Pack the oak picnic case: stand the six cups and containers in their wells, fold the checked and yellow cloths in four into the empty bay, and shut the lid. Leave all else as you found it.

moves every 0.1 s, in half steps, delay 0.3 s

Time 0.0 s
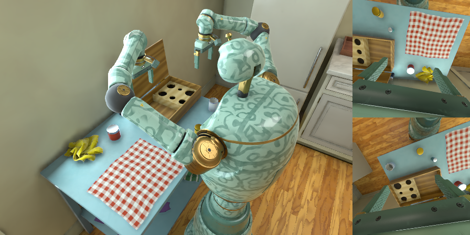C543 R533651518500600500437500423110e601617531 L459652464500600500438500422110e455611393

hold
R500502500 L502502499
R500510500e499510502 L500510500e500504500
R500520500e499522502 L500520500e500512500
R500532500e497532505 L498532501e498522499
R500540500e498540507 L498542501e496530499
R500548500e498546507 L500548500e494534500
R500552500e496552509 L499552498e490542501
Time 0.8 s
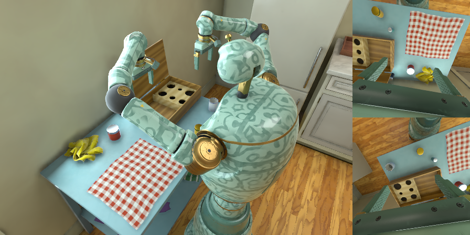C543 R533654518500600500437500423110e601622531 L459655464500600500438500422110e455613393

R500550500e495552510 L499550498e490542501
R499548498e495550510 L500548500499500498500e490540501
R499542498e494544508 L502542499e492536502
R500540500499500498500e496544507 L500540500e492536502
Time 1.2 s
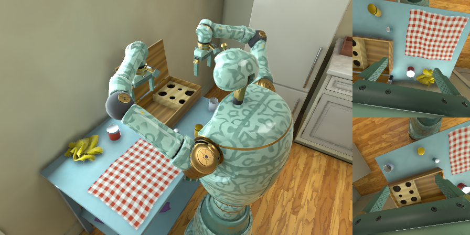C543 R533663518500600500437500423110e601629533 L459665464500600500438500422110e453619393

R502542499e494548508 L500542500e490540501
R500546500e495552510 L500546500e488542501
R500546500e496550509 L500546500e488540501
R500542500e496548509 L501542498e488538501
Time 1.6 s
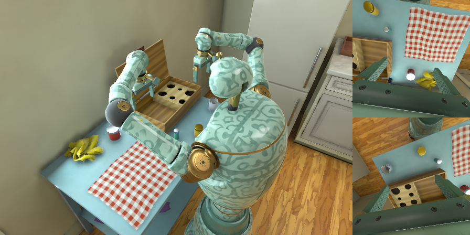C543 R533673518500600500437500422110e600639535 L458674464501600500438500422110e451627393

R501540498e496548509 L501540498e488538501
R499542498e495550510 L499544498e488538501
R500544500e495552512 L500546500e488540501
R500544500e495552512 L500544500e488540503
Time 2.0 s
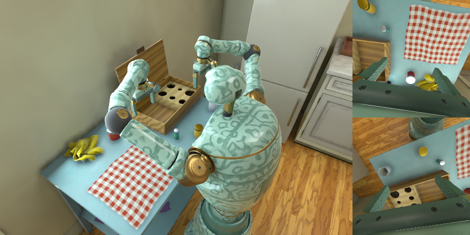C543 R533682518500600500437500423110e599650537 L458684464501600499438500422110e449636393

R502544499e495552512 L502542499e488540503
R501546498e495552512 L501544498e486540502
R501542498e495548512 L501542498e488536501
R501538498e495546510 L502538499e490534501
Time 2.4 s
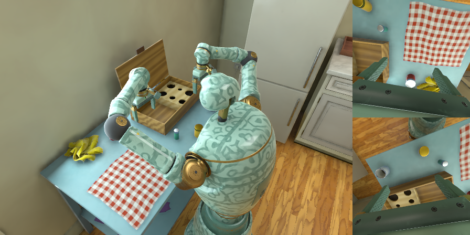C543 R533692518500600500437500423110e598660539 L458693464501600500438500422110e446644394

R502540499e495550512 L502540499e488536503
R502540499e495550512 L501540498e488536501
R501536498e495548510 L501536498e490532501
R503528497e493544510 L503528497e494530500
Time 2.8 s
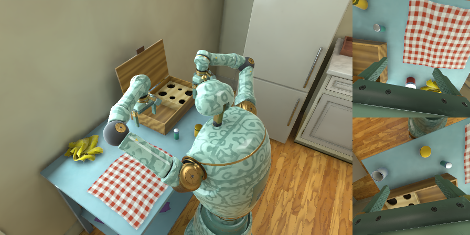C543 R533701518500600500437501423110e597670541 L458702464501600500438500422110e444652394

R503518497501500502500e494534508 L503518497501500502500e496522499
R503510497e497518505 L501508498e499508498
R503500497 L503500497e502498499
hold
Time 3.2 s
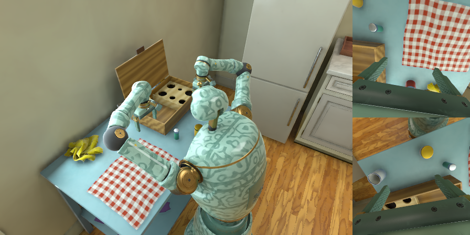C543 R533708518500600500437500423110e595680544 L459710464501600500438500422110e442659394

hold
hold
R498502499500502500492
R487510489502510501500
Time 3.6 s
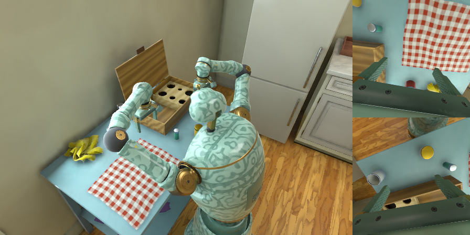C543 R534709517499600501437500423110e595682544 L459710464500600500438500422110e442660394

R471520477507520502480
R452534462512532505500
R436542452517544508481
R426548444519552509500
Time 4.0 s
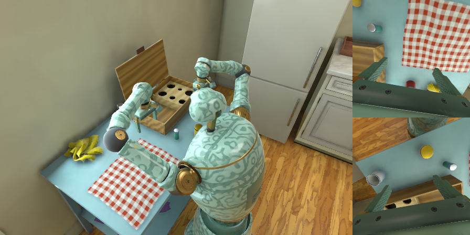C543 R532710517499600501435500424102e594682544 L459711464500600500438500422110e442660394

R423552441519554509490
R422554439519554509500
R425552440520554511500
R427550442518552512500
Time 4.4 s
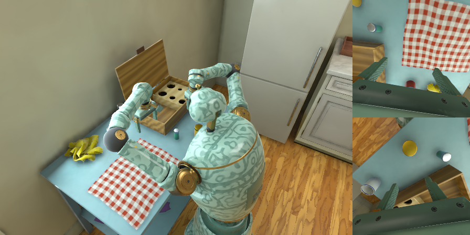C543 R520718508497599513415505447065e576681546 L459711464500600500438500422110e442660394

R433546448517548510500
R449536459512538507500e410516455
R465524471510526505500e439518468
R482512487505514505500e470510484
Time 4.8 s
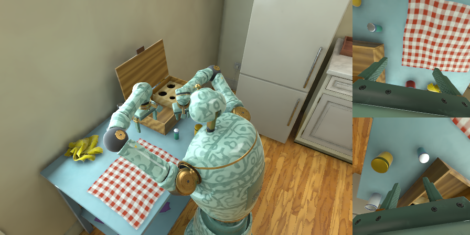C543 R504729496499596527401503483055e548681539 L459711464500600500438500422110e442660394

R495504495
hold
hold
R502518501500500500494
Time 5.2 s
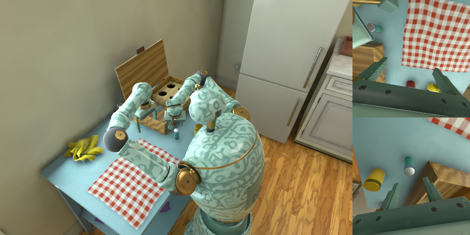C543 R496735490502594534400501504055e534684532 L459711464500600500438500422110e442660394

R505538503
R505556503500500500495
R504560501
R504552501
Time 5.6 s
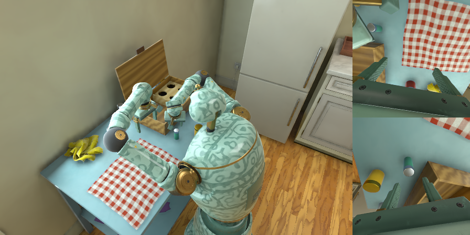C543 R496737490502594535400500505049e534686533 L459711464500600500438500422110e442660394

R504540499
R504522499
hold
R500500500
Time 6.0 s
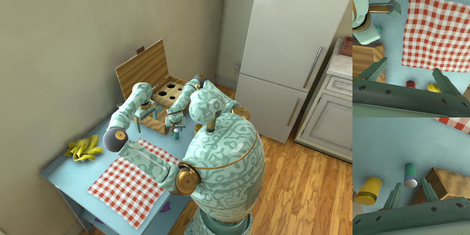C543 R496748491502594535400500504044e533692534 L459711464500600500438500422110e442660394

R500500500498500501494
hold
R502498499500500500494
hold
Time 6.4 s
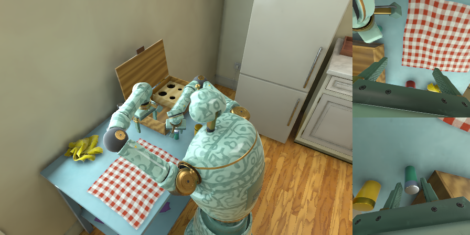C543 R497751491501594535400500504044e532694534 L459711464500600500438500422110e442660394

R499498498500500500494
hold
R502500499500500500494
R502500499
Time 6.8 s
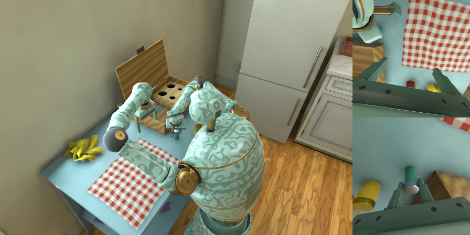C543 R497751491501594534400500504030e533694534 L459711464500600500438500422110e442660394

hold
hold
R500480500
R500456500
R500424500e512456497
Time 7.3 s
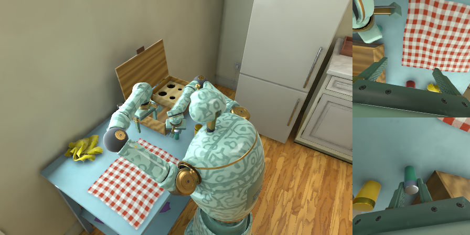C543 R497751491502594534400500504030e533694534 L459711464500600500438500422110e442660394

R500404500
R501390502
R501392512
R503418547
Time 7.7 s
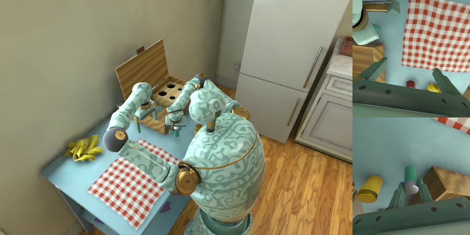C543 R497743491501594534400500504030e534689534 L459711464500600500438500422110e442660394

R505452582
R506480607
R506494615e571510536
R506500617
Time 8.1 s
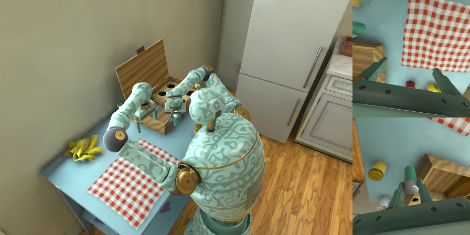C543 R497721497501594534400500504030e545674534 L459711464500600500438500422110e442660394

R506502615
R506500615
R506502617
R506502617
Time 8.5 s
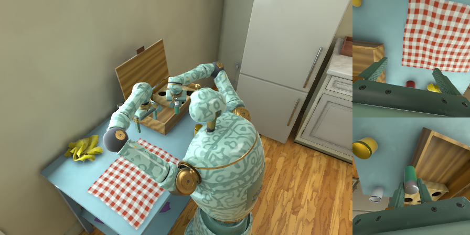C543 R498719517502594533400500504030e557675540 L459711464500600500438500422110e442660394

R506502617
R506500617
R505502617
R505502617
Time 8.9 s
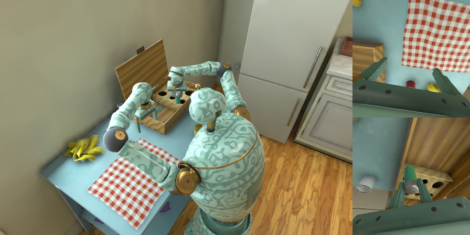C543 R499720541502594533400500504030e567677543 L459711464500600500438500422110e442660394

R506502617
R506502617
R506502615
R505502611504500499500
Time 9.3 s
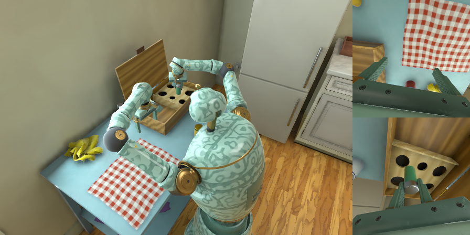C543 R501720565502594533400500504030e571680545 L459711464500600500438500422110e442660394

R505500603
R504500580
R503500555
R500500529
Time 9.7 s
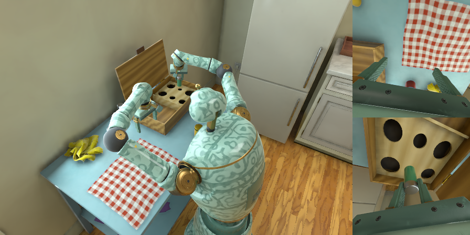C543 R502720589502594533400500504030e567681545 L459711464500600500438500422110e442660394

hold
hold
hold
hold
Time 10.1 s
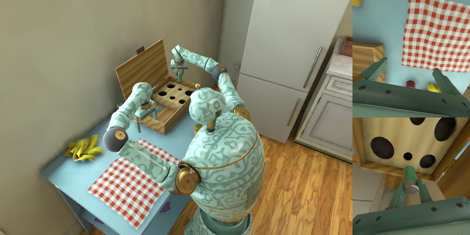C543 R503720602502594534400500504030e561683544 L459711464500600500438500422110e442660394

hold
hold
R501496498
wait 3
R500516494
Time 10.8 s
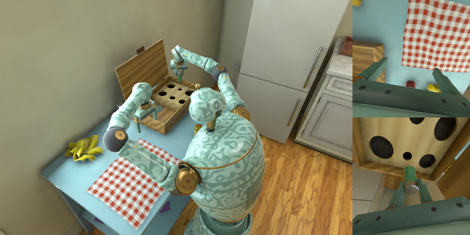C543 R503720602502594534400500504030e561683544 L459711464500600500438500422110e442660394

R501534489
R503552489
R503560489
R502554493
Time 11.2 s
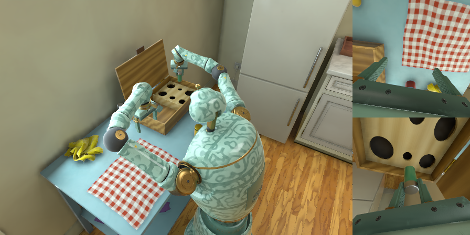C543 R503722601502594534400501504030e563684545 L459711464500600500438500422110e442660394

R503542495
R501522498
hold
hold
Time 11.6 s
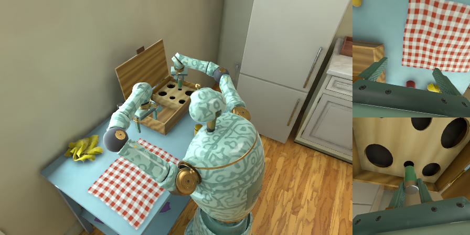C543 R503733600502594534400501504030e565689547 L459711464500600500438500422110e442660394

hold
hold
R502506499
R504514499
R504518501
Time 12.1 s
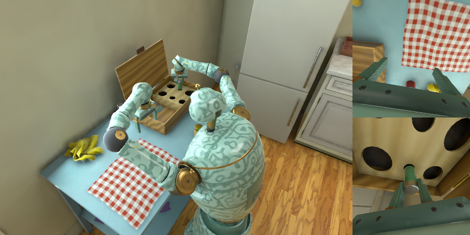C543 R503736600502594534400500504030e566690547 L459711464500600500438500422110e442660394

R502516499
hold
R499502498
hold
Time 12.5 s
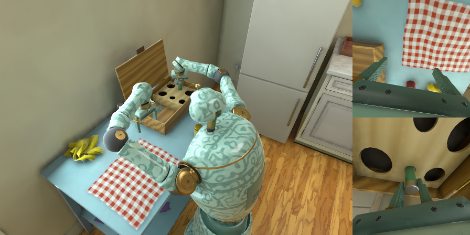C543 R503739600502594534400501505030e566691547 L459711464500600500438500422110e442660394

hold
R502516499
R502534499e505526505
R502542499
R499538498501500502510
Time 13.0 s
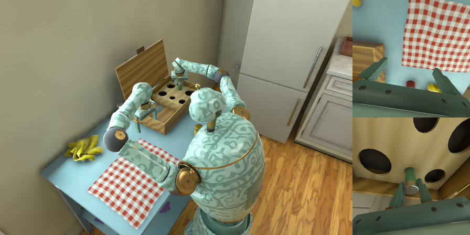C543 R503740600502594534400500504030e566692548 L459711464500600500438500422110e442660394

R501522498501500502506
hold
R502506499
hold
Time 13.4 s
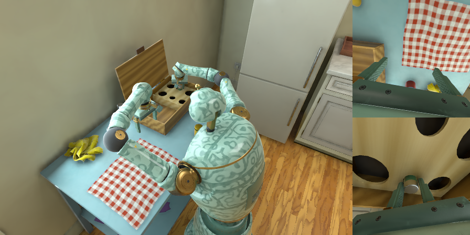C543 R503748600501594535400500505039e567697549 L459711464500600500438500422110e442660394

hold
R502486499
R502462499
R500424500
R501404489500498500513
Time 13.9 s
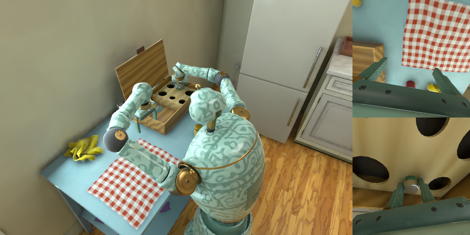C543 R503748600501594535400499504036e568697549 L459711464500600500438500422110e442660394

R502412458499492502500
R505436422497486505514
R508458398498484507500
R509470385496482507514
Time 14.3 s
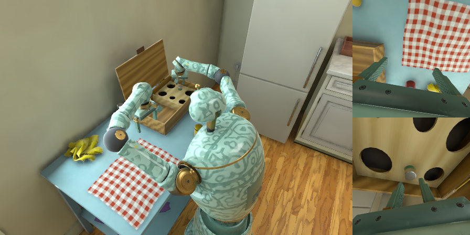C543 R503733598501594534400499503049e569689547 L459711464500600500438500422110e442660394

R509474381496480507500
R509474381496480507514
R508474381496480507500
R508474381493480506500
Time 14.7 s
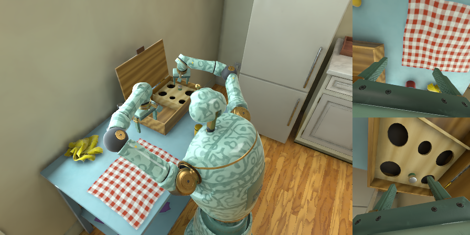C543 R504724577492594532401494491076e580686547 L459711464500600500438500422110e442660394

R508476381493480506500
R510474383494480508500
R509476385496480507500
R509478393495482505500
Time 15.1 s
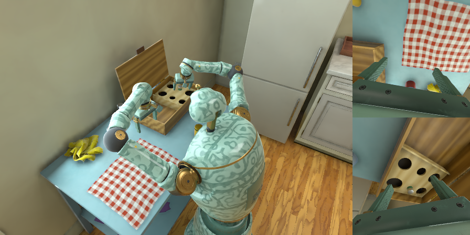C543 R506720556484594530403490478090e585685546 L459711464500600500438500422110e442660394

R505482415495486505500
R504488443497490503500
R504494470
R502498487498498501500
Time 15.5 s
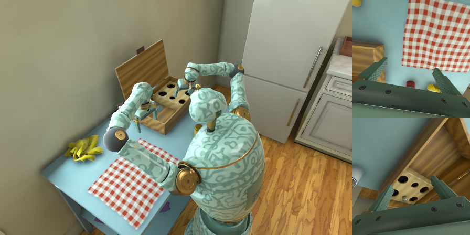C543 R507715533475594525407485466090e586682546 L459711464500600500438500422110e442660394

hold
hold
R500498500 B500500499
B502496492
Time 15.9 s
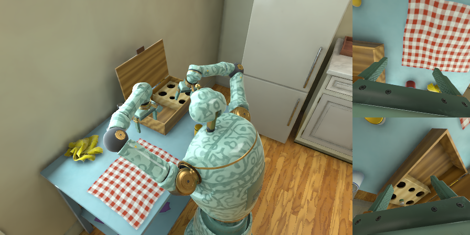C543 R508713525473593523409483462090e585681545 L459711464500600500438500422110e442660394

B504490480
B507483465
B509477451
B511471439
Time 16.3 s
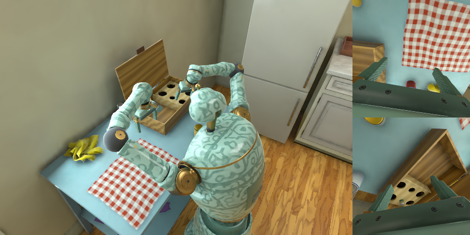C543 R509713527473594523409483463090e589681547 L460711466500600500436500423110e442660399

B512467431
B513464426
B514464424
B513464426
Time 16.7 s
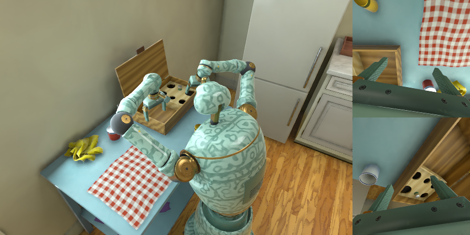C543 R532713545477594526404483477090e616681552 L474711492500600500426500433110e447660431

B512467431
B511470438
B510476448
B507482462
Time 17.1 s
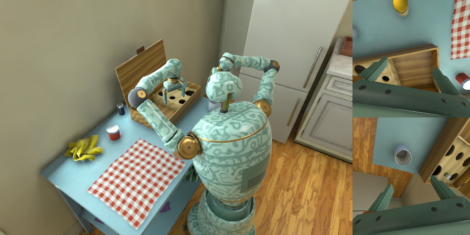C543 R565714562482594530402482496090e644682554 L497711521500600500414500448110e457660461

B504489477
hold
hold
hold
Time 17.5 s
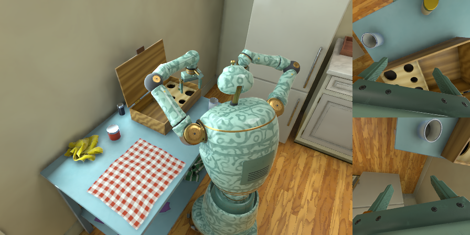C543 R593714571486594533402482511090e670682550 L520711541500600499407500462110e471660488

hold
hold
L518510505504508501495
L537522514511520501485
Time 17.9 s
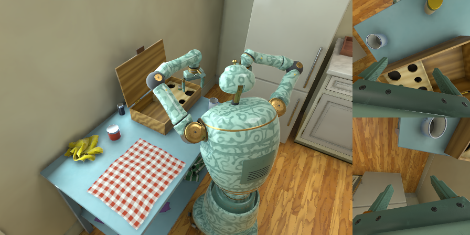C543 R595713571487594533402482512090e672682550 L522711542500600500407500464110e473660490

L563538525517532501500
L582548533523542500490
L593554536525546501500
L598556536527550501500
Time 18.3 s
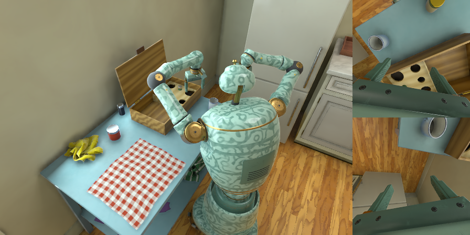C543 R595713571487594533402482512090e672681550 L527714544500600505404501472095e475662495

L600556536527548501500
L593552534527546499500
L574540527520536498500
L551526517515526500500
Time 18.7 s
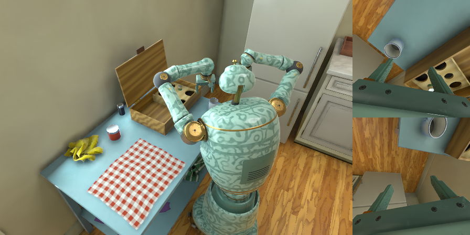C543 R596713571487594533402482512090e672681550 L547725552503598521400502506085e483671507

L526512509508514500500
hold
hold
hold
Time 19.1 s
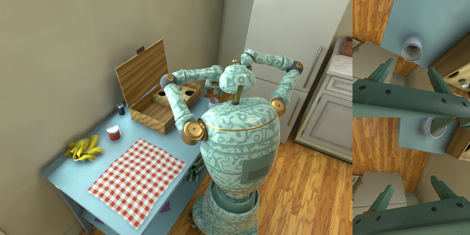C543 R596713571487594533402482512090e672681550 L559733557509595531404500527085e488677512

hold
hold
L499518498500500500494
L497540497
L495556497500500500494
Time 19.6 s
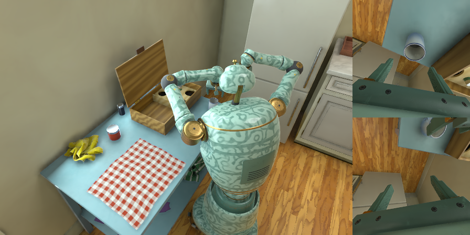C543 R596713571487594533402482512090e672682550 L561733557510594532404500530085e488678513

L495560497
L497554497
L499540498
L501522498
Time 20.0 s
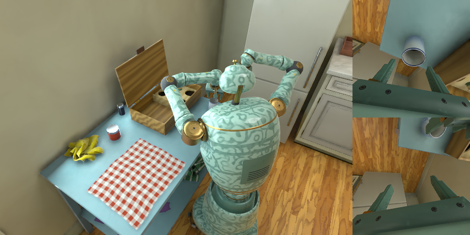C543 R596713571487594533402482512090e672682550 L560740557510594532404500529074e487682514

hold
hold
L500498500502500499494
hold
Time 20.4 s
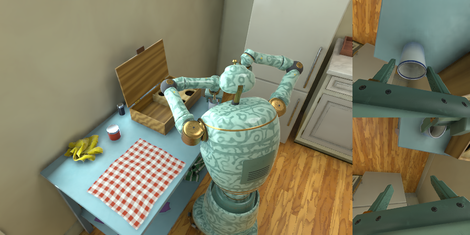C543 R596713571487594533402482512090e672682550 L560749557510594532404500529074e487688516

L499498498500500500494
L499498498
L500498500500500500494
hold
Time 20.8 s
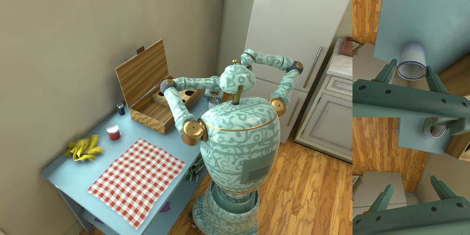C543 R596713571487594533402482512090e672682550 L560749557510594533404500529062e487688516

hold
hold
L501498498500500500494
L501496498
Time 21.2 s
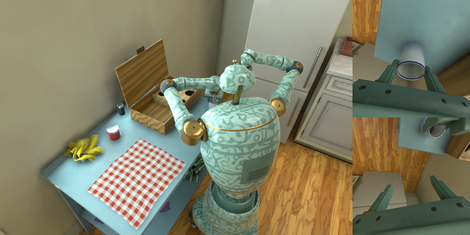C543 R596713571487594533402482512090e672682550 L560749557510594533404500529060e487688516

L499480498
L500458500
L500430500e501466489
L499410498
L499396498
L492394500500498500500
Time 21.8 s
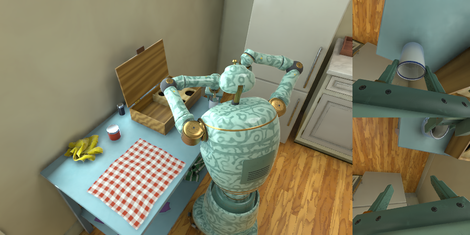C543 R595713571487594533402482512090e672682550 L560744557510594533404500530060e487685515

L465414510500492500500
L431442522500484500500
L407470533500480500500
L396490536500478500500
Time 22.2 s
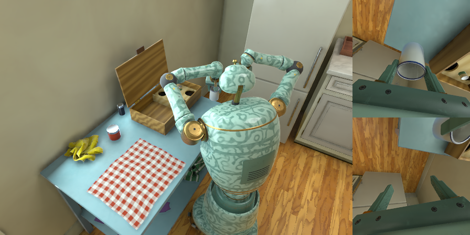C543 R596713571487594533402482512090e672681550 L557721558509594533404500527060e486672509

L395500534500478500500
L393500535501478502500
L394500537501478502500
L394500537501476502500
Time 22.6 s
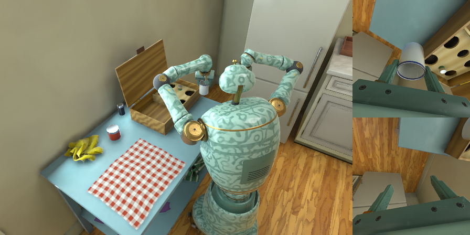C543 R596713571487594533402482512090e672681550 L536718565505594534401501513060e476673504

L393500535502476501500
L393498535502478499500
L393498535500478500500
L393498535500478500500
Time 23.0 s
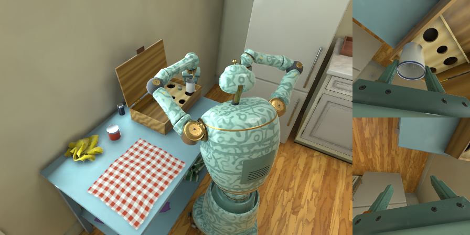C543 R596713571487594533402482512090e672681550 L514718573499594534400500496060e468676499

L393498535501478502500
L395498534501478502500
L399498533502478501500
L409498530502480501500
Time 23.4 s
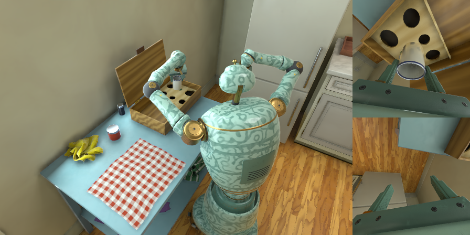C543 R596713571487594533402482512090e672681550 L495718579495594533402501482060e465679498

L430498524501484502500
L452498516501490502500
L479498508
L494498502502498499500
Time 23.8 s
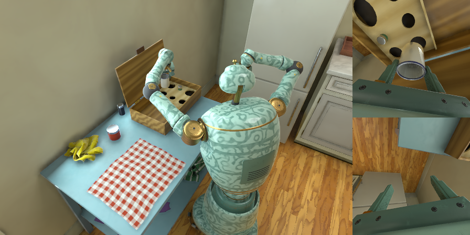C543 R595713571487594533402482512090e672681550 L474719586489594532405500468060e465682499

hold
hold
hold
hold
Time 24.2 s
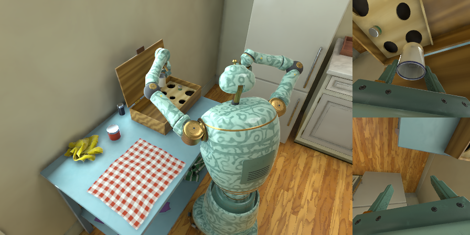C543 R595713571487594533402482512090e672681550 L470719588488594532406500465060e466683500

L501496498
hold
L501496498
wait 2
L503514497
L505534495
L505554495
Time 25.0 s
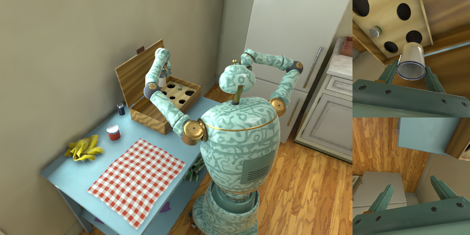C543 R595713571487594533402482512090e672681550 L470718587488594532406500465060e466683500

L505558496
L503554497
L501540498
L501522498
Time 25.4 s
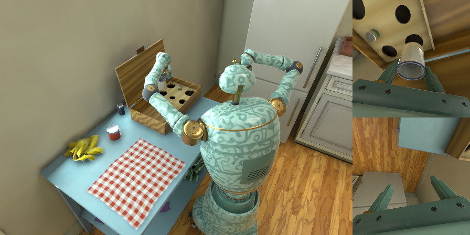C543 R595713571487594533402482512090e672681550 L471727587488594532406500465060e464686499

hold
hold
hold
L501506496
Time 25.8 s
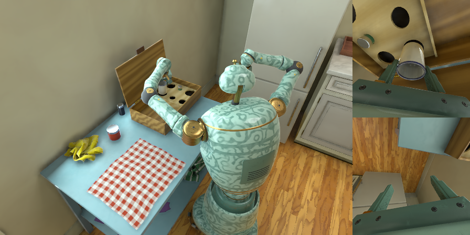C543 R595713571487594533402482512090e672681550 L471734587488594532406500465060e462690499

L500514494
L501518496
L499516498
hold
L501506498
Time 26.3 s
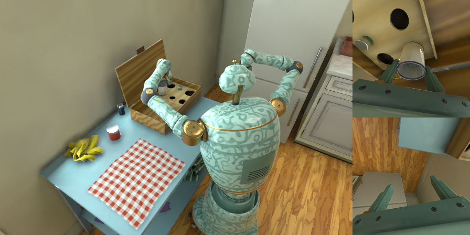C543 R595713571487594533402482512090e672681550 L471736586488594532406500465060e461691498

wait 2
L500500500
L501496502
L499490502
L499486502
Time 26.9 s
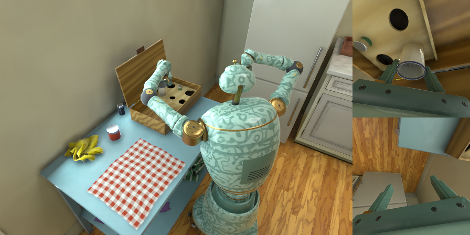C543 R596713571487594533402482512090e672681550 L471737586488594533406500465060e461692498

L500488500
hold
hold
hold
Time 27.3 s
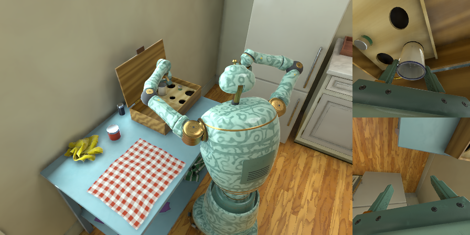C543 R595713571487594533402482512090e672681550 L471736587488594532406500465060e461691499

L501502496
L501508496
L501514496
L501512498
L499508498
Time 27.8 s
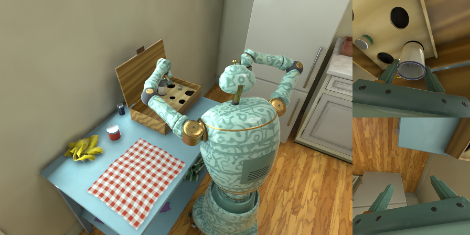C543 R596713571487594533402482512090e672681550 L471736586488594532406500465060e461691499

hold
hold
hold
L502514499
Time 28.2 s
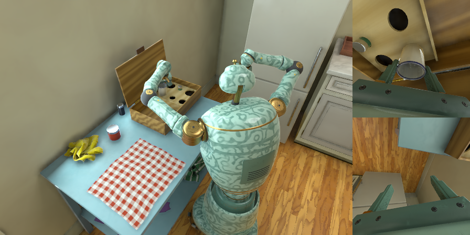C543 R595713571487594533402482512090e672681550 L471738586488594532406500465060e461692498

L502532499
L499544498
L499538498500500500510
L501524498500500500506
hold
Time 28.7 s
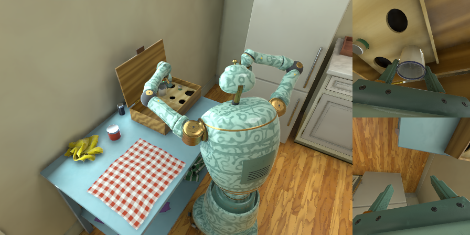C543 R596713571487594533402482512090e672681550 L471742586488594532406500465060e460694499

hold
hold
hold
L500478500
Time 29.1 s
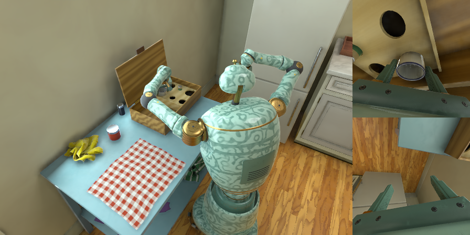C543 R596713571487594533402482512090e672681550 L471748586488594532406500465066e460697498

L499452498
L496424493
L488412481500496500509e501448487
L467434451500488500500e475460457
L444468420500482500512e453476430
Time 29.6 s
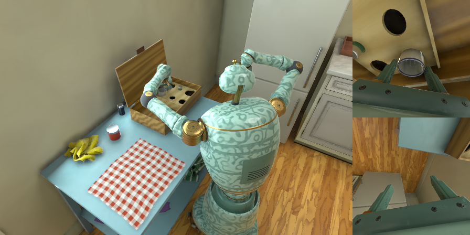C543 R595713571487594533402482512090e672681550 L471743586488594532406500465066e460695498

L431494403500478500500e442496413
L430498400500476500509e447500411
L430502400498476501500
L428500402498476501503
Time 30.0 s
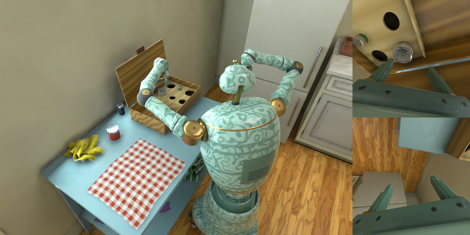C543 R595713571487594533402482512090e672681550 L462730575485594531410500456084e452687485

L430500400498476501500
L430500400498476499500
L430502400498476499500
L428502400500476500500
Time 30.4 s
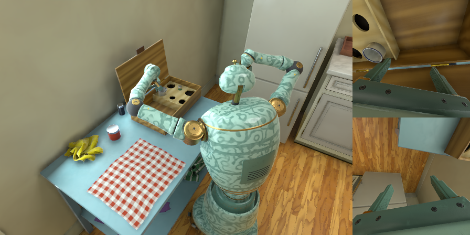C543 R596713571487594533402482512090e672682550 L448730555480594529419500442096e443689466

L428504400500474500500
L428504400498472501500
L426506403498470501500
L426508403498468501500
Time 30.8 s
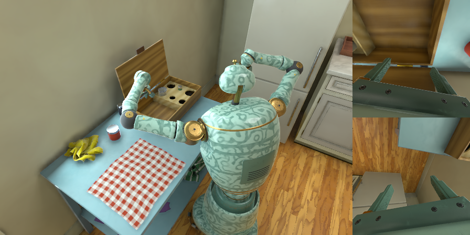C543 R595713571487594533402482512090e672682550 L433730534476594525430501429096e440694448

L426508401500468500500
L426508403500468500500
L429508406498468501500
L434508415498470501500
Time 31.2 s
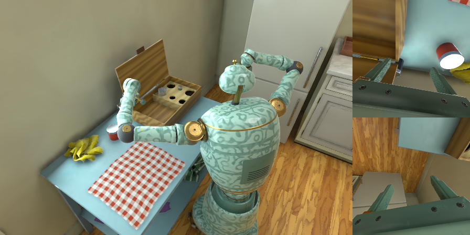C543 R595713571487594533402482512090e672682550 L420732517472594520444500417096e440698436

L447506432498476501500
L465504452498484501500
L482502474
L493500491500496500500
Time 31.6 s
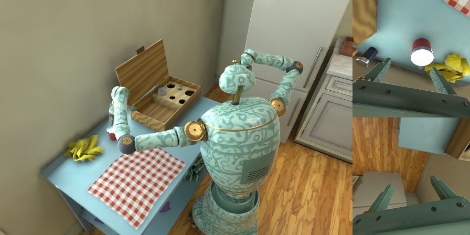C543 R595713571487594533402482512090e672682550 L404734496468594512466501406096e442705423

hold
hold
L501518504501500502494
L500538508
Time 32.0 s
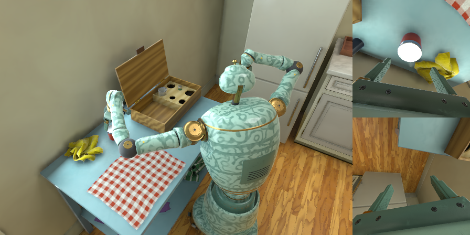C543 R595713571487594533402482512090e672682550 L400734491468594510471500404096e442706422

L500556508500502500495
L500562506
L499556504
L501544502
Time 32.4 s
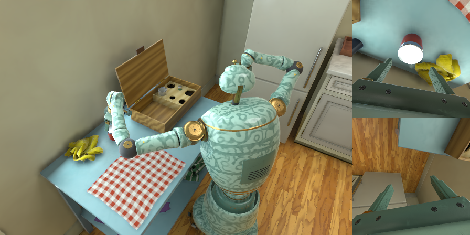C543 R596713571487594533402482512090e672681550 L400738492467594510471500404090e442706422

L502522499
hold
hold
L500498500500500500494
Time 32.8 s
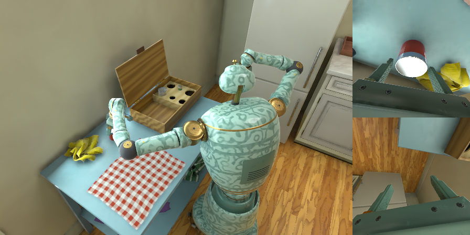C543 R595713571487594533402482512090e672681550 L400749493467594510470500404085e443707421

hold
L500500500500500500494
hold
L501498498500500500494
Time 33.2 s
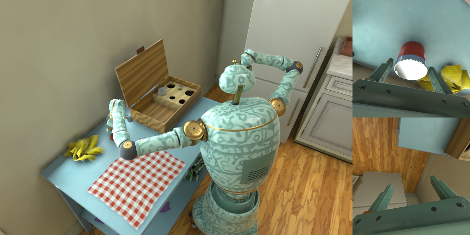C543 R595713571487594533402482512090e672681550 L400750493467594510470500404079e443708420

hold
L500498500
L500498500
L500498500500500500494
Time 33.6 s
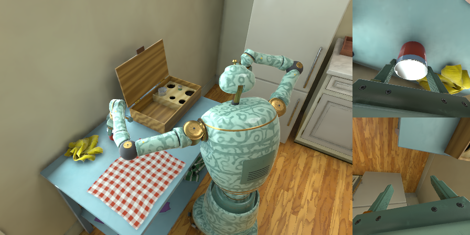C543 R595713571487594533402482512090e672682550 L400751493467594510470500404071e443708420

hold
hold
L502478499
L502456499
L501426498
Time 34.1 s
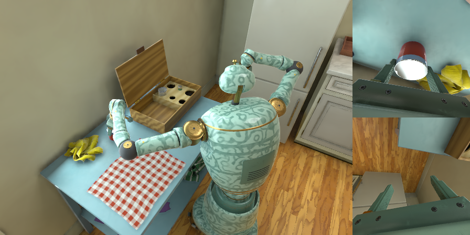C543 R595713571487594533402482512090e672681550 L400751493467594510471500404071e443708421

L501404498
L502390501
L510390507500504500500
L535414527501520502500
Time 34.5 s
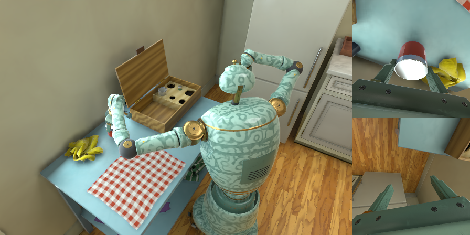C543 R595713571487594533402482512090e672682550 L400740493467594510470500404071e442706422

L562444551501536502500
L582474568498548501500
L590490574498554501500
L592500574500554500500
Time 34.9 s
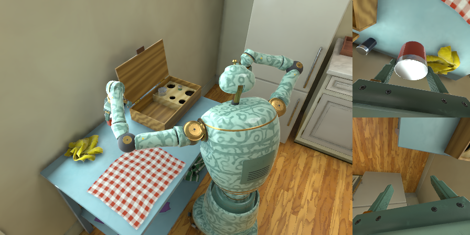C543 R595713571487594533402482512090e672681550 L407720499468594515458500409071e441701429

L594500573501554498500e497484534
L596500572499556498500e499480540
L596500574500556500500e499480546
L596502574500554500500e496484553
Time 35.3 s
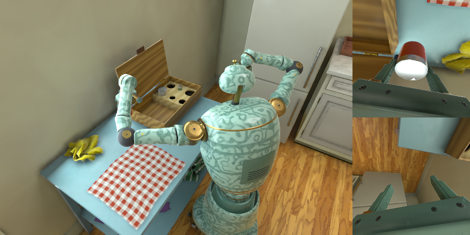C543 R595713571487594533402483512090e672681550 L425719514476594525427500431071e440698435

L594500573500554500500e500484558
L594500573502556499500e503482562
L596498572502556499500
L595498570499554498500
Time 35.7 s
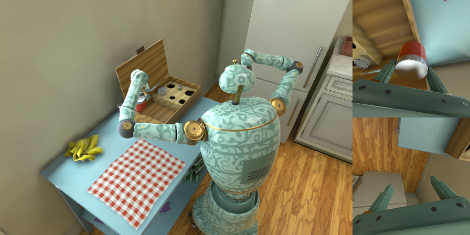C543 R595714571487594533402483512090e672681550 L443719527486594531409499460071e439695443

L595498570499554498500
L595500570502554499500
L595500570502556499500
L595500570502556499500
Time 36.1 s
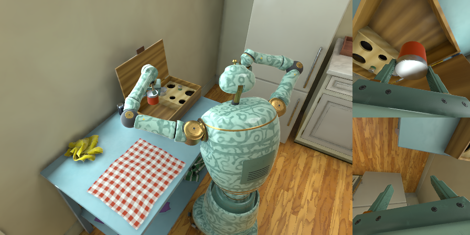C543 R595713571487594533402482512090e672681550 L462719542499594533400500498071e441692457

L595500570502554499500
L595500569500554500500
L595498569500554500500
L595498569502554499500
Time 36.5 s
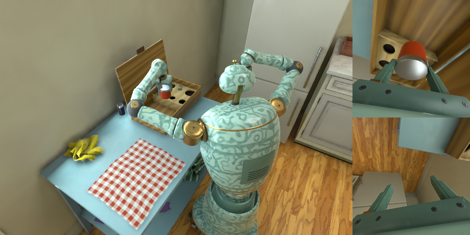C543 R595713571487594533402483512090e672681550 L481720557512594531407500537071e446691475

L595500569502554499500
L594500567502554499500
L592502567502554499500
L584512561502548499500
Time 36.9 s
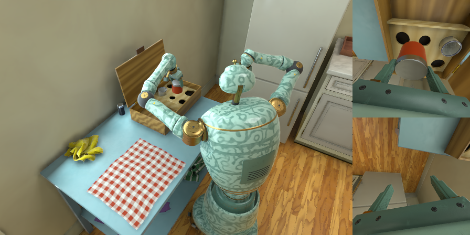C543 R595713571487594533402483512090e672681550 L503720573525594523431500573071e461692499

L571528550502540499500
L542548532502526499500
L516562512
L501560502
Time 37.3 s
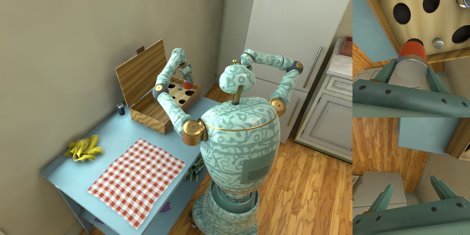C543 R596713571487594533402482512090e672681550 L519722584531594514458501591071e476693511

L498546499
L500524500
hold
L499498498
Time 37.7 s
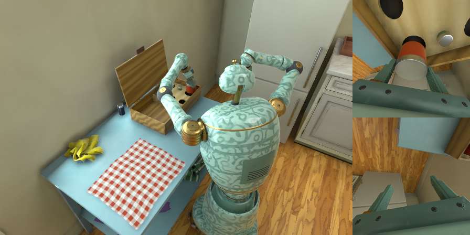C543 R595713571487594533402482512090e672681550 L522734587532594512465500594071e481700515

hold
L499500498
L495506495
L490512495
L490516495
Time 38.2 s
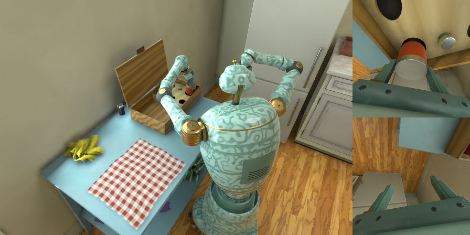C543 R595713571487594533402482512090e672681550 L523736587532594512465500594071e480702515

L497514497
L499508498
hold
hold
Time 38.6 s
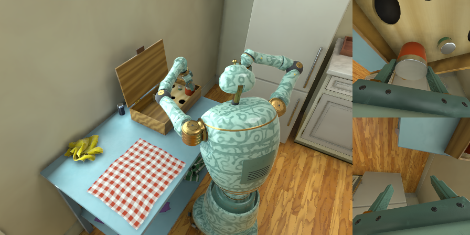C543 R595713571487594533402482512090e672681550 L521739586532594512465500594071e478705514

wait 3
L499498498
hold
hold
L499516498
L499534498
L499542498
L499538498501500502510
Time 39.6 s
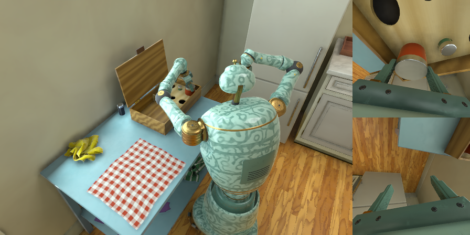C543 R596713571487594533402482512090e672681550 L521740586532594512465500594071e478705514

L499522498501500502505
hold
hold
hold
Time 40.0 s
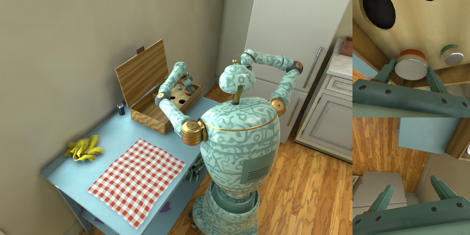C543 R595713571487594533402482512090e672681550 L521748586532594512465500594081e478710514

hold
L501478498
L501452498e501466502
L499422496e502446501
L488408489500498500500
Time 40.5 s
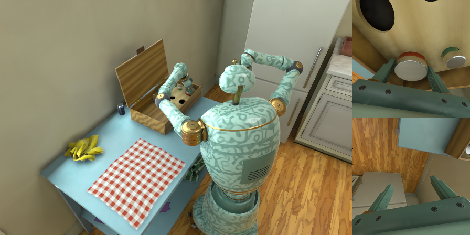C543 R595713571487594533402482512090e672681550 L521749586532594512465500594076e478711514

L457428467501494498500
L426462444503490497497
L405488431503488495500
L402498428501488496500
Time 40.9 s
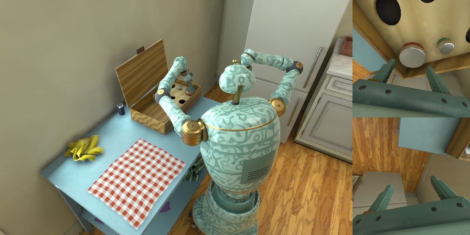C543 R596713571487594533402482512090e672681550 L520735586532594513464500593076e477701513

L404500426501488496500
L404500426503488497496
L404500426503488497500
L404500428503488497500
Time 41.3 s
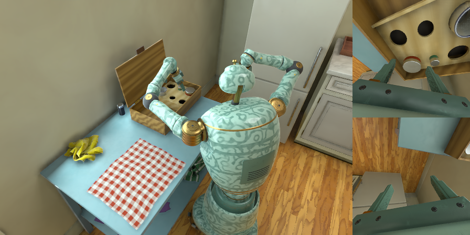C543 R595713571487594533402482512090e672682550 L500730571533593518456498590073e456702495

L402500428503486495500
L402500426503486495496
L402500426501488498500
L404500428501488498500
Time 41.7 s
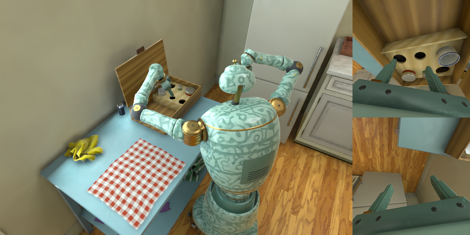C543 R595713571487594533402482512090e672682550 L480730557533591524448496585069e444705475

L404500428503488497500
L402500428503486497500
L402498428503486497500
L405500430503486497500
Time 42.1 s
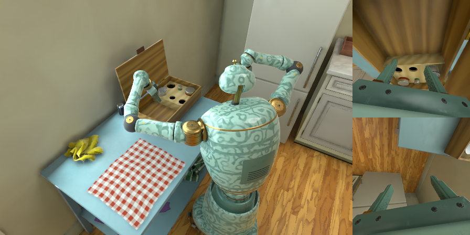C543 R595713571487594533402482512090e672682550 L463730544533590529441496580065e440706461

L403500432503486497500
L402502434505482495500
L398506442508472491500
L393514454512462490500
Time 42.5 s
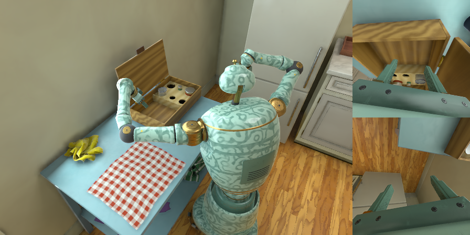C543 R595713571487594533402482512090e672682550 L440730527532588535432495573065e439706441

L387524474513450488500
L387532497516442485500
L403538530513454488500
L422540554509470493500e492512559
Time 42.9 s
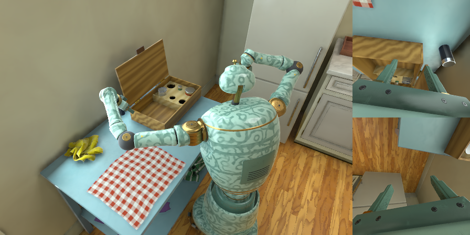C543 R595713571487594533402482512090e672682550 L421731517530584545420496560065e440706433

L451534560
L472522548502494501500
L489512528501498502500
hold
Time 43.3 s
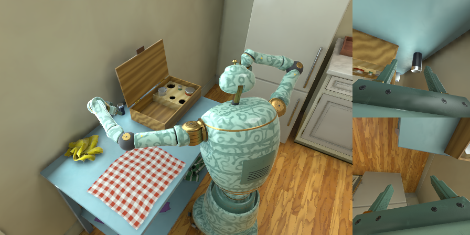C543 R595713571487594533402482512090e672681550 L401739521520577560405500532065e439708437

hold
hold
hold
hold
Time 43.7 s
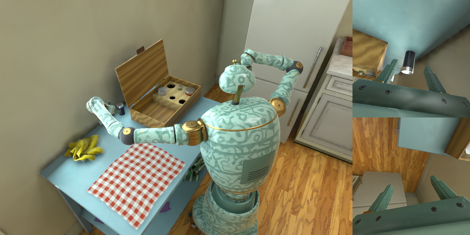C543 R595713571487594533402482512090e672681550 L397742528519577561404500529065e439709445

L505504517500500500494
L512508536
L520514557500500500494
L523516564
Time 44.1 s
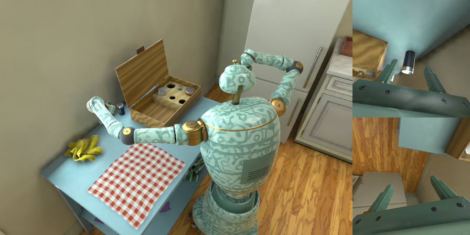C543 R595713571487594533402482512090e672681550 L397742529518577562404500529061e439710445

L520514563
L517512553
L515510544
L509508533
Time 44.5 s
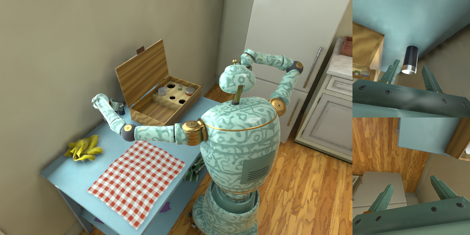C543 R595713571487594533402482512090e672681550 L401746541519577561404500529055e439711454

L506504519
hold
L502498499
L501498498500500500494
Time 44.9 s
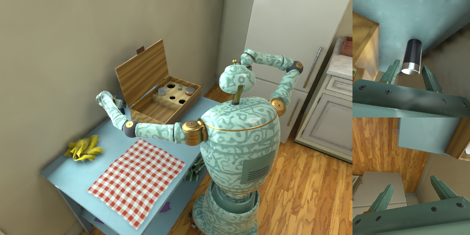C543 R595713571487594533402482512090e672681550 L403748548519577561404500529055e440712460

hold
L500498500500500500494
L500498500
L502498499500500500494
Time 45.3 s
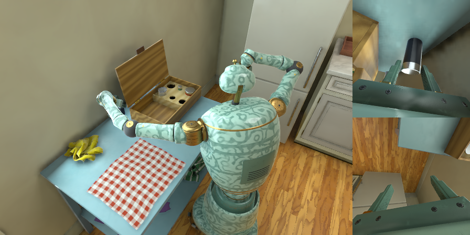C543 R595713571487594533402482512090e672681550 L403748549519577561404500529049e440712460

hold
L499498498500500500494
hold
hold
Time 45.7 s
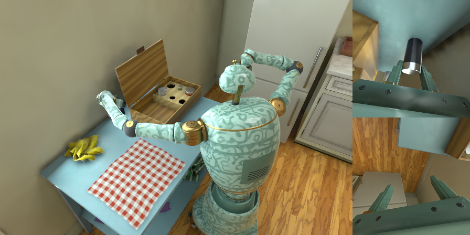C543 R595713571487594533402482512090e672681550 L403748549519577561404500529040e440712460

hold
L498488484
L492478465
L482470437
L476470415
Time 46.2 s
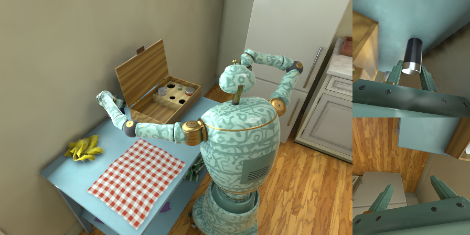C543 R595713571487594533402482512090e672681550 L403747548519577561404500529040e440712460

L476470401
L488466399
L524458418
L564450440
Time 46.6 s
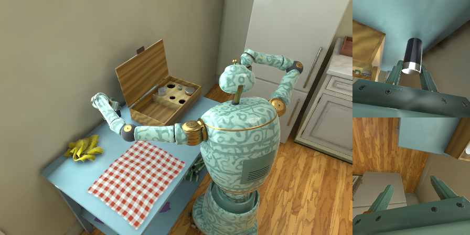C543 R595713571487594533402482512090e672681550 L398741532518577562404499529040e439710447

L590446458
L598446466
L600448471
L602450477e516492448
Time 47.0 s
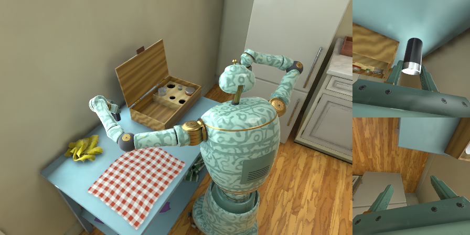C543 R595713571487594533402482512090e672681550 L406733519518577562404499528040e440707433

L606452492
L605458511
L600470536
L593480556
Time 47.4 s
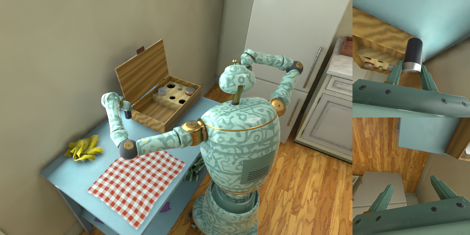C543 R595713571487594533402482512090e672681550 L426723514518577562404499528040e444703418

L586490575
L579494586
L575496587e480504591
L573496587
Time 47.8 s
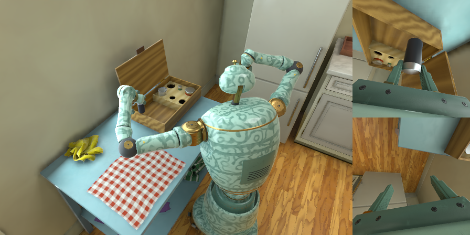C543 R595713571487594533402482512090e672682550 L446717522518577561404500529040e443704421

L573496587
L571500588
L571498588
L573498587
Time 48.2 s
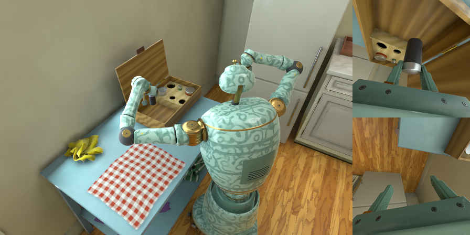C543 R595713571487594533402482512090e672681550 L462717540519577561404500529040e439705440

L573498587
L570500586
L564512577
L554526566
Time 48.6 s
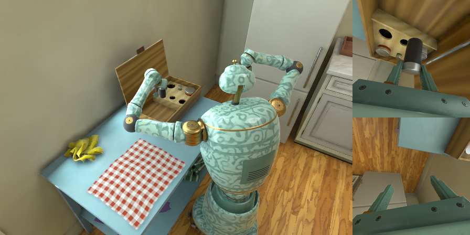C543 R595713571487594533402483512090e672681550 L477717559519577561404500529040e440705462

L532548541
L511562516
L498560501
L499546496
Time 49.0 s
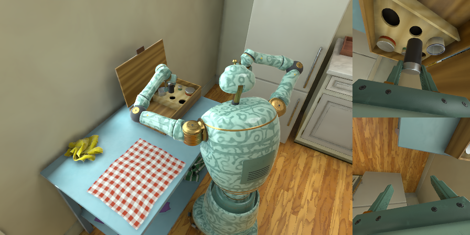C543 R596713571487594533402482512090e672681550 L490723575518577561404500529040e447707482

L501526498
hold
hold
hold
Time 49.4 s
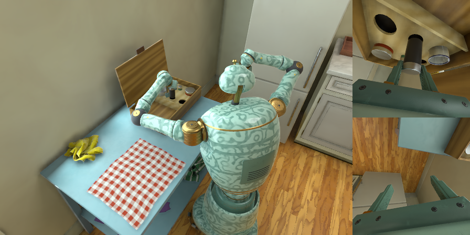C543 R595713571487594533402482512090e672681550 L490732575519577561404500529040e447712481

L498506501
L499514502
L500518500
L500516500
L499508498
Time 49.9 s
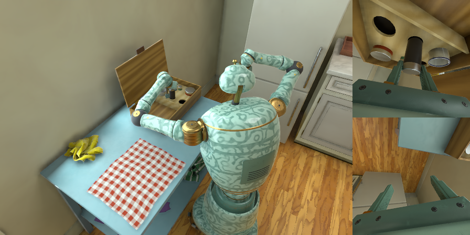C543 R596713571487594533402482512090e672681550 L489734575519577561404500529040e447713481

hold
hold
L501518498
L502536499
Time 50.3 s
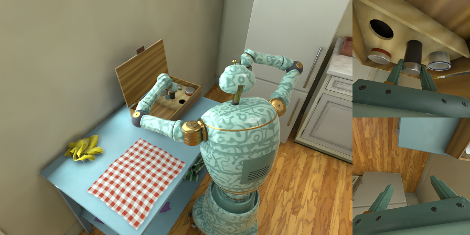C543 R595713571487594533402482512090e672681550 L489737575519577561404500529040e447715480

L500544500
L499538498500500500510
L499522498500500500507
hold
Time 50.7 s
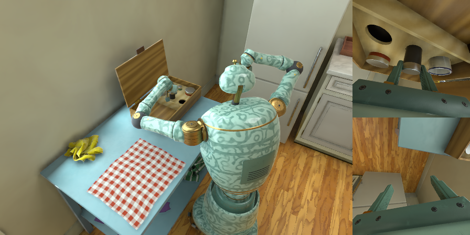C543 R595713571487594533402482512090e672681550 L489743575519577561404500529040e447718480

hold
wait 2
L501480498
L501460498
L501432496
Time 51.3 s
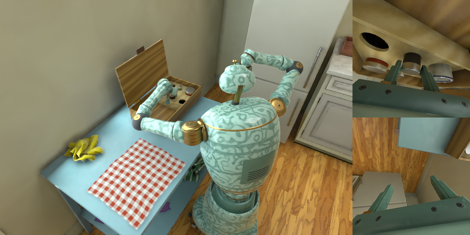C543 R595713571487594533402482512090e672681550 L489746575519577561404500529047e447719479

L497418488499500502515
L490422457491500511500
L482440424483500520517
L478456400480502524500
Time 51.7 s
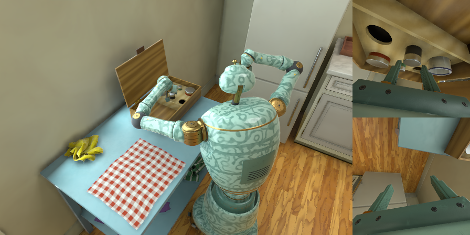C543 R595713571487594533402482512090e672681550 L489739575519577561404500529047e447716480

L475464393478502525511
L475466391477502527500
L474466393475502528500
L475470399476502526500
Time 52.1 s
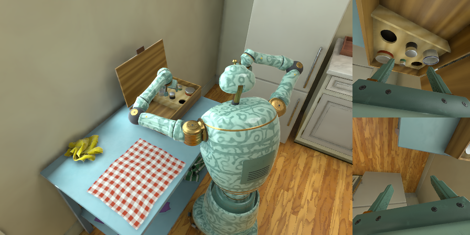C543 R595713571487594533402482512090e672681550 L486724559508585553405490530089e443702473

L477472407477500523500
L483478426482500518500
L487484448487500512500
L494492473
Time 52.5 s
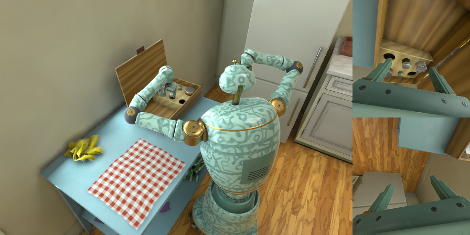C543 R596713571487594533402482512090e672681550 L481718540494591541408479534090e442694466

L497498490497500503500
hold
hold
hold
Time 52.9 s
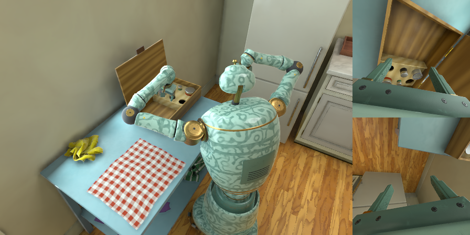C543 R595713571487594533402482512090e672681550 L478715529485593533410473536090e442689460

L501498498
B500499502
B500496506
B499491513
B498486520
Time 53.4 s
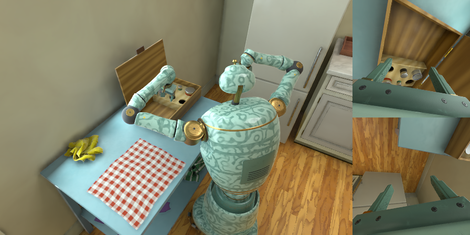C543 R595713571487594533402482512090e672681550 L478715529485593532411473536090e442689461

B498480527
B498476534
B498471541
B498467547
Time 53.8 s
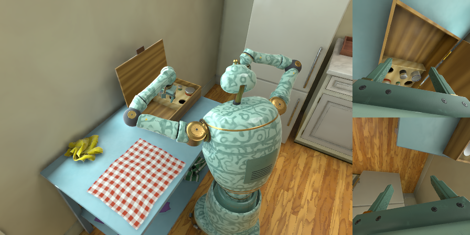C543 R593713573486594532402482507090e671681556 L478715524483593531409473531090e446689454

B498462553
B498459559
B498455564
B498452569
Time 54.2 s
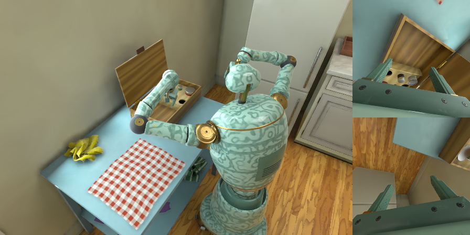C543 R588713577481594530402482494090e667681571 L480715514479593529405473519090e458689440

B498449573
B498446577
B498443580
B498441583
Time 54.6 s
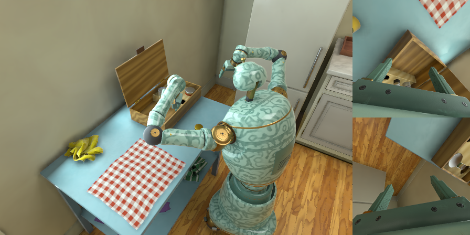C543 R580713581477594526404482477090e661681586 L485715501475593525404473502090e472689426

B498440585
B498439587
B499438589
B499437589
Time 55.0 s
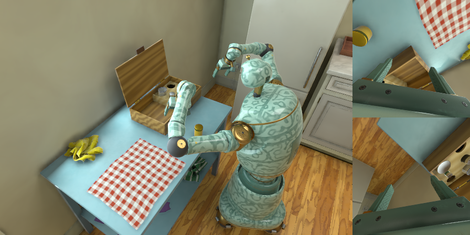C543 R569713585471594520412482456090e647681608 L495715485469593518406473480090e499689409

B498437588
B498438588
B498439587
B499440585
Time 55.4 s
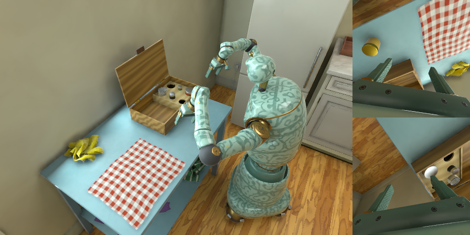C543 R555713586467594512426483435090e625681627 L509715470466593510414473457090e532689398

B498442582
B498445579
B498447576
B498449572
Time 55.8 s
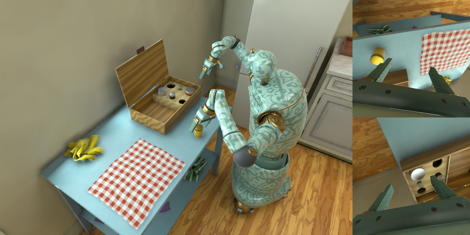C543 R543713583465594504445482418090e599681641 L527715460464593501427473437090e567689396

B498452567
B498456562
B498460557
B498464552
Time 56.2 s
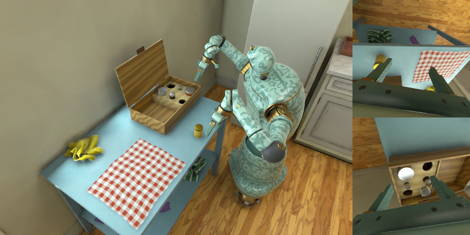C543 R531713578465594495466482408090e569681648 L546715454465593493445473421090e604689403

B498468546
B498473539
B498477532
B498482525
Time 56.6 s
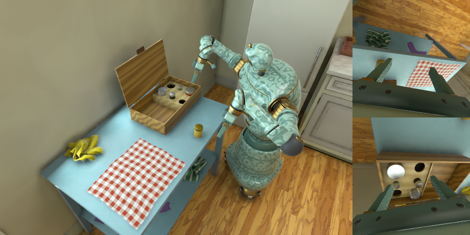C543 R525713573466594490480482404090e552681648 L558715453467593487457473414090e623689412

B499487518
B499492511
hold
hold
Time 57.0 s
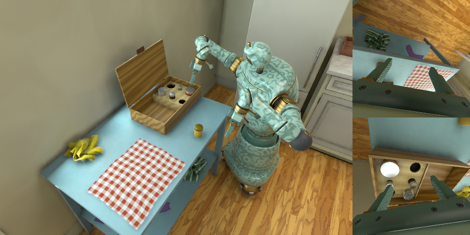C543 R522713571467594487487482402090e544681648 L564715453468593485464473411090e631689416

hold
hold
hold
R503504482499508498500
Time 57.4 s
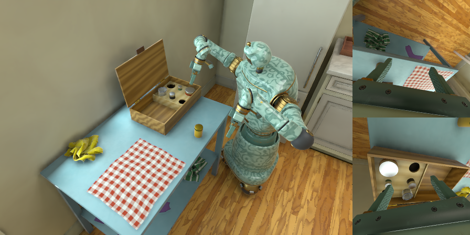C543 R522713570467594487489482402090e542681647 L565715453468593485465473410090e634689418

R505510459498518494495
R507518429499530490500
R509522408499538488494
R511526395498544486497
R510528391496546485494
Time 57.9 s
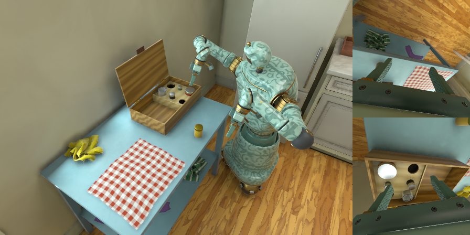C543 R522715565469594489480482404085e538680639 L565715453468593484465473410090e634689418

R510528391496546485500
R512526388496546487500
R513526386496546487500
R513528386496546487500
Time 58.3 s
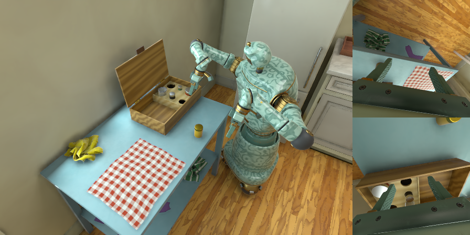C543 R524720546476597496453485413078e532679620 L565715453468593484465473410090e634689418

R512528388496548485500
R512526388494548485497
R510524391494544487500
R509524400495540489500e533534397
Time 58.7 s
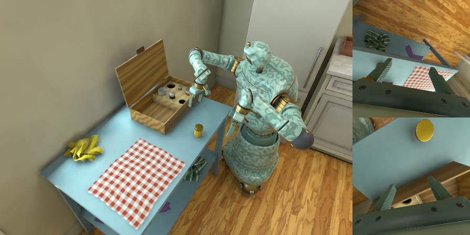C543 R526725523486599501425490434078e530682594 L565715453468593484465473410090e634689418

R507518421497532490500
R505512445496524493500
R502504472
R500500492498504501500
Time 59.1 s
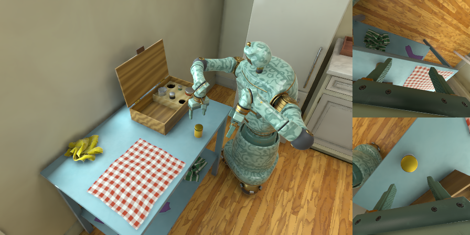C543 R528731500497600501408497461075e535687571 L565715453468593484465473410090e634689418

hold
hold
hold
hold
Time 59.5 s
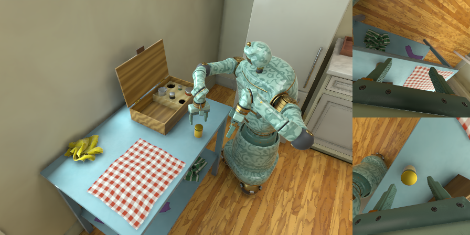C543 R529733493500600500404500472075e539690563 L565715453468593484465473410090e634689418

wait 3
R506518507500500500494
R510540512
R510558514500500500496
R509564510
R508558506
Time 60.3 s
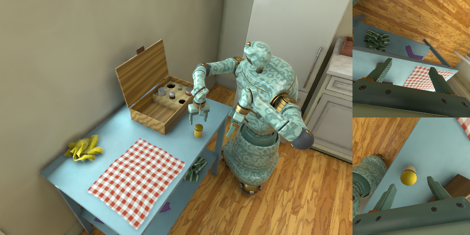C543 R529734493500600500404500472069e539690564 L565715453468593485465473410090e634689418

R503544503
R502522501
hold
hold
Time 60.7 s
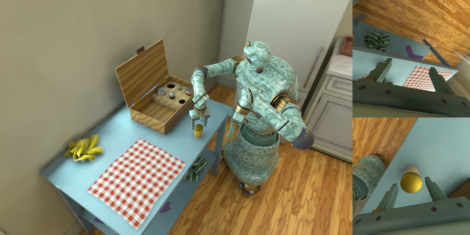C543 R530748495500600500404500472065e535700567 L565715453468593485465473410090e634689418

R501498502500500500494
hold
R500498500500500500494
R502498499
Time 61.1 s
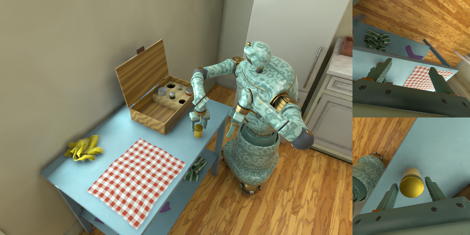C543 R530750495500600500404500472065e535700567 L565715453468593485465473410090e634689418

R502498499500500500494
hold
R501500502500500500494
hold
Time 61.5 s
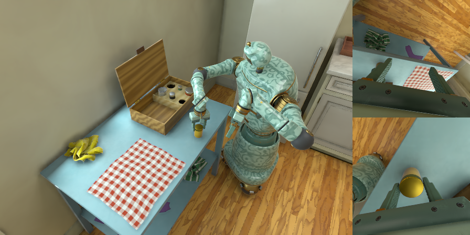C543 R530749495500600500404500472050e535700567 L565715453468593485465473410090e634689418

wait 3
R502480499
R500456500
R500424500
R501402502
R501388502498502501500
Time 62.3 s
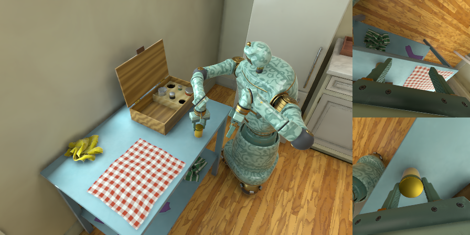C543 R530749495500600500404500472050e535700567 L565715453468593485465473410090e634689418

R496390509500508500500e520438496
R488416537500530500500
R477450565500554500500
R468478584500568500500
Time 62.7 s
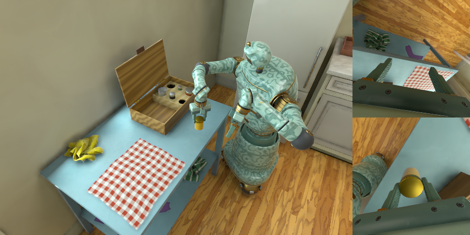C543 R530727495500600500404500473050e539684567 L565715453468593485465473410090e634689418

R468494590502574499500
R470502590502576499500
R470502590502576499500
R468502590500576500500
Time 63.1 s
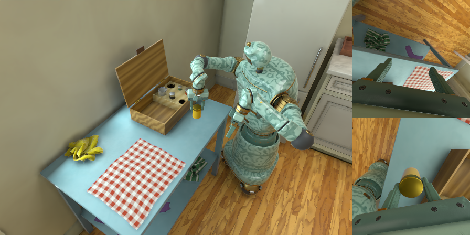C543 R526718507500600499400500505050e535682576 L565715453468593485465473410090e634689418

R470502590500574500500e481522580
R468502590502574499500e487524577
R468502590502574499500
R470502590502576499500
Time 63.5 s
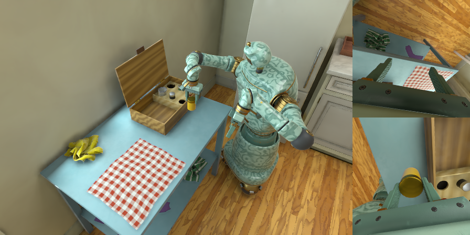C543 R520718525500600499417500555050e529685594 L565715453468593485465473410090e634689418

R470502590502576499500
R470502585502572499500e508502573
R473502579502566499500
R478500560500550500500
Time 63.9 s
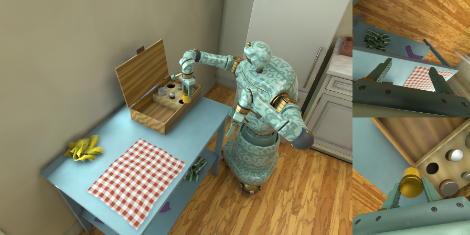C543 R513718543500600499457500590050e527689610 L565715453468593485465473410090e634689418

R487498541500534500500
R493498521501518502500
hold
hold
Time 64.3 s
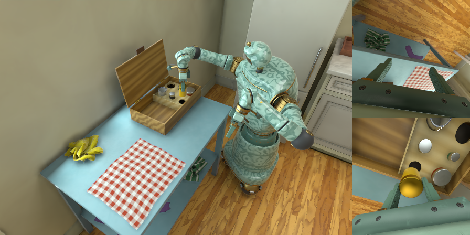C543 R507719560500600499505501600050e529690625 L565715453468593485465473410090e634689418

hold
hold
hold
hold
hold
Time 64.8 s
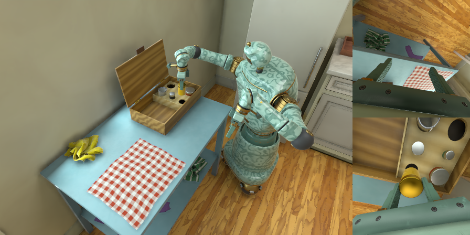C543 R506719562500600500510500600050e529691626 L565715453468593485465473410090e634689418

R506516498
R510534497
R510552499
R508560500
R506556500
R502542499
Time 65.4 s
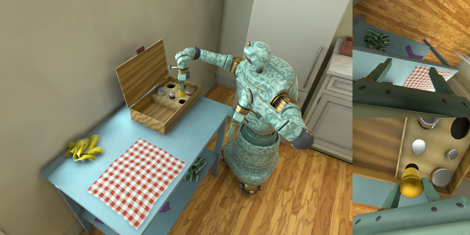C543 R507724561499600500510500600050e529693626 L565715453468593485465473410090e634689418

R502522499
hold
hold
hold
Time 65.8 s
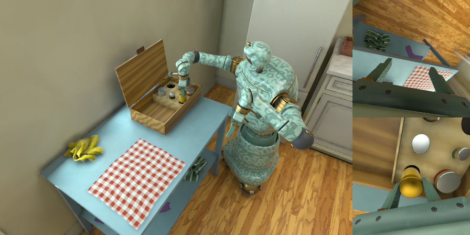C543 R508735561500600500510500600050e528701628 L565715453468593485465473410090e634689418

R497506505
R496514507
R496518507
R499514502
R502508499
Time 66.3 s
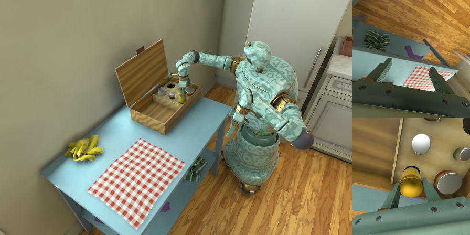C543 R507736562500600500510500600050e529702628 L565715453468593485465473410090e634689418

hold
hold
R501498502
hold
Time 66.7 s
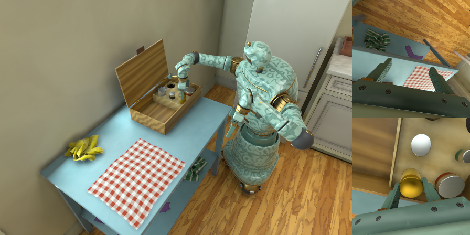C543 R507739562500600500510500600050e529704629 L565715453468593485465473410090e634689418

hold
R502516499
R502534499
R502542501
R502538501500500500510
R502524499500500500507
R500508500
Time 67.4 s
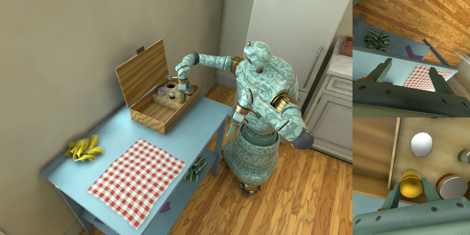C543 R507742562500600500510500600050e529706629 L565715453468593485465473410090e634689418

hold
hold
hold
R502478499
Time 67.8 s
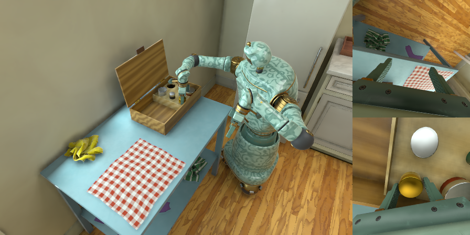C543 R507748562500600500510500600057e529709630 L565715453468593485465473410090e634689418

R501454502
R501424504500502500500
R500412515499510498504
R499432546495532495500
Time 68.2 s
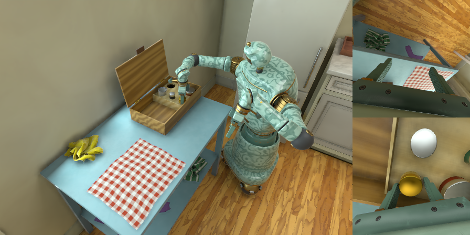C543 R507745562500600500510500600057e529708629 L565715453468593485465473410090e634689418

R497466582488556493504
R494490604485570492500
R495496607485574492505
R495498605487574491500e554532586
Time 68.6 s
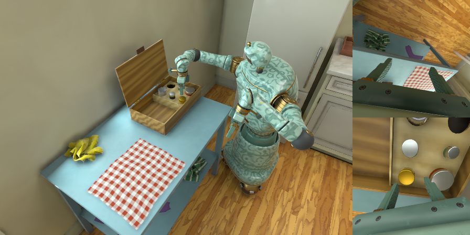C543 R507731568501600497525503597065e530700632 L565715453468593485465473410090e634689418

R495500605487572491504
R493502606487572491500
R493500606487572491500
R492498604485572492500
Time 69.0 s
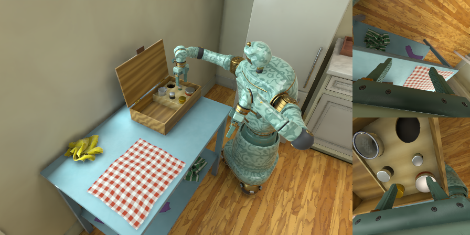C543 R506730590502599484571510570074e540706651 L565715453468593485465473410090e634689418

R491498607485572492500
R491500607487572491500
R489500607487572491503
R483502607488572493500
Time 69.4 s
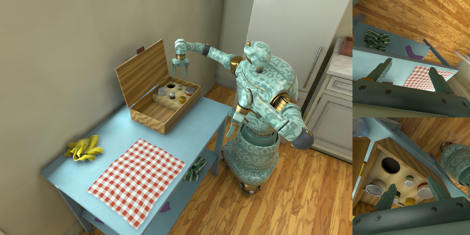C543 R504730612497596473597510524074e555708667 L565715453468593485465473410090e634689418

R471506602488566493500
R444518581490548495500
R417530557495528497500
R404538536
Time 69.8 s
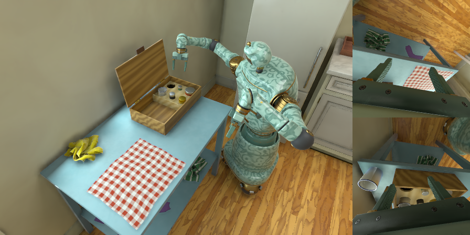C543 R500731637486593467594502467077e573702677 L565715453468593485465473410090e634689418

R407538523
R424528511502500501500
R447518505
R473508501
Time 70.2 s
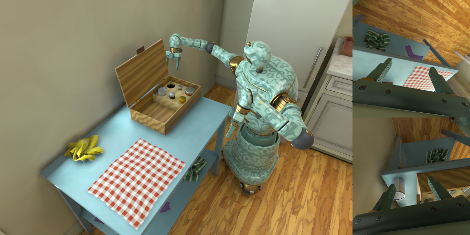C543 R484737646484593466589499455077e565706673 L565715453468593485465473410090e634689418

hold
hold
hold
R487504491500496500497
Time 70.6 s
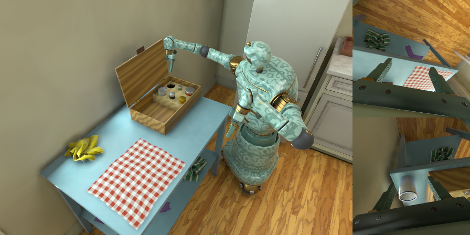C543 R475740648484593466589499455077e554710666 L565715453468593484465473410090e634689418

R472510483500494500497
R461516474500492500500
R460516470500494500500
R465514466
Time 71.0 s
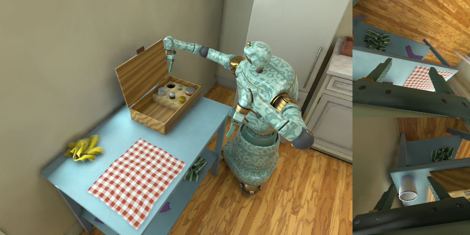C543 R473741647484593466590500456074e553710665 L565715453468593484465473410090e634689418

R474512466501498502500
R478510467
R480510468
R481510470
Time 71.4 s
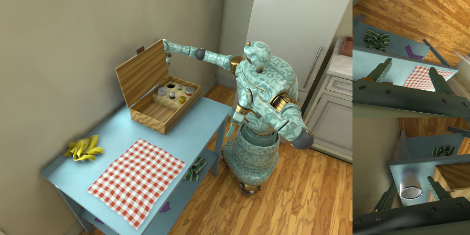C543 R465745639485593466592500460074e543712655 L565715453468593484465473410090e634689418

R485508475
R491504484
R496500495
hold
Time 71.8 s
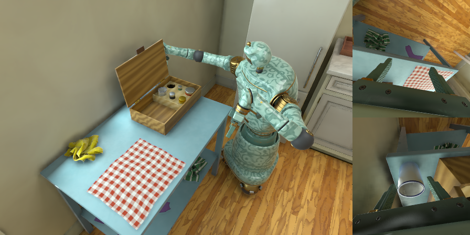C543 R461747633485593466592500460074e540713651 L565715453468593484465473410090e634689418

R501498502500500500494
hold
R502498499500500500494
hold
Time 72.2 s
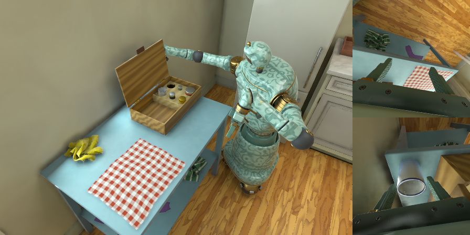C543 R460747632485593466592500460074e539713650 L565715453468593485465473410090e634689418

R502498501500500500494
hold
R500498500500500500494
R500498500
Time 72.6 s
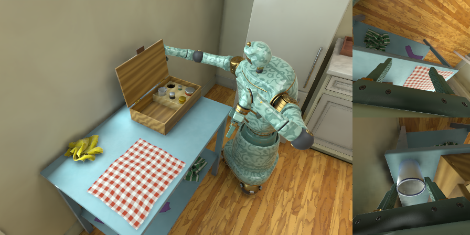C543 R460747632485593466592500460060e539713650 L565715453468593485465473410090e634689418

hold
hold
R510486512
R517474524
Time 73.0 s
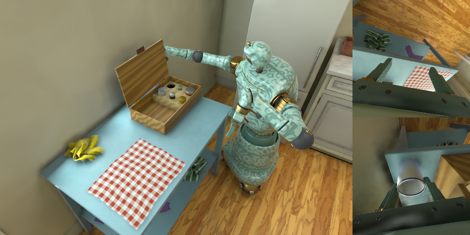C543 R460747632485593466592500460060e539712650 L565715453468593485465473410090e634689418

R531470543
R544470558
R556466559
R566456548
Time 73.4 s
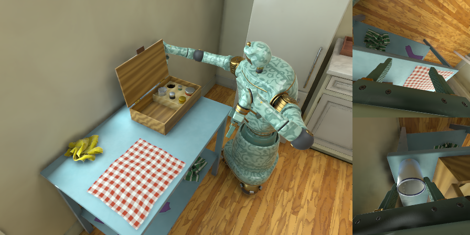C543 R463743637485593466592500460060e542711654 L565715453468593485465473410090e634689418

R575446522500502500500
R580436498499506498500
R579434471499518498500
R569436449498530499500
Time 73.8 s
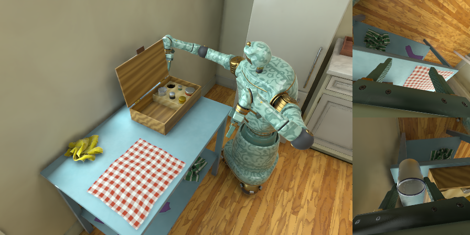C543 R476735647484593466591501459060e553708666 L565715453468593485465473410090e634689418

R555444430498542499500
R538450416498550501500
R514462404498554501500
R494472398498554501500e446504465
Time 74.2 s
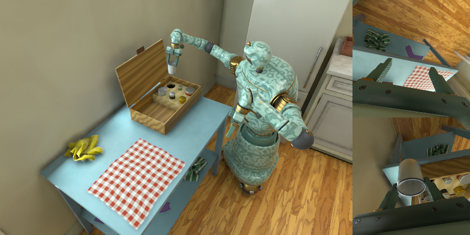C543 R489724640480593469584500446060e562706672 L565715453468593485465473410090e634689418

R476486403500550500500
R471492413500544500500
R474496432498532501500
R481496456499522502500
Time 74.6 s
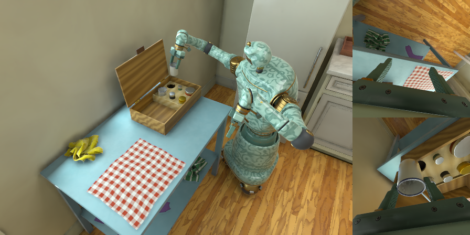C543 R491717620469593479557500418060e559706670 L565715453468593484465473410090e634689418

R490498478
hold
R500498500500500500500
R502498501
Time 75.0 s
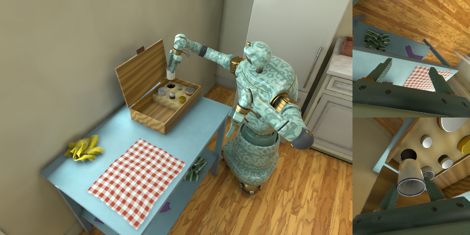C543 R486717608465593486538500408060e547706660 L565715453468593484465473410090e634689418

R502502501
R502516501
R502534501
R502550499
R504560499
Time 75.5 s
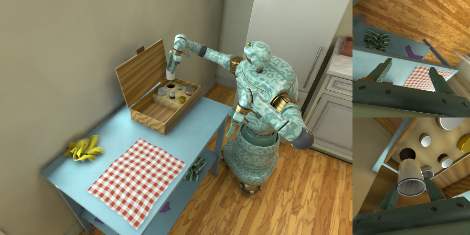C543 R486717608465593486538500408060e547706659 L565715453468593485465473410090e634689418

R504554501
R504542501
R502520499
R502506499
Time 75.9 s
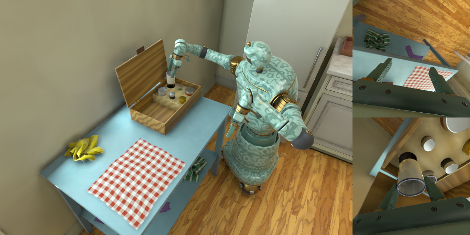C543 R486728608465593486538500408060e550711662 L565715453468593485465473410090e634689418

hold
hold
R501506504
R500514506
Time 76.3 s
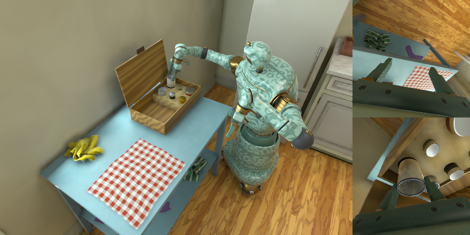C543 R486732608465593486538500408060e551712663 L565715453468593485465473410090e634689418

R500518506
R501516502
R502510499
hold
hold
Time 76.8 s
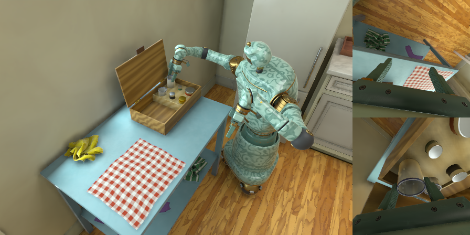C543 R486735608465593486538500408060e552713664 L565715453468593485465473410090e634689418

R502516501
R502534499
R502542499
R501538502499500498510e507518504
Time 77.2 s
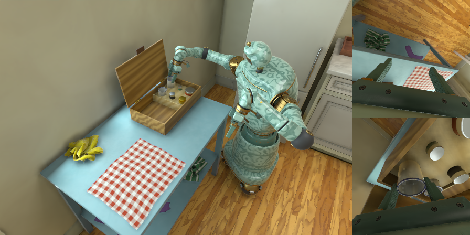C543 R486736608465593486538500408060e552713664 L565715453468593485465473410090e634689418

R502524501500500500506e504518501
R502508501
hold
hold
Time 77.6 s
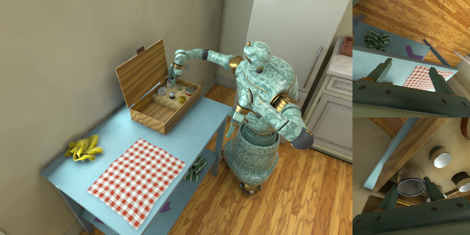C543 R486744608465593486538500408070e554716665 L565715453468593485465473410090e634689418

hold
R500480500
R501456498
R505426495500496500500
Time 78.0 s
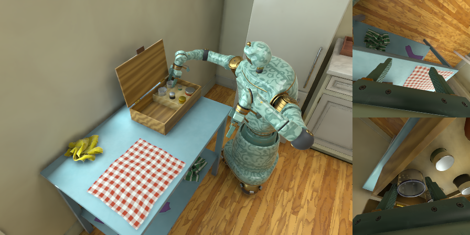C543 R486745609465593486538500408066e554717665 L565715453468593485465473410090e634689418

R513412486504488501494
R532424460511468503500
R555448432518450505494
R568464418523438506500
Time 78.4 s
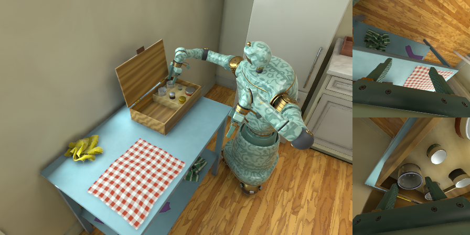C543 R486735608465593485540501408066e550714663 L565715453468593484465473410090e634689418

R573468414525434507494
R573470414524434505500
R573470414523434506494e463458452
R569472416523436506500e467448451
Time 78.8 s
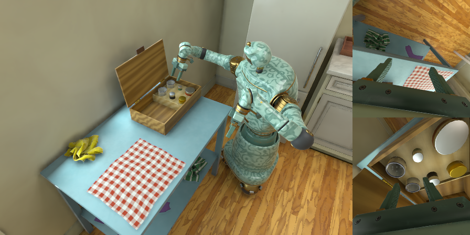C543 R498724594467593486569514429050e544709656 L565715453468593484465473410090e634689418

R563474424520440505500
R552478441516454504500
R536486460511468503500e486468466
R519492478504482501500e496476487
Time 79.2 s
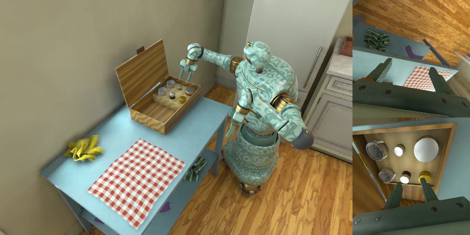C543 R510719579468594487590526466044e538702648 L565715453468594484465473410090e634689418

Re498494494
hold
hold
hold
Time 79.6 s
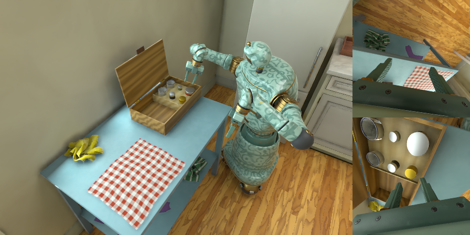C543 R518716569469594488595530492044e535695641 L565715453468593485465473410090e634689418

B501502499
B502504497
B504508494
B505511492
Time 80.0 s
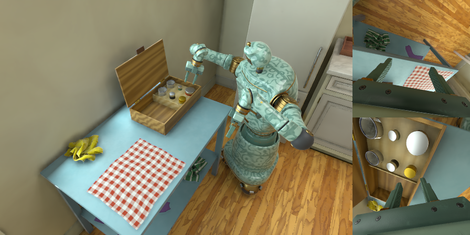C543 R518716569469594488595530492044e535695641 L565715453468593485465473410090e634689418

B507514490
B508517488
B510521486
B511524483
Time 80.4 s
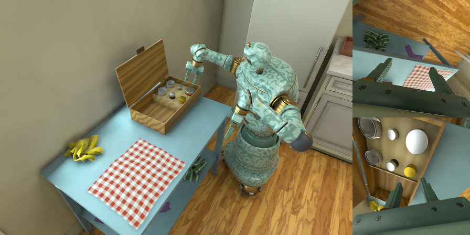C543 R518716567469594488595530490044e536695639 L562715450468593485463473411090e630689413

B513527481
B514529479
B516532478
B517535476
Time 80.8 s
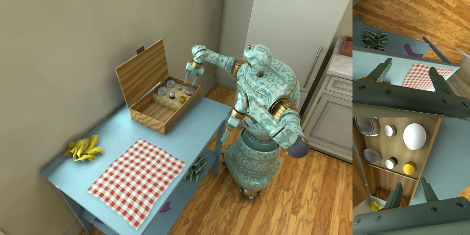C543 R518716563469594490594530485044e539695634 L556715444467593487459473413090e622689404

B518537474
B519539472
B521542470
B522544469
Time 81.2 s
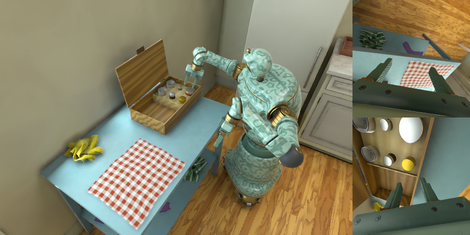C543 R517716557468594492593530479044e543695626 L547715436466593489453473416090e610689391

B523545468
B523547467
B524549465
B525550464
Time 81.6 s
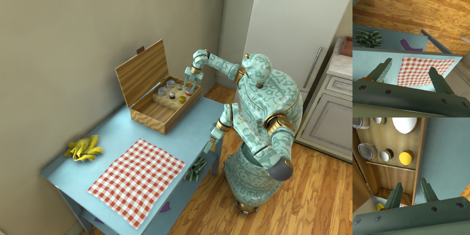C543 R515716550467594494591530472044e546695619 L536715427465593492446473420090e598689380

B526551463
B527552463
B527554462
B527554462
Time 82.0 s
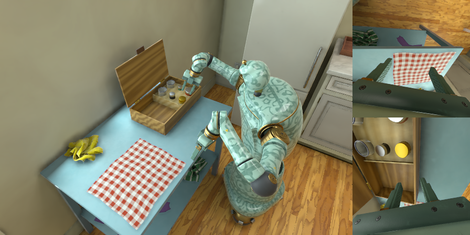C543 R512716541467594498587530462044e551695604 L519715416465593496438473427090e572689361

B527554462
B528554462
B528555461
B527554461
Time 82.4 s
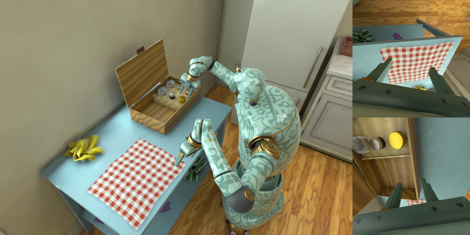C543 R508716532467594502583530452044e553695590 L501715407464593500430473434090e548689346

B527554461
B527553462
B527553463
B526552464
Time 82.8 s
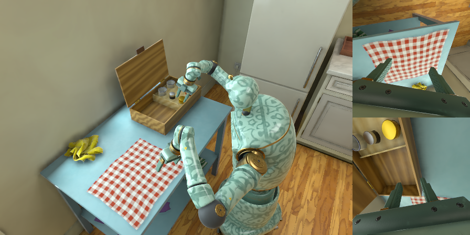C543 R503716525467594505577530444044e554695580 L484715401465593503424473441090e528689337

B525551464
B525549464
B524548466
B523546467
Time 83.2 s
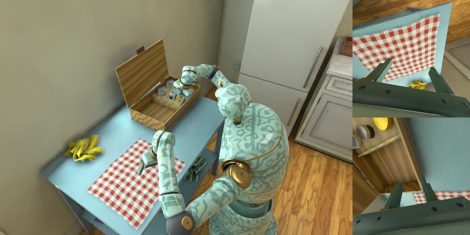C543 R497716517468594509571530436044e554695566 L465715397465593507418473450090e501689328

B522545468
B521542470
B520540472
B519538473
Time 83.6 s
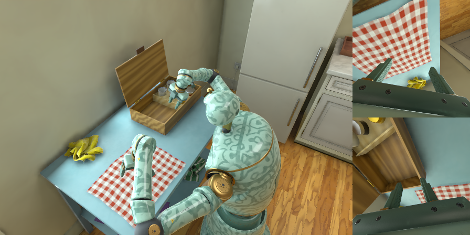C543 R491716510469594512564530429044e553695552 L445715394466593511413473459090e471689321

B518536474
B516533477
B515531479
B513528480
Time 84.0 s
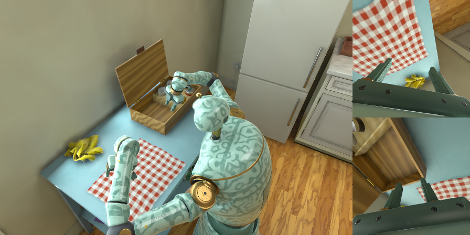C543 R486716506470594515558530424044e550695542 L431715394467593513410473466090e450689319

B512525482
B510522485
B509519487
B508515489
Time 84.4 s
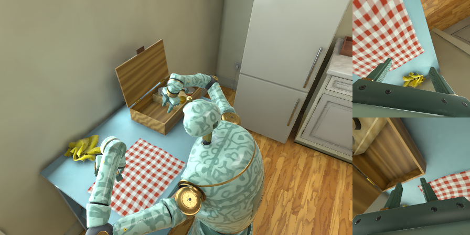C543 R482716503471594516554530421044e549695537 L421715394468594515408473471090e439689318

B506512491
B504509494
B503506496
hold
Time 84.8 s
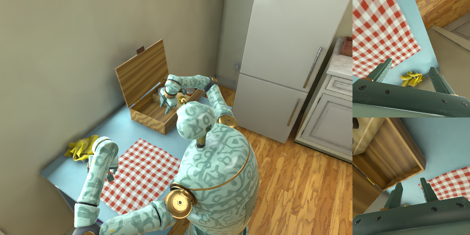C543 R479716501472594517551530419044e547695532 L415715394468593516407473474090e429689318

hold
hold
hold
hold
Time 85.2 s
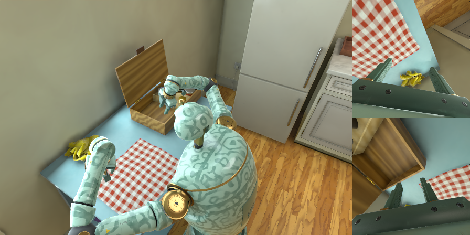C543 R478716501472594517550530419044e546695530 L413715395469594517407473475090e425689318

hold
hold
R488512493499496496500 L492512502498508499494
R468526484498490492500 L481528507495518495500
R445544476497484488500 L468548513489530491494
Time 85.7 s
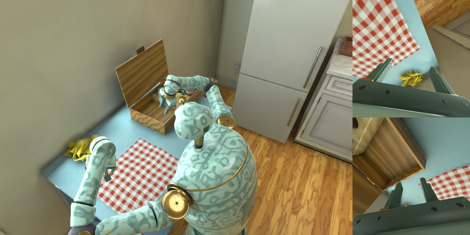C543 R479716501472594517550530419044e546695530 L413715395469593517407473475090e425689318

R431556470494480485500 L459560516486538487500
R423566464493476483500 L454568520484544486494
R419568463493474483500 L450572521484546488500
R419570463495474483500 L449574519484546488494
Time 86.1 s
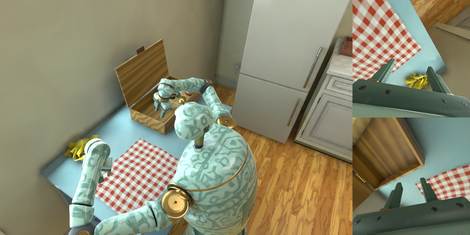C543 R471722498477596513558525423044e540697529 L408722397476596516403477492078e424693320

R419568463495476483500 L451572518484546488500
R421566462493476483500 L453568518484546488494
R426562467494478485500 L455564517485542490500
R443548475495482489500 L464550512489532491494
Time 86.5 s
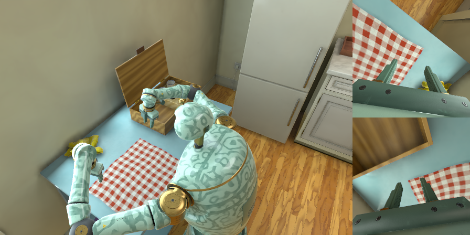C543 R452738489490599505575511435044e518703521 L397739401491599508405489530066e419704329

R462532482498488492500 L476534509492522494500
R481514491499494496500 L488514503496512499494
hold
L502498499501500502494
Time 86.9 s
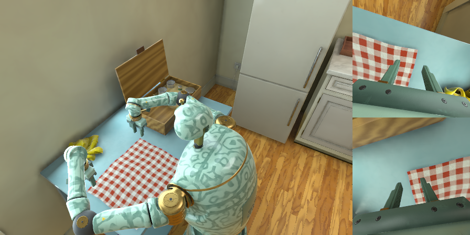C543 R440748484499600500583501444044e507706513 L389749404500600501414500551054e417709337

R501498498
R501502498 L502502499500500500500
R503518497 L500516500
R503534497498498501500 L499534498499500498500
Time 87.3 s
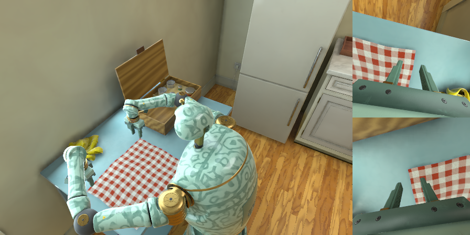C543 R438749484500600500584500446044e504706511 L389751404500600500416500554042e417711339

R503548495498498499500 L499548498
R505552495 L499552498499500498500
R503544497 L502544499
R502532499 L502534499
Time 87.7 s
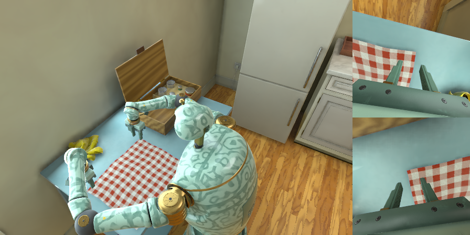C543 R438754483500600499584499446044e505709511 L388756404501600500416501554042e417713339

R502518499 L502516499
L502508499
hold
hold
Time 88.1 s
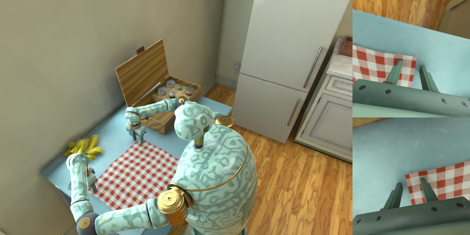C543 R439762483501600499584499446043e505715511 L388764404501600500416501554042e417718339

R505508496500500500488 L505506496500500500490
R509506493500500500478 L509506495500500500479
R510506493 L510506493
R510506493500500500490 L510506493500500500490
R514506492 L512504492
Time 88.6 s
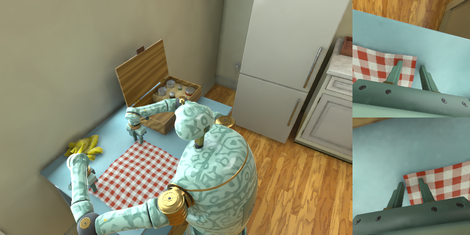C543 R440762482501600499584499446021e505715511 L389763403501600499416502554021e417718339

R511504495500500500497 L510504493
R509504495500500500495 L509502495500500500495
L505502496500500500495
hold
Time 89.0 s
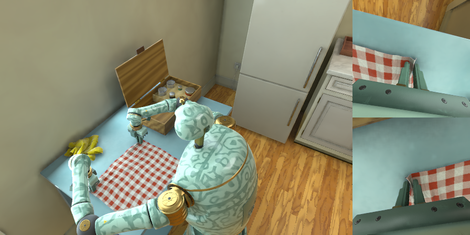C543 R442762481501600499584499446006e506715512 L391763402501600499416501554011e418718337

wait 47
R504498499 L502496499
R503486497 L503484497
R505472496499500498495 L505472496
R507462496 L507464496
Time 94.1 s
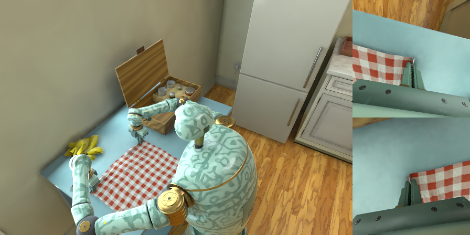C543 R442762481501600500584499446003e507715512 L392763402501600499416501554003e418718336

R507464496 L507464496
R505468496 L505466496
R504476499 L503476497
R502486499 L504488499
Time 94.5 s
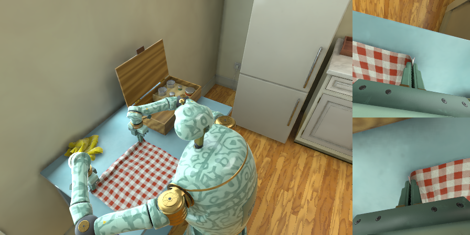C543 R443757480502600499584498446002e506712513 L393758401501600499416501554003e418715335

hold
hold
hold
hold
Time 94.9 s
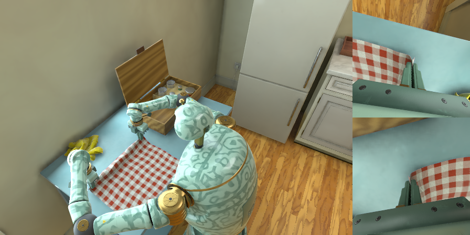C543 R444752480502600499584498446002e506709513 L393754401501600499416501554003e417712335

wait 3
R487488504503502512500 L487488506505500511500
R469476509507502525500 L470474511512500521500
R451454516508500535500 L451452516515500529500
R438434518509500537500 L438436518516500533500
R444418514508500535500 L445420512515500531500
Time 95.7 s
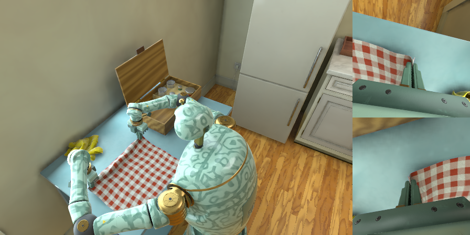C543 R441751480497600501584503446002e507709513 L391753402496600501416496554003e417712335

R464416498508500529500 L466416497512500526500
R515436473504500520500 L515434473507500517500
R563466453 L561466453
R590496443498498501500 L587496442
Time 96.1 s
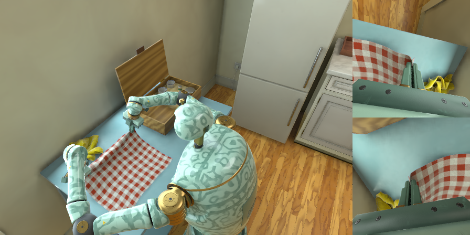C543 R430737483473596506580526447002e507705513 L380739405476596512419473553003e417710334

R593512440496498495500 L593514440497500497500
R593530440495500489500 L593532440493500490500
R590542445494500485500 L590542443491500484500
R585550449494500485500 L583550447491500482500
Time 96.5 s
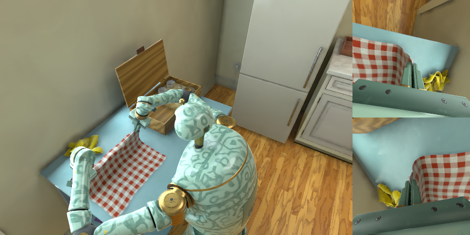C543 R445732472467594507579531447002e512703517 L394734394470595514421468552003e422706319

R576552453494500485500e499542498 L574552452491500482500
R560542464496500487500 L560542462493500483500
R541528476497500490500 L542530473494500487500
R521514486 L523516487
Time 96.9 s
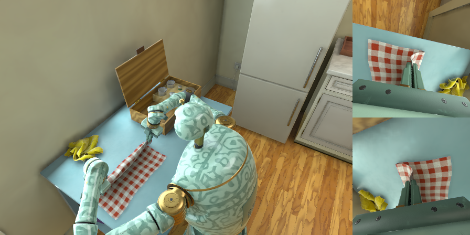C543 R460740463474597503581524446002e513708518 L409742384479597509419477553003e427706311

R509506493
L502500499
hold
hold
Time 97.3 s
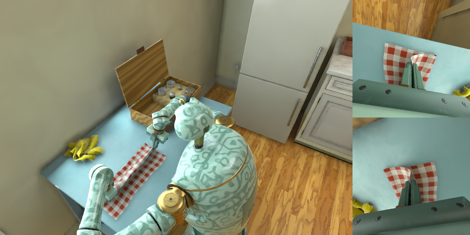C543 R467745458479598502582518446002e513713517 L416747380485599506417484554003e430707306

R511510495499500496500 L510510491498500492500
R519522488500498494500 L522524483494500485500
R527534480500498492500 L531534477493500481500
R531538477499500490500 L536538473492500479500
R533540476499500488500 L538542472491500476500
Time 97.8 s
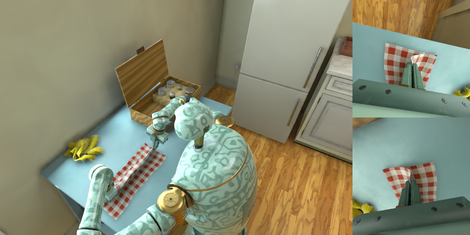C543 R468747457481598501582517446002e512714517 L418748379489599505417488554003e431708305

R531540479499500488500 L536540473491500476500
R526534482497500490500 L531534477492500479500
R522526483498500492528 L526526480495500483527
R514514490 L516514489
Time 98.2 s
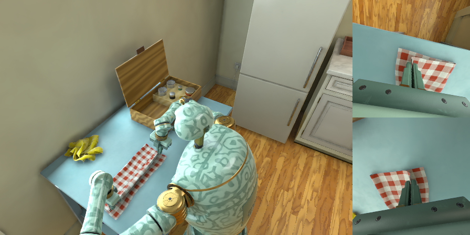C543 R473754453487599501584511446002e511718516 L424756374502600500416502554003e432709303

hold
hold
R500496500 L500494500
R500480500 L502480499
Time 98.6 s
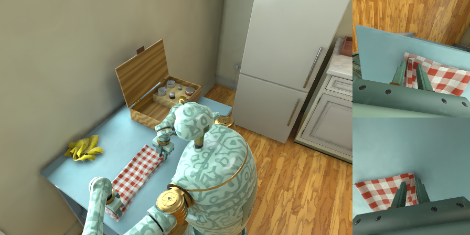C543 R477760450492600500584506446030e511722514 L429761370514599496417514554030e434711301

R501460502 L502460501500498500500
R503436510502492499500 L506440515498492501500
R506422519504484501503 L514430534498484501504
R508434535509470502500 L525448564499470502500
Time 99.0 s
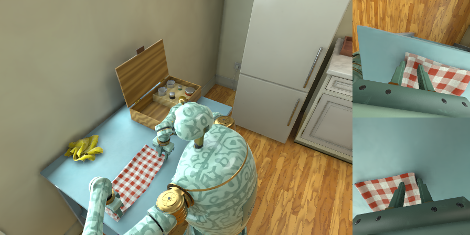C543 R477757450492600500584506446030e510720514 L429759370514599496417514554030e434710302

R512454549513458501500 L536476590497456505505
R512468557515452500500 L540494603497450505500
R513470559515452500503 L541496605497448505503
R514470556515452500500 L541496605499448504500
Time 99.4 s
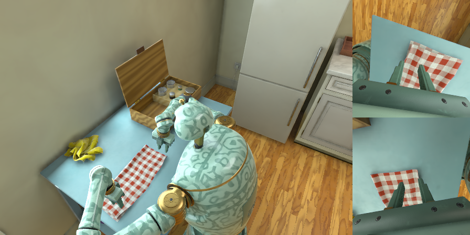C543 R478745454492600502590508456033e511710517 L432748377514599497411514543034e429706308

R514470556515450500500 L541496605499450504503
R515472558515450500500 L541498605499450504500
R512470557515450500504 L541498605499448504503e487480616
R512470557515450500500 L542496604499448504500
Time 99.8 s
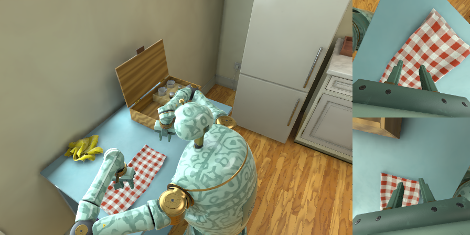C543 R481738466490599509599511491036e521700523 L440747398511599499401511508040e419703330

R512470557513452501500 L541498605501448504500
R514470556513452501500 L541496605501448504500
R512470555515450502500 L541498607499448504500
R512470555515450502500 L541496605499450504500
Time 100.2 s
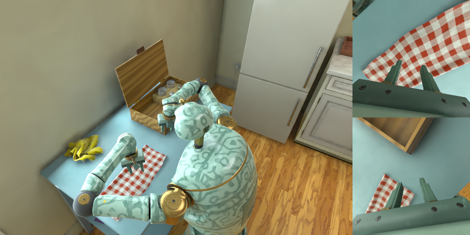C543 R484732479485598516594509532040e537692528 L449746423507600500406507468046e417695360

R512470555515450500500 L538498604500450506500e544476604
R511472553515454500500 L537498600502452506500
R509474547513458501500 L535498592501456504500
R508480535509466502500 L527498571501466502500
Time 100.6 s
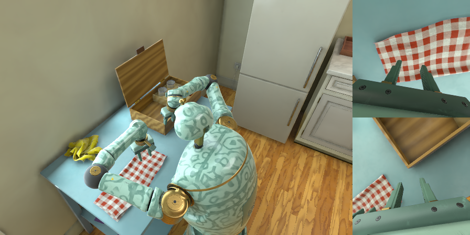C543 R486727490479596518580506560040e548689529 L456746442504600500421503439046e422689377

R505484524506476500500 L518498549501476502500
R503492512504488501500 L509498524502486501500
hold
hold
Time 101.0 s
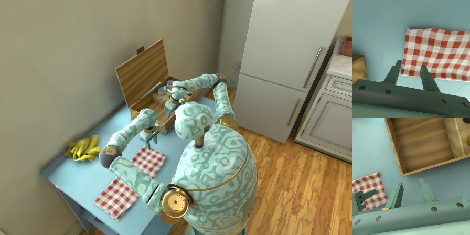C543 R488721500473594519557500582040e560689530 L464745461501600499444500417046e434685397

hold
L501516498500502500500
L503534495498502501500
L504552493
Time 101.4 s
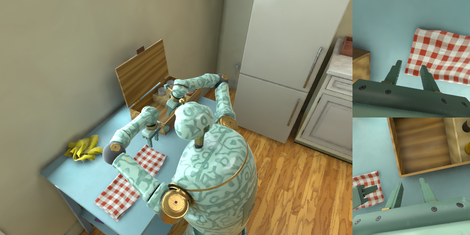C543 R488721501472594520554499584040e561689530 L464745463500600500448500415046e435685398

L504558491499500502500
L504556491
L502548493
L503540495500502500500
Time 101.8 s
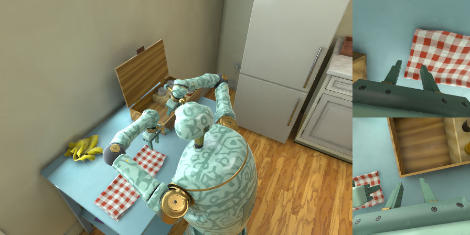C543 R488721501472594520554499584040e561689530 L465753462500600499447499415046e434690398

L501530498500502500491
L499516496
L496508493500500500491
L493508490e488512489
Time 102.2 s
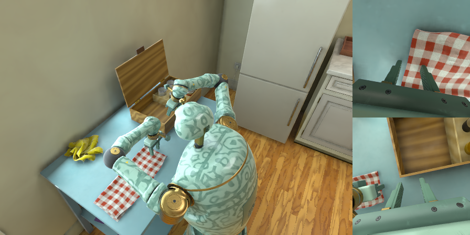C543 R488721501472594520554499584040e561689530 L465762461499600499447498415046e433694399

L493508490500500500490
L492508488
L495508489500500500491
L492508488
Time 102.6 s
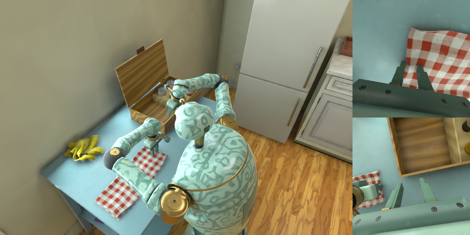C543 R489721501472594520554499584040e561689530 L465763460499600499446498416027e432695398

L493506490
L495506491500500500495
hold
hold
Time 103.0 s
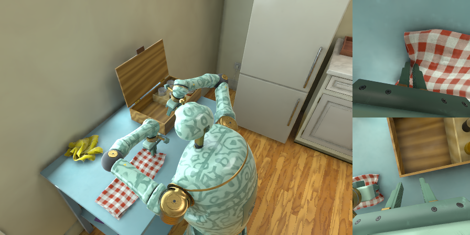C543 R489721501472594520554499584040e561689530 L463763458499600499447498416008e431695396

L499504498
L497490497
L496472493
L495456491
L497448490
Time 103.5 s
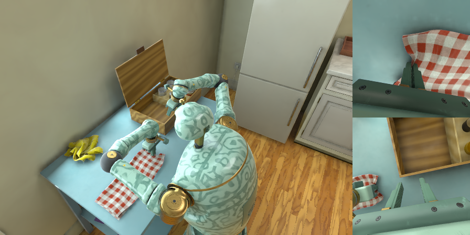C543 R489721501472594520554499584040e561689530 L463763457499600499447499415003e430695395

L498452492
L496460495
L497476497
hold
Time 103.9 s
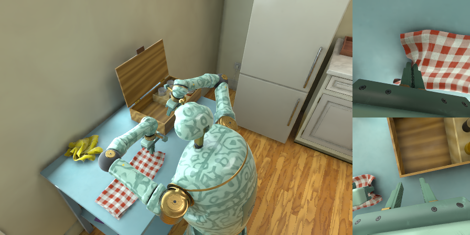C543 R488720501472594520554499584040e561689530 L462756456499600499447499415003e430690393

hold
L502500499
hold
hold
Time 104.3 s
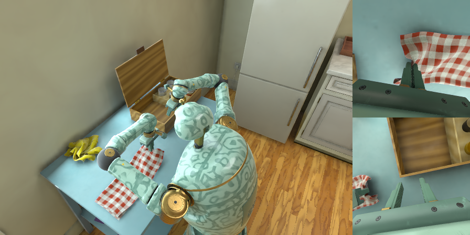C543 R488721501472594520554499584040e561689530 L461750455499600499447498416003e430686392

L494486487510498499500
L483472471523498500500
L469454451536498502500
L461440438546496501500e447508357
L457432429552494500500
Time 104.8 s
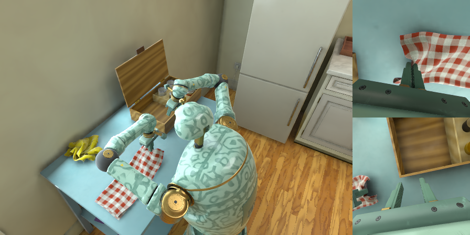C543 R488721501472594519554499584040e561689530 L460749454499600504447502415003e429686390

L455434421552496500500
L450446414544496496500
L445460410537496491500
L442478406528498488500
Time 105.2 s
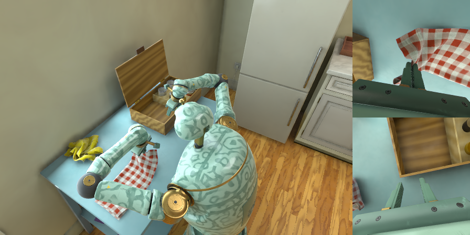C543 R488721501472594519554499584040e561689530 L451735439498591541450534421003e418689353

R499498498 L441490403521500486500
R498500492 L443498402516500483500
R491504482499500498500 L441506404516502483500
R478510460498500494500 L445522410516502483500
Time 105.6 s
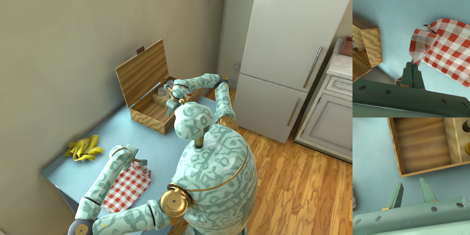C543 R488721501472594519554499584040e561689530 L441729422502581559454553429003e420697326

R466518441496500493503 L449534417513504482500
R455522423495500491500 L454546426512504482500
R450524414493498491500 L458550435510504485500
R449524410493498491500 L461552438511504487500
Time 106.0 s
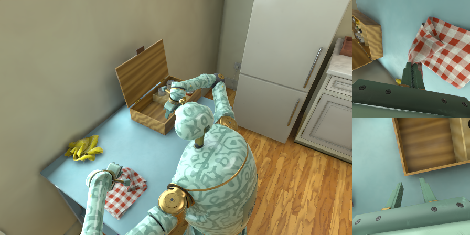C543 R485722495474595519554498584040e556688530 L429732403512573568460566436003e436705299

R450524412494500493500 L464552442511506488500
R453522418494500493500 L470552446507506490500
R458522425494498493500 L475552455504506491500
R463518436495498495500 L482550466502508491500
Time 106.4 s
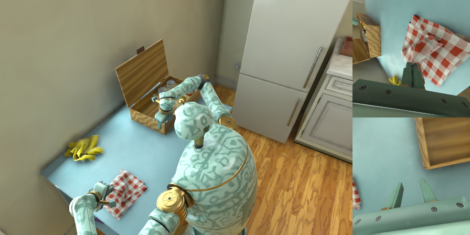C543 R475727478480597515554498584042e534686526 L421742389522565573467575443003e447706289

R467516443495500495500 L484548473500508494500
R472512452496500495500 L488542479497506497500
R479510462497500497500 L491534484498504499519
R490506478 L495520491
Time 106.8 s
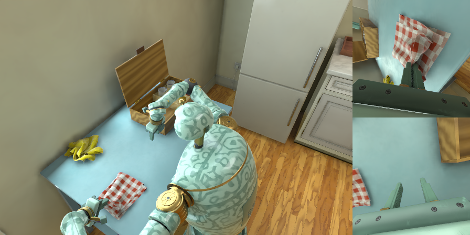C543 R466732463485598511553499585043e516687517 L415753380530561573469579447003e448707288

hold
R500498500
R499498498 L501496498
R492502486498500499500 L497490488
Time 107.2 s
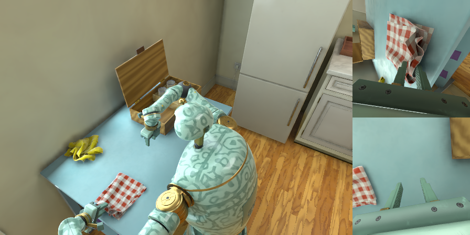C543 R462734456487599510553499585043e508689512 L414759377533561572469579447022e446709289

R483508470497498497500 L491478476498500501500
R471514450496498495500 L484466465495500504500
R465518435496500495500 L480456458488500510508
R461518430496500495500 L481450462476498526500
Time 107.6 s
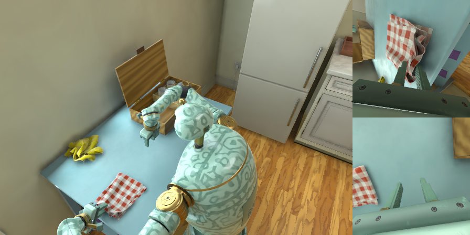C543 R461734455488599508553499585043e507689511 L413758376533562572469579447022e447708289

R462518434496500495500 L483448471461496538507
R465516437495500495500 L486446479453494547500
R466516441495500495500 L484446480452492549503
R467516443495498495500 L484444480452492549500
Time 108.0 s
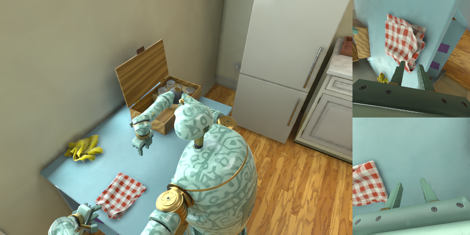C543 R453738442492600506553499585043e497691501 L409749368524574563460567437036e450706287

R467516443496498495500 L484444480451492547500
R468514447496500495500 L484444482454494544500
R471512450497500497500 L485448484458494541500
R478510460498500499500 L490458486468496532500
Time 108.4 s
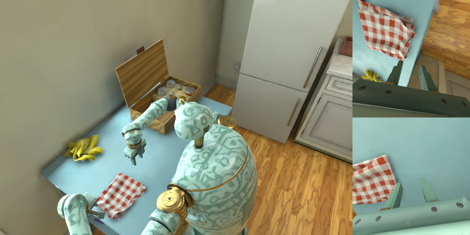C543 R445742428498600502552499585043e488694486 L405736363487595530447519417039e448704288

R486506473498500499500 L495472491477498521500
R494502487 L499486496488500510500
R499500496
L502500499500500500500
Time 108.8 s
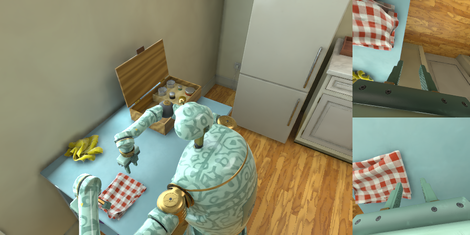C543 R440744420500600501552499585043e484695478 L403728360465593508449488415039e443704292

R500498500 L502500499
hold
hold
hold
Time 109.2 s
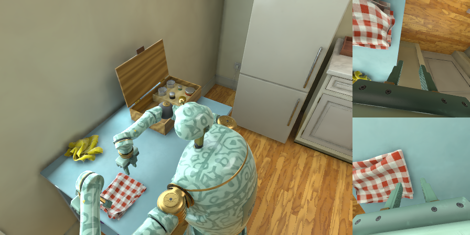C543 R440744419500600500552499585043e484695476 L402727360462592505450484415039e441704294

R500514494498500501500
R498532486497502503500
R496550480
R495556476497502503500
R496554478
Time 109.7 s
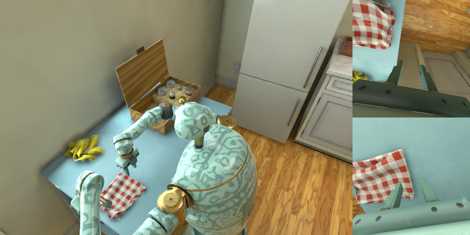C543 R439747418500600499553501585043e483698476 L402727360462592505450484415039e441704294

R498548486496502501500
R500540494
R499530496500500500490
R498516494501500502500
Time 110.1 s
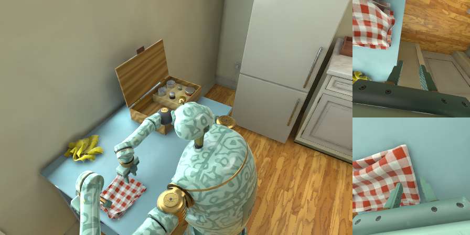C543 R438757414499600498553503585043e482704474 L402727360462592505450484415039e441704294

R495506491501500502489
R493506490500500500500
R493506490499500498490
R492504488
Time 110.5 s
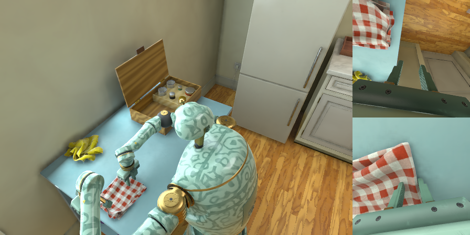C543 R437762413497600497554504584022e482708473 L403727360462592505450484415039e441704294

R495504489502500499493
R498504492502500499494
R499504496500500500500
hold
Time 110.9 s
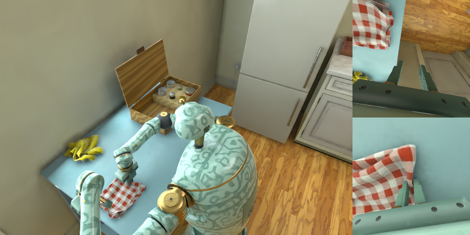C543 R436762411498600497554503584005e481708470 L403727360462592505450484415039e441704294

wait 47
R499496498
R499488496
R499482496
R499478496
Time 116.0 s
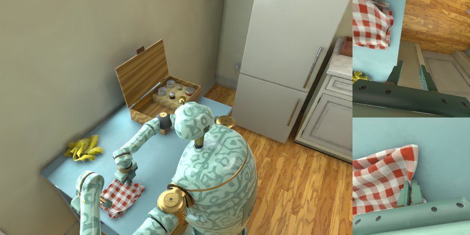C543 R436762410498600497554503584006e481708469 L403727360462592505450484415039e441704294

R499476498
R499480498
R499488498
hold
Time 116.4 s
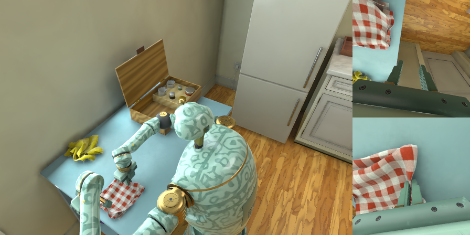C543 R435759410498600497554503584005e481706468 L402727360462592505450484415039e441704293

hold
hold
hold
R495500520 L500500508500500500513
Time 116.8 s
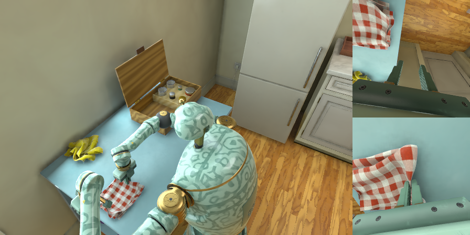C543 R435756409498600497554503584005e481704468 L402727360462592505450484415039e441704294

R488500545502500499500 L499500517500500500540
R478500575 L496502528499502498528
R471500596502500499500 L492504536501504498511
R469500611504500499500 L491504542
R472500614 L492504544502504499500
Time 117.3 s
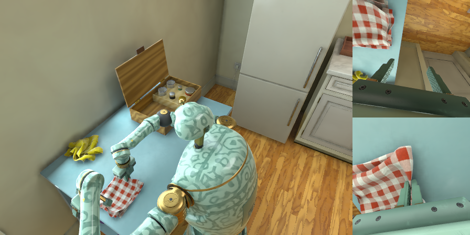C543 R433756415499600498554503584005e482704470 L402727363462593505450484415080e440704295

R479498616503500497500 L492504544502504499500
R488494618 L492504544502504499500
R497490620 L492504544501504498500
R503486620e535496565 L492502544501504498500
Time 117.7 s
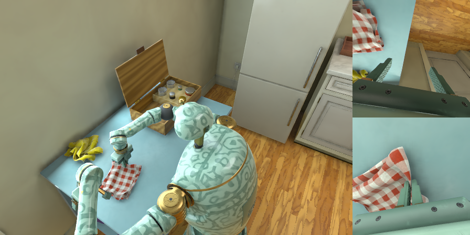C543 R427757438499600499554501584005e485702481 L400728371464593507447486416090e434705301

R506484617 L492502544502504499500
R508484616 L492504544502506499500
R516476614502500501500 L492504544
R525466609503500503500 L490504545502504499500
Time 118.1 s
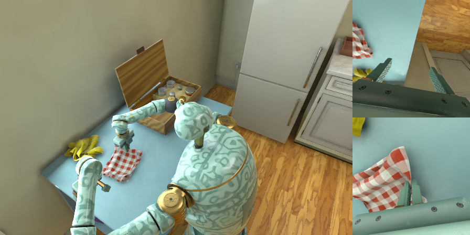C543 R427754463500600500554500584005e491701493 L398729380466594509444487418090e428706309

R538448597504500505500 L490504546502504499500
R549434584504500505500 L492504546502504499500
R554426574504500505500 L492504544502504499500
R558428571505500505500 L491502542502504499500
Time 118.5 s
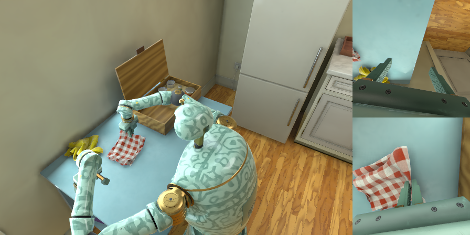C543 R431749486498600501554500584005e499697505 L396730390467594511442489420090e423707317

R561438574505500505500 L491504542501504498500
R562450580503500503500 L492504544502504499500
R562472584 L493504541502504499500
R557492583 L493502540502504499500
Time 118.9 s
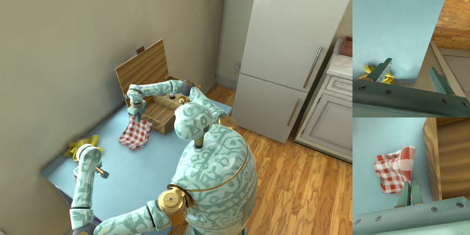C543 R444733504493600504553500585005e517687518 L393732400469594513439490421090e419708328

R555514582 L492502538502504499500
R552528579499500498500 L492502538502504499500
R549540575499500496500 L492502536502504499500
R545546570499500496500 L493502535502504499500
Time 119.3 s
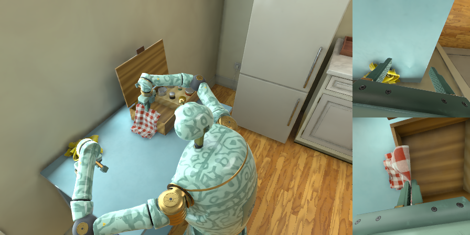C543 R454730519493600504553500584005e528686523 L392733408470594514437491423090e418709334

R543550565499500496500 L493502535
R542552565499500496500 L495502533502502499500
R540546561499500496500 L494502531501504498500
R537544558499500496500 L494502529e498512530
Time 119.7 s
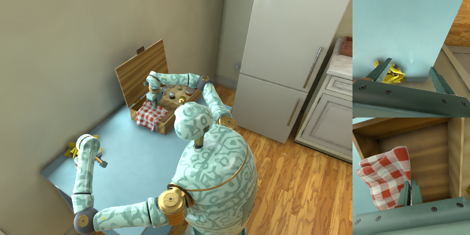C543 R464739535495600503553500585005e538691528 L390733415471594516435493424090e416710341

R536538554497500497500 L495502526502502499500
R533536551497500497500 L496502524502502499500
R529528542499500496500 L496500522
R524522533499500496517 L497500518
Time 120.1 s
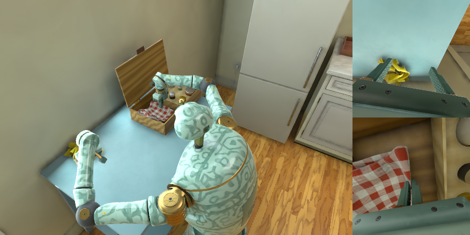C543 R472749547498600502553500585005e544696530 L389734422472595517433494426090e416711347

R514512519
hold
hold
R500496500 L502500501500502500500
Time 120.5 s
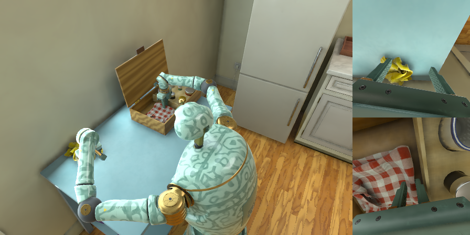C543 R478755556500600499553501585022e546699531 L388735426473595518433495426090e416712352

R500482500502500501500 L500500506
R499464498 L497500511502502499500
R499440496503500503500 L495500520
R499422496501500504500 L495502526502502499500
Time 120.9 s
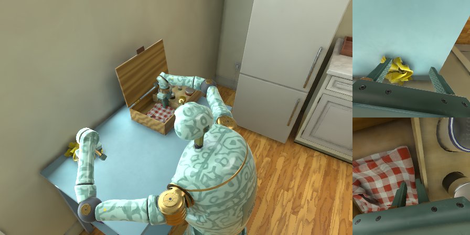C543 R478754556500600500553500585022e546699531 L388735427473595518432495427090e416712352

R499414496501500504500 L494502531
R499416496503500503500 L496502528502502499500
R499434496503500503500 L496500522500502500500
R499454498 L498500515500502500500
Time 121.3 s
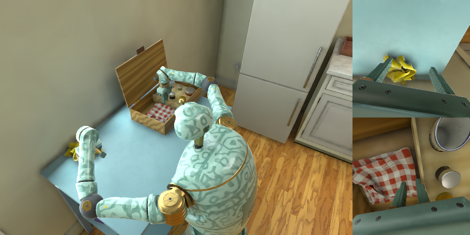C543 R477739555497600502553500585022e547692530 L386735432474595519431496428090e416713358

R500478500
R500492500
L500498500
hold
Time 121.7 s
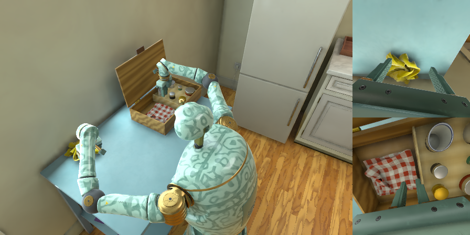C543 R477729555496600503553500585022e546687529 L386736436475595520430496428090e416713361

R501500498500502500500 L501498502500500500495
R500504494499514502500 L502502506
R501512487499528504504 L500506515500496500489
R498522480497548505500 L500514529501494498500
R497530474496562507500 L500516537501492498489
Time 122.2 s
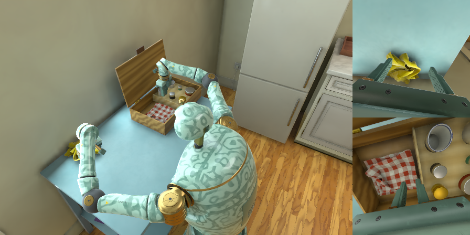C543 R477729555496600503554500584022e546687529 L385736436475595520430496428085e416713362

R496534470496572509500 L499520542499490498500
R497534470496574509505 L500520544499490498489
R499534467494576508500 L501520546501490498500
R497534468494578508500 L501520546501490498500
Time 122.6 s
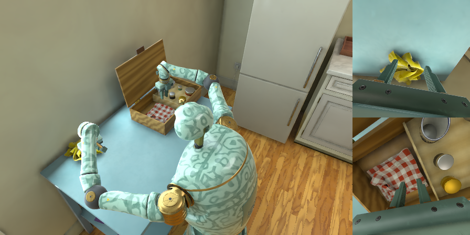C543 R476734551492600503581504559026e550693531 L385739442475595519434498425063e418714369

R497534470495578510500 L500520544499490498500
R497536470495576510500 L500520544499490498500
R497534470494574508500 L500518544501490498500
R498530471496568507500 L499518540501492498497
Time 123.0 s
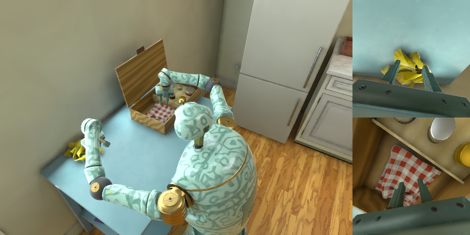C543 R475742544488599505599511508031e553699532 L385744452476596517439499421052e421714380

R498524478498554507500 L501514531502494499500
R500516485497538505500 L502508520500496500500
R502508491497520503500 L501502510
hold
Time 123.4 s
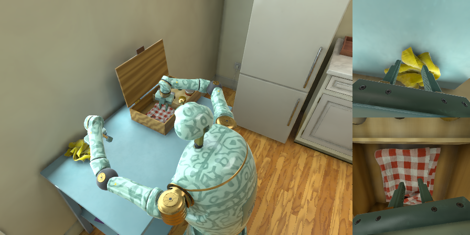C543 R475748539486599508592516463031e554703532 L385747460477596515444500417049e424713387

R499498498500500500500
hold
hold
R502498499
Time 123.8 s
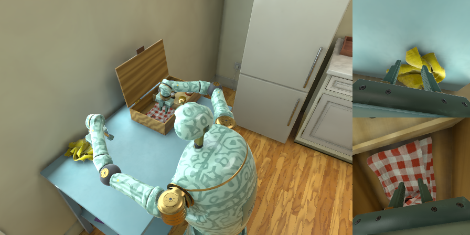C543 R475751537485598509583518447031e555705532 L385749463477596514446500416049e426713391

R501508496491500498506
R497526490477498494500
R491536482469498492500
R484536473469498492500
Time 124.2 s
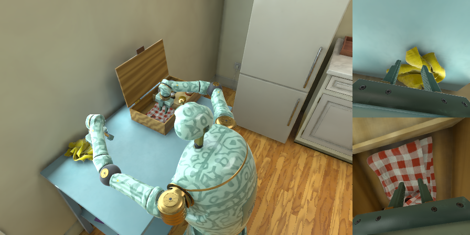C543 R474751537485598509583518447031e555705532 L385749463477596515446500416049e426713391

R481524464476498495500
R478510459
R475500455
R472498454
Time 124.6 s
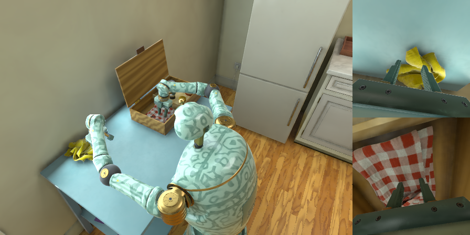C543 R472757534490599490584503446037e550708532 L385749463477596515446500416049e426713391

R472498454
R475498455
R475490457
R478478460
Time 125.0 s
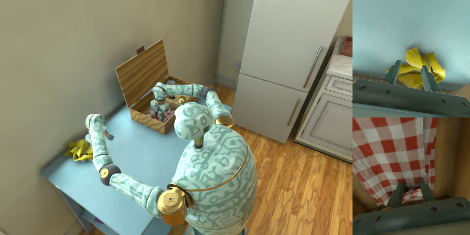C543 R467758525491599485585500447037e544709531 L385749463477596515446500416049e426713391

R483456471
R492430486
R499408496502500499500e490446495
R503398503504500499500e494436493
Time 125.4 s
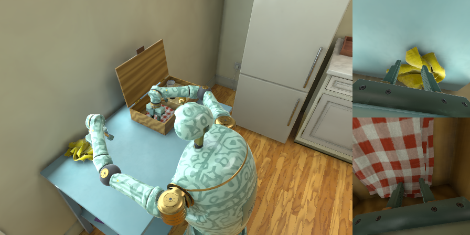C543 R461756515491599486585500447037e538708530 L385749463477596515446500416049e426713391

R504406505503500497500
R503430503503500497500
R502456501
hold
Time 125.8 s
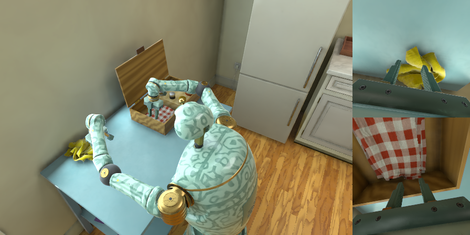C543 R461739515491599487585501447037e537699529 L385749463477596515446500416049e426713391

R502494499
hold
hold
L503518497500502500496
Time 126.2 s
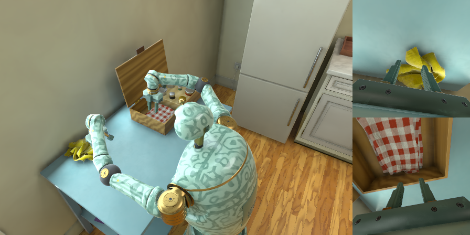C543 R461729515492599488585500447037e535693528 L385749463477596515446500416049e426713391

L507538494500504500500
L508554491500506500500
L507554494502506499500
L505546496
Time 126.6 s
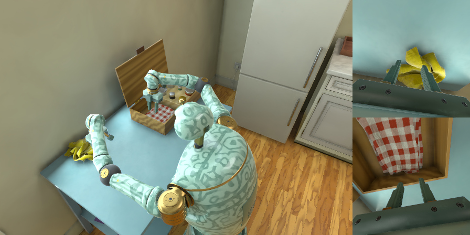C543 R461729515492599488585500447037e535693528 L385750463477596515445500416045e426714390

L504536499500502500491
L502518499500500500500
L502506499500496500490
L502500499500494500500
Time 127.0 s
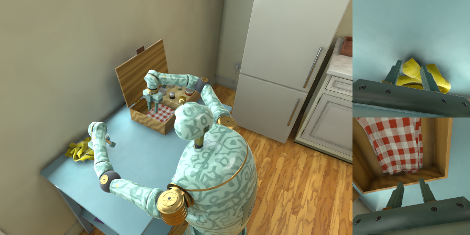C543 R461729515492599488585500447037e535693528 L386762462478596516442500418036e426722387

L502500501500494500490
L502500501500494500500
L502500501500494500492
L502500501500496500500
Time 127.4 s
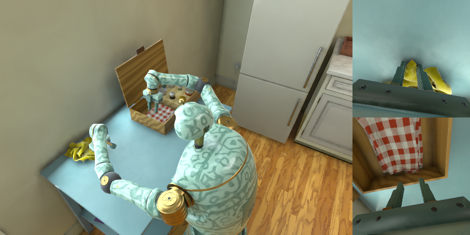C543 R461729515492599488585500447037e535693528 L386763461477596515444500417017e426722387

L502498499502496499500
hold
L502498499500498500500
hold
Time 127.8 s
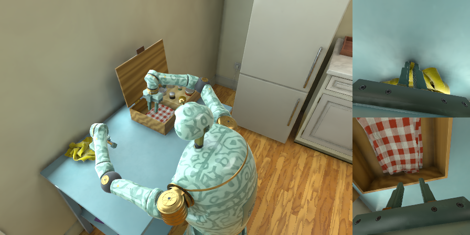C543 R461729515492599488585500447037e535693528 L386763461476596514447500415010e426722388

L500498500500500500495
L500498500500500500495
hold
hold
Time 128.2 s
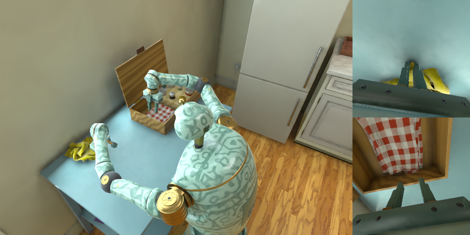C543 R461729515492599488585500447037e535693528 L386763462476596514448500414010e426722388

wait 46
L501492498
L499480496
L498470494
L498464494
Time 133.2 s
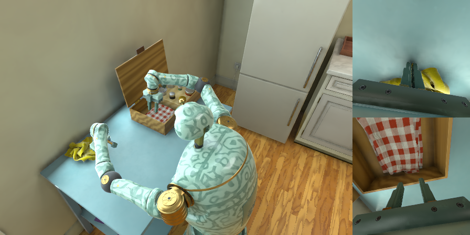C543 R461729515492599488585500447037e535693528 L386763462476596514448500414003e426722388

L498464494
L498466494
L499476496
L499488498
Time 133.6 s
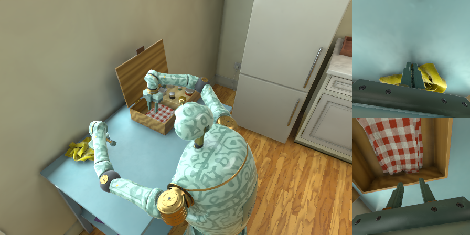C543 R461729515492599488585500447037e535693528 L386758461476596514448500414003e425719387

hold
L502498499
hold
R496498495498500501503 L503488497502500501500
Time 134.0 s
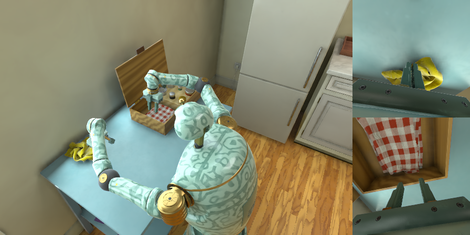C543 R461729515492599488585500447037e535693528 L385753460476596514448500414003e425717387

R488494489493500504500 L505470495505500505500
R477490477488498508507 L508444491513502509500
R466486468480496510500 L513420488518504513500
R458484462476496511504 L516402485521504515500
R455484459475496513500 L518392484523504516500
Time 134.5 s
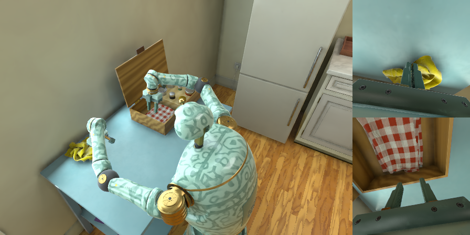C543 R459729514491598485585500447046e534694527 L386749460474595517448501414003e423716384

R452482457473496516500 L520388484525504514500
R452482456473496514500 L522388481526504511500
R452480457473496514500 L522388481526506505500
R452480457473496514500 L524390481528508496500
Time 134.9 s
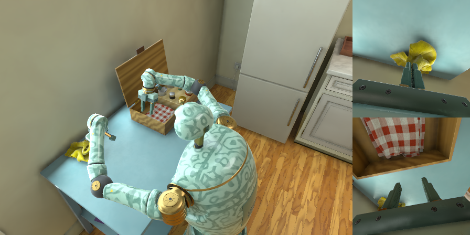C543 R452726507485594471586498450050e529696526 L389732457466589530446508416003e420713376

R454480457473496516500 L527390480528510488500e495470474
R452480457473494516500 L529390479528510482500
R452480457473496514500 L529390477529512479500
R452478457473496514500 L529388477531512479500
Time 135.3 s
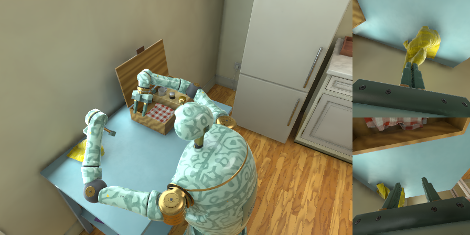C543 R441722498477585452588497453050e522700523 L393709454464580548442521422003e417706368

R454478457473496516500 L528388475531512479500
R455478459473496516500 L531388477531512479500
R455478461473496514500 L529392477529512479500e504470493
R458480462475496513500 L527396478527512480500e506474498
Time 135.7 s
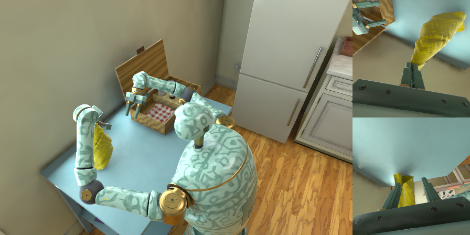C543 R431718490471571436590498457050e515704519 L399686449479572567441545433003e417699363

R464482469479496512500 L524412481524510483500
R474486476484498509500 L519434486519508486500
R485492485491500505500 L512460492510504493500
L505482496505502496500
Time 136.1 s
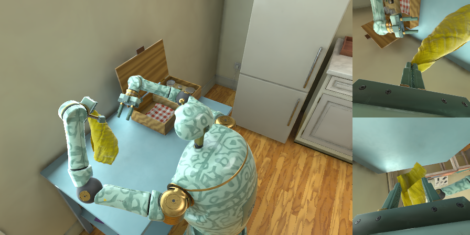C543 R421714481467553422592499461050e506709513 L405661444498556583445568452003e418690361

R500498500498500501500
hold
hold
hold
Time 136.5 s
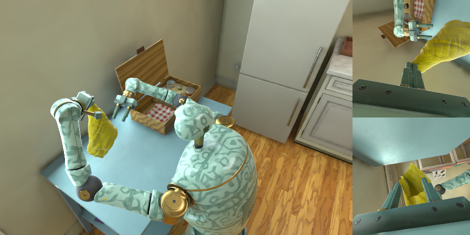C543 R418712478466547419592500461050e505710511 L407654442503550586448574458003e418689361

hold
hold
hold
hold
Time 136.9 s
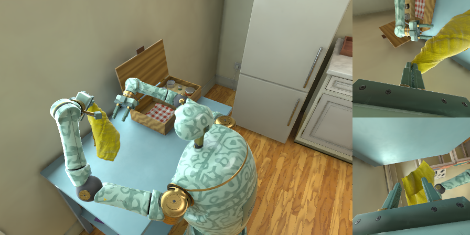C543 R418712478466547418592500461050e505710511 L407654442503550587448574459003e418689361

hold
hold
hold
R501498498
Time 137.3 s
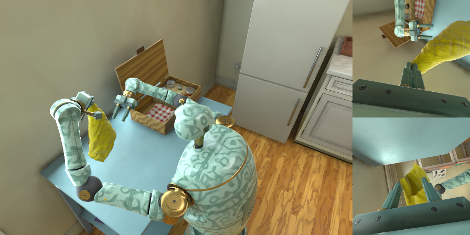C543 R418712478466547418592500461050e505710511 L407654442503550587448574459003e418689361

hold
hold
hold
hold
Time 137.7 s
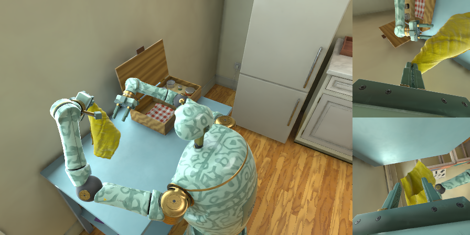C543 R418712478466547418592500461050e505710511 L407654442503550587448574459003e418689361

hold
hold
hold
hold
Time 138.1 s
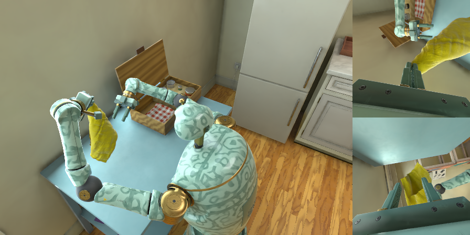C543 R418712478466547418592500461050e505710511 L407654442503550587448574459003e418689361

hold
hold
hold
hold
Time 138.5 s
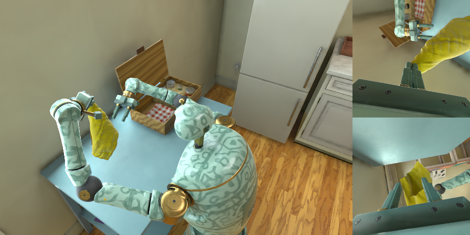C543 R418712478466547418592500461050e505710511 L407654442503550587448574459003e418689361

hold
hold
hold
hold
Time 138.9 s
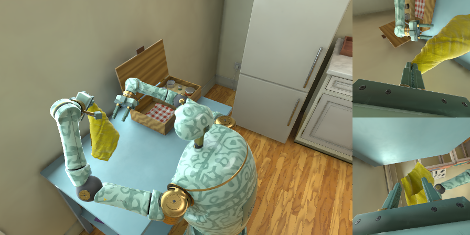C543 R418712478466547418592500461050e505710511 L407654442503550587448574459003e418689361

hold
hold
hold
hold
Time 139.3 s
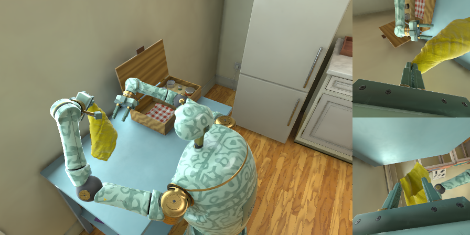C543 R418712478466547418592500461050e505710511 L407654442503550587448574459003e418689361

hold
hold
hold
hold
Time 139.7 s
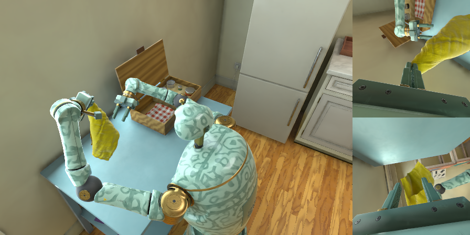C543 R418712478466547418592500461050e505710511 L407654442503550587448574459003e418689361

hold
hold
hold
hold
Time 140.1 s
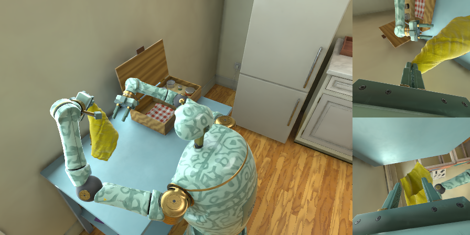C543 R418712478466547418592500461050e505710511 L407654442503550587448574459003e418689361

R493508506495504504509
R485518513490508507520
R476530519482514509500
R473534520478518510500
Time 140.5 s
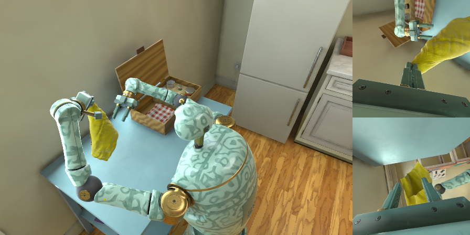C543 R418712478466547418592500461050e505710511 L407654442503550587448574459003e418689361

R476532519480516510500
R484522515486512508500
R490512507491506505500
hold
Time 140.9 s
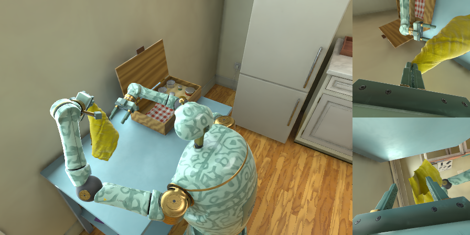C543 R413719482455533417588500452070e506718511 L407654442503550587448574459003e418689361

hold
hold
R505500480500502500500 L502494499
R508502456501504502494 L502490499
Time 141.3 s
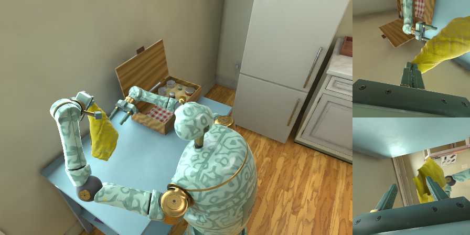C543 R411721484451527417586500449070e506722510 L407654442503550587448574459003e418689361

R513504428499508502500 L504484499
R515504408497512503496 L504480499
R518504395496512501500 L502476499
R519504391496512501500 L502476499
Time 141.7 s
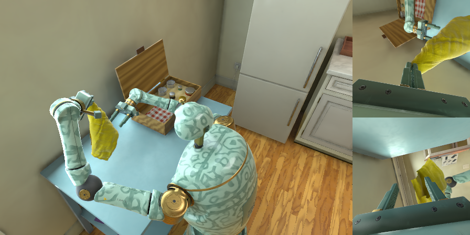C543 R412722476448527419584500446064e510728512 L407652442503550587448574459003e419687361

R520504390497512503500e510544485 L501478498
R518512397496510501500 L500480500
R499498502500500500500 L497506505
hold
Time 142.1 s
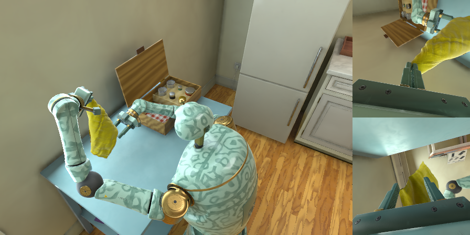C543 R415722457442525423580501440060e513735511 L407648442503550587447574459003e420684362

hold
hold
hold
hold
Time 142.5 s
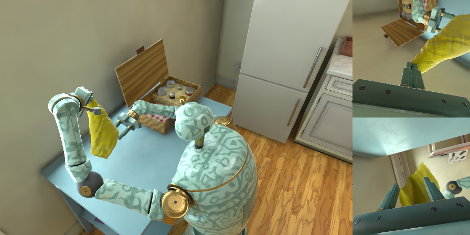C543 R415722457441525423580501440060e513736511 L407648442503550587448575459003e420684362

hold
hold
hold
hold
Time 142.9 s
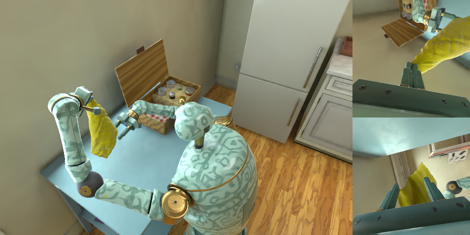C543 R415722457441525423580501440060e513736511 L407648442503550587448574459003e420684362

hold
hold
hold
hold
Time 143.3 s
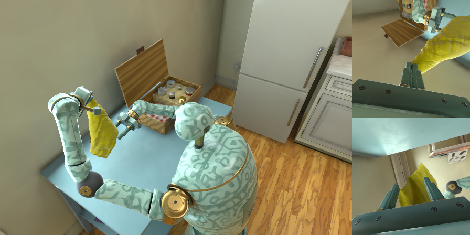C543 R415722457441525423580501440060e513736511 L407648442503550587448574459003e420684362

hold
hold
hold
hold
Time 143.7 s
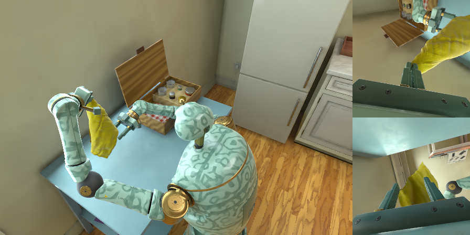C543 R415722457441525423580501440060e513736511 L407648442503550587448574459003e420684362

hold
Re506474515
Re512452528
Re513440532
Re510442526
Re509442523
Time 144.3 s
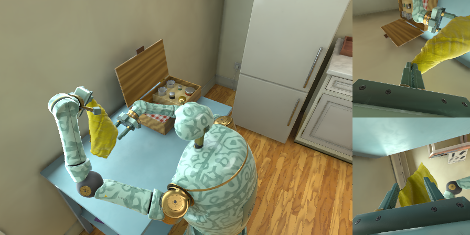C543 R414722458441525423580501440060e514734512 L407649443503550587448574459003e420684362

Re507444517
Re504444513
Re503446510
R501500502e502456506
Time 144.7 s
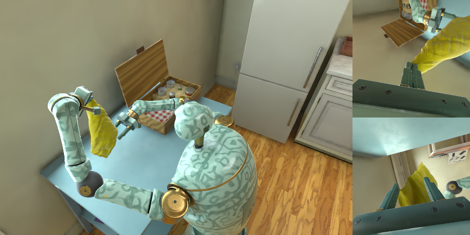C543 R414722458441525423580501440060e516722518 L407649442503550587448574459003e420684362

Re501474502
hold
hold
hold
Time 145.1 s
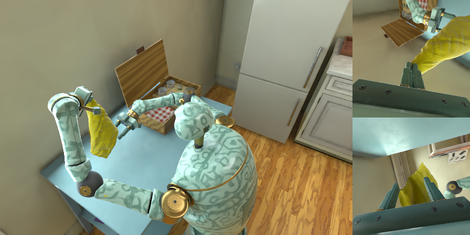C543 R414722458442525423580501440060e516710520 L407648442503550587448574459003e420684362

R502490487502500499500 L502490499
R505482474503498497500 L502478499
R507470459507498494500 L504464499
R506462448509498493500 L502454499
R507458444510496493500 L501450498
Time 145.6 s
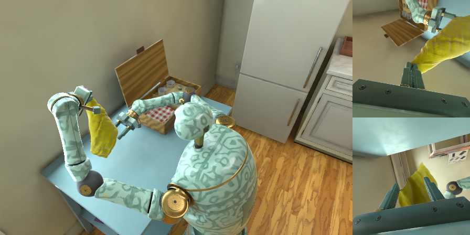C543 R414721456442526423580501440060e516709520 L407647443503550587448574459003e420683362

R507460446510496493500 L501450498
R506468457507496494500 L502460499
R504478470505498495500 L502472501
R502488485
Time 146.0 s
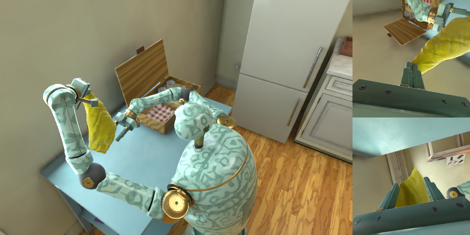C543 R416714446445534423581501442060e513699517 L407638442503550587448575459003e424675365

hold
L501498498
hold
hold
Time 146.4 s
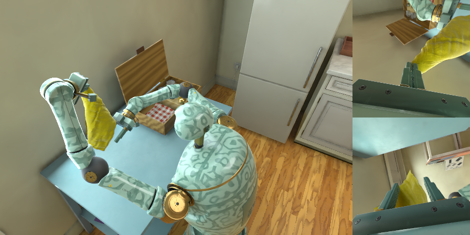C543 R416710440447538424582500443060e510691514 L407634443503550587448575459003e427669367

hold
R502500501
hold
hold
hold
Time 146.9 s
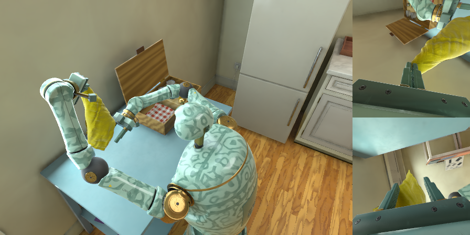C543 R416710440447537424582500443060e511691514 L407634442503550587448575459003e427669367

R490502488500500500497
R478508475500500500495
R463516459
R457520450
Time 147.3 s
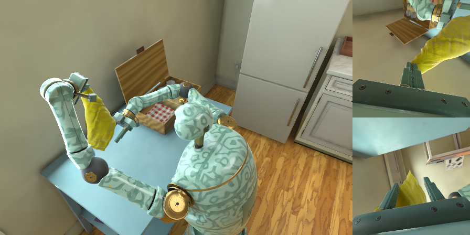C543 R416710441447537424582500443060e511691514 L407634442503550587448575459003e427669367

R460520449
R468518455
R474516462
R481512470
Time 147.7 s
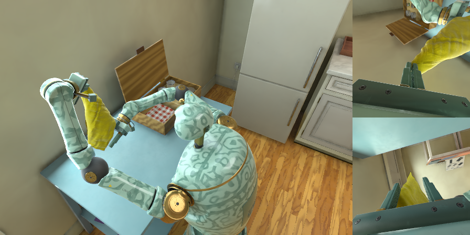C543 R409713433447538424582499443055e503693508 L407634442503550587448575459003e427669367

R491506482
hold
hold
R502498501501500502460
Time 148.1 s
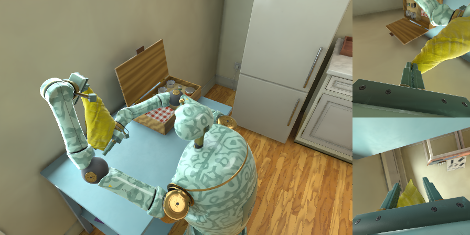C543 R403717425447538424582500443055e496695500 L407634442503550587448575459003e427669367

R500498500501500502460
R500498500500500500460
R502498499500500500491
R502498499500500500495
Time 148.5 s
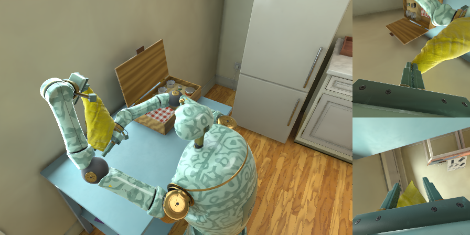C543 R403717425447537424582500443034e496695500 L407634442503550587448575459003e427669367

hold
hold
hold
hold
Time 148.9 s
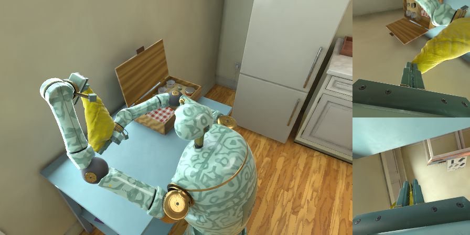C543 R403717425447537424582500443003e496695500 L407634442503550587448575459003e427669367

hold
hold
hold
hold
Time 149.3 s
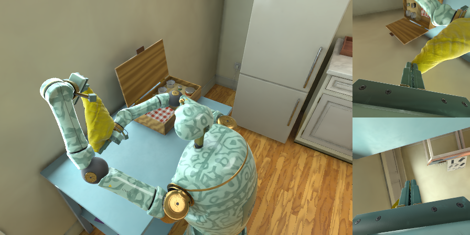C543 R403717425447537424582500443002e496695500 L407634442503550587448575459003e427669367

hold
hold
hold
hold
hold
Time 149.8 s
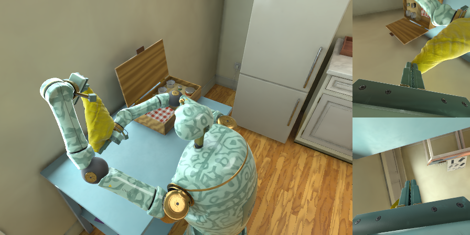C543 R403717425447537424582500443002e496695500 L407634442503550587448575459003e427669367

hold
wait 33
R507494517510504499500 L492506494495498512500
R512490536525508499500 L479514485488494524500
R518482562541512499500 L468520474481488541500
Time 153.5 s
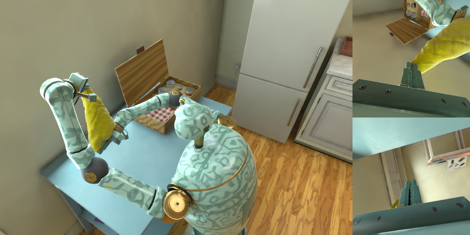C543 R403717425447537424582500443002e496695500 L407634442503550587448575459003e427669367

R523478581553516495500 L457526465476484553500
R528472596559520496500 L447532461471482560500
R529470602563522496500 L443534460470480563500
R530468604565522496500 L442532458471480565500
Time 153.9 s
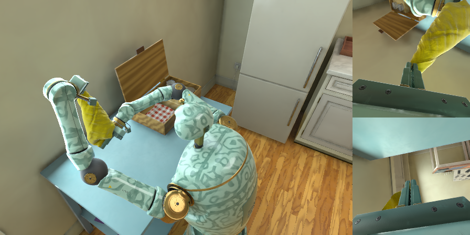C543 R406714436442556440577514438002e503677501 L400638438482558579434553446003e426669364

R530466606565522496500e548410451 L442532458471482565500
R528460611564522498500e542438465 L441544461467484559500e476552480
R522456612559522502500e534460482 L441560469467488551500
R510458601544518508500e526484503 L448584484468496532500
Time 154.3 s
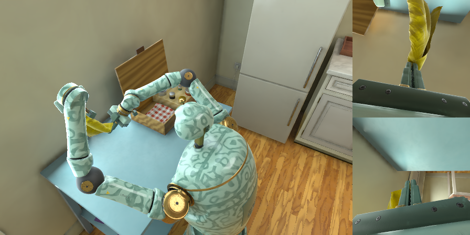C543 R411709455437574474569537438002e511659495 L390644431450558564428513432003e423673360

R498458586531512512500e521500521 L455598496471504515500
R492462573521506515500e516514533 L462608505474508503500
R488462568515504516500e513520538 L465608508475510499500
R489464562513504517500e512524540 L467606507476508495500
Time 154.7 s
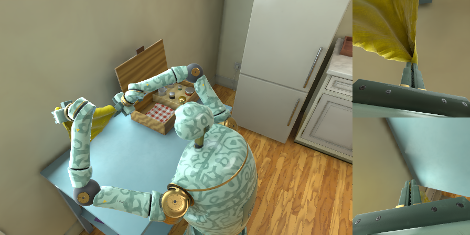C543 R415700477433574510559560446002e519650491 L378659425429551549434475430003e419686355

R489464557511504518500e510524537 L469594507478508496500
R494472543510502514500e508520529 L476574505482506497500
R496482530507502509500e506514519 L484552502489504497500
R498488515504502505500e505506509 L494524500494502500500
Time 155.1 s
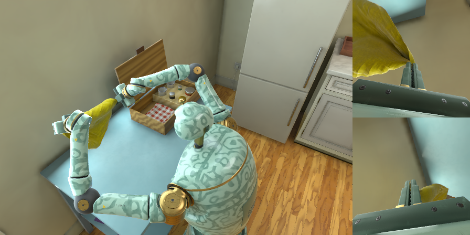C543 R412692490426564520550572452002e522654499 L370681427433560543429464439003e416698354

hold
R502498499 L502500499
hold
hold
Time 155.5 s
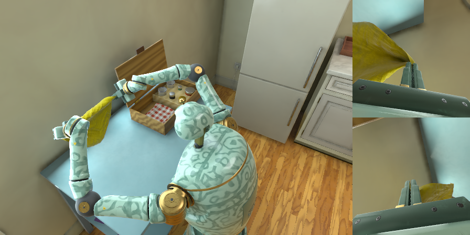C543 R411689496423559524545577454002e523657503 L367691428435564540427460445003e416704353

hold
hold
hold
hold
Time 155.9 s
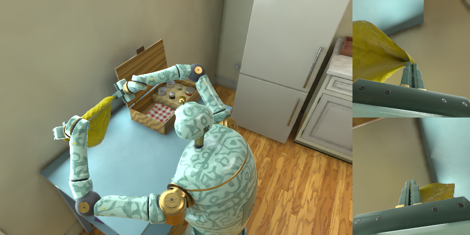C543 R411689496423559524545577454002e523657503 L367691428435564540427460445003e416703354

L501498498500500500500
hold
hold
hold
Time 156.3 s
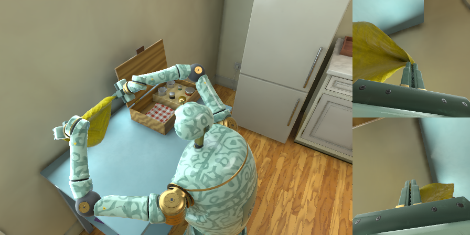C543 R411689496423559524545577454002e523657503 L367691428435564540427461445003e416703354

R512514492498500492500e500508508 L510514493496500495500
R525534485493498483500e498514513 L525534485492500486500
R541558476490498474500e499512511 L540558474485500477500
R553574468488498464500e497508505 L553576466482500472500
R562584461486500458500e492508502 L559588460480500468500
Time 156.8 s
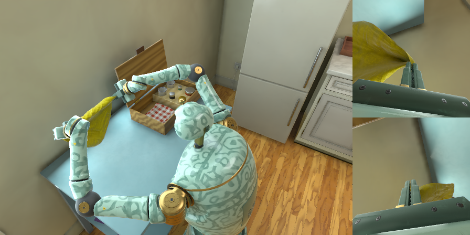C543 R412690496424561523546576454002e523657504 L368691427436565540426461445003e416704353

R566588456486500458500 L565590457478500467500
R568590455487498462500 L566590456479500469500
R571588457488498466500 L568590455482500472500
R569586457490500472500 L568588455485500475500
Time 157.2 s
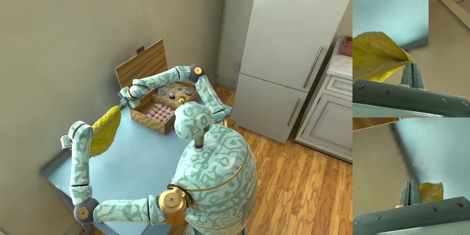C543 R422705490440579517563559448002e523659505 L378706421449580532420469449003e416705347

R570584455493500475500 L570586455487500477500
R572580454493500477500 L574582454488500479500
R574574454492500479500 L575578451485500477500
R581564450492500479500e499508504 L581568448485500475500e512514461
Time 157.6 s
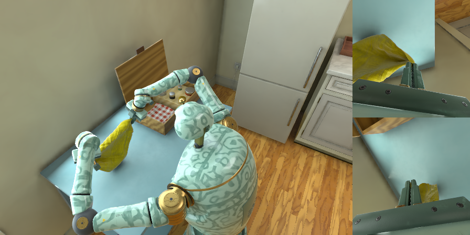C543 R436723480461592510574538445002e521662507 L391725412466592521415479452003e417707337

R586556446494498479500 L586558444484500473500e512510463
R590544443494498481500 L591548441482500472500
R594536442495500483500 L595540439481500470500
R590532445495500483500 L592534442483500470500
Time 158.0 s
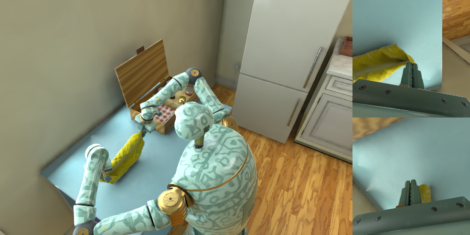C543 R451739471475597505579523443002e521665509 L407741402480597512412488453003e419711328

R583528447496500485500 L585528447483500471500
R563522459497500488500 L565522458485500477500
R544514473497500490500 L546514470489500484500
R523506485 L525508485
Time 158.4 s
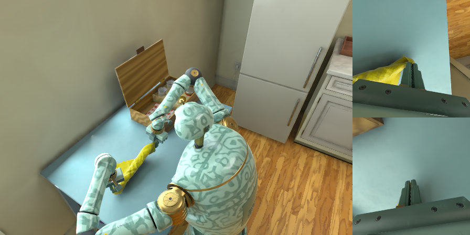C543 R469748459487599502581512443002e520666509 L425750391500600500411500454003e422711320

L511502495499500496500
hold
hold
hold
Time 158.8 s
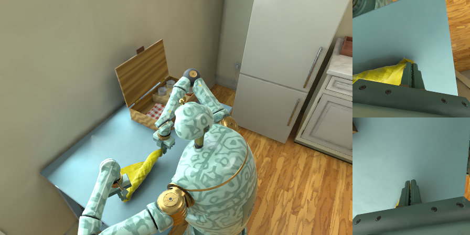C543 R479752453494600500582505443002e518667508 L435753384511599493412506454003e424710317

hold
R502500499
L499500498
L499508498
L502518499
L502524499
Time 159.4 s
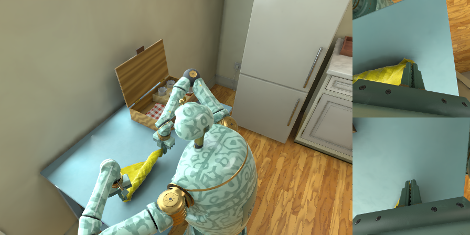C543 R479752453494600500582505443002e518667508 L435753384512599493412507454003e424710317

L502522499499502498527
L500514500
hold
hold
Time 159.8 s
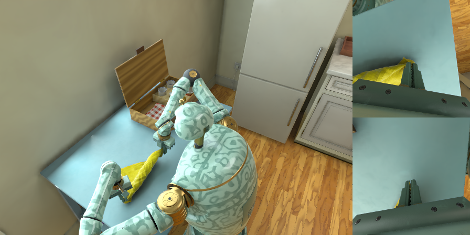C543 R479752453494600500582505443002e518667508 L435757384512599493412507454004e424712317

L502496499
L502478499
L500456500501500502503
L492434517503496503500
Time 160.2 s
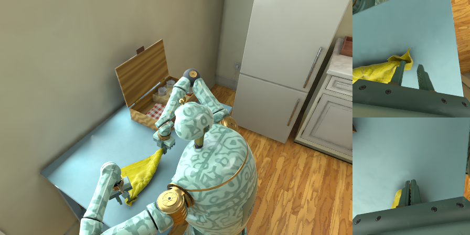C543 R479752453494600500582505443002e518667508 L435758384513599493411508454030e424713317

L482420540506494507507
L470430571512490513500e476472555
L459450595518486518506e474488570
L452462609522484519500e475500580
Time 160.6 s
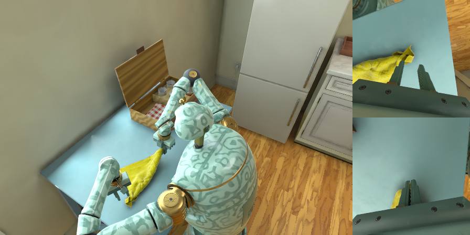C543 R479752453494600500582505443002e518667508 L434748386511599495412507453040e423709318

L450464614523484521504
L450464614523484523500
L449464612523484523500
L450464608525484522500
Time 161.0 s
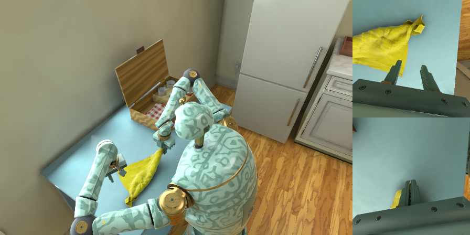C543 R479752453494600500582505443002e518667508 L426737406499600507416503445050e418704332

L453466603523486521500e497510576
L463474581518488518500
L473482558514492513500
L486490531
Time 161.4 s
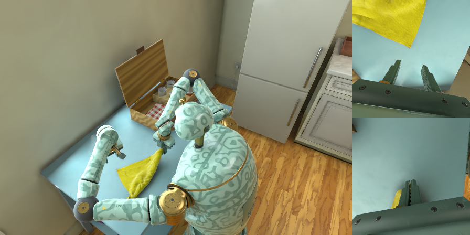C543 R479752453494600500582505443002e518667508 L414729431481596523423500436050e416704353

hold
hold
hold
L509504489492500494503
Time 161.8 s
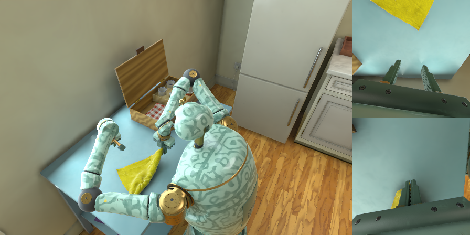C543 R479752453494600500582505443002e518667508 L410727439475593527426500433050e416704359

L519510478480502483508
L531518462465506473500
L542522451456508463510
L547524445451508458500
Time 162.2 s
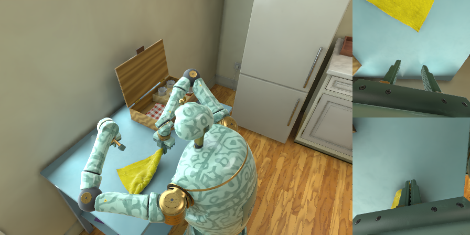C543 R479752453494600500582505443002e518667508 L412728437480596522425500433050e416702359

L545520447451506460500
L536516458462506467500e511454518
L523510471475504478500e513446511
L510504483487500489500e511460501
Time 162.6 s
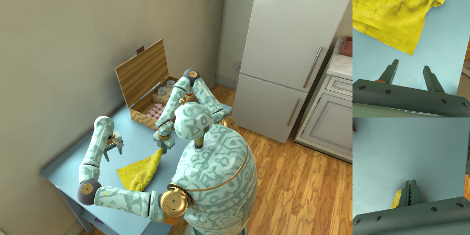C543 R479752453494600500582505443002e518667508 L420733428504600494422499438060e417695361

hold
hold
hold
hold
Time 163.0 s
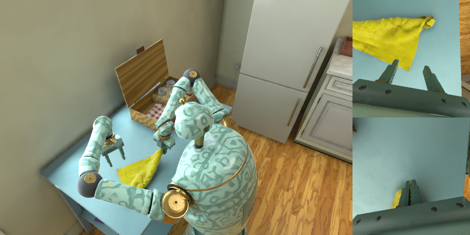C543 R479752453494600500582505443002e518667508 L423735423517596478421500439060e419686363

L502502501502514499497
L501508504503530497500
L500514506508548498495
L496520509510560497490
L495522510512568499500
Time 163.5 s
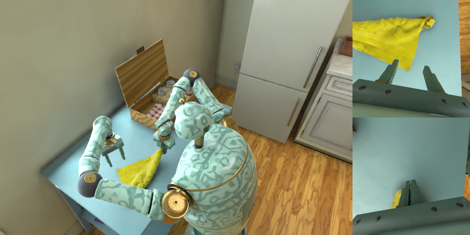C543 R479752453494600500582505443002e518667508 L423735423517596478419501441058e419686363

L493524512513572496494e494536502
L493524512513572496500
L493522512514574498496e495536497
L493524512514574498500e495544495
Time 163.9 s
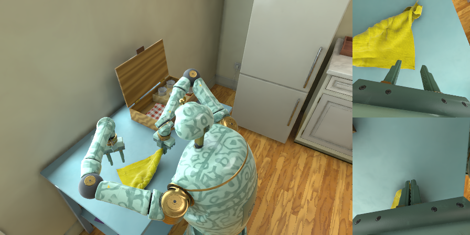C543 R479752453494600500582505443002e518667508 L422739425509597479401505485041e418695365

L496524514513574496500e496550495
L496524514513574496500e498546492
L496522514514572498500
L496522514514570498500
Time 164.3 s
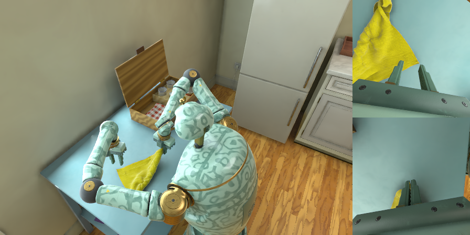C543 R479752453494600500582505443002e518667508 L421744427502599485405507531037e417701365

L497520511513566496500
L498516509510552497500
L499510504506534498500
L501504504504518501500
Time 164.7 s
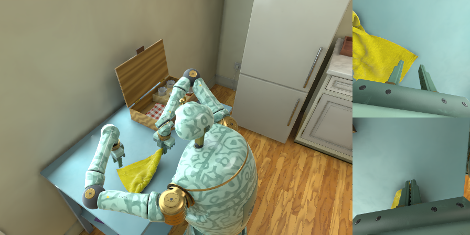C543 R479752453494600500582505443002e518667508 L420749431499600494434504575037e417711364

hold
L500500500
hold
L501502498
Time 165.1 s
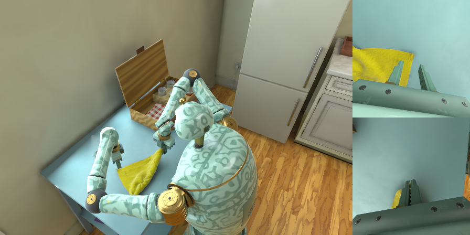C543 R479752453494600500582505443002e518667508 L420751432500600500457500590037e417718363

L503516497498500499500
L503532497
L502546499498500499500
L502548499e509542502
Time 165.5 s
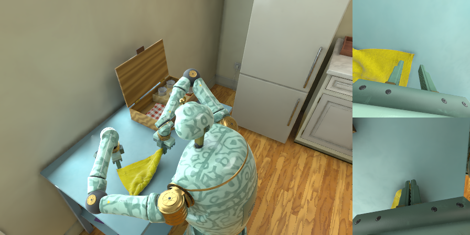C543 R479752453494600500582505443002e518667508 L419752432500600500457500590037e418719363

L504540499e509540502
L503530497500500500491
L503516495
L504506493500500500489
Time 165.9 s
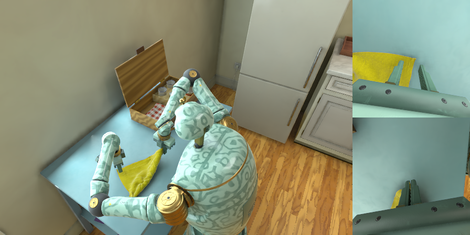C543 R479752453494600500582505443002e518667508 L420761432501600498458502591037e419725363

L505506490
L505506488500500500491
L506506486
R500498500 L505504488
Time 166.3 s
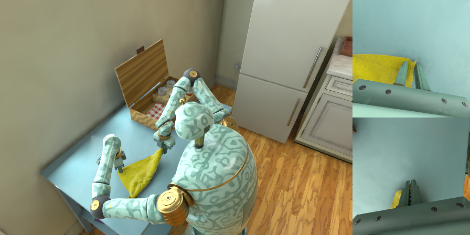C543 R479752453494600500582505443002e518667508 L420764431501600499458502591019e419728362

L504504493499500498495
L503504497499500498495
hold
hold
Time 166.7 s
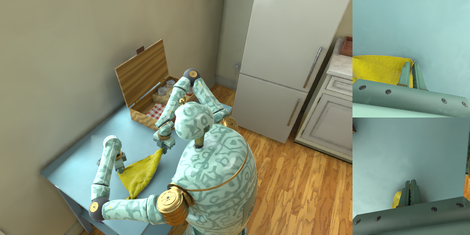C543 R479752453494600500582505443002e518667508 L421764429500600499458501591002e419728360

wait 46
L503498497
L505486495
L505472495
L502464493
L502464493
L503466495
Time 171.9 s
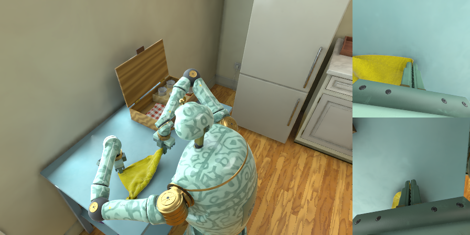C543 R479752453494600500582505443002e518667508 L422763428501600498458502591002e419727360

L503474497
hold
hold
hold
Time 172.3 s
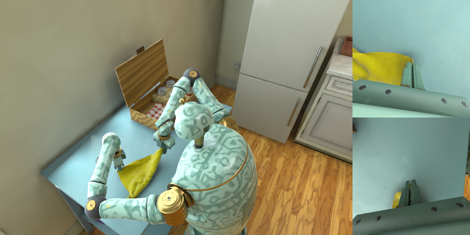C543 R479752453494600500582505443002e518667508 L422756427501600499458502591002e417721359

hold
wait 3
R489484505502498506500 L494482502504496505500
R475464513503496512500 L484462502509494510500
R459438522505496517500e533468499 L471438502516490514500e496478487
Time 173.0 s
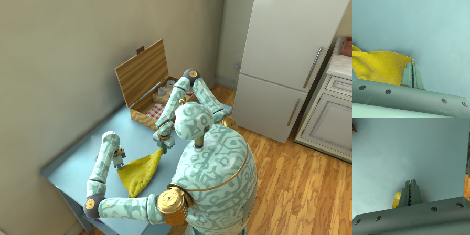C543 R479752453494600500582505443002e518667508 L422754427501600498458502591002e417720359

R446422528507494523500e541462497 L461422503520488519500e496474485
R437410533508492529500 L456410504523486523500e496468485
R433406536508492529500 L454404505525486522500e498464484
R433404536508494529500e533486505 L456402504525486522500e498466486
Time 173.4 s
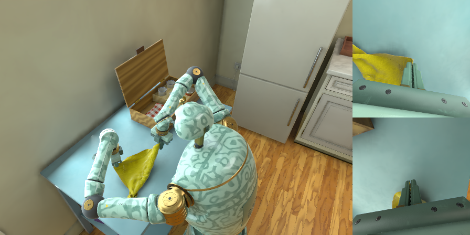C543 R471741457482598503583517446002e524661508 L416743428492599508452489587002e416715356

R433404536508494529500e524498510 L455402503526486524500e499470490
R433404536509492531500e516506514 L453404503526484524500e498472494
R429402537509492531500e509506510 L451402504526484524500e499474498
R428408537511492530500 L452404506525484522500e501480504
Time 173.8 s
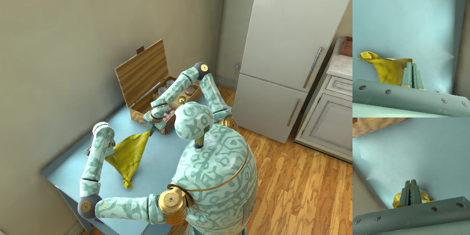C543 R458721464463593507580536452002e531658508 L407723429474594524448466578002e416708354

R424412539513494532500 L448408509527484521500e501486512
R418416540516494533500 L447416511526484519500e501494516
R412422542518494534500 L445422512526484518500e500500523
R406426544520494534500 L442424515526484518500
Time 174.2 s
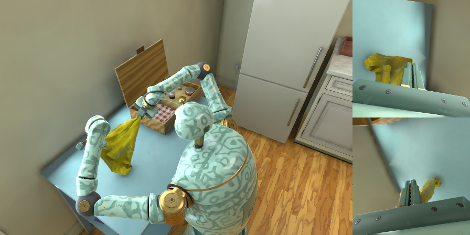C543 R444704471446583510574553459002e532658509 L398705430459584535446447565002e416704354

R408428543520494534500 L442424515528484517500
R414430539520494534500 L446428514526484518500
R419434538518494532500 L449434512523484516500
R435448529513496525500 L459448510520488513500
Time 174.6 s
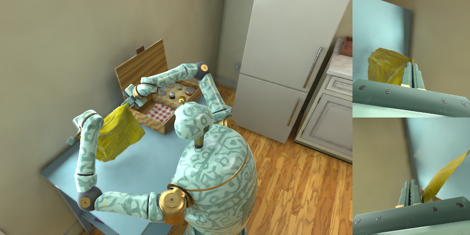C543 R426687480428567517561573470002e529657507 L386689433445571544447430548002e416703358

R456466519509496518500 L473462506515492510500
R477480509 L486480502
hold
hold
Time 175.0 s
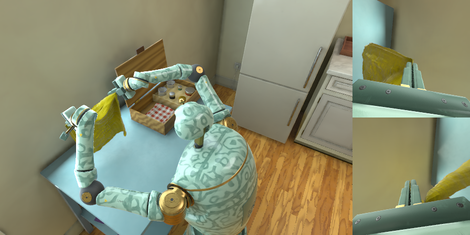C543 R411675488416550521547586480002e523659505 L376677435435558548450419531002e417701364

hold
R501500498
hold
hold
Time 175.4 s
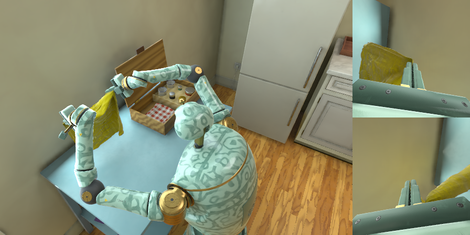C543 R409674489415548521545588482002e522660505 L375675435433556548451417529002e417701365

hold
hold
hold
hold
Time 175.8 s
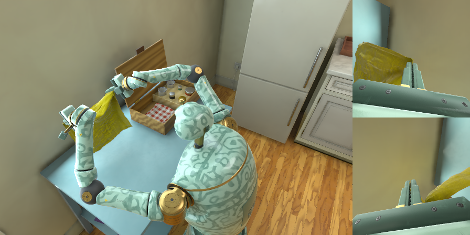C543 R409674488415548521545588482002e522660505 L375676435433556548452417529002e417701364

hold
hold
hold
hold
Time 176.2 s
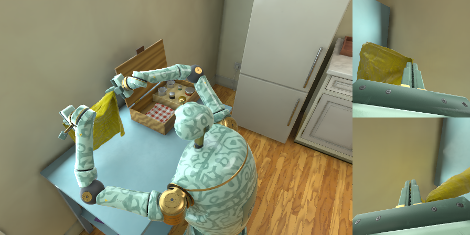C543 R409674488415548521545588482002e522660505 L375676435433556548452417529002e417701364

hold
hold
hold
hold
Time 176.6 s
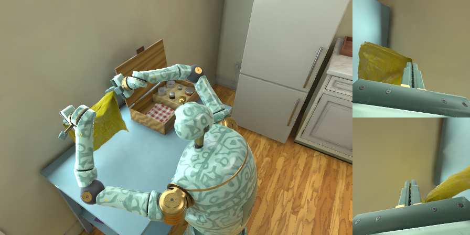C543 R409674488415548521545588482002e522660505 L375676435433556548452417529002e417701364

hold
hold
hold
hold
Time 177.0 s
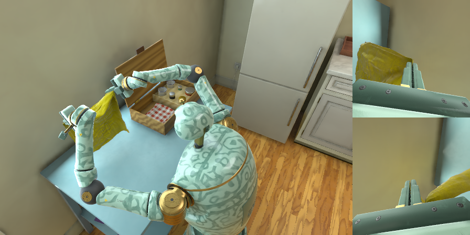C543 R409674488415548521545588482002e522660505 L375676435433556548452417529002e417701364

hold
hold
L502498499
hold
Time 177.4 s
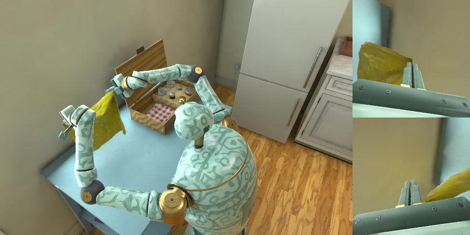C543 R409674488415548521545588482002e522660505 L375676435433556548452417529002e417701364

hold
hold
hold
hold
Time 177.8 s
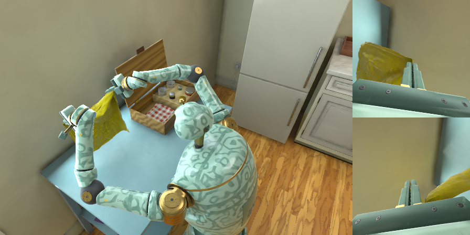C543 R409674488415548521545588482002e522660505 L375676435433556548452417529002e417701365

hold
hold
hold
R504498499 L505498496
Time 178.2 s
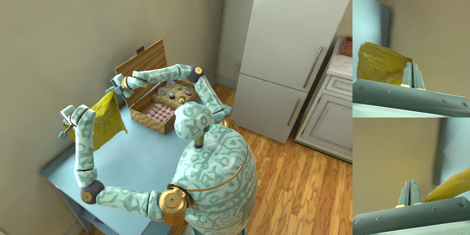C543 R409674488415548521545588482002e522660505 L375676435433556548452417529002e417701365

R518502489499500498500 L519502488499500498500
R537506477496498495500e524486504 L537506477497500497500
R563510459493498491500 L561510460496500493500
R583512447490496488500 L583512447495500489500
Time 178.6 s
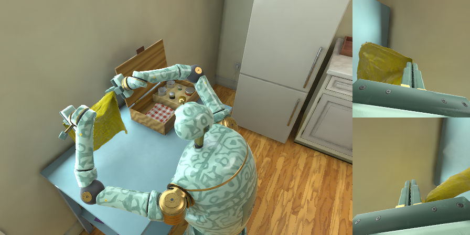C543 R410674488415548521545587481002e523659505 L376676434433557548451418529002e417701364

R595516439490496486500 L595516439492500488500
R598518436489496484500e537502521 L598518436492502488500
R598520436489496484500e526514524 L598520436492502486500
R598520436489494482500e519518524 L600520434492500486500
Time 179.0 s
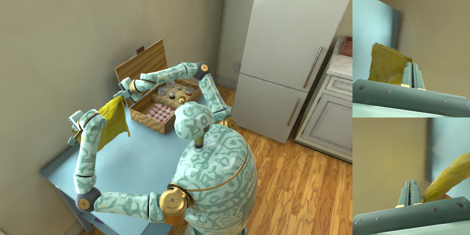C543 R423677480418554516551583478002e529656506 L389678426436561547447421531002e416700356

R600518436489494482500e520512519 L600520436492500486500
R602520435489496482500e518506513 L602520435491502484500
R598528436488496481500e507510510 L598528436489502482500e534452430
R588542444490496478500e500510508 L589542441488500481500
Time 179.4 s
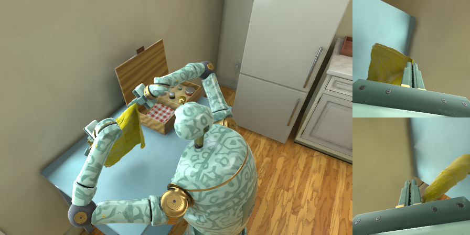C543 R443681467423564509560576474002e536658511 L409682413441568544441427535002e418691339

R556572463492498473500 L558572463483500476500
R521598486496498470500 L523598485479500471500
R488612508499500467500 L486610508479500471500
R465604523502500470500 L463604523481500476500
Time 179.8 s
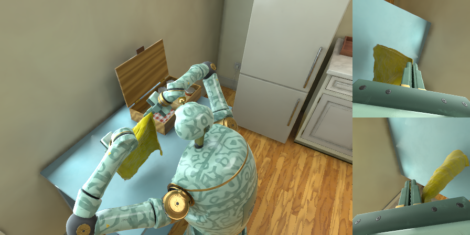C543 R463690454434575503571564470002e537660513 L429692400451579538433439541002e425682324

R449590533503500474500 L447588534485500484500
R435578542502500479500 L435576543490500488500
R426570548503502482500 L426568548493500491500e479564543
R421564552504502484500 L421564550494500493500e482564547
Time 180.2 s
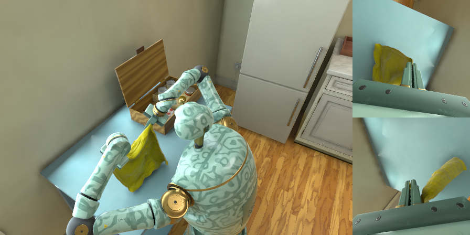C543 R457712458451587503583547470002e527668514 L422713404466590526423458548002e420693328

R419556552504500491500 L417556553e486562552
R416552555505500496500 L414550556e491560555
R412546556507502504500 L411544559504500505500
R406538558507502510500 L407538560505500509500
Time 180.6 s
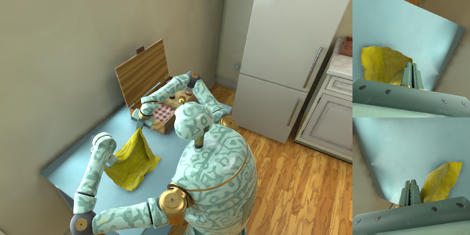C543 R442724467461592505588538470002e519673513 L408726413472593522421464550002e417703335

R405534561506502515500 L405534561507500510500
R406532562507500519500 L405530561508500512500e505552569
R408528558507500519500e468536482 L409528559508498512500e510546570
R415524553507500519500 L415526553507498510500
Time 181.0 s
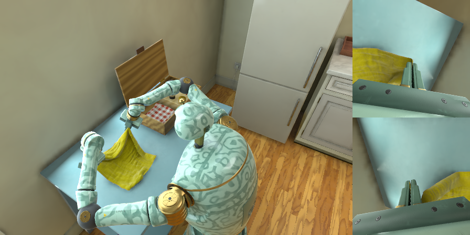C543 R424734479459591509586541471002e510681510 L390735425469592523422462550002e416714347

R433516542506502515500 L433518542507500510500
R454512530505502511500 L454510530505500509500
R475502515 L475500515
hold
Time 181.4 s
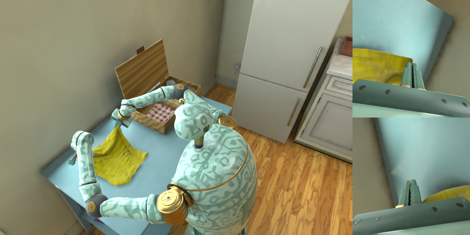C543 R406741491450586513581552473002e503689507 L372742437464590526424456548002e418722361

hold
R501496498501500502500
hold
hold
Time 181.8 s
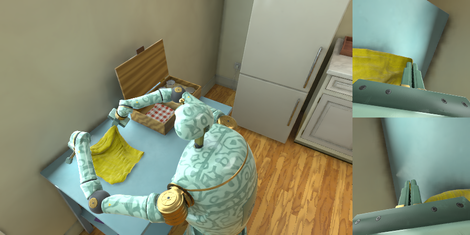C543 R402742494447584514579555474002e500692505 L367743440461588527426453547002e419723365

hold
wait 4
R518492491499500496500 L518490491497500497500
R536484479497500488500 L538482479493500491500
R560474462493500483500 L560474464489500484500
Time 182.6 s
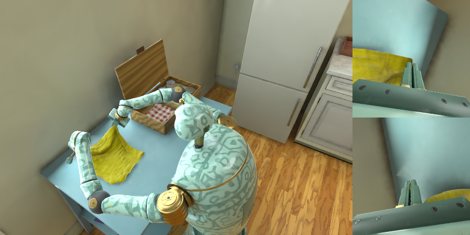C543 R402742493447583515579555474002e501692505 L367743440461588528426452547002e419723365

R577472451491498477500 L578474453486500479500
R588484446491498476500 L588484446486500479500
R590498445493500475500 L590498445489500482500
R587514448493500477500 L586514446492500486500
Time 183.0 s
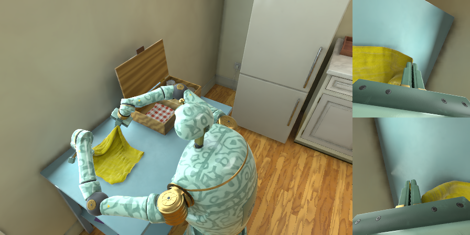C543 R412738487456589511585546472002e504686507 L378739433470593522422463550002e417720361

R584524451494500479500 L581524450492500488500
R580530452493500481500 L578532453493500490500
R574530454493500483500 L575532456493500490500
R560526462496500487500e508498506 L562526461495500491500
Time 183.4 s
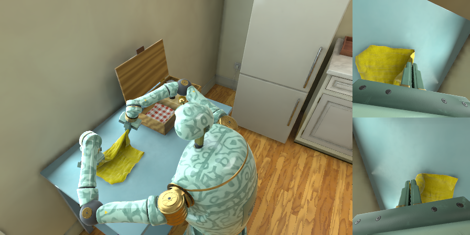C543 R428739477468595507590532471002e508683509 L394740424478596517419472552002e416717351

R544518473497500490500 L546518472496500493500
R525508487498500494500 L525510485
hold
R502500499
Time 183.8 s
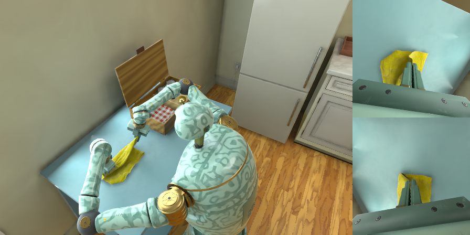C543 R442745468478598504593522470002e510683511 L408746415483598513418479553002e417717340

hold
hold
hold
hold
hold
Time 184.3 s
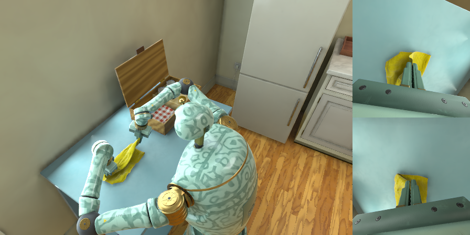C543 R443746468479598503593521470002e510683511 L409747415484598512417480553002e417717340

R509484493499500502500 L509484493503500503500
R518466489500500508500 L517466487504500505500
R530442481500500515500 L529442477507500510500e502470477
R539426476499498519500 L537426471510500512500
R544414473500498521500 L543416467510500514500
R547408470500500523500 L544410466510500514500
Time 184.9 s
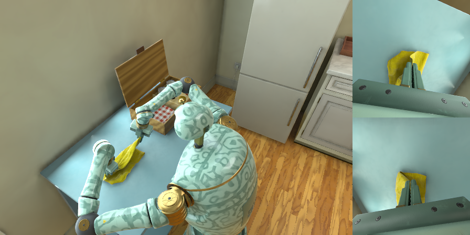C543 R445741466476597503592524470002e512682512 L411742413482597514418477552002e417715338

R547408470498500523500 L546408466511500516500
R546410470498500521500 L546408466513500515500
R544412473498500521500 L545412468512500513500
R544412471496498522500e548462499 L543412469510500514500e517440479
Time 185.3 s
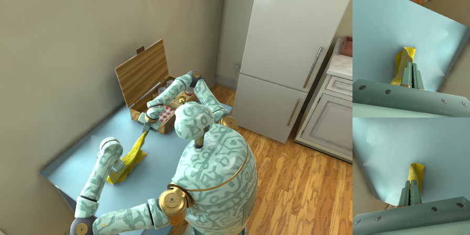C543 R455723460460592503587539470002e521674515 L420725406472593522421464550002e418704331

R542414471496498522500 L542414471510500512500e519442480
R540414474495498520500 L542414473512500511500e530436473
R538416474493498521500 L542416473512500511500e533436472
R540418474493498521500 L542418473510500514500e538436472
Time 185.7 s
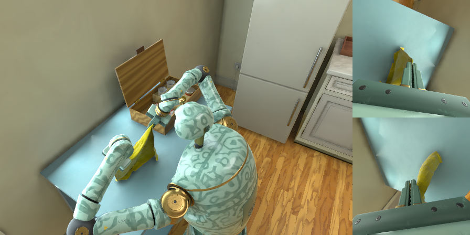C543 R464705455446584501580552470002e531666515 L429707400462588530426452547002e422691325

R541420476495498520500 L541420476510500512500e539442470
R537422475495498520500e518488497 L539422476510500512500
R529438479496498516500e506496498 L529438479509502508500
R518458489496500509500 L519458488506502507500
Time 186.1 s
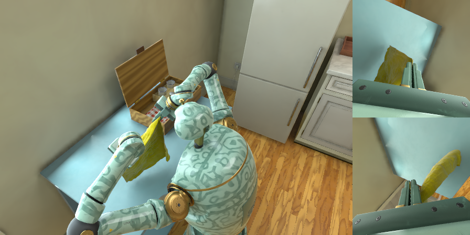C543 R473686449433574497571563469002e542659514 L438687394454580537431441542002e430675318

R509478493497500505500 L509480493
R503492497499500502500
L502498499
hold
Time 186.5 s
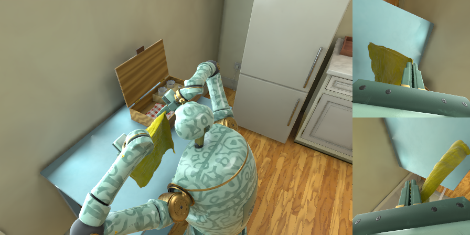C543 R477677446427568495566568468002e543658514 L443678391450576541434436539002e434670316

hold
hold
L500500500
hold
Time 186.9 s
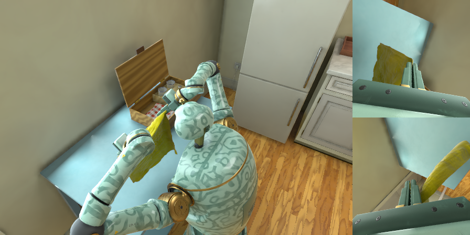C543 R478677446427568495565568467002e543658514 L443678391450576541434436539002e435670316

hold
L501500498
hold
hold
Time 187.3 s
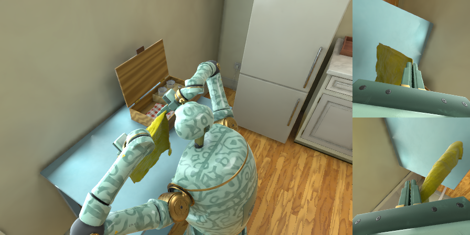C543 R478677446427568495565568467002e543658514 L443678391450576541434436539002e435670316

hold
hold
hold
hold
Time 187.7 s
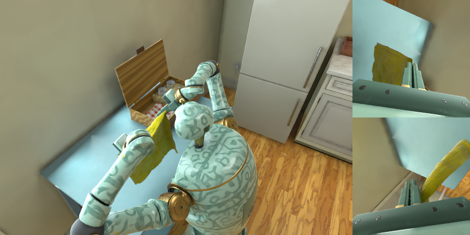C543 R478677446427568495565568467002e543658514 L443678391450576541434436539002e435670315

hold
hold
hold
hold
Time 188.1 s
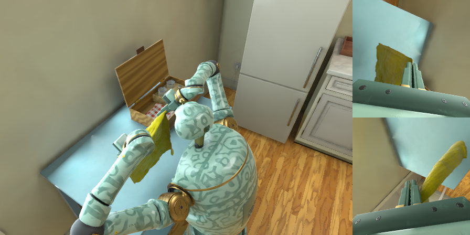C543 R478677446427568495565568467002e543658514 L443678391450576541434436539002e435670315

hold
hold
hold
hold
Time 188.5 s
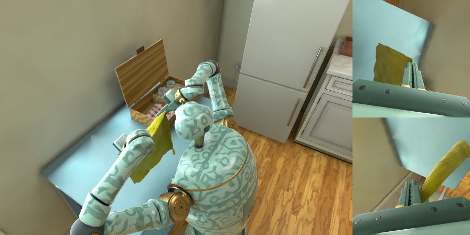C543 R478677446427568495565568467002e543658514 L443678391450576541434436539002e435670315

hold
hold
hold
hold
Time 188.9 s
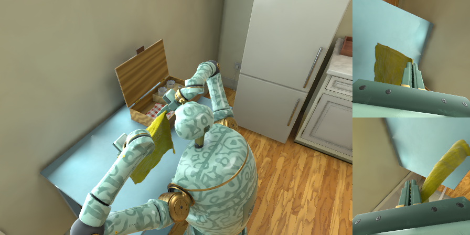C543 R478677446427568495565568467002e543658514 L443678391450576541434436539002e435670315

hold
hold
hold
hold
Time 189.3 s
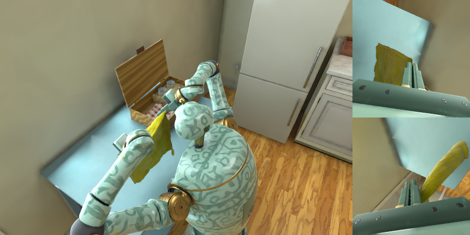C543 R478677446427568495565568467002e543658514 L443678391450576541434436539002e435670315

hold
hold
hold
hold
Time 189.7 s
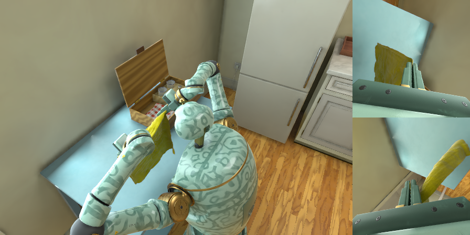C543 R478677446427568495565568467002e543658514 L443678391450576541434436539002e435670315

hold
hold
hold
hold
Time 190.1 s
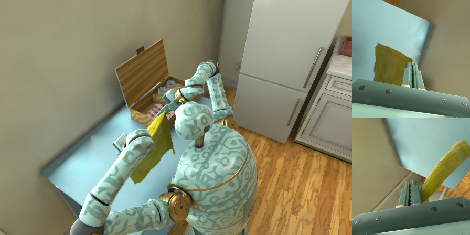C543 R478677446427568495565568467002e543658514 L443678391450576541434436539002e435670315

hold
R498512501503496497500
R494524502509494493500
R489538505511492488500
R487542504513490488500
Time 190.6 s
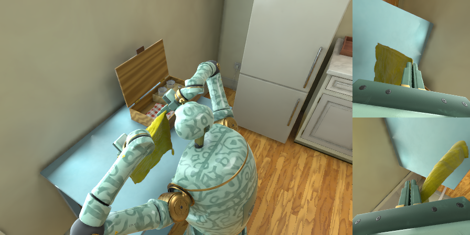C543 R478677446427568495565568467002e543658514 L443678391450576541434436539002e435670315

R488540503513490488500
R493530504510492491500
R499516502
R500504500502498499500
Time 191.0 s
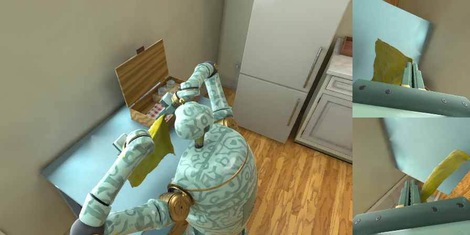C543 R475684446432573496572565476002e540660514 L443678391450576541434436539002e435670315

hold
hold
hold
hold
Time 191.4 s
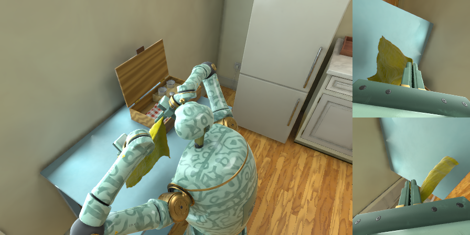C543 R474688447435576497575563482002e538660514 L443678391450576541434436539002e435670315

hold
hold
hold
hold
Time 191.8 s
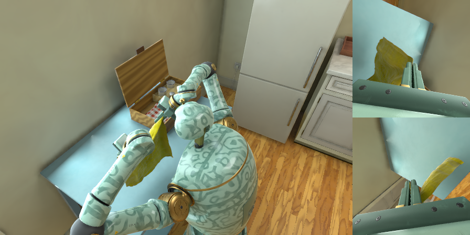C543 R474688447435576497575563482002e538660514 L443678391450576541434436539002e435670315

hold
hold
hold
hold
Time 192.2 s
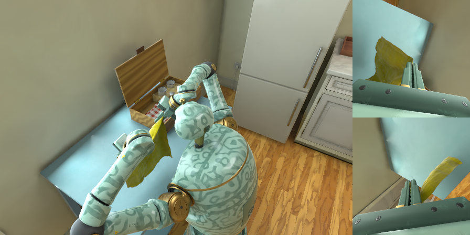C543 R474688447435576497575563482002e538660514 L443678391450576541434436539002e435670315

hold
hold
hold
hold
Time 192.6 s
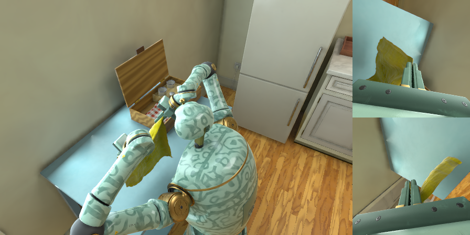C543 R474688447435576497575563482002e538660514 L443678391450576541434436539002e435670315

hold
hold
hold
hold
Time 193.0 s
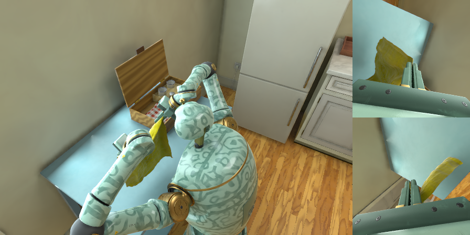C543 R474688447435576497575563482002e538660514 L443678391450576541434436539002e435670315

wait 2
R500518500504500505500 L499520502494500493500
R497538503505498511500 L493542506488498487500
R489558512506498515500 L482560516487498483500
R481564520509496516500 L474566524487500483500
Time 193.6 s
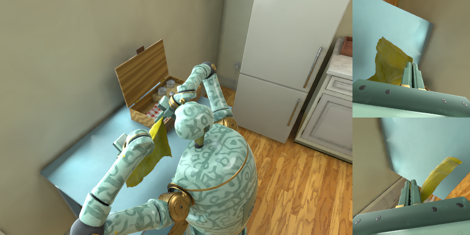C543 R474688447435576497575564482002e538660514 L443678391450577541434436540002e435670315

R473560529509494516500 L462564536
R467548537506492513500 L456552544501500498500
R461538546505492509500e519546530 L450540550508500506500
R457530548504492507500 L446532553512502511500
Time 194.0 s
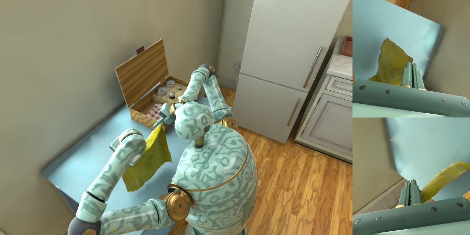C543 R471700450427569499568572488002e537665517 L438691395460585533427448545002e431674318

R453528545504492507500 L442532550509502510500
R445530541502492506500 L436534545507500509500
R438536532502490506500 L430538539501498504500
R432538526503490503500e478534504 L425542530496498499500
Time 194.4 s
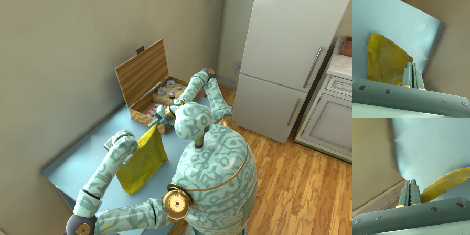C543 R462708459423564497564577494002e540675523 L428700405457582537429444543002e424683325

R428542517502492501500e463526496 L420546519492500494500
R424542509502492501500 L418550513487500491500
R421546506502490501500 L417552509485498490500
R421546508502490501500 L417552509485498490500
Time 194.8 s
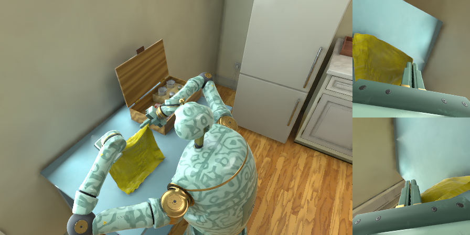C543 R447717466422562493562578500002e536685526 L411710413457583535429445544002e419695331

R421546508502492501500 L417552509487498491500
R421546508502492501500e454528484 L417552509490498493500
R421546508502494501500e453526480 L420554511493498496500
R422546510501494502500e452528476 L420556511
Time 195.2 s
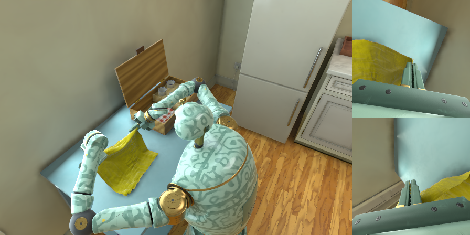C543 R430727468422562489562578506002e526693524 L394721415464590525424456549002e417702336

R422548512502494499500 L420558511499500502500
R422546512502494499500 L420556512499500502500
R424546511502496499500 L420556512497498503500
R428542510501496502500 L426552511
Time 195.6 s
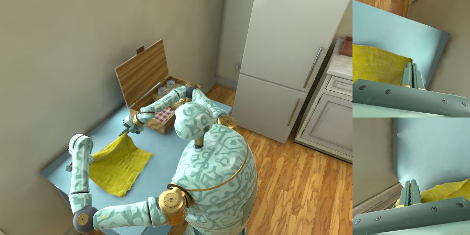C543 R413737471423562486562578510002e516698519 L377734417466592521423460550002e416710342

R442532508501496502500 L440542509
R460522505 L458526506501500504500
R480508502 L478510504
hold
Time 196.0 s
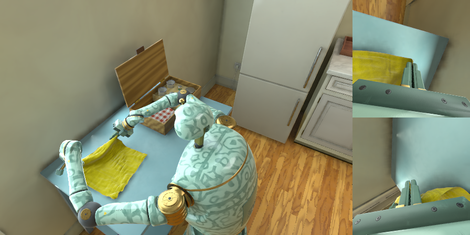C543 R399746473424563483561578513002e507705513 L362745420466592519423461550002e416716350

R499496498500500500500
hold
hold
hold
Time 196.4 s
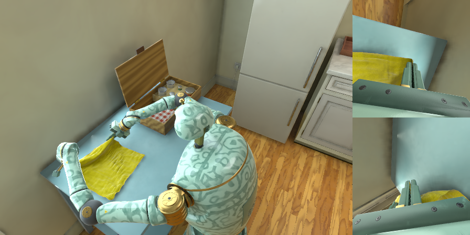C543 R396748474424563483561578513002e505707511 L359747420465592519423460550002e416717352

R513492494502506491500 L512490492498500499500
R528484488503514480500 L527482486497500497500
R544474479503524468500e486436481 L543470477496500493500
R559472473502530458500e483418470 L558464471495500489500
R572472467501536452500 L573466464494500487500
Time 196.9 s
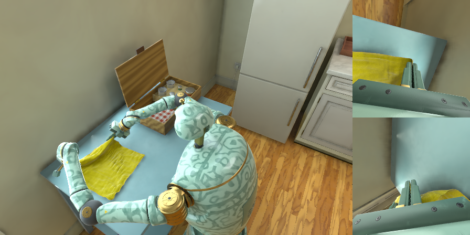C543 R397748474425565484563576512002e504706511 L360747420465592519423460550002e416717351

R583478464498538451500 L582476458494500487500
R585492463496534456500 L583492457494500487500
R583504462491530463500 L584506459495500489500
R577516465490526472500 L580518460495500491500
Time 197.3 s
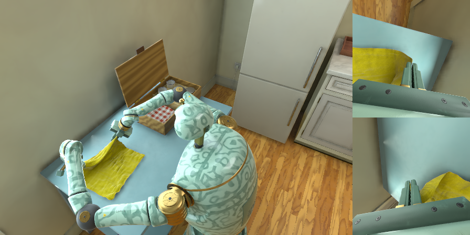C543 R408743468443582498582557498002e501691506 L371740415470594516421467551002e416713344

R574518466489524476500 L576522461495500491500
R570520468490522478500 L574526462495500491500
R566520469490520480500 L571524465496500493500
R555518474492516486500 L556520471496500493500
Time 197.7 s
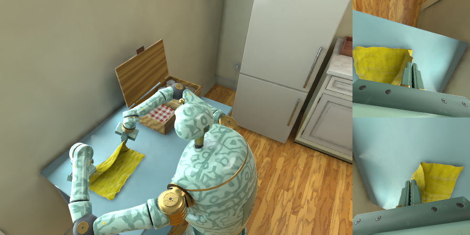C543 R426743460468595504591532474002e501684502 L390742405477597512419474552002e419711330

R539512483495512489500 L542514480
R520506490 L522508490499500496500
R507500496499502496500
L502500499
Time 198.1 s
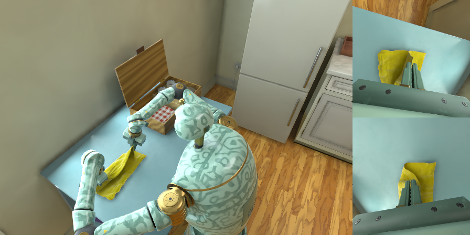C543 R438747454480598501590519460002e501685503 L402746398481598510418479553002e421711323

hold
hold
R501512502 L513508494499500496500
R502526506 L526520490496500495500
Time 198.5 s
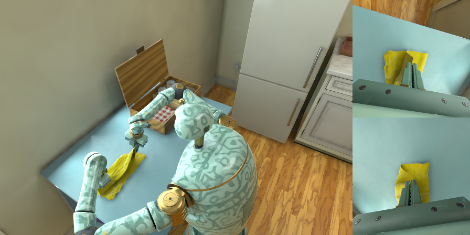C543 R440748453482598501589516458002e501685503 L404747398482598510418480553002e421711323

R504538507 L537532485496500493500
R508540506 L545538483495500491500
R522536496499500498500 L545542483495500489500
R535528486500500494500 L541542484495500489500
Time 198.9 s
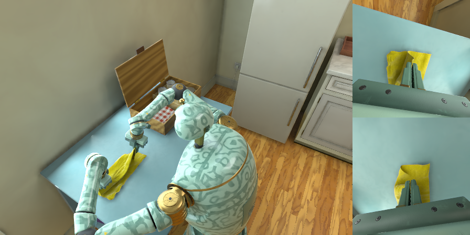C543 R440751454482598501589516458002e501687504 L407749397484598509417482553002e421711322

R541518482500500492500 L532534487495500491500
R535512484500500492528 L524526489496500493528
R520506490 L515514494
hold
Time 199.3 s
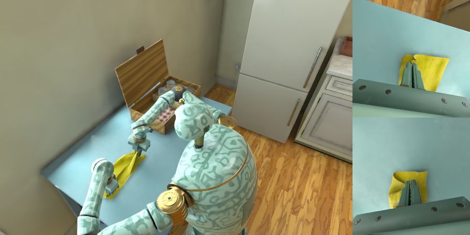C543 R445759453485599501590514458002e501691505 L416759393492600505416490554002e423715319

L502500499
R499496502 L500496500
R486488510501498504500 L500482500
R473478520500498508500e504484499 L500464500
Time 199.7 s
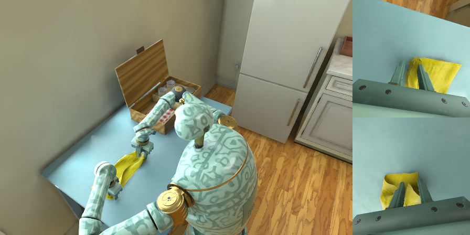C543 R448760451488599500590511458030e501691505 L419761392494600503416493554030e423715319

R460470528501496510500 L502450499
R456462535503494510503 L504444505500496500503
R471454546509480510500 L511450532499478498500
R493446556517464510505 L518460562501458498507
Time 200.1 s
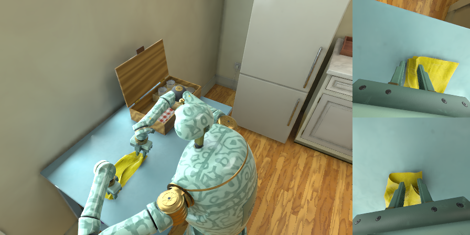C543 R445758453485599501590514459030e502690505 L419758392494600503416493554030e423713319

R520442561523450506500 L525474588501440498500
R534440561526442503500 L531486599501430498504e474468605
R540440561528440502500 L533490607501424496500e481468616
R540442561528440502505 L533492607501424496505e491466613
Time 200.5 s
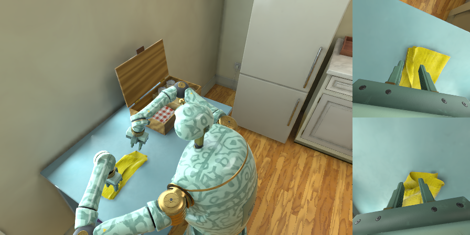C543 R440747464478597505595523478035e508681509 L421747401494600503407494536037e418705331

R542442561527440501500 L533492607503424497500e501464612
R542440559529440500500 L533492609503424497500e511464609
R539440557530440502500 L531490610503424497500e520462605
R539442557528440502500 L531490608503426497500e528468604
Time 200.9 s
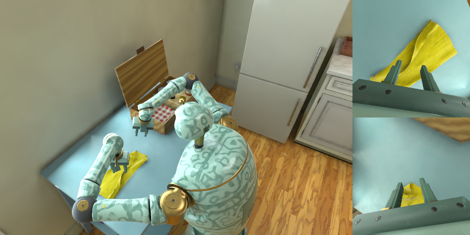C543 R448735477472595513594524525040e522672514 L427746422496600499402496483046e416697355

R539444555525442501500 L532492603503428497500
R535448550525448499500 L530494596503432497500
R526458538519458501500 L522494577504446499500
R518472526515470500500 L515496552502464499500
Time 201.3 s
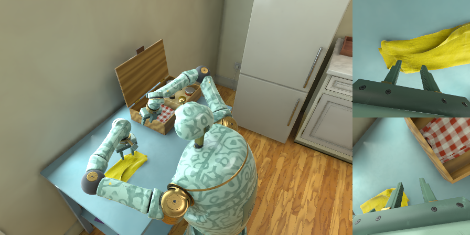C543 R456723489464591518574516566040e539667519 L434744445499600499424498435046e422690377

R510486514 L508498527502482499500
L503500510502494499500
R499498498500500500500
hold
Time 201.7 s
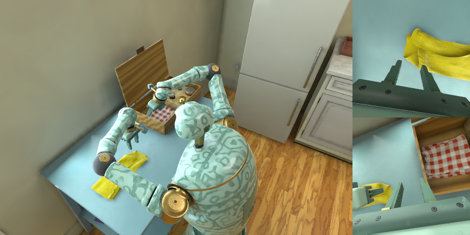C543 R461716496459589519554507584040e547667520 L438743458500600499449499414046e427687387

R501498498500500500497 L501498496
R497502490496508501500 L496496478503510503500
R491506482490518503493 L488494458504524507496
R483510470482528503500 L480494431505540511500
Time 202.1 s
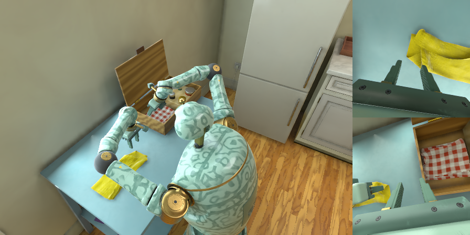C543 R462715497459589519553506585040e548667520 L438743460500600500452500412046e428687388

R480514458476536505494 L474494410504552515500
R478518452474542505500 L470490396506560519500
R475518451474546503500 L469490390506562519500e470530380
R473520449472548504500e452502485 L470490390505564517500
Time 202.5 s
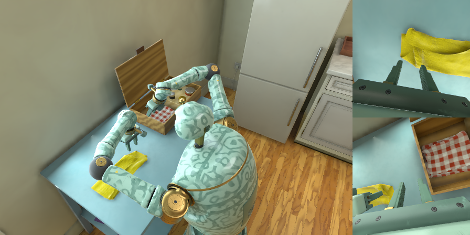C543 R459717492460590517564514575025e542667520 L435742449494600504435499424042e421688374

R472526446472550504500 L470494390502566516497
R472538439471554500500 L472498394497570511500
R471550434470558498495 L473506398490572503500
R470564432470562496500 L474514408484574496500
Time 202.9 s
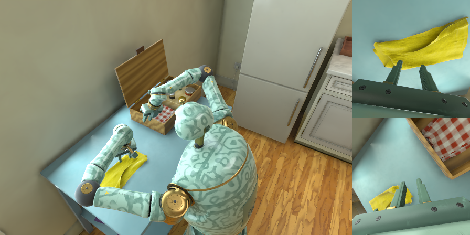C543 R453722482462592513584529546025e532668517 L429740427485598514409491460041e417695348

R470568432471562494500 L475518413479572492500
R472570431471560494500 L479518421477568492500
R475564434473554493500 L481516426477562492497
R481550449480542495500 L483512442481550493497
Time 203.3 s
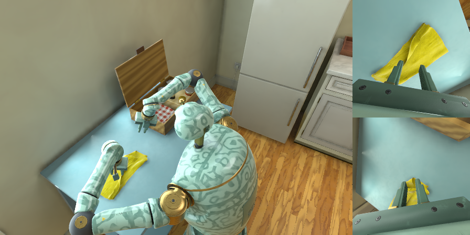C543 R447733469468594508595532500020e516674512 L423742407491599514401489511039e419702328

R488534466486530496500 L489508462488534495500
R495516483493516498500 L494502481493518498500
R498504494 L500500492
hold
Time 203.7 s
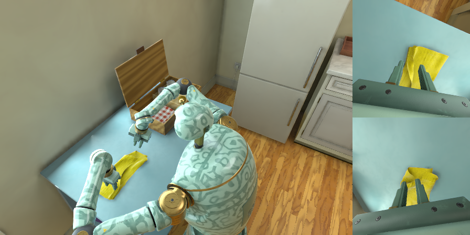C543 R442745457474597502589525463020e506683507 L419745393500600502413499550036e422705321

hold
R490504488498500501493 L501506502
R478508473498500499486 L501516504
R466514460 L501526502
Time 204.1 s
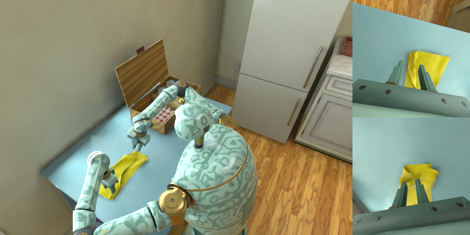C543 R441747455475597501588523458020e505683506 L418746392500600500416500554036e422705321

R460516455499500496495 L501530502
R459518451499500496500 L501530504
R459518451497500497500 L499530504
R465520456496498495500 L501530504
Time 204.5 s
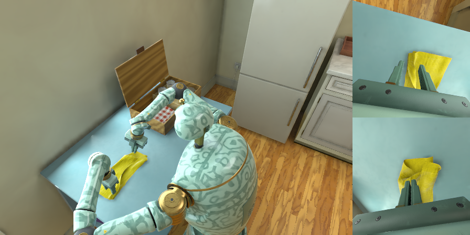C543 R436749449476597500588522458000e498686499 L418750392500600500416500554036e422707321

R473524464498498494500 L501530502
R485526475500500494500 L501526502
R495526483500500494500 L502520499
R499526488500500494500 L502516499
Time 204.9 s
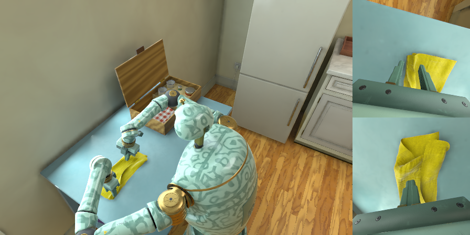C543 R428753441480598498589518458000e492689491 L418755393500600500416500554036e422710322

R502522491501500496500 L502514499
R501512496 L500508500
hold
hold
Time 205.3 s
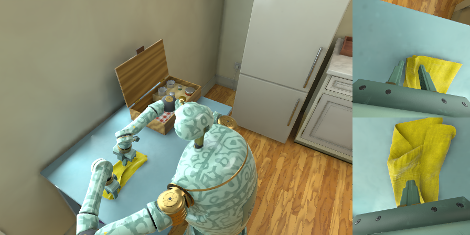C543 R426758437485599498590513458000e488693486 L418760393500600500416500554036e422713321

L502498499500500500464
hold
hold
hold
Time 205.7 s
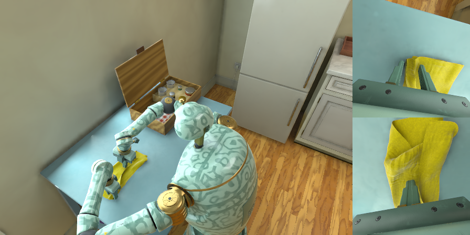C543 R426760436486599499590513458000e487694485 L418761393500600500416500554036e422713321

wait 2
R504500499
R518500499499500498500
R535500500
R549498503e520484532
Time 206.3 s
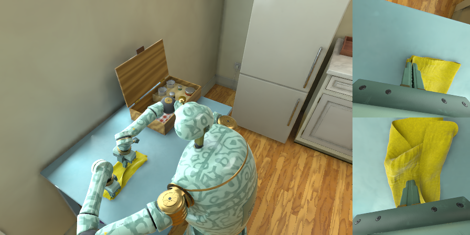C543 R426760436486599499590513458000e487694485 L418761393500600500416500554002e422713321

R557500502
R557500502
R557500502
R555500503
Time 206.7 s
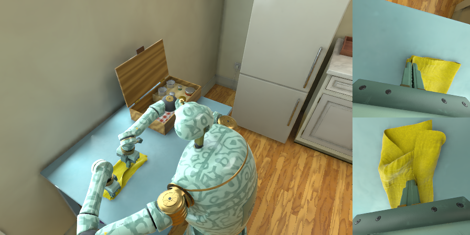C543 R432760437486599498590512458000e489693489 L418761393500600500416500554002e422713321

R553500504499500498500
R549500505 L500498500
R548500507 L500496500
R548500507
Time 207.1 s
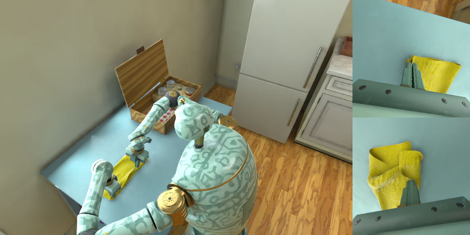C543 R444761437486599499590512458000e493691495 L418761393500600500416500554002e422713321

R548498507 L502496499
R546498508 L502496499
R546498508500500500510 L502494499
R546498508500500500506
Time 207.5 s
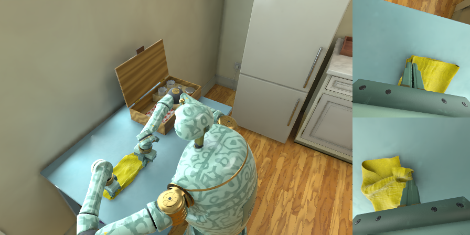C543 R454761438486599498590512458000e497690500 L418761393500600500416500554002e422713321

R543494506500500500513 L500494500
R528478504499502504500 L500490500
R511462501498502509530 L502488499
R500454500499504511500 L502486499
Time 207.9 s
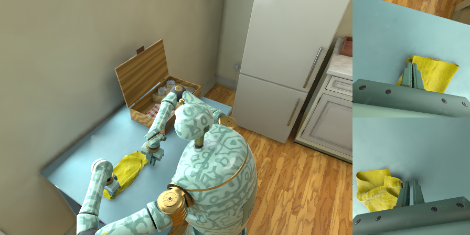C543 R464761440486599498590512458002e502689505 L418760393500600500416500554002e422712321

R498454499499504511500 L502486499
R496456499497502511500e518470503 L500486500
R498462499498502509500e516472504 L500488500
R499476498e507488502
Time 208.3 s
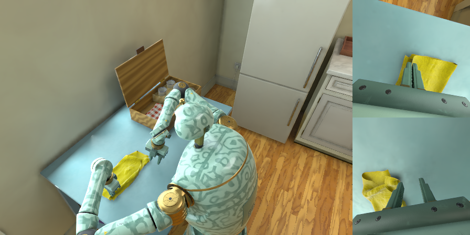C543 R466753441479598498588518456037e506684507 L418758393500600500416500554002e422711322

R500490500e502496501
R500498500
hold
hold
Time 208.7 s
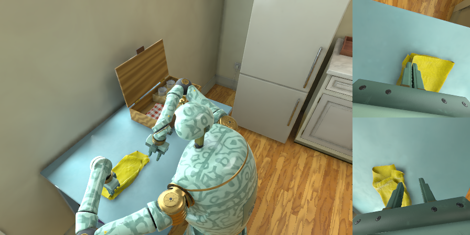C543 R466747440474597497587522455037e508681508 L418756393500600500416500554002e422710322

hold
R484502509500500500488
R464506519502498499470
R444510531
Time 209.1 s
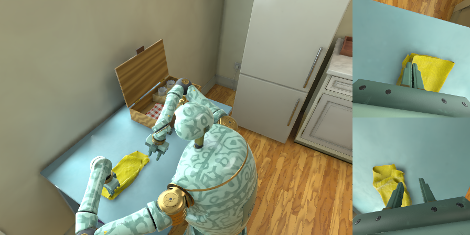C543 R466747440475597497587522455037e508681508 L418756393500600500416500554002e421710322

R433512536504498499494
R427514542503498497500
R428516539505496496500
R444528531504498493500
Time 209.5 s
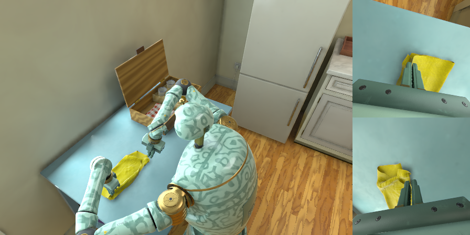C543 R459748444475597498587521456005e507682508 L418756393500600500416500554002e422710322

R466542518503498489500
R482550511500500485500
R493548506500500485500
R510532493
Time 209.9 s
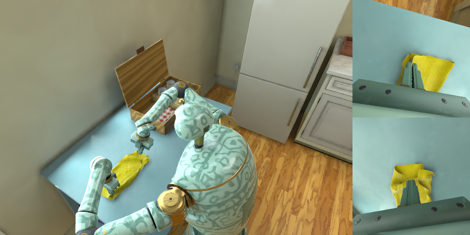C543 R445752452479598500589519458000e503686506 L418756393500600500416500554002e422710322

R526516482501500496500
R537502475
R538500474
R538498474498500501500
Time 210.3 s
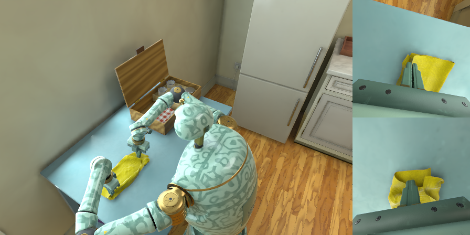C543 R444762452489599500590510458000e499691503 L418756393500600500416500554002e422710322

R539498476e505492503
R539500476
R541500476500498500500
R541500478499496498500
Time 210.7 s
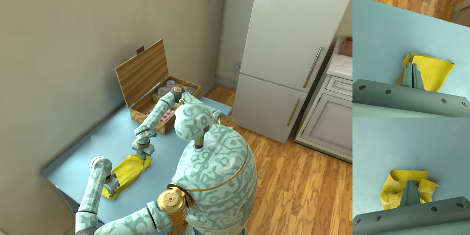C543 R452762447489599499590510458000e500690504 L418756393500600500416500554002e422710322

R542500480
R542500480499498498500
R540498478498498501511
R532488482499498502500
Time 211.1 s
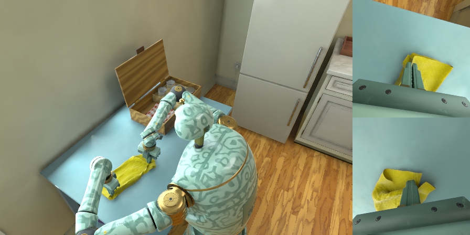C543 R459762443489599499591510459000e500689504 L418756393500600500416500554002e422710322

R525474487498498507537
R507452496498502513500
R490434503497504520500 L502498499
R485436506497504518500
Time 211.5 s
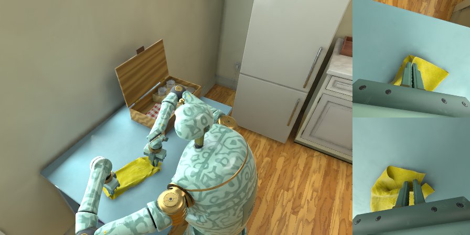C543 R466761439489599499591510460011e501689504 L418756393500600500416500554002e422710322

R487452506498502513500
R493474504
R498490501
hold
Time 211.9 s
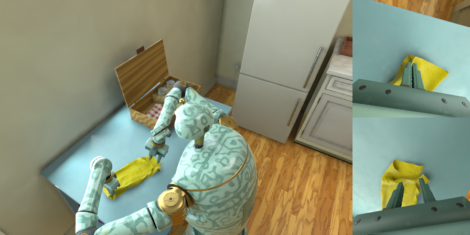C543 R466750439477597497589520459037e505683507 L418756393500600500416500554002e422710322

hold
R502498501502488501500 L494488508502506506500
R505496503506474500500e506486498 L484478517505514511500
R509492504512456499500 L473464531509522518500
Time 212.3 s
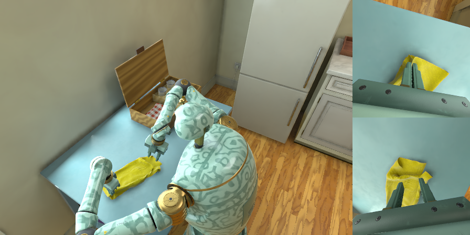C543 R465747439475597497588522458037e507682507 L418756393500600500416500554002e422710322

R509490504514444498500 L464456540510526522500
R510490505516434498500 L454460551510526520500
R508490506516432498500 L448472557507522517500
R505494505516432499500 L443494562505516509500
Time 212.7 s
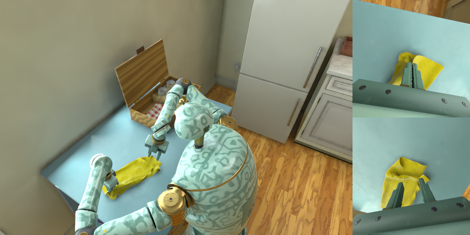C543 R466746440475597497594523475037e508679507 L415752397494600504421493561002e421710324

R505496503515436502500 L442514565501508502500
R505498503513440502500 L443526564499504496500
R503498503513444501500e506486498 L445530564497502497500
R503498503511446501500 L445532562496500495500
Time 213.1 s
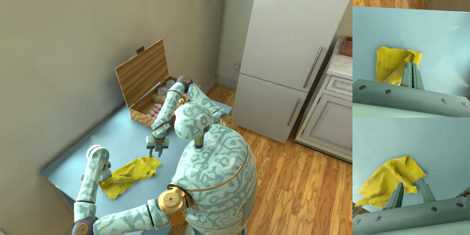C543 R467744441479598497595521524037e509676507 L404746408484598510433482572002e418710333

R502498501511448503500 L448532559496500495500
R502500501509458502500 L457528548498500494500
R502500501506468500500 L470522534499500498514
R504498499504476501500 L484510517500498500500
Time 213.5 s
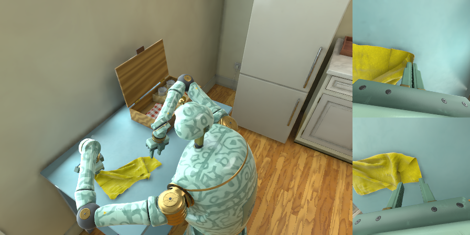C543 R468744442479598498576518562037e510674506 L393752421488599508434486574002e416714349

R504498499504478501500 L495502505500498500535
R505498496507476502500
R505500496507472502500
R505500496504474501500
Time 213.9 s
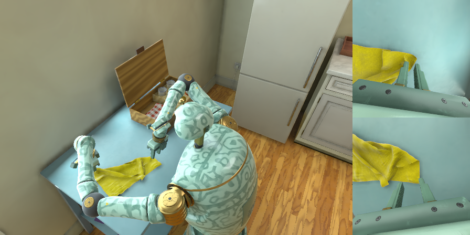C543 R468744442479598497558515580037e511673506 L386757429491599506433489574016e417716359

R503498497502480501500
R501498498502488501500
R502498499502494499500 L501496498501500502500
R502500499504486499500 L505484495503500503500
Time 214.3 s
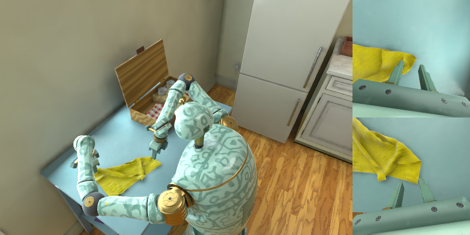C543 R469744441479598498542511590037e511672506 L386757429491599506433489573037e417716359

R504502499506472500500e500492494 L507468490504500507500
R505504496508454500500 L515448481507500510500
R507506496512438499500 L527438469508500512500
R507506494511432495500 L548452449504500505500
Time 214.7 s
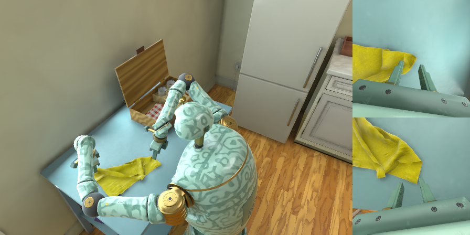C543 R469744441479598498531509595037e511671505 L386755428490599508433487573037e416715357

R507506494510434491500 L569480428496500495500e504486428
R505506495509438487500 L582502416492500486500
R505506495508440485500 L587514413489500482500
R503506495506444486500 L587518413487500483500
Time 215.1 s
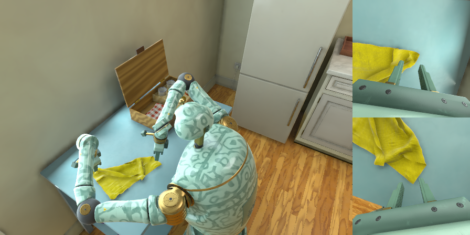C543 R471746440483599497489501599037e510671504 L393745420484598511434481573037e416711344

R503506497506450486500 L583516418487500483500
R503504497505460490500 L565512436490500486500
R503502497504472493500 L545508454493500490500
L524504476496500493500
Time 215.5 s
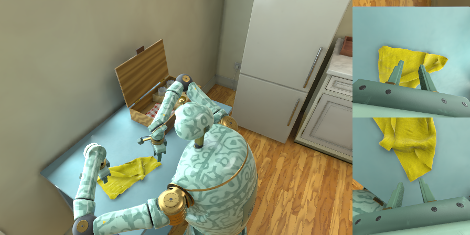C543 R471747439495600498449499586037e507671501 L411748403494600504433493574037e419708329

L510502491
R502500499500498500500
hold
R500498500500500500500
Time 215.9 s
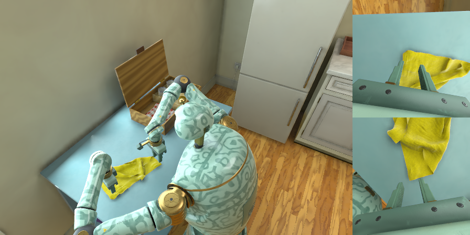C543 R471748439500600500436500577037e505671499 L418749395499600501432499574037e421708324

R500502500 L502502499
R502518501 L507518496
R504538501502500501500 L512538492501496502500
R502552501 L514552490
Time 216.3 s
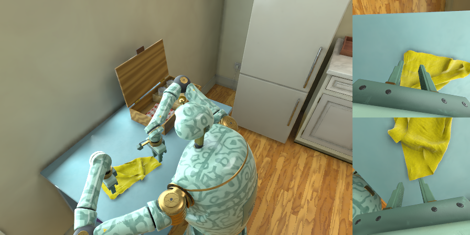C543 R471748439500600500435500576037e505671499 L419749395500600500432500574037e421708324

R502556501502500501500 L514556490502496501500
R502550501 L511550495
R502538499 L506536498
R502520499 L502520499
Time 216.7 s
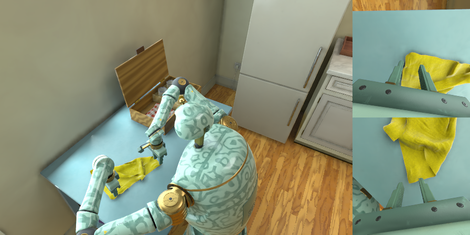C543 R472755439499600501435499576037e503674499 L420756393499600500431499573037e422711322

hold
hold
R497504503500500500491 L497506503500498500491
R494506508500500500481 L495506505500498500482
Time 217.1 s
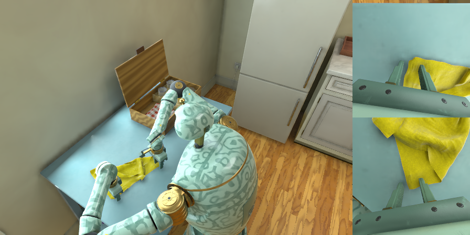C543 R472762440499600502435498576037e500679499 L422764393498600501431498572037e423716320

R493506510 L493506506
R492506509499500498491e503496503 L491506507499502498491
R493504510e503498503 L490506509
R492504509500500500495e504498505 L492504509500500500495
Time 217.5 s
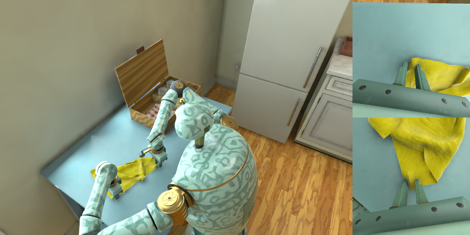C543 R471762440498600502435498576018e501679499 L421764393498600502430498571018e422716321

L495504505500498500495
hold
hold
R499504502
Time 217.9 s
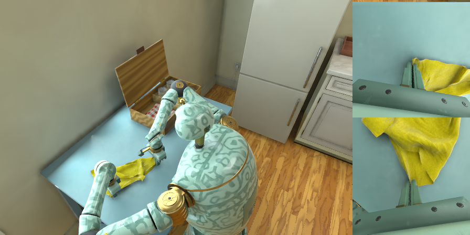C543 R470762442499600501435498576002e501678499 L420763395499600502430498572002e422716322

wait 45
R501502502 L498502501
R499490502 L499492502
R497478505 L497480503
R495466505 L497468505
R497464505 L497464503
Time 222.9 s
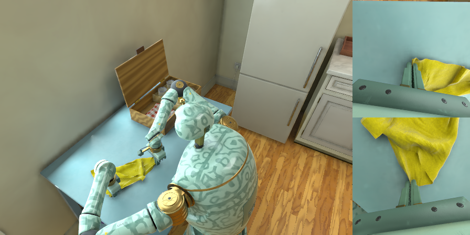C543 R470762442499600501435498576002e501678500 L419763395499600502430498571002e422716322

R497466503 L497464503
R497470503 L497470503
R501482502 L499482502
hold
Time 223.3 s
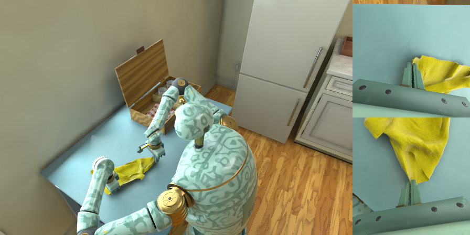C543 R469757443499600502435498576002e504675500 L419758396499600502430498571002e421713323

hold
L502500499
hold
hold
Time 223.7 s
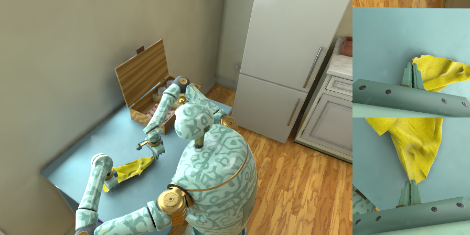C543 R468753444499600502435498576002e505673500 L418754396499600502430498571002e421711324

hold
R498496501 L498496501
R488484508501498504500 L491484507501500504500
R476466517501498512500 L483466513505498509500
R460444528504496520500 L471444521511496516500
R448428538505494526500 L460426528516496520500
R440416544506492527500 L454414534517494524500
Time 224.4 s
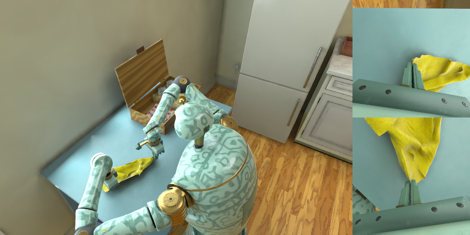C543 R467751445497600502435496576002e507671501 L417752397497600502430496571002e420709325

R437412547506492529500 L450410537517494524500
R434408546507492531500 L450408537518494526500
R434408546507492531500 L450408535518494526500e494480523
R434408546507492531500 L450408535518494526500
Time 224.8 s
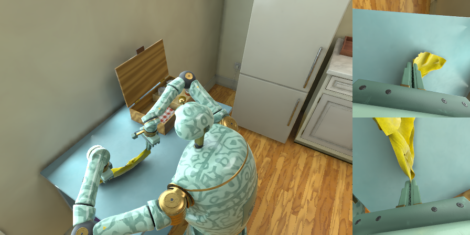C543 R457738451482598504433484573002e513666503 L410739402485598511429481568002e420705327

R435410548507492531500 L450408535520494526500
R431412549509492533500 L446410538520494526500
R427416550512494534500 L443414539520494526500
R420420554517494537500 L437420543522494527500
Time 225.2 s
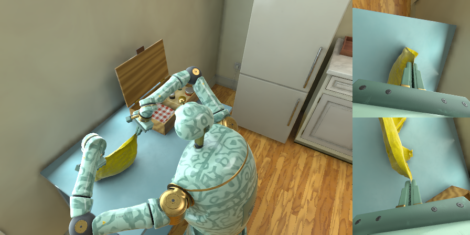C543 R444719461461592507435467568002e520661505 L399720410467592522432461561002e418699332

R417426557520494540500e501496498 L436426545525494528500
R415430560522494541500e495500497 L433430548527494528500
R417432559522494541500e489506499 L433430548527494528500
R418434557522496540500 L434434546524494526500
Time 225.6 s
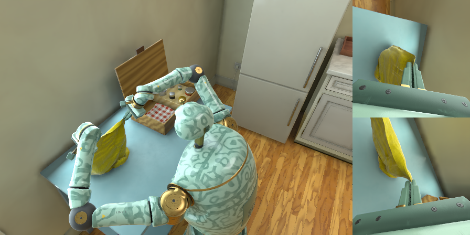C543 R429701472440579511441447561002e522659505 L387702418450580533438441551002e417696339

R425438551521496536500 L441440542522494525500
R441452540517496529500 L453450532519496522500
R460466526512498521500 L469464521515498515500
R481482512 L484482511509498508500
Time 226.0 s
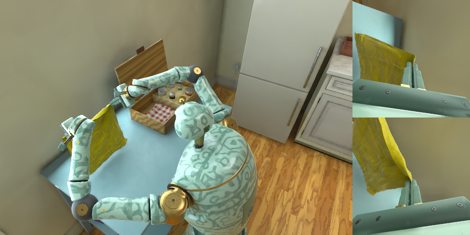C543 R411687485420557519457424549002e521660505 L373688428436563543448423537002e416697348

R495494504504500505500
hold
hold
hold
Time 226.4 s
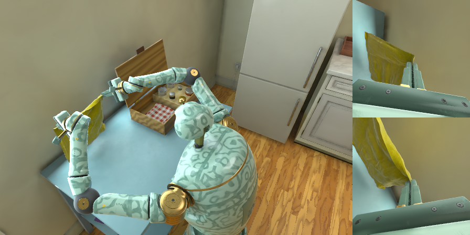C543 R402679491412543522469414541002e518663504 L365680434428552547456414527002e416698353

L502498499
hold
hold
hold
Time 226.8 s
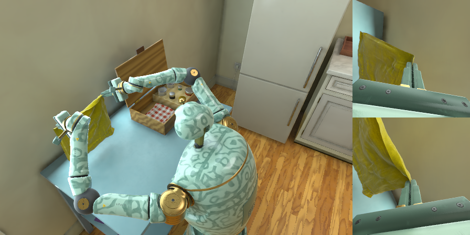C543 R402679491412542523469414540002e518663504 L365681434428551547456414527002e416698353

hold
hold
hold
hold
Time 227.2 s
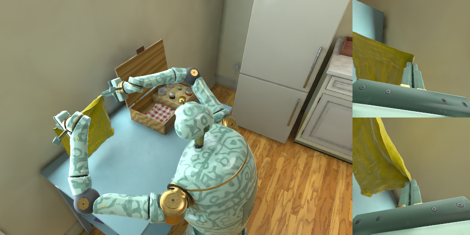C543 R402679491412542523469414540002e518663504 L365680434428551547456414527002e416698353

hold
hold
hold
hold
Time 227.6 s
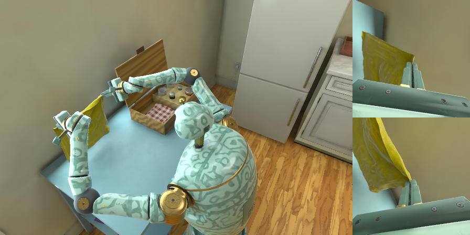C543 R402679491412542523469414540002e518663504 L365680434428551547456414527002e416698353

hold
hold
hold
hold
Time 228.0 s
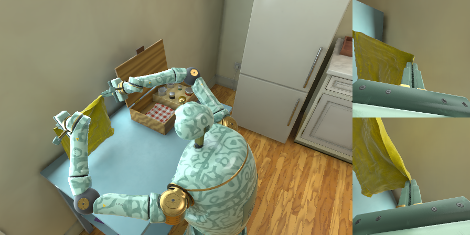C543 R402679491412542523469414540002e518663504 L365680434428551547456414527002e416698353

hold
hold
hold
hold
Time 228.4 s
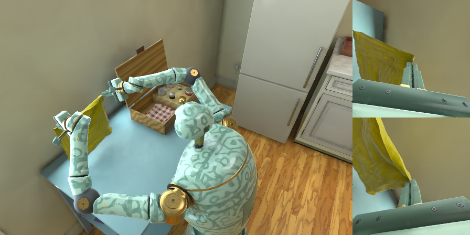C543 R402679491412542523469414540002e518663504 L365680434428551547456414527002e416698353

hold
hold
hold
hold
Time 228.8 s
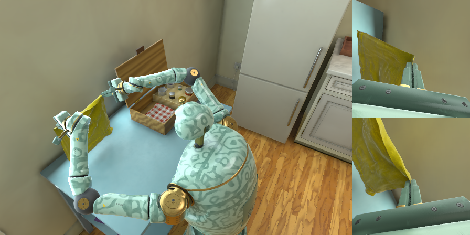C543 R402679491412542523469414540002e518663504 L365680434428551547456414527002e416698353

hold
hold
R510518493497500490500 L510518493496500493500
R523540485493500481500 L523542485489500484500
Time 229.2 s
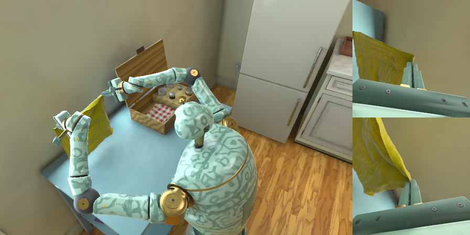C543 R402679491412542523469414540002e518663504 L365680434428551547456414527002e416698353

R540566474489498470500 L538568474482500474500
R557582465488498460500 L555582466478500467500
R572586454487498456500 L570584455477500465500
R580580446487498456500 L581580448478500467500
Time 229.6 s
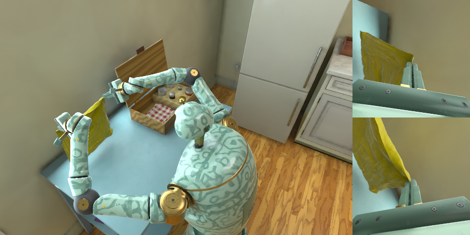C543 R404683490415548521464417543002e518663505 L367685432431557545452418530002e416698352

R588570444486498458500 L588572444481500470500
R592564442486498460500 L590566443482500474500
R594564442488498464500e511492501 L591564441485500475500
R593564440489498470500 L591566441485500477500
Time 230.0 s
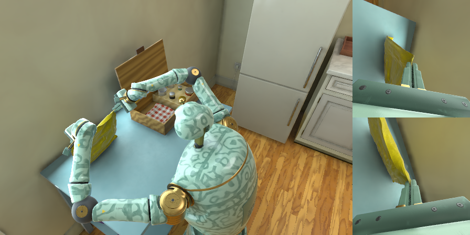C543 R417700481432572515442435548002e519662505 L380702424446577535435436541002e416699345

R592564442490498474500 L591566441485500477500
R590566443493498477500 L590566443485500477500
R590566443494500479500 L588566446485500475500
R591562441494500479500 L590564443484502473500
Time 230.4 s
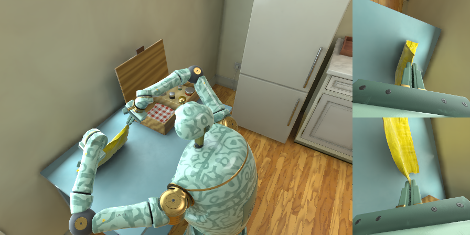C543 R438716468453588507427457552002e522661507 L401717410461589525425454548002e419699330

R593556440494500479500 L593558440478500467500
R595550439493498477500 L597552439474500460500
R595542439495498474500e482502488 L595544439470500454500
R590534443495500474500e479502485 L590536443468500453500
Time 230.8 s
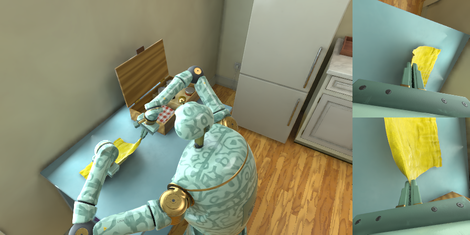C543 R454728458465594503422469554002e522662507 L417729400474595517420469551002e421699323

R570524455496500478500e481500485 L572524454472500460500
R549516469498500484500 L553514468481500470500
R526506482 L529506483489500484500
L510502493496500493500
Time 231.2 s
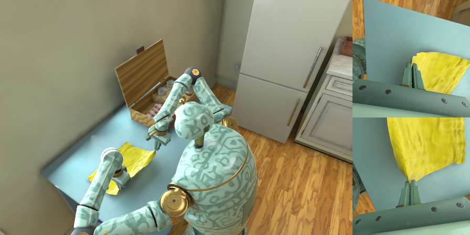C543 R473737445481598500417484554002e519663506 L436739388503600497416504554002e423698320

hold
R500500500
hold
hold
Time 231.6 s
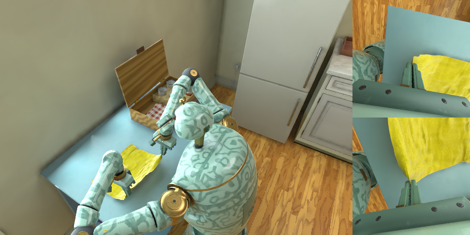C543 R479739441488599499416490554002e516663504 L443741384517598488418521553002e423698320

hold
R482494511499500504500 L484494511507500509500
R463490523501500512500 L463490523514500521500
R438486539501500518500 L437484541520500532500
R419484550502500522500 L419482552526500538500
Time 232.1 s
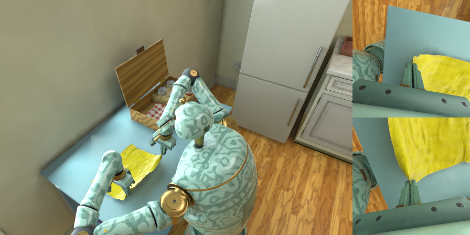C543 R479739441487599499416490554002e516663504 L442741384517598489418520553002e423698320

R405484561503500518500 L407484560526500538500
R403490561504500513500 L403488561522500533500e488528522
R403502559504502507500 L401498562517500524500e485534534
R406514558504502501500 L406512558511500516500e484538540
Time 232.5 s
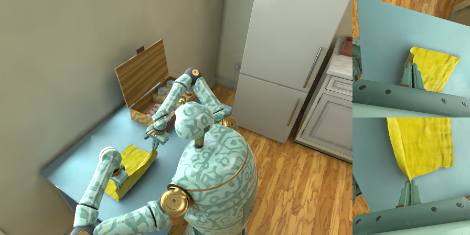C543 R465737450475597499418480554002e519664507 L428738393494600504416493554002e422699321

R415530553504500493500 L414530554504500507500
R425546549503500489500 L423544549499500498500
R433558542502500487500 L433556542496500493500
R442562536500500485500 L442562537493500490500
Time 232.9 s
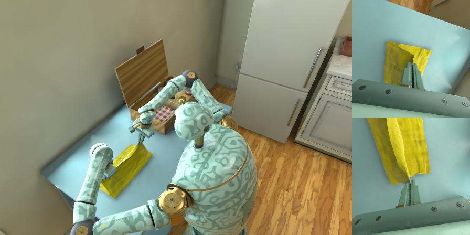C543 R443739464474597502419477554002e513670506 L407740407480597513418476553002e419707330

R456564527500500485500 L454564530490500488500
R466560520498500486500 L465560523492500488500
R477552515499500488500 L477552515493500491500
R484540509499500490528 L484540509496500493528
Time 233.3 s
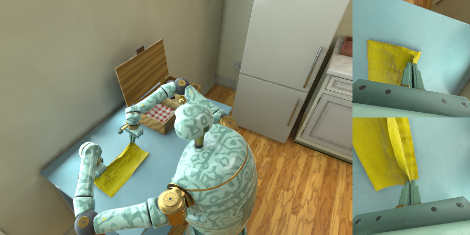C543 R432749471484599502417485554002e505677503 L395751414487599509417484554002e417712339

R493522504 L493522506
hold
L502500499
R502494499 L502496499
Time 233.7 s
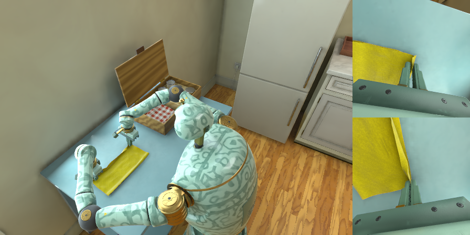C543 R427760474492600501416493554017e497686499 L390761417494600504416493554023e417718347

R500478500 L500478500
R502454501500502500500 L502456501498498501500
R512426507499512502500 L516434514500486500503
R525412516496528507504 L534430532499470498506
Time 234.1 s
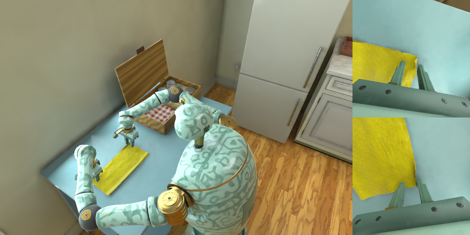C543 R427758474492600501416493554030e497686498 L390760417494600505416492554030e416717347

R542420530494548514500 L559450554499450496500
R558436542491564519507 L577476574501434496505
R563446546490572522500e594462560 L586492581501426496500
R565448546490574522503e596466552 L586496583501424496504
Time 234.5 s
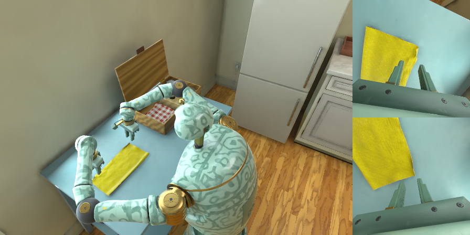C543 R430744476489599501425491565034e502679500 L395748421494600503409493541036e416710350

R565448546489574520500e596472543 L586496581501424496500
R566448548489574520500e594480538 L586494583503424497500
R566450550489574520500e592484530 L586496583503424495500
R564450550489574520500e590484522 L586496583503426495500
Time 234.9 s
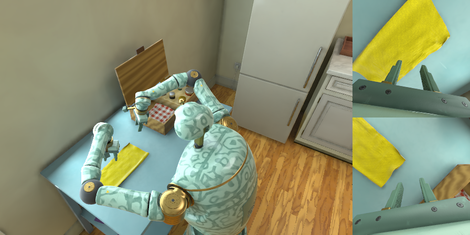C543 R445732487472596504474488596040e526669515 L414747440496600500401496483045e418699369

R564450548491572519500e583498522 L583496580501428496500
R561452545492566517500e570508519 L577496574501432498500
R547464534494552514500e551516517 L561498560501446498500
R532474524495536510500e531520514 L543496540503462497500
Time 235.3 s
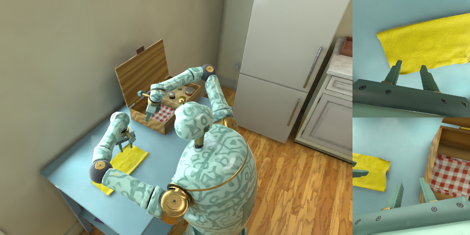C543 R457723496463592513521495598040e540667519 L430746456498600500420498440045e423693382

R516488512497520505500 L522498519503480497500
hold
R500498500 L500498500500500500500
hold
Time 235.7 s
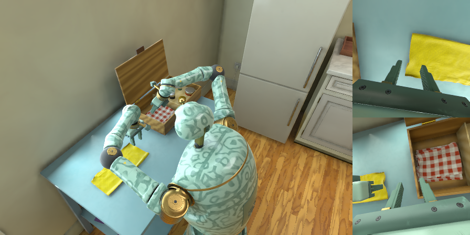C543 R466716503459589521552504585040e552670523 L441746467500600500445500416045e431688395

hold
L499516496
L496534493
L493550490498500501500
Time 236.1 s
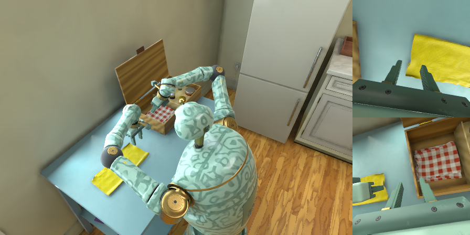C543 R466716503460589522554503584040e553671523 L441745467500600500446500416045e432688396

L493556490
L495556491499500502500
L496550493
L499538496
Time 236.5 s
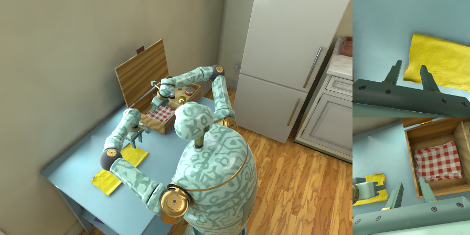C543 R466716503460589522553503584040e553671523 L440755465500600499446499416045e430694395

L499530498500500500492
L499516496
L498508492500500500490
L495508489
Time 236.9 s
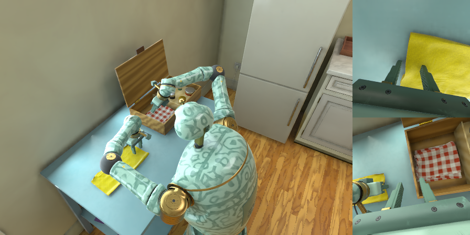C543 R466716503460589522553503584040e553671523 L439763465499600498446498416044e429698395

L495508489500500500490
L492508488
L493508490500500500491
L492506488
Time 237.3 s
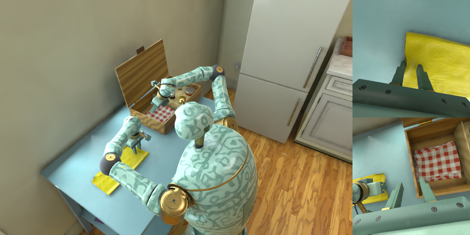C543 R466716503460589522553503584040e553671523 L439763463499600498446498416018e429699394

L495506489499500498495
L495506491499500498495
L496502495500500500495
L496488495500500500495
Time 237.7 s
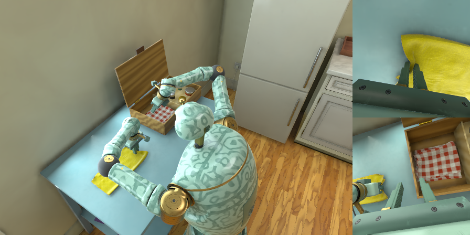C543 R466716503460589522553503584040e553671523 L437763462499600499446498416009e427698392

L496472493
L498454492
L498448492
L498452492
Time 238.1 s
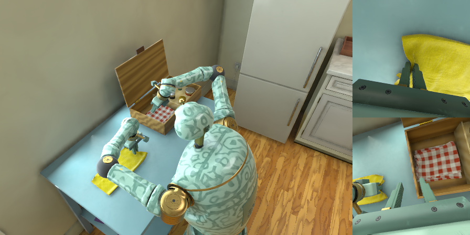C543 R466716503460589522553503584040e553671523 L436761460499600499446498416008e426697390

L496460493
L499476496
L499490498
hold
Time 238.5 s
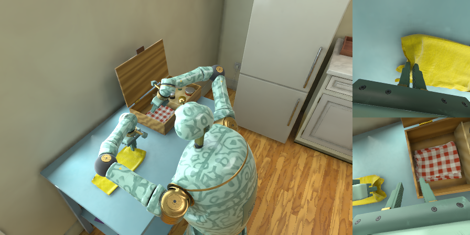C543 R466716503460589522553503584040e553671523 L436753459499600499446499416008e427692389

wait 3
L502500499
L505512503
L509524508
L511534509502500499500
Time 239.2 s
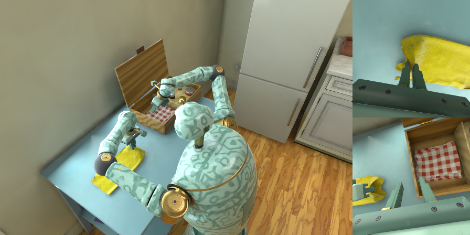C543 R466716503460589522553503584040e553671523 L436750459499600499446498416008e427690388

L512536511
L511534509502500499500
L509528508502500499540
L505516505502500499540
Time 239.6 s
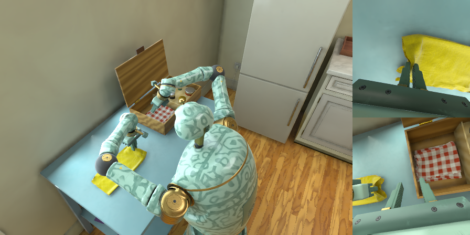C543 R466716503460589522553503584040e553671523 L437756460500600499446499416008e427694390

L502504501502500499520
hold
L502496499
L502488501
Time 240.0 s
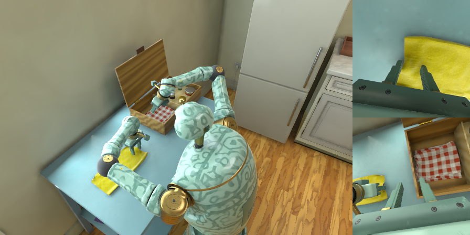C543 R466716503460589522553503584040e553671523 L439761462500600500446500416048e427697391

L505476503
L507470504
L507474504
L504484501
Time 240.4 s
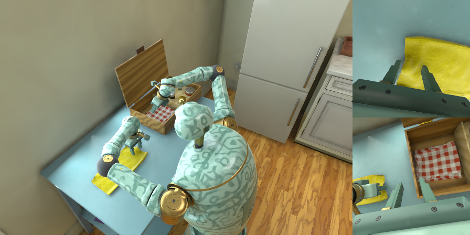C543 R466716503460589522553503584040e553671523 L439759462500600500446500416050e427696391

hold
hold
hold
L506502515
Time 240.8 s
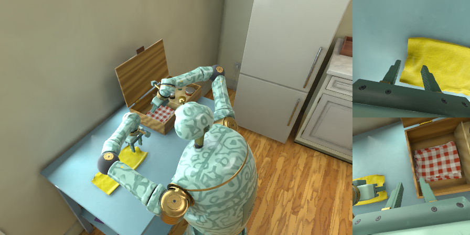C543 R466716503460589522553503584040e553671523 L440755463500600500446500416050e428693392

L511504530
L514510540
L510514537
L505520526
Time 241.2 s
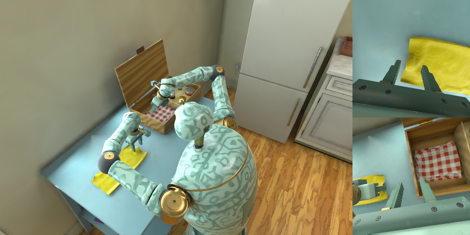C543 R466716503460589522553503584040e553671523 L440756465500600500446500416050e429694393

L499524513
L495526505
L497520503
L498498499
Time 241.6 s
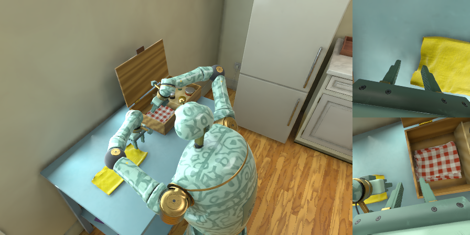C543 R466716503460589522553503584040e553671523 L442759471500600500446500416050e433696400

L499474490
L499464475
L497472461
L496480457
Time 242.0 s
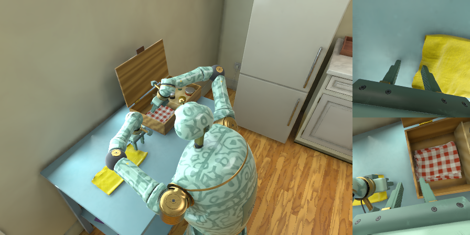C543 R466716503460589522553503584040e553671523 L441761472500600500446500416050e433699400

L498488463
L500494477498500501500
hold
hold
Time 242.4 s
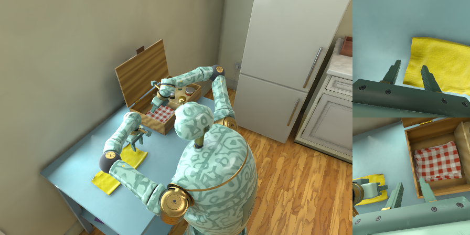C543 R466716503460589522553503584040e553671523 L440756464500600501446501416050e428694392

L502498499
L501500498500500500503
L498510499
L493522498498500501500
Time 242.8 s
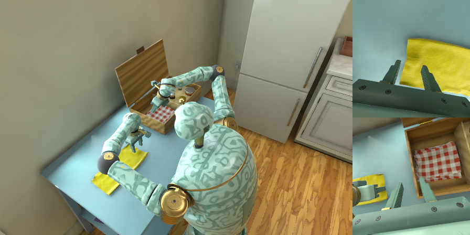C543 R466716503460589522553503584040e553671523 L440756463500600500446500416050e428693392

L493530498
L496532499498500501500
L498530499
L499522498501500502490
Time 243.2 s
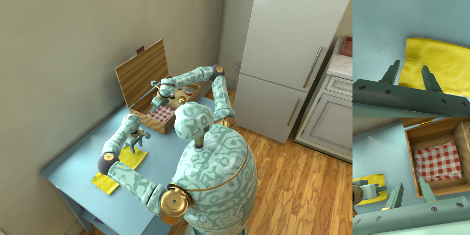C543 R466716503460589522553503584040e553671523 L439759462500600499446499416053e428695392

L498512494
L497508490500500500489
L495508489
L494508487499500498490
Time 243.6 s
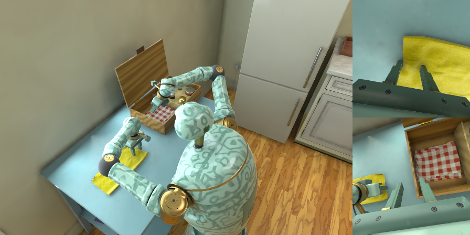C543 R466716503460589522553503584040e553671523 L439764462498600499446498416043e428698392

L492508486
L492508486500500500490
L492508486
L492506488500500500494
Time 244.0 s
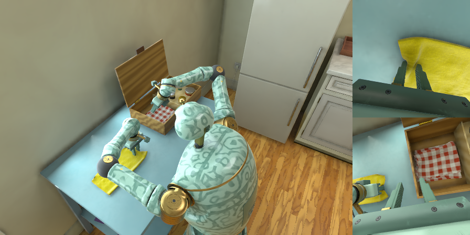C543 R466716503460589522553503584040e553671523 L438763460499600498446498416022e427698390

L495506491500500500494
L498504494
L498490494
L496472493
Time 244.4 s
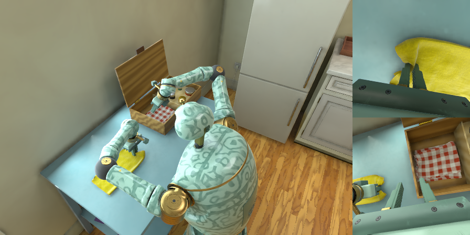C543 R466716503460589522553503584040e553671523 L436763458499600499446498416008e426698389

L495454491
L497448490
L498452492
L498460494
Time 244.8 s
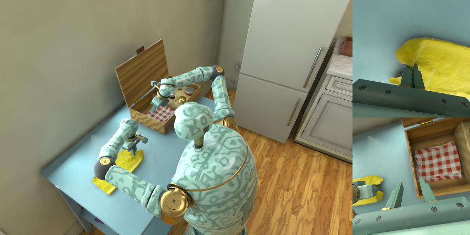C543 R466716503460589522553503584040e553671523 L436760457499600499446498416003e425696387

L499476496
L499490498
hold
hold
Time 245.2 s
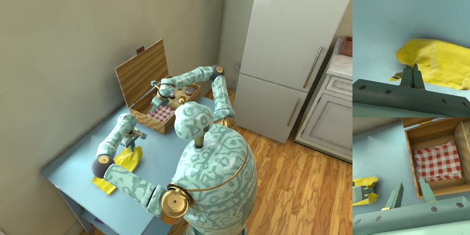C543 R466716503460589522553503584040e553671523 L435751456499600499446498416003e425690385

hold
hold
hold
L493490490510500499500
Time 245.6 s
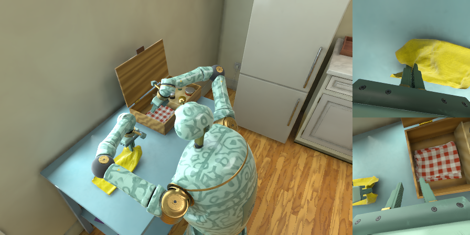C543 R466716503460589522553503584040e553671523 L435750456499600499446498416003e425690385

L485480475525498499500
L473468456541496499500e455522380
L464460442553496497500
L455460432559496494500
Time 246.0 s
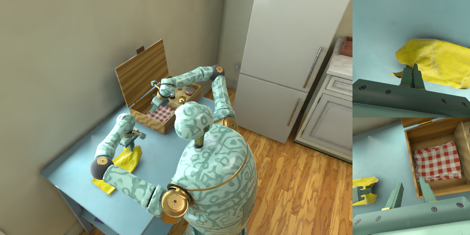C543 R466716503460589522553503584040e553671523 L434749455499600503446502416003e424690383

L451466425555496490500
R499500496 L450478419548496486500
R496502493499500498500 L447490417541496482500
R487508477498500494500 L448506421535500477500
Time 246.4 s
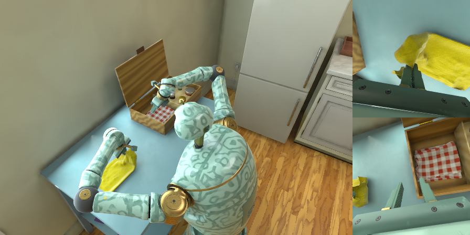C543 R466716503460589522553503584040e553671523 L426742442501592540449535421003e416696354

R476516461498500492504 L451520425531502477500
R464524442495500491500 L457534431524504476500
R457528431492500488500 L464540442521508477500
R454530426492500488500 L470544453515508481500
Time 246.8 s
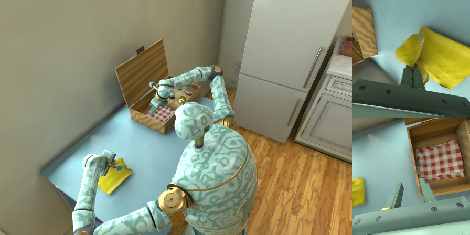C543 R463718499463590521553503584044e547670522 L414742424514574566458565436003e423711318

R454530428492500488500 L473546458512508482500
R460526432495500489500 L477544463506508486500
R464522442495500491500 L480542468504510491500
R472518452496500493500 L487536477500508494500
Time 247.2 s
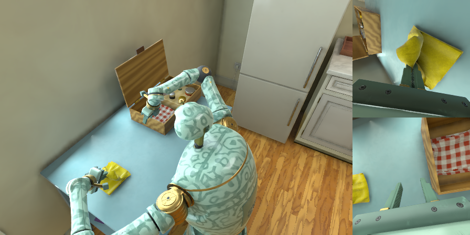C543 R455723486470594517554502584044e534668518 L408750414525563573465576446003e427715311

R477514465496500495500 L494528485499506496519
R488506481 L498514492498504499500
R498500494498500501500 L499504496
R502498499
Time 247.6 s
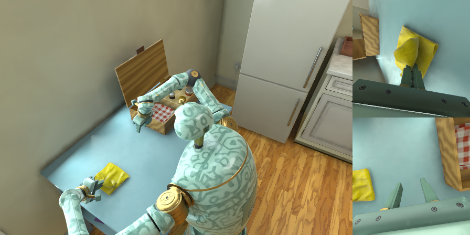C543 R447728474477596514554501584044e517669509 L404759408535559573468580450012e428720311

R499500498 L499500498
R492506486499500498500 L495492489
R483510471496500495500 L490482478
R472518452495500491500 L484468467499500502500
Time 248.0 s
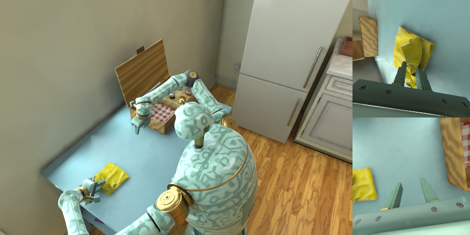C543 R446728473477596513554502584044e517670509 L404759407535560572467580450022e428720311

R462522440495500491500 L482460459494498508507
R457526431495500489500 L480452460479496521500
R457528429493500490500 L480448466466494535506
R457526431493498490500 L482444472459492545500e499452496
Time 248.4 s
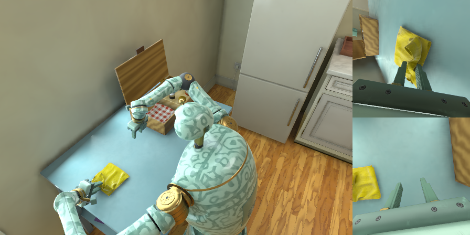C543 R440732464482598510554501584044e508672502 L401754401534562571466578448029e430717308

R458526435493500490500 L482444474456492550505
R460524434493500490500 L480442474454492551500
R460526434493500491500 L480442474454490549500
R462524440495500491500 L482442474455490546500
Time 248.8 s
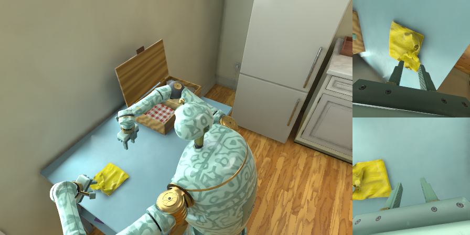C543 R432737452490599506554500584044e498676493 L397744396513582555452554431040e430711306

R466520445496500493500 L485444475460492543500
R473514458496500495500 L487456483470494534500
R481510470497500497500 L493470490479496523500
R490506486 L496484495489498512500
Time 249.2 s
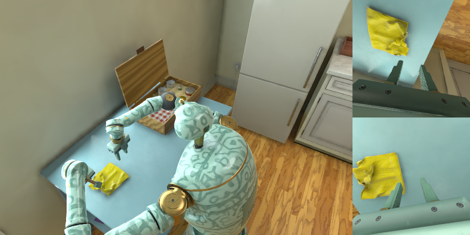C543 R424742439498600502554500584044e488682478 L393732390479594526446511417040e428703310

R496502495
hold
L502500499
R500500500
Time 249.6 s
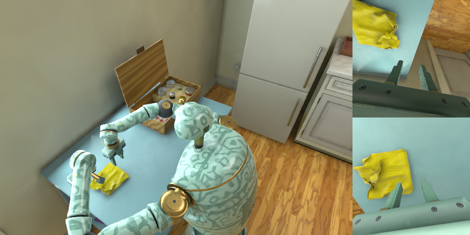C543 R421745433500600500554500584044e484686468 L391727388465593513448492415040e426698314

R499514498
R501532496498502501500
R500548492496504501500
R498556492497504503500
R500556492497504503500
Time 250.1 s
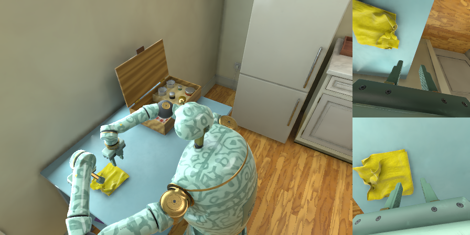C543 R420747433500600500554500584044e484687468 L391727388465593513448492415040e426698314

R501548496
R501538498
R501528498500500500489
R498516494
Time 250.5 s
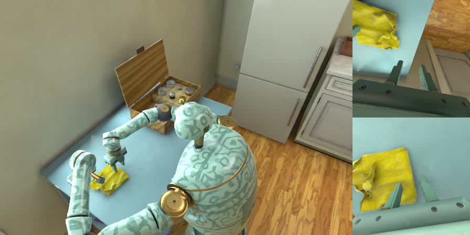C543 R420758431499600497557503582044e483693470 L391727388465593513448493415040e426698314

R495508491500500500487
R495508489
R495508489500500500490
R492506488
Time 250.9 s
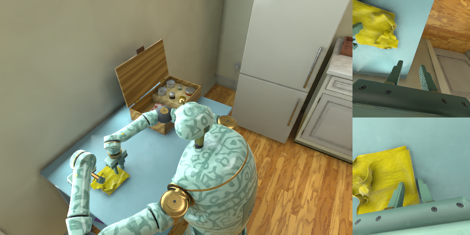C543 R419762431498600497557504582023e482697469 L391727388465593514448492415040e426698314

R494506487500500500494
R495506491500500500494
hold
R501506498501498498495
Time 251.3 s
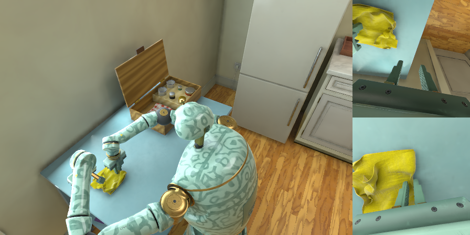C543 R418762428498600497557504582004e481698466 L391727388465593513448492415040e426698314

hold
R501506498500500500500
hold
R501502498
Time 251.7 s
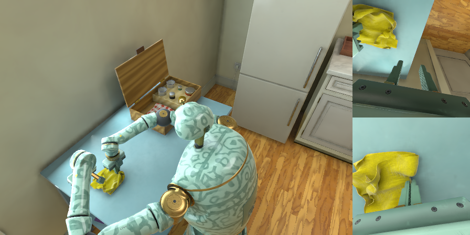C543 R417762428498600497557503582002e481698465 L391727388465593513448492415040e426698314

R501496498
R501492498
R501488498
R499486498
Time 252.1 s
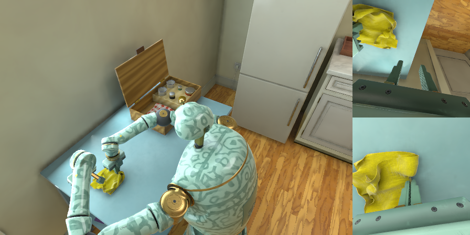C543 R417762428498600497557504582002e481697465 L391727388465593513448493415040e426698314

R499486498
hold
hold
hold
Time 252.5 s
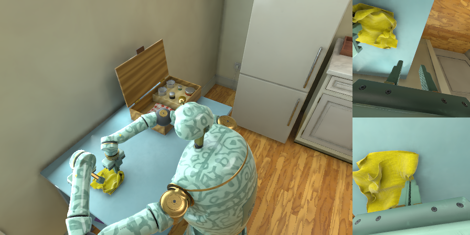C543 R417760428498600497557504582002e481697464 L391727388465593514448493415040e426698314

R500500500496500501500 L504504507499512498500
R500500500493500504500 L509510516500528494497
R500500500490498507500 L512518528501544489500
R502500499486498508500 L514524534502558487497
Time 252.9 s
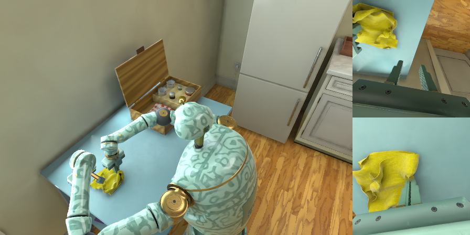C543 R417759427498600497557504582002e481696464 L391727388465593514447493416040e426698314

R502500499484500509500 L517526539504566484500
R502502501482500511500 L520526540503570482500
R502502499482498511500 L520528540503570482500
R502500499481498512500 L520528540504572484500
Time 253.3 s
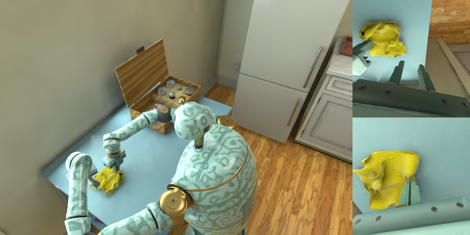C543 R417759427492599487556515582002e483697473 L394732395482595526417500444034e424702316

R502500499481500512500 L522532541507572488500
R502500501479500514500 L528538548510572493500
R502500501475500515500 L533546557515568500500
R502498501473500516500 L537550564517564508500
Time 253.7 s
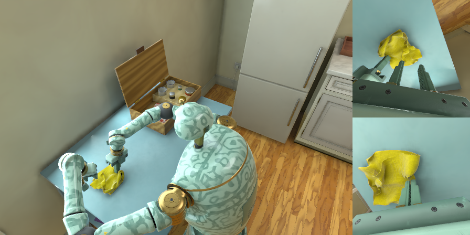C543 R417760427484595475553530579002e485701483 L398738403509595531401512492034e421707324

R502498501473500516500 L537552564520560511500
R502498501477500515500 L536552560520552513500
R500500500484500511500 L524556541515534508500
R500500500491500505500 L512554519508518506500
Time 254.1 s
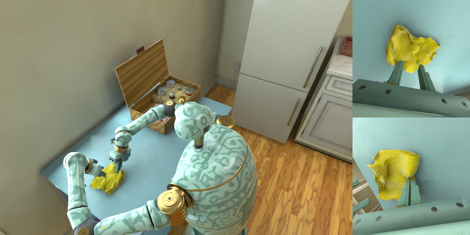C543 R417760428475588461549547573002e489705491 L404747415521592533406509534034e419714330

L496542493501506504500
R502498499 L487528475497502503500
L477512463493500504500
L473504458491500507500
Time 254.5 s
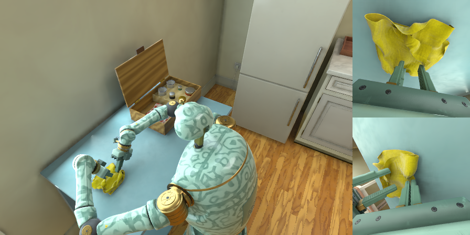C543 R417760428469582452546557568002e493711497 L408759422524590536416500554034e419723336

L473500456491498507500
L472500454493500504500
L471500456493500504500
L471500456491500507500
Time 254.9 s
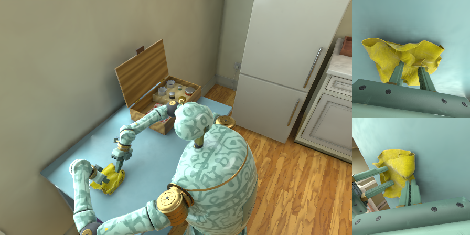C543 R417760428469582452546557568002e493711497 L403761414521592532416500554034e420724332

L473500456491500507500
L472498454491500507500
R502498499504500499500 L473492458490500507500
R502498501511500495500 L476482459488500508500
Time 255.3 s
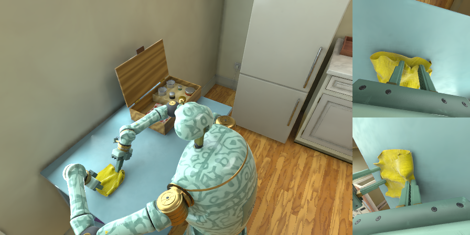C543 R417760428469582452546557568002e493711497 L397762405517595527416500554034e421722328

R503498503525498485500 L487456468482500511500
R504498505537498477500 L495436476479500512500
R505496505537500477500 L500434485481500512500
R505496505530502483500 L502450491486500508500
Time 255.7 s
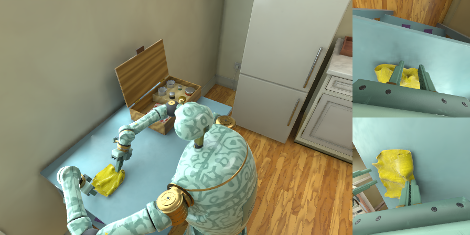C543 R418760428472585456548552571002e492710496 L391759396513597519416500554034e421719325

R503498503516500491500 L503472495
R501498502505500496500
hold
hold
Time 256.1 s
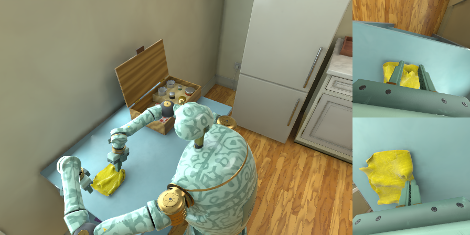C543 R418759429485596477554527580002e486700484 L391747394505600508416500554034e420711327

R504496522507500496500 L504496499501498502503
R504494549514500492500 L508492500501496504505
R507492581521498488500 L514488498501494504500
R509488604527498484500 L517484495501492504500
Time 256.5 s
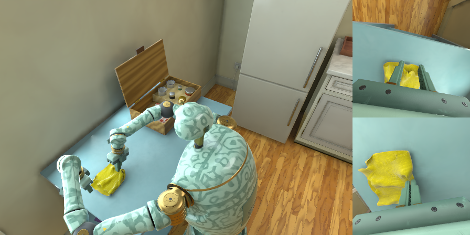C543 R418759431487597480554524581002e486698482 L391747393505600508416500554037e420710327

R515486616525498485500 L517482495502490506500
R522482621519498488500 L519482494504490505500
R528482621 L520484496504490505500
R533482615505500496500 L520482496504490505500
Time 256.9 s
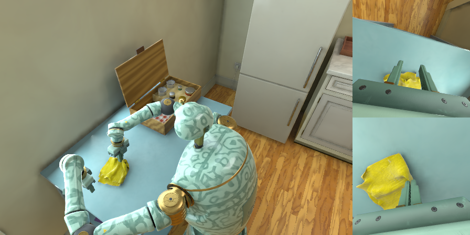C543 R420758447496600493555508583002e486695483 L394745393502600508413497550039e420709325

R538478610502498499500 L520482496502490506500
R541470607 L519482494501488504500
R543454600502498501500 L519482494503488503500
R549442590503500503500 L519480494504490505500
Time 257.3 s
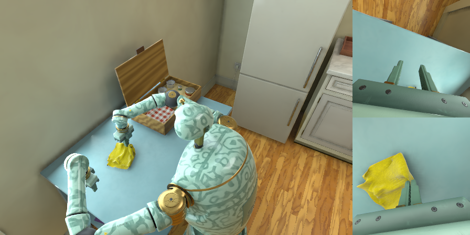C543 R426754472500600500554500584002e493690493 L398741392497599511410492543039e422708321

R552430581505500505500 L519482494504490505500
R553426576506500507500 L519482494502490506500
R553430576505500505500 L519482494502490506500
R556440580504500505500 L519482494502490506500
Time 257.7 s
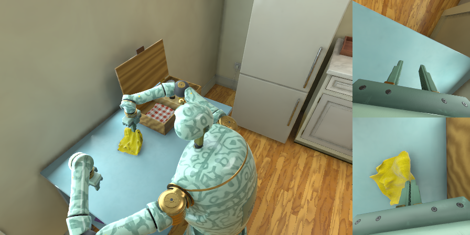C543 R435744492497600501554501584002e505684506 L401738391492599512407488536039e423705318

R557460583e570478532 L519482494503490503500
R556482588e562488528 L518484497503490503500
R556502586 L518484497501492504500
R553520583499500498500 L515486496501492504500
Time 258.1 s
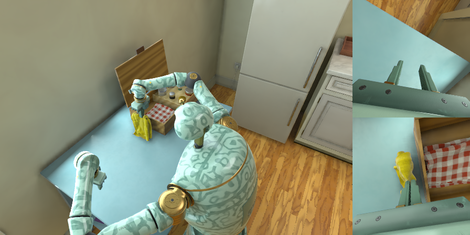C543 R446731508492600504553501585002e520676515 L405734390487598513406484528039e424703316

R550532579499500496500 L515484496504492505500
R548538574 L515484496504492505500
R547544568499500496500 L515484496501492504500
R544546566498500494500 L515486496501492504500
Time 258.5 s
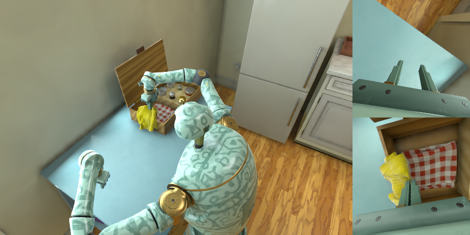C543 R457733526493600503553501585002e533676521 L408731389483598514404481522039e425701314

R541544563498500494500 L513486496501492504500
R537540558499500496500 L513488494501492504500
R536536554499500496500 L513488496501494504500
R533536551499500496500 L512490497502494501500
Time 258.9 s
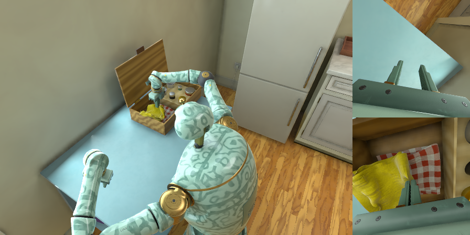C543 R468743542497600501553500585002e540683526 L412728388479597514404477515039e426699313

R529530544499500496500 L510492497502496501500
R522522533499500498520 L508492498501496502500
R514510519
hold
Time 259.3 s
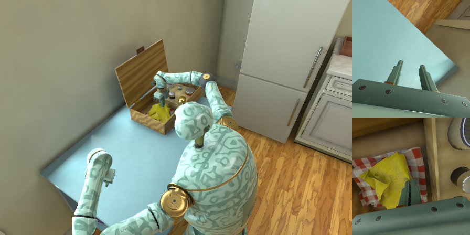C543 R475751553500600500553500585002e542687528 L414726388476596515404475511039e427698312

hold
hold
L502498499
hold
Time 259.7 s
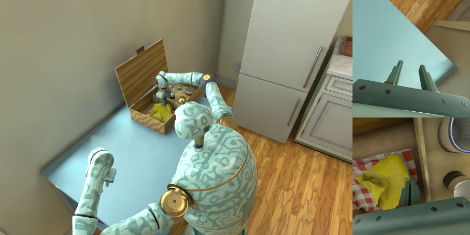C543 R476752555500600500553500585021e543688528 L414725388476596514404474510039e427697312

R499486498 L504496499
R499468498 L506494498501498502500
R499444498503500503500 L510492497503496503500
R499430498 L511490495503494503500
R499424496503500503500 L513488494501492504500
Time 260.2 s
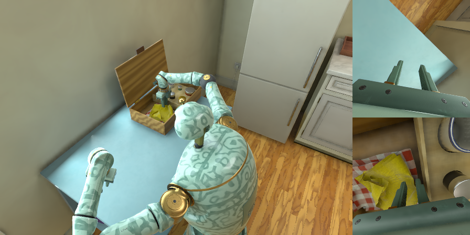C543 R476751555500600500553500585022e543688528 L415725388476596514404474510039e427697312

R497428497503500503500 L512488497501494502500
R498442499501500504500 L510492497501496502500
R499460498 L508494498501496502500
R501480498501500502500
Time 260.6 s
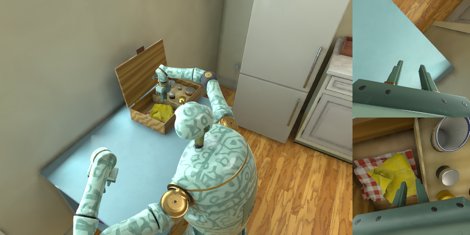C543 R476736555497600502553500585022e545681527 L417723387472595514404471505039e427695312

hold
R502498499
hold
R499500498499502498500
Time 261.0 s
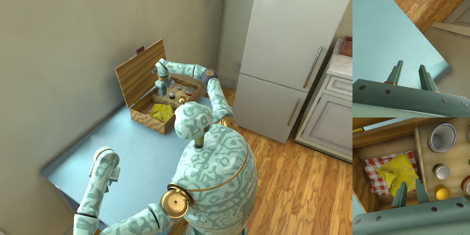C543 R475730554496600502553500585022e545679526 L418722387471595514405470503039e428695312

R499504496497516497500
R500510494495534495500
R500516492493552496500
R499520488490566495503
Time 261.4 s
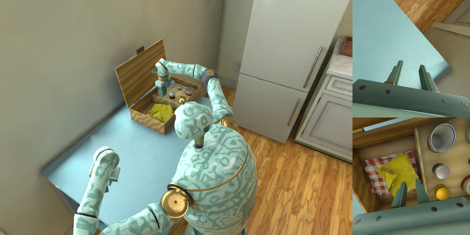C543 R475730554496600502555500584022e545679526 L418722387471595514404471503039e428695312

R498524486488572493500
R498524484487574491500e483510499
R498526486487574491500
R498528486488574493500
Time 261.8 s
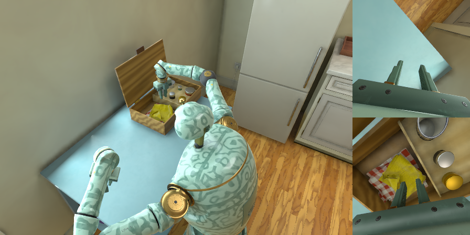C543 R475733552500600497583502556025e542680526 L418722387471595514404471503039e428695312

R499542488491572496500
R499554490494570500500
R500562492496568501500
R498560492496564501500
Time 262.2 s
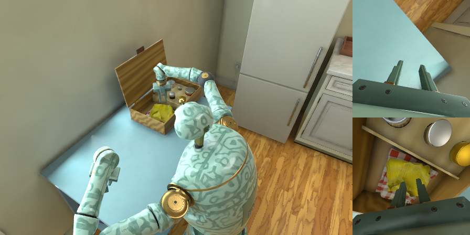C543 R474741549500599486600500500025e540685527 L418722387471595514404471503039e428695312

R494552487496554501500
R488542481498542501500
R480524473498524501500
R472508467500510500500
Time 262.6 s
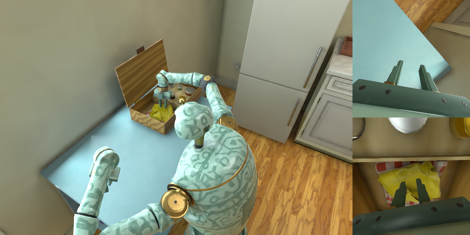C543 R474752548494599485592500460025e544691529 L418722387471595514404471503039e428695312

R467500466501502502500
R469498465
R469498465
R469500465500500500497
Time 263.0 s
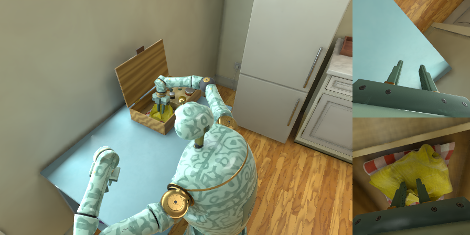C543 R468757541491599485584500446025e542694529 L418722387471595514404471503039e428695312

R469500463500500500496
R469500465500500500509e472490489
R469498465e472492489
R469498465
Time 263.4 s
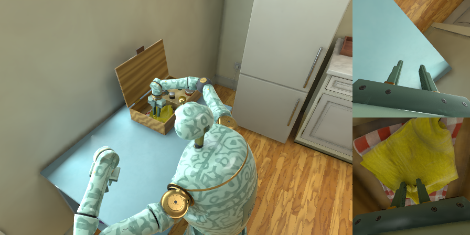C543 R462757535491599485584500446025e538694528 L418722387471595514404471503039e428695312

R469500465
R470498467
R475486470
R481468476
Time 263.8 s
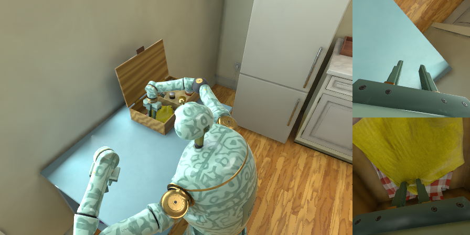C543 R455757528491599486584500446024e532693526 L418722387471595514404471503039e427695312

R490440488
R505418503502500499500
R523406514
R531408522503500497500
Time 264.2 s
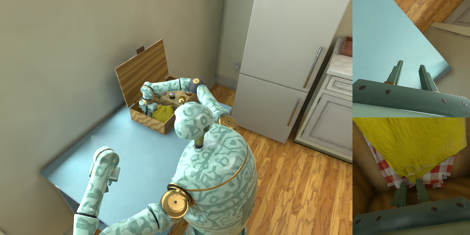C543 R450753522491599486584500446024e527692524 L418722387471595514404471503039e427695312

R529428523503500497500
R521450517
R512474507
hold
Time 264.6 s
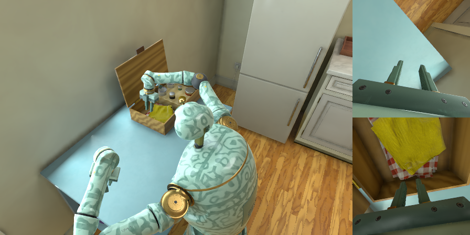C543 R455734525492599487584500446024e530683523 L418722387471595514404471503039e427695312

R502498499
hold
R502498501502500499497
R514504513
R530508525500500500493
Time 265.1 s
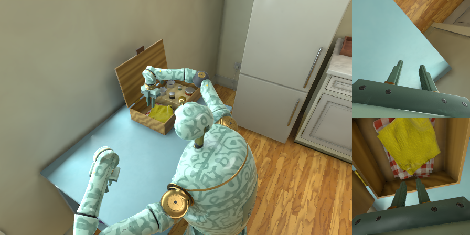C543 R457730527493599488584500446024e532679523 L418722387471595514404471503039e427695312

R553516545
R569520559500500500497
R579524567
R582526568
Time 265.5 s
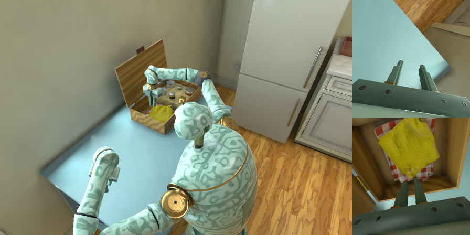C543 R462732532493599488584500446015e538681525 L418722387471595514404471503039e427695312

R575534564
R564542555e546520510
R541550534e529518506
R521552515
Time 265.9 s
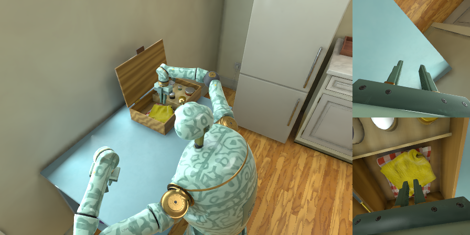C543 R477736544492599488584500446012e548684528 L418722387471595514404471503039e428695312

R509554502
R504552501
R504546501
R502536499
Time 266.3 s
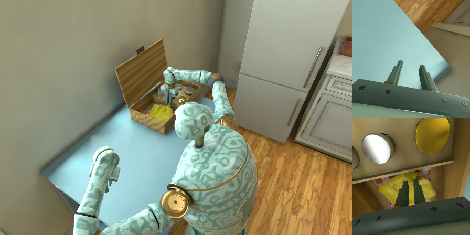C543 R484747551493599488584500446012e555688530 L418722387471595514404471503039e428695312

R499504498
R499470496500500500497
R496436493500500500494
R496418493
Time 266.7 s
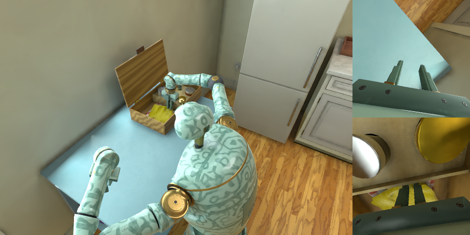C543 R485756551493599488584500446012e555692531 L418722387471595514404471503039e427695312

R496410493500498500509
R496414495
R496432495500500500500
R498452494
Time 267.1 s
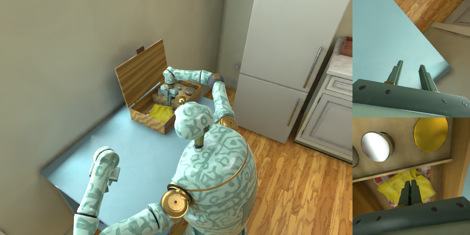C543 R484743550493599488584500446003e555688530 L418722387471595514404471503039e427695312

R499474498
hold
hold
hold
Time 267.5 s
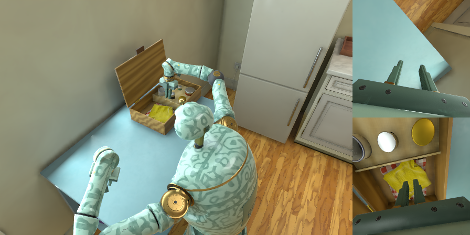C543 R483730549493599488585500447012e554682528 L418722387471595514404471503039e427695312

B502500503
B506499513
B510499525
B513499532
B513500531
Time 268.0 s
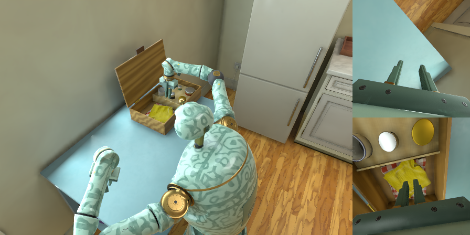C543 R482729549493599488585500447012e551682529 L418722386471595514404470502039e428695311

B510500523
B505500511
hold
hold
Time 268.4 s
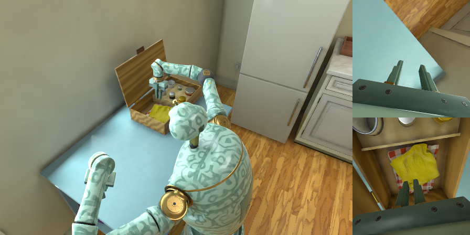C543 R466730545494599488589500454012e538682530 L414722378470595512405471495039e430695304

hold
hold
R496482509504502505506
R493460521510502512520
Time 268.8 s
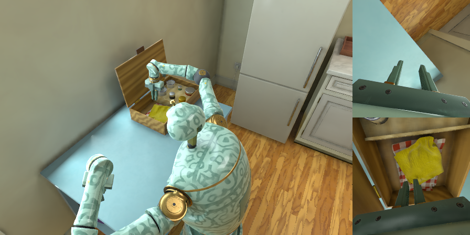C543 R462730544494599487590500456012e534682531 L413722376470595511405471493039e430695303

R487432535516504518500
R482416545519506524515
R478402552521506529500
R477398557523506531515
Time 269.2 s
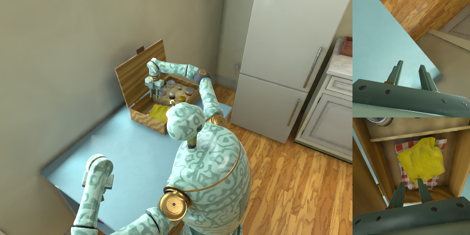C543 R461726546490599490589505455032e535681530 L413722376470595511405471493039e430695303

R477394557523506531500
R479394556523506531512
R479392556523506531500
R479392556525508530500
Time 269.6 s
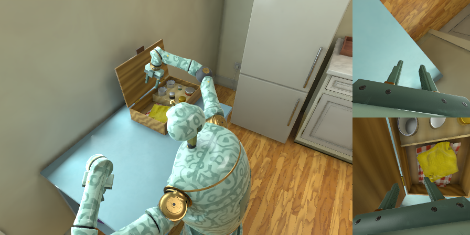C543 R457707557471596505584528453062e537676529 L413722376470595511405471493039e430695303

R479390556526508532500
R479392556526506532500
R480396554523506529500
R481404549520506527500
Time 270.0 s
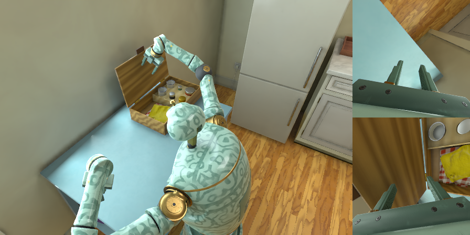C543 R452682570450583525571555457074e535670526 L413722376470595511405471493039e430695303

R486424537517506522500
R491448526513504515500
R496472514507502509500
hold
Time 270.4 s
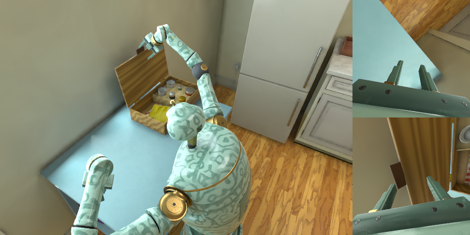C543 R448664579438569537558573464074e530667523 L413722376470595511405471493039e430695303

hold
hold
R493514504
R484530509
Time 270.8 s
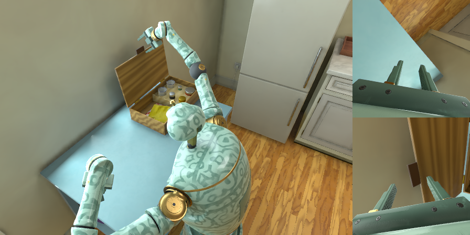C543 R447657583433562541552578467074e527665521 L413722376470595511405471493039e430695303

R479542512
R477546513
R476544511
R479542508502500501491
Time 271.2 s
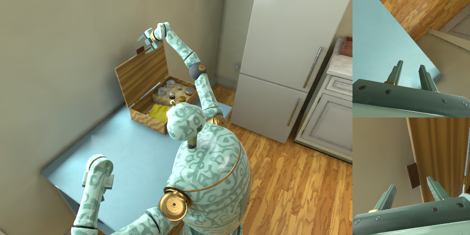C543 R445660584433562542552578467074e527667522 L413722376470595511405471493039e430695303

R501530498503500503500e537516519
R529512483504500505486
R557494465502500506500
R571502457500500500488
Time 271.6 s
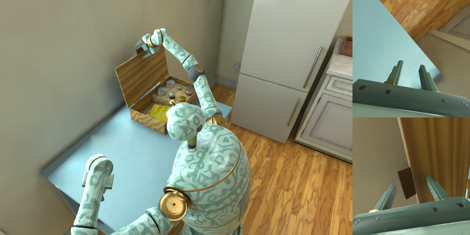C543 R440670586433561542552579467065e529672526 L413722376470595511405471493039e430695303

R576506453496498495500e580528517
R576518453493498490489e563538515
R576522453493500490500e554544514
R575530456495500489490e549550513
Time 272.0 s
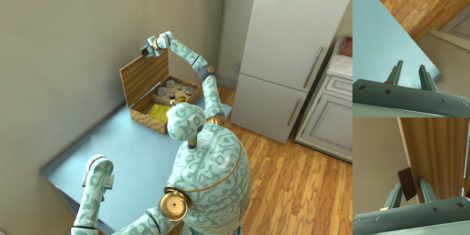C543 R450667580431557544548582469042e543674529 L413722376470595511405471493039e430695303

R577530455495500489490e546548510
R575534458495498489490e549546505
R573540458495498491500
R570546461496498493494
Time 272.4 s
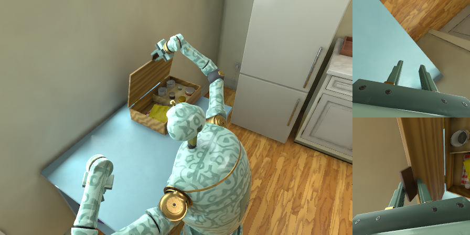C543 R466670569434562542552579467028e555683531 L413722376470595511405471493039e430695303

R569550459496500493500
R568554462496500493500
R566558462495500491504
R564562461495498489508
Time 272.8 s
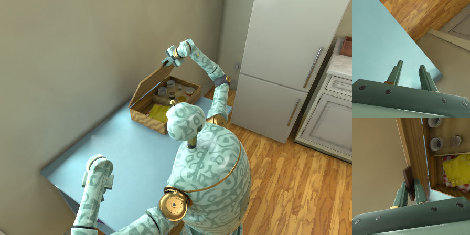C543 R481677560437567540557574464016e566692532 L413722376470595511405471493039e430695303

R560566462492498488500
R555570466492500488504
R549576469492500486500
R546580472492500486506
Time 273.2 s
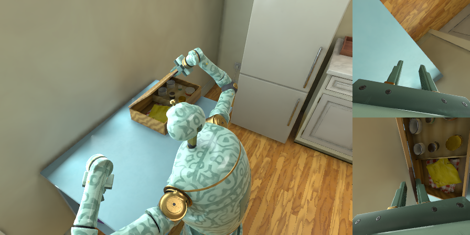C543 R496691551442572537561569462023e580705528 L413722376470595511405471493039e430695303

R541582476490500488500
R534584480490500488508
R527586484492500488500e532534472
R519584486492500488512e526530476
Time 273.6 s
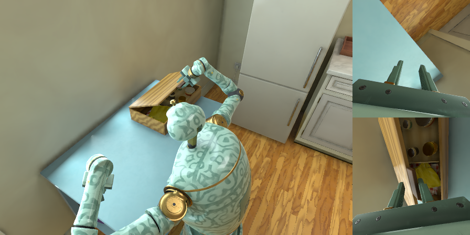C543 R504706546448578534566562458033e587711524 L413722376470595511405471493039e430695303

R510576493495500489500e518528482
R505566496495500491504
R502554499496500493500
R500544500496498495500
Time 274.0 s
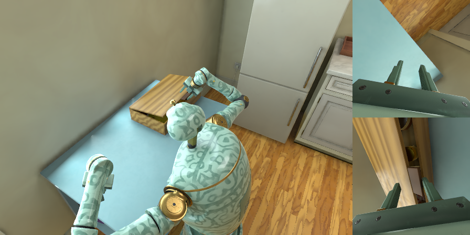C543 R510724542454584529571554455053e594719518 L413722376470595511405471493039e430695303

R498534501497500497500
R498524501497500497503
R500512500
hold
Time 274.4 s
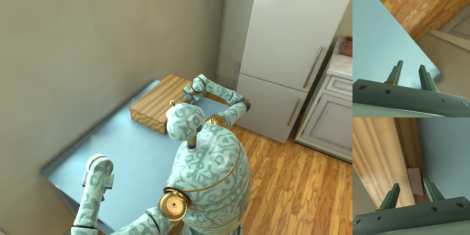C543 R510736542459587526574549454057e596722516 L413722376470595511405471493039e430695303

hold
R509488493500500500506
R519476488500500500509
R529464483
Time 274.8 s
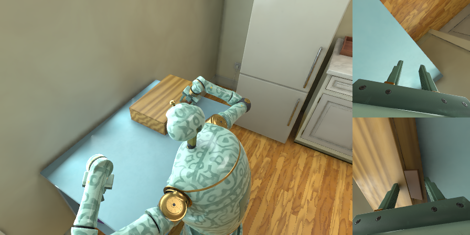C543 R510739542460588525575547453061e596722515 L413722376470595511405471493039e430695303

R532456480
R538442474e509496493
R546430470e507490496
R551424469e502486499
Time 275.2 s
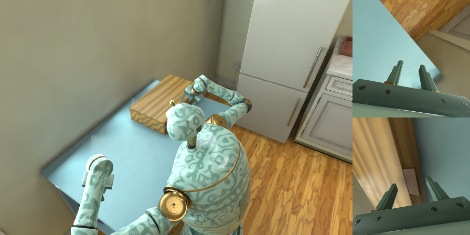C543 R513735540460588525575547453070e598722514 L413722376470595511405471493039e430695303

R548430472499500498500
R536442479
R527460484
R514478490
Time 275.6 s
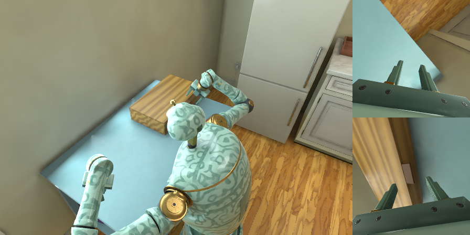C543 R523722534460588525574547453070e600720513 L413722376470595511405471493039e430695303

hold
hold
hold
hold
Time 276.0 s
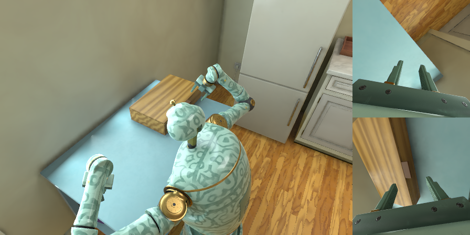C543 R528713531460588525575547453070e600717513 L413722376470595511405471493039e430695303

hold
hold
hold
hold
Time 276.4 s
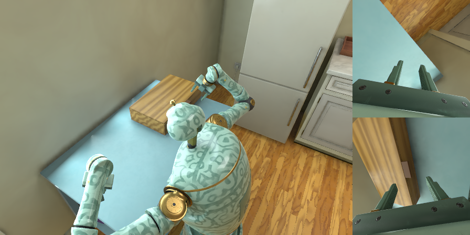C543 R528713531460588525575547453070e600717513 L413722376470595511405471493039e430695303

hold
hold
hold
hold
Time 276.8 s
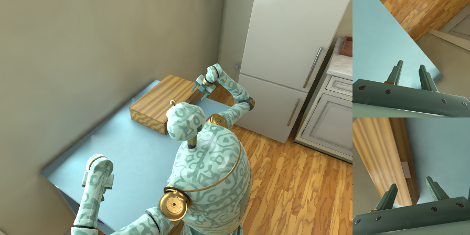C543 R528713531460588525575547453070e600717513 L413722376470595511405471493039e430695303

done
